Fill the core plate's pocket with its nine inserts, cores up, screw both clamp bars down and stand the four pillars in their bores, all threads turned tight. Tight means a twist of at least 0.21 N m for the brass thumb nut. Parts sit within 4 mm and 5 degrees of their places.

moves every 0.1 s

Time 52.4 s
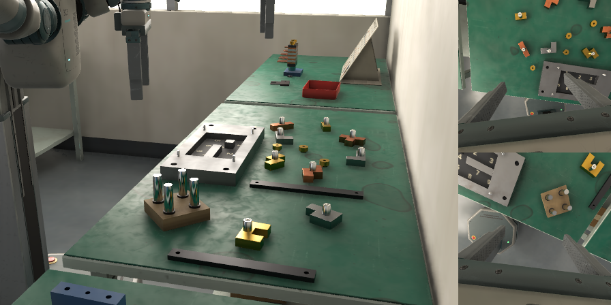C520 R454566533500600500504500400128e387500481 L532551661500600500505500400128e470498719

R499499501 L498499501
B503498495
B510493483
B520485467
B529478452
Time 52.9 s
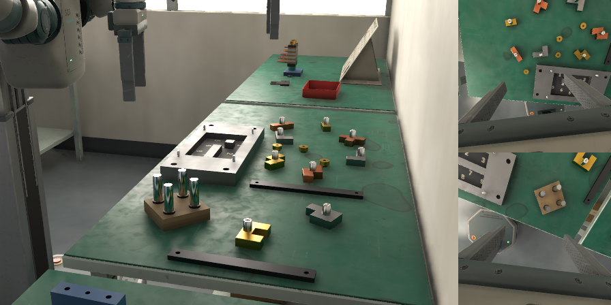C520 R452565524500600500498500400128e383500477 L537551647500600499498499400128e478498710

B536471440
R500501497 B540467432
B542466428
B541467429
B538469434
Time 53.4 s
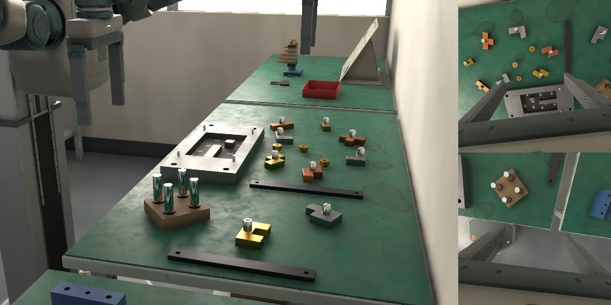C520 R441566485500600500474500403128e363501458 L554551584500600501474500403128e510498663

B533474444
B525481457
B516488473
hold
hold
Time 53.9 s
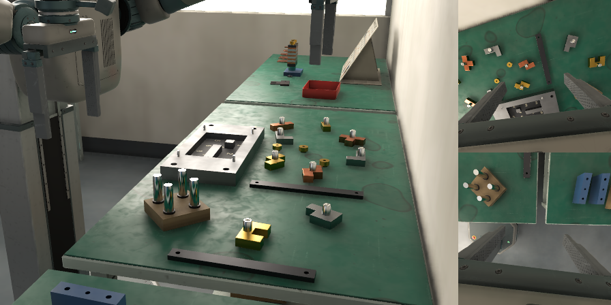C520 R433566470500600501463501407128e350500450 L556551556500600501464501407128e523498634

hold
hold
hold
hold
hold
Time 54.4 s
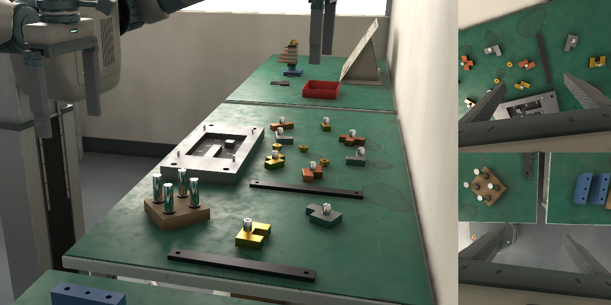C520 R433566470500600500464500407128e351501450 L556551556500600501464500407128e523498634

hold
R499498503 L499509505499500500460
L499523506499500500460
L500544509500500500460
L501559513500500500460
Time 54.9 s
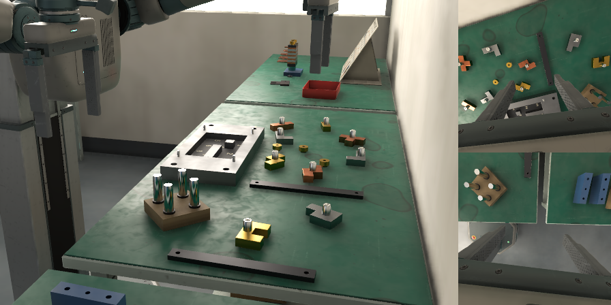C520 R433566471500600500464500407128e351500450 L556560558500600500464500407071e525502637

L501570516500500500460
L500575517499500500479
L500576518
L500576518e509539515
L500573516500500500500
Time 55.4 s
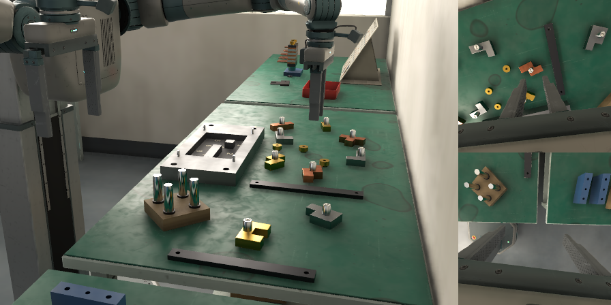C520 R433566471500600500464500407128e351501450 L557593565500600500464500407036e530519646

L500568515
L500557513
L500546511
L500533508
L499523506
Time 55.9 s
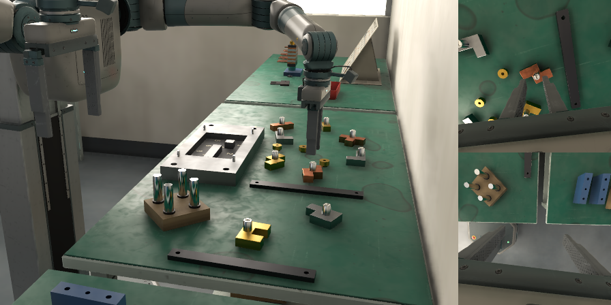C520 R433566471500600500464500407128e351501450 L557615569500600500464500407036e532531649

L499512504
hold
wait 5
L499498501
hold
hold
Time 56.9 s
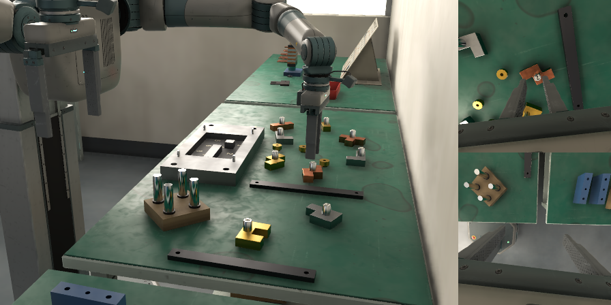C520 R433566471500600500464500407128e351500450 L557617570500600500464500407036e532533650

hold
L500503498
L501508494
L501516494
L501520496
R499499501 L500519500
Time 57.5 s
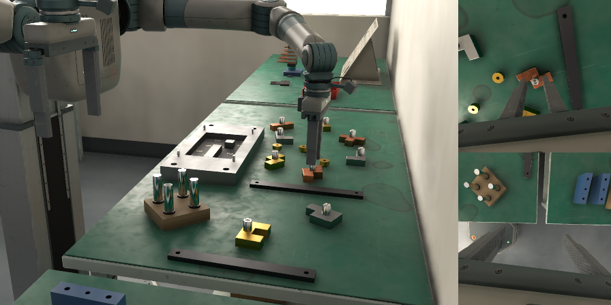C520 R433566471500600500464500407128e351500450 L557621568500600500464500407036e531536647

L500513501
L499507502
L499503502500500500464
hold
hold
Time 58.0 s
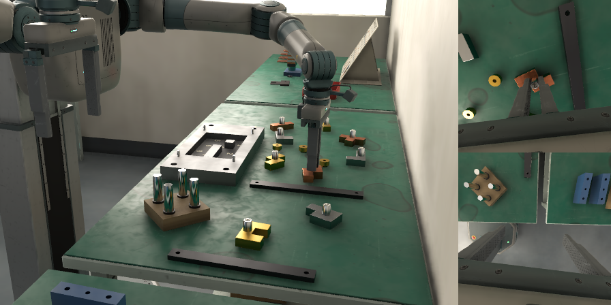C520 R433566471500600500464500407128e351501450 L557625568500600500464500407017e531538647

hold
L499498501500499500500
L499493501500496500500
L498486502500490500500
L495478504500481500500
L490474506499472500500
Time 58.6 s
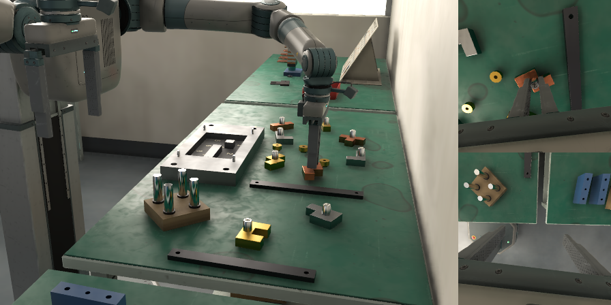C520 R434566470500600500464500407128e351501450 L557622568500600500473500404017e531536648

L483472510499466500500
L478474514500463500500
L474477517500460500500e501481518
L471480519500458500500
L469483520500456500500
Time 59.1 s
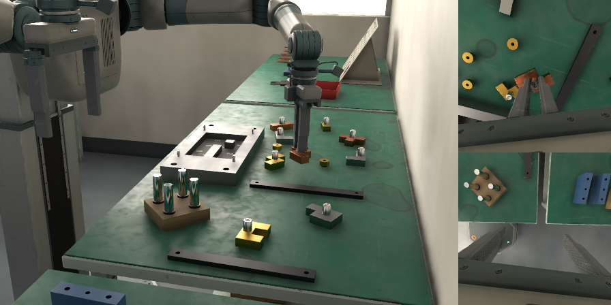C520 R433566471500600500464500407128e351501450 L548613573501600500528500404017e532529656

L468485520500455501500
L468487521500454501500
L467488521500453501500
L467490521500452500500
L466491521500452500500e498490517
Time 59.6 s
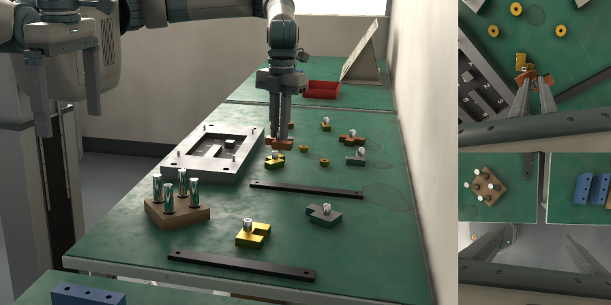C520 R433566471500600500464500407128e351501450 L535608582500600500582500443017e532524665

L467492521500452500500e498491517
L467493521500452501500e498493517
L466494521500452501500e498495517
L466496521500453501500e498496515
L466496521500454500500e498496514
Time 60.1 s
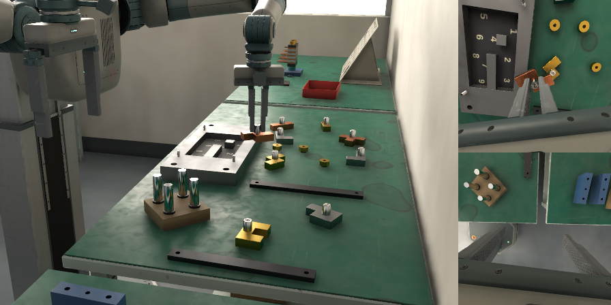C520 R433566471500600500464500407128e351501450 L521606590500600500600500510017e531521673

L468497521500456500500e498497513
L469499520500457500500e498498511
L472501518500459501500e498499509
L474503516500461501500e498501505
L478505514500464501500e499503505
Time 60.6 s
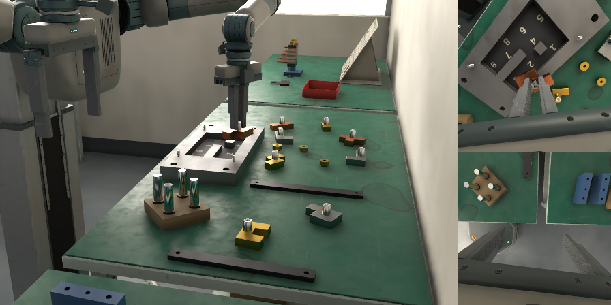C520 R433566471500600500464500407128e351501450 L508607598500600500575500566017e530520678

L484511511500471500500e500508501
L490516508500479500500e501512500
L494518505500488500500e501513497
L498514502
L499509501
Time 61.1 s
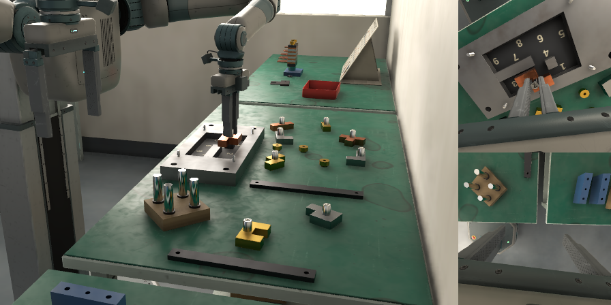C520 R433566471500600500464500407128e351501450 L504613601500600500552500585017e530524678

hold
L499501501500500500500
hold
hold
hold
hold
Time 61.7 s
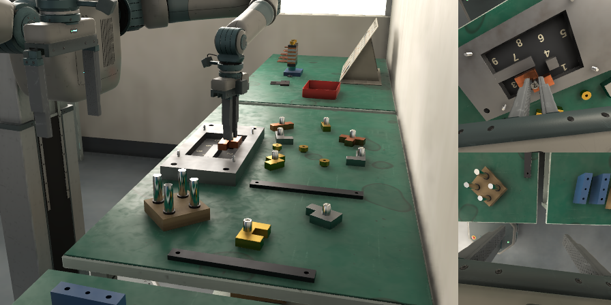C520 R433566471500600500464500407128e351501450 L504615600500600500552500585017e530526678

L499498503
L499498504
L499498504
hold
L499500502
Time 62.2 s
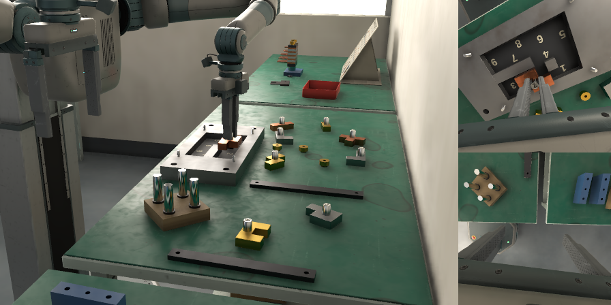C520 R433566471500600500464500407128e351501450 L504615601500600500552500585017e530526679

L499502501
L499503501
L499504501
L500504501
L500504501
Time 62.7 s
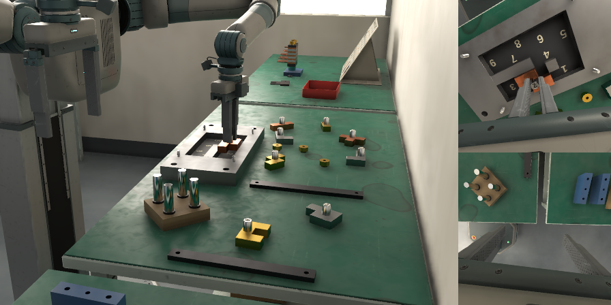C520 R433566471500600500464500407128e351501450 L504617601500600500552500585017e530527679

L500504501
L499504501
L499504501
L499503501
L499503501
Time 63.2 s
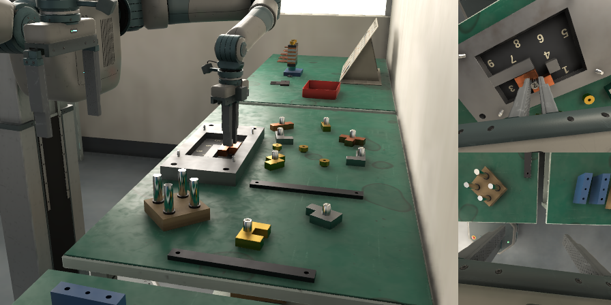C520 R433566471500600500464500407128e351501450 L504620601500600500552500585017e530529678

L499503501
L499502501
hold
hold
L499498501
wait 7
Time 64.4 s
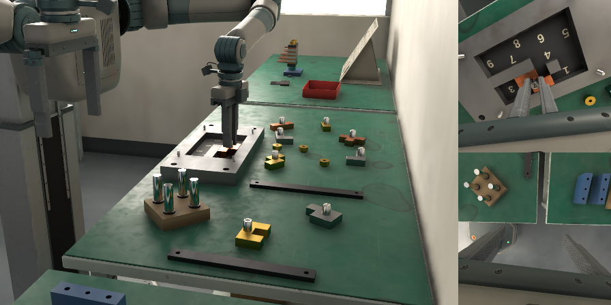C520 R433566471500600500464500407128e351501450 L504621601500600500552500585017e530530678

L499499501500500500510
hold
hold
hold
L500498502
L500488501
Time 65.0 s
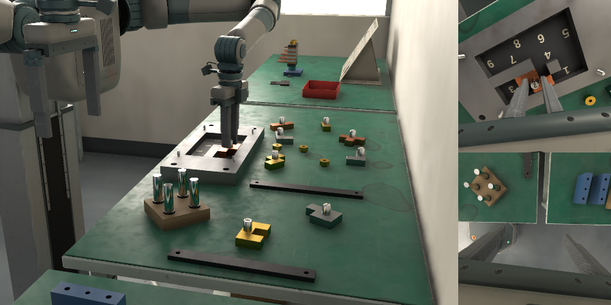C520 R433566471500600500464500407128e351501450 L504621601500600500552500585027e530530678

L503479504499500499508
L513475515
L526478529
L540487544e484491555
L548495553e480496560
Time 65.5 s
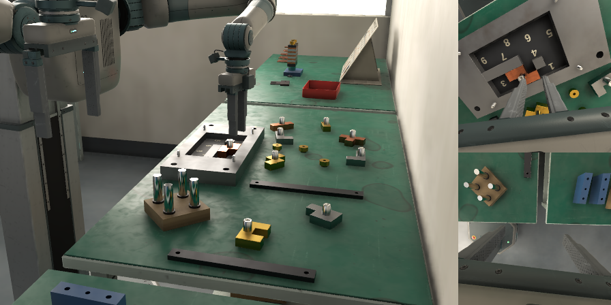C520 R433566470500600500464500407128e351501450 L511613608501600500552500585035e527525690

L553502558e477501560
L553506558e476505555
L550508555e477507547
L546507550e480507537
L539506543e484505528
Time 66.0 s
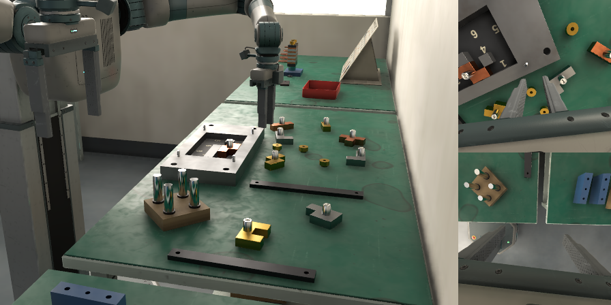C520 R433566471500600500464500407128e351501450 L533615632500600499552501585035e517526713

L532506536
L523505526
L515503518
L508501509
L503500504
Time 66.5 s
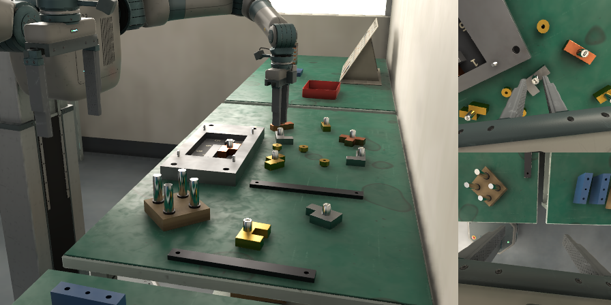C520 R433566471500600500464500407128e351500450 L543617643500600499552501586035e513528720

hold
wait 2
L499500500
L500506500
L501513499
L501518499501500501500
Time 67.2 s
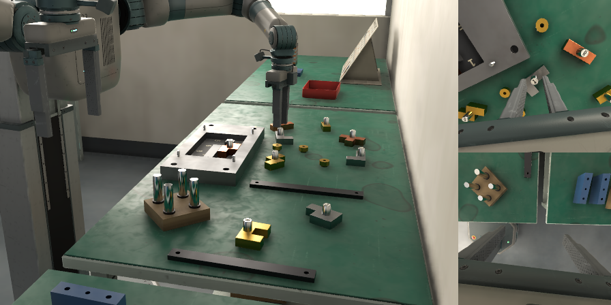C520 R433566471500600500464500407128e351500450 L543619643500600500552500585035e514529719

L500518499
L499514500
L499509501
L499505501
L499502501499500499465
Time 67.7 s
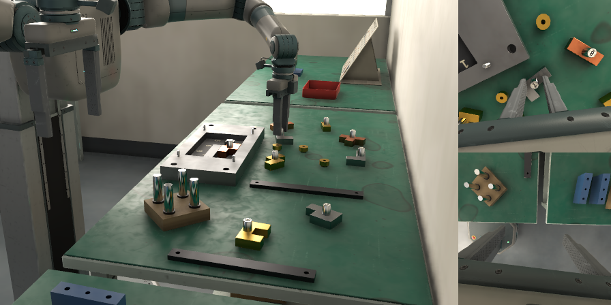C520 R433566471500600500464500407128e351500450 L544625642499600501552500585035e515531718

hold
hold
hold
L499498500500500500500
L499493500500504500500
L499488500500509500500
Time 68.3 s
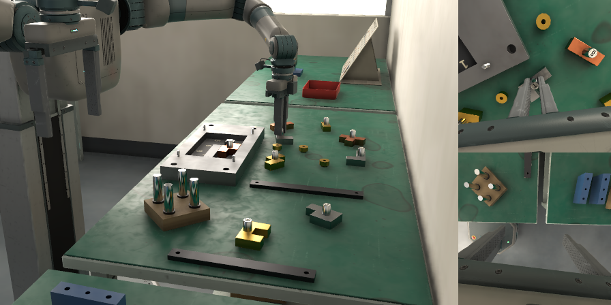C520 R433566471500600500464500407128e351500450 L543625642500600500553500585017e515532718

L499482500500518500500
L498481500500526500500e499489501
L497478499500532500500
L496478497500535500500
L494476495500538500500
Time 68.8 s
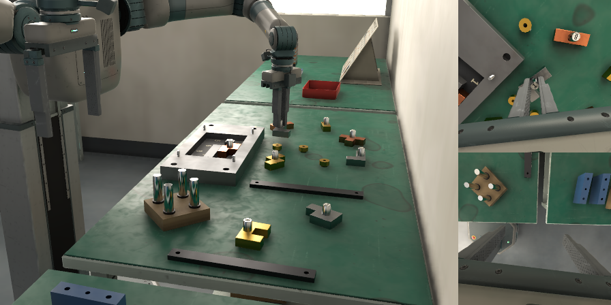C520 R433566471500600500464500407128e351501450 L543617642500600500580500560017e514528719

L491477494500540500500
L488477492499541500500e500490499
L486478491499542500500e501490497
L483480490500543500500e502491496
L482482489500544500500e503492494
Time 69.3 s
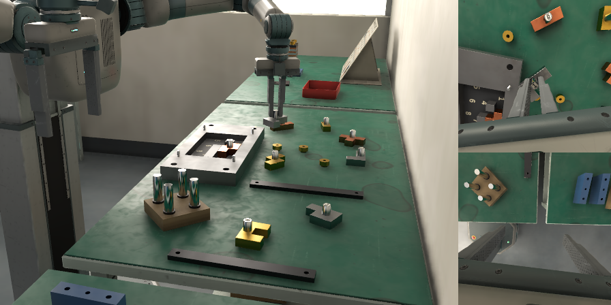C520 R433566471500600500464500407128e351501450 L538609638500600500600500503017e514524718

L481485487500545500500e504494493
L480486486500546500500e505492490
L479488486500547500500e505494491
L479490486500547500500e506494488
L479492486500546500500e506496489
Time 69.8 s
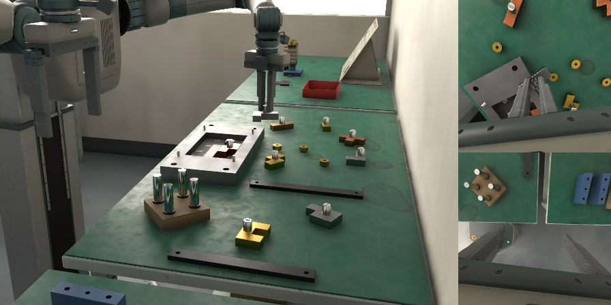C520 R433566471500600500464500407128e351501450 L530604632501600500580500440017e516521715

L478494485500546501500e507496488
L478496485500546501500e508498486
L478497486500546501500e508500485
L479499486500545500500e508500485
L479500487499544500500e507500485
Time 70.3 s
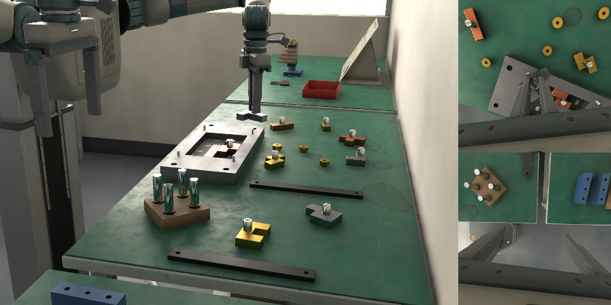C520 R433566471500600500464500407128e351500450 L521603626500600500524500403017e519520709

L481502487499542500500e507501485
L482503488500541501500e507500486
L484505490500539501500e507503484
L485507491500538501500e506502486
L488508493500536500500
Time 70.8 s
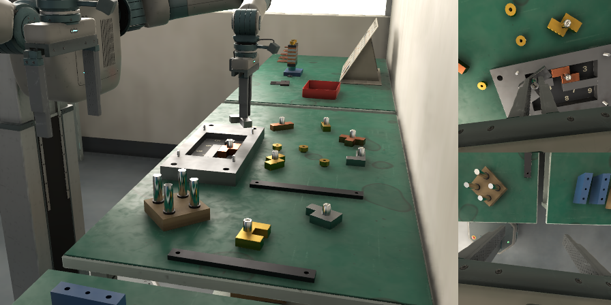C520 R433566471500600500464500407128e351501450 L514605621500600500464500407017e522521704

L490511495500533500500
L494514498500527500500
L496517499500520500500
L498517501500511500500
L499513501
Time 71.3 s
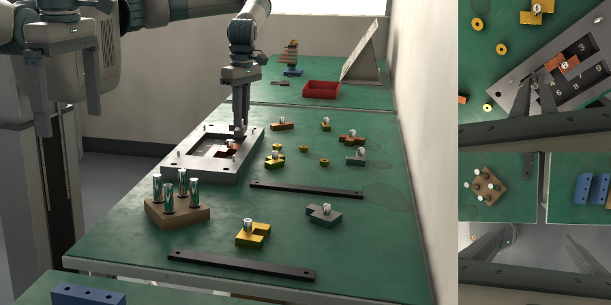C520 R433566471500600500464500407128e351501450 L512612619500600500432500427017e523525701

L499508501
hold
L499501501
L499499501
hold
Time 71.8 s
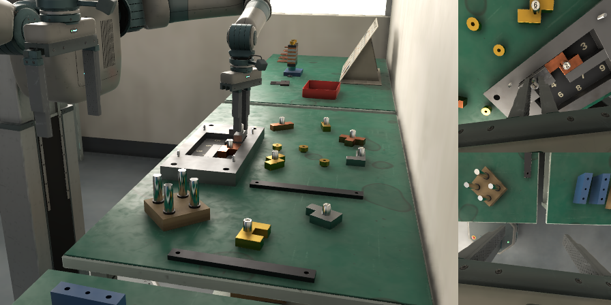C520 R433566471500600500464500407128e351501450 L512615619500600500432500427017e524527701

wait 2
L499498501500501500500
hold
L500500501500501499500
L500502501
L499504501
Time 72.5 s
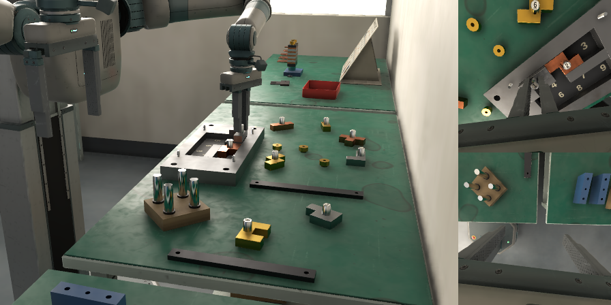C520 R433566471500600500464500407128e351501450 L512615619500600500431500428017e524527701

L499505501
L499504501
L499504501
L499504501
L500504501
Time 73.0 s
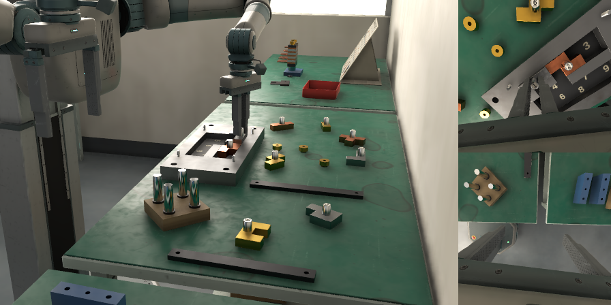C520 R433566471500600500464500407128e351501450 L512618619500600500431500428017e524529700

L500504501
L500504501
L500504501
L500504501
hold
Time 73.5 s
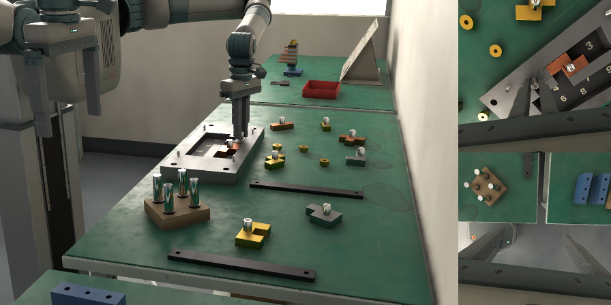C520 R433566471500600500464500407128e351501450 L512621619500600500431500428017e524530700

hold
hold
L500501501500501500510
Le501496497
hold
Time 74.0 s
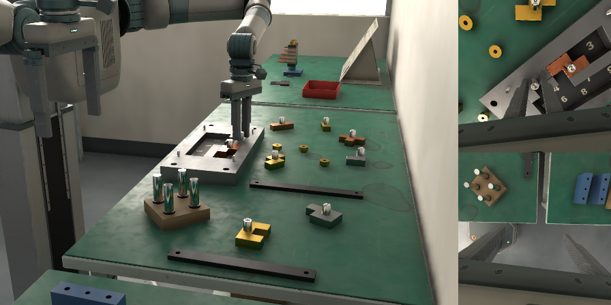C520 R433566471500600500464500407128e351501450 L512621619500600500430500428027e524530700

L499499501
L499494501
L499484501
L506477499500498500509
L518475495500494500500
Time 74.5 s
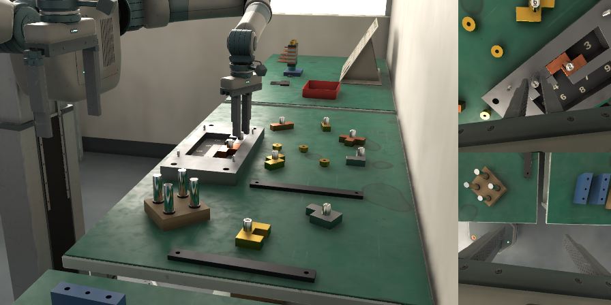C520 R433566471500600500464500407128e351501450 L512617619500600500431500428036e524527700

L536480491500491500500
L553487486500488500500
L564494483500487500500
L569498481500486500500e509501475
L569501481500485499500e510502471
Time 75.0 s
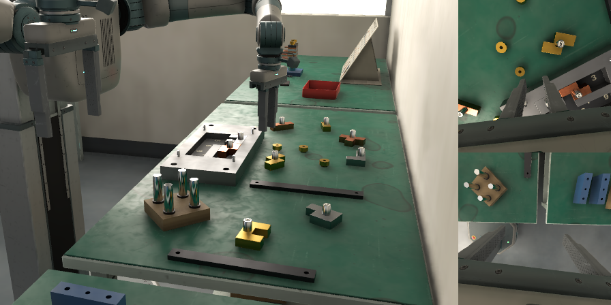C520 R433566471500600500464500407128e351501450 L534612613499600500443500418036e526525695

L570502481500484499500e510501468
L570503482500483498500
L570504482500483499500
L570504481500483498500
L569505481499483498500
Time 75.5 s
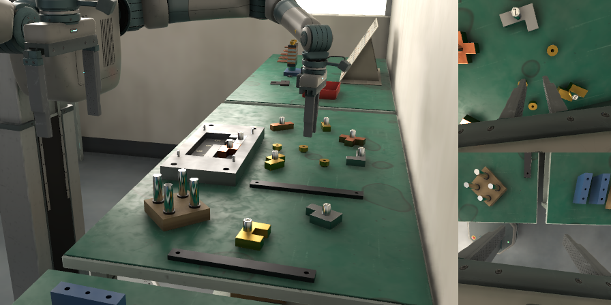C520 R433566471500600500464500407128e351501450 L563614605499600501465500406036e530527680

L566506482500483498500
L561506484500484498500
L553505486500485498500
L545504489500485498500
L534503492500486499500
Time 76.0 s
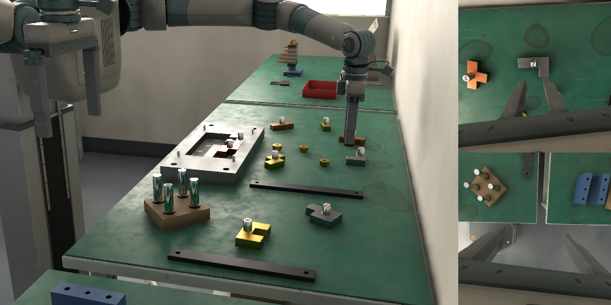C520 R433566470500600500464500407128e351501450 L589616597499600500488500401036e532533659

L524502495500487499500
L514501497500490498500
L507501499500494498500
hold
hold
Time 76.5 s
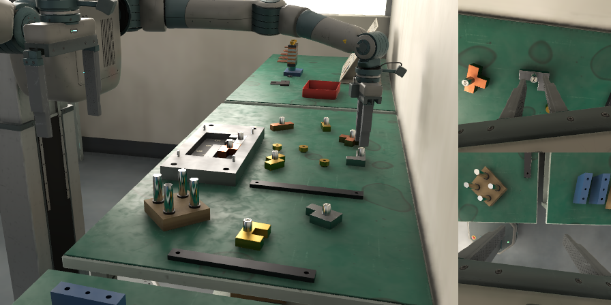C520 R433566471500600500464500407128e351501450 L596617596500600500501500400036e532535651

hold
L500506502
L500512503
L500518503
L500518503
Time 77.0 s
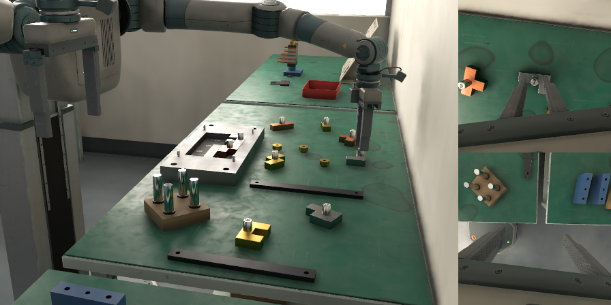C520 R433566471500600500464500407128e351501450 L596621596500600500501500400036e532537651

L499515502
L499510501
hold
L499501501499500500464
hold
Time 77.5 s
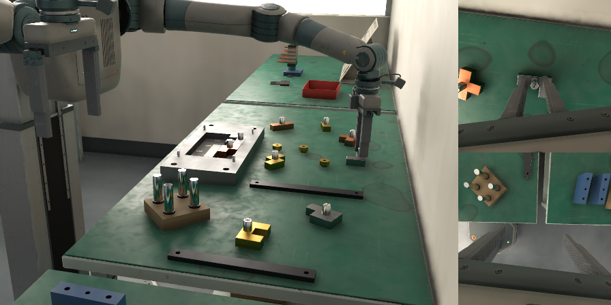C520 R433566471500600500464500407128e351501450 L596625596500600500501500400019e531540650

hold
hold
L498498502
L496491502
L491482502
L476474501e503478522
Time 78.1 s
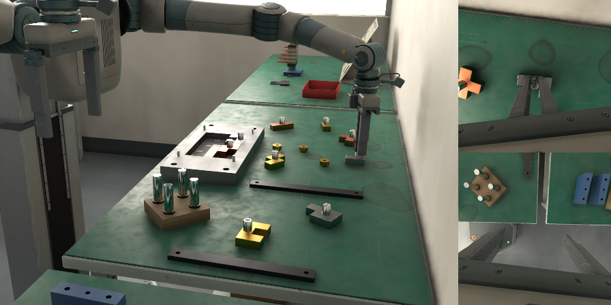C520 R434566471500600500464500407128e351501450 L595623596500600500501500400017e532539652

L459471502
L442473502
L433476503
L429480503
L427483503
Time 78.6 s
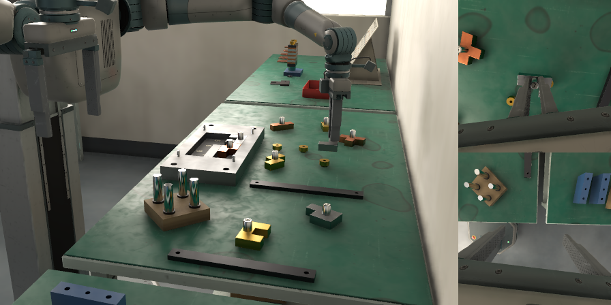C520 R433566471500600500464500407128e350501450 L573613596501600500501500400017e531528670

L426485503
L425487503e496486520
L426488503e496486516
L426489503
L426491503
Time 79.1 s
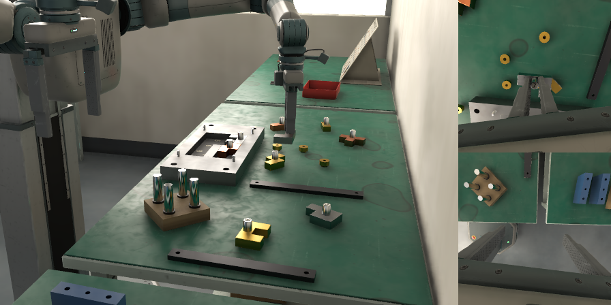C520 R433566471500600500464500407128e351501450 L542609597501600500501500400017e529521680

L425492503
L425493502e500493496
L425494502e501493490
L426495502500501501500e502494484
L427497503e503498479
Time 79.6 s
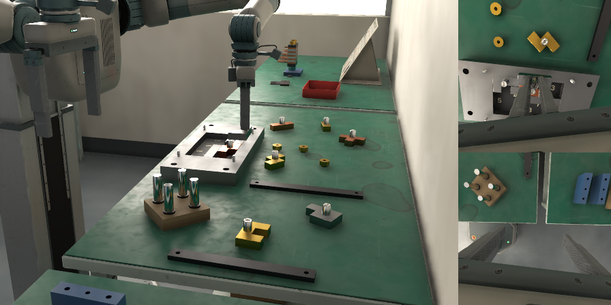C520 R433566471500600500464500407128e351501450 L511607598501600500501500400017e529518679

L431500503e503500473
L438504502e504503471
L454511502e503509473
L470518501e504516481
L485519501e503517490
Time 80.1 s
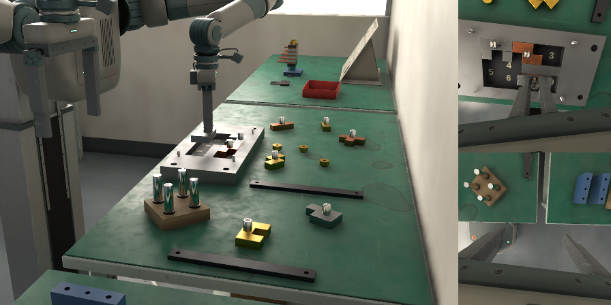C520 R433566470500600500464500407128e351500450 L488610599501600500500500400017e531520668

L494515501e502513496
L498509501e501509499
L499504501e500505499
Le500503500
hold
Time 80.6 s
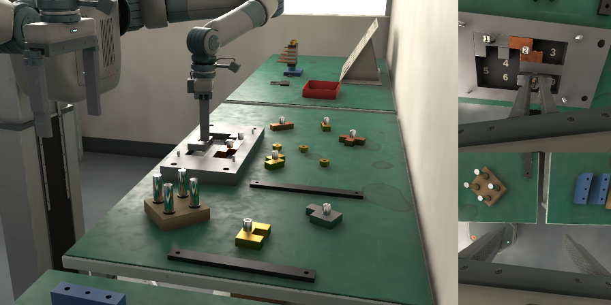C520 R433566471500600500464500407128e351501450 L486615599500600500500500400017e532524666

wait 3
L500498501
L500499501
L500502501
L500504501
L500505501
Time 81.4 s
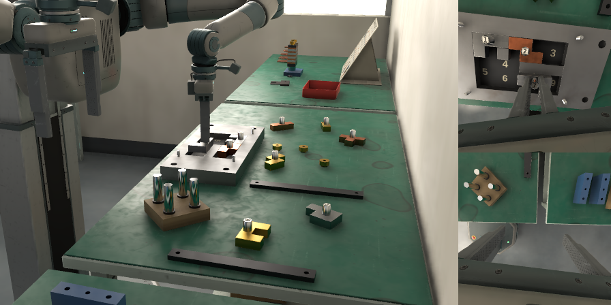C520 R433566471500600500464500407128e351501450 L487616599500600500500500400017e532525667

L499505501
L500506501
L500506501
L500506501
L500505501
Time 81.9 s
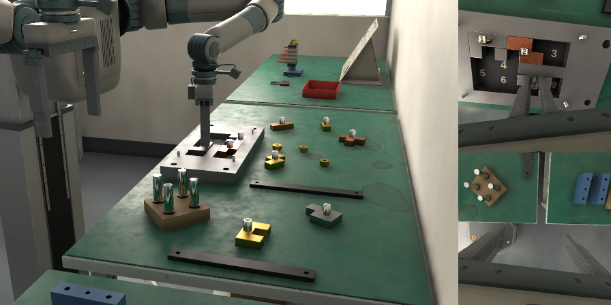C520 R433566471500600500464500407128e351501450 L487619599500600500500500400017e532528666

L500505501
L500504501
hold
L500500501
hold
hold
L500498501
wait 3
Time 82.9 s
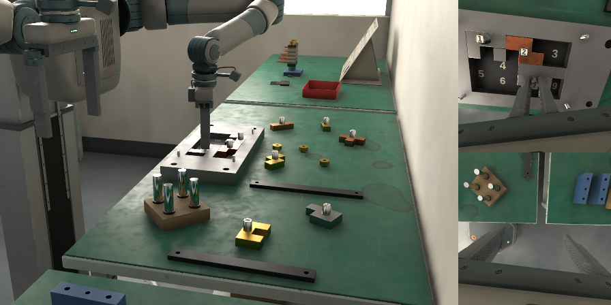C520 R433566471500600500464500407128e351501450 L487621599500600500500500400017e532529666

L499498501
hold
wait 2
L499499501500500500510
hold
hold
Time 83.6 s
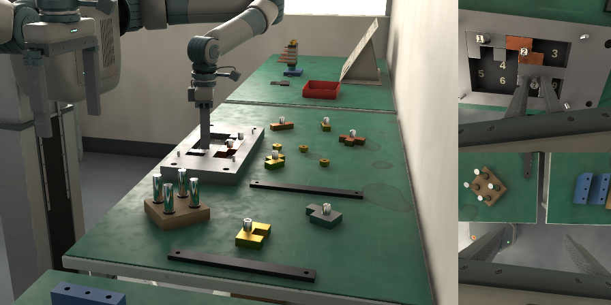C520 R433566471500600500464500407128e351501450 L486621599500600500500500400027e532529666

hold
L500498501
L500490501
L503481503500500500509
L514477512
L528479523500499500500
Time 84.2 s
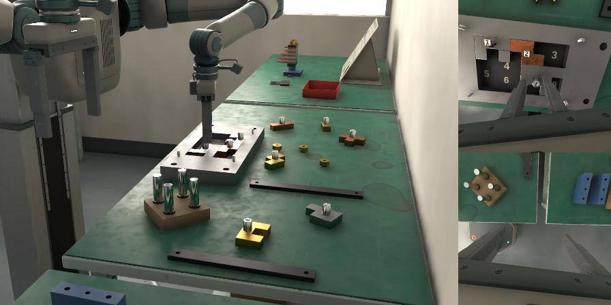C520 R433566470500600500464500407128e351501450 L489615600500600500500500400036e531526668

L544485535
L554491542500498500500e485491571
L560496547500498500500e480496571
L562498548500498500500e478498565
L562500548500498500500e477502558
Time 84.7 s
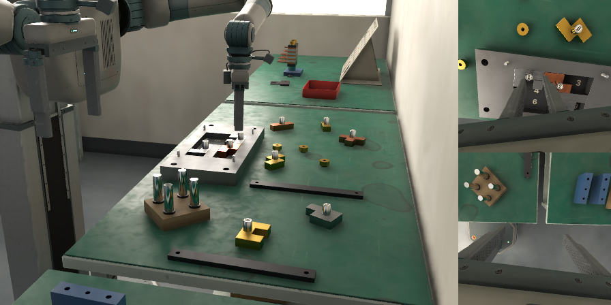C520 R433566471500600500464500407128e351501450 L513612618499600500503500400036e525523697

L562501547500498499500e478502550
L562502548500497499500
L562502548
L562503548501497499500
L562504548
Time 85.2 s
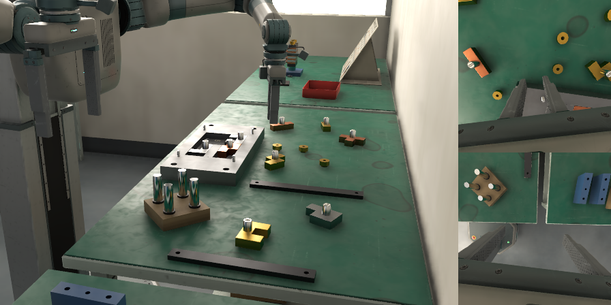C520 R433566471500600500464500407128e351501450 L539613638499600499506499400036e516525716

L563504548501498499500e490504516
L562504547501498499500e494503509
L562503547500497499500e496503506
L561503546e500503500
L559503544500498499500
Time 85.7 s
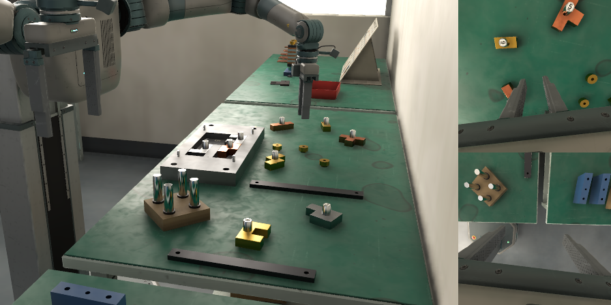C520 R433566471500600500464500407128e351501450 L566615658499600499510499400036e512526721

L554504541501498499500
L546503534
L537503528501498498500
L527501519501498498500
L518501513
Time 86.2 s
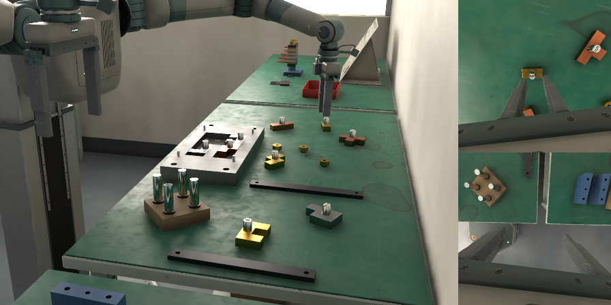C520 R434566471500600500464500407128e351501450 L583617671499600499512500401036e515529718

L509500507
hold
hold
L499499500500499500500
hold
hold
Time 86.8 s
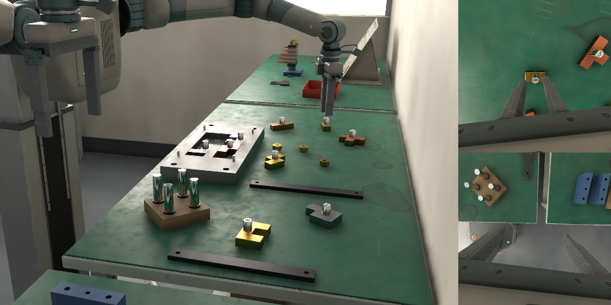C520 R433566471500600500464500407128e351501450 L585617672500600500513500401036e515529717

L499506499
L499513499
L499518499
L500518500
L499514500
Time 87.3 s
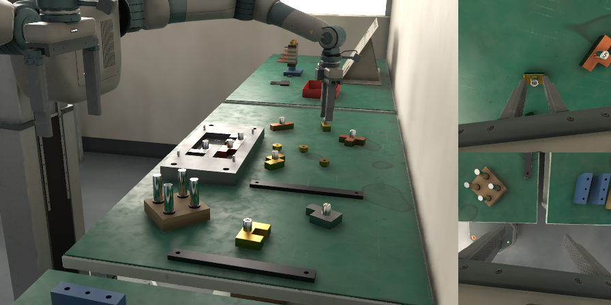C520 R433566471500600500464500407128e351501450 L585622672500600500514500401036e516531716

L499509500
L499504500
L499501500500500500464
hold
hold
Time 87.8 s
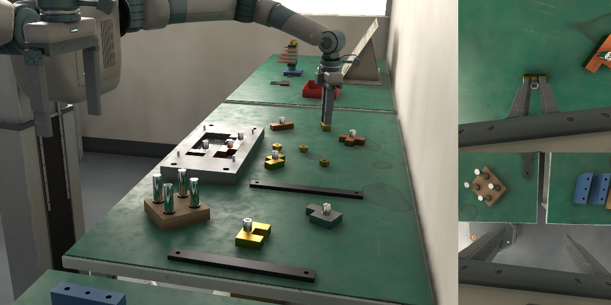C520 R433566471500600500464500407128e351501450 L585625672500600500514500401017e516533716

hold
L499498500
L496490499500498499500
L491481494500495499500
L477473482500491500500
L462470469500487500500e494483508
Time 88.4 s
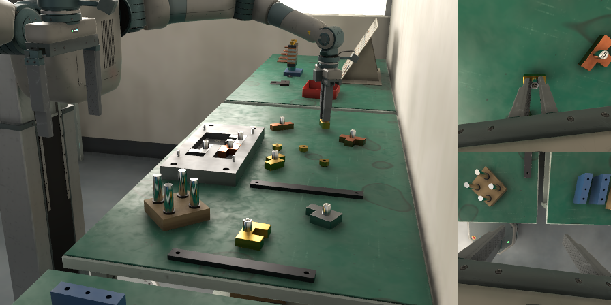C520 R434566471500600500464500407128e351501450 L582621670500600500518500402017e515530718

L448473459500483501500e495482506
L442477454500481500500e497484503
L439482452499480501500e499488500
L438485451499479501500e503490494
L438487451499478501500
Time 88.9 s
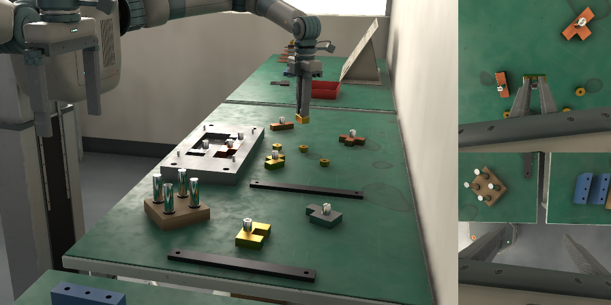C520 R433566471500600500464500407128e351501450 L559612651501600500544500410017e513524720

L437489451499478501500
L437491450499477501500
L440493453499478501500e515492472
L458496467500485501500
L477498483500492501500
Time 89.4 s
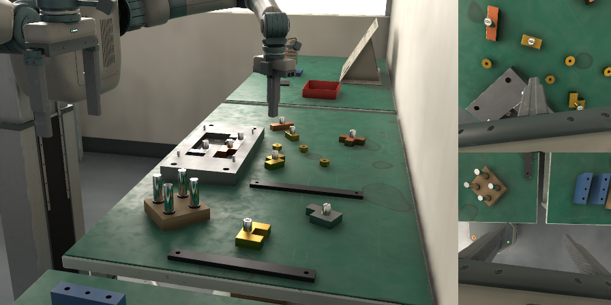C520 R433566471500600500464500407128e351501450 L535608631501600500569499428000e518520712

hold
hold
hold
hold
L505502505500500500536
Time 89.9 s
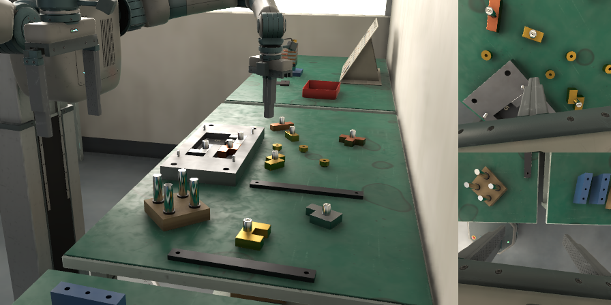C520 R433566471500600500464500407128e351501450 L533608630500600500571500430000e518520711

L512505511
L522510520
L529513527
L533515530
L533514529
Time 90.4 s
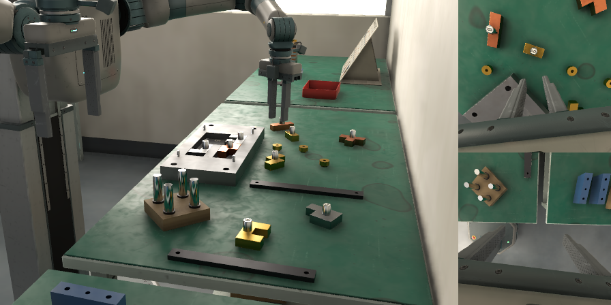C520 R433566471500600500464500407128e351501450 L542612637500600500571500430036e516523715

L529513525
L524510521
L517507516e498503503
L512504511e500500500
L506502506
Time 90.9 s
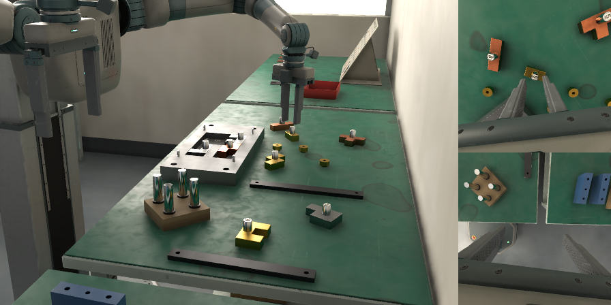C520 R433566471500600500464500407128e351501450 L552617646500600500571500430036e514526718

hold
hold
hold
hold
L500506501
L501513501
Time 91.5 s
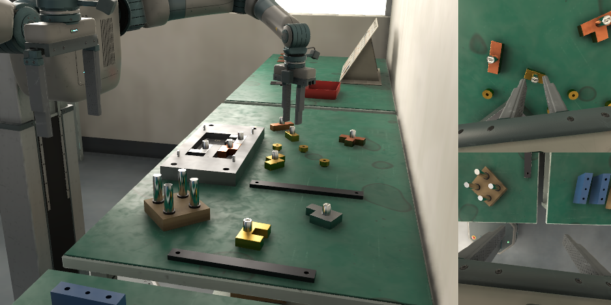C520 R433566471500600500464500407128e351501450 L553617646500600500571500430036e514526718

L501519501
L500519501
L500514500499500500500
L499509501
L499504500
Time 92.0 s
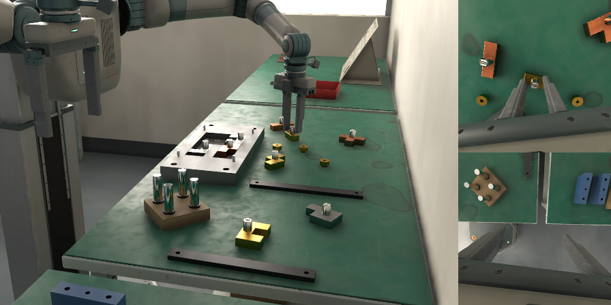C520 R433566471500600500464500407128e351501450 L554624646500600500571500430036e515529717

L499501500500500500464
L499500500
hold
hold
L499498500
L498490500500498500500
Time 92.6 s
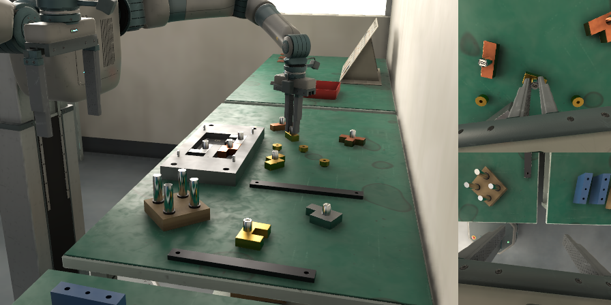C520 R433566471500600500464500407128e351501450 L553625646500600500571500430017e515529717

L495481497500496500500
L485469488500491500500
L472463479500487500500e502481494
L459464468500484500500
L451469461500482500500
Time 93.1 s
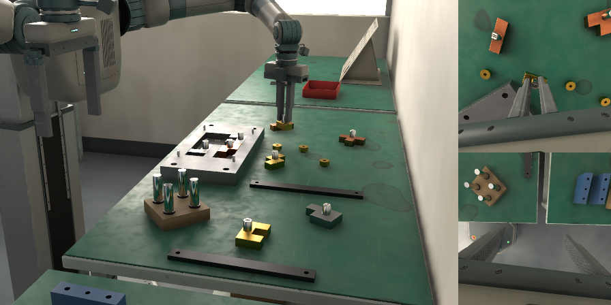C520 R433566471500600500464500407128e351501450 L544613639500600500582500442017e515524717

L445477457500481500500
L444482456500480500500
L443487455500479501500e518489463
L442489455499479501500e518487457
L442491454499479501500
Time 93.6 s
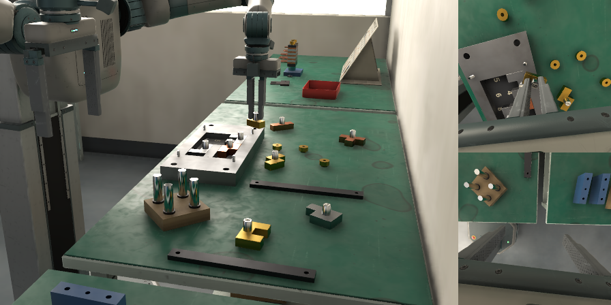C520 R433566471500600500464500407128e351501450 L520606619500600500595500469017e521519704

L441493454499479501500
L442495455500479501500
L442497455500479501500e517494432
L442500455500479500500e515494428
L443502456499480500500e510498424
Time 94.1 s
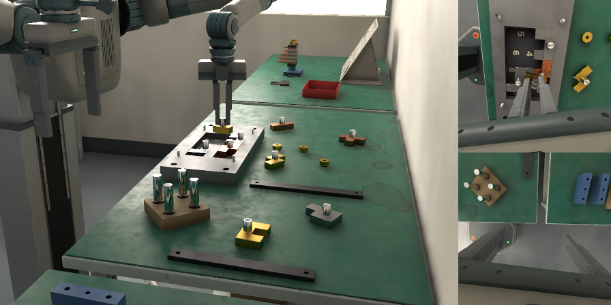C520 R433566471500600500464500407128e351501450 L496605600501600501600499500017e529515677

L447505459499481500500e507502429
L453508465499483501500e503509436
L466515475499487501500e501513451
L479521485499491501500
L490520494499495500500
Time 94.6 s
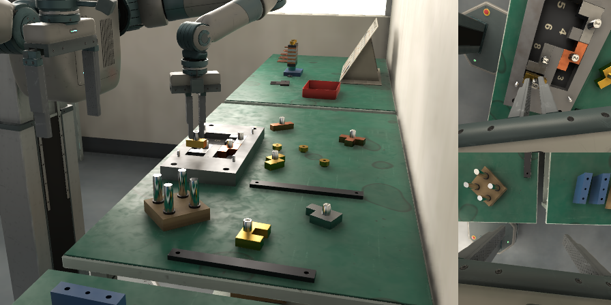C520 R433566470500600500464500407128e351500450 L480611587500600500598500520017e531518652

L497515499
L499508501
L499504501
L499501501
hold
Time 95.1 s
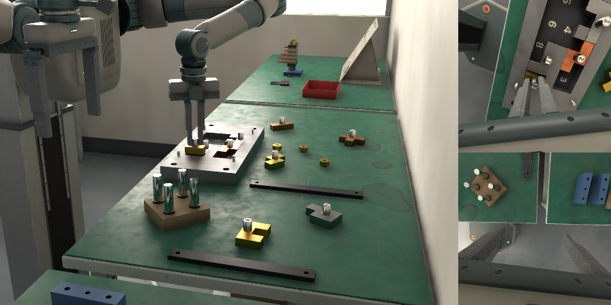C520 R433566471500600500464500407128e351501450 L480615587500600500598500521017e531522650

hold
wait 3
L499499502500497500500
L499499502501494500500
L499501502
L499504501
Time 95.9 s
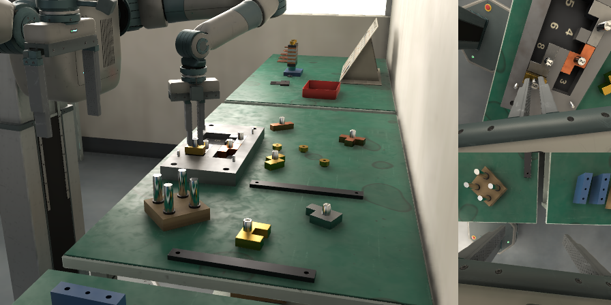C520 R433566471500600500464500407128e351501450 L480615587500600500597500526017e531523650

L500506501500499500500
L500506501
L500506502
L499505501
L499506501
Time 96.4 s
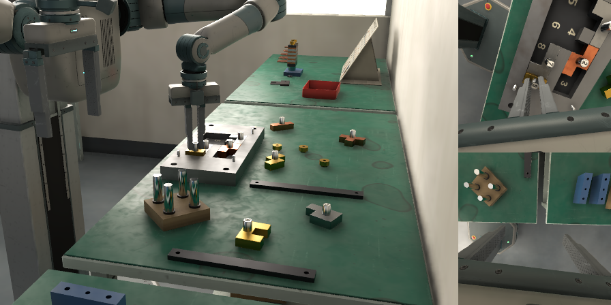C520 R433566471500600500464500407128e351501450 L480618587500600500596500526017e531525649

L499506501
L499506502
L499505502
L499503501
hold
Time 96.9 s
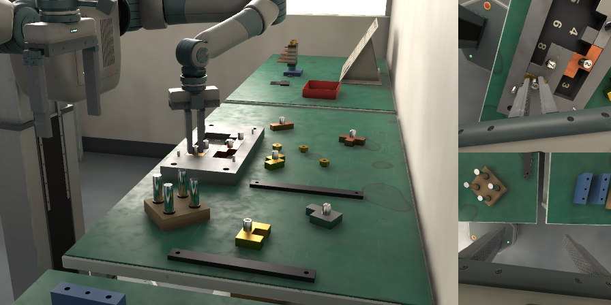C520 R433566471500600500464500407128e351500450 L480621587500600500596500526017e531527649

hold
L500499501
hold
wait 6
L499499501500500500510
hold
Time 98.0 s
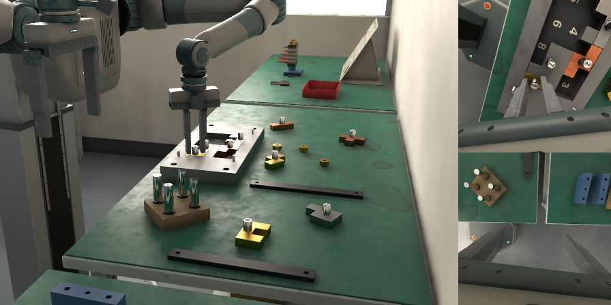C520 R433566471500600500464500407128e351500450 L480621587500600501596500526027e531527649

hold
L499493501
L499484502499500500513
L504474509
L512469522
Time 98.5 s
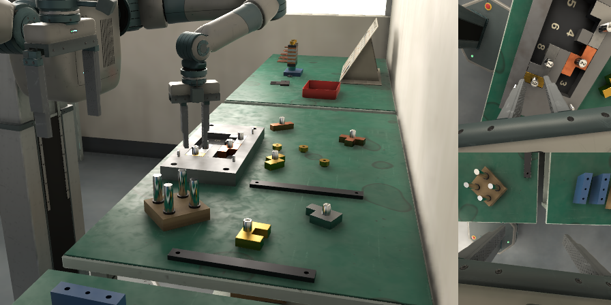C520 R433566470500600500464500407128e351500450 L481615588500600500596500526040e531524651

L522469537
L529471551e494475574
L534474560
L537476564
L537478566
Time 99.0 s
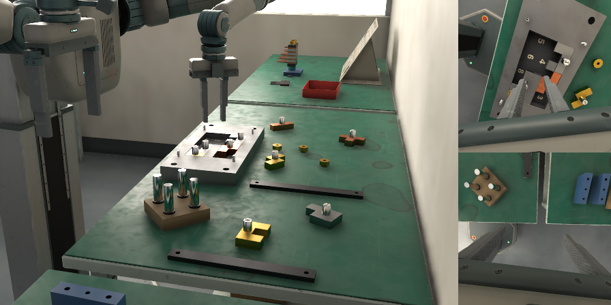C520 R433566471500600500464500407128e351501450 L494604610500600499596500526040e528515682

L538480566e468495590
L538481566e462497586
L539482565e459501578
L537483563
L535484560
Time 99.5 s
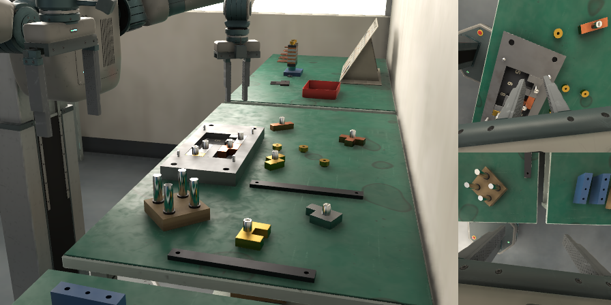C520 R433566471500600500464500407128e351501450 L510596637499600499596501526040e512515719

L530487553
L525489544
L519492533
L514494524
L509496515
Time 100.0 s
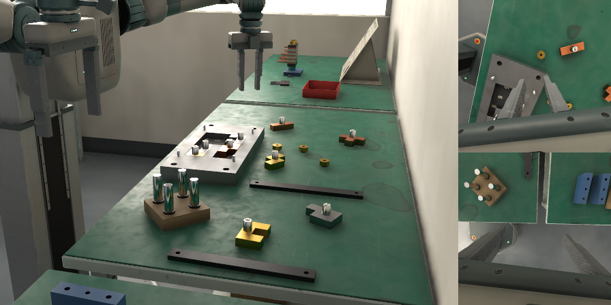C520 R433566471500600500464500407128e351500450 L520592653499600499596501526040e499519736

hold
hold
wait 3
R499500500
R500501498501502499500
R501502496503503498500
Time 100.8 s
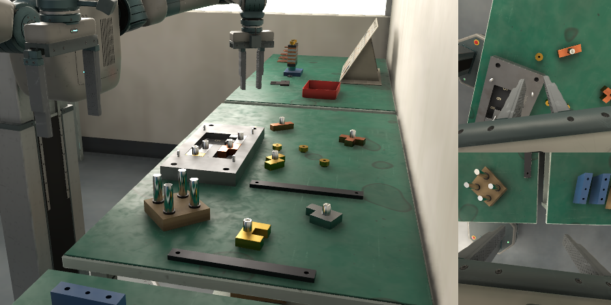C520 R433566471500600500463500407128e351501450 L520592654500600500596500526040e498520737

R503503494504504497500e496512498
R504505493505505497500e495515497
R505507491506506496500e495518497
R507509490507508496500e495525495 L499499501
R509511489508508495500e495529495 Le501497499
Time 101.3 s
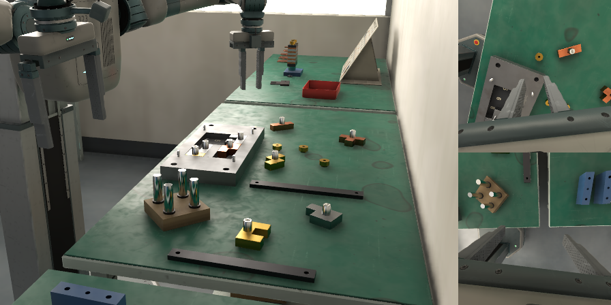C520 R436568467505600508456510411128e348509449 L520592654500600500596500526040e498520737

R511514488509509495500e497533494
R513516488511509494500e500538494
R516519489512509494500e502541494
R519521490512509494500e506544493
R522524492513509495500
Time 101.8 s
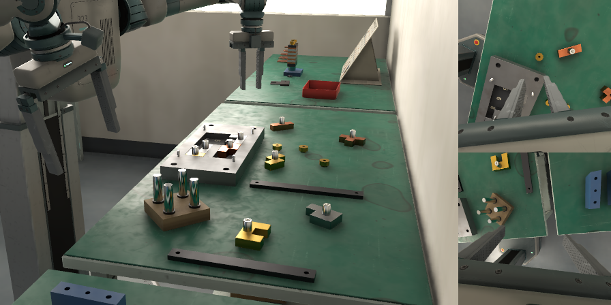C520 R442576462515596523446528420128e348525446 L520592654500600500596500526040e498519737

R527526494514509495500e516550494
R532529497514508496500e521554495
R537530501514506496500e528555496
R542531505514505497500e535552497
R548531510514504497500e543548498
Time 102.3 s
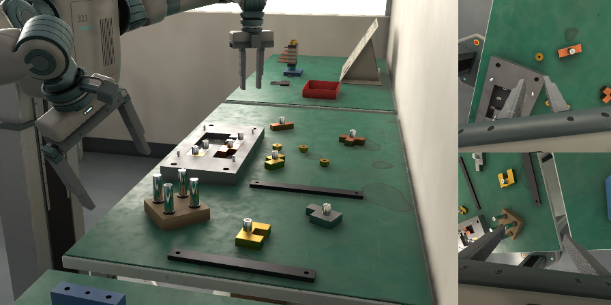C520 R456588461524588541441547435128e358547444 L520592654500600500596500526040e498519737

R553529515514503498500e549546500
R557527521512501499500e555541502
R561525526511499500500e562534504
R564523531509498500500e567527506
R566519535508497501500e570522509
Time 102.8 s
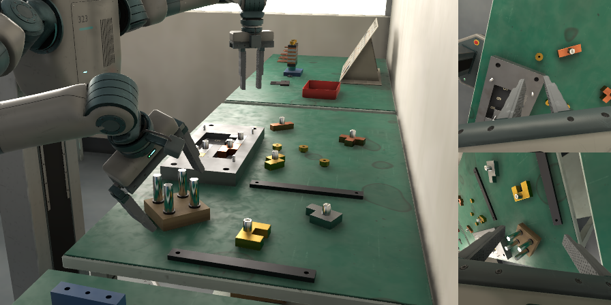C520 R481600469525578557440559445128e382563445 L520592654500600500596500526040e498519737

R566516539506496501500e573515511
R566511542504496502500e575507514
R565507544501495502500e576498516
R564502545499494503500e576492520
R561499545497494503500e575486523
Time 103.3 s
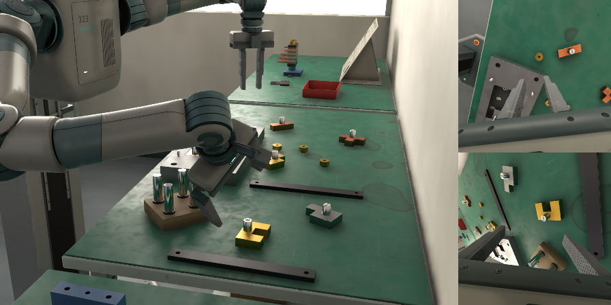C520 R509606486517575563442560445128e413566451 L520592654500600500596500526040e498519737

R558495544495494502500e573480525
R554492541493494502500e567474527
R551490538491494502500e564470530
R547488535489495501500e561466531
R543489531487495501500e556464533
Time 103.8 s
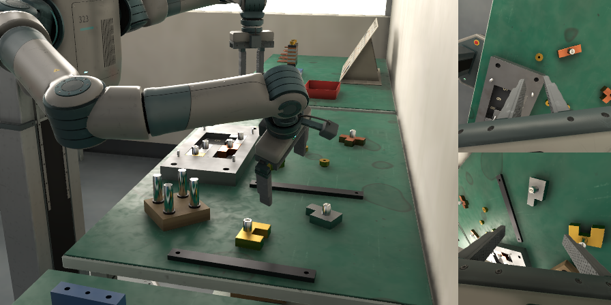C520 R533603504508582557445552434128e442555462 L520592654500600500596500526040e498519737

R538490525485495500500e552465534
R534492518483494500500e545465535
R529495511481494500500e540468535
R525498504480494500500e537470535
R520501498480493500500e531474533
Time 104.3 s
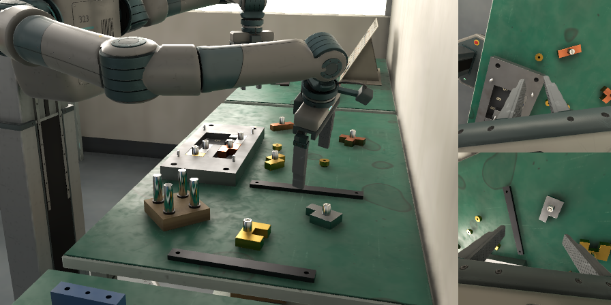C520 R548601511503593536452533419128e461541476 L520592655500600500596500526040e498519737

R516502493480493500500e525479530
R512502489481493500500e520481526
R509502488483494500500e517486523
R507501487485494500500e514489520
R506500488487495500500e512492518
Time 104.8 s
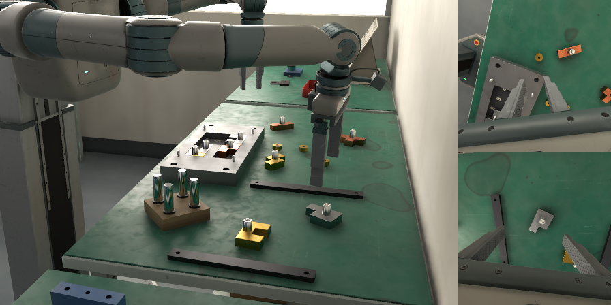C520 R554602508500599510460509409128e469533486 L520592655500600500596500526040e498519737

R504500490490496500500e508493514
R502499493493498500500
R500498496496499500500
hold
R499499499
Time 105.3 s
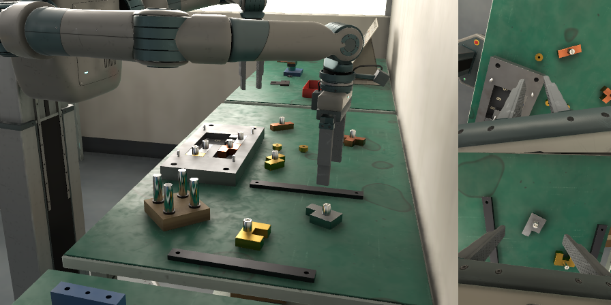C520 R555602505499600500463500407128e471530490 L520592655500600500596500526040e498520737

hold
hold
hold
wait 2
R497499499
R496499499
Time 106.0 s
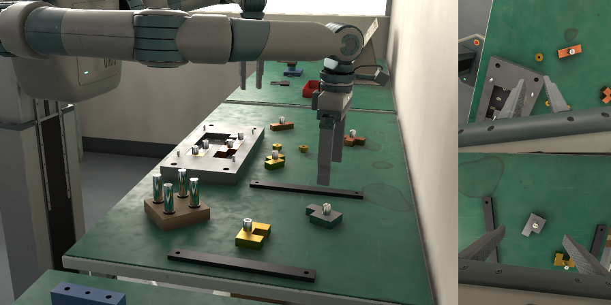C520 R555602505499600500463500407128e471530490 L520592655500600500596500526040e498520737

hold
hold
hold
R498509500500500499460
R499520500500500499460
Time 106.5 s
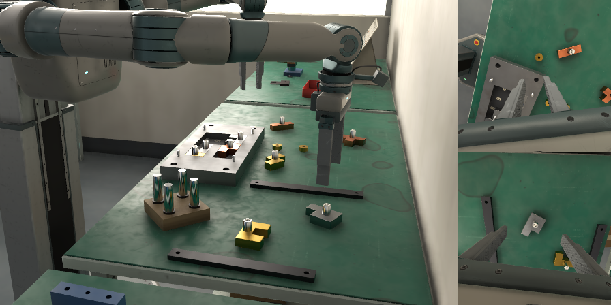C520 R555603505500600500463500407104e471530489 L520592655500600500596500526040e498520737

R498532500500500499460
R499535500500500499460
R499530500500500499460
R498523500500500500486
hold
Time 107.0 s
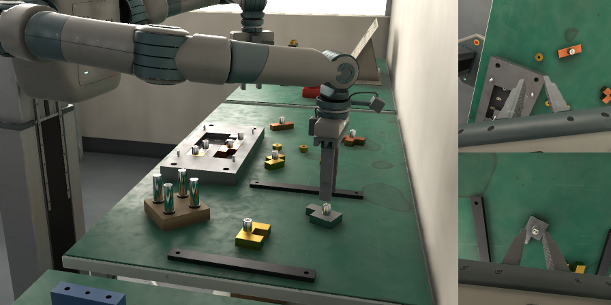C520 R555616505500600500463500407036e471537489 L520592655500600500596500526040e498520737

R498505500
hold
hold
R499506498
R499513497
R499519497
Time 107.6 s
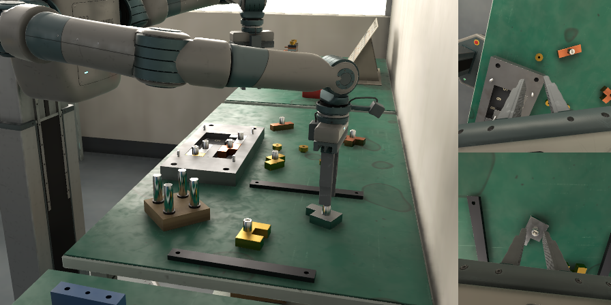C520 R555619505500600500463500407036e471539490 L520592655500600500596500526040e498520737

R499519498
R499515499
R498510500
hold
R498501500500500500464
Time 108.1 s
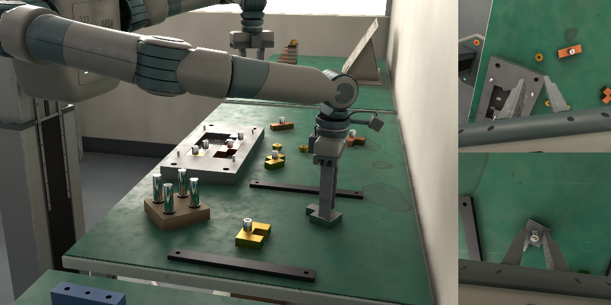C520 R555625504500600500463500407036e471543491 L520592655500600500596500526040e498520737

hold
hold
hold
R498498500
R497491502500502500500
R493484507500505500500
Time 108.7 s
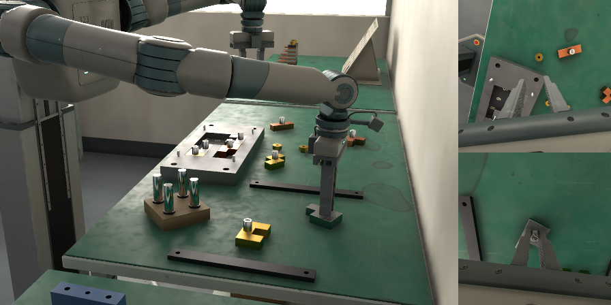C520 R555625504500600500463500407018e471543490 L520592655500600500596500526040e498520737

R484476522500510499500
R473473537500514499500
R464474550501518500500
R460477555501520500500
R459480558501522501500
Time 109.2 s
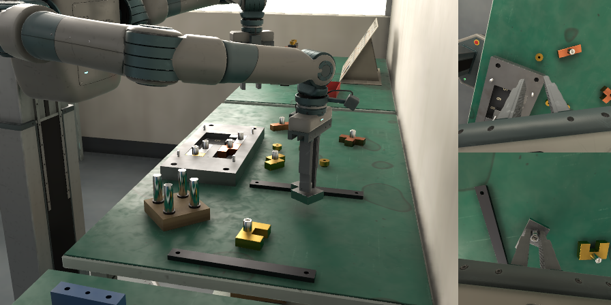C520 R545616519501600499445500417018e467536484 L520592655500600500596500526040e498520737

R458483560501522501500
R458484560501523501500
R457485560501524500500
R457486560501525500500
R457487561501524500500
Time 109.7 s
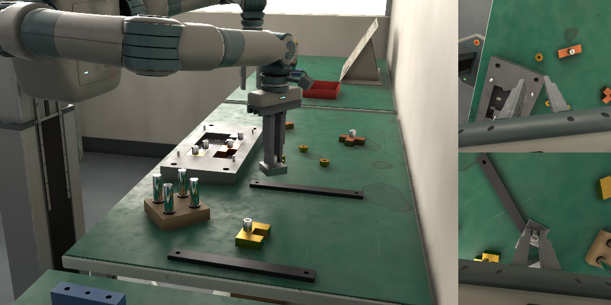C520 R527610544501600499420500440018e468532484 L520592655500600500596500526040e498520737

R457489561501524501500
R457490561501524501500e517493526
R457492561501523500500e518495529
R458493560500522500500e519496532
R460497556501520500500e518499533
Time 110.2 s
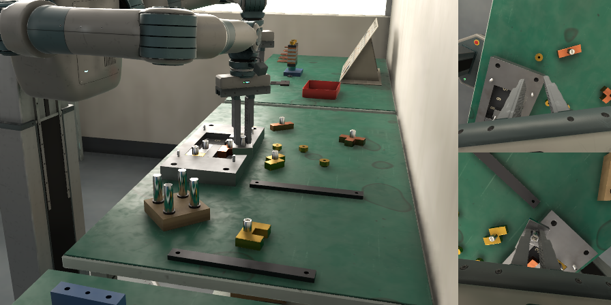C520 R510607570500600499404500471018e474530494 L520592655500600500596500526040e498519737

R465501549501519500500
R474509536501515500500
R484516522501510500500
R492517510500505500500
R496514503
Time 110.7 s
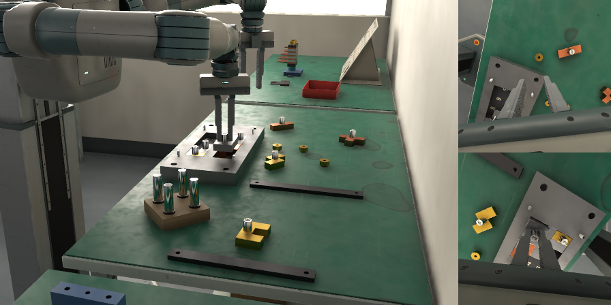C520 R500612585500600499400500491018e479533504 L520592655500600500596500526040e498520737

R498508500500501500500
hold
R499500500
hold
hold
hold
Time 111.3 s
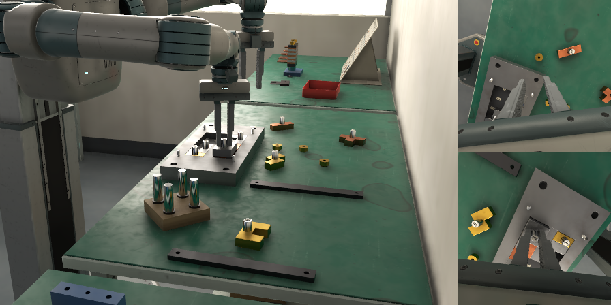C520 R500615585500600499400500492018e479535504 L520592655500600500596500526040e498520737

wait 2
R499498499501500499500
R499500499
R499502499
R499504499
R499505499
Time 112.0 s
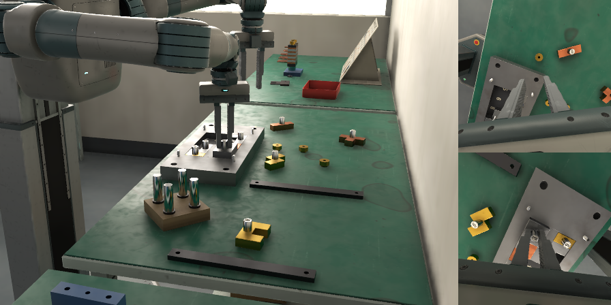C520 R500617585500600500400500492018e479536504 L520592655500600500596500526040e498520737

R499505500
R498505500
R498504500
R498504499
R499504499
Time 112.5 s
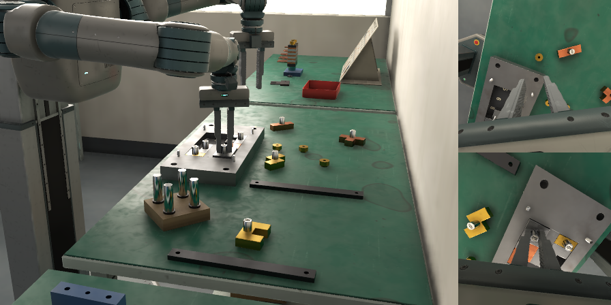C520 R500620585500600500400500492018e479538504 L520592655500600500596500526040e498520737

R499504499
hold
R498500500
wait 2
R499500500500500500510
hold
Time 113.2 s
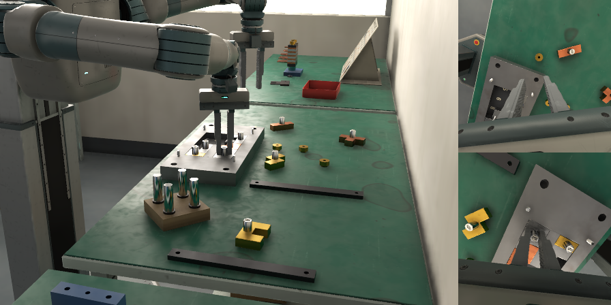C520 R500621585500600500400500492018e479539504 L520592655500600500596500526040e498520737

hold
hold
R499495499
R498486499
R498474499500500500508
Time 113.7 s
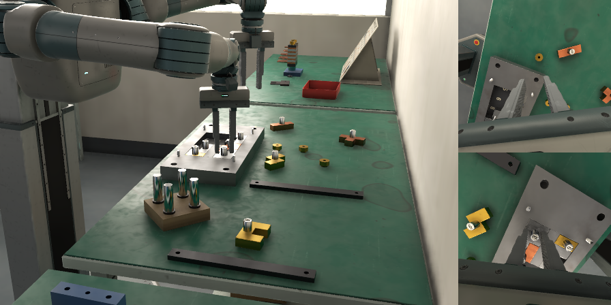C520 R500619585500600500400500492036e479538504 L520592655500600500596500526040e498520737

R498465499
R499461499
R499463500
R499469499
R499477500
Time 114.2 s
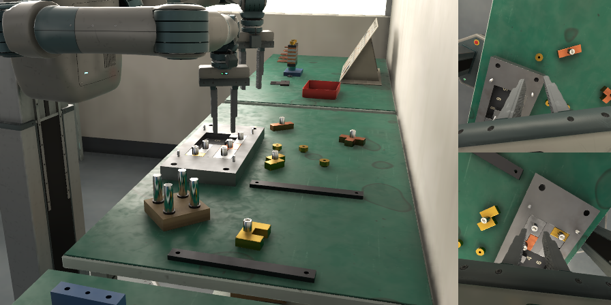C520 R500604585500600500400500492036e479529503 L520592655500600500596500526040e498520737

R499485499
hold
R499496500
hold
hold
hold
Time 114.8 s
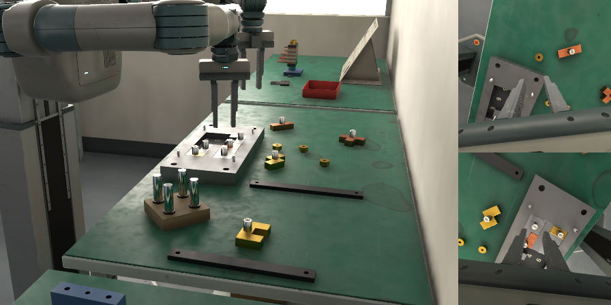C520 R500602585500600500400500492036e479527503 L520592655500600500596500526040e498520737

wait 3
R499499499
hold
hold
B499503500
B497512500
B494525499
B491537499
B488548499
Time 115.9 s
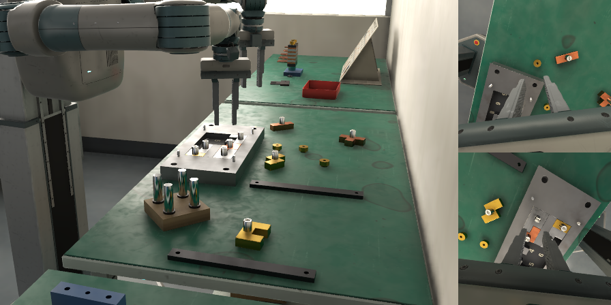C520 R501602593500600501400500492036e480527512 L521592662500600500596500526040e499520745

B486556499
B485560499
B485560499
R499500498 B485557499
B487552499
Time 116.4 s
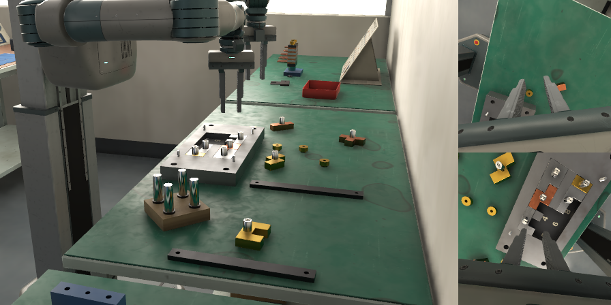C520 R505602624500600500400500492036e483527542 L526592694500600499597500526040e504520775

B489543499
B492532500
B495519500
hold
hold
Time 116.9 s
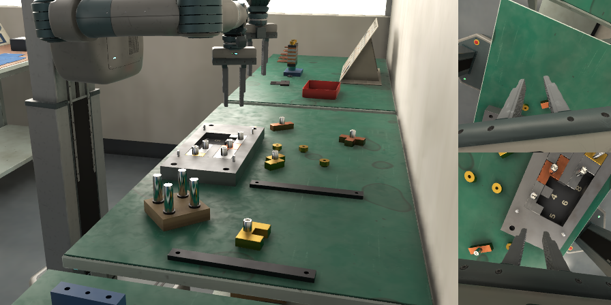C520 R507602639500600500400500492036e485527556 L528592708500600499597500526040e507519790

hold
hold
hold
hold
hold
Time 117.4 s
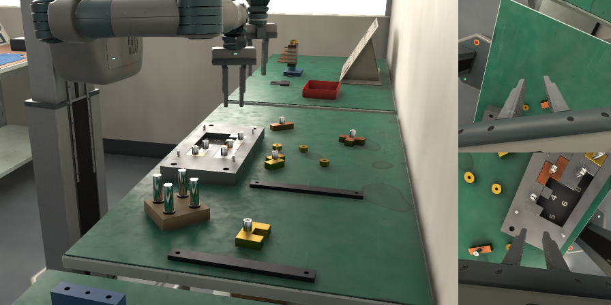C520 R507602639500600500400500492036e485527557 L528592708500600500597500526040e506520790

hold
R495498490500500500504 L503504492500500500496
R490497481 L508510484
R483496465 L515520471
R477495452 L522527459
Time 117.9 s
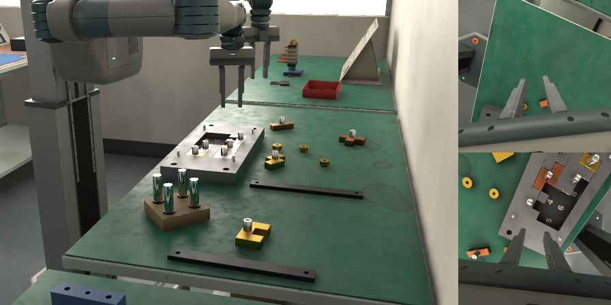C520 R504601633500600500400500492040e482526552 L530595704499600499597501526036e510519786

R472493441 L526533450
R469492436 L528535447500500499500e540505445
R468492435 L527535449
R467493435e447495442 L525531454
R468493434 L521527461
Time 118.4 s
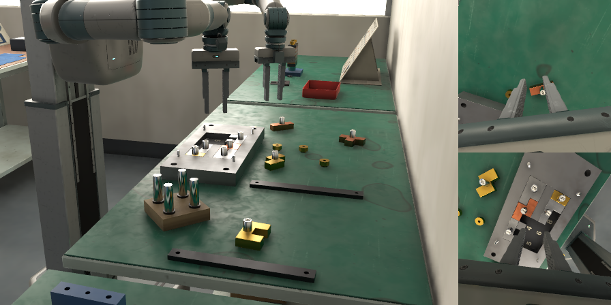C520 R492598607501600500400501492040e464525527 L542610683499600500597501526036e526522764

R468493434 L517521468
R468492434 L512515476
R468492434 L508510484
R468492434e426499459 L504505491
R468493434
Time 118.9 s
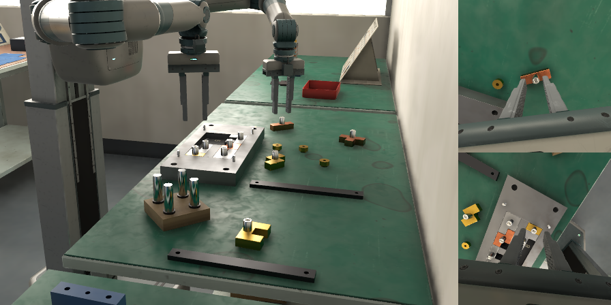C520 R479596579500600501400500492040e435525506 L547617673500600500597500526036e531525753

R468493435
R469493436
R471493440
R474493446
R478495456e449503492
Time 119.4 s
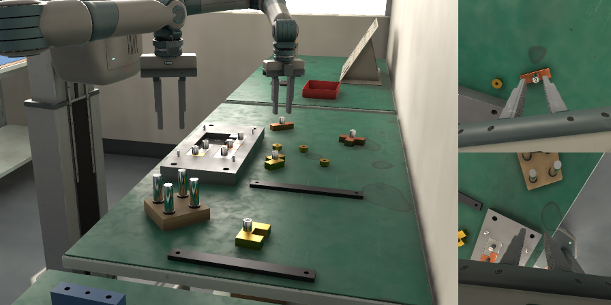C520 R467593552500600501400500492040e403527496 L548617672500600500597500526036e531525753

R482495464e461502496
R487496474e473500498
R491497482
R495498491
hold
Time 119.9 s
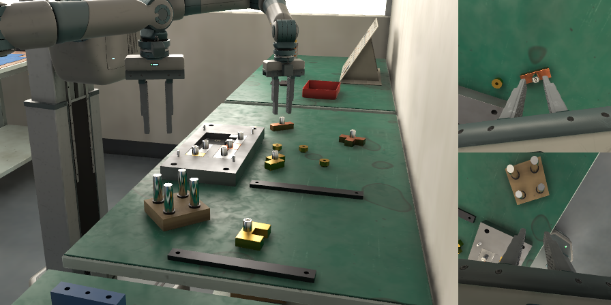C520 R461592541500600500400500492040e390527495 L548617672500600500597500526036e532525753

R498499500500500500500
hold
R499499501
hold
hold
hold
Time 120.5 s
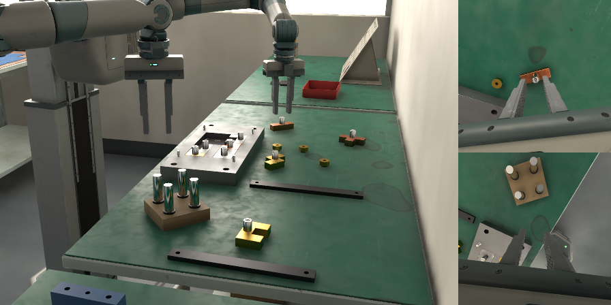C520 R461592541500600500400500492040e389527495 L548617672500600500597500526036e532525753

R500499502
hold
R500499502
hold
hold
L500506501
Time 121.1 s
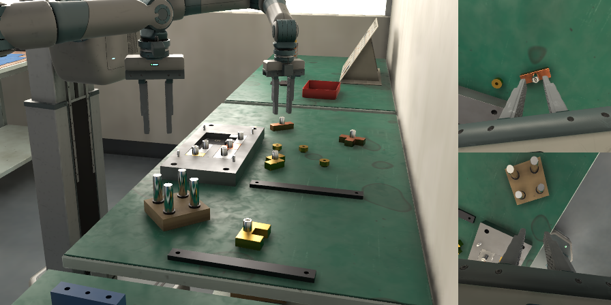C520 R462592541500600500400500492040e390527495 L548617672500600500597500526036e532525753

L501513502
L501519502
L501519502
L499515501
L499510501
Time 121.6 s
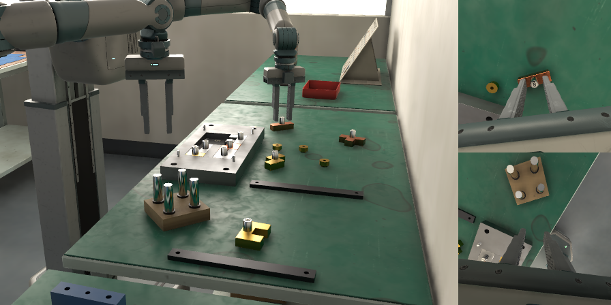C520 R462592541500600500400500492040e390527495 L548623673500600500597500526036e532529752

hold
L499502500500500500464
hold
hold
hold
L499498501
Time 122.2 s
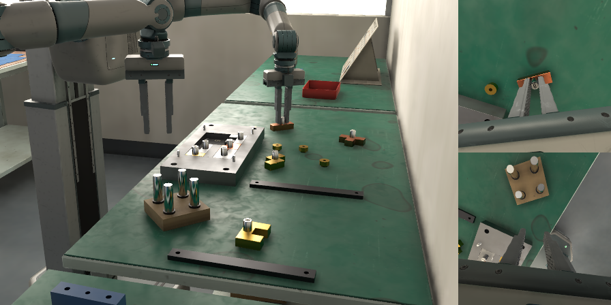C520 R462592541500600500400500492040e390527495 L548625673500600500597500526017e532530752

L499489500500498500500
L497478498500496500500e500487498
L489461490500492499500e501479493
L479451481500488499500e502473488
L467450468500485500500e505472477
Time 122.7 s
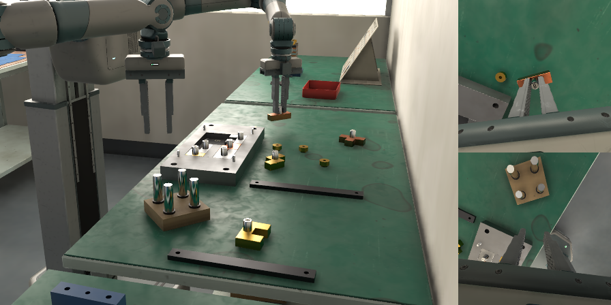C520 R462592541500600500400500492040e390527495 L544613669501600500593499536017e532524751

L459456459500483500500e508473465
L452465452500482500500e510476453
L448473450500481500500e510480446
L446480448500481501500e509483440
L446484447500481501500
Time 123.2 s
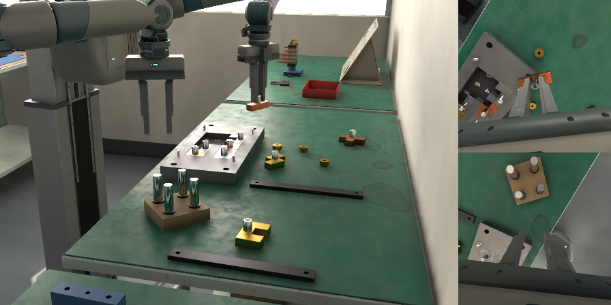C520 R462592541500600500400500492040e390527495 L524600648500600501580499559017e536514732

L446489447500480500500
L445493447499480500500
L445497447499480500500e497493427
L445500447499481501500e493495426
L445504448500481500500
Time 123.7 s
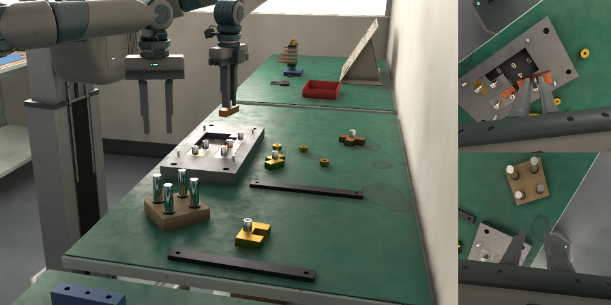C520 R462592541500600500400500492040e390527495 L501599625500600501560499580017e536509702

L446509449499482500500
L451516453499483500500
L458522460499484500500
L471527473499487500500
L483530486499491500500
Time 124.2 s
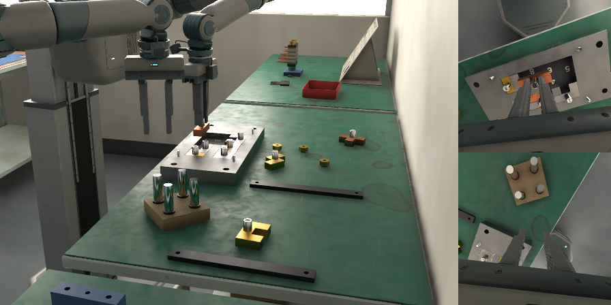C520 R461592541500600501400500492040e390527495 L483608607500600501540499592017e530513674

L493525495499495500500
L498517500
L500509501
L499504501e500502499
L499501501e499500498
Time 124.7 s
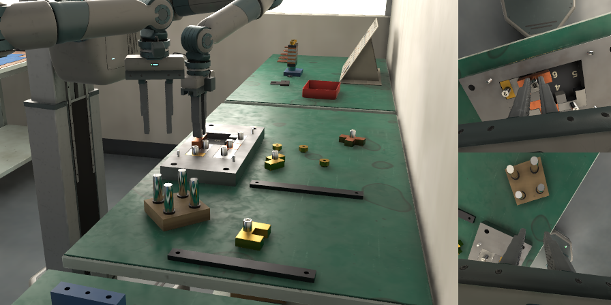C520 R462592541500600500400500492040e390527495 L482615606500600500537500593017e529519671

L499499501500500500500e500499500
hold
hold
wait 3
L499498502500501500500
L499498504500503500500
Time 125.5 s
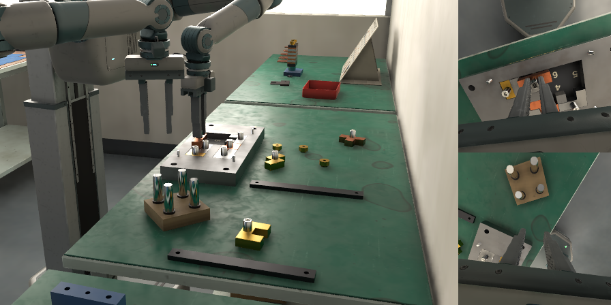C520 R462592541500600501400500492040e390527495 L482615606500600500538500593017e529519670

L498499504
L498499504500503500500
L499500502
L499502502
L499504501
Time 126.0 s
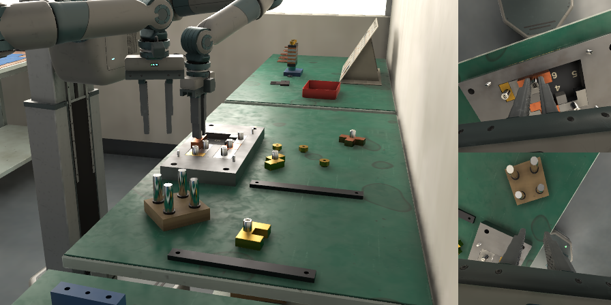C520 R462592541500600501400500492040e390527495 L482616607500600500540500591017e529519671

L499505501
L499505501
L499505501
L499505501
L498505501
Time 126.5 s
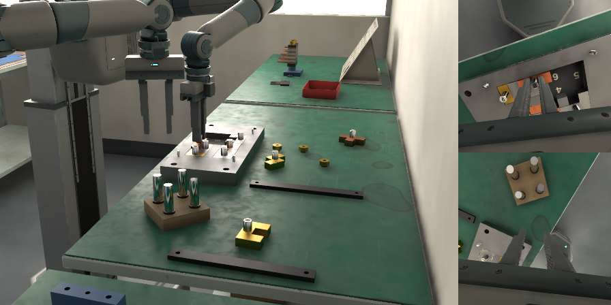C520 R462592541500600501400500492040e390527495 L482619607500600500540500592017e530521670

L498505501
L498505501
L499504501
hold
hold
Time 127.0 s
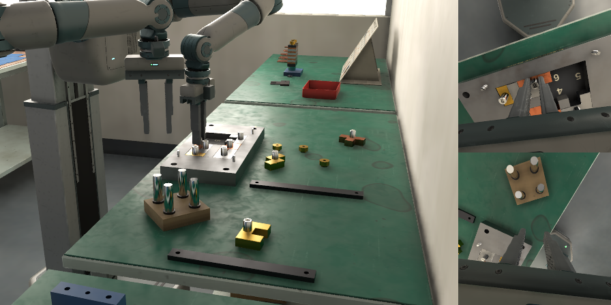C520 R461592541500600500400500492040e390527495 L482620607500600500540500592017e529523670

hold
L500498501
hold
hold
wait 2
L499499501500500499510
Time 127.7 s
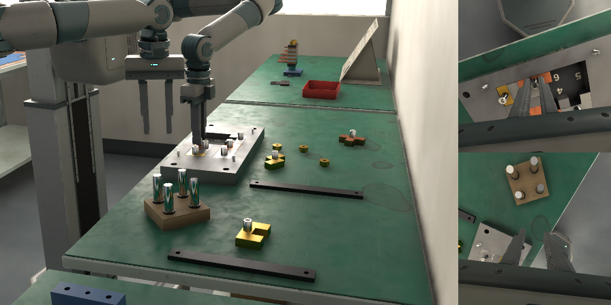C520 R461592541500600501400500492040e390527495 L482620607500600500540500591017e530523670

hold
hold
hold
L500497502
L499487502499499501500
L503478501499500501509
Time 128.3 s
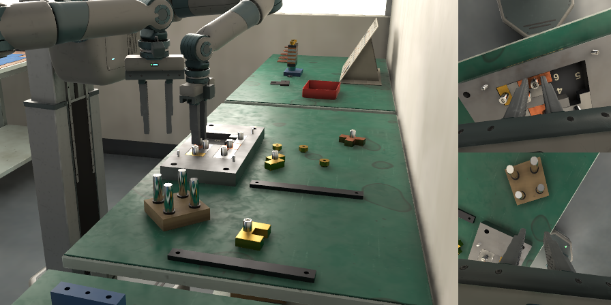C520 R462592541500600501400500492040e390527495 L482619607500600500540500592027e529522670

L518474496
L536478490500502500500
L555486483500503500500
L566494479500504500500
L573501477500504500500
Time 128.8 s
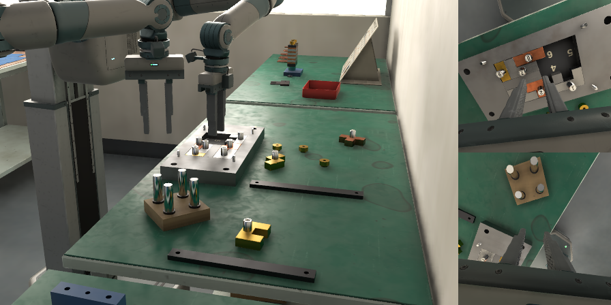C520 R461592541500600500400500492040e390527495 L497612602499600500543500590036e531519676

L573505478500504500500
L569507479499504499500e500513495
L563508481499504499500e498513491
L553508484499504499500e497513488
L542508487499504499500e497514489
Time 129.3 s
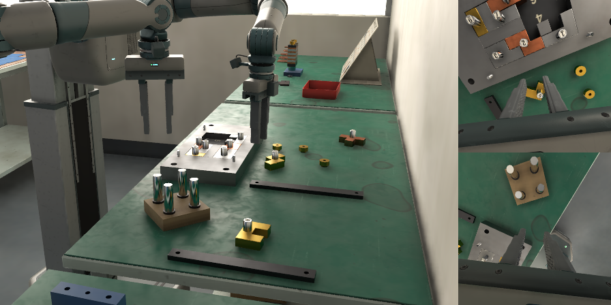C520 R461592541500600500400500492040e390528495 L526615592498600500548500588036e532525675

L530506491499504498500e498514491
L519505495e498509493
L509503498
L503501500500501499500
hold
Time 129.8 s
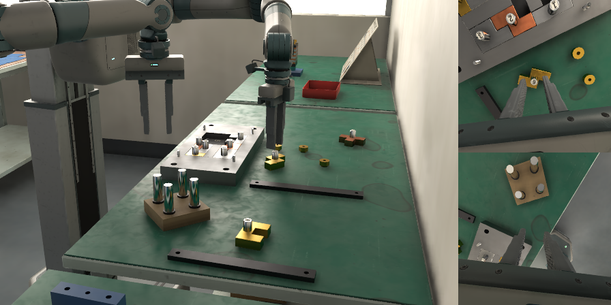C520 R461592541500600500400500492040e390527495 L534617590500600500551500586036e531528673

hold
hold
L501506499
L502513498
L502519499
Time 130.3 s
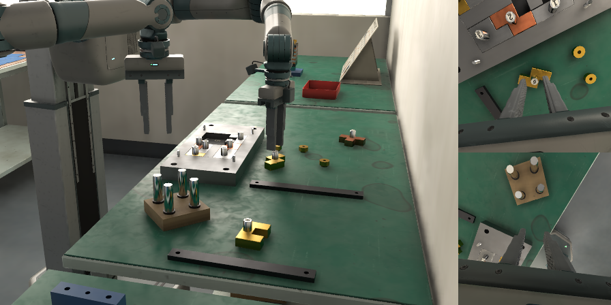C520 R461592541500600500400500492040e390527495 L535619589500600500552500586036e531529672

L501519500
L500514501
L499509501
hold
L499502502499500500464
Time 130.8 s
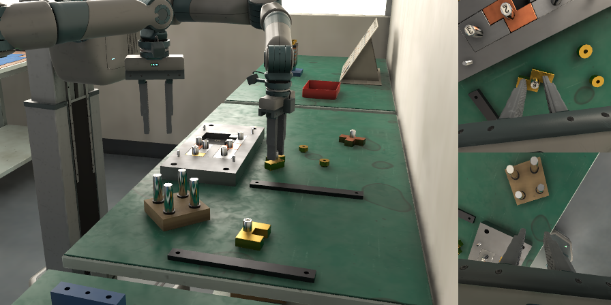C520 R461592541500600500400500492040e390527495 L535625589500600500552500586036e531533671

hold
hold
hold
L500498501500499500500
L499490502500498500500
L496480503500495500500
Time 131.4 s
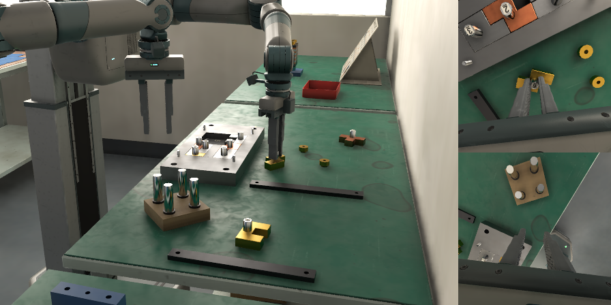C520 R462592541500600501400500492040e390527495 L535625589500600500551500586017e531533671

L486466510500490499500
L472458518500486499500
L458457527500482500500
L448463533500480501500
L442473537500478501500
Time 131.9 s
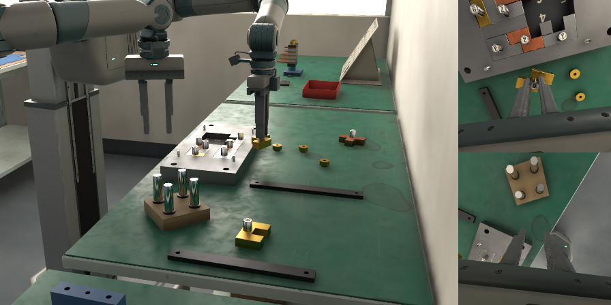C520 R461592541500600501400500492040e390527495 L523610596501600499533500595017e533521679

L439481540500477501500
L437488540500477501500
L438492540501478501500e499482509
L442499537501479501500e498487503
L450505533501481501500e498492499
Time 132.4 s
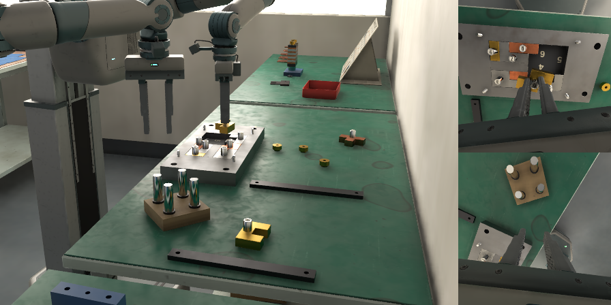C520 R461592541500600501400500492040e390527495 L498606612501600499500501600017e533511685

L463514524500485501500
L478520515500490501500
L489521508501494501500
L496516503
L498508502
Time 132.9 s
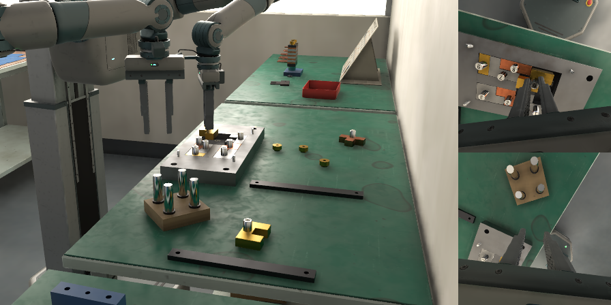C520 R462592541500600501400500492040e390527495 L488614618500600500485500599017e533515683

L499503501
hold
hold
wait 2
L499498502
L500499502499501500500
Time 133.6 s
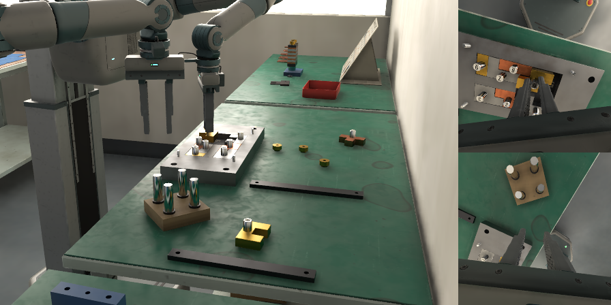C520 R462592541500600501400500492040e390527495 L488615618500600500485500599017e533516683

L500500502
L500502502
L499503501
L499504501
L499504501
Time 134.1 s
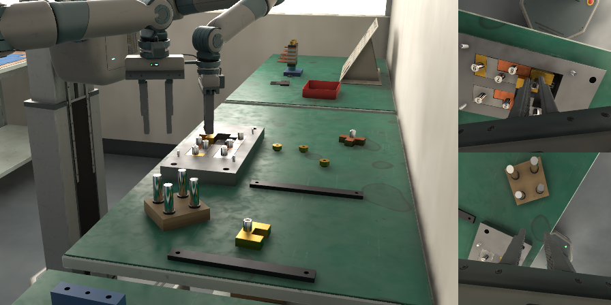C520 R462592541500600501400500492040e390527495 L488617619500600500486500599017e534517683

L499504501
L499504501
L499504501
L499504501
L499504501
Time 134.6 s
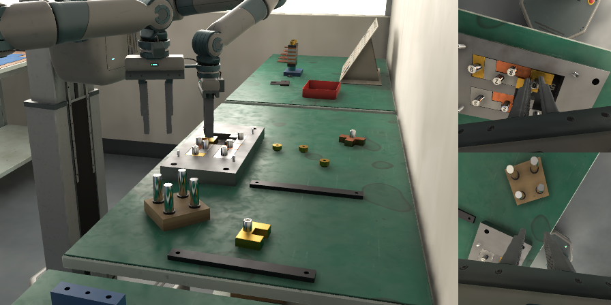C520 R462592541500600501400500492040e390527495 L488619619500600500486500599017e534519683

L499504501
L499503501
L499502501
hold
hold
L499498501
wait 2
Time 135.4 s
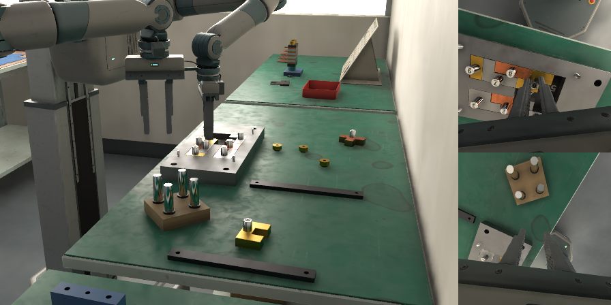C520 R462592541500600501400500492040e390527495 L488621618500600500486500599017e534521682

hold
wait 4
L499498501500500500510
L499499501
hold
L500495502
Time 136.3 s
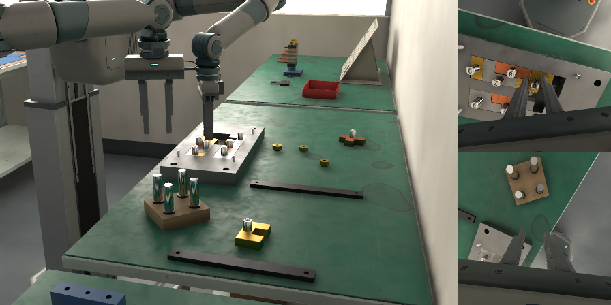C520 R461592541500600501400500492040e390527495 L488621618500600500486500599027e534520682

L500486502500500500508
L509478503500502499500
L522477505500504499500
L540481508500507500500
L556488511500509500500
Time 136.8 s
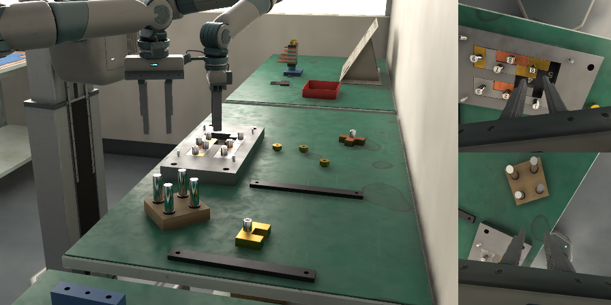C520 R461592541500600501400500492040e390527495 L496613620500600500491500600035e535516688

L566494513500510500500
L571498514500511500500e507504538
L571499513500512500500e505504532
L572500513500513499500
L571501513500513499500
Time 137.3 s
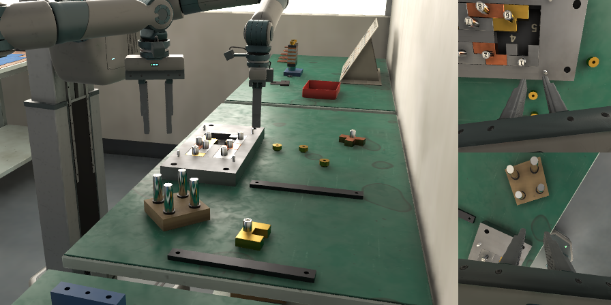C520 R461592541500600501400500492040e390527495 L527613625500600500508500600035e538517704

L572502514500513499500
L572503514500514499500
L572503513499514499500
L572503513500514499500
L572503513500514499500
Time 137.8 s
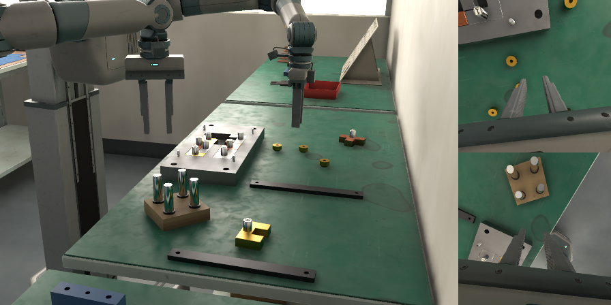C520 R462592541500600500400500492040e390527495 L557614630499600500528500596035e539523710

L572503513500514499500
L571504513499513499500
L567504512499513499500
L561504511500513498500
L553503510500512498500
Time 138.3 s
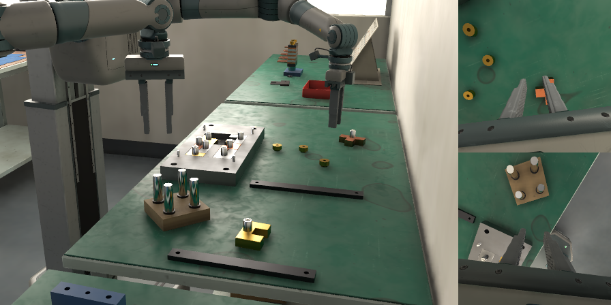C520 R462592541500600500400500492040e390527495 L586616635499600500546501589035e539530705

L544502507500512498500
L533501506500511498500
L523501504500511499500
L513501503500508499500
hold
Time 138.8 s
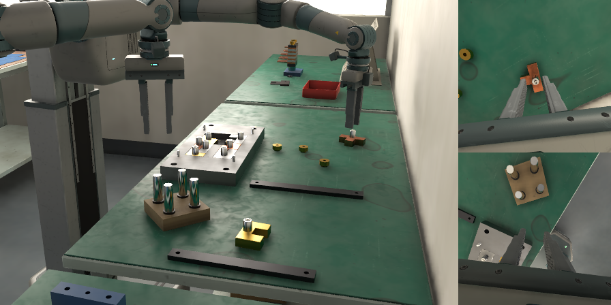C520 R461592541500600500400500492040e390527495 L599617637499600500559501581035e538535696

L502499501
hold
hold
hold
L499506500
L499513500
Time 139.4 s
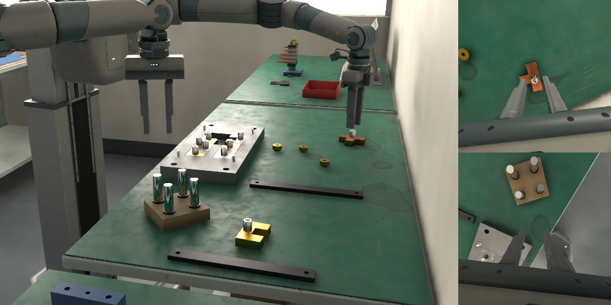C520 R461592541500600501400500492040e390527495 L599617637500600500559500580035e538535695

L499519500
L500518501500500499500
L500514501
L499509502
L498505502
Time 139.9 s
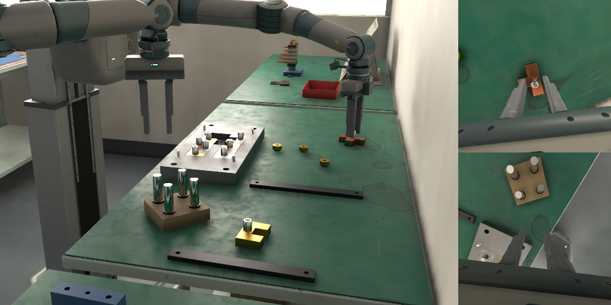C520 R462592541500600501400500492040e390527495 L599624636501600500559500580035e538539694

L498501502500500500464
hold
L499499501
hold
L498498501
L495490501
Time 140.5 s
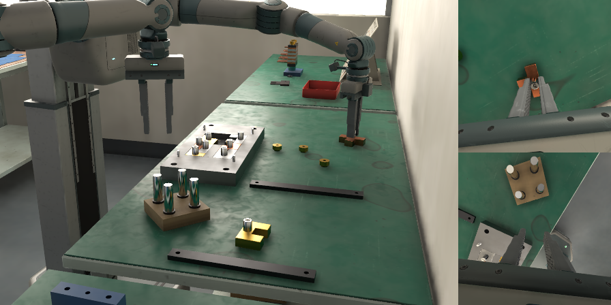C520 R462592541500600500400500492040e390527495 L599625637501600500559500580017e538540694

L489482500500499500500
Re502500500 L474474499499497500500e504476522
L455471499499496500500
L439473499499496500500
L429476498500496501500
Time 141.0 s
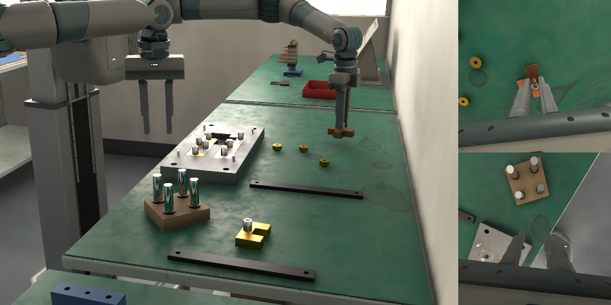C520 R461592541500600501400500492040e390527495 L587617636502600500557499582017e539530705

L425480497500495501500
L423483496500494501500
L422485496500494501500
L422486496500494501500
L422487496500494501500
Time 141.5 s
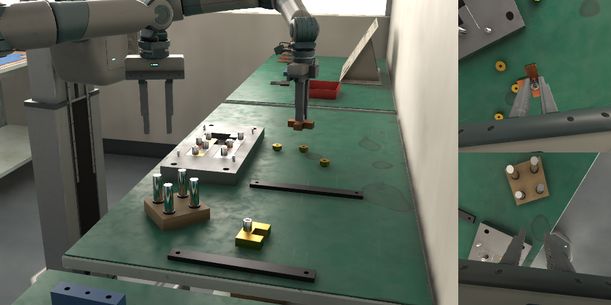C520 R462592541500600501400500492040e390527495 L555611634502600500550499587017e539520715

L422488496500494501500e498485496
L422490496500494501500e498485490
L421491496500495501500e498486485
L421493496500495501500e498489480
L422494495500495501500e498491475
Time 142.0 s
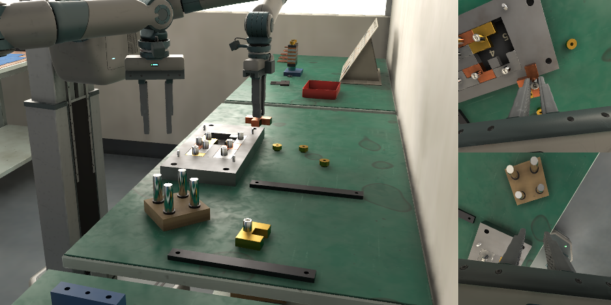C520 R462592541500600501400500492040e390527495 L522607632502600500543499590017e538514711

L426497496500495501500e497495469
L431500496500495501500e497497467
L446508498500496501500e498503471
L463515499500497501500e499510476
L480518500e501513486
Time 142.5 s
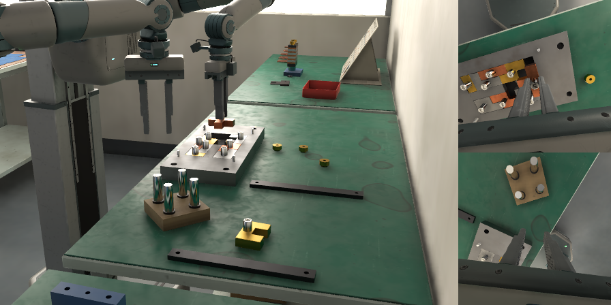C520 R461592541500600501400500492040e390527495 L496610630501600500537499593017e536513699

L491516500e502513493
L497510501e501508497
L499505501
hold
hold
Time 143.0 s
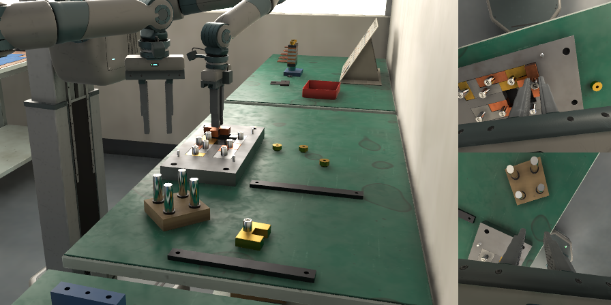C520 R462592541500600501400500492040e390527495 L494615630500600501536499593017e537517696

L499498501499500500500
hold
hold
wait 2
L500498501
L500499501
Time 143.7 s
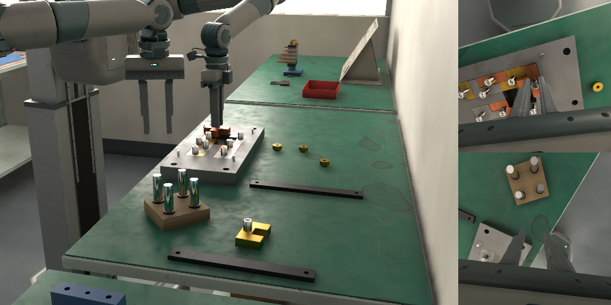C520 R462592541500600501400500492040e390527495 L494615630500600500536500593017e537517697

L500501502
L500503502
L500505502
L500505501
L499505501
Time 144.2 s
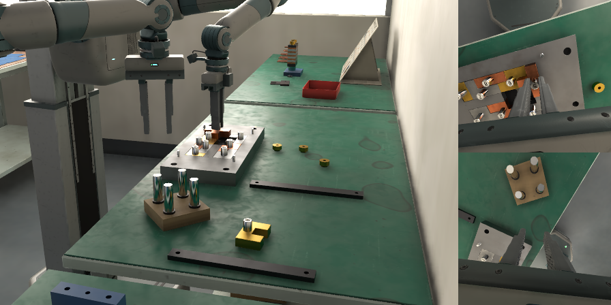C520 R462592541500600501400500492040e390527495 L494617630500600500536500593017e537519697

L499505501
L499505502
L499505502
L499505502
L499504502
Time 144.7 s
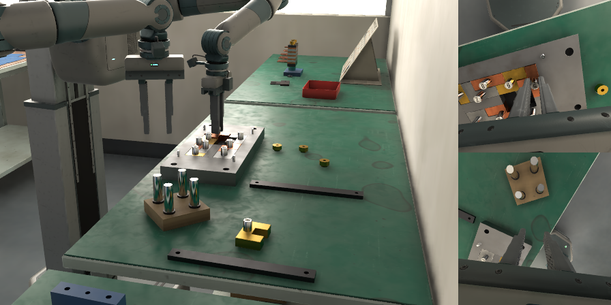C520 R462592541500600501400500492040e390527495 L494620630500600500536500593017e537521697

hold
hold
L500501501500500500510
hold
hold
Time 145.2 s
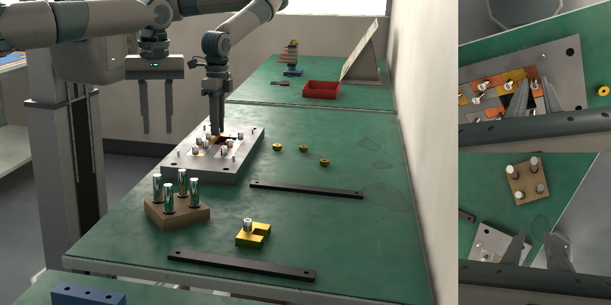C520 R461592541500600500400500492040e390527495 L494621630500600500536500593027e537522696

hold
R500499501500500500496 L499499501
R505501495500504500500 L499491501
R513503487499509500500 L499481502500500501512
R526507473499514500500 L503472511
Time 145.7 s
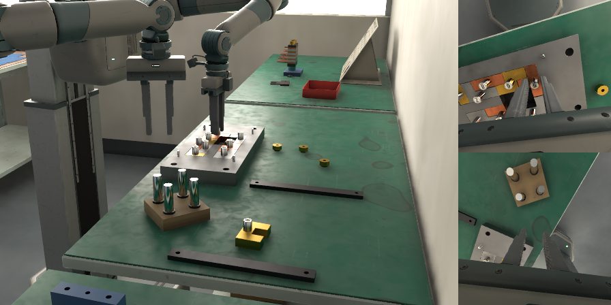C520 R463592539500600500400500496036e391528495 L494619630500600500536500593038e537521697

R537511462499517500500 L509470524e499476529
R545515452500519500500 L517472541
R550516448499520500500 L522475554
R551518446499521499500 L526478563
R552518445499521499500 L527480567501500500500e491490583
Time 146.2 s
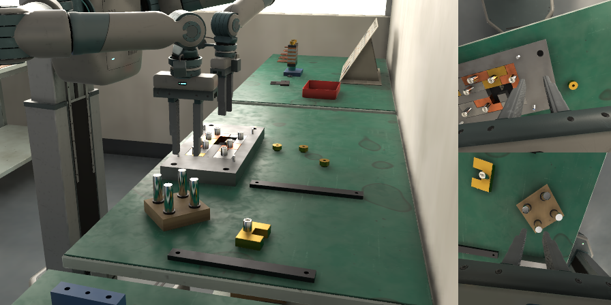C520 R482599520499600501403499523036e401530496 L501608647499600499536501593039e537512719

R552520444499522499500 L528482568e485491583
R552521444499522499500 L527483568e479494583
R549523448498522499500 L527484567e474498584
R545523452498521499500 L528484568e468502582
R538523461498520499500 L528485568e464506579
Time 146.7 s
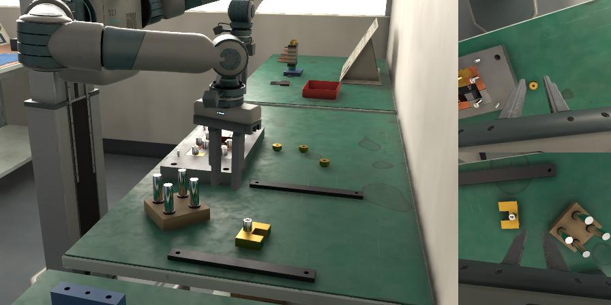C520 R503608497499600501415498553036e418534499 L514601675499600500536501593039e528510756

R530522468498520499500 L528485569e460511574
R520519478498518499500 L527486568e457512570
R512516486498517499500 L527487567
R505510494499512499500 L526488563
R502505498 L524488558
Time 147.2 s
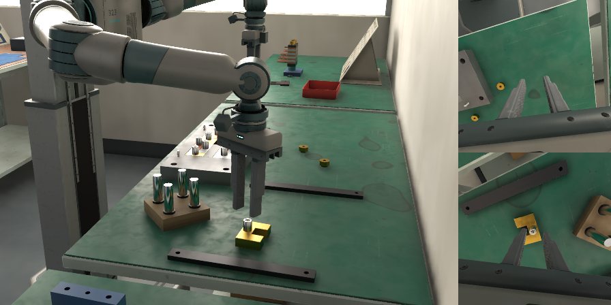C520 R511616487499600500431499573036e429538503 L525595703499600499536501593039e509516786

L521490550
L517492541
L513494531
L509495521
L505497512
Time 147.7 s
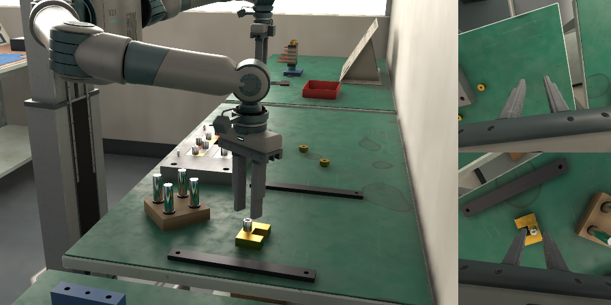C520 R512617487499600500433500574036e429538503 L533592720499600500536501593039e498522798

L502498506
hold
hold
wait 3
R498499500
L499499499
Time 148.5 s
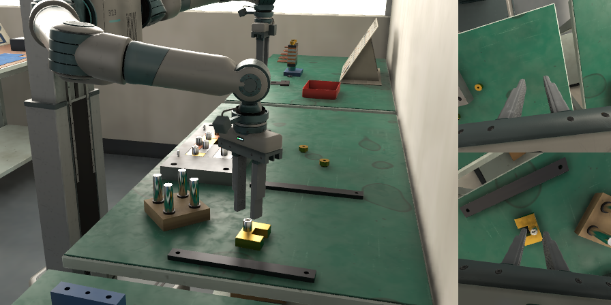C520 R512617487499600500433500574036e429538503 L533592721499600500536500593039e497522798

hold
hold
R499499500
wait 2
R499506500500500499500
R500513499
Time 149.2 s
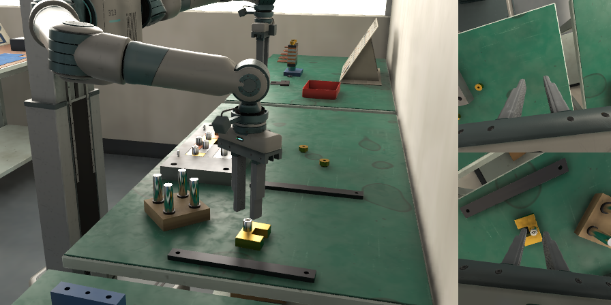C520 R512617487500600500433500574036e429538503 L533592721499600500536500593039e497522798

R499518499
R500518499
R499514500
R499509500
R499504500
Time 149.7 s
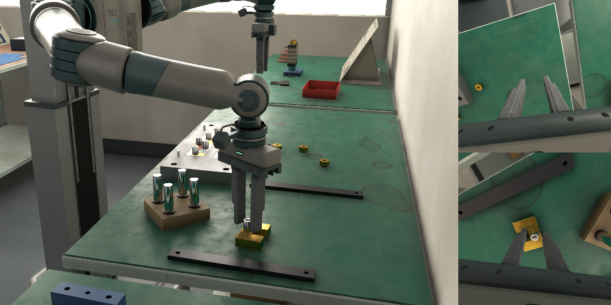C520 R512624486500600500433500574036e429541503 L533592721499600500536500593039e497522798

R499502500500500500464
hold
hold
hold
R499498501
R499489502
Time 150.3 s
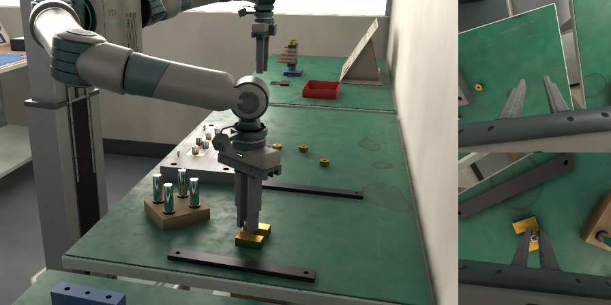C520 R512625486500600500433500574018e429542503 L533592721499600500536500593039e497522798

R498478506e499487499
R497463521500499500500
R495455539
R493455559500498499500 L498499502
R491463569
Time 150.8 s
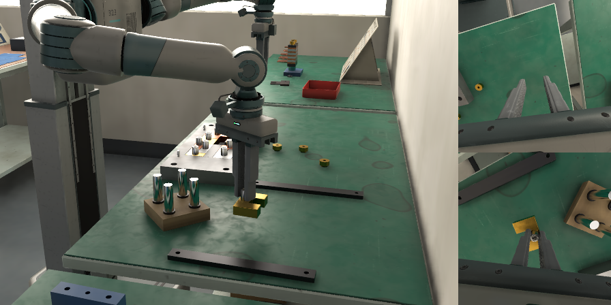C520 R510611500500600499432501573018e426535502 L533592721499600500536500593039e497522798

R491471575500498500500
R491477577
R491482579501498500500e510492504
R491485580501498500500e515493506
R490487580501498500500e521491509
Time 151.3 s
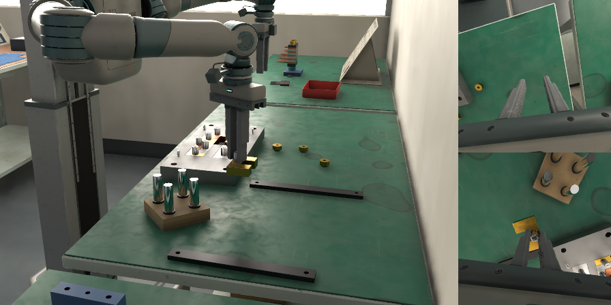C520 R507603532501600499430501571018e426531502 L533592721499600501536500593039e497522798

R490489580 Le501497499
R490492580501498500500
R490493580501498500500
R490495580501498500500
R490496580500498500500
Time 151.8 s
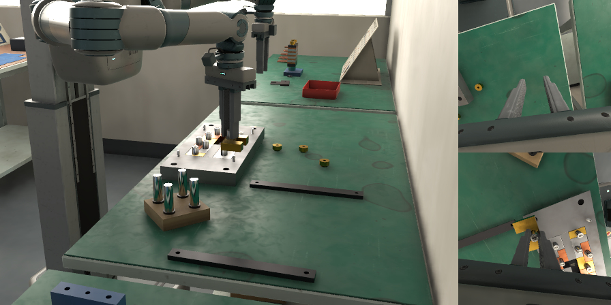C520 R503601566500600500428501569018e438528508 L533592721499600500536500593039e497521798

R490498581500498500500
R490500580500498500500e549499533
R490503580501498500500e550500538
R490505578e551502544
R490510573501498500500e548508545
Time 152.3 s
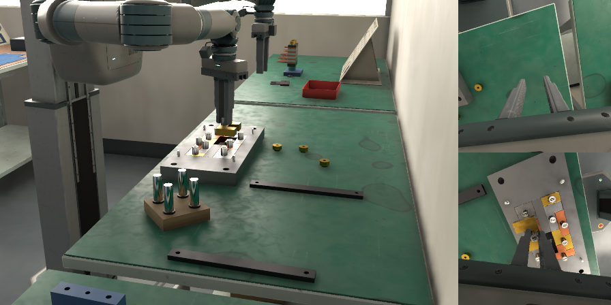C520 R499603600500600499426500567018e459528522 L533592721499600500536500593039e497522798

R491513565e542509543
R493520548
R495524531
R497522514
R498516505
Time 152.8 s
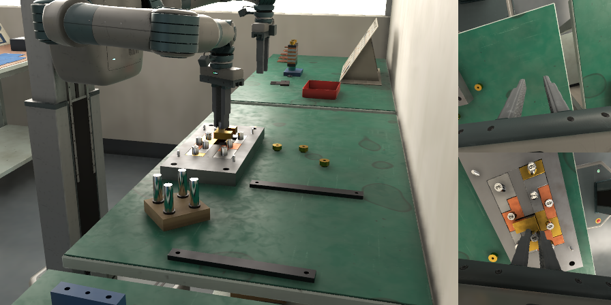C520 R498613616500600500425500567018e472534536 L533592721499600500536500593039e497522798

R498509500
R498504500
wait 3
R499497499
hold
hold
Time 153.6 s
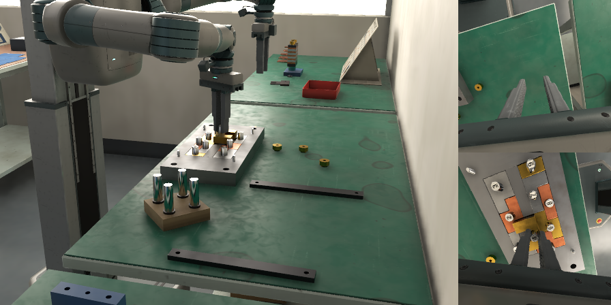C520 R497615616500600500425500567018e472536536 L533592721499600500536500593039e497522798

hold
hold
R499497499
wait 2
R499498498500499499500
R498498497
R498498497
hold
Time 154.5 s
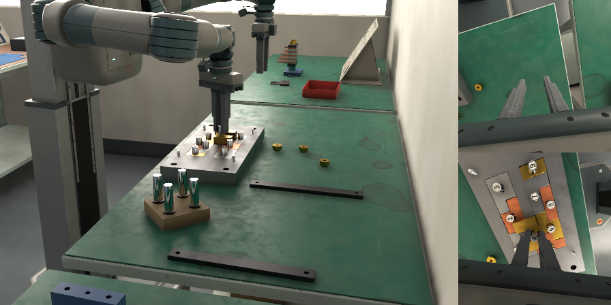C520 R497615615501600500425500566018e472536535 L533592721499600500536500593039e497522798

R499499499
R499501499
R499503500
R498503500
R498504500
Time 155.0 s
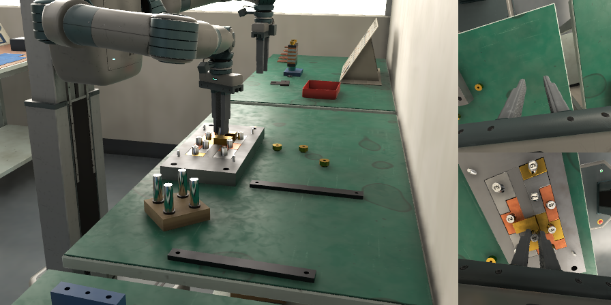C520 R497616615501600500425501566018e472537535 L533592721499600500536500593039e497522798

R499506500
R499508500
R499498499500500500500
hold
hold
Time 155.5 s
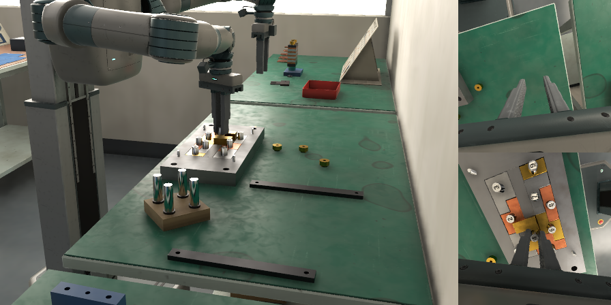C520 R498616615501600500425501566018e472537535 L534592721499600500536500593039e497522798

R499498500500500500500
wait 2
R498497500
hold
R498495500
hold
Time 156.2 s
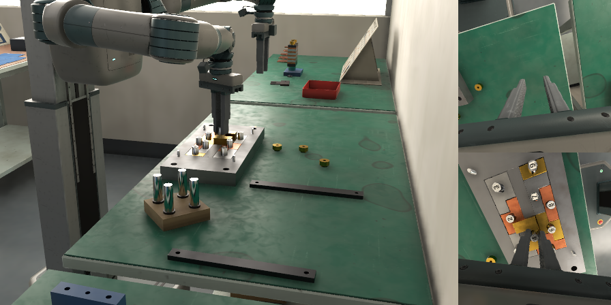C520 R497616616501600500425501566018e472537535 L533592721499600500536500593039e497522798

R499494499500500500500
hold
hold
hold
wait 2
R499498501501500500500
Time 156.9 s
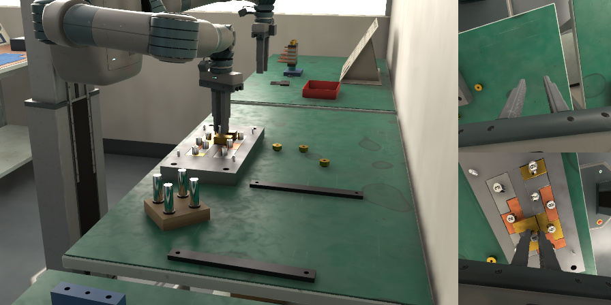C520 R497615615500600500425501566018e472536535 L533592721499600500536500593039e497522798

R499500501
R499502501
R498503500500500500500
R498503499
R498503499
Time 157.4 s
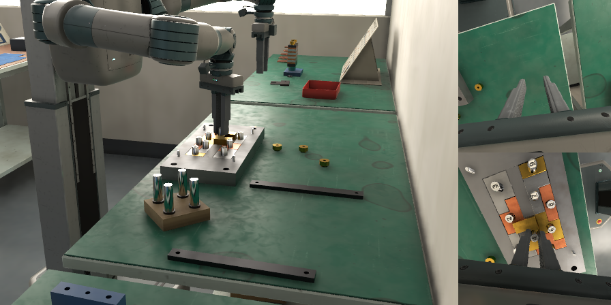C520 R497617616500600500425500566018e472537535 L533592721499600500536500593039e497522798

R499504499
R499504499
R499504499
R499504499
R498504499
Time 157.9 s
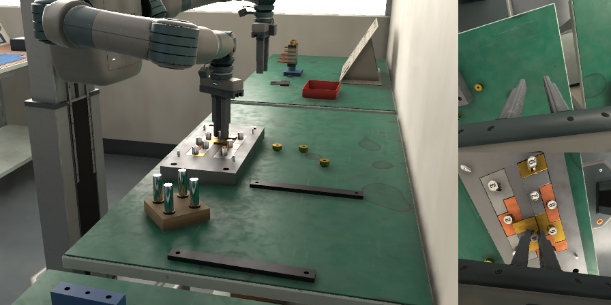C520 R497619616500600501425499566018e472539535 L533592721499600500536500593039e497522798

R499504499
R499503499
hold
hold
R498501499500500500510
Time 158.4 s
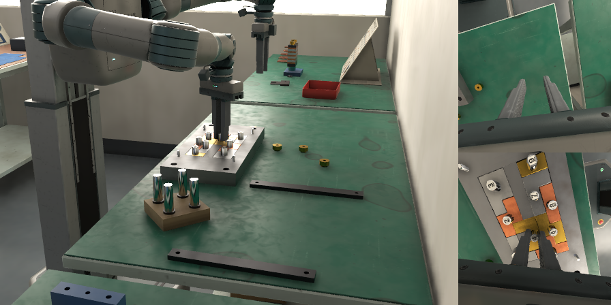C520 R497621616500600501425500566018e472541535 L533592721499600500536500593039e497522798

hold
hold
R499500500
R499498500
R499488500499500500500
R500477498499501500520
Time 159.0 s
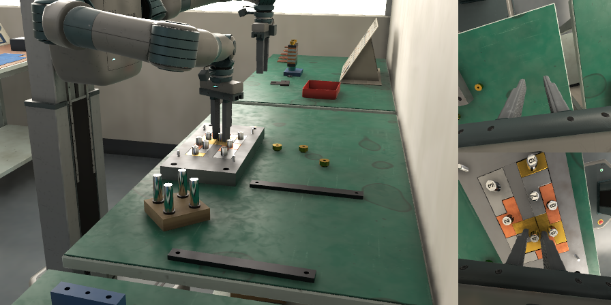C520 R497620616500600500425500566028e472540535 L533592721499600500536500593039e497522798

R504465492499505500500
R510459482500510500500
R519460466500515500500
R529466452500518500500e478476476
R536476441500520500500
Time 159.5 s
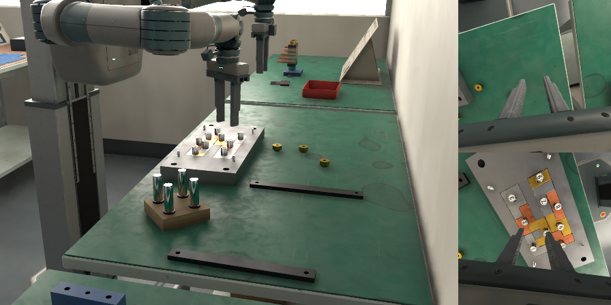C520 R503605606500600500436500576048e467531530 L533592721499600500536500593039e497522798

R539483437500521500500
R540491435500523500500
R540495435499523500500
R540501435499524499500
R540505435499524499500
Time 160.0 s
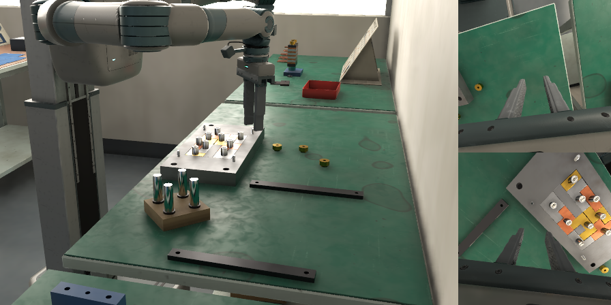C520 R521601579499600500464500593048e459529522 L533592721499600500536500593039e497522798

R540511435499524499500
R539516437499523499500
R535523443499523499500
R531528450499523499500
R523532462499522499500
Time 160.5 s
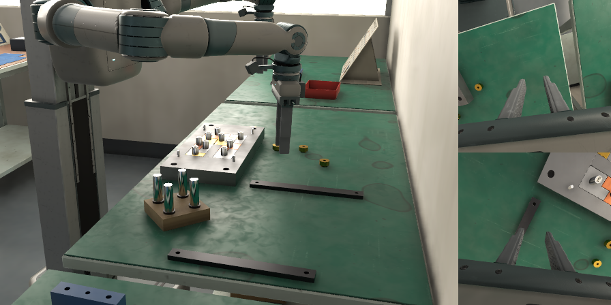C520 R537609554499600501498499600048e459534522 L533592721499600500536500593039e497522798

R516531474499520499500
R508527486499519499500e506513506
R503520493499517499500
R500512497
R499505499499506499500
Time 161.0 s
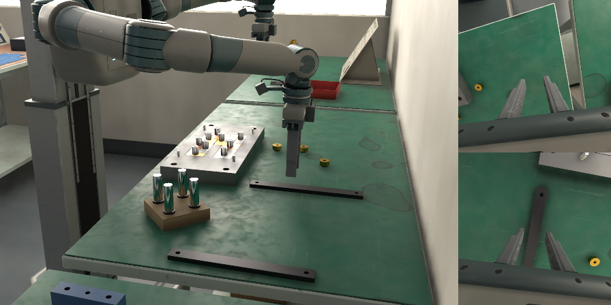C520 R541619547499600500525500597048e461539523 L533592721499600500536500593039e497522798

R499501500
hold
hold
R508504498
R518510496501499499500
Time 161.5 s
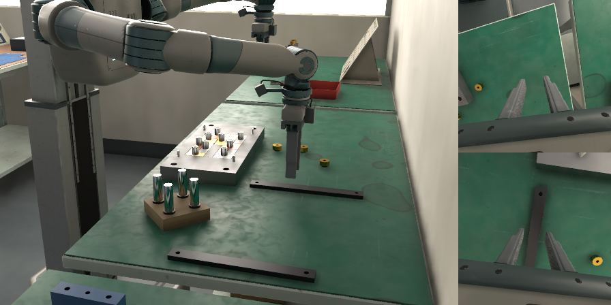C520 R542620547500600499526501596048e461539524 L533592721499600500536500593039e497522798

R524519494
R524524494
R516524496
R507519498
R501511499
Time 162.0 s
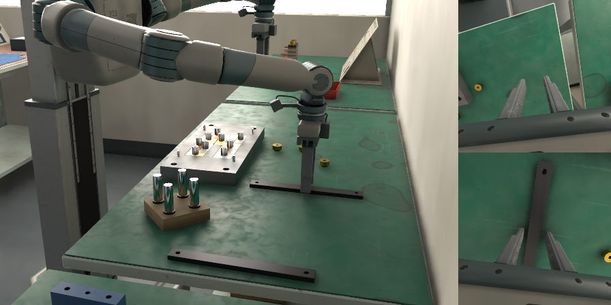C520 R551629545500600501525499597048e468545531 L534592721499600500536500593039e497522798

R498505499500500500460
R499500499500500500460
R499499500500500500467
R499499500
R499497500
R499490500500497500500
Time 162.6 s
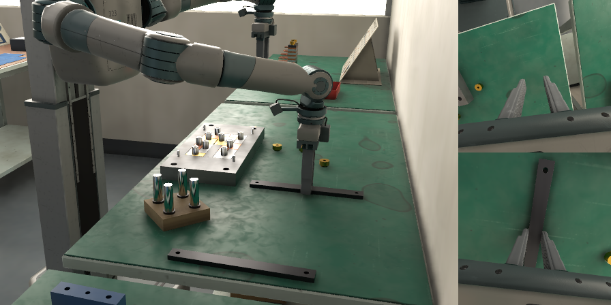C520 R551630545500600500526500597028e468546531 L533592721499600500536500593039e497522798

R497479502500492500500
R492463510500484500500
R485452521500476499500
R476449535500470499500
R469455546500466500500
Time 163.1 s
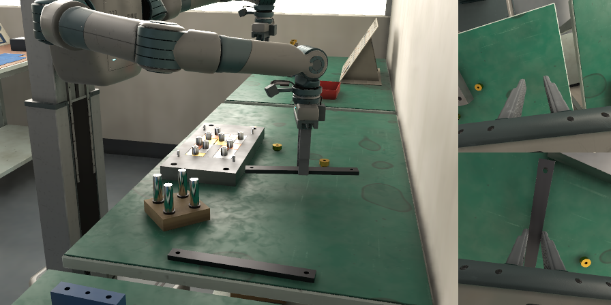C520 R547617551501600500501500600028e465538527 L533592721499600500536500593039e497522798

R464465554501464501500
R461474558501462501500
R460482560501461501500
R459487561500460501500e504493504
R459493562500460501500e508495508
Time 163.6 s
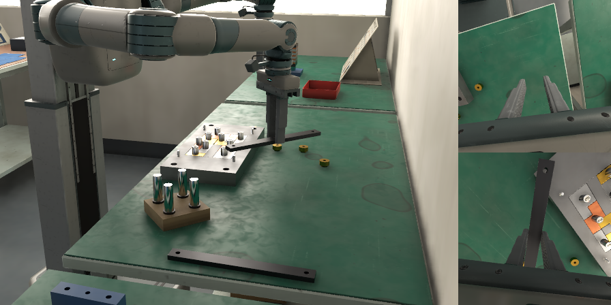C520 R531607575500600500448500585028e462533525 L533592721499600500536500593039e497522798

R459497561500461501500e510497510
R462503557501462501500e511501511
R466508550501464501500e513506513
R473513540501466501500e513510513
R479516530500470500500e511511512
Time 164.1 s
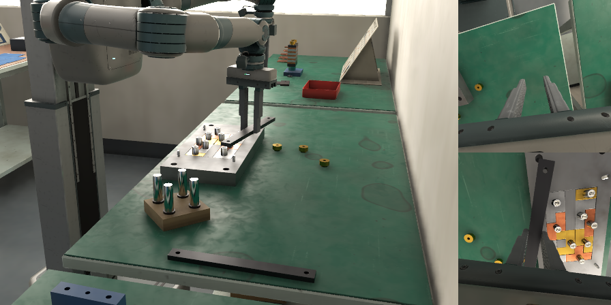C520 R517609598500600500411500545028e467533529 L533592721499600500536500593039e497521798

R487515518500478500500e508510509
R493511509500486500500e505508506
R497506503e501505501
R498503500e500504500
Re500502500
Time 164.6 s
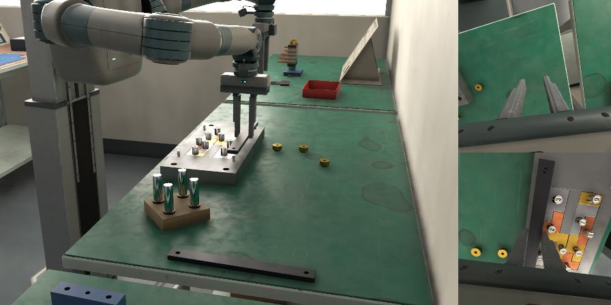C520 R514615602500600500403500525028e469536531 L533592721499600500536500593039e497521798

hold
hold
hold
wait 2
R499499500501500500500
R499501500
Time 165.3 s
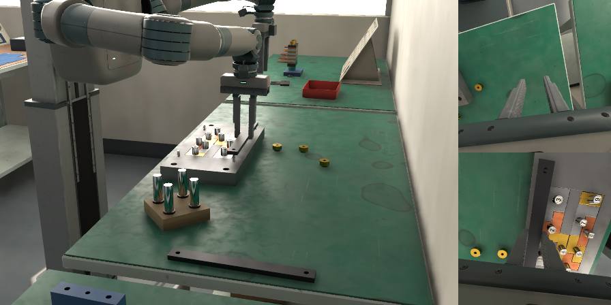C520 R514615602500600500403499525028e468537531 L533592721499600500536500593039e497521798

R499503499
R499503499
R498504499
R498504500
R498504500
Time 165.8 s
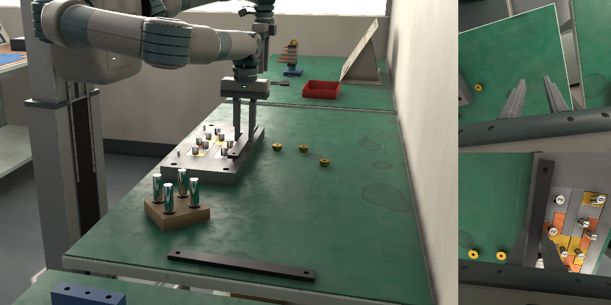C520 R514618602499600501403499525028e468538531 L533592721499600500536500593039e497521798

R499504499
R499503499
R499503499
R499503500
R499504500
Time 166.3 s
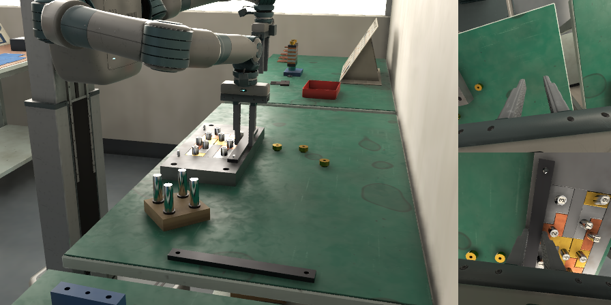C520 R514621602499600501403499524028e468540531 L533592721499600500536500593039e497521798

R498503500
hold
hold
hold
R499501500500500500510
R499501500500500500506
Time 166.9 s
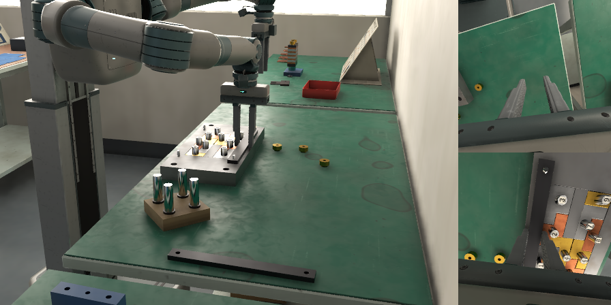C520 R514621602500600500403500525028e468541532 L533592721499600500536500593039e497521798

hold
hold
R499493499
R499482499501500499500
R498468496500502499514
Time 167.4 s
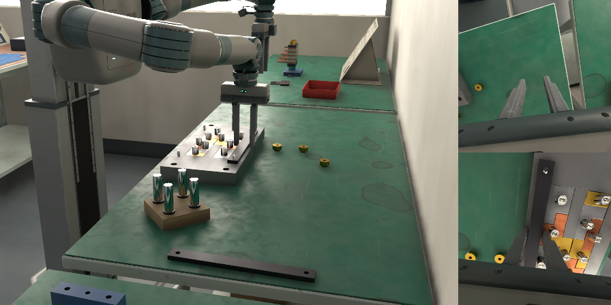C520 R514620602500600500403500525034e468540531 L533592721499600500536500593039e497521798

R497457491500506499500e494473492 Le501499499
R495451478500511500500e486467485
R494448461500514500500e474468474
R493454445500516500500e465474468
R492462433500517501500
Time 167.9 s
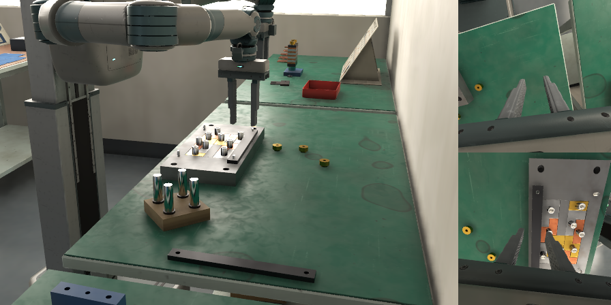C520 R513601591501600500408501539048e461528523 L533592721499600500536500593039e497521798

R492470428500519501500
R491476425500519501500
R490481424500520500500
R490486422499520500500
R490490422499521500500e458498477
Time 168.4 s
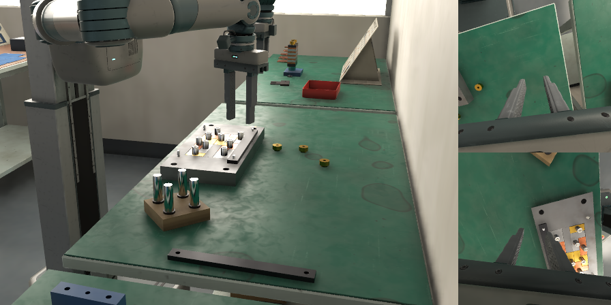C520 R509591560501600501422500563048e440524509 L533592721499600500536500593039e497521798

R491493421499522500500e462499481
R491496422500522500500e463501483
R491498422499522500500e467502486
R490501422499522500500e472502489
R491503421499522500500
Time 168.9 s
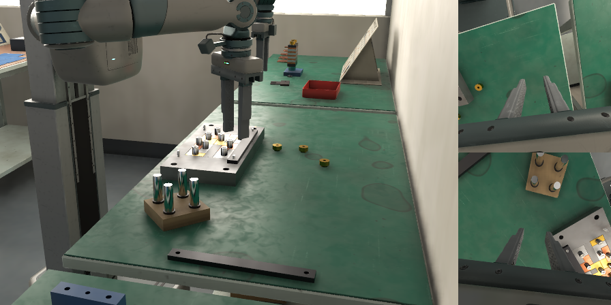C520 R506589527500600501446500584048e424524502 L533592721499600500536500593039e497521798

R491507422499522500500
R491510422499522500500
R491514423499522500500
R491517424499522499500
R491523426499521499500
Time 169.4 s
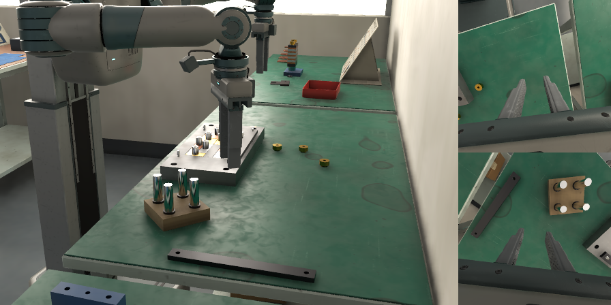C520 R503594493500600501477499597048e417528499 L533592721499600500536500593039e497521798

R491528428499520499500
R492534434499520500500
R494539442498520500500
R496541456498519500500
R497540470498518500500
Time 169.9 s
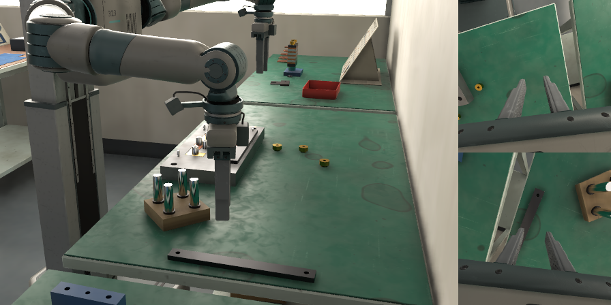C520 R499609466500600501506499600048e421535500 L533592721499600500536500593039e497521798

R498534483498516500500
R499526492499515500500
R500517497499512499500
hold
hold
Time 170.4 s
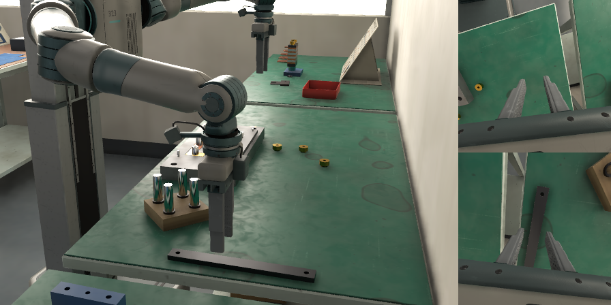C520 R499620461500600500526500596048e424540501 L533592721499600500536500593039e497521798

R499500501499501500500
R499499501e506497501
hold
hold
hold
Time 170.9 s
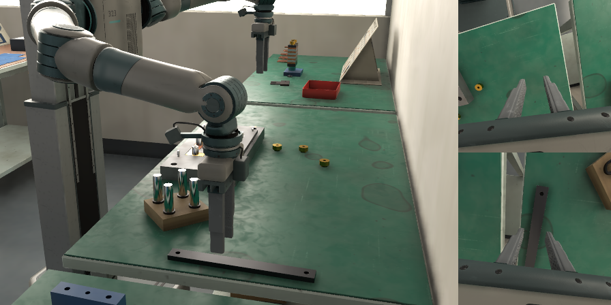C520 R499620461500600499527501596048e424539501 L533592721499600500536500593039e497521798

R505502499501500500500
R513505497
R524511495
R529515494
R525519495
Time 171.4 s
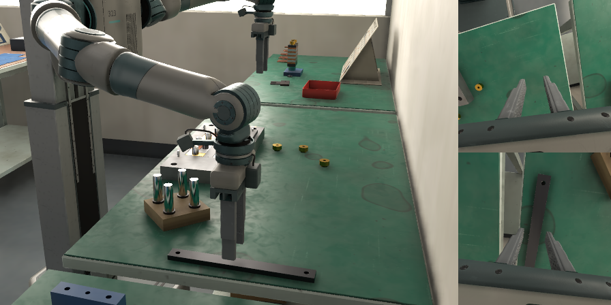C520 R506623460500600501527499596048e436542506 L533592721499600501536500593039e497521798

R516520497
R506519499
R501514500
hold
R499503501500500499460
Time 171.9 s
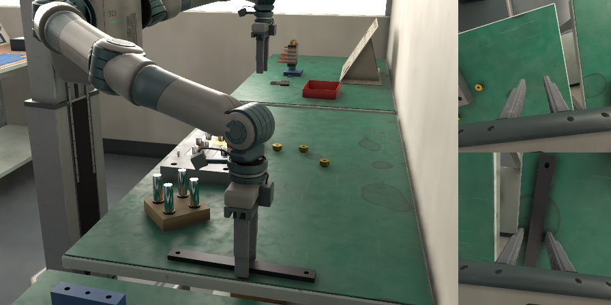C520 R510630459500600500527500596048e445548512 L533592721499600500536500593039e497521798

R499500501500500500460
R499499501500500500467
hold
R498497501
R498489502500498500500
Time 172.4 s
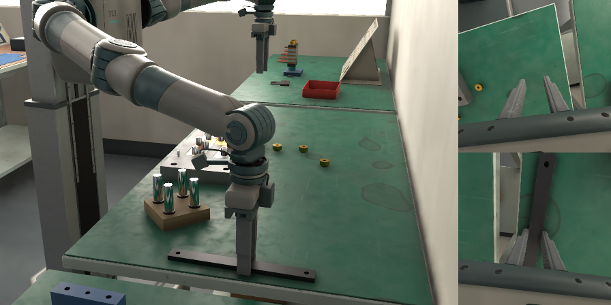C520 R510630459500600500527500596028e446548513 L533592721499600500536500593039e497521798

R498479504500496500500
R496465512500493500500
R494456522500491499500
R490452534500489500500
R488455545501487500500
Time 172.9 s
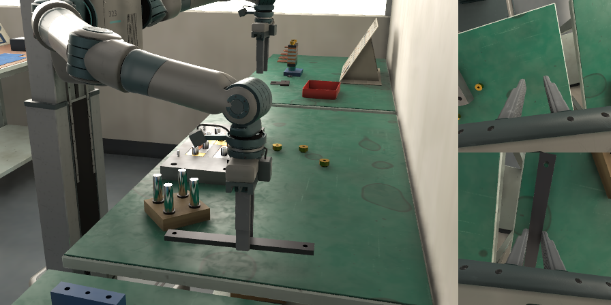C520 R509619464500600499518500598028e434539505 L533592721499600501536500593039e497521798

R487460554501486500500
R486466562501484500500
R486470568501483500500
R484474571501481501500
R484477573501481501500e485489496
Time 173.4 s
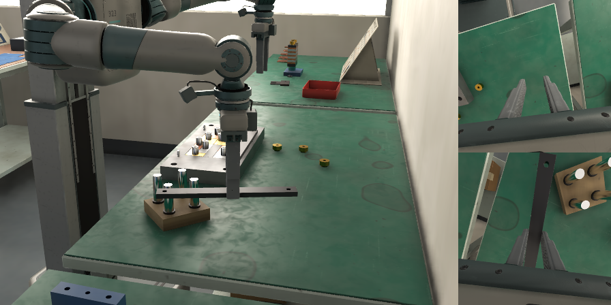C520 R504605489501600499494501600028e418532499 L533592721499600501536500593039e497521798

R484481574501480501500e488491497
R483484575501480500500e494492499 Le502500499
R484486576501479500500e499493500
R483488576501479501500e506494502
R483490576501479501500e511497503
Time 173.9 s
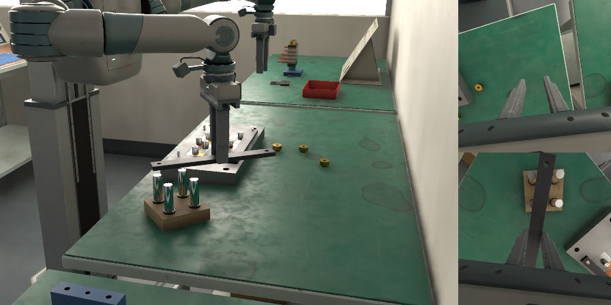C520 R497600521501600499465501594028e414529498 L533592721499600501536500593039e497522798

R484491575501479501500e517496505
R484494575501479501500e521497506
R484495576501479501500e528496509
R483497576501479501500e532495511
R483498576501479500500
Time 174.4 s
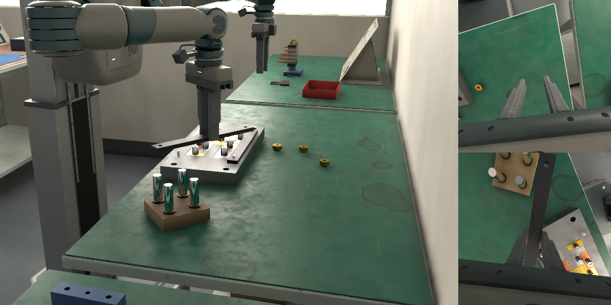C520 R490598552500600500438500579028e423527501 L533592721499600501536500593039e497522798

R483500575501479500500
R483502576501479500500
R484505576501480501500
R484507575500480501500e559502533
R484510574500481501500e560502537
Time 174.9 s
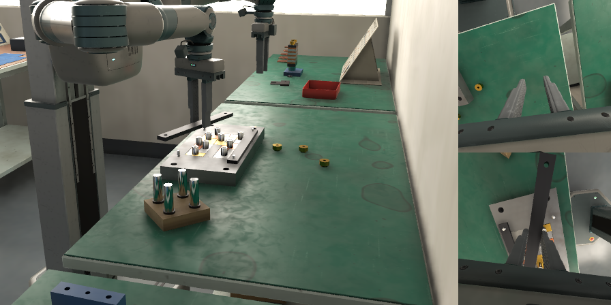C520 R484600584500600500418500557028e442527510 L533592721499600501536500593039e497522798

R484513572500482500500e560507542
R484517566501483500500e554512542
R486520556501483500500e546516539
R489523542501484500500e535520534
R492523529501486500500e525518524
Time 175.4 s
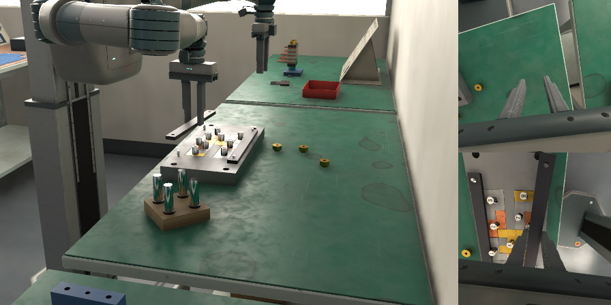C520 R478608610500600500406500534028e464532527 L533592722499600500536500593039e497521798

R495519516500490500500
R497513506500494500500
R498507501
R499503500
hold
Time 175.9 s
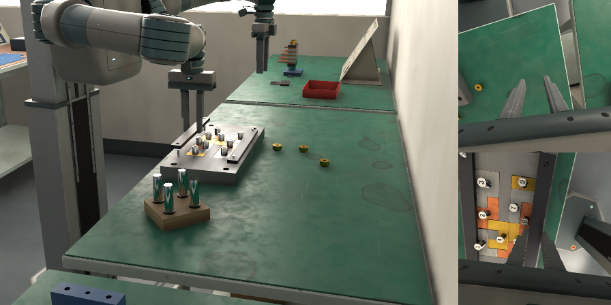C520 R477615614500600500403500525028e468537531 L533592721499600500536500593039e497521798

hold
hold
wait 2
R498498497500499500500
R498498496
hold
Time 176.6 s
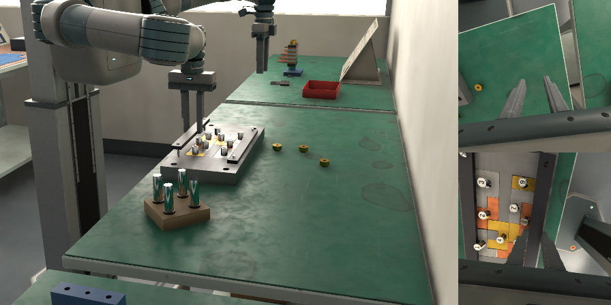C520 R477615614500600500403500524028e467537530 L533592721499600500536500593039e497521798

R499498498
R499500499499500500500
R499502500
R499504500
R499504500
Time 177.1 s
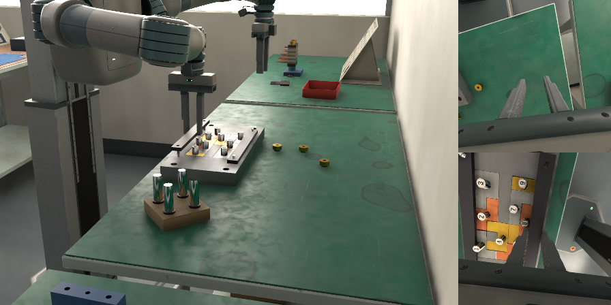C520 R477616613499600500403500524028e468538530 L533592721499600500536500593039e497521798

R499504499
R498504499
R498506499
R498508498
R499505498
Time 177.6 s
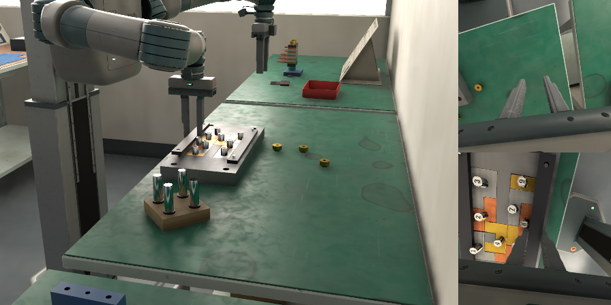C520 R477619614500600500403500524028e467540530 L533592721499600500536500593039e497521798

R499504498
R498504498
R498504499
hold
hold
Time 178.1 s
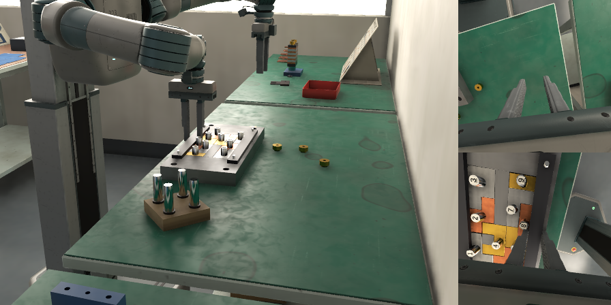C520 R477621614500600500403500524028e467542531 L533592721499600500536500593039e497521798

hold
R498501498500500500510
R498501498500500500506
hold
hold
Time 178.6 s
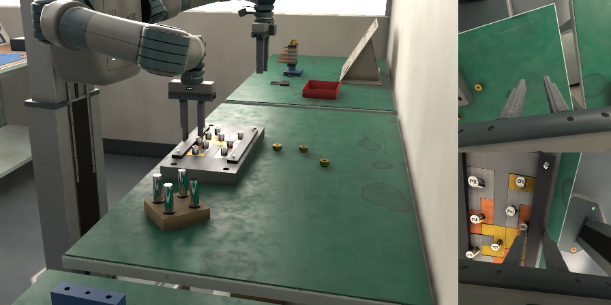C520 R477622613500600500403500524034e467542530 L533592721499600500536500593039e497521798

L499499499500500500506
R499492500 L498502493500499500500
R500481500500500500512 L496507483500498499500
R510474497500498500500 L493515467500497499500
R525474492500497500500 L490523452500496499500
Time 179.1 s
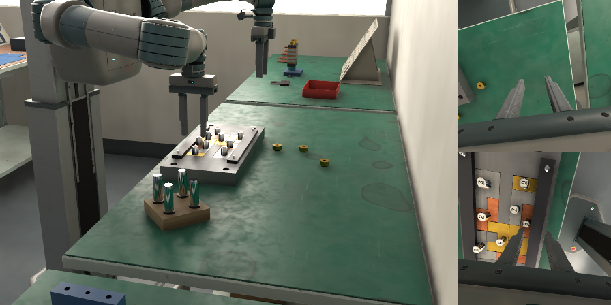C520 R479616613500600500403500523046e467539530 L532595715500600501534500594045e501520795

R545480486500495500500 L487529440499495500500
R560488481500494500500e498486498 L486532434499495500500e550492442
R570494479500493499500e502491502 L486533431499495500500e550494437
R574498478500493499500e506495506 L486534431499495500500e549499428
R575500478500492499500 L486533433499494500500e544504429
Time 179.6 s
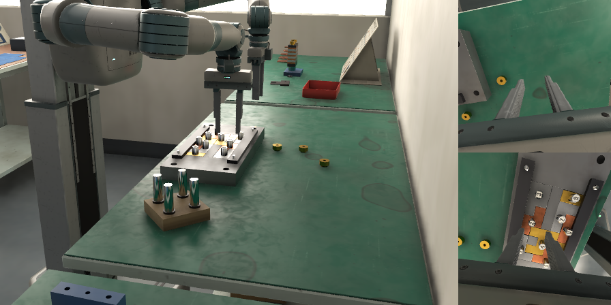C520 R506612605499600500401499514046e467533530 L527609687500600501526499596045e521517771

R575502477500492499500 L486531437499494500500
R575504477500491499500 L488526446499495499500
R575505478500491498500 L490521455499495499500
R574506478500491498500 L492515466499495500500
R574508479500491498500 L494511476499495500500
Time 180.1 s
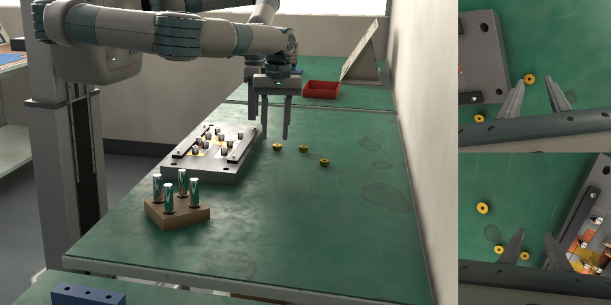C520 R538614596499600501400499501046e474535538 L523620667500600501519499598045e533521746

R571509479499492499500 L496506486
R567510481499492498500
R557510483499492498500
R547510486499492498500 L499499499
R534510490499493498500
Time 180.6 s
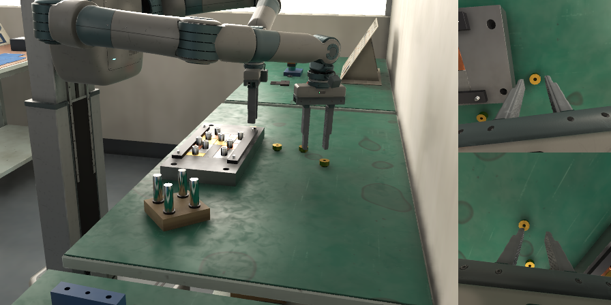C520 R564619588498600501401499490046e484540555 L523621664500600500517500599045e535522742

R522509493499494498500
R511507496499495498500
R504504498
hold
hold
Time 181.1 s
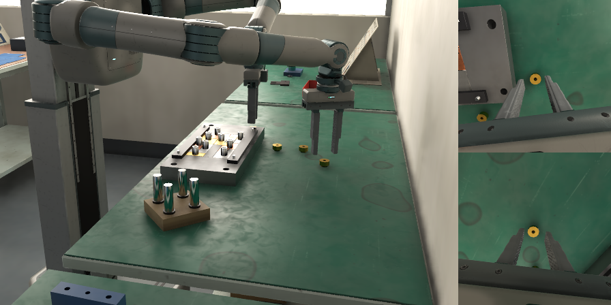C520 R568621587500600500401500484046e487542562 L523621664500600500517500599045e535523742

R498499500500500500500
R498499499
hold
hold
L499507501
L500514501e502506498
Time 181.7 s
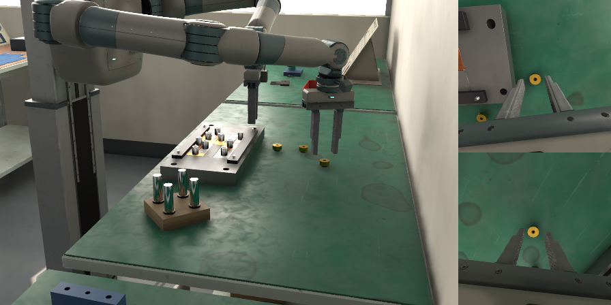C520 R568621587500600500401500484046e487542562 L523622664500600500517500599045e535523742

L500520501
L500520500
L498517500
L498511500
L498505500
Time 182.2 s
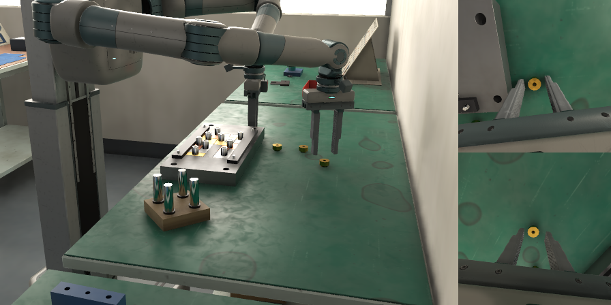C520 R568621587500600500401500484046e487542562 L523630665500600500517500599045e536527741

L499501500500500499460
L499500500500500499460
L499499500500500500460
hold
L499498499
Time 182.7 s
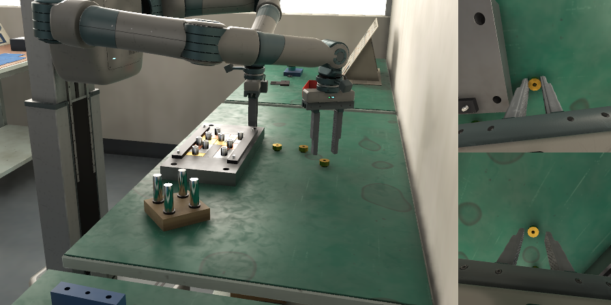C520 R568621587500600500401500484046e487542562 L523630665500600500517500599026e536527741

L498490499500498500500
L496480497500496499500
L486466491500492499500
L473458484500489500500e501475483
L459458475500486500500e504474469
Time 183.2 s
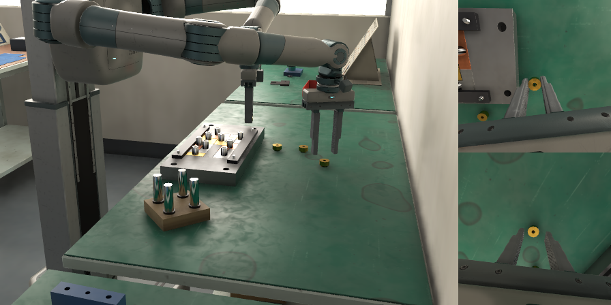C520 R568621587500600500401500484046e487542562 L518619662500600499507501600026e535522740

L449465468501485501500e506477454
L442474464501484501500e507484443
L441482463500483501500e505490437
R499499500 L442490465500483500500e503495434
L447497469500483500500e501501437
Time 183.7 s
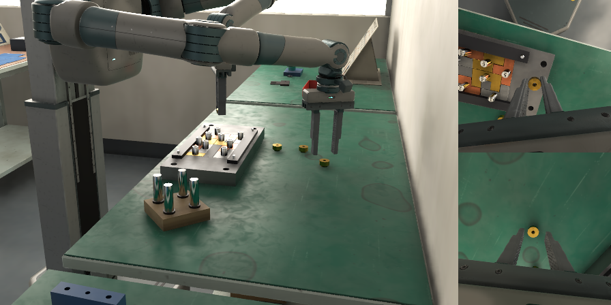C520 R568621587500600500401500484046e487542562 L495610647501600500483500598026e538515716

L456505474500485501500e499507446
L467510481500486501500
L480512488499490501500
L490511495
L496508499
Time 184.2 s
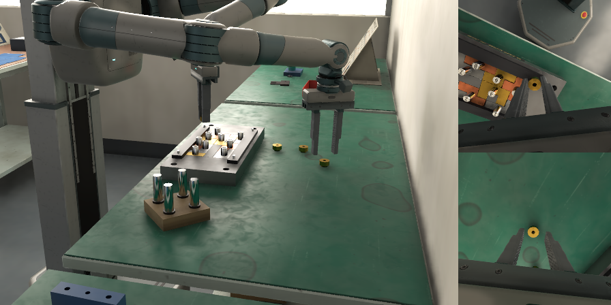C520 R568621587500600500401500484046e487542562 L484614640500600500467500595026e537518699

L499505501
hold
hold
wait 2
L498499500501500499500
L498500500
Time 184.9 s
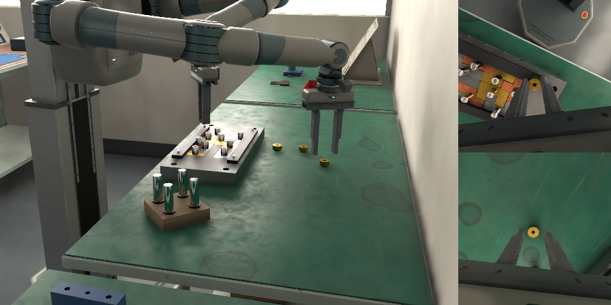C520 R568621587500600500401500484046e487542562 L484615640500600500467500595026e537519699

L498502500
L499504500
L499506501
L499506501
L499499500
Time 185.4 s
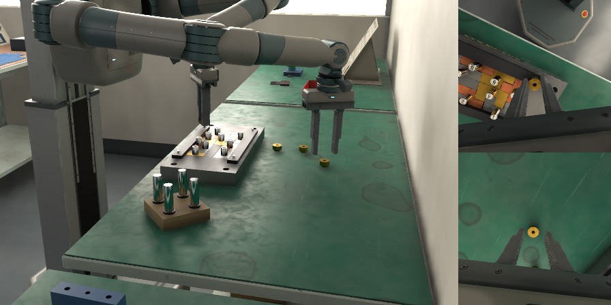C520 R568621587500600500401500484046e487542562 L484616640501600500467500595026e537520698

hold
hold
hold
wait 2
L499499501
hold
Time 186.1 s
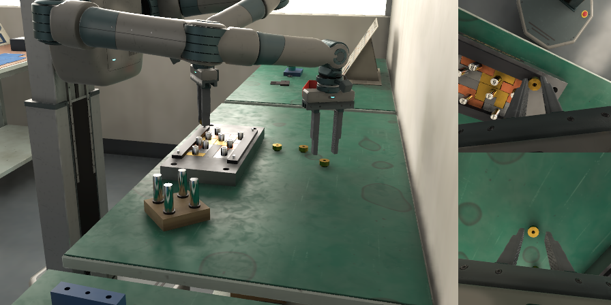C520 R568621587500600500401500484046e487542562 L484616640501600501467500595026e537520698

L499498502
L499497502
hold
L499500501
L498502500
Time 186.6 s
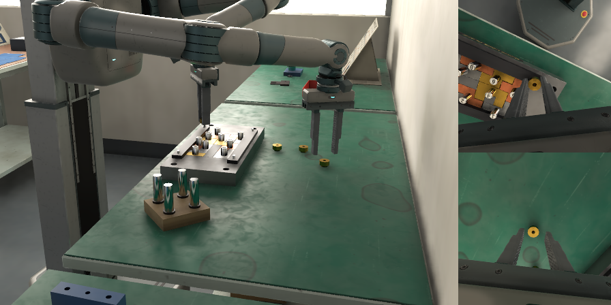C520 R568621587500600500401500484046e487542562 L484616641501600501467500595026e537520699

L499504500
L499504500
L499503500
hold
hold
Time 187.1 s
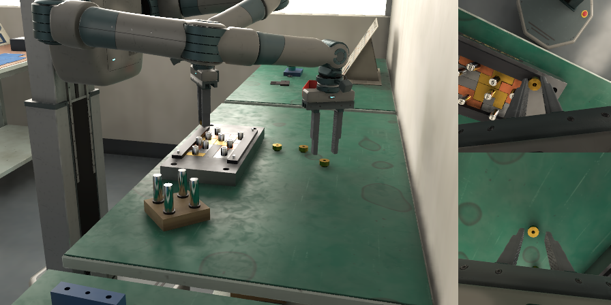C520 R568621587500600500401500484046e487542562 L484617641501600501467500595026e538521699

R500507501
R501514502
R500520502
R500520502
R499516501
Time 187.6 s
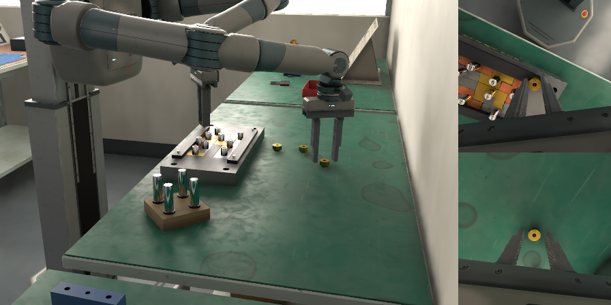C520 R569628587500600500401500484046e488546564 L484617641500600501467500595026e538521699

R499511501
hold
R498501500500500499460
R498499500500500499460
R498499500500500500460
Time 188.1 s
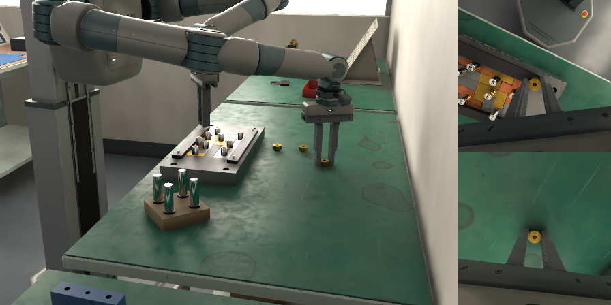C520 R569630587500600500401500484026e487548564 L484617641500600501467500595026e538521699

hold
R499497501500499500500
R496491500500496500500
R492483498500491500500
R479476495500482500500
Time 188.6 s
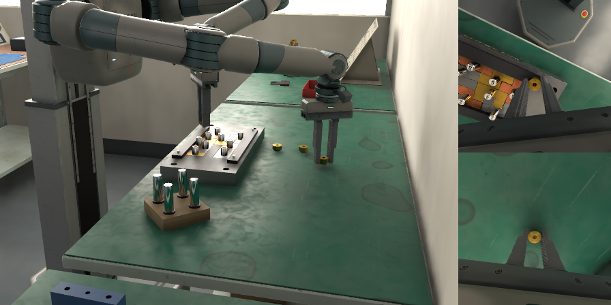C520 R568627587500600500402500478026e487546563 L484617641500600501467500595026e538521699

R465473491500473500500
R450474488501466500500
R442476486501462501500 L498501500500500500500
R438479485501459501500
R437481485500457501500
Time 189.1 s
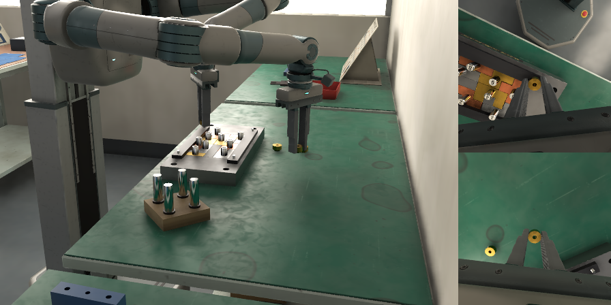C520 R547617582502600500426501433026e475539540 L484617641500600501467500595026e538521699

R437483485500455501500
R436485485500455502500
R437486485500455502500
R438489485500456502500
R443492487500457501500
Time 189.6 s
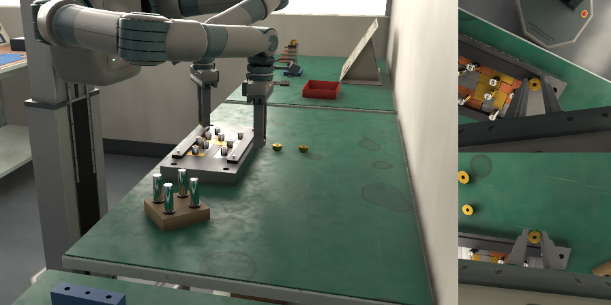C520 R521612576501600500483500402026e458535521 L484617641500600501468499595026e538521699

R449496489500459501500e468496475
R458501491500462501500e473498480
R467506493500466501500
R480509496500476501500
R490510498500487501500
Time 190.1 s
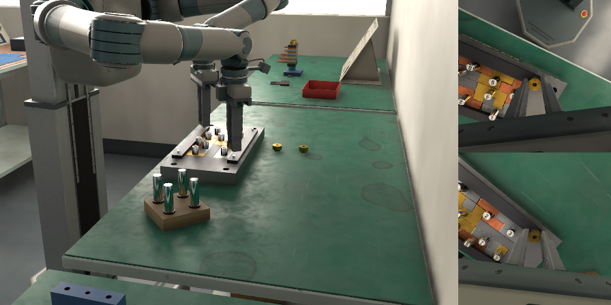C520 R506613572500600501531500405026e447534512 L484617641500600501468499595026e538521699

R496508500
R499505500
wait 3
R499499501
hold
R499499502
hold
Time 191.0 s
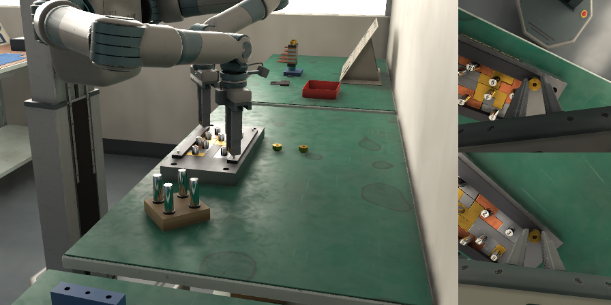C520 R506615572500600500533501406026e446536512 L484617641500600501468499595026e538521699

hold
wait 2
R500499501
R500500500499500500500
R500502500
R500504500
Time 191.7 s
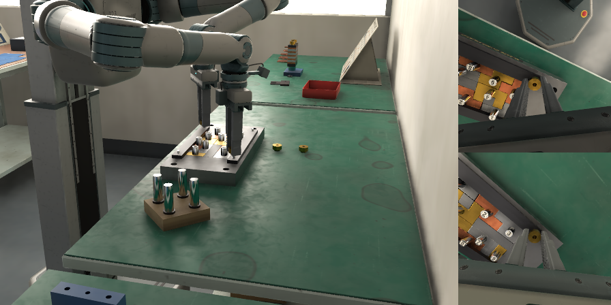C520 R506616572500600500533500406026e447536513 L484617641500600501468499595026e538521699

R499505501
R499505501
R499503501
R499501501
hold
hold
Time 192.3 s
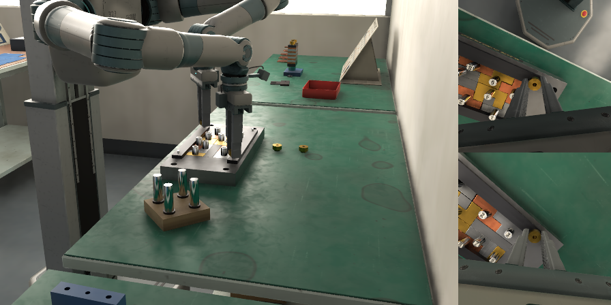C520 R506617572500600500533500406026e447537513 L484617641501600501467499595026e538521699

R499501501500521499500 L498502500499522500500
R499501501500543499500 L499502500500544500500e500495499
R499501501500560500500 L499502500500562500500
R499501501500565500500 L499502500500567500500e500491499
R499501501500566500500 L499502500500569501500
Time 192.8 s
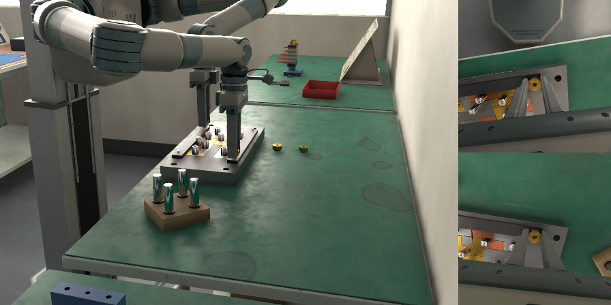C520 R506617572500600500468500405026e447538513 L484617641501600501535499594026e537519698

R499501501500566500500e501503501 L499502500500569501500e498491497
R499501501500566500500 L498502500500569500500
R499501501500566500500 L498502500500568500500e498490496
R499501501500566500500 L499502500500569500500
R499501501500567500500 L498502500500569500500e499491498
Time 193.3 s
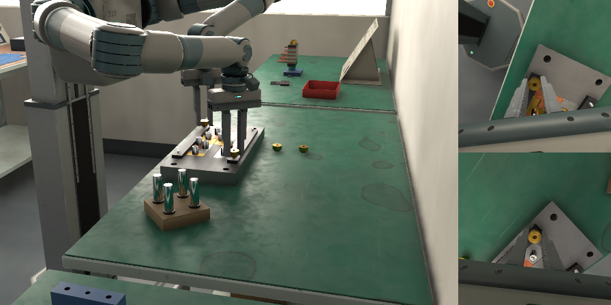C520 R506617572500600500404500473026e447539513 L484617641501600500598499521026e536515697

R499501501500567500500 L498502500500569500500
R499501501500567500500e500503500 L498502500500569500500e498491496
R499501501500566500500 L498502500500569500500
R499501501500566500500 L498502500500569500500e497491495
R499501501500566500500 L498502500500568500500
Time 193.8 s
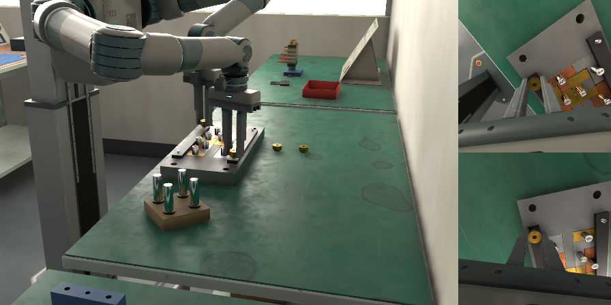C520 R506617572500600500423500564026e447541512 L484617641500600499570499429026e535510695

R499501501500566500500 L498502500500568500500
R499501501500566500500e500505500 L498502500500568500500e497493495
R499501501500566500500 L498502500500569500500
R499501501500567500500 L498502500500569500500e497491495
R499501501500567500500 L498502500500569500500
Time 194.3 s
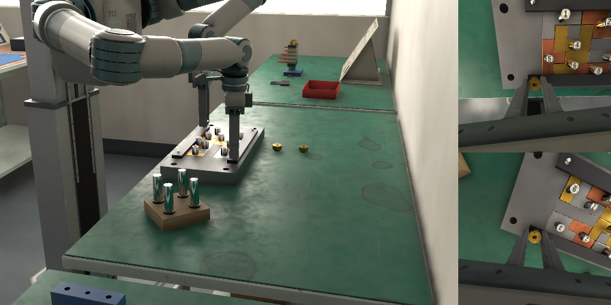C520 R506617572500600500509500600026e446542512 L484617641500600500478500402026e534506694

R499501501500567500500 L498502500500569500500e496492493
R499501501500566500500 L498502500500569500500
R499501501500566500500e500505501 L498502500500569500500e496492493
R499501501500566500500 L498502500500569500500
R499501501500566500500 L498502500500569500500e496493492
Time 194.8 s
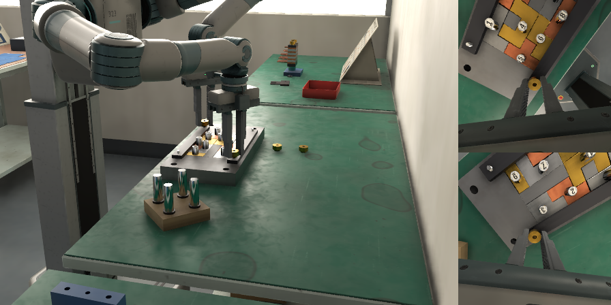C520 R506618572500600500587500549026e446545512 L484617641500600500406500466026e532502692

R499501501500566500500 L498502500500569500500
R499501501500566500500 L498502500500568500500e496493492
R499501501500563500500 L498502500500565500500
R499501501500545500500 L498502500500546500500
R499501501500525500500 L498502500500525500500
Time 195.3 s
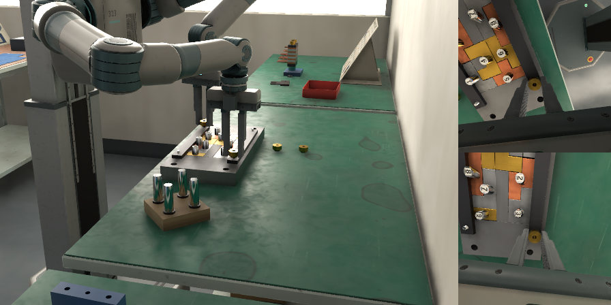C520 R506618572500600500595500467026e446547512 L484617641500600501413500550026e531499689

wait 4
R499499501 L499499501
hold
hold
hold
R499499500500500500510 L499499501500500500510
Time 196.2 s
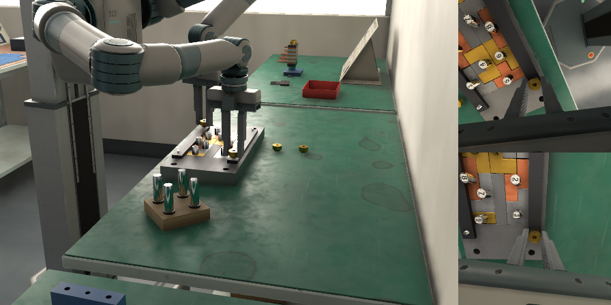C520 R506618572500600500593500463026e446547513 L484617641500600501415499553026e530499689

R499499500500500500509 L499499500500500500509
hold
hold
R500500502500491500500 L499501501500493500500
R499501502500470500500 L499502501500474500500
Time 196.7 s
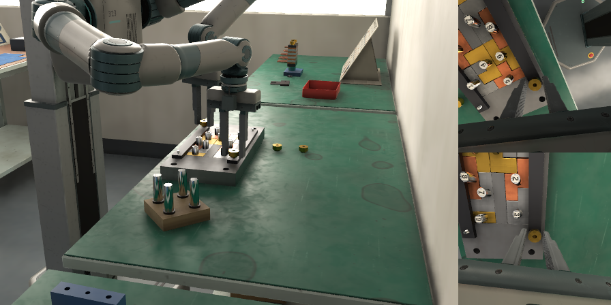C520 R506618572500600500594500465035e445547512 L484617641500600501415499552035e530499689

R499501502500449500500 L499502501500454500500e504509504
R499500502500436500500 L499501501499441500500
R499499501500432500500 L499500501499437500500e504508506
R499499501500431499500 L499499502500437500500
R500499501500430499500e501493500 L499499501500437500500
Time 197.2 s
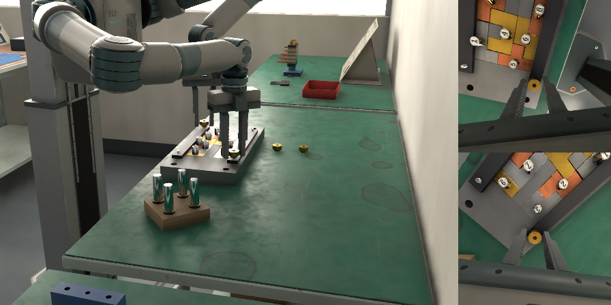C520 R506618572500600500588500548035e446546512 L484618641499600500403499477035e532502691

R499499501500430500500 L499499501500437500500
R500499501500430500500 L499499500500437500500e504509506
R499499501500430500500 L500499501500437500500
R500499501500430500500 L499500501500436500500e503508504
R499499501500430500500 L499500501500436500500
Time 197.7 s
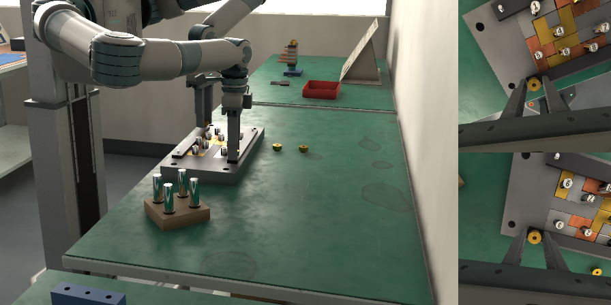C520 R506618572500600500503500600035e446544512 L484618641499600500461500408035e534506693

R499499501500430500500 L499500501500437500500
R499499501500431500500e502495501 L500499501500437500500e504509507
R499499501500431500500 L499499501500437500500
R499498501500430500500 L499499501500437500500e503508505
R499499501500430500500 L499499501500437500500
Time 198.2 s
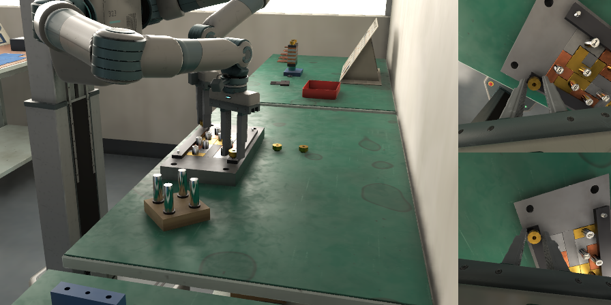C520 R506618572500600500416500555035e447542513 L484618641500600500551500414035e535510695

R500498501500430500500 L499499501500436500500e503508505
R500499501500430500500 L500499501500436500500
R500499501500430500500e502495501 L499499501500436499500
R499499501500431500500 L499499501500437499500
R499499501500431500500 L499499501500437499500e502509502
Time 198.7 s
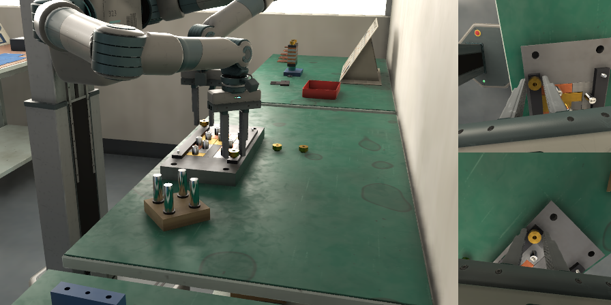C520 R506618572500600500410500456035e447540513 L484617641500600500600500490035e536513696

R499499501500430500500 L499499501499437500500
R499499501500430500500 L500500501500437500500e502509504
R499498501500430500500 L500500501500437500500
R499498501500431500500e502495501 L500499500500437500500e501508502
R500499500499430500500 L499499501500436500500
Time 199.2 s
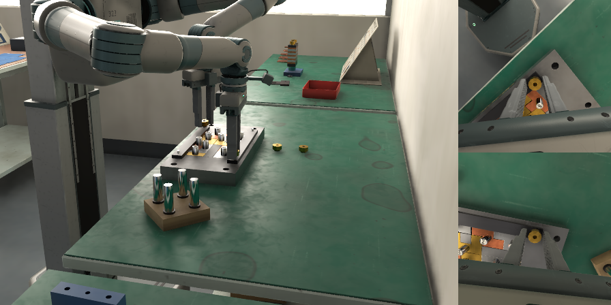C520 R506618572500600500491500400035e447538512 L484617641500600500567500574035e537517698

R500499500499430500500 L499499501500436500500
R499499501499439500500 L499499502500444500500e501508503
R499499501500460500500 L499499501500464499500
R499499501 L499499501500483499500
hold
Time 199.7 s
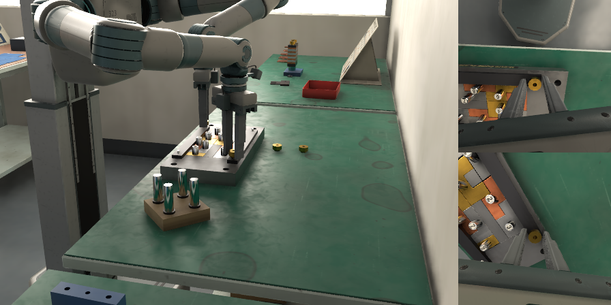C520 R506618572500600500562500422035e447537513 L484617641500600500505500600035e537520698

R500499501500499500465 L499500501500499500465
R500499501
hold
hold
R499499501500509500500 L500500500500508500500
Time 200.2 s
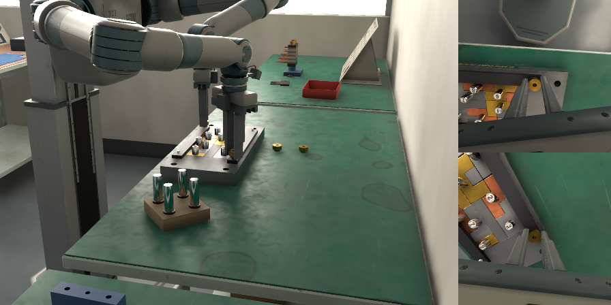C520 R506618572500600500563500422026e447537513 L484617641500600501504499600026e537520698

R499499501500530500500 L500500500500527500500
R499499501500551500500e501501501 L500500500500547500500e499495499
R499499501500565500500 L500500500500559500500
R499499501500569500500 L500500500500564500500e499491499
R499499501500570500500 L500500500500564500500
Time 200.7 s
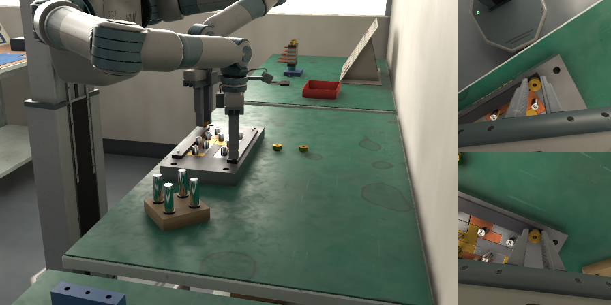C520 R506618572500600500490500401026e447538513 L484617641501600500568499573026e537518698

R499499501500570500500 L499500500500565500500e498490497
R499499501500570500500 L499500499500565500500
R499499501500570500500 L499500499500565500500e498490497
R499499501500570500500 L499500499500564500500
R499499501500570500500e501503501 L499500499500564500500e498491497
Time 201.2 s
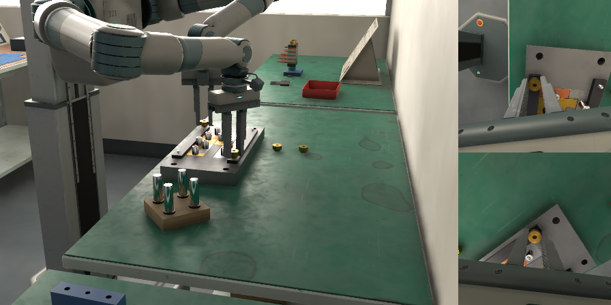C520 R506618572500600500409500458026e447540512 L484617641500600500599500488026e536514697

R499499501500570500500 L499500499500565500500
R499499501500570500500 L498500499500565500500e497491495
R499499500500570500500 L498500499500565500500
R499499500500570500500 L498500499500564500500e498491497
R499499500500570500500 L498500499500565500500
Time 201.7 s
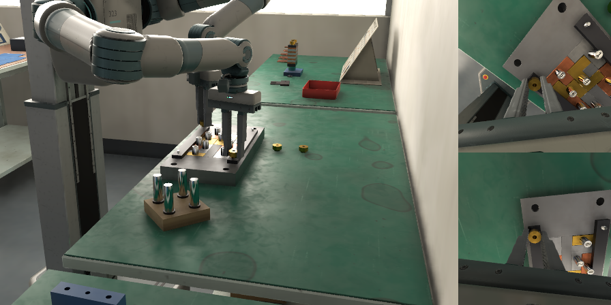C520 R506618572500600500417500556026e446542512 L484617641500600500549500413026e535510695

R498499501500570500500e501503501 L498500500500565500500e497491496
R498499501500570500500 L497500500500565500500
R498499501500570500500 L497500500500564500500e497491495
R498499501500570500500 L497500500500564500500
R498499501500570500500 L497500500500565500500e497492495
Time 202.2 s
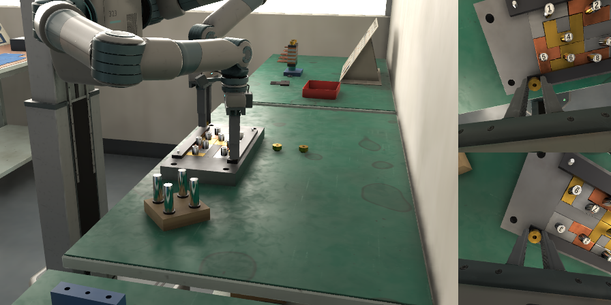C520 R506618572500600500506500600026e446543512 L484617641500600500459500409026e534506693

R498499501500570500500 L497500501500565500500
R498499501500570500500e500504501 L497500501500565500500e497493496
R498499501500570500500 L498500501500565500500
R498499501500570500500 L498500501500565500500e497492496
R498499501500570500500 L498500501500564500500
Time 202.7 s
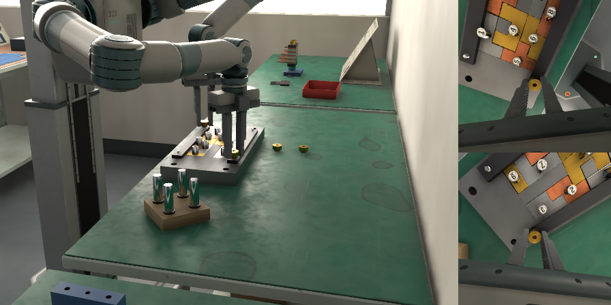C520 R506618572500600500589500546026e446545512 L484618641500600500402500481026e532503692

R498499501500570500500 L498500501500564500500e496492494
R499499501500570500500 L498500501500564500500
R499499502500561500500 L498500501500556500500
R499499502500540500500e501503501 L499500501500537500500
R499499502500519500500
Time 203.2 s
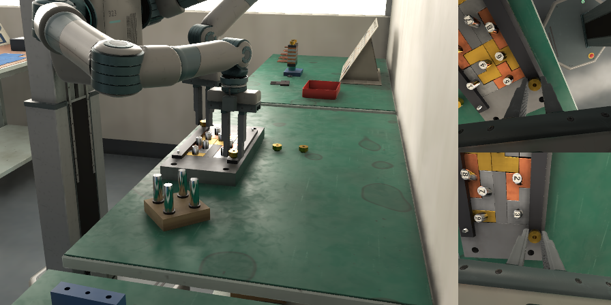C520 R506618572500600500593500464026e446548513 L484618641500600500417500555026e531500690

L499500501
hold
hold
R499499502500500500510 L499500501500500500510
R499499502500499500509 L499500501500500500509
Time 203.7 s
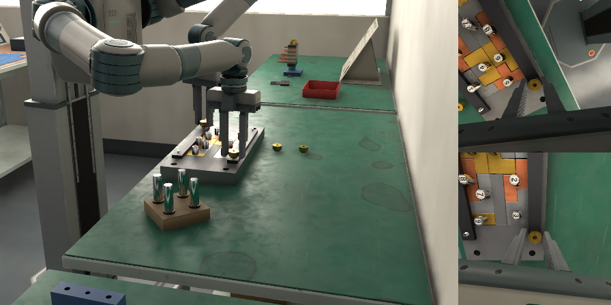C520 R506618572500600500592500462036e446548513 L484618641500600500418499557036e531500690

hold
hold
R500499500500499500500 L499499501500499500500
R499499501500482500500 L499499501500482500500e500501501
R499499501500460500500 L499499501500459500500
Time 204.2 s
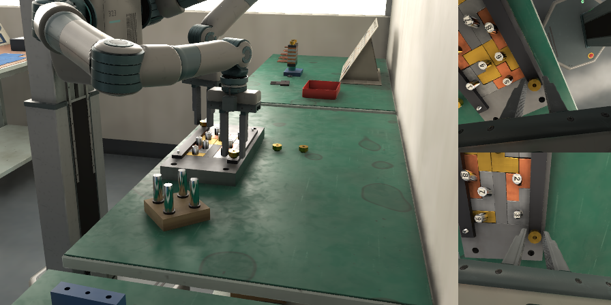C520 R506618572500600500596500472035e446548513 L484618641500600501412499548035e531500690

R499499501500441500500 L499499501500441500500e503507505
R500499501500433500500 L499500502500433500500
R500499501500430500500e501493500 L500500501500431500500e504509506
R499499501500430500500 L500500501500430500500
R499498501500430499500 L499499501500430500500
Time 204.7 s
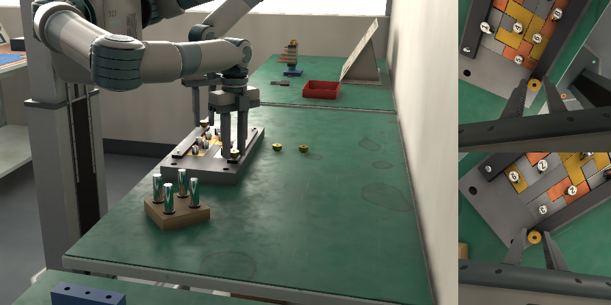C520 R506618572500600500577500564035e446545513 L484618641499600500411500454035e532503692

R499499501500430500500 L499499501500430500500e504510506
R499499501500430500500 L499499501500430500500
R500499501500430500500 L499500500500430500500e504508505
R499498501500430500500 L499500501500430500500
R500498501500431500500e502493500 L500500501500430500500e504509506
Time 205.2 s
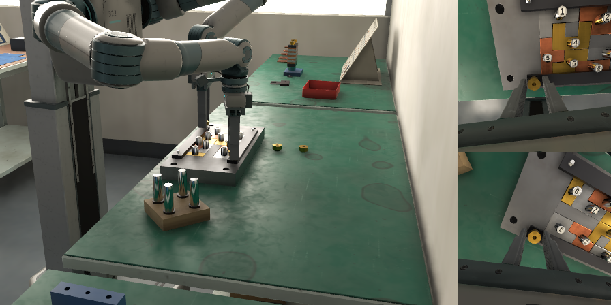C520 R506618572500600500484500599035e446544512 L484618641500600500494500400035e534507694

R499499501500431500500 L500499501500431500500
R499499501500431500500 L499499501500431500500
R499499501500430500500 L499499501500430500500e503511505
R499499501500430500500 L499500501500430500500
R499499501500430500500e502495501 L499499501500430499500e503509503
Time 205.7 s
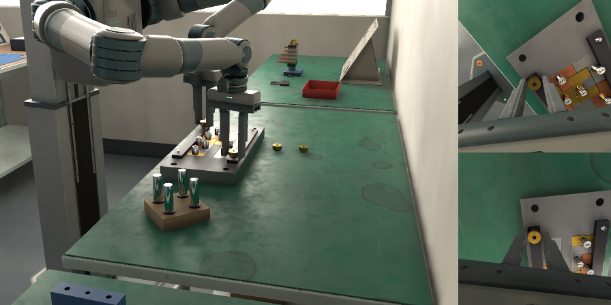C520 R506618572500600500407500538035e446542512 L484618641500600500582500443035e535511696

R499498501500430500500 L499500501500430499500
R500498501500430500500 L499499501500430499500e503510503
R499499501500430500500 L500500501500430500500
R499499501500430500500 L500499501499431500500e502509505
R499499501500431500500 L500500501500431500500
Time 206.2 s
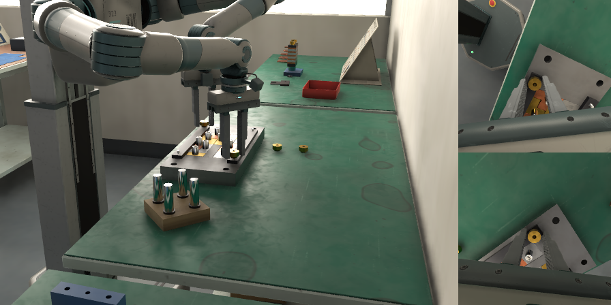C520 R506618572500600500420500440035e447540512 L484618641500600500591500541035e537516697

R500499501500431500500 L499499501500431500500e502509504
R500499500499431500500 L499500501500430500500
R500499501499430500500e503494502 L499500501500430500500e501510503
R499498501499430500500 L499499501500430499500
R499498501500430500500 L499499501500430499500
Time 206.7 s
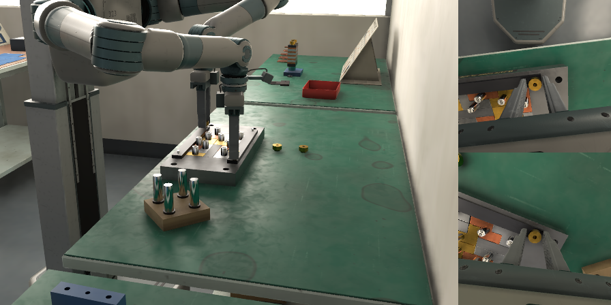C520 R506618572500600500510500400035e447538513 L484618641500600500512500599035e537520698

R499499500500432500500 L499499501500432500500e502512505
R500499500500449500500 L499500501500449500500
R500499501500471500500 L500499501500471500500
hold
R499499501500498500465 L499499501500498500465
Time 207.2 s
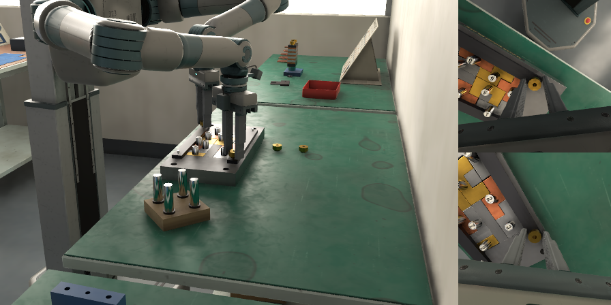C520 R506618572500600500561500421035e447537513 L484618641500600501457499590035e538523699

hold
hold
hold
R499499501500501500500 L499500501500502500500
R499499501500518500500 L499500501500518500500
R499499501499541500500 L499500500500541500500e500493499
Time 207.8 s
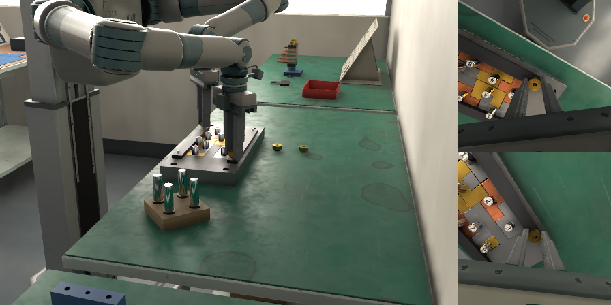C520 R506618572500600500553500415026e447537512 L484618641500600501467499594026e538523699

R499499501499559500500 L499500500500559500500
R499499501500567500500e502502501 L499500500500567500500e499489497
R499499501500569500500 L499500500500569500500
R499499501500570500500 L499500500500570500500e499489498
R499499501500570500500 L499500500500570500500
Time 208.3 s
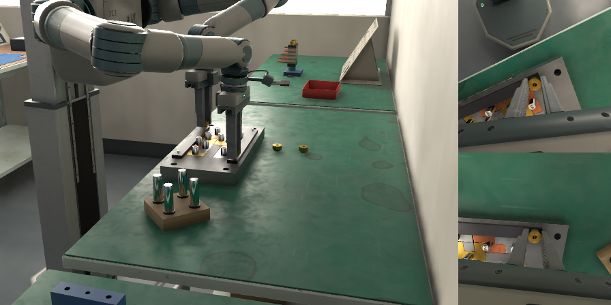C520 R506618572500600500459500409026e447538513 L484618641501600500560499580026e537519698

R499499501500570500500 L499500500500570500500e498489497
R499499501500570500500 L499500500500570500500
R499499501500570500500 L499500500500570500500e499490499
R499499501500570500500e501504501 L499500500500570500500
R499499501500570500500 L499500500500570500500
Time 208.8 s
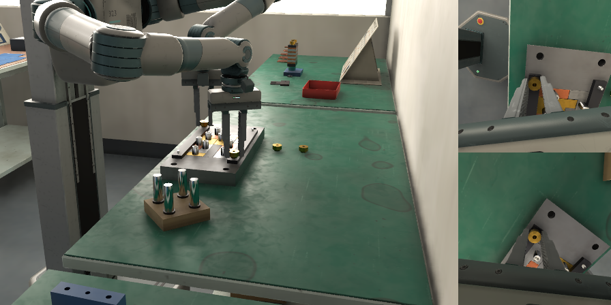C520 R506618572500600500401500489026e447540512 L484618641501600500599499490026e536514696

R499499501500569500500 L498500500500570500500e498490497
R499499501500569500500 L498500500500570500500
R499499501500570500500e501503501 L498500500500570500500e497489496
R499499501500570500500 L498500500500569500500
R499499501500570500500 L498500500500569500500e497490496
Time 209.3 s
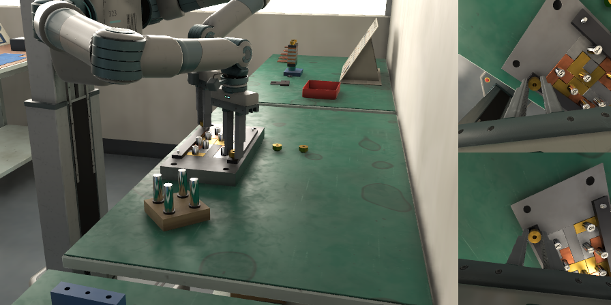C520 R506618572500600500439500579026e446542512 L484618641500600500543500410026e535510695

R499499501500570500500 L498500500500570500500
R499499501500570500500 L498500500500570500500e497490496
R499499501500570500500 L498500500500570500500
R499499501500569500500e500504500 L498500500500570500500e497491495
R499499501500569500500 L498500500500570500500
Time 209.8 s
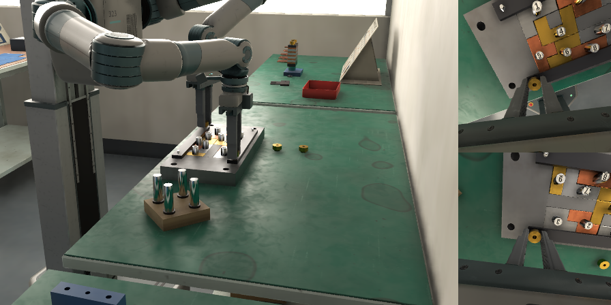C520 R506618572500600500536500593026e446544512 L484618641500600500444500417026e533506693

R499499501500570500500 L498500500500570500500e497491495
R499499501500570500500 L498500500500570500500
R499499501500570500500 L498500501500570500500e496491494
R499499501500570500500 L498500501500570500500
R499499501500570500500e500504501 L498500501500569500500e495491493
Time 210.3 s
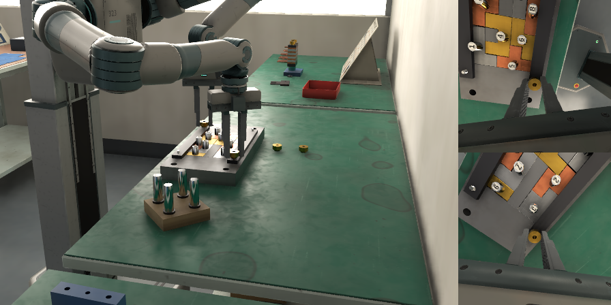C520 R506618572500600500598500517026e446546513 L484618641500600500400500505026e532502691

R499499501500568500500 L498500501500568500500
R499499501500551500500 L498500501500551500500
R499499501500529500500 L498500501500529500500
hold
hold
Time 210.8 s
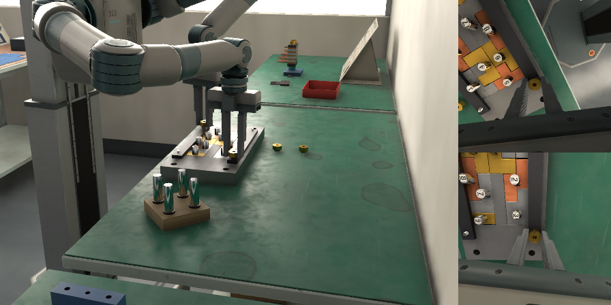C520 R506618572500600500593500462026e446548513 L484618641500600500418500557026e531499689

hold
L499499501
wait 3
R499499501500500500510 L499499501500500500510
R499499501500500500509 L499499501500500500509
hold
R499499501500486499500 L499500501500486500500
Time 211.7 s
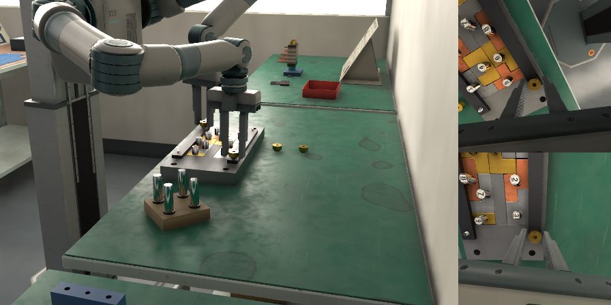C520 R506618572500600500593500462035e446548513 L484618641500600501418499557035e531499689

R499499501500464499500 L499500501500464500500
R499499501500444500500 L499500501500443500500e504509505
R500499501500434500500 L499500501500433500500
R500499501500431500500 L499500501500431500500e504508505
R499499501500430500500 L499500501500431500500
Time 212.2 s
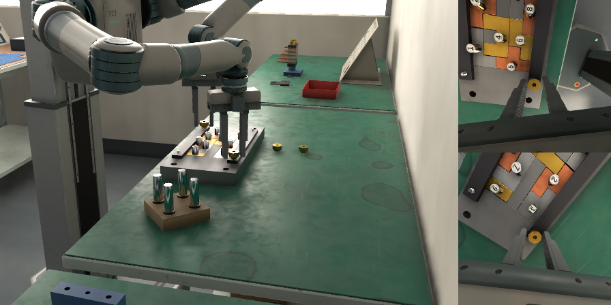C520 R506618572500600501594500534035e446547512 L484618641499600500401499487035e532503691

R499499501500430499500e501494500 L499499500500431500500
R499499501500430499500 L499499500500430500500
R499499501500430500500 L500499501500430500500e504510507
R499499501500430500500 L499500501500430500500
R500499501500430500500 L500500501500430500500e503509505
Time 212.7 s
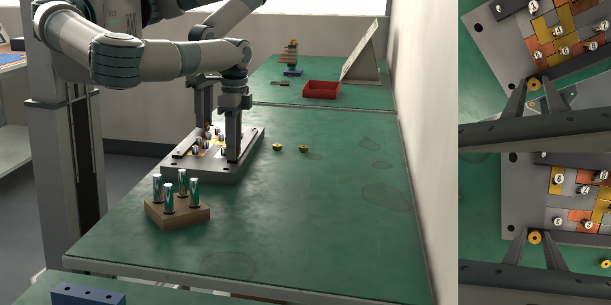C520 R506618572500600500519500598035e446544512 L484618641499600500460500408035e534507693

R500499501500430500500 L499500501500430500500
R500499501500430500500e503493501 L499499501500430500500e503510505
R499499501500431500500 L499499501500430500500
R499498501500431500500 L500499501500430500500e503510505
R499499501500430500500 L499500501500430500500
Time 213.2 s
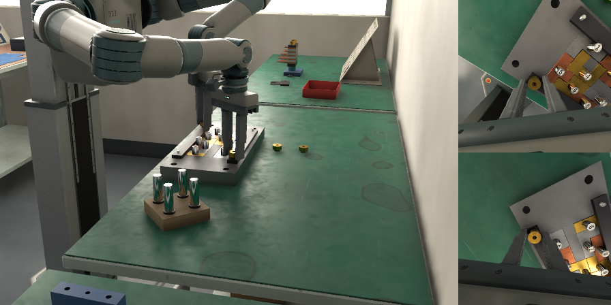C520 R506618572499600500426499567035e447542512 L484618641500600500558500418035e535511695

R499499501500430500500 L499500501500431500500e502510503
R499499501500430500500 L499500501500431500500
R499499501500430500500 L500499501500431499500
R499499501500430500500e502495501 L500499501500430499500e503512504
R499499501500431500500 L499499501500430499500
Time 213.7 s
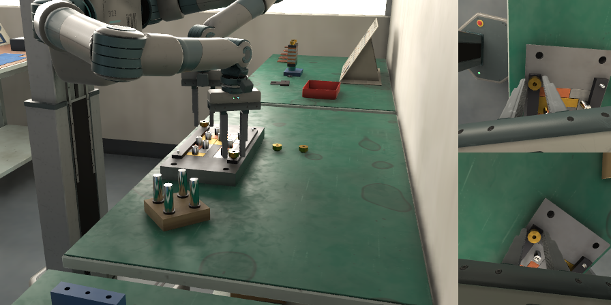C520 R506618572500600500404500471035e447540513 L484618641500600500600500507035e536516697

R500499501500431500500 L499499501500430500500e502510504
R500499501500431500500 L499500501499430500500
R500499501500430500500 L499500501500430500500e502509504
R499498501500430500500 L499500501500430500500
R499498501500430500500 L500499501500431500500
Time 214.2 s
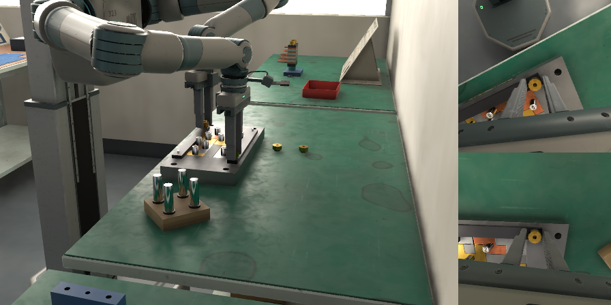C520 R506618572500600500475500403035e447539513 L484618641500600500545500589035e537520698

R499499500500430500500e502495501 L499499501500431499500e503512505
R499499501500431500500 L499499501500431499500
R500499501499445500500 L499499501500444500500e501506503
R500499501500467500500 L499500501500466500500
hold
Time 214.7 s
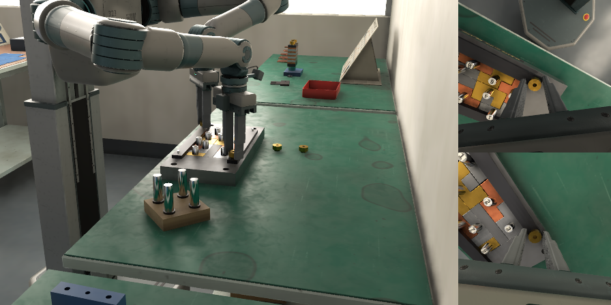C520 R506618572500600500559500419035e447537513 L484618641500600500460500592035e538524700

R499499500500496500465 L499500501500497500465
hold
R499499501
L499499501
hold
R499499501500515500500 L499499501500515500500
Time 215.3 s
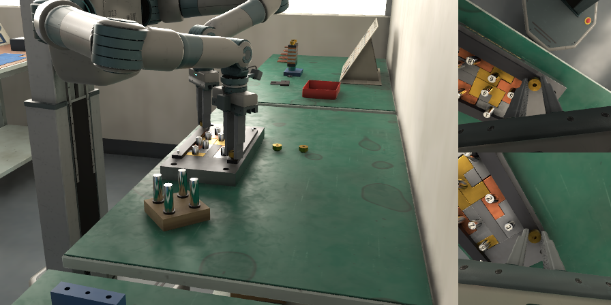C520 R506618572500600500562500421026e447537513 L484618641500600500457500590026e538524699

R499499501500537500500 L499499501500537500500
R499499501499557500500 L499499501500556500500e498493497
R499499501499566500500 L499499501500566500500
R499499501499569500500 L499499500500569500500e499489498
R499499501500570500500 L499499500500570500500
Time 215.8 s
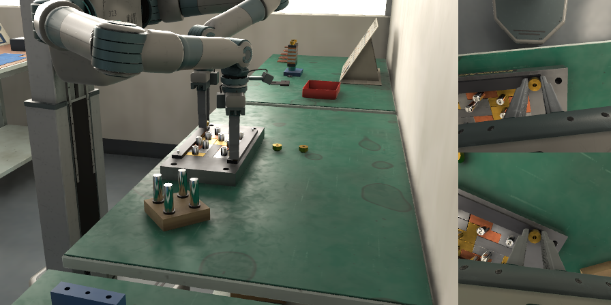C520 R506618572500600500493500400026e447539513 L484618641500600500529500596026e538521699

R499499501500570500500e501502501 L499499500500570500500e497488495
R499499501499570500500 L499499500500570500500
R499499501499570500500 L499499500500570500500e498488497
R499499501500570500500 L499499500500570500500
R499499501500570500500 L499499500500570500500e497489496
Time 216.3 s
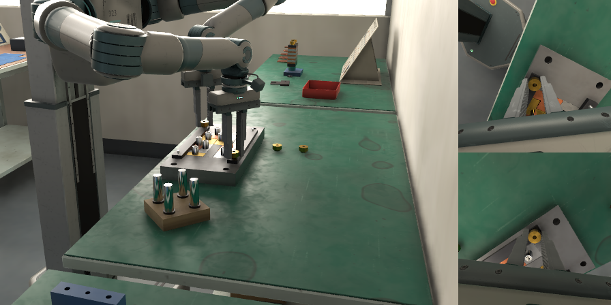C520 R506618572500600500411500455026e447540513 L484618641500600500597500524026e537516697

R499499501500570500500 L499499500500570500500
R499499501500570500500 L499499500500570500500e497488496
R499499501500570500500 L498499500500570500500
R499499501500569500500e501503501 L498499500500569500500e497489495
R499499501500569500500 L498499500500569500500
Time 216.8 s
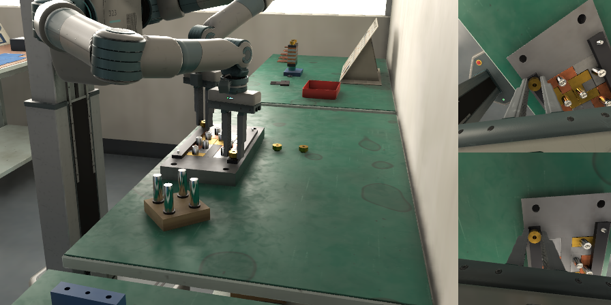C520 R506618572500600500416500553026e446542512 L484618641500600500571500429026e536512696

R499499501500570500500 L498499500500570500500e497489496
R499499501500570500500 L498499500500570500500
R499499501500570500500 L498499500500570500500e497489496
R499499501500570500500e501504501 L498499500500570500500e496489494
R499499501500570500500 L498499500500570500500
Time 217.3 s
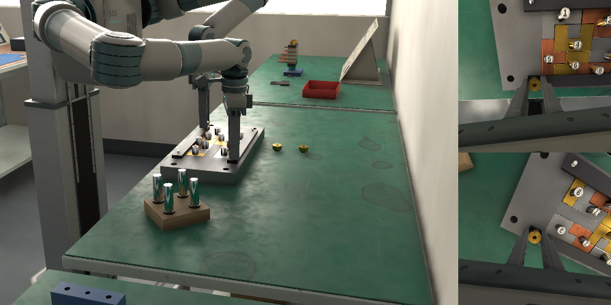C520 R506618572500600500502500600026e446544512 L484618641500600500476500403026e534507693

R499499501500570500500 L498499500500570500500e496490494
R499499501500570500500 L498499501500570500500
R499499501500570500500 L498499501500570500500e496490495
R499499501500570500500 L498499501500570500500
R499499501500570500500e500505501 L498499501500570500500e496490495
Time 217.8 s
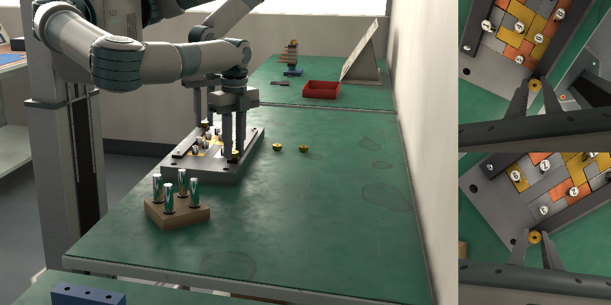C520 R506618572500600500587500550026e446546513 L484618641500600500404500471026e532503691

R499499501500570500500 L498499501500570500500
R499499501500569500500 L498499501500569500500e495490494
R499499501500555500500 L498499501500555500500
R499499501500533500500 L499499501500533500500
R499499501500514500500
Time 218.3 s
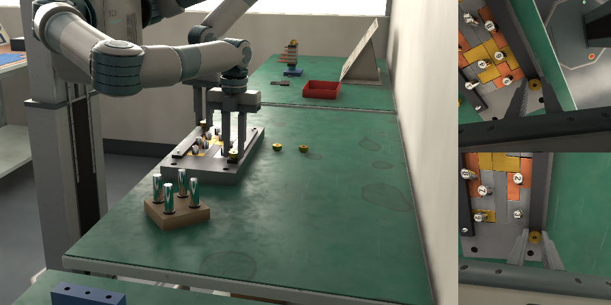C520 R506618572500600500594500465026e446548513 L484618641500600500416500555026e531500689

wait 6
L499499502
hold
hold
R499499501500500500510 L499499502500500500510
R499499501500500500509 L499499502500500500509
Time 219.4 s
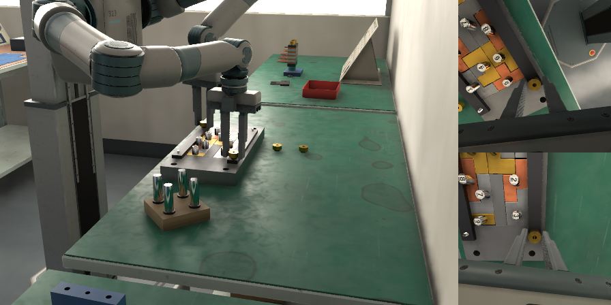C520 R506618572500600500592500462036e446548513 L484618641500600500418500557036e531500689

hold
hold
R500499501500495499500 L499500500500495500500
R499499501500479499500 L499500500500475500500
R499499501500460500500e501495500 L499499501500454500500e503506504
R499499501500447500500 L500499501500438500500
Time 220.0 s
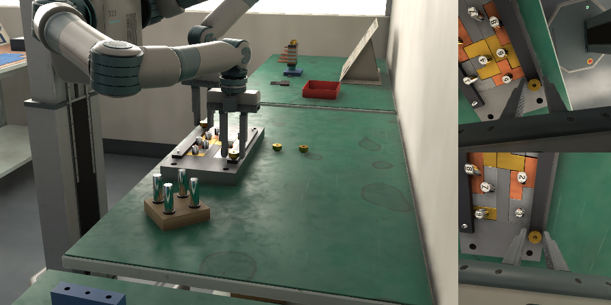C520 R506619572500600500598500481035e445548512 L484618641500600501407500537035e531501690

R500499501500442500500 L500499501500433500500e504508506
R499499501500441500500 L499500501500431500500
R499499501500441500500 L499499501500431500500e504510506
R499499501500441500500 L499499501500431500500
R499499501500441499500 L499499501500431500500e504509506
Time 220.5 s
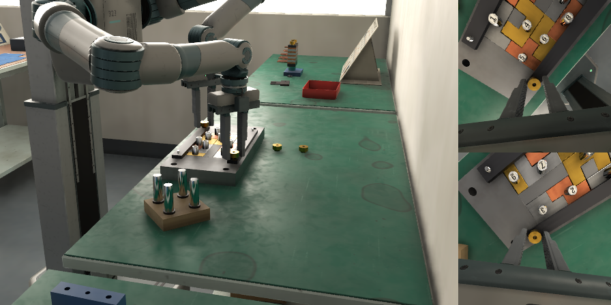C520 R506619572500600500578500562035e446546512 L484618641500600500419500441035e533504692

R500499501500441499500 L499500502500431500500
R499499501500441500500e502493501 L499499501499431500500e504510507
R499499501500441500500 L499499501499431500500
R499499502500441500500 L500499501500431500500e504510507
R500499501500441500500 L499500501500431500500
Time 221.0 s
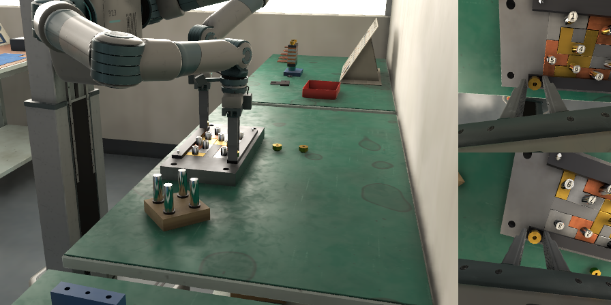C520 R506619572500600501503499600035e446544512 L484618641500600500508500400035e535509694

R500499501500441500500 L500500500500431500500e504510506
R500498501500441500500 L499499501500431500500
R499498501500441500500 L500499501500431500500e503510505
R499499501500441500500 L499499501500431500500
R499499501500445500500 L499499501500436500500e503510505
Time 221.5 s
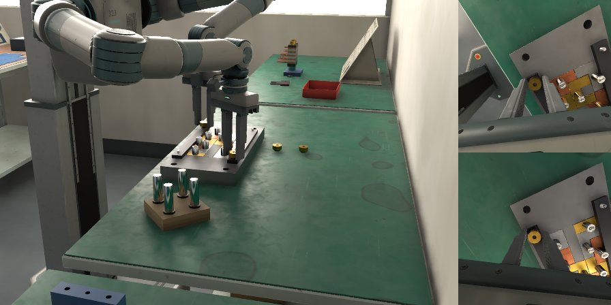C520 R506618572499600500425499567035e447542513 L484618641500600500589500454035e536513696

R499499501500462500500 L499500501500456500500
hold
R499499501500494500500 L499500501500493499500
R499499501500499500465 L499499501500499499465
hold
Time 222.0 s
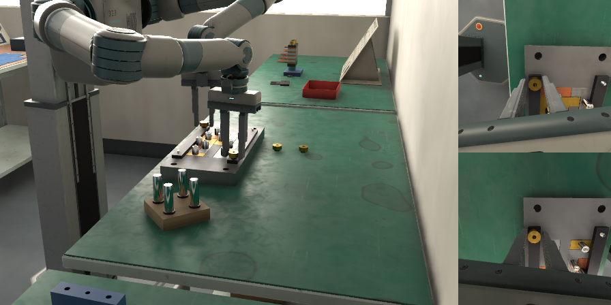C520 R506618572500600500407500538026e447542513 L484618641500600500600500492027e536515696

hold
hold
R499499501500504500500 L499499501499505500500
R499499501500521500500 L499499501499523500500
R499499501500539500500e500501500 L499499501500544500500e499493500
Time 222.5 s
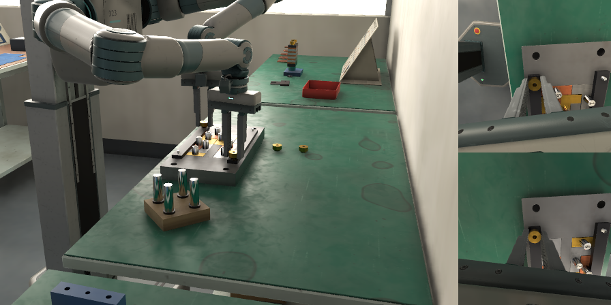C520 R506618572500600500413500549026e447542513 L484618641501600500597499478026e536515697

R499499501500552500500 L499499501500558500500
R499499501500556500500 L498499500500564500500e497489496
R499499501500557500500 L498499501500565500500
R499499501500557500500 L498499501500565500500e496489495
R499499501500558500500 L498499501500565500500
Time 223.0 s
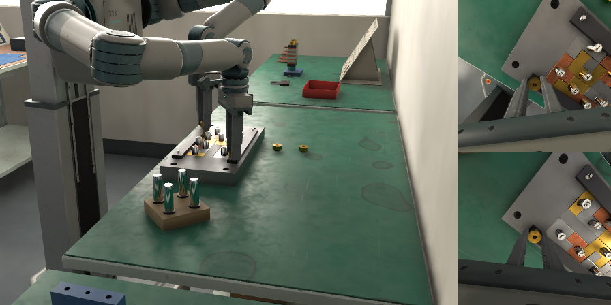C520 R506618572500600500477500597026e446543512 L484618641500600499540500408026e535511695

R499499501500558500500 L498499501500565500500
R499499501500558500500e500503501 L498499501500565500500e497491497
R499499501500557500500 L498499501500565500500
R499499501500557500500 L498499501500565500500e496489495
R499499501500558500500 L498499501500565500500
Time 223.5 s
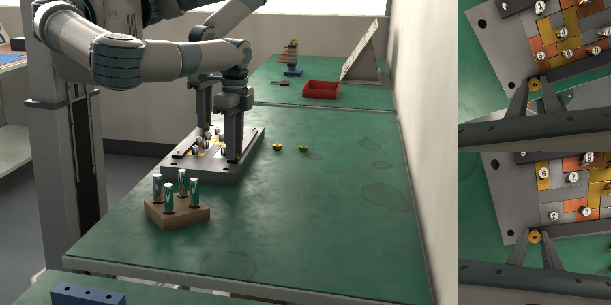C520 R506619572500600500558500582026e446545512 L484618641500600500448500414026e534507693

R499500501500558500500 L498499501500565500500e496490494
R499500501500556500500 L498499501500563500500
R499499501500549500500 L498499502500554500500
R499499501500542500500 L498499502500545500500e497494497
R499499501500536500500 L498499502500537500500
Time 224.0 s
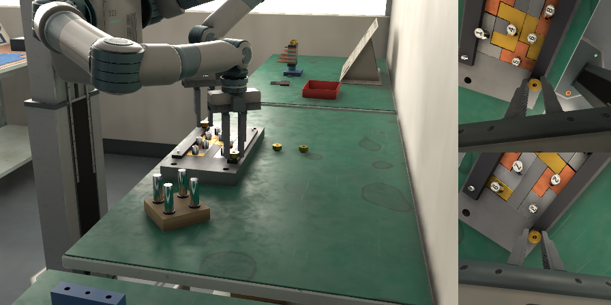C520 R506619572500600500598500521026e446547512 L484618641500600500402500479026e532503691

R499499501500532500500 L498499502500532500500
R499499501500522500500 L498499502500522500500
hold
hold
hold
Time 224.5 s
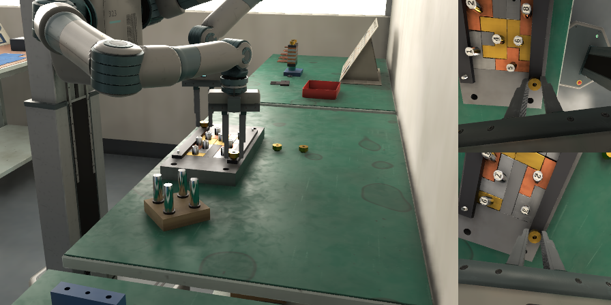C520 R506619572500600500600500498026e445548512 L484618641500600500400500503026e532502691

L499499501500501500510
R499499501500501500510
hold
L499499501
hold
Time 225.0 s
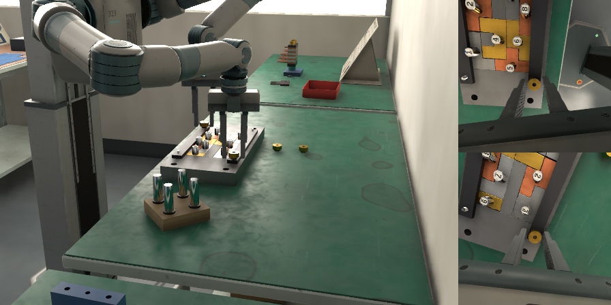C520 R506619572500600500600500498036e445548512 L484618641500600500400500503036e532502691

R500499501500501500490
Re502497501
hold
R499499501500500500509
L499494501
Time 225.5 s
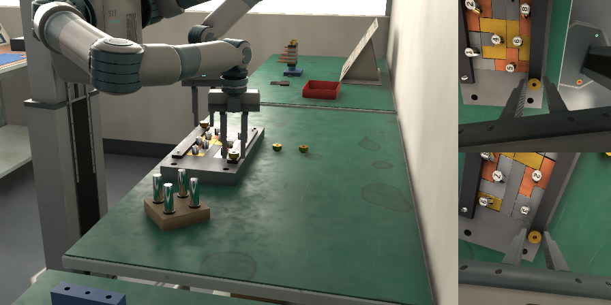C520 R506619572500600501600500497036e446547512 L484618641500600500400500503036e532502691

R499499501 L500485501500499500504
R499493501499499500500 L506474509499495500500e496478522
R500483502499497500510 L516467520499489500500
R510477511499490500500 L527465535500482500500
R525476524500479500500 L537466546500478500500
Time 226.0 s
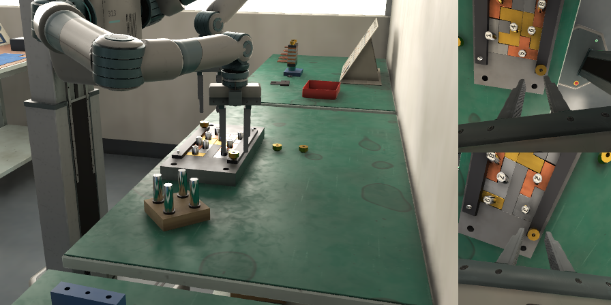C520 R508614573500600500600500503046e447545513 L490607648500600500401500489040e531493702

R541483537500469500500 L542469552500475500500e492482589
R552490545500462500500 L545471554500474500500e488489594
R557496550500458500500 L543474553500473500500e486504591
R558501551500455499500 L540477550501473500500e485512583
R558504552500453499500 L535481543501474500500e486519570
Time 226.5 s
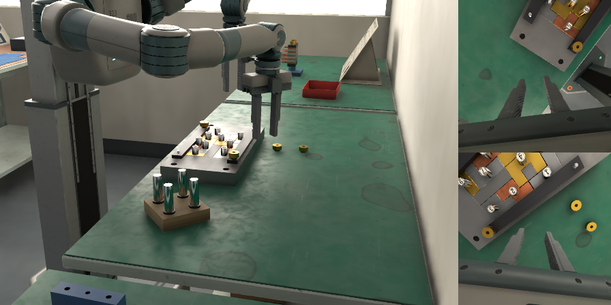C520 R530611593499600500582501558046e468542531 L508596670499600499412499453040e526491742

R558507551500452498500 L529485536501475500500e488521555
R556510548500452498500 L522489527501476499500
R552512544500452498500 L516492519501478499500
R545515537500453499500 L509495511501483499500
R536516530500455499500
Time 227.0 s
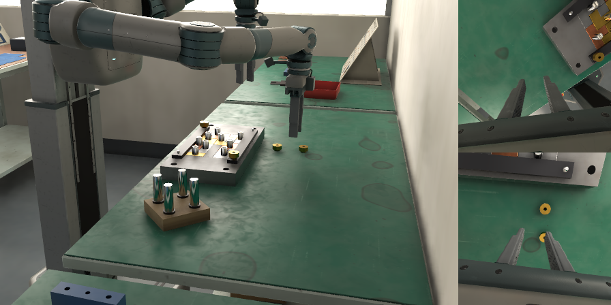C520 R553616612499600500525500597046e485543557 L517592680500600499431499427040e521496760

R525516521500458498500 L500498501
R515515513501462498500
R507511505501471498500
R503506501500483499500
hold
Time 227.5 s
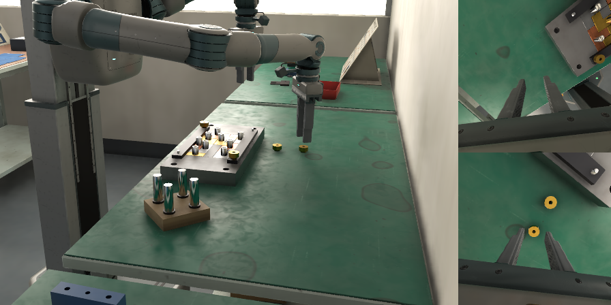C520 R558621617500600500480500598046e489546567 L517592680500600500432500426040e521496760

hold
hold
hold
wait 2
R498499499 L498499498
R498498498
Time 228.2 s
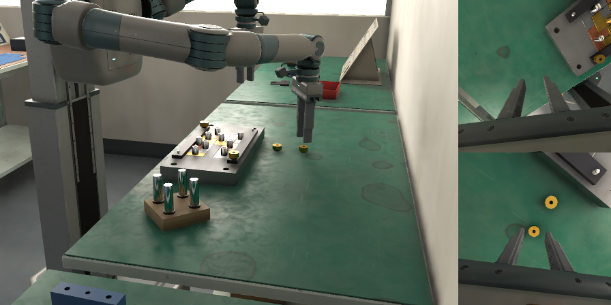C520 R558621617500600500480500598046e489546568 L517592680500600500432500427040e521496760

L498499498
hold
hold
hold
R499500500500489500500
R499500499500477500500
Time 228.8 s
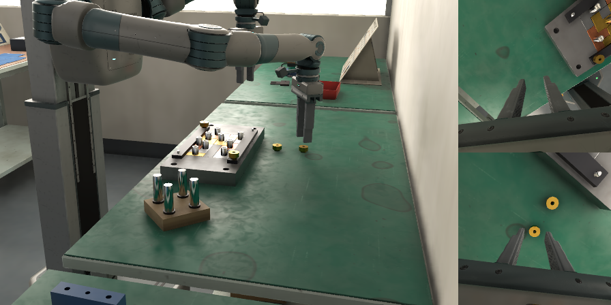C520 R558621616500600500474500597046e489546567 L517592679500600500432500427040e521496759

R499501499500466500500
R499501499501463500500
R499503500501465500500
R499506500501470500500
R498513500500481499500
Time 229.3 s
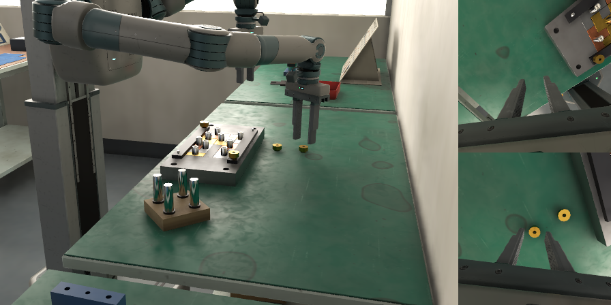C520 R559623616500600501431499573046e489546568 L517592679500600500432500427040e521496759

R498520500
R498521499
R498516499
R499508500500500500500
R499503500500500500460
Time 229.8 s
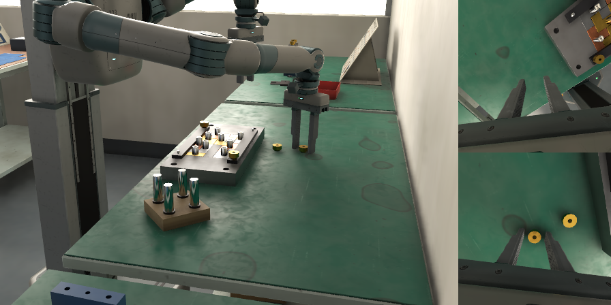C520 R558630616500600500428500570046e488550568 L517592679500600500432500427040e521496759

R499500500500500500460
R498499499500500500460
hold
R498497499500499500500
R497491499500496500500
R494482498500491500500
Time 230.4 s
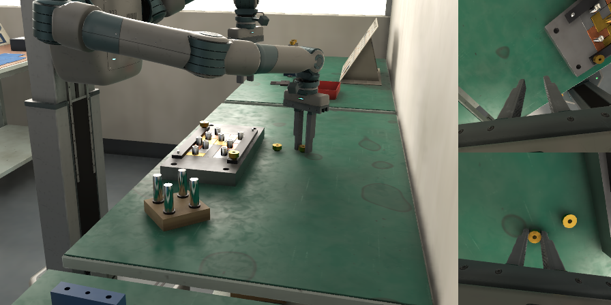C520 R558629616500600500427500569026e488550568 L517592679500600500432500427040e521496759

R482475493500482500500
R468471488501474500500
R454473482501467500500
R446476479501463501500
R442480477500460501500
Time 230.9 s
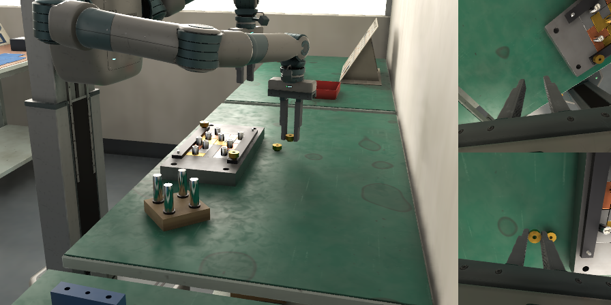C520 R545619611501600500407501537026e483544553 L517592679500600500432500427040e521496759

R440484477500459502500
R440486477500457501500
R439488476500456501500
R439489476500455501500
R438490476499454502500
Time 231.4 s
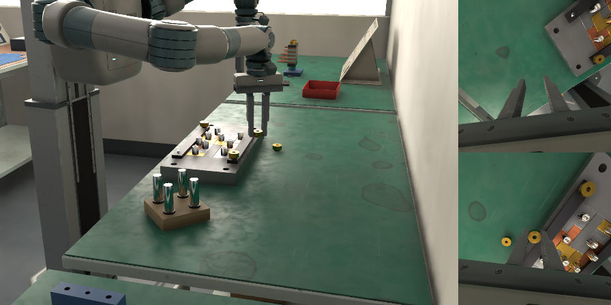C520 R521613602501600501403501475026e470540533 L517592679500600500432500427040e521496760

R438491476499454502500
R438493476500454501500
R439494476500455501500
R439495477500455501500e460494466
R440496477500456501500e461493471
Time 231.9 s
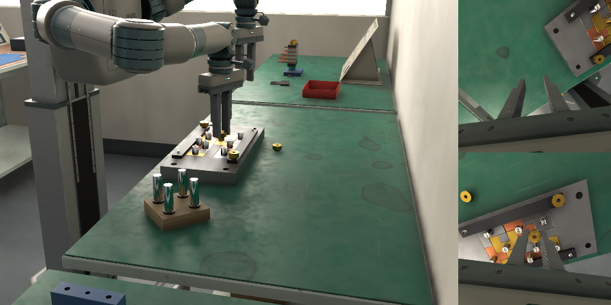C520 R495610592501600500439501421026e454538518 L517592679500600500432500427040e521496760

R441498478500457501500
R446501479499459501500
R452503481499461501500
R461506485499464501500
R469508489500468501500
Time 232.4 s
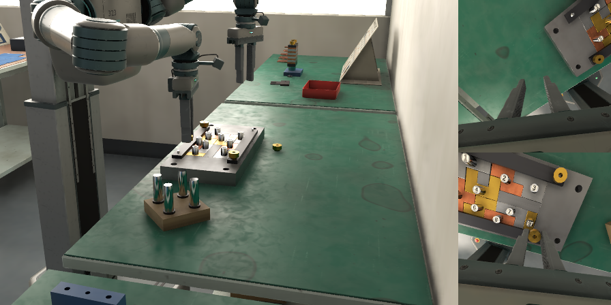C520 R474611583500600500495500400026e438537507 L517592679500600500432500427040e521496760

R480510493500477501500
R490510497500487501500
R496508499
hold
hold
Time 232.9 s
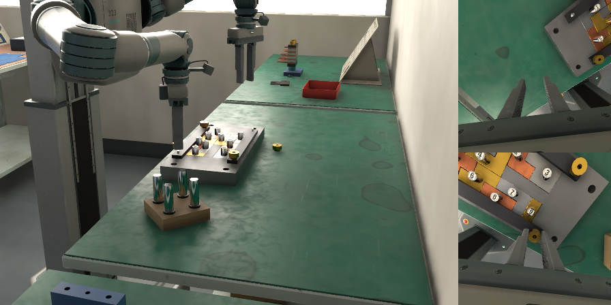C520 R469615581499600500516500401026e434539505 L517592679500600500432500427040e521496759

R499500500
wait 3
R499499501
R500499502
hold
hold
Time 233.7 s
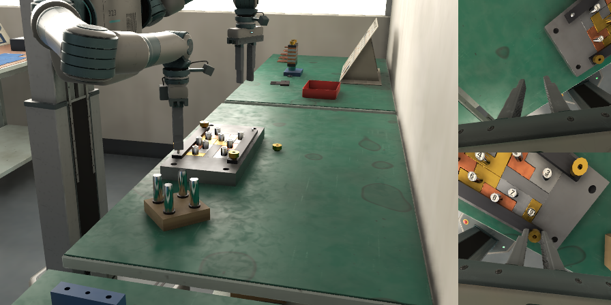C520 R469615582499600500516500401026e434540505 L517592679500600500432500427040e521496759

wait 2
R499500501500500499500
hold
R499501500
R499503500
R499505500
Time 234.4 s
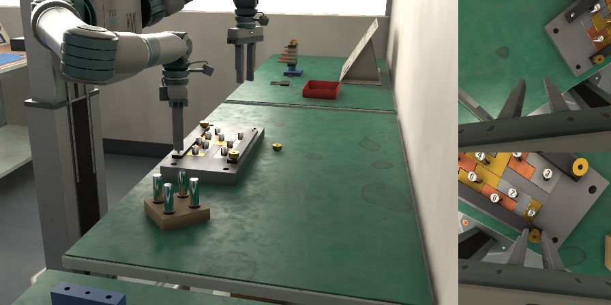C520 R469616582500600500516500401026e434540505 L517592679500600500432500427040e521496759

R499506500
R500505501
R499499501
hold
hold
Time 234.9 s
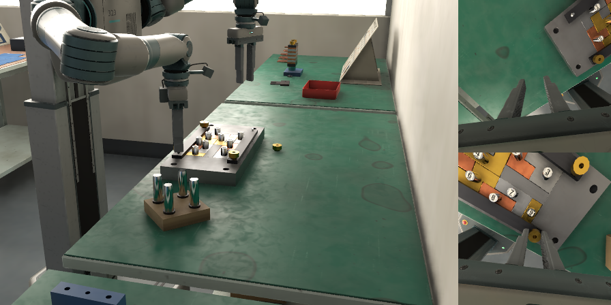C520 R469617582500600500516500401026e434541505 L517592679500600500432500427040e521496759

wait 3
R500499501
R500498501
R501497501
hold
hold
R501499501
R501500501
R500502501
R500503501
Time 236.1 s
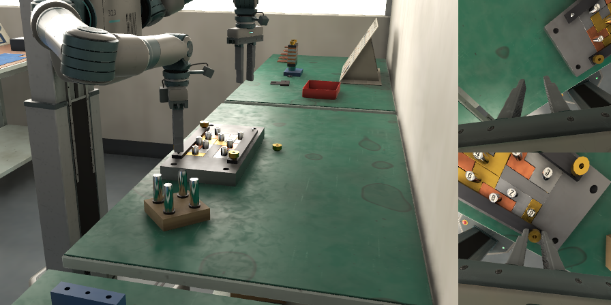C520 R469617582500600500516500401026e434541505 L517592679500600500432500427040e521496759

hold
R500499501
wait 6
R500500501
R500501501
R500502501
hold
R500501501
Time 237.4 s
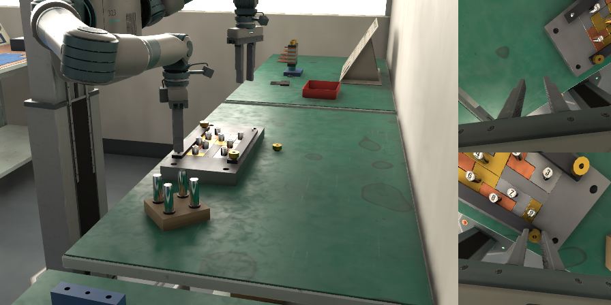C520 R469617582500600500516500401026e434541505 L517592679500600500432500427040e521496759

hold
R500501500
hold
R499501500
R499501500500500499500
R500501500
hold
R499501500
hold
R499501501
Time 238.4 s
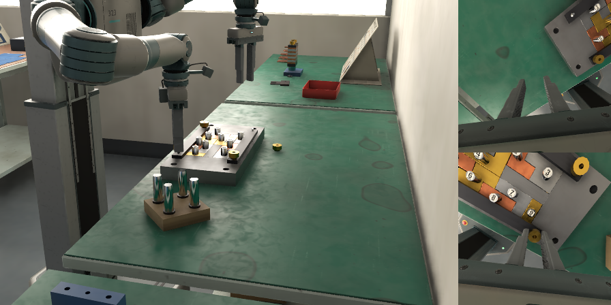C520 R469617582500600500516500401026e434541505 L517592679500600500432500427040e521496759

R500501502
R501501501
R501501500
hold
hold
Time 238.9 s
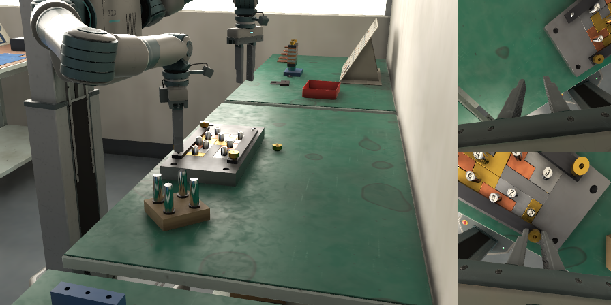C520 R469617582500600500516500401026e434541505 L517592679500600500432500427040e521496759

R501501499
hold
R500501498
R499501499
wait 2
R498501500
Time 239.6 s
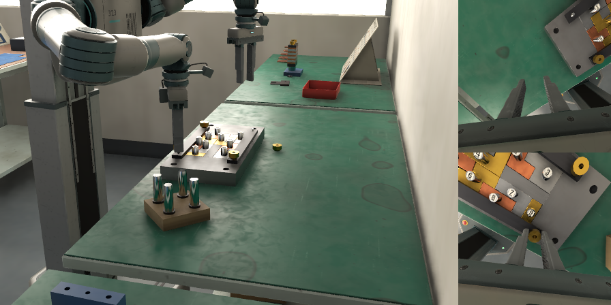C520 R469617582500600500516500401026e433541505 L517592679500600500432500426040e521496759

R498501501
R498501502
hold
hold
R499502503
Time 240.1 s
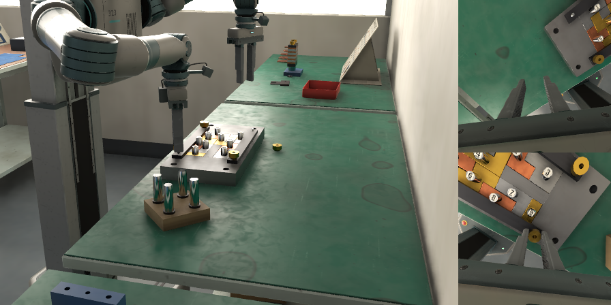C520 R469617582501600499516499401026e434541505 L517592679500600500432500427040e521496759

R500501503
hold
R501501502
R501501503
R502501503
R503501502
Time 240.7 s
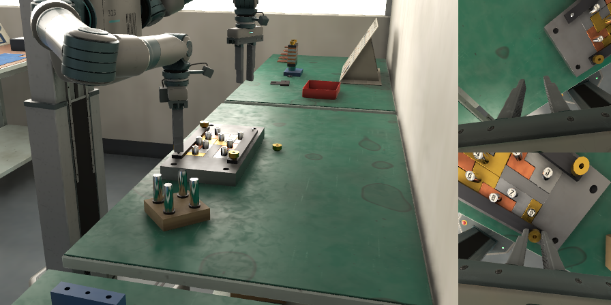C520 R469617582500600499516499401026e435541506 L516592679500600500432500427040e521496759

R503501501
R502501500
R501501499
R500501499
R499500498
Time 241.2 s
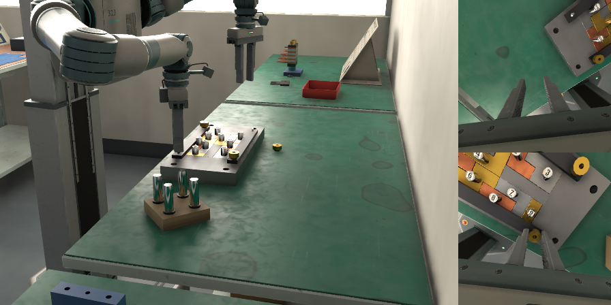C520 R469617582500600500516500401026e434541505 L517592679500600500432500426040e521496759

R498501498
hold
R497501499
hold
hold
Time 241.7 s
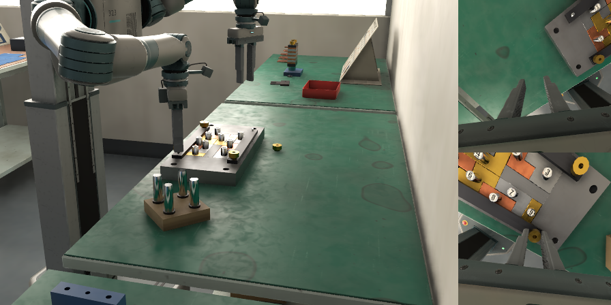C520 R469617581501600500516500401026e433541505 L517592679500600500432500426040e521496760

R498501498
hold
R497502497
R496502497
hold
R495501496
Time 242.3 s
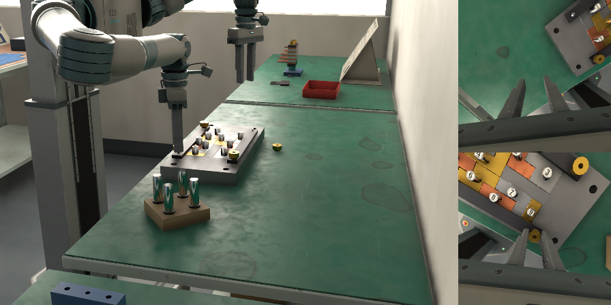C520 R469617581501600500516500401026e432542505 L517592680500600500432500427040e521496760

R495502497
R496502498500500500500
R497502500501499500500
R498502500
R499501501501500500500
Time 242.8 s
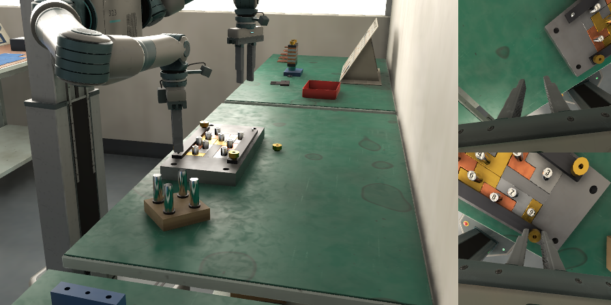C520 R469617581502600502516501401026e431542504 L517592679500600500432500427040e521496759

R499500502
R500499502
hold
R500500502
R500501501
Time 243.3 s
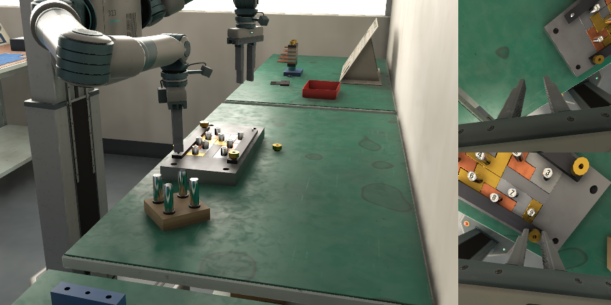C520 R469617582502600502516501401026e432542504 L517592679500600500432500427040e521496759

hold
R502501502
R503501502
R502501501
hold
R501501501
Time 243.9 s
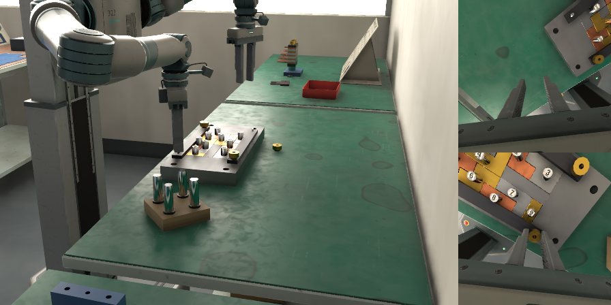C520 R469617582501600501516501401026e432542505 L516592679500600500432500427040e521496759

R500501501500500499500
R500501500500500500500
hold
R500499501
R499498501
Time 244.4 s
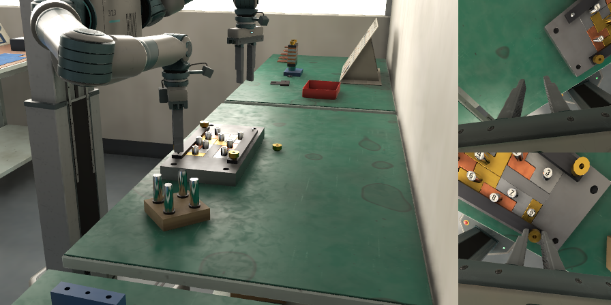C520 R469617582500600501516501401026e433542505 L517592679500600500432500427040e521496759

R499497501
R498499502
R498500502
R498502502
R499502502
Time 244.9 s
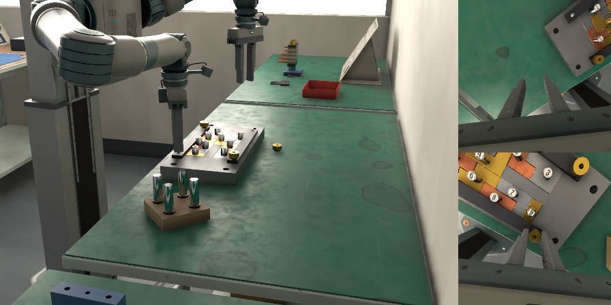C520 R469617582501600501516501401026e433542505 L517592679500600500432500427040e521496760

R499502502
R498503502
R497502503
R498502504
R499501505
hold
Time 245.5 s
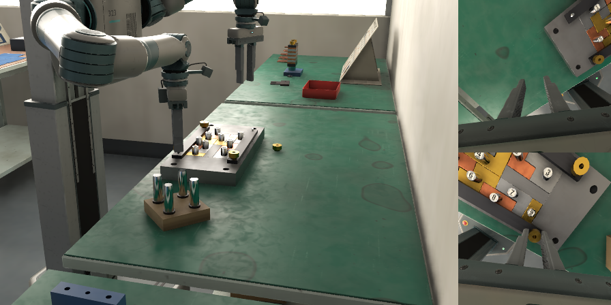C520 R469617582501600500516500401026e433542505 L517592679500600500432500427040e521496759

R499501504
R499501503
R499501501
R499501500
R499501499
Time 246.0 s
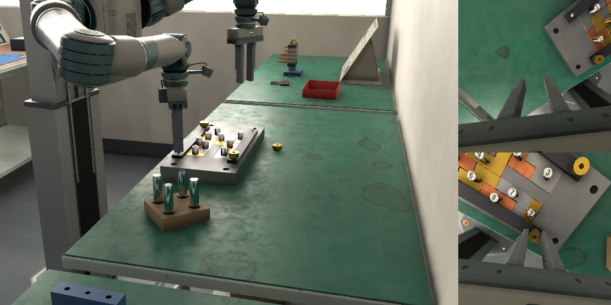C520 R469617582501600501516501401026e433542505 L517592679500600500432500427040e521496759

R499502498
hold
R498501498
hold
R498502498
R499502499
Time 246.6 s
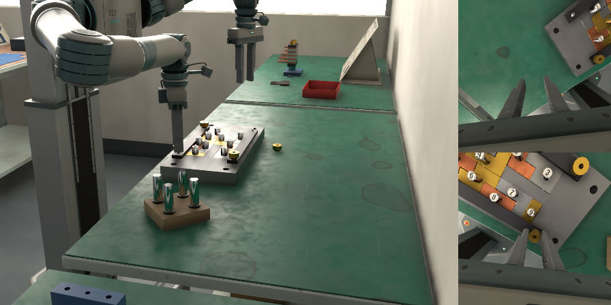C520 R469617581501600502516502401026e431542504 L517592679500600500432500426040e521496760

R499502498
hold
R499502497
R499502497499502500500
R499502497499501500500
R499501497499499500500
R499502496499497500500
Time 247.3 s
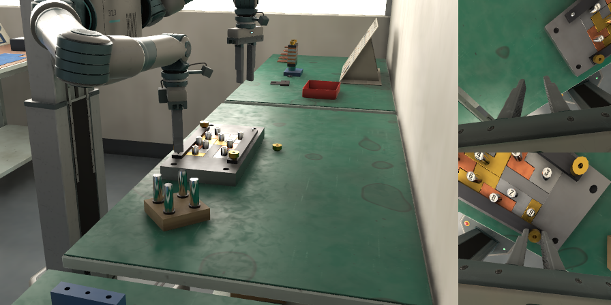C520 R469617581501600502516502401026e431542504 L517592680500600500432500427040e521496759

hold
R499502496499501500500
R499501496499503500500
R499500497
R499498499
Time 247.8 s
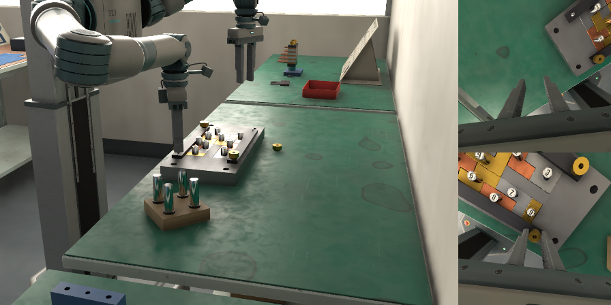C520 R469617581501600502516502401026e431542504 L517592680500600500432500427040e521496759

R499498500
R499500501
R499501501
R499503501
hold
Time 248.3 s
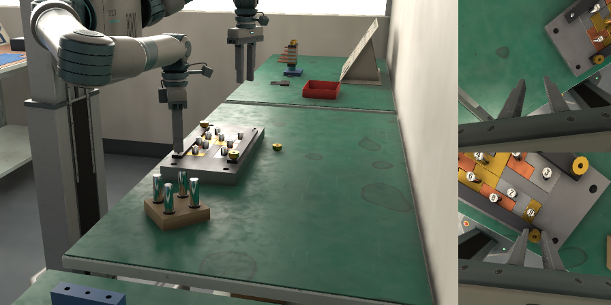C520 R469617582501600501515501401026e432542505 L517592679500600500432500427040e521496759

hold
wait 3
R498501500
R499501501501501500500
R499501501501500500500
R498502501500498500500
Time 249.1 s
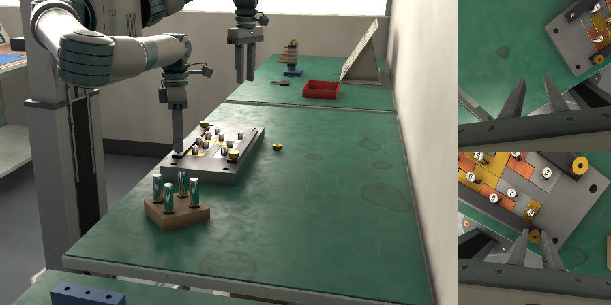C520 R469617582501600501515501401026e432542505 L517592679500600500432500427040e521496759

R498501501500496500500
R499501501500498500500
R499502501501501500500
R499501502501504500500
R499501502501502500500
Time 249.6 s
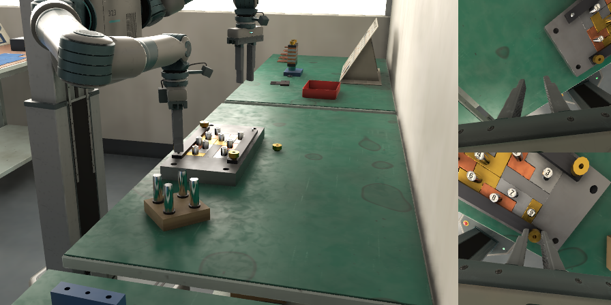C520 R469617582501600501515501401026e432542505 L517592679500600500432500427040e521496759

R500502501500499500500
R500501501500496500500
hold
R500501502501500500500
R500501501501504500500
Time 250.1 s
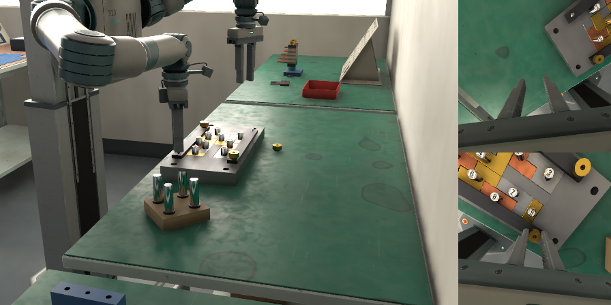C520 R469617582500600501517500402026e433542505 L517592679500600500432500427040e521496759

R501501500
R500502500501500499500
R500501500501497499500
hold
R499501500500499500500
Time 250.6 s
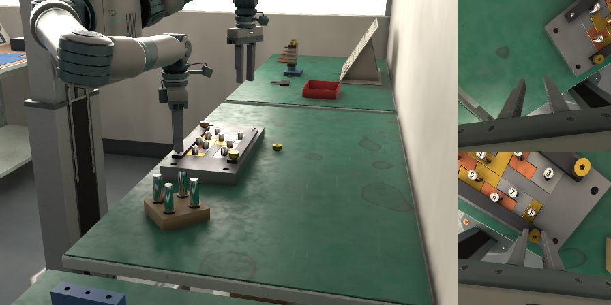C520 R469617582501600501518501402026e432543505 L517592679500600500432500427040e521496759

R499501500500503500500
R499501501
R498502501500501500500
R498501501500498500500
R498501502500497500500
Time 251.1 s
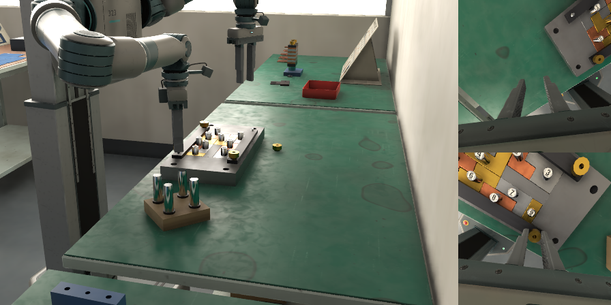C520 R469617582501600501517501401026e433543505 L517592679500600500432500427040e521496759

R499501502
R499501502501502500500
R500501502501504500500
R500502502501502500500
R500501503501498500500
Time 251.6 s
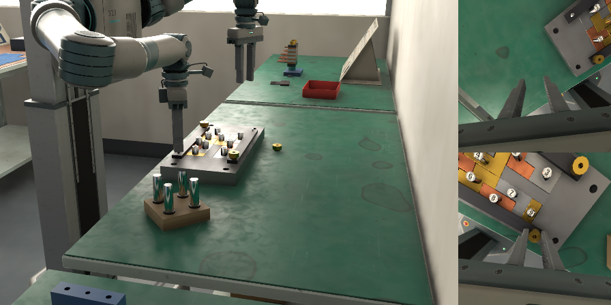C520 R469617582500600500515500401026e433543505 L517592679500600500432500427040e521496759

R501501502501496500500
hold
R501501501501501499500
R502501501501504499500
hold
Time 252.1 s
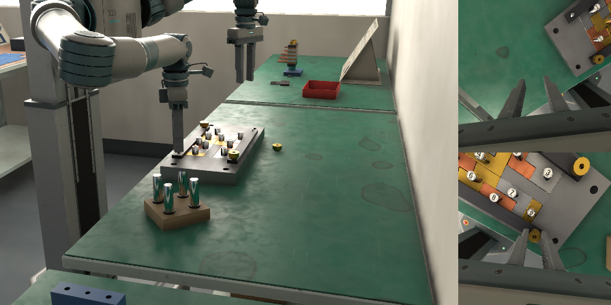C520 R469617582500600501515501401026e433543505 L516592679500600500432500427040e521496759

R501501500501500499500
R501501500500497499500
R501501499
R500501499500500499500
R500501500501503499500
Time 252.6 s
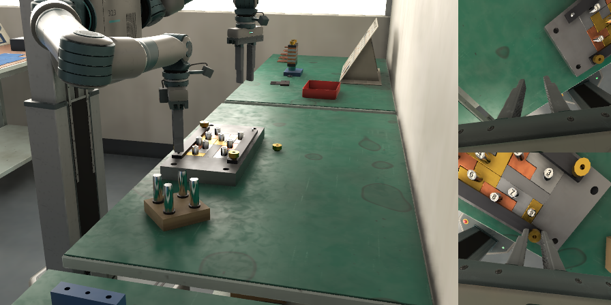C520 R469617582500600501517501401026e433543505 L517592679500600500432500427040e521496759

R499501500
R499501499500500500500
R498501500500497500500
hold
R497501501500499500500
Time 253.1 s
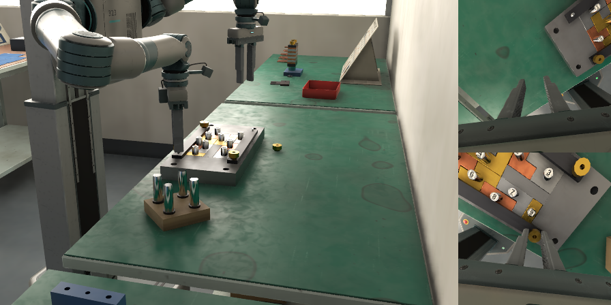C520 R469617582501600501518501402026e432543505 L517592679500600500432500427040e521496759

R498501502500503500500
hold
R498501502
R498501503501498500500
hold
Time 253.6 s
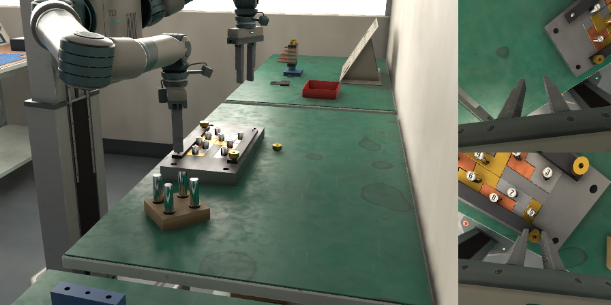C520 R469617582501600501516500401026e432543505 L517592679500600500432500427040e521496759

hold
hold
R499499501500500500500
R499499502500500501500
hold
R498499503500500501500
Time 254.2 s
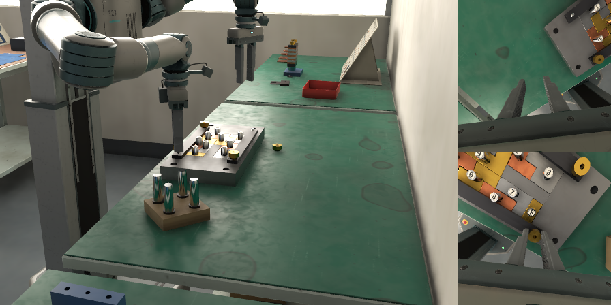C520 R469617582500600500517500401026e433543505 L517592679500600500432500427040e521496759

hold
R498501503
R498502503
R498504503
R498505503
R499499501500500500500
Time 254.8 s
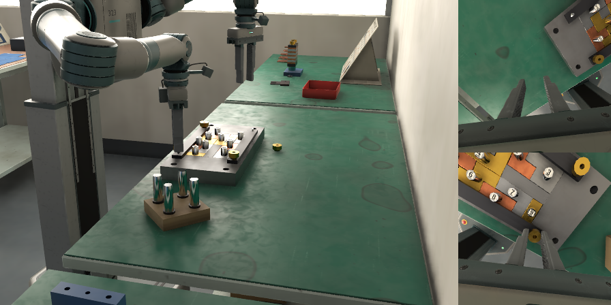C520 R469617582500600500517499401026e434543505 L517592679500600500432500427040e521496759

hold
hold
R499499502
hold
R499499502501500500500
hold
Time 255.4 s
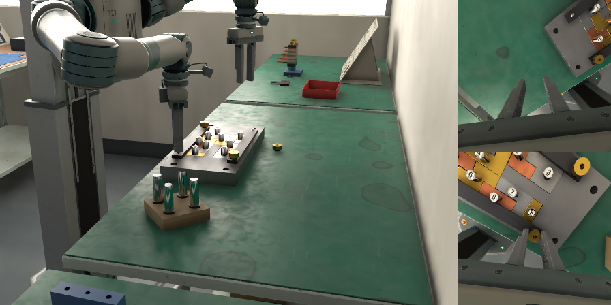C520 R469617582500600499517499401026e434543506 L517592679500600500432500427040e521496760

R499500502
R499501502501505500500
R499502502501519500500
R499502502501534500500
R499502502501544500500
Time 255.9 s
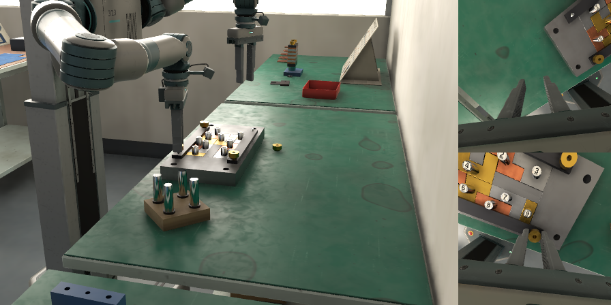C520 R469617582500600500493500400026e433544505 L517592679500600500432500427040e521496759

R499502502501548500500
R499502502501549500500
R499502502501549500500
R499502502501549500500
R499501502501548500500
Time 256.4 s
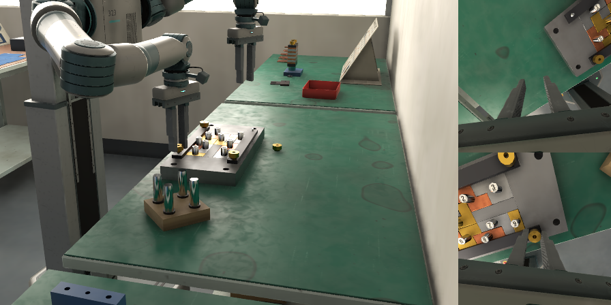C520 R469617582500600500429500429026e433547505 L517592679500600500432500427040e521496759

R499501502501536500500
R499501502501521500500
hold
hold
hold
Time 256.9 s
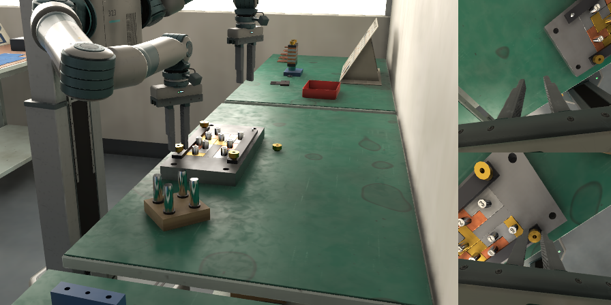C520 R469617582500600500414500449026e433549506 L517592679500600500432500427040e521496759

L502502492500489500506
L506506483500477500500
L512513467500467500500e517497458
L517518455500462500500
L520522445500458500500
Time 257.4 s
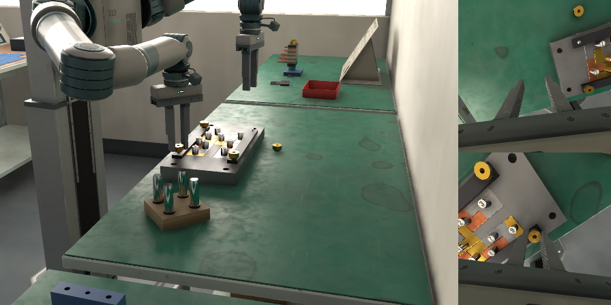C520 R469617582500600500414500449026e432549506 L521596668500600500464500407046e526495748

L522525439500456500500
L522526437499454499500e519510429
L523527437499453499500e515512429
L522527438499452499500e511514431
L522528440499452499500e508519434
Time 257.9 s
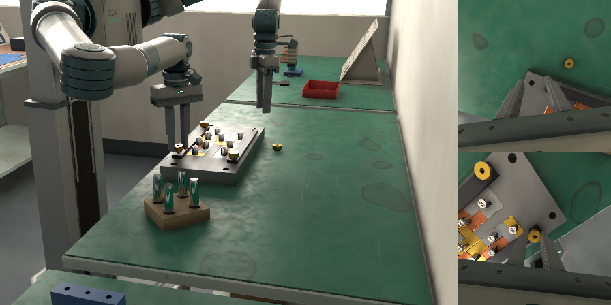C520 R469617582500600500414500449026e433549506 L531608641499600501532501405046e533499718

L521527444499453499500e505521439
L519526450499454499500e502521446
L515523459499455499500e500518455
L512520468499457499500e499516463
L508515478499460499500e498510472
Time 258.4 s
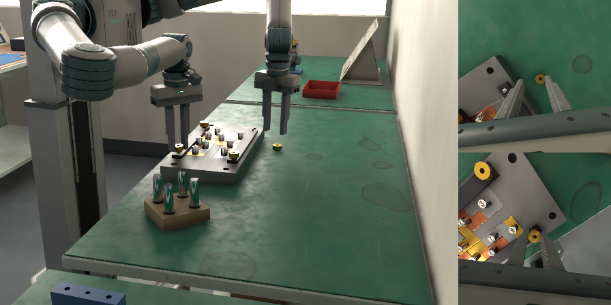C520 R469617582500600500414500449026e433549506 L538618622499600501584501445046e534507696

L505512487499465499500
L502507494499477499500
hold
hold
hold
L500499501500500500500
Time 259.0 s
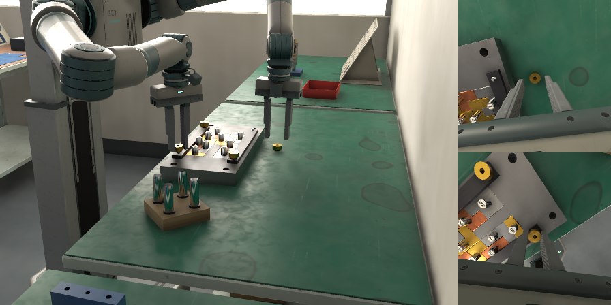C520 R469617582500600500414500449026e433549506 L539621619500600500595500469046e534508691

hold
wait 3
L499499502
L500499503
hold
L500500503
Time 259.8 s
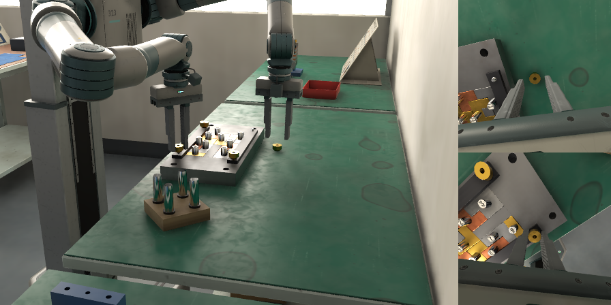C520 R469617582500600500414500449026e433549506 L539621620500600501595500469046e534508691

hold
hold
hold
L500499501500488500500e503509504
L500500501500476500500e504512506
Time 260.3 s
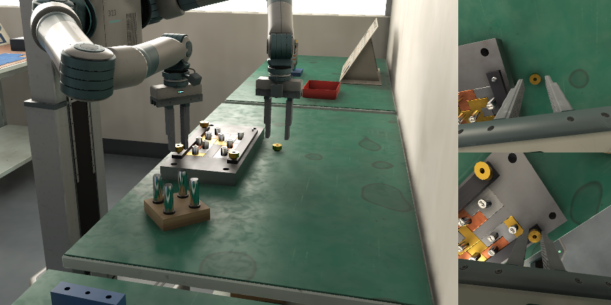C520 R469617582500600500414500449026e432549506 L539621620500600501597500475046e534508692

L500500501499466500500
L500501501499463500500
L500502501499465500500
L499506500500470500500e501507497
L500513500500481499500e504518500
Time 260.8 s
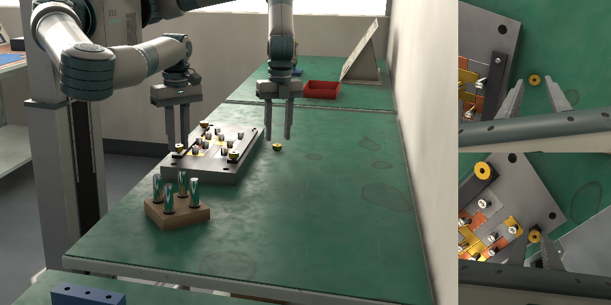C520 R469617582500600500414500449026e432549506 L539623620500600500597500524046e535510693

L499520500e505524500
L500521502e504522499
L499516502e502515497
L499509501e501509498
L499503501499500500460e500503497
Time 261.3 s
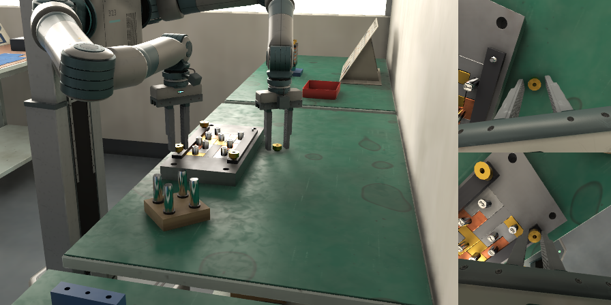C520 R469617582500600500414500449026e432549506 L539630620500600500596500528045e536517692

L499500501499500500460e500502499
L500499501500500500468
L499499501500500500500
L500498501500499500500
L499491501500496500500
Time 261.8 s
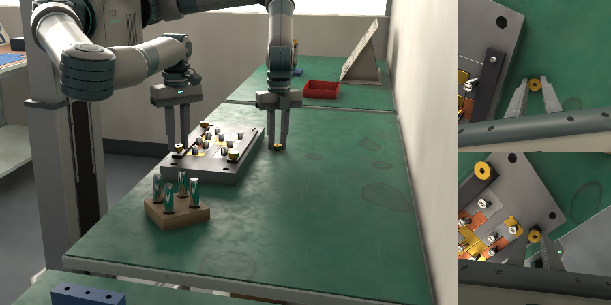C520 R469617582500600500414500449026e432549506 L539630620500600500596500529027e536517692

L498482502500491500500
L493471505500482500500
L487465510500472500500
L478463515500464500500
L470467520500460500500e492462512
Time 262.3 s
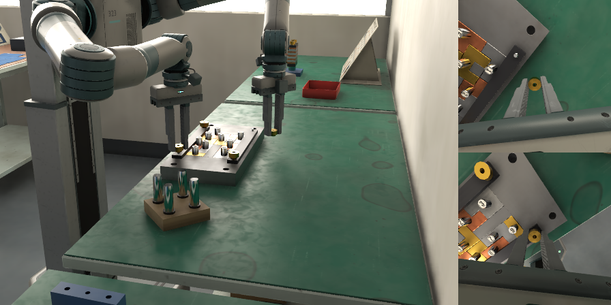C520 R469617582500600500414500449026e432549506 L534618623501600500580500560027e534507696

L466475522500458501500e492467511
L467483522500458501500e496481514
L471493519500461501500e500495513
L477500516500465501500e501500509
L485504510500476500500
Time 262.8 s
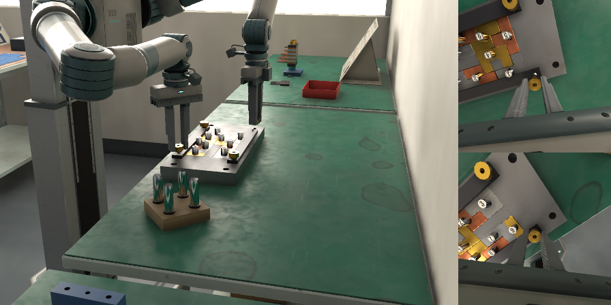C520 R469617582500600500414500449026e432549505 L522613631500600500535500594027e532498701

L493506505500487500500
L497506502
L500505501
hold
L500500501500500500500
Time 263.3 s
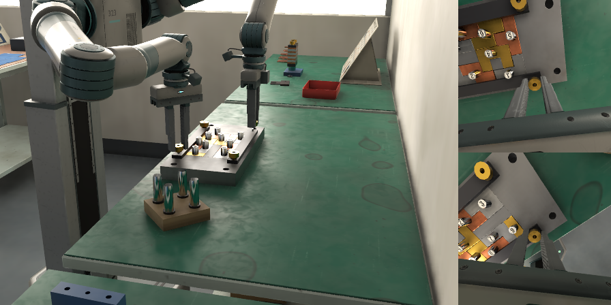C520 R469617582500600500414500449026e432549505 L521615631500600500528500596027e533499700

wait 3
L498500502
L498500502501500500500
L498502503
L499504502
L499506501
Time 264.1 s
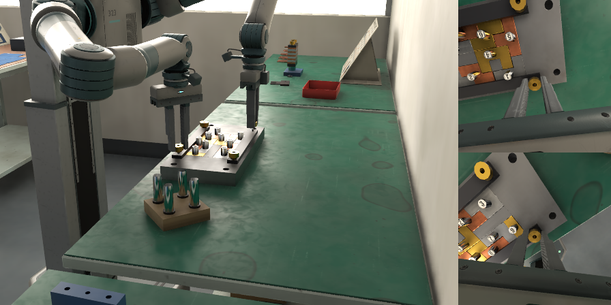C520 R469617582500600500414500449026e432549505 L521616632500600501529499596027e533499700

L499506501
hold
L499501501
hold
hold
R499501502500519500500 L499501501500522500500
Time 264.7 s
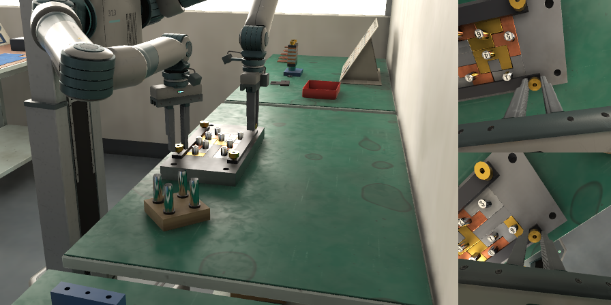C520 R469617582500600500414500449026e432549505 L521617631500600501529499596027e533500699

R499501502500537500500e500503500 L499501501500545500500
R499501502500552500500 L499501501500563500500e504511505
R499501502500556500500 L499501501500568500500
R499501502500558500500 L499501501500569500500
R499501502500558500500 L499501501500569500500e504511504
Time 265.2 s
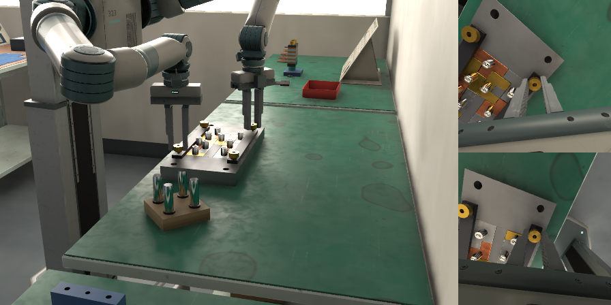C520 R469617582500600500401500513026e432550506 L521617631501600500589499546027e534504702

R499501502500558500500 L499501501500569500500
R499501502500558500500 L499501501500569500500
R499501502500558500500 L499501501500569500500e503510503
R499501502500558500500 L499501501500569500500
R499501502500558500500e500507501 L499501501500569500500
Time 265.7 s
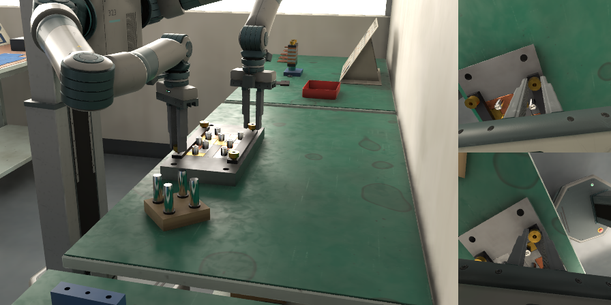C520 R469617582500600500444500583026e432554506 L521617631501600500587499450027e536507704

R498501502500558500500 L499501501500569500500e502509502
R498501502500558500500 L499501501500569500500
R498501502500558500500 L499501501500569500500
R498501502500558500500 L498501501500569500500e502509501
R498502502500558500500 L498501501500569500500
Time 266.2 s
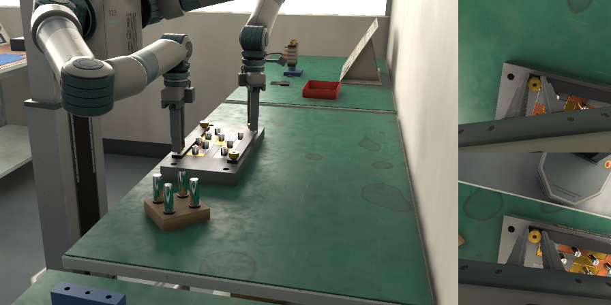C520 R469617582500600500525500597026e431557507 L521617631500600499504499400027e536510706

R498502502500558500500e500507502 L498501501500570500500e502507500
R498502502500558500500 L498501501500570500500
R498502502500558500500 L498501501500569500500
R498502502500558500500 L498501501500569500500e502508501
R498502502500558500500 L498501501500569500500
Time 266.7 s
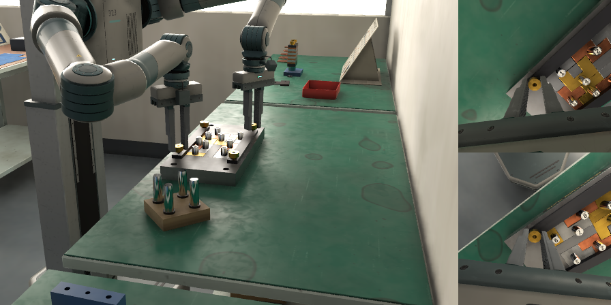C520 R469617582500600500589500545026e431560507 L521617631499600500418499443027e537512706

R498502502500555500500 L499501501500566500500e501505499
R498502502500539500500 L499501501500547500500
R498502502500521500500 L499501501500525500500
hold
hold
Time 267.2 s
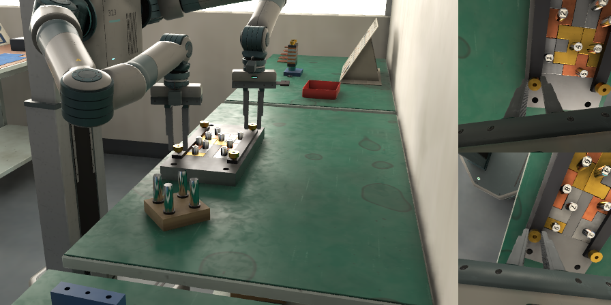C520 R469617582500600500600500496026e431562508 L521617631499600500400499501027e537513706

hold
R499499501 L499499501
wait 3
R499499501500500500510 L499499501500500500510
R499499501500500500509 L499499501500500500508
hold
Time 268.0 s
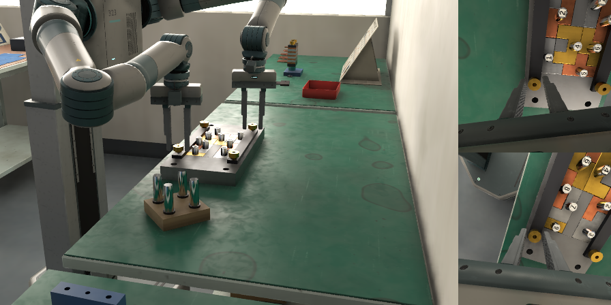C520 R469617582500600500600500495036e431562508 L521617631499600500400499501035e537513707

hold
R500500501500499500500 L500500501500499500500
R499500501500483500500 L499500501500482500500
R499501502500463500500 L499501501500460500500
R499501502500446500500 L499501501500441500500e500499499
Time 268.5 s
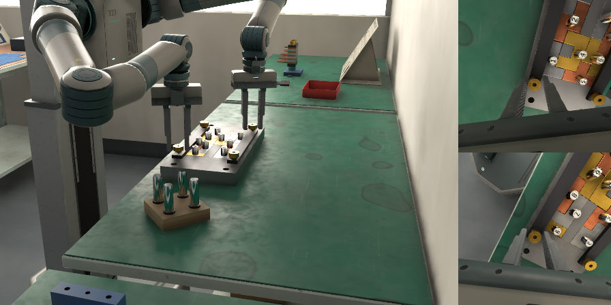C520 R469617582500600500598500520035e431562508 L521618631499600500403499475035e537513706

R499501502500439500500 L499501501500433500500
R499500501500437500500 L499499501500431500500e499495498
R499499501500437500500 L499499501500430500500
R499499501500437500500e502490498 L499499501500430500500e498494497
R500498501500437499500 L499499501500430500500
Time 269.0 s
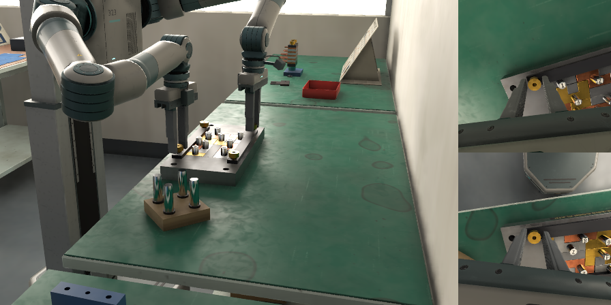C520 R469618582500600500543501590035e431559507 L521618631499600500471500404035e537511706

R500499501500437499500 L500499501500430500500
R500498501500436500500 L500499501500430500500e499496497
R499499501500436500500 L500499501500430500500
R499499501500436500500e501490499 L499499501500430499500
R499499501500437500500 L499499501500430500500
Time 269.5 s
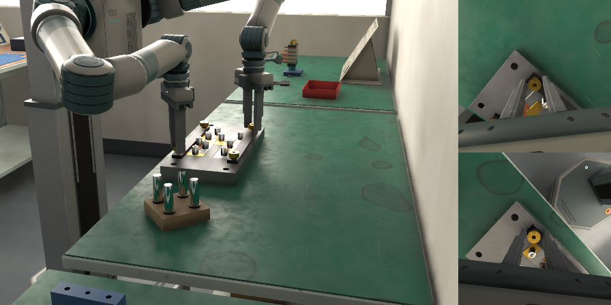C520 R469617582500600500452500588035e432555506 L521618631500600500567500426035e536509705

R500499501500437500500 L499499501500431500500e498494494
R499499501500437500500 L499499501500431500500
R500499501500437500500 L500499501500431500500
R499499501500437500500 L499499501500430499500e498495495
R499499501500437500500e501491499 L500499501500430499500e497493494
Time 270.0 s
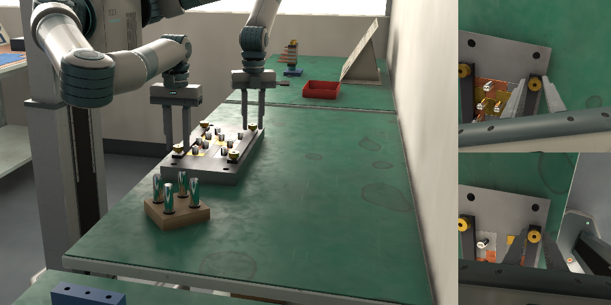C520 R469617582500600500401500514035e432552506 L521618631500600500598499519035e535506703

R499499501500437500500 L499499501500430500500
R499499501500436500500 L499499501500430500500e497492494
R499499501500436500500 L499499501500430500500
R499499501500437500500 L499499501500430499500
R500499501500437500500 L499500501500430500500e496491492
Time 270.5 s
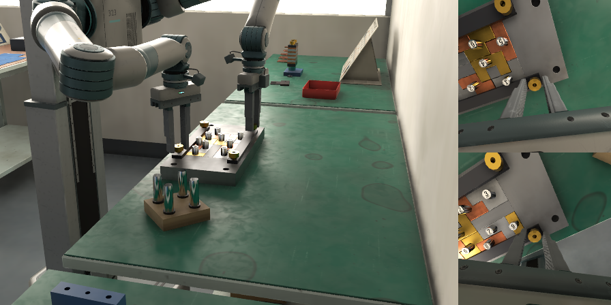C520 R469617582500600501430501429035e432549505 L521618631500600501534499594035e534502700

R500499501500437500500 L499499501500431500500
R499499501500437500500e503491501 L499499501500431500500
R499499501500437500500 L499499501500431500500
R499498501500437500500 L499499501500430500500
R499499501500438500500 L500499501500431500500
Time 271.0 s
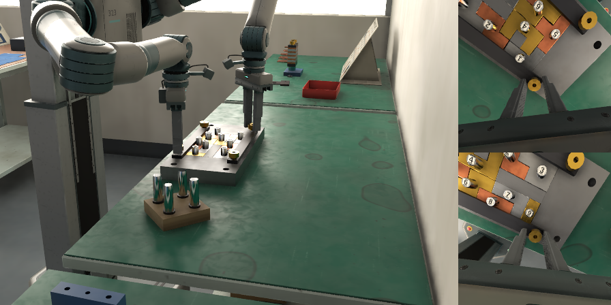C520 R469617582499600501515501401035e433546505 L521618631499600500438499578035e532497697

R499499501499453500500 L500499501500448500500
R500499501499473500500
L499499501500490500500
R500499501500498500465 L499499501500498500465
hold
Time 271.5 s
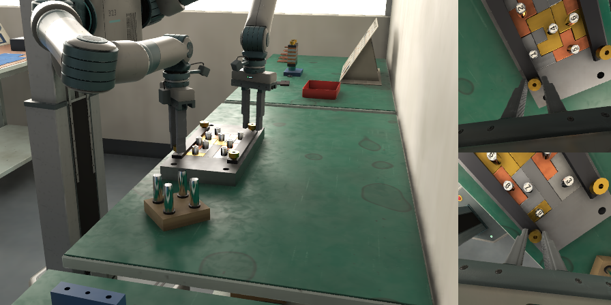C520 R469617582499600500546500411026e434545506 L521618631499600500414499551027e531495696

L499499501
hold
R498499502500501500500 L499499501500502500500
R499499502500517500500e500500500 L499499501500519499500
R499499502500537500500 L499499501500541500500e508517509
R499499502500555500500 L499499501500559500500e511524514
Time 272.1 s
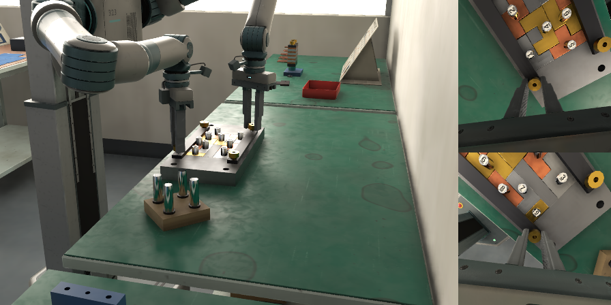C520 R469617582499600500531500405026e433545506 L521618631499600501425499566027e531496697

R499499502500562500500 L499499501500567500500
R499499502500564500500 L499499501499570500500
R499499502500564499500e498507500 L499499501500570500500
R499499502500564499500 L499499501500570500500
R499499502500564500500 L499499501500570500500e503510504
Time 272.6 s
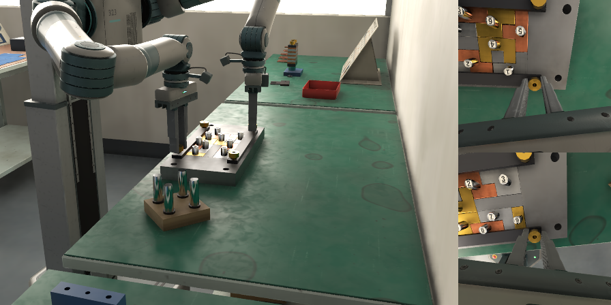C520 R469617582500600500443500418026e432548505 L521618631500600501516499599027e534504701

R499499502500564500500 L499499501500570500500
R499499502500564500500e499506501 L499499501500570500500e502508504
R499499502500564500500 L499499501500570501500
R499499502500564500500 L499499501500570501500
R499499502500564500500 L499499501500570500500e502508502
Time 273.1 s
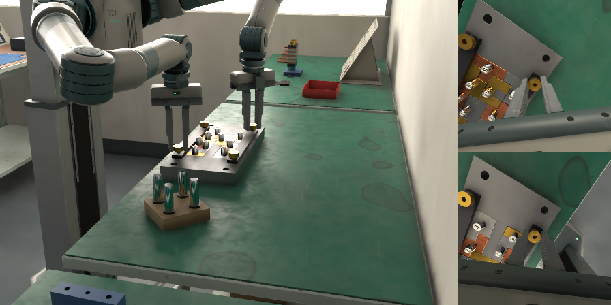C520 R469617582500600500400500497026e432551506 L521618631501600501593499537027e536507703

R499499502500564500500 L499499501500570500500
R499499502500564500500e500507501 L499499501500570500500
R499499502500564500500 L499499501500570500500
R499499502500564500500 L499499501500570500500e502507503
R499499502500564500500 L499499501500570500500
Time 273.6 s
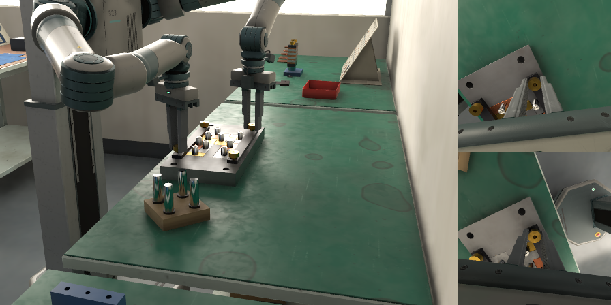C520 R469617582500600500439500579026e432554506 L521618631501600500579499439027e536510705

R499499502500564500500 L499499501500570500500e501505500
R499499502500564500500 L499499501500570500500
R499499502500564500500e500507502 L499499501500570500500
R499499502500564500500 L498499501500570500500
R499499502500565500500 L498499501500570500500
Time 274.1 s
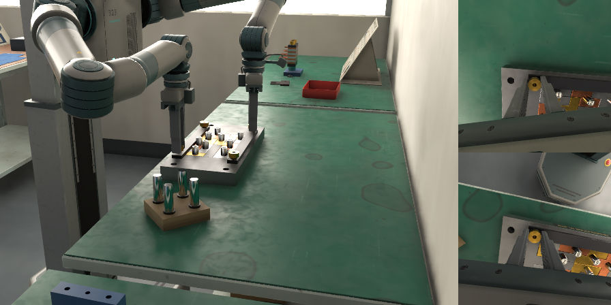C520 R469617582500600500528500596026e431558507 L521618631500600499489499401027e537512706

R498499502500565500500 L498499501500570500500e501506500
R498500502500564500500e500508502 L498499501500570500500
R498500502500564500500 L498499501500570500500
R498500502500564500500 L498499501500570500500e501505499
R499500502500563500500 L499499501500569500500
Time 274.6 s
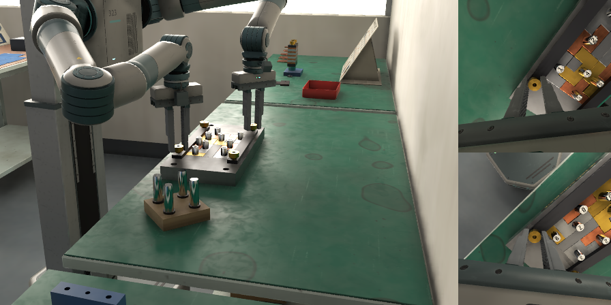C520 R469617582500600500594500533026e431561507 L521618631499600500409499459027e537514707

R499500502500547500500 L499499501500552500500
R499499502500527500500 L499499501500530500500
hold
hold
hold
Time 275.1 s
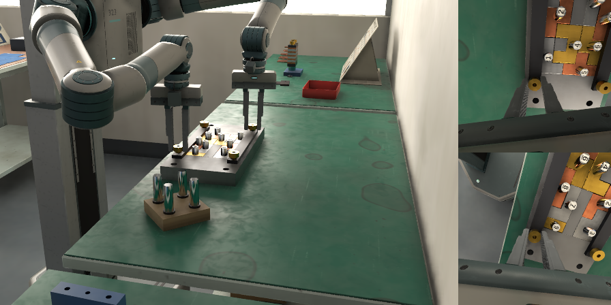C520 R469617582500600500600500492026e431563508 L521618631499600500400499504027e538515707

R499499501
hold
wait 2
R499499501500500500510 L499499501500500500510
R499499501500500500509 L499499501500500500508
hold
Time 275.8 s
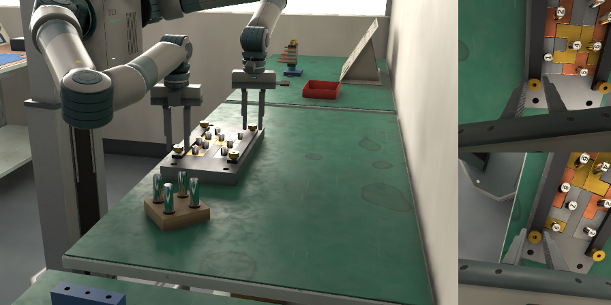C520 R469617582500600500600500492035e430563508 L521618631499600500400499504035e538515707

hold
hold
R499499501500485500500e503486498 L499499501500485500500
R499499502500463500500 L499499501500463500500
R499499502500443500500e504481497 L499499501500443500500
R499499502500434500500 L499499501500434500500
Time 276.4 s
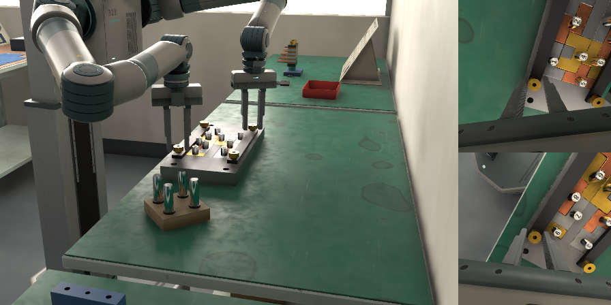C520 R469618582500600500597500525035e431559507 L521618631499600500404499471035e538515707

R499499501500431500500 L499499501500431500500e499496498
R500499501500430500500 L499499501500431500500
R499499501500430500500e501490498 L500499501500430500500
R500499501500430500500 L500499501500430500500
R500499501500431500500 L500499501500430500500
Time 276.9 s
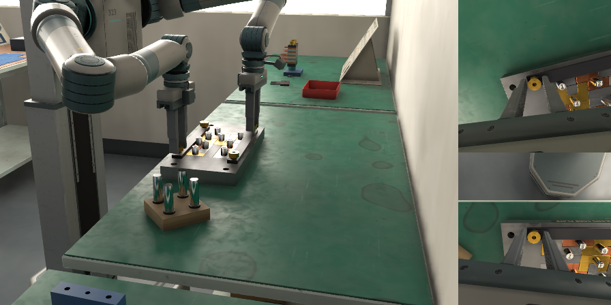C520 R469617582500600499529501596035e432554507 L521618631500600499475499403035e537513707

R499499501500431500500 L499499501500430500500e499496497
R499499501500430500500 L499499501500430500500
R499498501500430500500e501489498 L499499501500431500500
R499499501500430500500 L499499501500431500500
R500499501500431500500 L499499501500430500500e499496496
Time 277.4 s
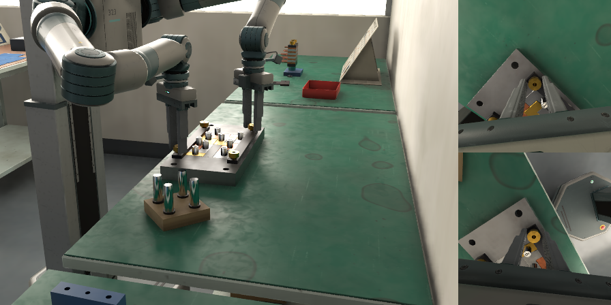C520 R469617582500600499433501574035e433551506 L521618631500600500570500428035e537511706

R500499501501430500500 L500499501500430500500
R499499501500430500500 L500499501500430500500e498494495
R499499501500430500500 L499499501500430500500
R499498501500431500500e502491500 L499499501500430499500
R499498501500431500500 L499499501500430499500
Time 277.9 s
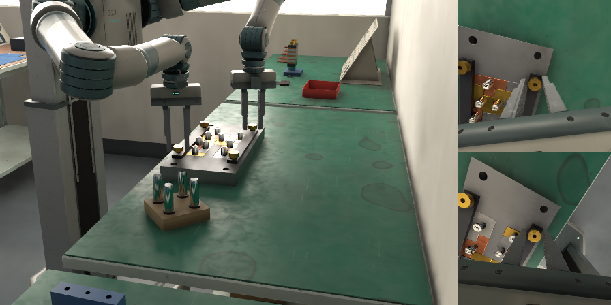C520 R469617582501600500402501481035e433548506 L521618631500600500597500523035e536509704

R499499501500430500500 L499499501500431499500e498494494
R499499501500430500500 L499499501500431500500
R499499501500430500500e503490501 L499499501500431500500
R499499501500430500500 L500499501500430500500
R500499501500430500500 L500499501500430500500e498493496
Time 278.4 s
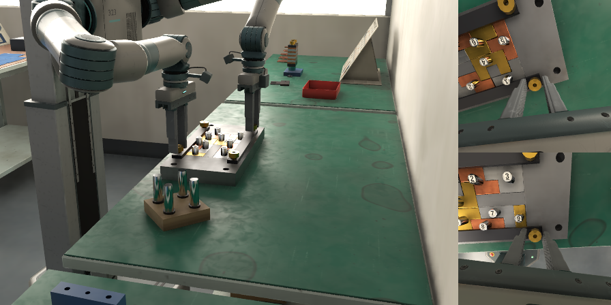C520 R469617582500600501466501406035e433544505 L521618631500600501531499595035e535506702

R499499501500430500500 L500499501500430500500
R500499501499431500500 L499499501500430500500
R499499500499431500500e505491502 L498499501500430500500
R500499501500431500500 L499499501500431500500
R500498501500444500500 L499499501500445500500e497492495
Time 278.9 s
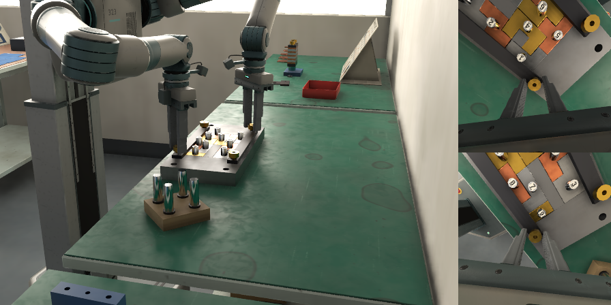C520 R469617582499600500562501422035e434540506 L521618631499600500434499575035e534503701

R499499501500466500500 L499499501500467500500
R499499501
R499499501500497500465 L499499501500497500465
hold
hold
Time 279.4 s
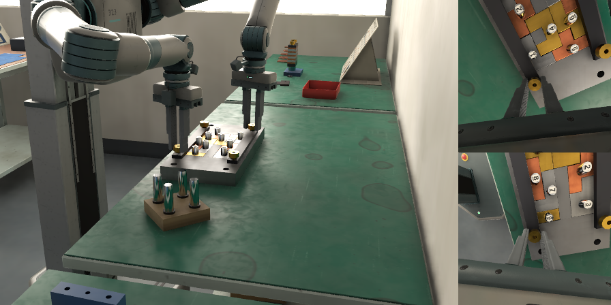C520 R469617582499600500583501444026e435540506 L521618631499600500415499553027e533501700

hold
hold
R498499502500515500500 L499499502500514500500
R498499502500537500500 L499499502500536499500
R498499502500557500500e498505499 L499499502500556499500
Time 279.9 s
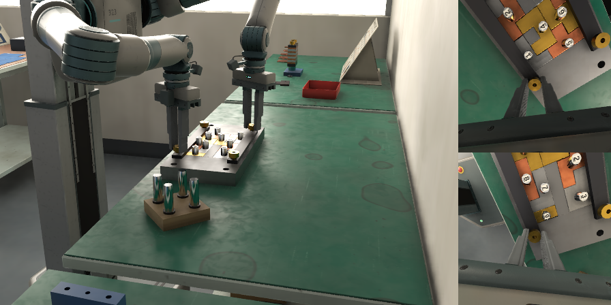C520 R469617582499600500567500426026e434540506 L521618631499600500430499571027e534502700

R498499502500566500500 L499499502500566500500
R498499502500569500500 L500499502500569500500e503509503
R498499502500570500500 L500499502500570500500
R498499502500571500500 L500499501500570500500
R498499502500571500500e498508500 L500499501500570500500
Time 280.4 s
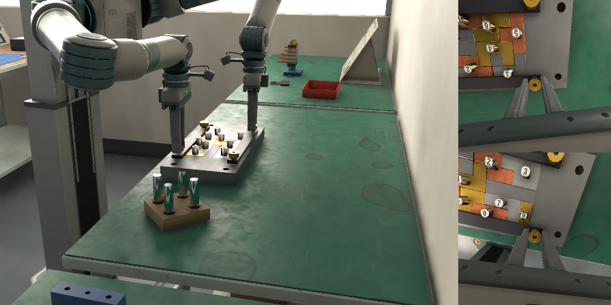C520 R469617582500600500473500404026e433543505 L521618631500600501524499597027e535505702

R498499502500571500500 L500499501499570500500
R498499502500571500500 L500499501499570500500e502508503
R499499502500571500500 L500499501499569500500
R499499502500571500500 L500499500500569500500
R499499502500570500500e500507501 L500499500500569500500e502507502
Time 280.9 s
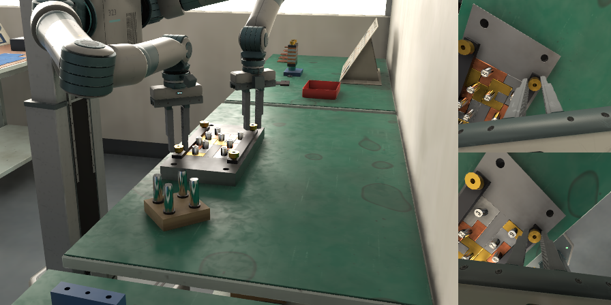C520 R469617582500600500404500474026e433547505 L521618632501600501595499530027e536509704

R499499502500570500500 L499499500500570500500
R499499502500570500500 L499499500499570500500
R499499502500571500500 L499499500499570500500e502508504
R499499502500571500500 L499499500500570500500
R499499502500571500500e500507501 L498499500500570500500e501505501
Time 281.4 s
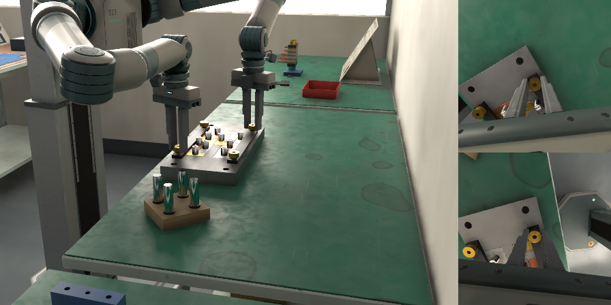C520 R469617582500600500427500569026e432550506 L521618632501600500575499434027e537511706

R499499502500571500500 L498500500500570501500
R499499502500571500500 L498500500500570501500e501505501
R499499502500571500500 L498500500500570501500
R499499502500571500500e500507501 L498500501500570500500
R499499502500570500500 L498500501500570500500
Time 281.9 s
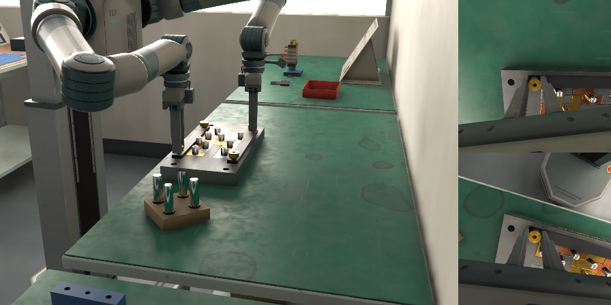C520 R469617582500600499522501598026e432554506 L521618631500600499482499402027e537513707

R499499502500570500500 L498500501500570500500
R499499502500570500500 L498500501500569500500e501505500
R499499502500571500500 L498500501500569500500
R499499502500571500500 L498500502500570500500
R499499502500570500500e499508502 L498500502500570500500e500505499
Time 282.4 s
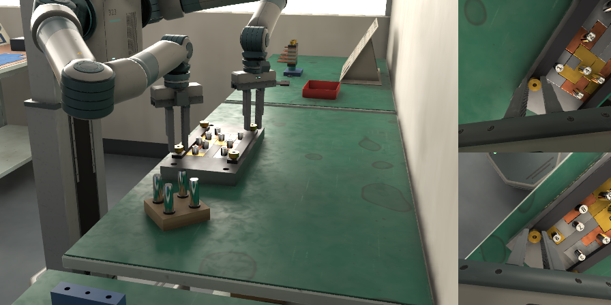C520 R469618582500600500595500532026e431558507 L521618631500600499407499464027e538515707

R499499502500556500500 L498500502500556500500
R498499502500534500500 L498500502500533500500
hold
hold
hold
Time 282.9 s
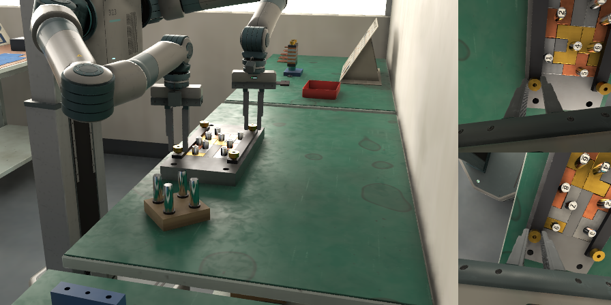C520 R469618582500600500600500492026e431559507 L521618631499600500400499503027e538515707

R499499501
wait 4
R499499501500500500510 L499499502500500500510
R499499501500500500509 L499499502500500500508
hold
hold
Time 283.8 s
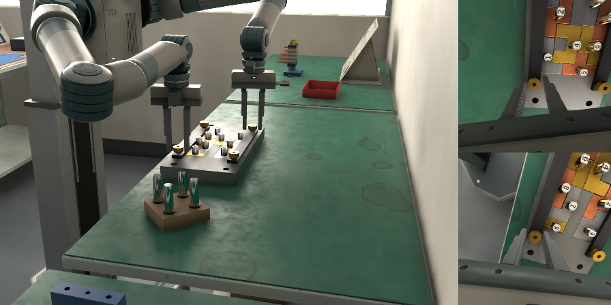C520 R469618582499600500600501492035e431559507 L521618632499600500400499503035e538515707

R500499501500490500500 L499500501500489500500
R499499502500468500500 L499500501500468500500
R499499502500447500500 L499499501500447500500e500500499
R499499502500435500500 L500499501500435500500
R499499501500431500500e502490498 L500499501500431500500e499495497
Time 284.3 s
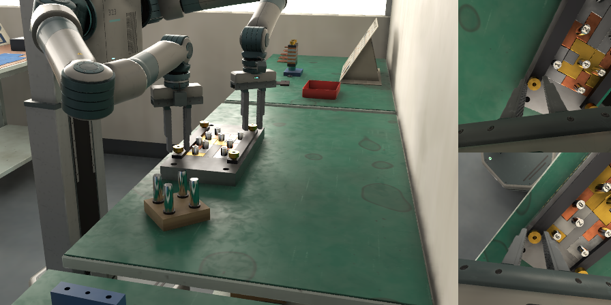C520 R469618582499600500592501540035e431558507 L521618631499600500410499456035e538515707

R499499501500430499500 L499500501500431500500
R499499500500430499500 L499499501500430500500
R500499501500430500500e501491498 L499499500500430500500e499497497
R500499501500431500500 L499499500500430500500
R500499501500431500500 L500499500500430500500
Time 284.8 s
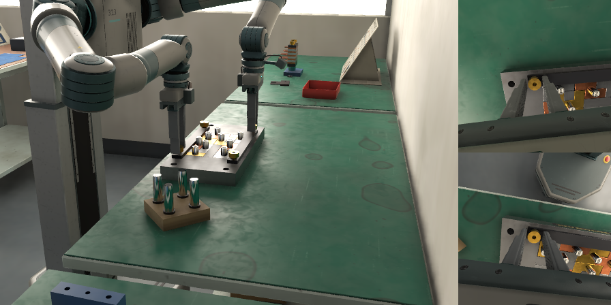C520 R469618582500600499513501599035e432554506 L521618631500600500492500400035e537513706

R499499501500431500500e500491498 L500499501500430500500e499496498
R499499501500430500500 L500499501499430500500
R499499501500430500500 L499499501499431500500
R499499501500430500500e500491499 L499499502500431500500e499497498
R500499501500430500500 L499499502500431500500
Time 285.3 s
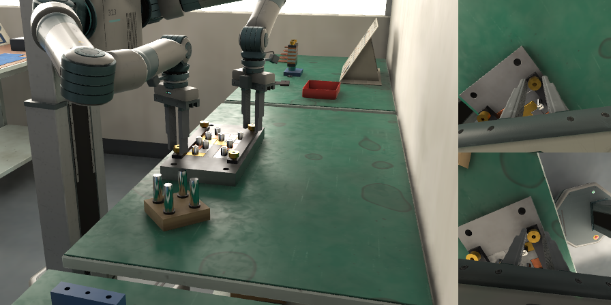C520 R469618582500600500422500562035e432551506 L521618631500600500581499441035e537511706

R500499501500430500500 L499499501500430500500e498493494
R499499501500430500500 L499499501500430500500
R499499501500430500500 L499499501500430500500
R499499501500431500500e501491499 L499499501500430500500
R499499501500431500500 L499499501500430500500e499496497
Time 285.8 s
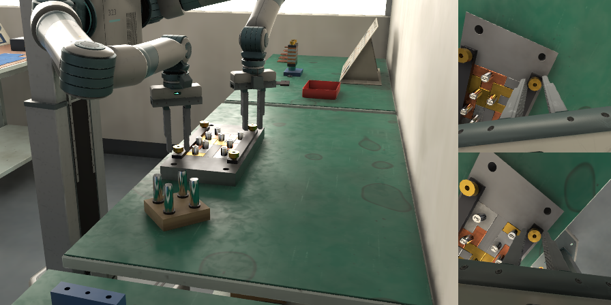C520 R469618582500600500406500465035e433547505 L521618632500600501592500539035e536509704

R500499501500431500500 L500499501500430500500
R499499501500430500500 L499499501500431499500
R499499501500430500500 L499500501500431499500e498494494
R499499501500430500500 L499500501500431500500
R499499501500430500500e504490501 L499499501500430500500e497491494
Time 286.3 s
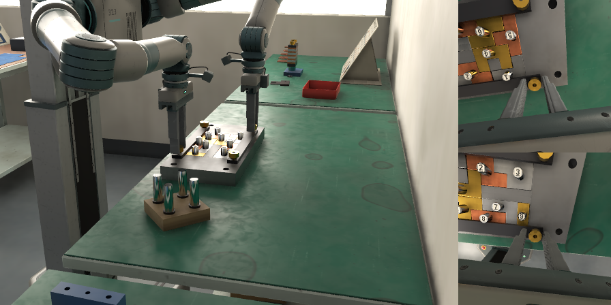C520 R469618582500600501482501402035e433544505 L521618632500600501515499599035e535506702

R499499501500430500500 L499499501500430500500
R500499501499430500500 L499499501500430500500
R499499501500431500500 L499499501500430500500
R499499501500441500500e503492501 L499499501500441500500
R499499501500462500500 L500499501500462500500
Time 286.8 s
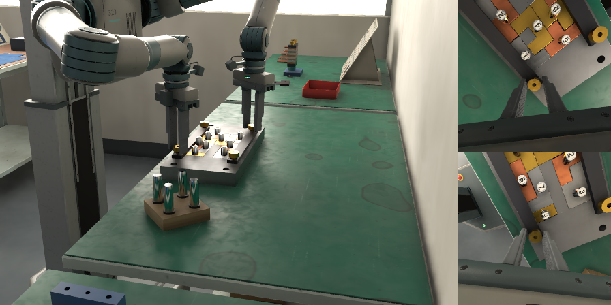C520 R469618582499600500573501432035e434540506 L521618632499600500424499565035e534503701

hold
hold
R500499501500499500465 L499499501500499500465
hold
R498499502500500500500
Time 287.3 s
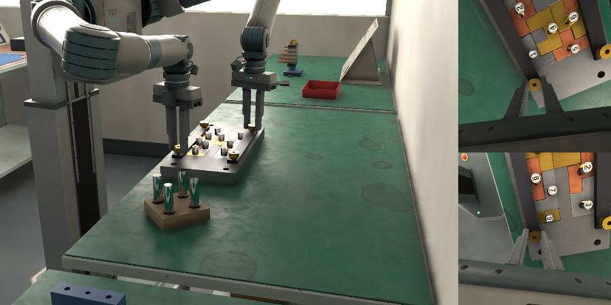C520 R469618582499600500583500444026e435539506 L521618631499600500415499552027e534502701

hold
R498499502500511500500 L499499501500511500500
R498499502500532500500 L499499501500532500500e501504500
R498499502500553500500 L499499501500553500500
R498499502500565500500 L499499501500565500500
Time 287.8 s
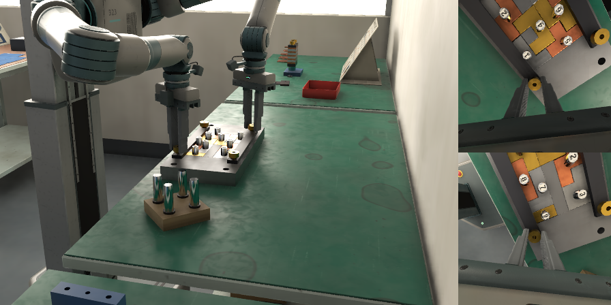C520 R469618582500600500563500423026e434540505 L521618631499600501434499575027e534503701

R498499502500569500500e498508500 L499499501500569500500e503509503
R498499502500570500500 L499499501500570500500
R498499502500571500500 L499499501500570500500
R498499502500571500500 L499499501500570500500e503509504
R498499502500571500500 L499499501500570500500
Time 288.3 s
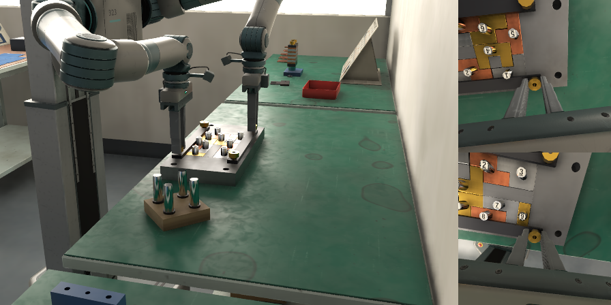C520 R469618582500600500468500405026e433544505 L521618631500600501529499596027e535507703

R498499503500571500500e500507501 L499499501500570500500
R498499503500571500500 L499499501500570500500
R498499503500570500500 L499499501500570500500e502507503
R498499503500570500500 L499499501500570500500
R498499503500570500500e499508501 L499499501500570500500e501506502
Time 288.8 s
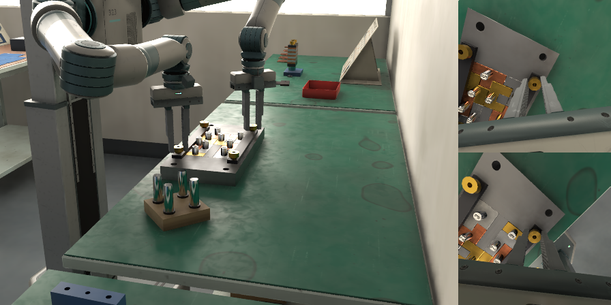C520 R469618581500600500402500479026e433548505 L521618631501600500597499524027e536509704

R499499503501571500500 L499499501500570500500
R499499503501571500500 L499499501500570500500
R499499503500571500500e499508501 L499499501500570500500e500506501
R499499503500570500500 L499499501500570500500
R499499503500570500500 L499499501500570500500
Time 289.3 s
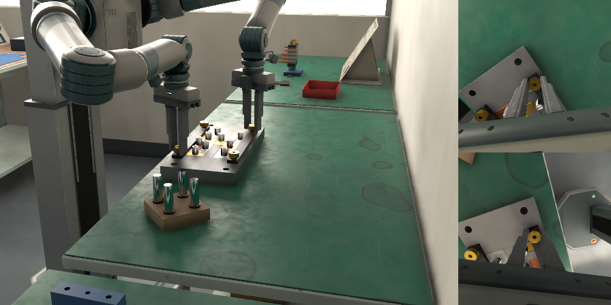C520 R469618581500600500431500573026e432551506 L521618631501600500570499429027e537511706

R499499502500570500500 L499499501500570500500e501506501
R499499502500571499500 L499500501500570500500
R499499502500571499500e499508501 L498500501500570500500
R499499502500571500500 L498500501500569500500
R499499502500570500500 L498500501500569500500e501505500
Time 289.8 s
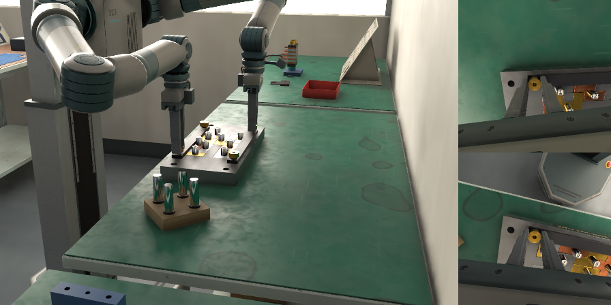C520 R469618582500600500527500596026e432555506 L521618631500600499475499403027e537514707

R499499502500570500500 L498500501500570500500
R499499502500570500500e500509503 L498500501500570500500
R499499502500571500500 L498500501500570500500
R499499502500571500500 L499500501500570500500e501504500
R499499502500560500500 L499500501500560500500
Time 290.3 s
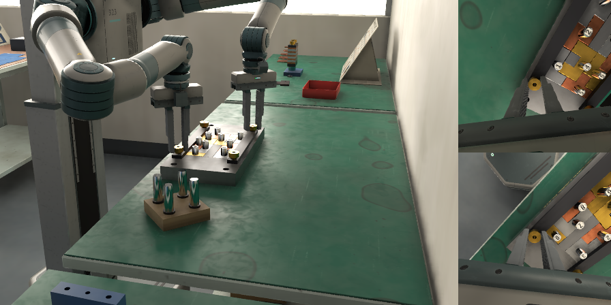C520 R469618582500600500596500527026e431559507 L521618631499600500404499471027e538515707

R499499502500539500500 L499500501500538500500
L499499501500517500500
hold
hold
hold
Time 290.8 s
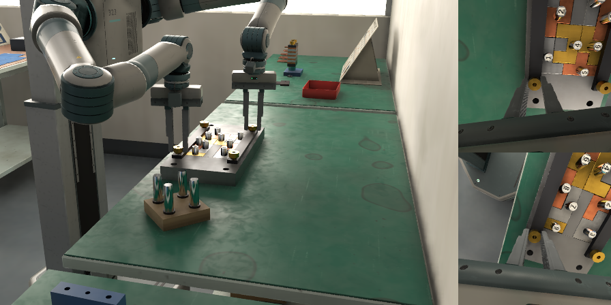C520 R469618582500600500600500493026e431560507 L521618631499600500400499504027e538516707

R498499502500500500510 L499499501500500500510
R498499502500500500509 L499499501500500500508
R499499501
L499500501
R500499500500491500500 L499500501500491500500
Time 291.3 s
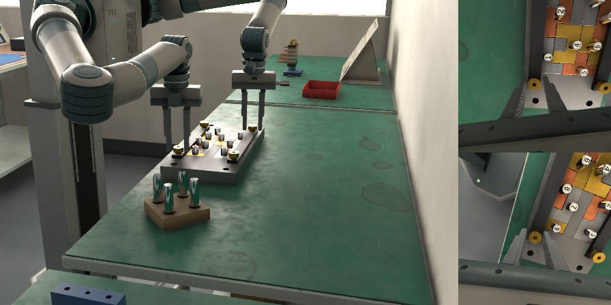C520 R469618582500600500600500494035e431560507 L521618631499600500400499504035e538516707

R500499501500471500500e502493499 L499500501500471500500
R499499501500451500500 L499499501500451500500
R499499501500440500500 L499499501500440500500e499496497
R499499501500436500500 L500499501500436500500
R500499501500436499500 L500499501500436500500
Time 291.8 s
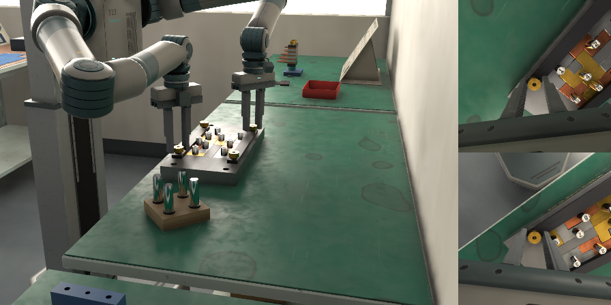C520 R469618582499600500578501562035e431557507 L521618631499600500423499436035e537514707

R500499501500436499500e501490498 L499499501500435500500
R499499501500436500500 L499499501500435500500
R499499501500435500500 L499499501500435500500e499497497
R499499501500435500500 L499499501500436500500
R500499501500435500500 L500499500500436500500
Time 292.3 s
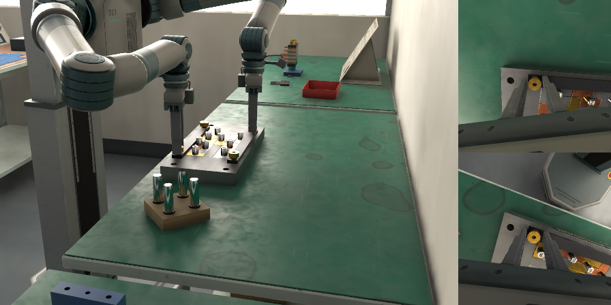C520 R469618582500600500495500600035e432554506 L521618631500600499508499400035e537513706

R500499501500436500500 L500499501500436500500e499497496
R500499501500436500500 L500499501500435500500
R499499501500436500500e500491498 L499499501500435500500
R499499501500435500500 L499499501500435500500
R499499501500435500500 L499499501500436500500e499497497
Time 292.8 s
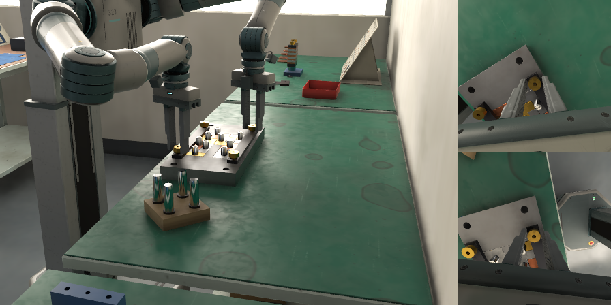C520 R469618582500600500416500554035e432551506 L521618631500600500586500449035e537511705

R499499501500435500500 L499499501500436500500
R499499501500436500500e501491499 L499499501500436500500
R500499501500436500500 L499499501500435499500
R500499501500436500500 L500499501500435499500e499495496
R499499501500435500500 L500499501500435499500
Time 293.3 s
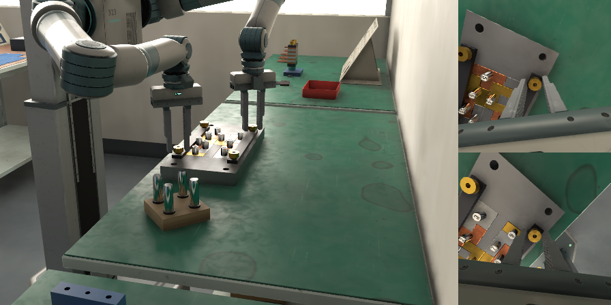C520 R469618582500600500407500463035e433547506 L521618631501600501592499540035e536510704

R499499501500435500500 L500499501500436500500e498494495
R499499501500445500500 L499500501500445500500
R499499501500465500500 L499500501500465500500
hold
hold
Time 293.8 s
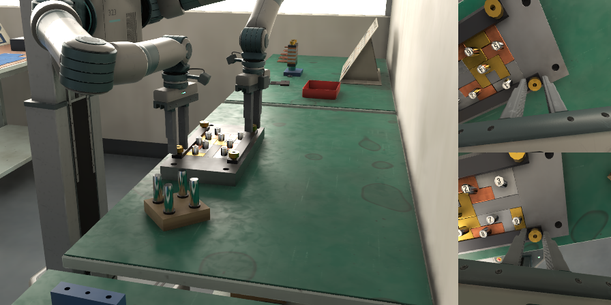C520 R469618582500600501444501417035e433545505 L521618631500600501553499584035e536508703

R499499501500500500465 L499499501500500500465
hold
hold
hold
R500499501500509500500e501499501 L499499501499509500500
R500499501500529500500 L499499501499529500500
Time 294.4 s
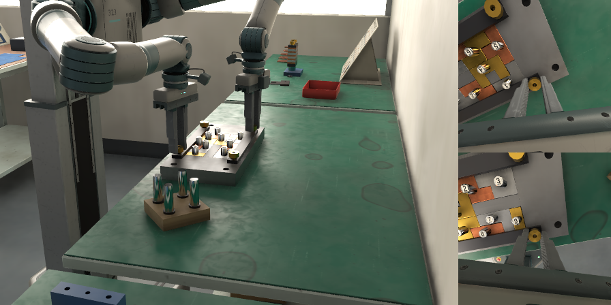C520 R469618582500600500443500418026e433545505 L521618631500600501555499583027e536508703

R500499501500548500500 L499499501500548500500
R500499501500560500500e499506500 L499499501500559500500
R500499501500563500500 L499499501500562500500e502506504
R500499501500564500500 L499499501500563500500
R499499501500564500500 L499499501500563500500
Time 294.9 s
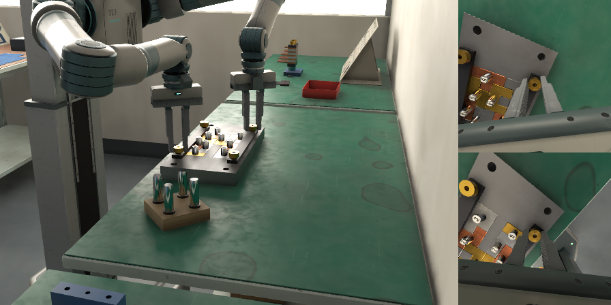C520 R469618582500600500401500484026e433547506 L521618632501600500598499519027e536510704

R499499501500564500500 L499499501500563500500e501505501
R499499501500564500500 L499499501500563500500
R498499501500564500500e499508501 L499499501500563500500
R498499501500564500500 L499499501500563500500
R498499501500564500500 L499499501500563500500
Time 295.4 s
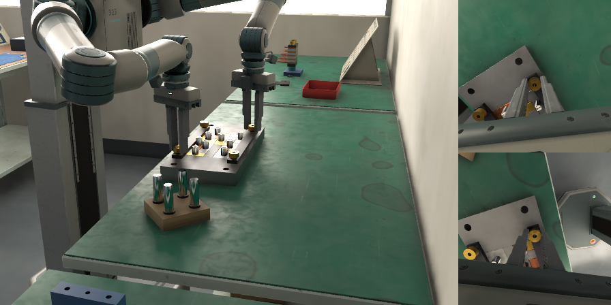C520 R469618582500600500430500571026e432551506 L521618631501600500574499433027e537512706

R498500501500564500500e499507501 L499499501500564500500e501505501
R497500501500564500500 L498499501500564500500
R497500501500564500500 L498499501500563500500
R497500502500564500500 L498499501500563500500e501506501
R497500502500564500500e500508502 L498499501500563500500
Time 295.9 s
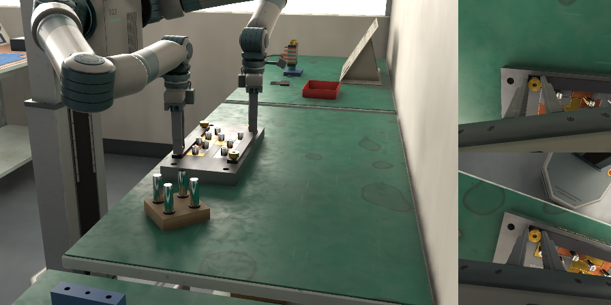C520 R469618582500600500516500599026e432555506 L521618631500600499490499401027e537513707

R497500502500564500500 L498499501500563500500
R497500503500559500500 L498499501500559500500
R497500503500550500500 L498499501500550500500
R497499503500541500500 L498499501500541500500e500502498
R497499503500536500500e501504501 L498499501500536500500
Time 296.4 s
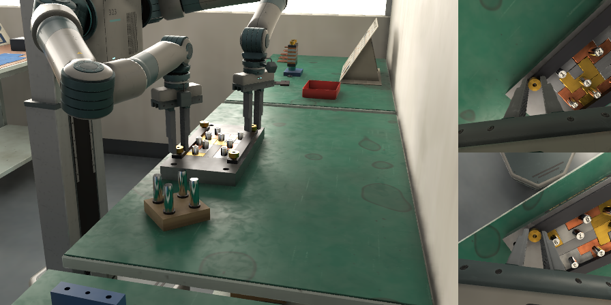C520 R469618581500600499583500555026e431558507 L521618631499600499421499439027e538515707

R497499503500529500500 L498499501500530500500
R498499504501518500500 L499499501500519500500
hold
R498499504
hold
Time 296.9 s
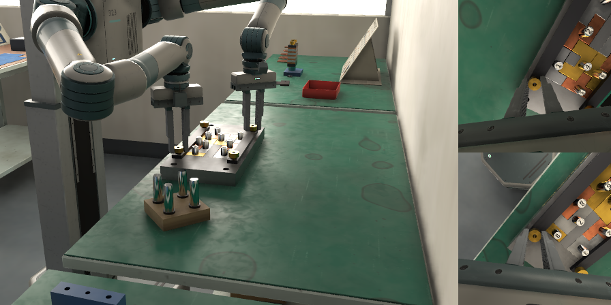C520 R469618581500600499595500532026e431558507 L521619632499600500408499461026e538515707

hold
R498499504501504500500 L499499500500505500500
R498499504501507500500 L499499500500508500500
hold
L499499500499505500500
R498499504501501500500
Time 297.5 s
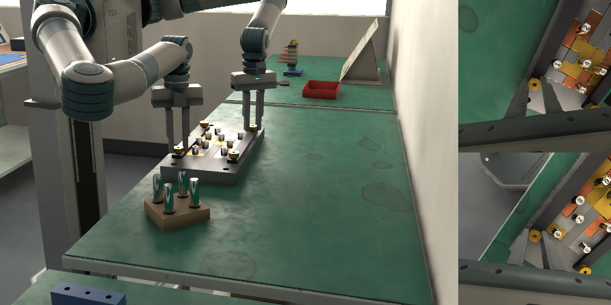C520 R469618581500600499597500526026e431559507 L521619632499600501405500467026e538515707

hold
hold
R498499504501504500500
R498499504501507500500
R498499504501507500500
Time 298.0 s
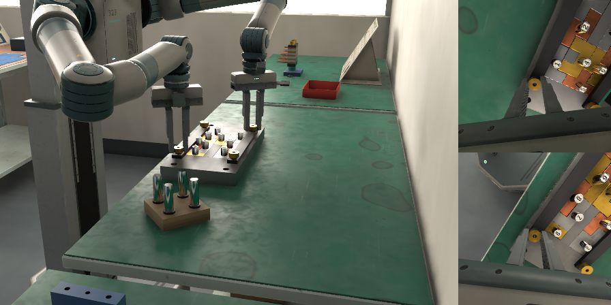C520 R469618581500600499598500521026e431559507 L521619632499600500405500468026e538515707

hold
hold
hold
R499499501500500500500
hold
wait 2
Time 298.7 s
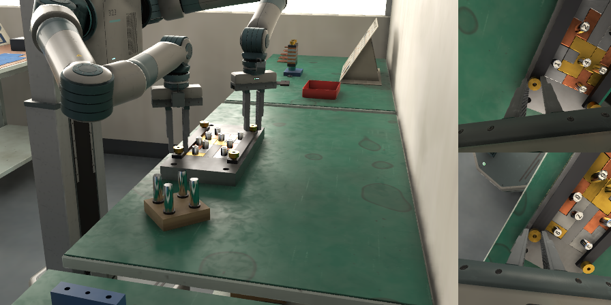C520 R469618581500600499598500518026e431559507 L521619632499600500405500469026e538515707

R499499501500500500510 L499499501499500500510
hold
L499499501
hold
hold
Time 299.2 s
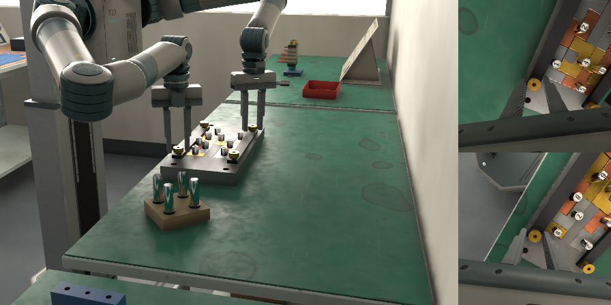C520 R469618581500600499598500518036e431559507 L521618631499600500405499469036e538515707

R500499501500500500490
hold
hold
R499499501500500500509
L499492501
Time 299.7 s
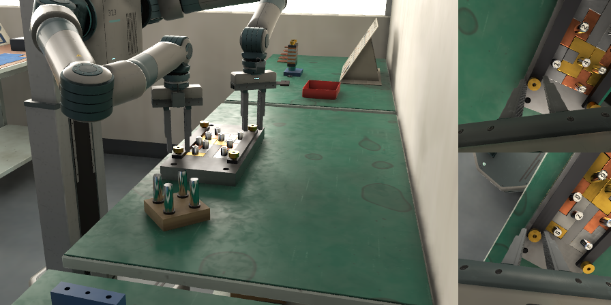C520 R469618581500600499598500518036e431559507 L521618631499600500405499469036e538515707

L500483502500499499504
R499492502501500500500 L506474512500494499500
R498484503 L515470525500487499500
R500476493501497500500 L525470541500481500500
R502472479501493501503 L531473552500478500500e493484558
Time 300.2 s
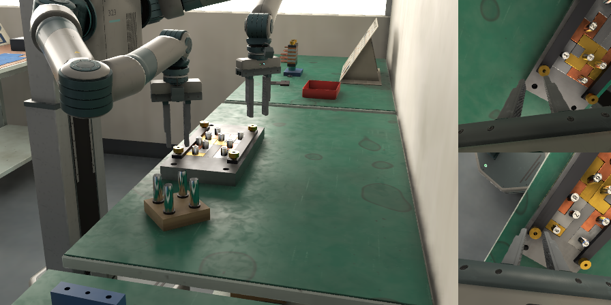C520 R469613580500600500598500520037e431557506 L527608640501600500411500455040e537510716

R505474459500489501500 L535476558500476500500e490487563
R506479444500487500500 L536478560500475500500e487489563
R507485435500486500500 L536480561500474500500
R507489431500485500500 L537481561500473500500
R508492431500484500500 L537482561501472500500
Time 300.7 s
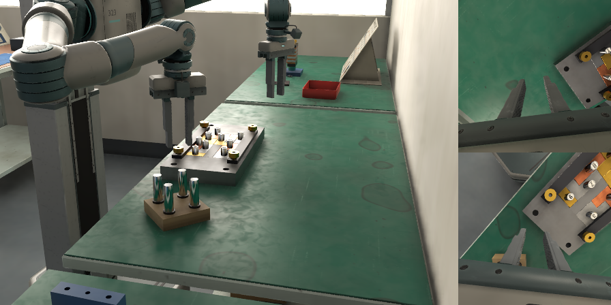C520 R472606556499600501592501539039e413548499 L542599665501600499434499425040e531506744

R508494432499483499500 L537483561501472500500e481499550
R507496436499484499500 L535484558501472500500e482499542
R506497442499484499500 L532485553500473500500e483499535
R505499451499484500500 L526488545500474500500
R505499460499485500500 L522490537501475500500
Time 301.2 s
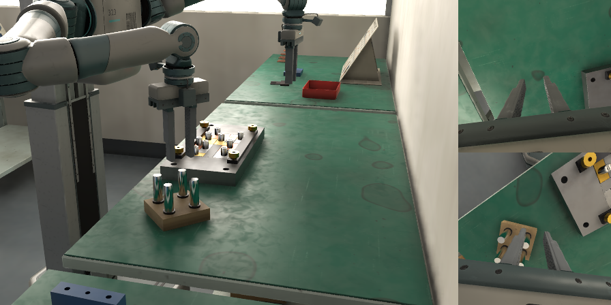C520 R475604530499600501580500560039e399545496 L556593688500600499469499405040e523506763

R504500470499486500500 L516493528501477500500
R502500479499487499500 L511495519501479500500
R501500488499491499500 L506497512501485500500
hold
hold
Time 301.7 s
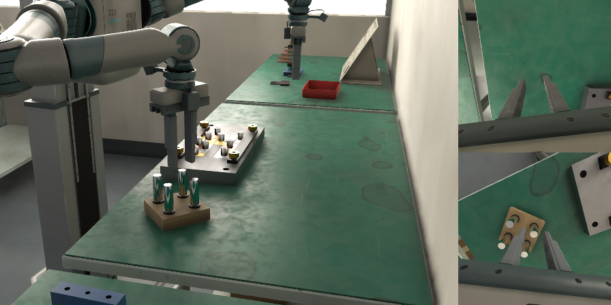C520 R476605523499600500571500570039e396544496 L560592694500600500492500400040e520506768

hold
R499500501
hold
hold
R499499502 L499499500
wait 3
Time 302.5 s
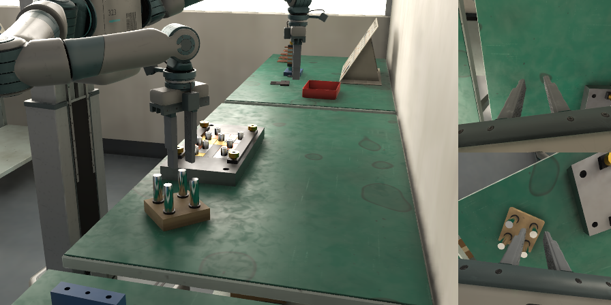C520 R476605523499600500571500570039e396544496 L560592694500600500492500400040e520506768

R500508498
R500517496500500499500
R500524496
R499524498
R499519500
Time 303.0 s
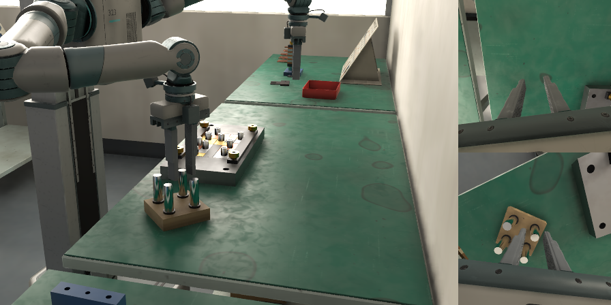C520 R476613522500600500571500570039e396547496 L560592694500600500492500400040e520506768

R499513501
hold
R499502501500500500461
hold
hold
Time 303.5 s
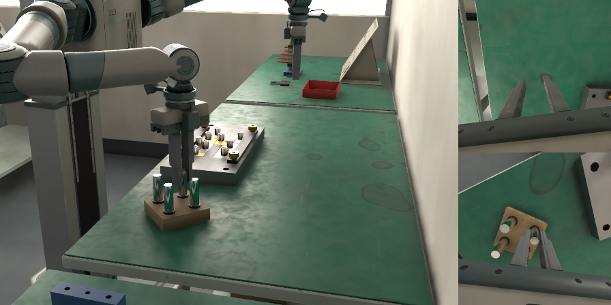C520 R476615522500600500571500570019e395548496 L560592694500600500492500400040e520506768

hold
R499498500
R499490500
R500480502e503492499
R503468509e508489499
R507462519e517488500
R513463537
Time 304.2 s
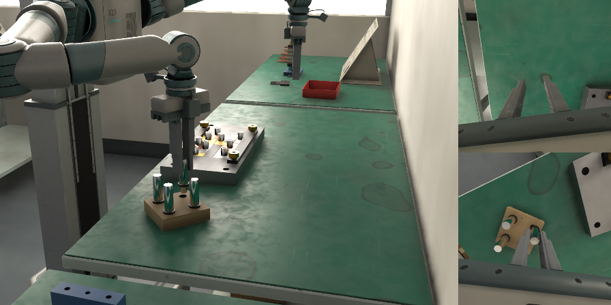C520 R477607525500600500571500570019e397545496 L560591694500600500492500400040e520506768

R519468552
R523475564
R525480568
R525485570
R525487571e567499523 L498499500
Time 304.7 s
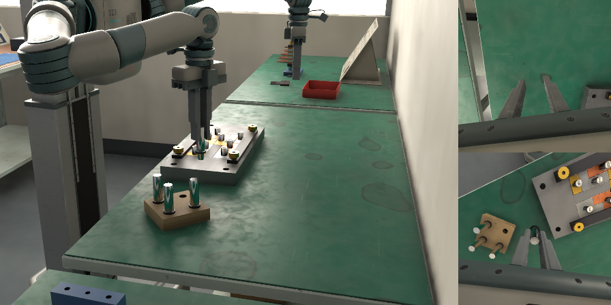C520 R487597550500600500571500570019e420544500 L561592694500600500492500400040e520506768

R525490571e567498527
R525492571e565491530
R525494571e565485535
R525496571e563487539
R525497570e561492543
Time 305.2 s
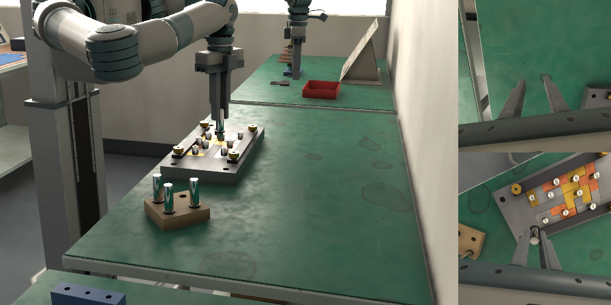C520 R498594580499600500571501570019e448540513 L560592694500600500492500400040e521506767

R526498570
R525500570
R525501570
R525502570
R525504570
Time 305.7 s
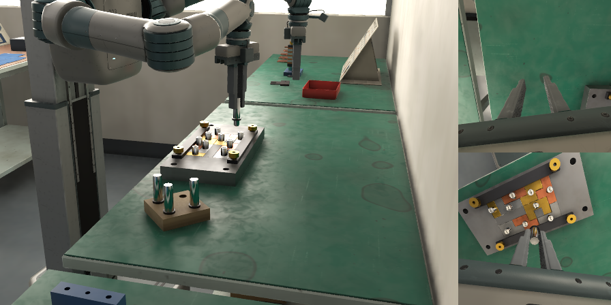C520 R510594610499600500571501570019e472540535 L560592694500600500492500400040e520506768

R525506570
R524509568
R522512563
R519515555
R515519542
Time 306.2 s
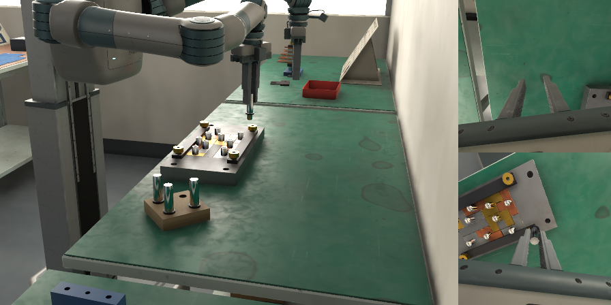C520 R520599638499600500571501570019e487542561 L561592694500600500492500400040e520506767

R510522529
R505520515
R501515505
R500509501
R499505499
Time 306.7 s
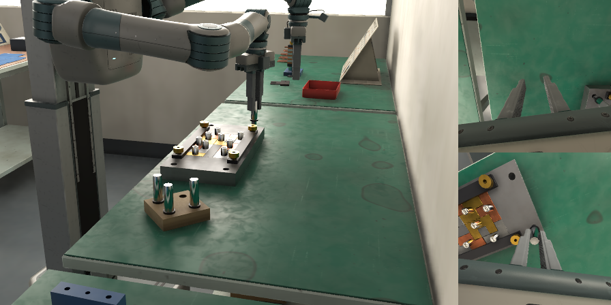C520 R523607646500600500571500570019e489546568 L560592694500600500492500400040e520506767

hold
hold
hold
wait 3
R498498498
hold
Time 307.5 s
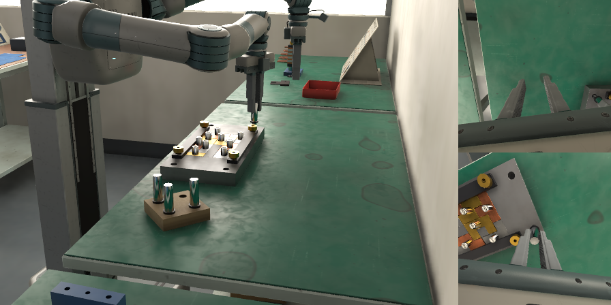C520 R523608646500600500571500570019e489547568 L560592694500600500492500400040e520506767

hold
R498498499
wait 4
R499500499
R499502499
R499504499
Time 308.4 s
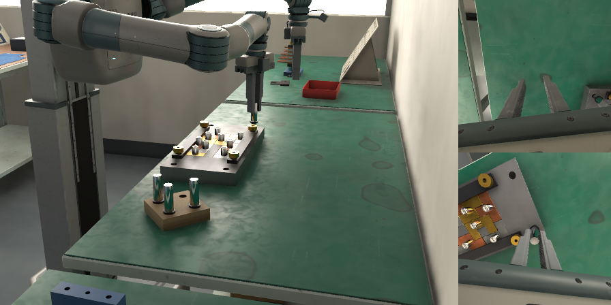C520 R523608645500600500571500570019e489547567 L560592694500600500492500400040e520506767

R499505499
R498505499
R498505499
R498506499
R499506499
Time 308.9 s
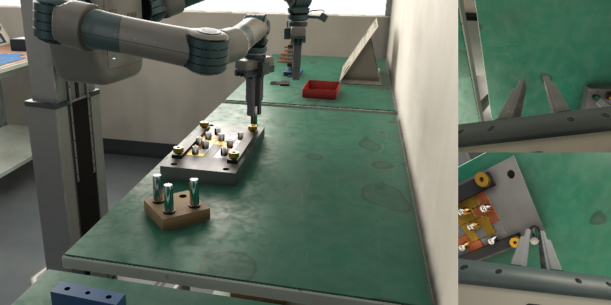C520 R523611645500600501571499570019e488549567 L560592694500600500492500400040e520506767

R499506499
R499505499
R498504499
hold
hold
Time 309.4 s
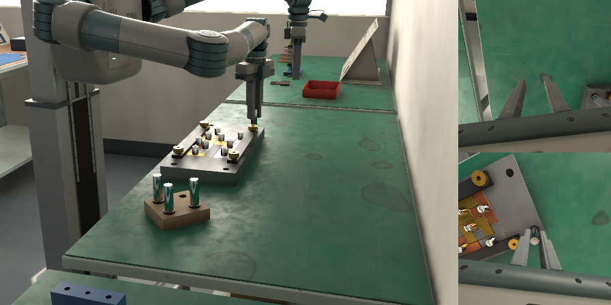C520 R523613645500600501571500570019e488550567 L560592694500600500492500400040e520506767

R498501499499500500511
hold
hold
hold
R499497500
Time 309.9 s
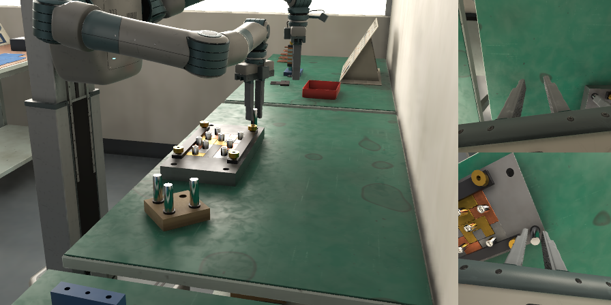C520 R523614645500600500571500570030e488550568 L560592694500600500492500400040e520506767

R499489499
R499478499500500499508
R497468495500499499500
R494463489
R486465473500499500500
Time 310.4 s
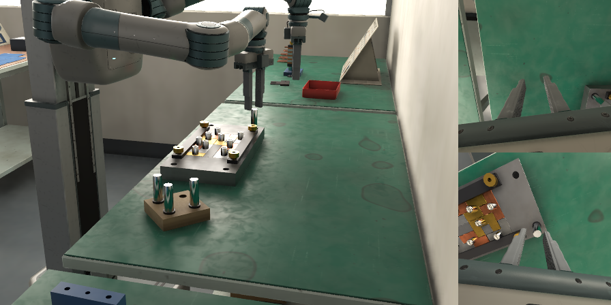C520 R522603643501600500570500571038e488545566 L560592694500600500492500400040e520506767

R479470456500498500500
R473477441
R470483434500498501500
R468487433500498501500
R468490433499497501500
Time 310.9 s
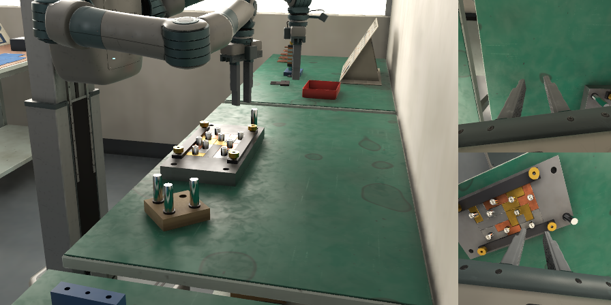C520 R511595618501600500569499573038e478540544 L560592694500600500492500400040e520506767

R467492432499497501500
R467494432499497501500
R467495431500497501500
R467497431
R468498431500497500500
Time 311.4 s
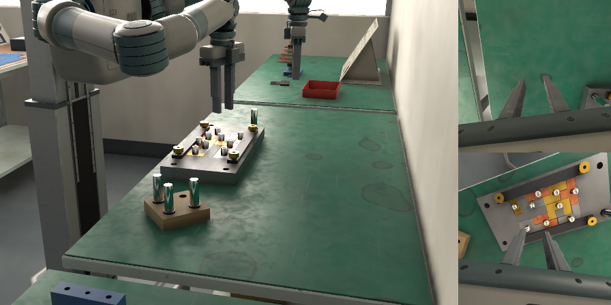C520 R498593590501600500565499576038e457539520 L560592694500600500492500400040e520506768

R468499432e436498455
R468500432499497500500e434497460 Le501499498
R468500432499497501500
R467501432499497501500
R467503432500497501500
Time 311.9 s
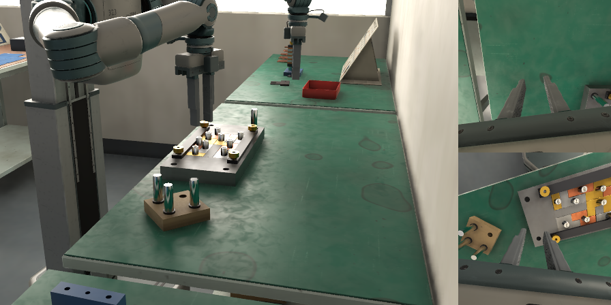C520 R484593561501600500562500578038e428539503 L560592694500600500492500400040e520506768

R468504433
R468505433500498500500
R468507433499498500500
R469509434499497500500
R471510439499497500500
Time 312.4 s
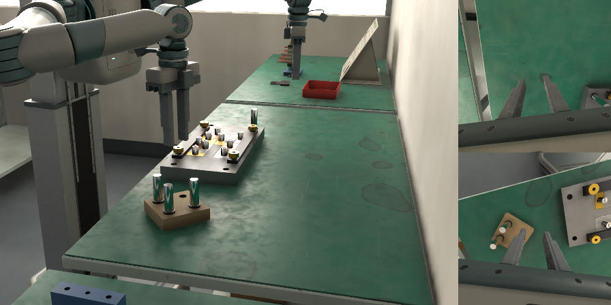C520 R471596532501600500559499581038e397539495 L560592694500600500492500400040e520506767

R474513445499497500500
R478514455
R483516464499498500500
R488515476499498500500
R493513487
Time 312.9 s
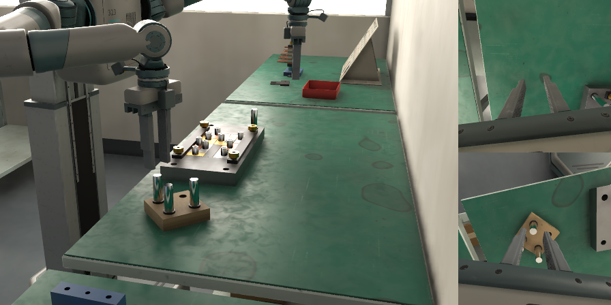C520 R463603515501600500556500583038e381539495 L560592694500600500492500400040e520506767

R496508495
hold
R499501500
hold
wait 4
R500498502e505498500
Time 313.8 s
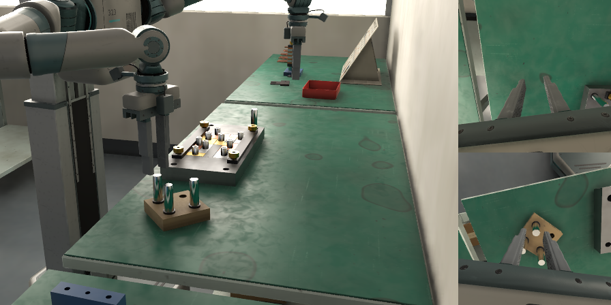C520 R463605514501600499556500583038e380540495 L560592694500600500492500400040e520506767

Re504498500
R501499502
hold
hold
hold
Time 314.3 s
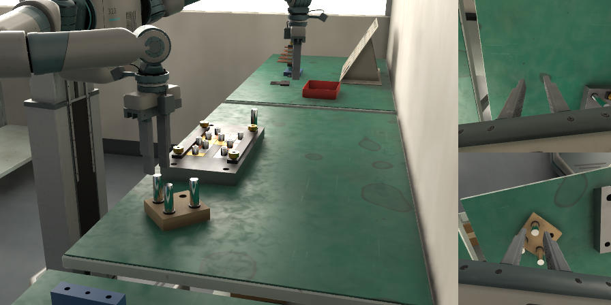C520 R464605515501600499556500583038e380539495 L560592694500600500492500400040e521505767

R499507502
R498516503501499501500
R498524503
R499524501
R499520501
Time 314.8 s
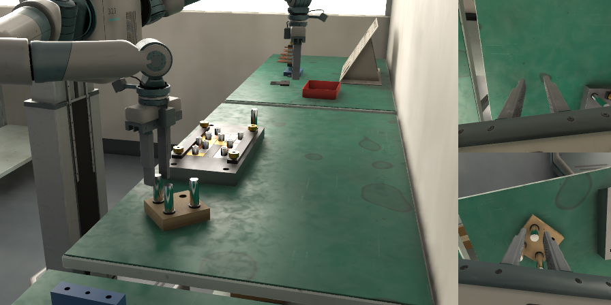C520 R463612515499600500555500583038e381541495 L560592694500600500492500400040e521505767

R499513501
R499506501
R500501500500500499462
R500499500
hold
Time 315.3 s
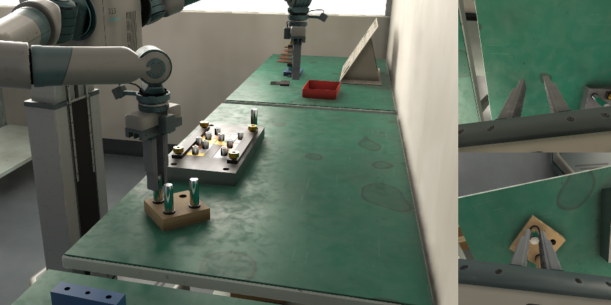C520 R463615515500600501555500583019e380542495 L560592694500600500492500400040e521505767

hold
R499497501
R499489501
R500478503
R502466511
R503459524e514489498
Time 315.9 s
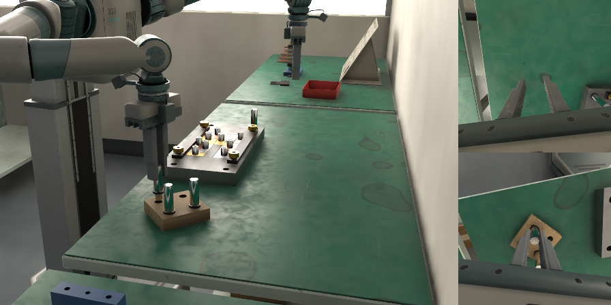C520 R464608517500600501555499583019e380541495 L560592694500600500492500400040e521505767

R507460543e528492499
R510465560e539493499
R513473572500500501500
R513480576
R513485578
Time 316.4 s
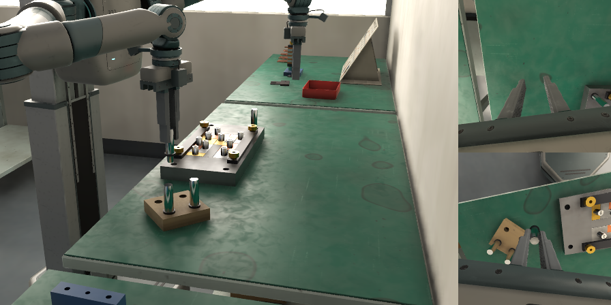C520 R469595543500600499555500583019e396538495 L560592694500600500492500400040e520506767

R513488579
R513490579 L499499501
R513492579e580499524
R513494579e582498531
R513496580e583497538
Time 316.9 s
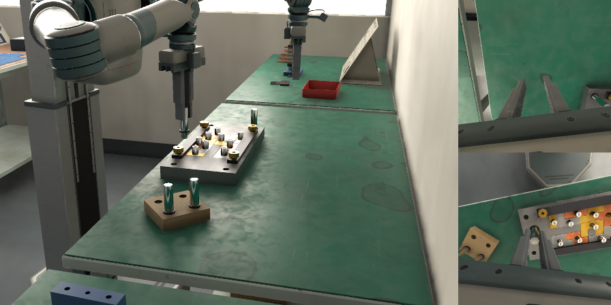C520 R475592576500600499555501583019e429538503 L560592694500600500492500400040e520506767

R513497579e581500544
R513498579e578500550
R513500579e575500558
R513502579e570499563
R513503578
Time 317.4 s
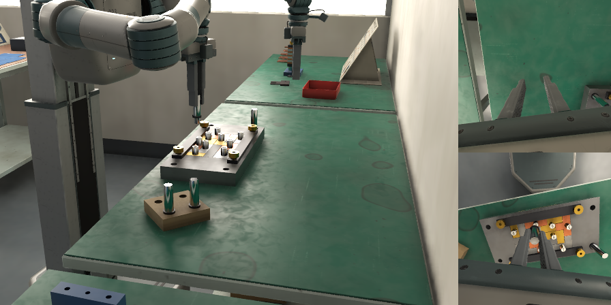C520 R481592610499600499555501583019e463537525 L561592694500600500492500400040e520506767

R513505578
R513507577
R512510576
R512514571
R510518565
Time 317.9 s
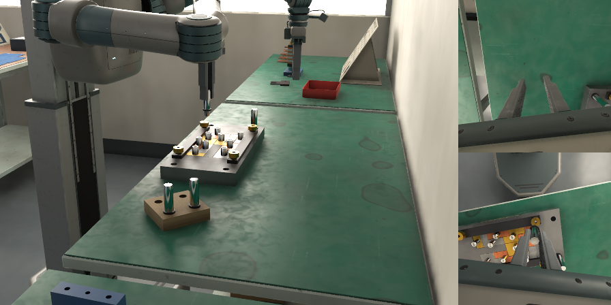C520 R487597642499600499555501583019e484539556 L561592695500600500492500400040e520505767

R508522550
R505524535
R503522518
R501517507
R500510501
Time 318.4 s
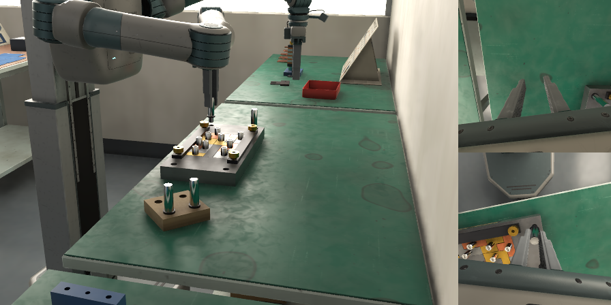C520 R489606654499600500555500583019e489546570 L561592694500600500492500400040e521505767

R499505500
R499502499
hold
R499499499
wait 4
R498499499
R498499498
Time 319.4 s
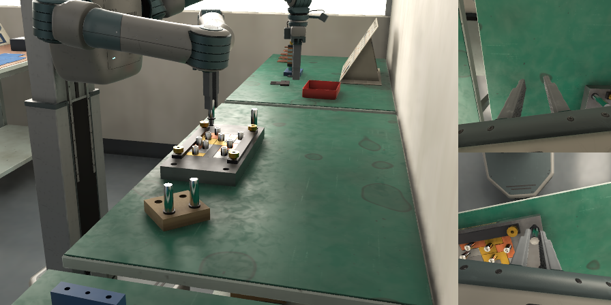C520 R489608654500600500555500583019e489547570 L561592694500600500492500400040e520505767

hold
R498498499
hold
hold
hold
R499499500500500499500
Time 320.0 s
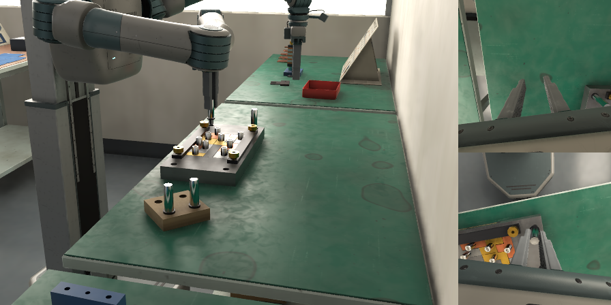C520 R489607654500600500555500583019e489547569 L561592694500600500492500400040e520505767

R499501500
R498503500
R498504500
R498505500
R499505500
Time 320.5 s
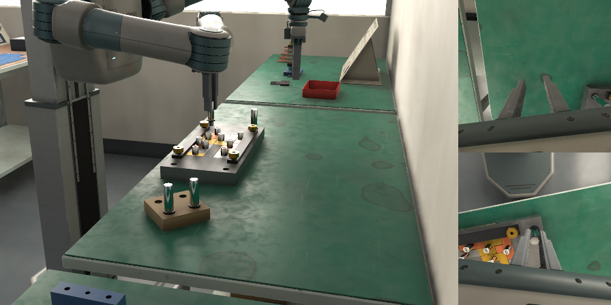C520 R489609654500600500555500583019e489548570 L561592694500600500492500400040e520505767

R499506500
R499506499
R499506499
R499505499
R499505500
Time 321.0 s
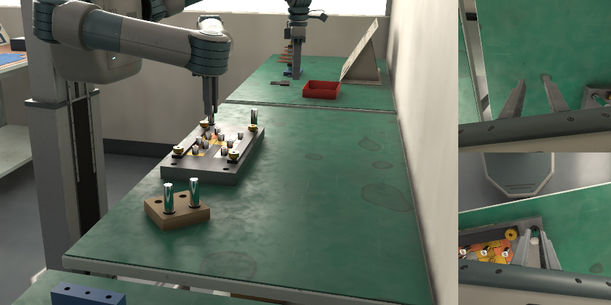C520 R489612654500600500555500583019e489550570 L561592694500600500492500400040e520505767

R498504500
hold
hold
R499499500
hold
hold
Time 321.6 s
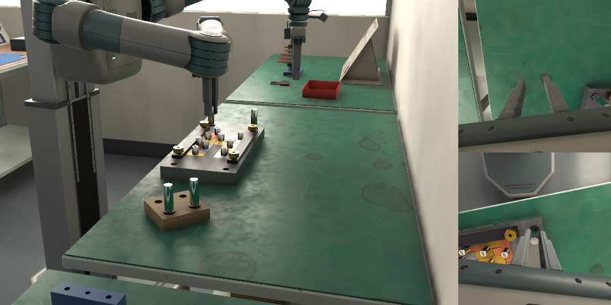C520 R489613654500600500555500583019e489550570 L561592694500600500492500400040e520505767

hold
R499499499500500500511
hold
hold
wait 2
R498491500
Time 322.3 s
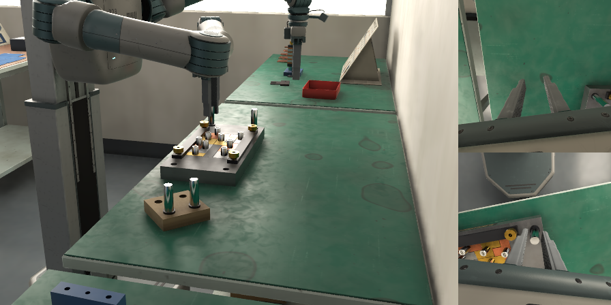C520 R489613654500600500555500583030e489550570 L561592694500600500492500400040e520505767

R498481500500500500508
R498470495
R498465488
R498467471
R497473452
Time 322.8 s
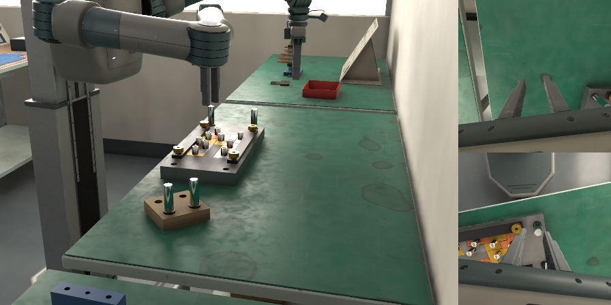C520 R489602651500600500555500583038e489543566 L561592695500600500492500400040e520505767

R496480436
R495485428
R496488426
R496491426
R496493426
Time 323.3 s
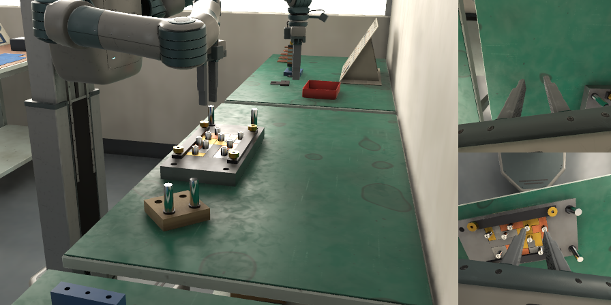C520 R488596622500600500555499583038e474540539 L560592694500600500492500400040e520505767

R496495426
R496496425
R496497425
R495498425
R495498425e437498457
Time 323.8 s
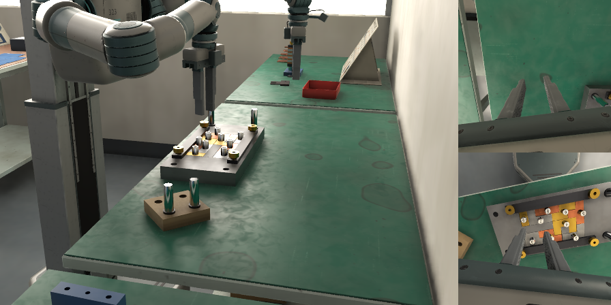C520 R487594590500600501555500583038e450540515 L560592694500600500492500400040e520506768

R496499425e439497464
R497500425e440496469
R497501426
R496502426
R496504426
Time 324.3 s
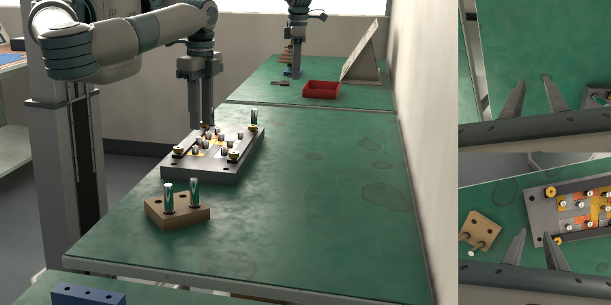C520 R485595558500600501555500583038e423539501 L560592694500600500492500400040e520506768

R496504426
R496506426
R496507427
R496509432
R497511438
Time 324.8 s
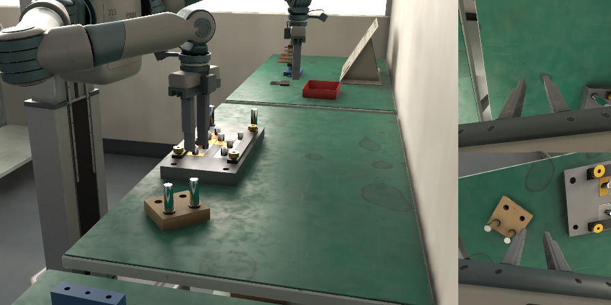C520 R484597527500600501555499583038e405539496 L560592694500600500492500400040e520506767

R498512448
R498513458e490502499
R498513472e493500499
R498512483
R499508493
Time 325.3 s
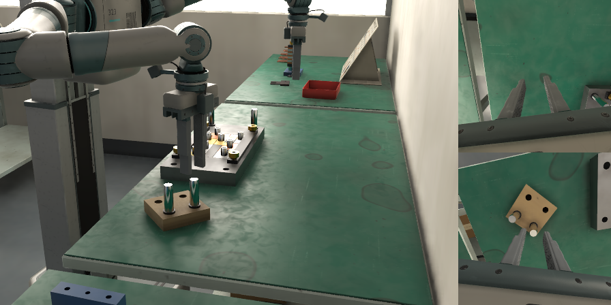C520 R483603510500600501555500583038e399540495 L560592694500600500492500400040e520506767

R500504498
hold
hold
hold
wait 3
R500499502
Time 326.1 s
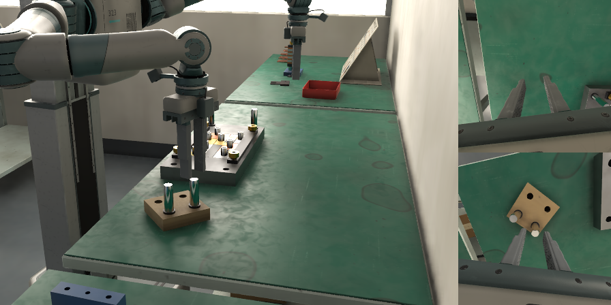C520 R483605509500600500555500583038e399540495 L560592694500600500492500400040e520506767

hold
hold
hold
R499508501
R499517500
R499524500
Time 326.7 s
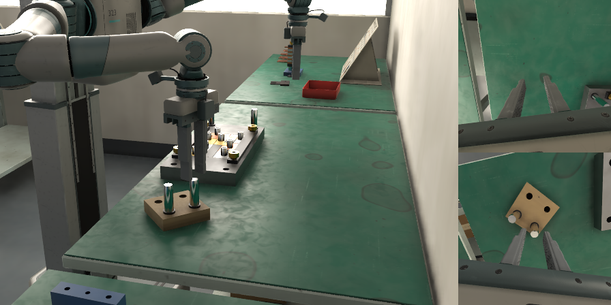C520 R484607509500600500555500583038e400541496 L560592694500600500492500400040e520506767

R500524500
R500519501
R499513501
hold
hold
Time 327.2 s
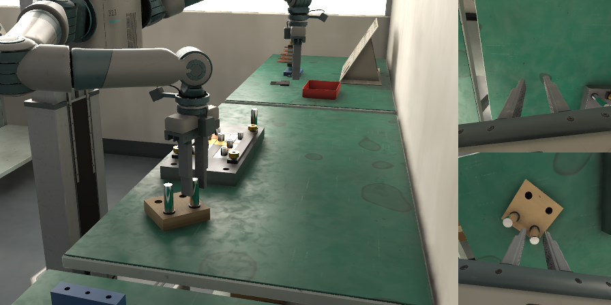C520 R484615509500600500555500583038e400544496 L560592694500600500492500400040e520506767

hold
R500499500500500500462
hold
hold
R499499501
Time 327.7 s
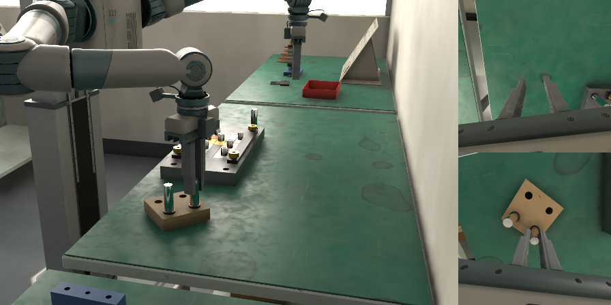C520 R484615509500600500555500583019e400544496 L560592694500600500492500400040e520506767

R499498501
R499490501
R500481502
R502471509
R505466519
R512468536
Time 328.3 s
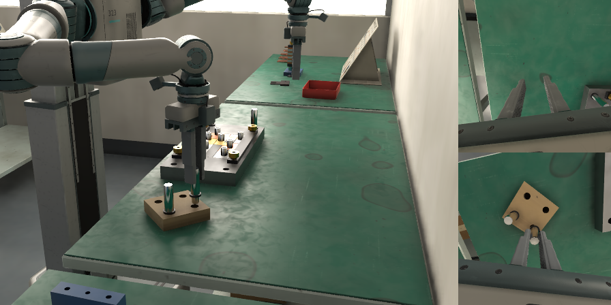C520 R484608512500600500555500583019e401542496 L560592694500600500492500400040e520506767

R517474551
R521482562
R522487567e546497510
R521492567
R521496567
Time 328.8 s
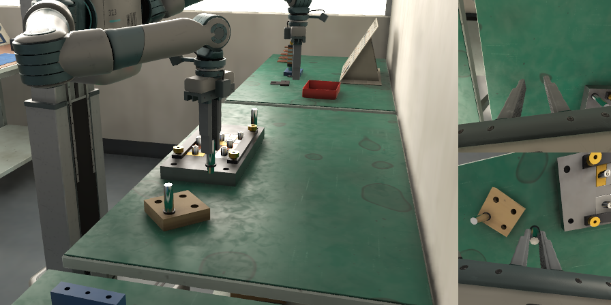C520 R493600536500600499555501583019e417540499 L561592694500600500492500400040e520506767

R519501562
R517506555
R513512542
R509516529
R504515516
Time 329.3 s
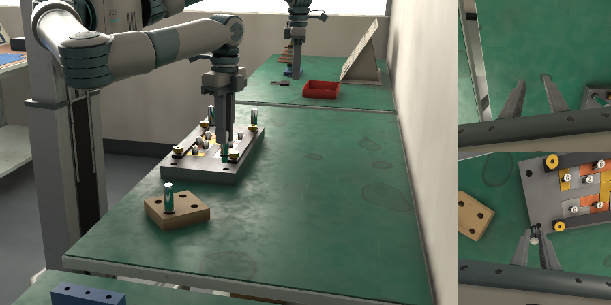C520 R500604557499600500555501583019e434544505 L561592694500600500492500400040e520506767

R501512507
R500507502
R499504500
R499501500
hold
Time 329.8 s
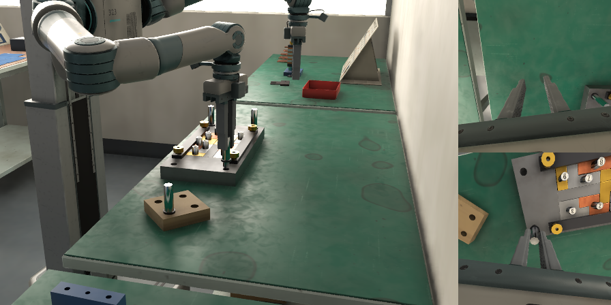C520 R501608559500600500555500583019e435546506 L560592694500600500492500400040e520506768

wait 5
R498498499
hold
hold
R499499500
hold
hold
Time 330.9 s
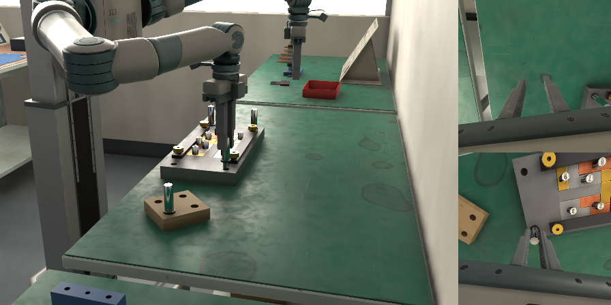C520 R501608559500600500555500583019e434546506 L560592694500600500492500400040e520506767

R500499501
hold
R500500502500500499500
R500502501
R499504501
R499506500
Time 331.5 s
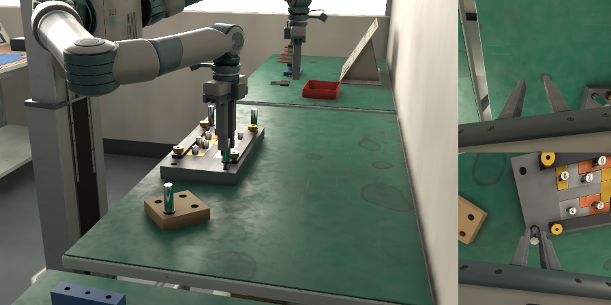C520 R501609559500600500555500583019e434547506 L560592694500600500492500400040e520506767

R499506500
R499506500
R499506500
R499506501
R499506501
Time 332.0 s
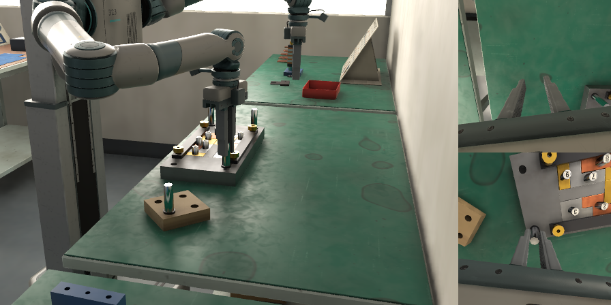C520 R501612559500600500555500583019e434548506 L560592694500600500492500400040e520506767

R499505500
R500504500
hold
hold
hold
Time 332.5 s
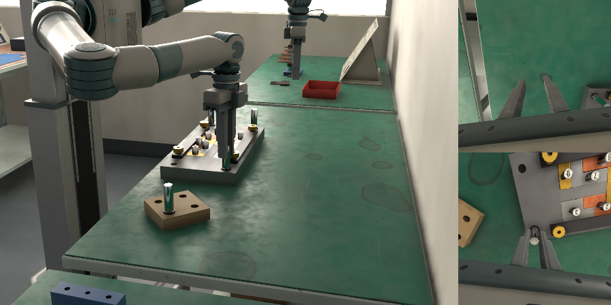C520 R501613559500600500555500583019e434549507 L560592694500600500492500400040e520506767

R499499500
hold
hold
R499499500500500500500
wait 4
R499498500500500499511
R499499500
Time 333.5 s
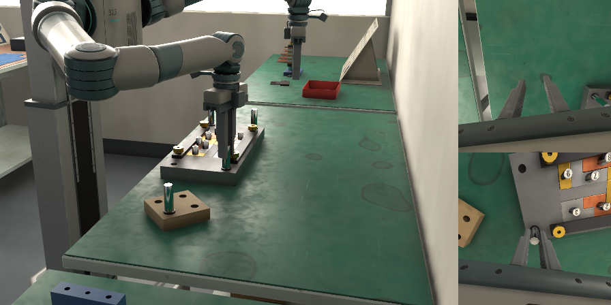C520 R501613559500600500555500583019e434549506 L560592694500600500492500400040e520506767

R499499500500500500500
hold
hold
R499494500
R499485500500500500508
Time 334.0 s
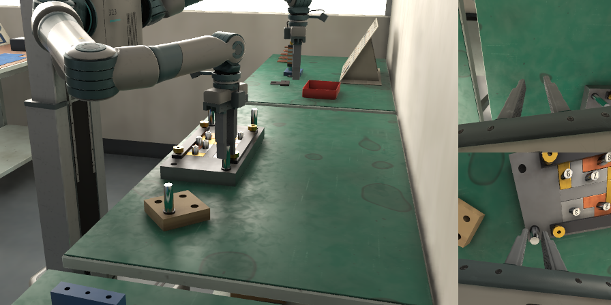C520 R501613559500600500555500583030e434549506 L560592694500600500492500400040e520506767

R498474498
R496467495
R489467482
R480472465
R472479449
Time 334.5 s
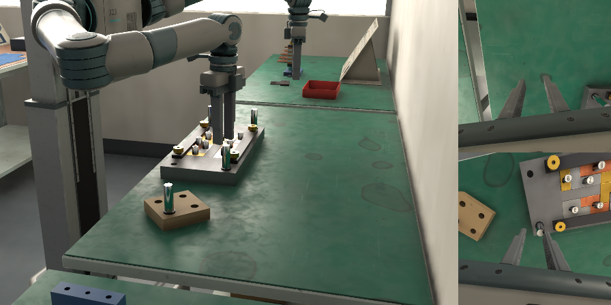C520 R498601554500600500555500583038e430543504 L561592694500600500492500400040e520506767

R468486440
R466492437
R466496437
R466499438e444494488
R466502438e447493491
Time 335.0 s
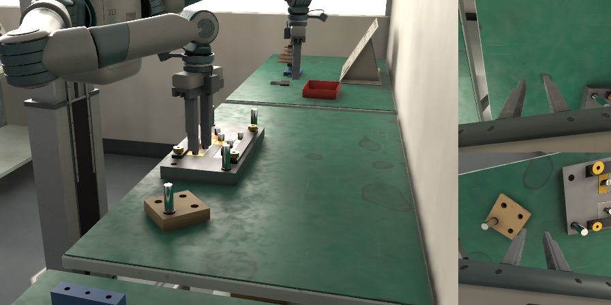C520 R485598528500600500555499583038e406540496 L560592694500600500492500400040e520506767

R468505441
R471507446
R476509455
R480511464
R485513475
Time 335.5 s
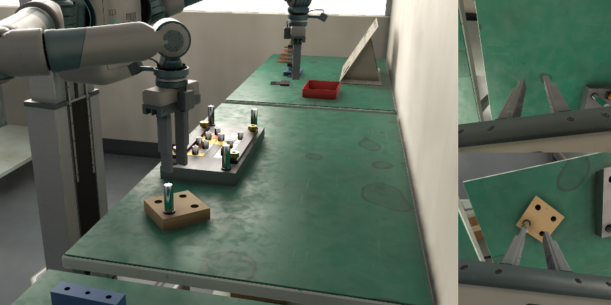C520 R473601506500600501555500583038e389539495 L560591694500600500492500400040e520506767

R491512485
R495509493
hold
hold
hold
hold
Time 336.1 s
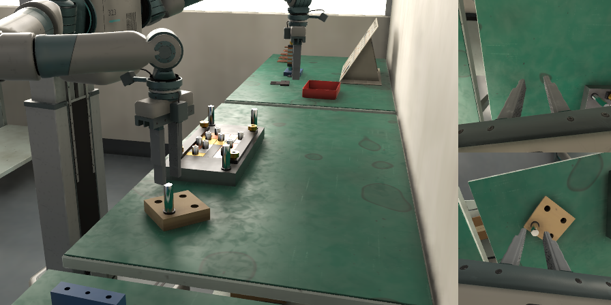C520 R471605502500600500555500583038e386540495 L560592694500600500492500400040e520506767

hold
hold
R500499502
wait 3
R499500501
R499508501
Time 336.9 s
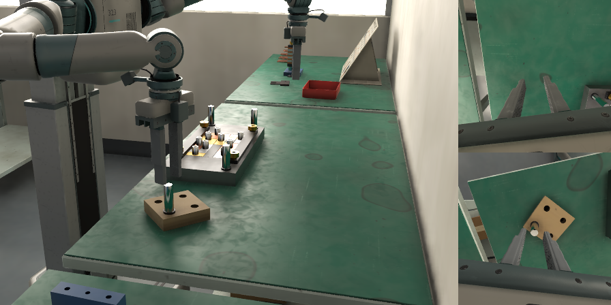C520 R471605502500600500555500583038e386540495 L560592694500600500492500400040e520506767

R499516501
R498523501
R499523501
R499519501500500499500
R499512501
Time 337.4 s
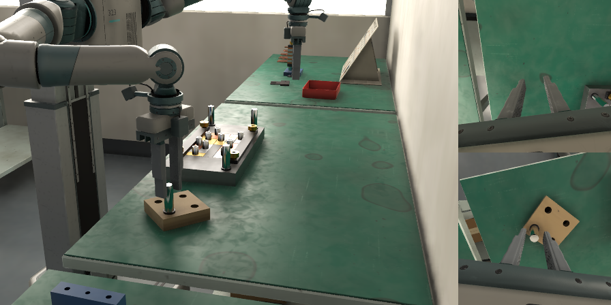C520 R471613502500600500555500583038e386542495 L560592694500600500492500400040e520506767

R499506501
hold
hold
hold
R499499500500500500462
hold
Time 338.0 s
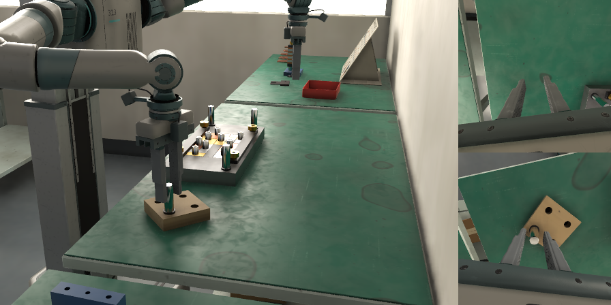C520 R471615502500600500555500583036e386543495 L560592694500600500492500400040e520506767

hold
R500499501
R500494501
R500486501
R499475505
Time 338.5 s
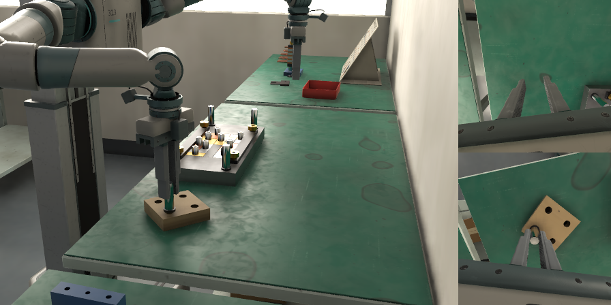C520 R471613502500600500555500583019e386542495 L560592694500600500492500400040e520506767

R498467513
R498466529
R497470547
R496477562e516495500
R495484569e520495500
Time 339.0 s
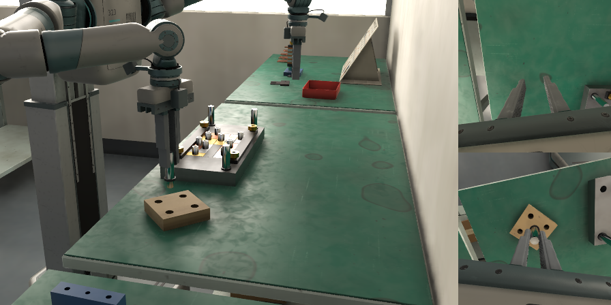C520 R470601518501600499555500583019e387540495 L560591694500600500492500400040e520506767

R495490572
R495494574
R495497574
R495500573
R495503569
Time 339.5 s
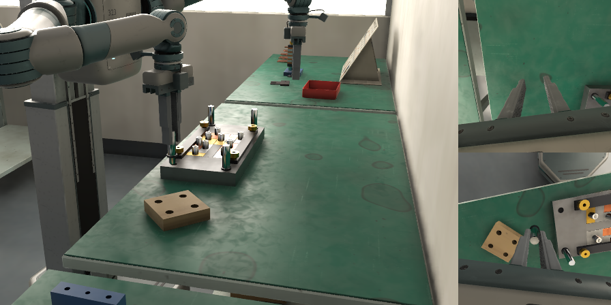C520 R468600549501600499555500583019e400540496 L560592694500600500492500400040e520506767

R495506564
R496510553
R497514540
R498516526e521510506
R498515513e510508504
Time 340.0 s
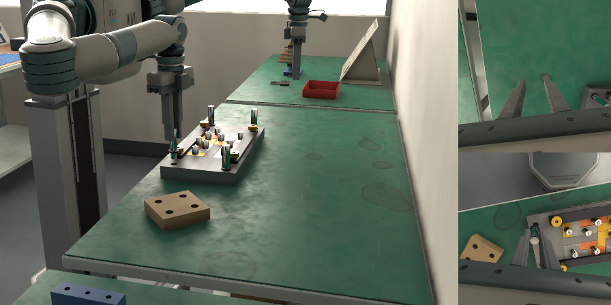C520 R467605567500600500555500583019e417545499 L561592694500600500492500400040e520506767

R498510505e502506501
R498506501e499504500
Re500502500
hold
hold
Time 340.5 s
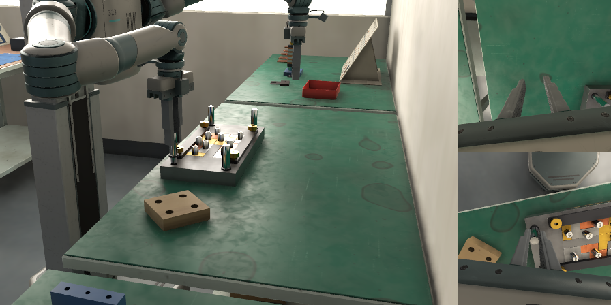C520 R467608568500600500555500583019e417546500 L560592694500600500492500400040e520506767

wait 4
R499499500
hold
hold
R499499500
R499500500
R499501500
R499503500
R499504500
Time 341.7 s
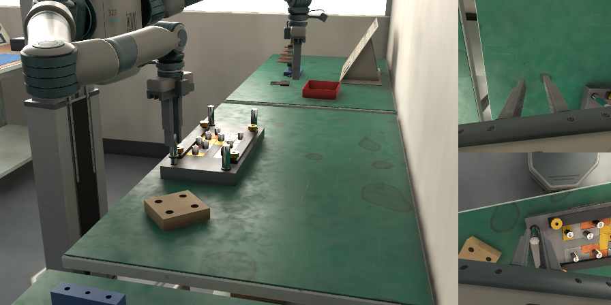C520 R467608568500600500555500583019e417547499 L560592694500600500492500400040e520506767

R499506501
R499506501
R499506501
R499505500
R499505500
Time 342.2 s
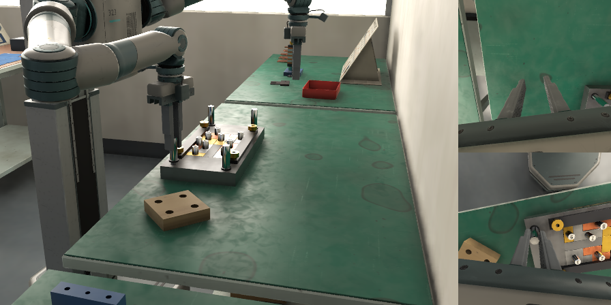C520 R467611568500600500555500583019e417548500 L560592694500600500492500400040e520506767

R499506500
R499506500
R499505500
hold
hold
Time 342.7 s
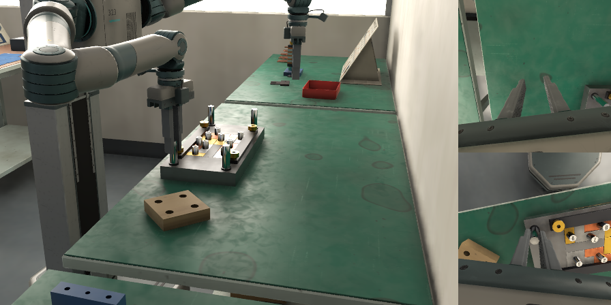C520 R467613568500600500555500583019e416550500 L560592694500600500492500400040e520506767

hold
R499499500
hold
hold
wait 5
R499499500500500500511
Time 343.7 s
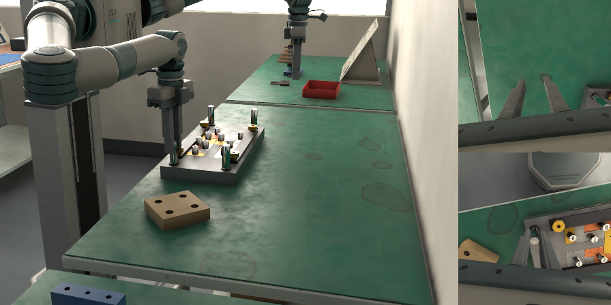C520 R467613568500600500555500583019e416550500 L560592694500600500492500400040e520506767

hold
hold
hold
R499497500
R499488501
R499477501500500501510
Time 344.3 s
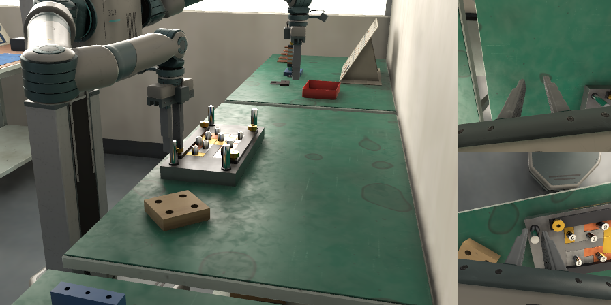C520 R467611567500600500555500583033e416549500 L560592694500600500492500400040e520506767

R501463501
R504454501
R507445502
R509441502
R510444502e517468504
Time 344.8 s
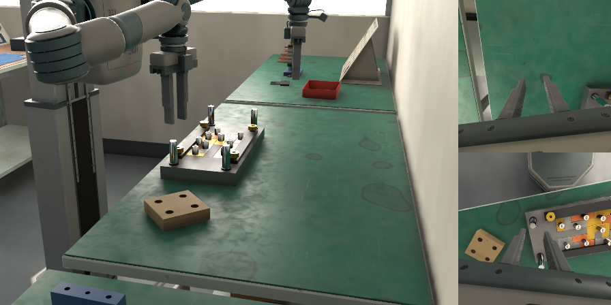C520 R470590568500600500555500583040e421539500 L560592694500600500492500400040e520506767

R508453502
R505466502
R503477501
R501487500
hold
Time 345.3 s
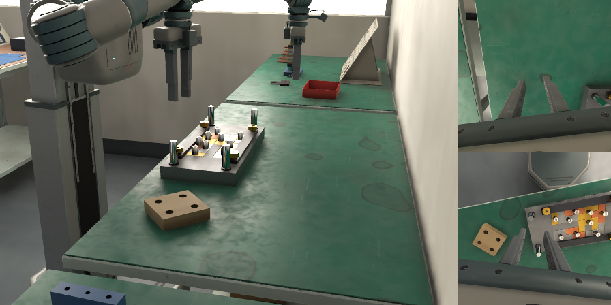C520 R472578568499600500555500583040e425531501 L560592694500600500492500400040e520506767

hold
hold
hold
hold
hold
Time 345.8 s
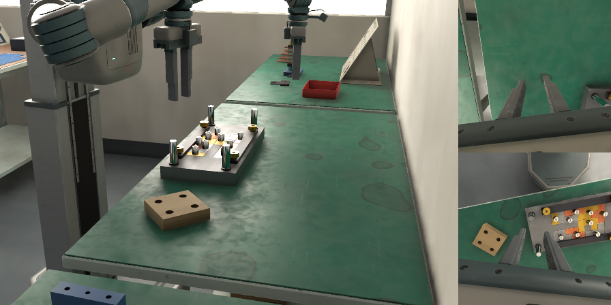C520 R472578568499600500555500583040e425531501 L560592694500600500492500400040e520506767

hold
hold
hold
hold
hold
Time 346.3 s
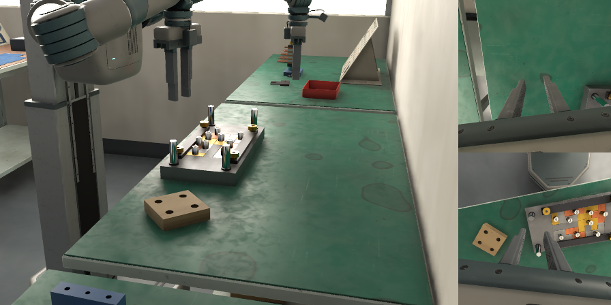C520 R472578568499600500555500583040e425531501 L560592694500600500492500400040e520506767

done
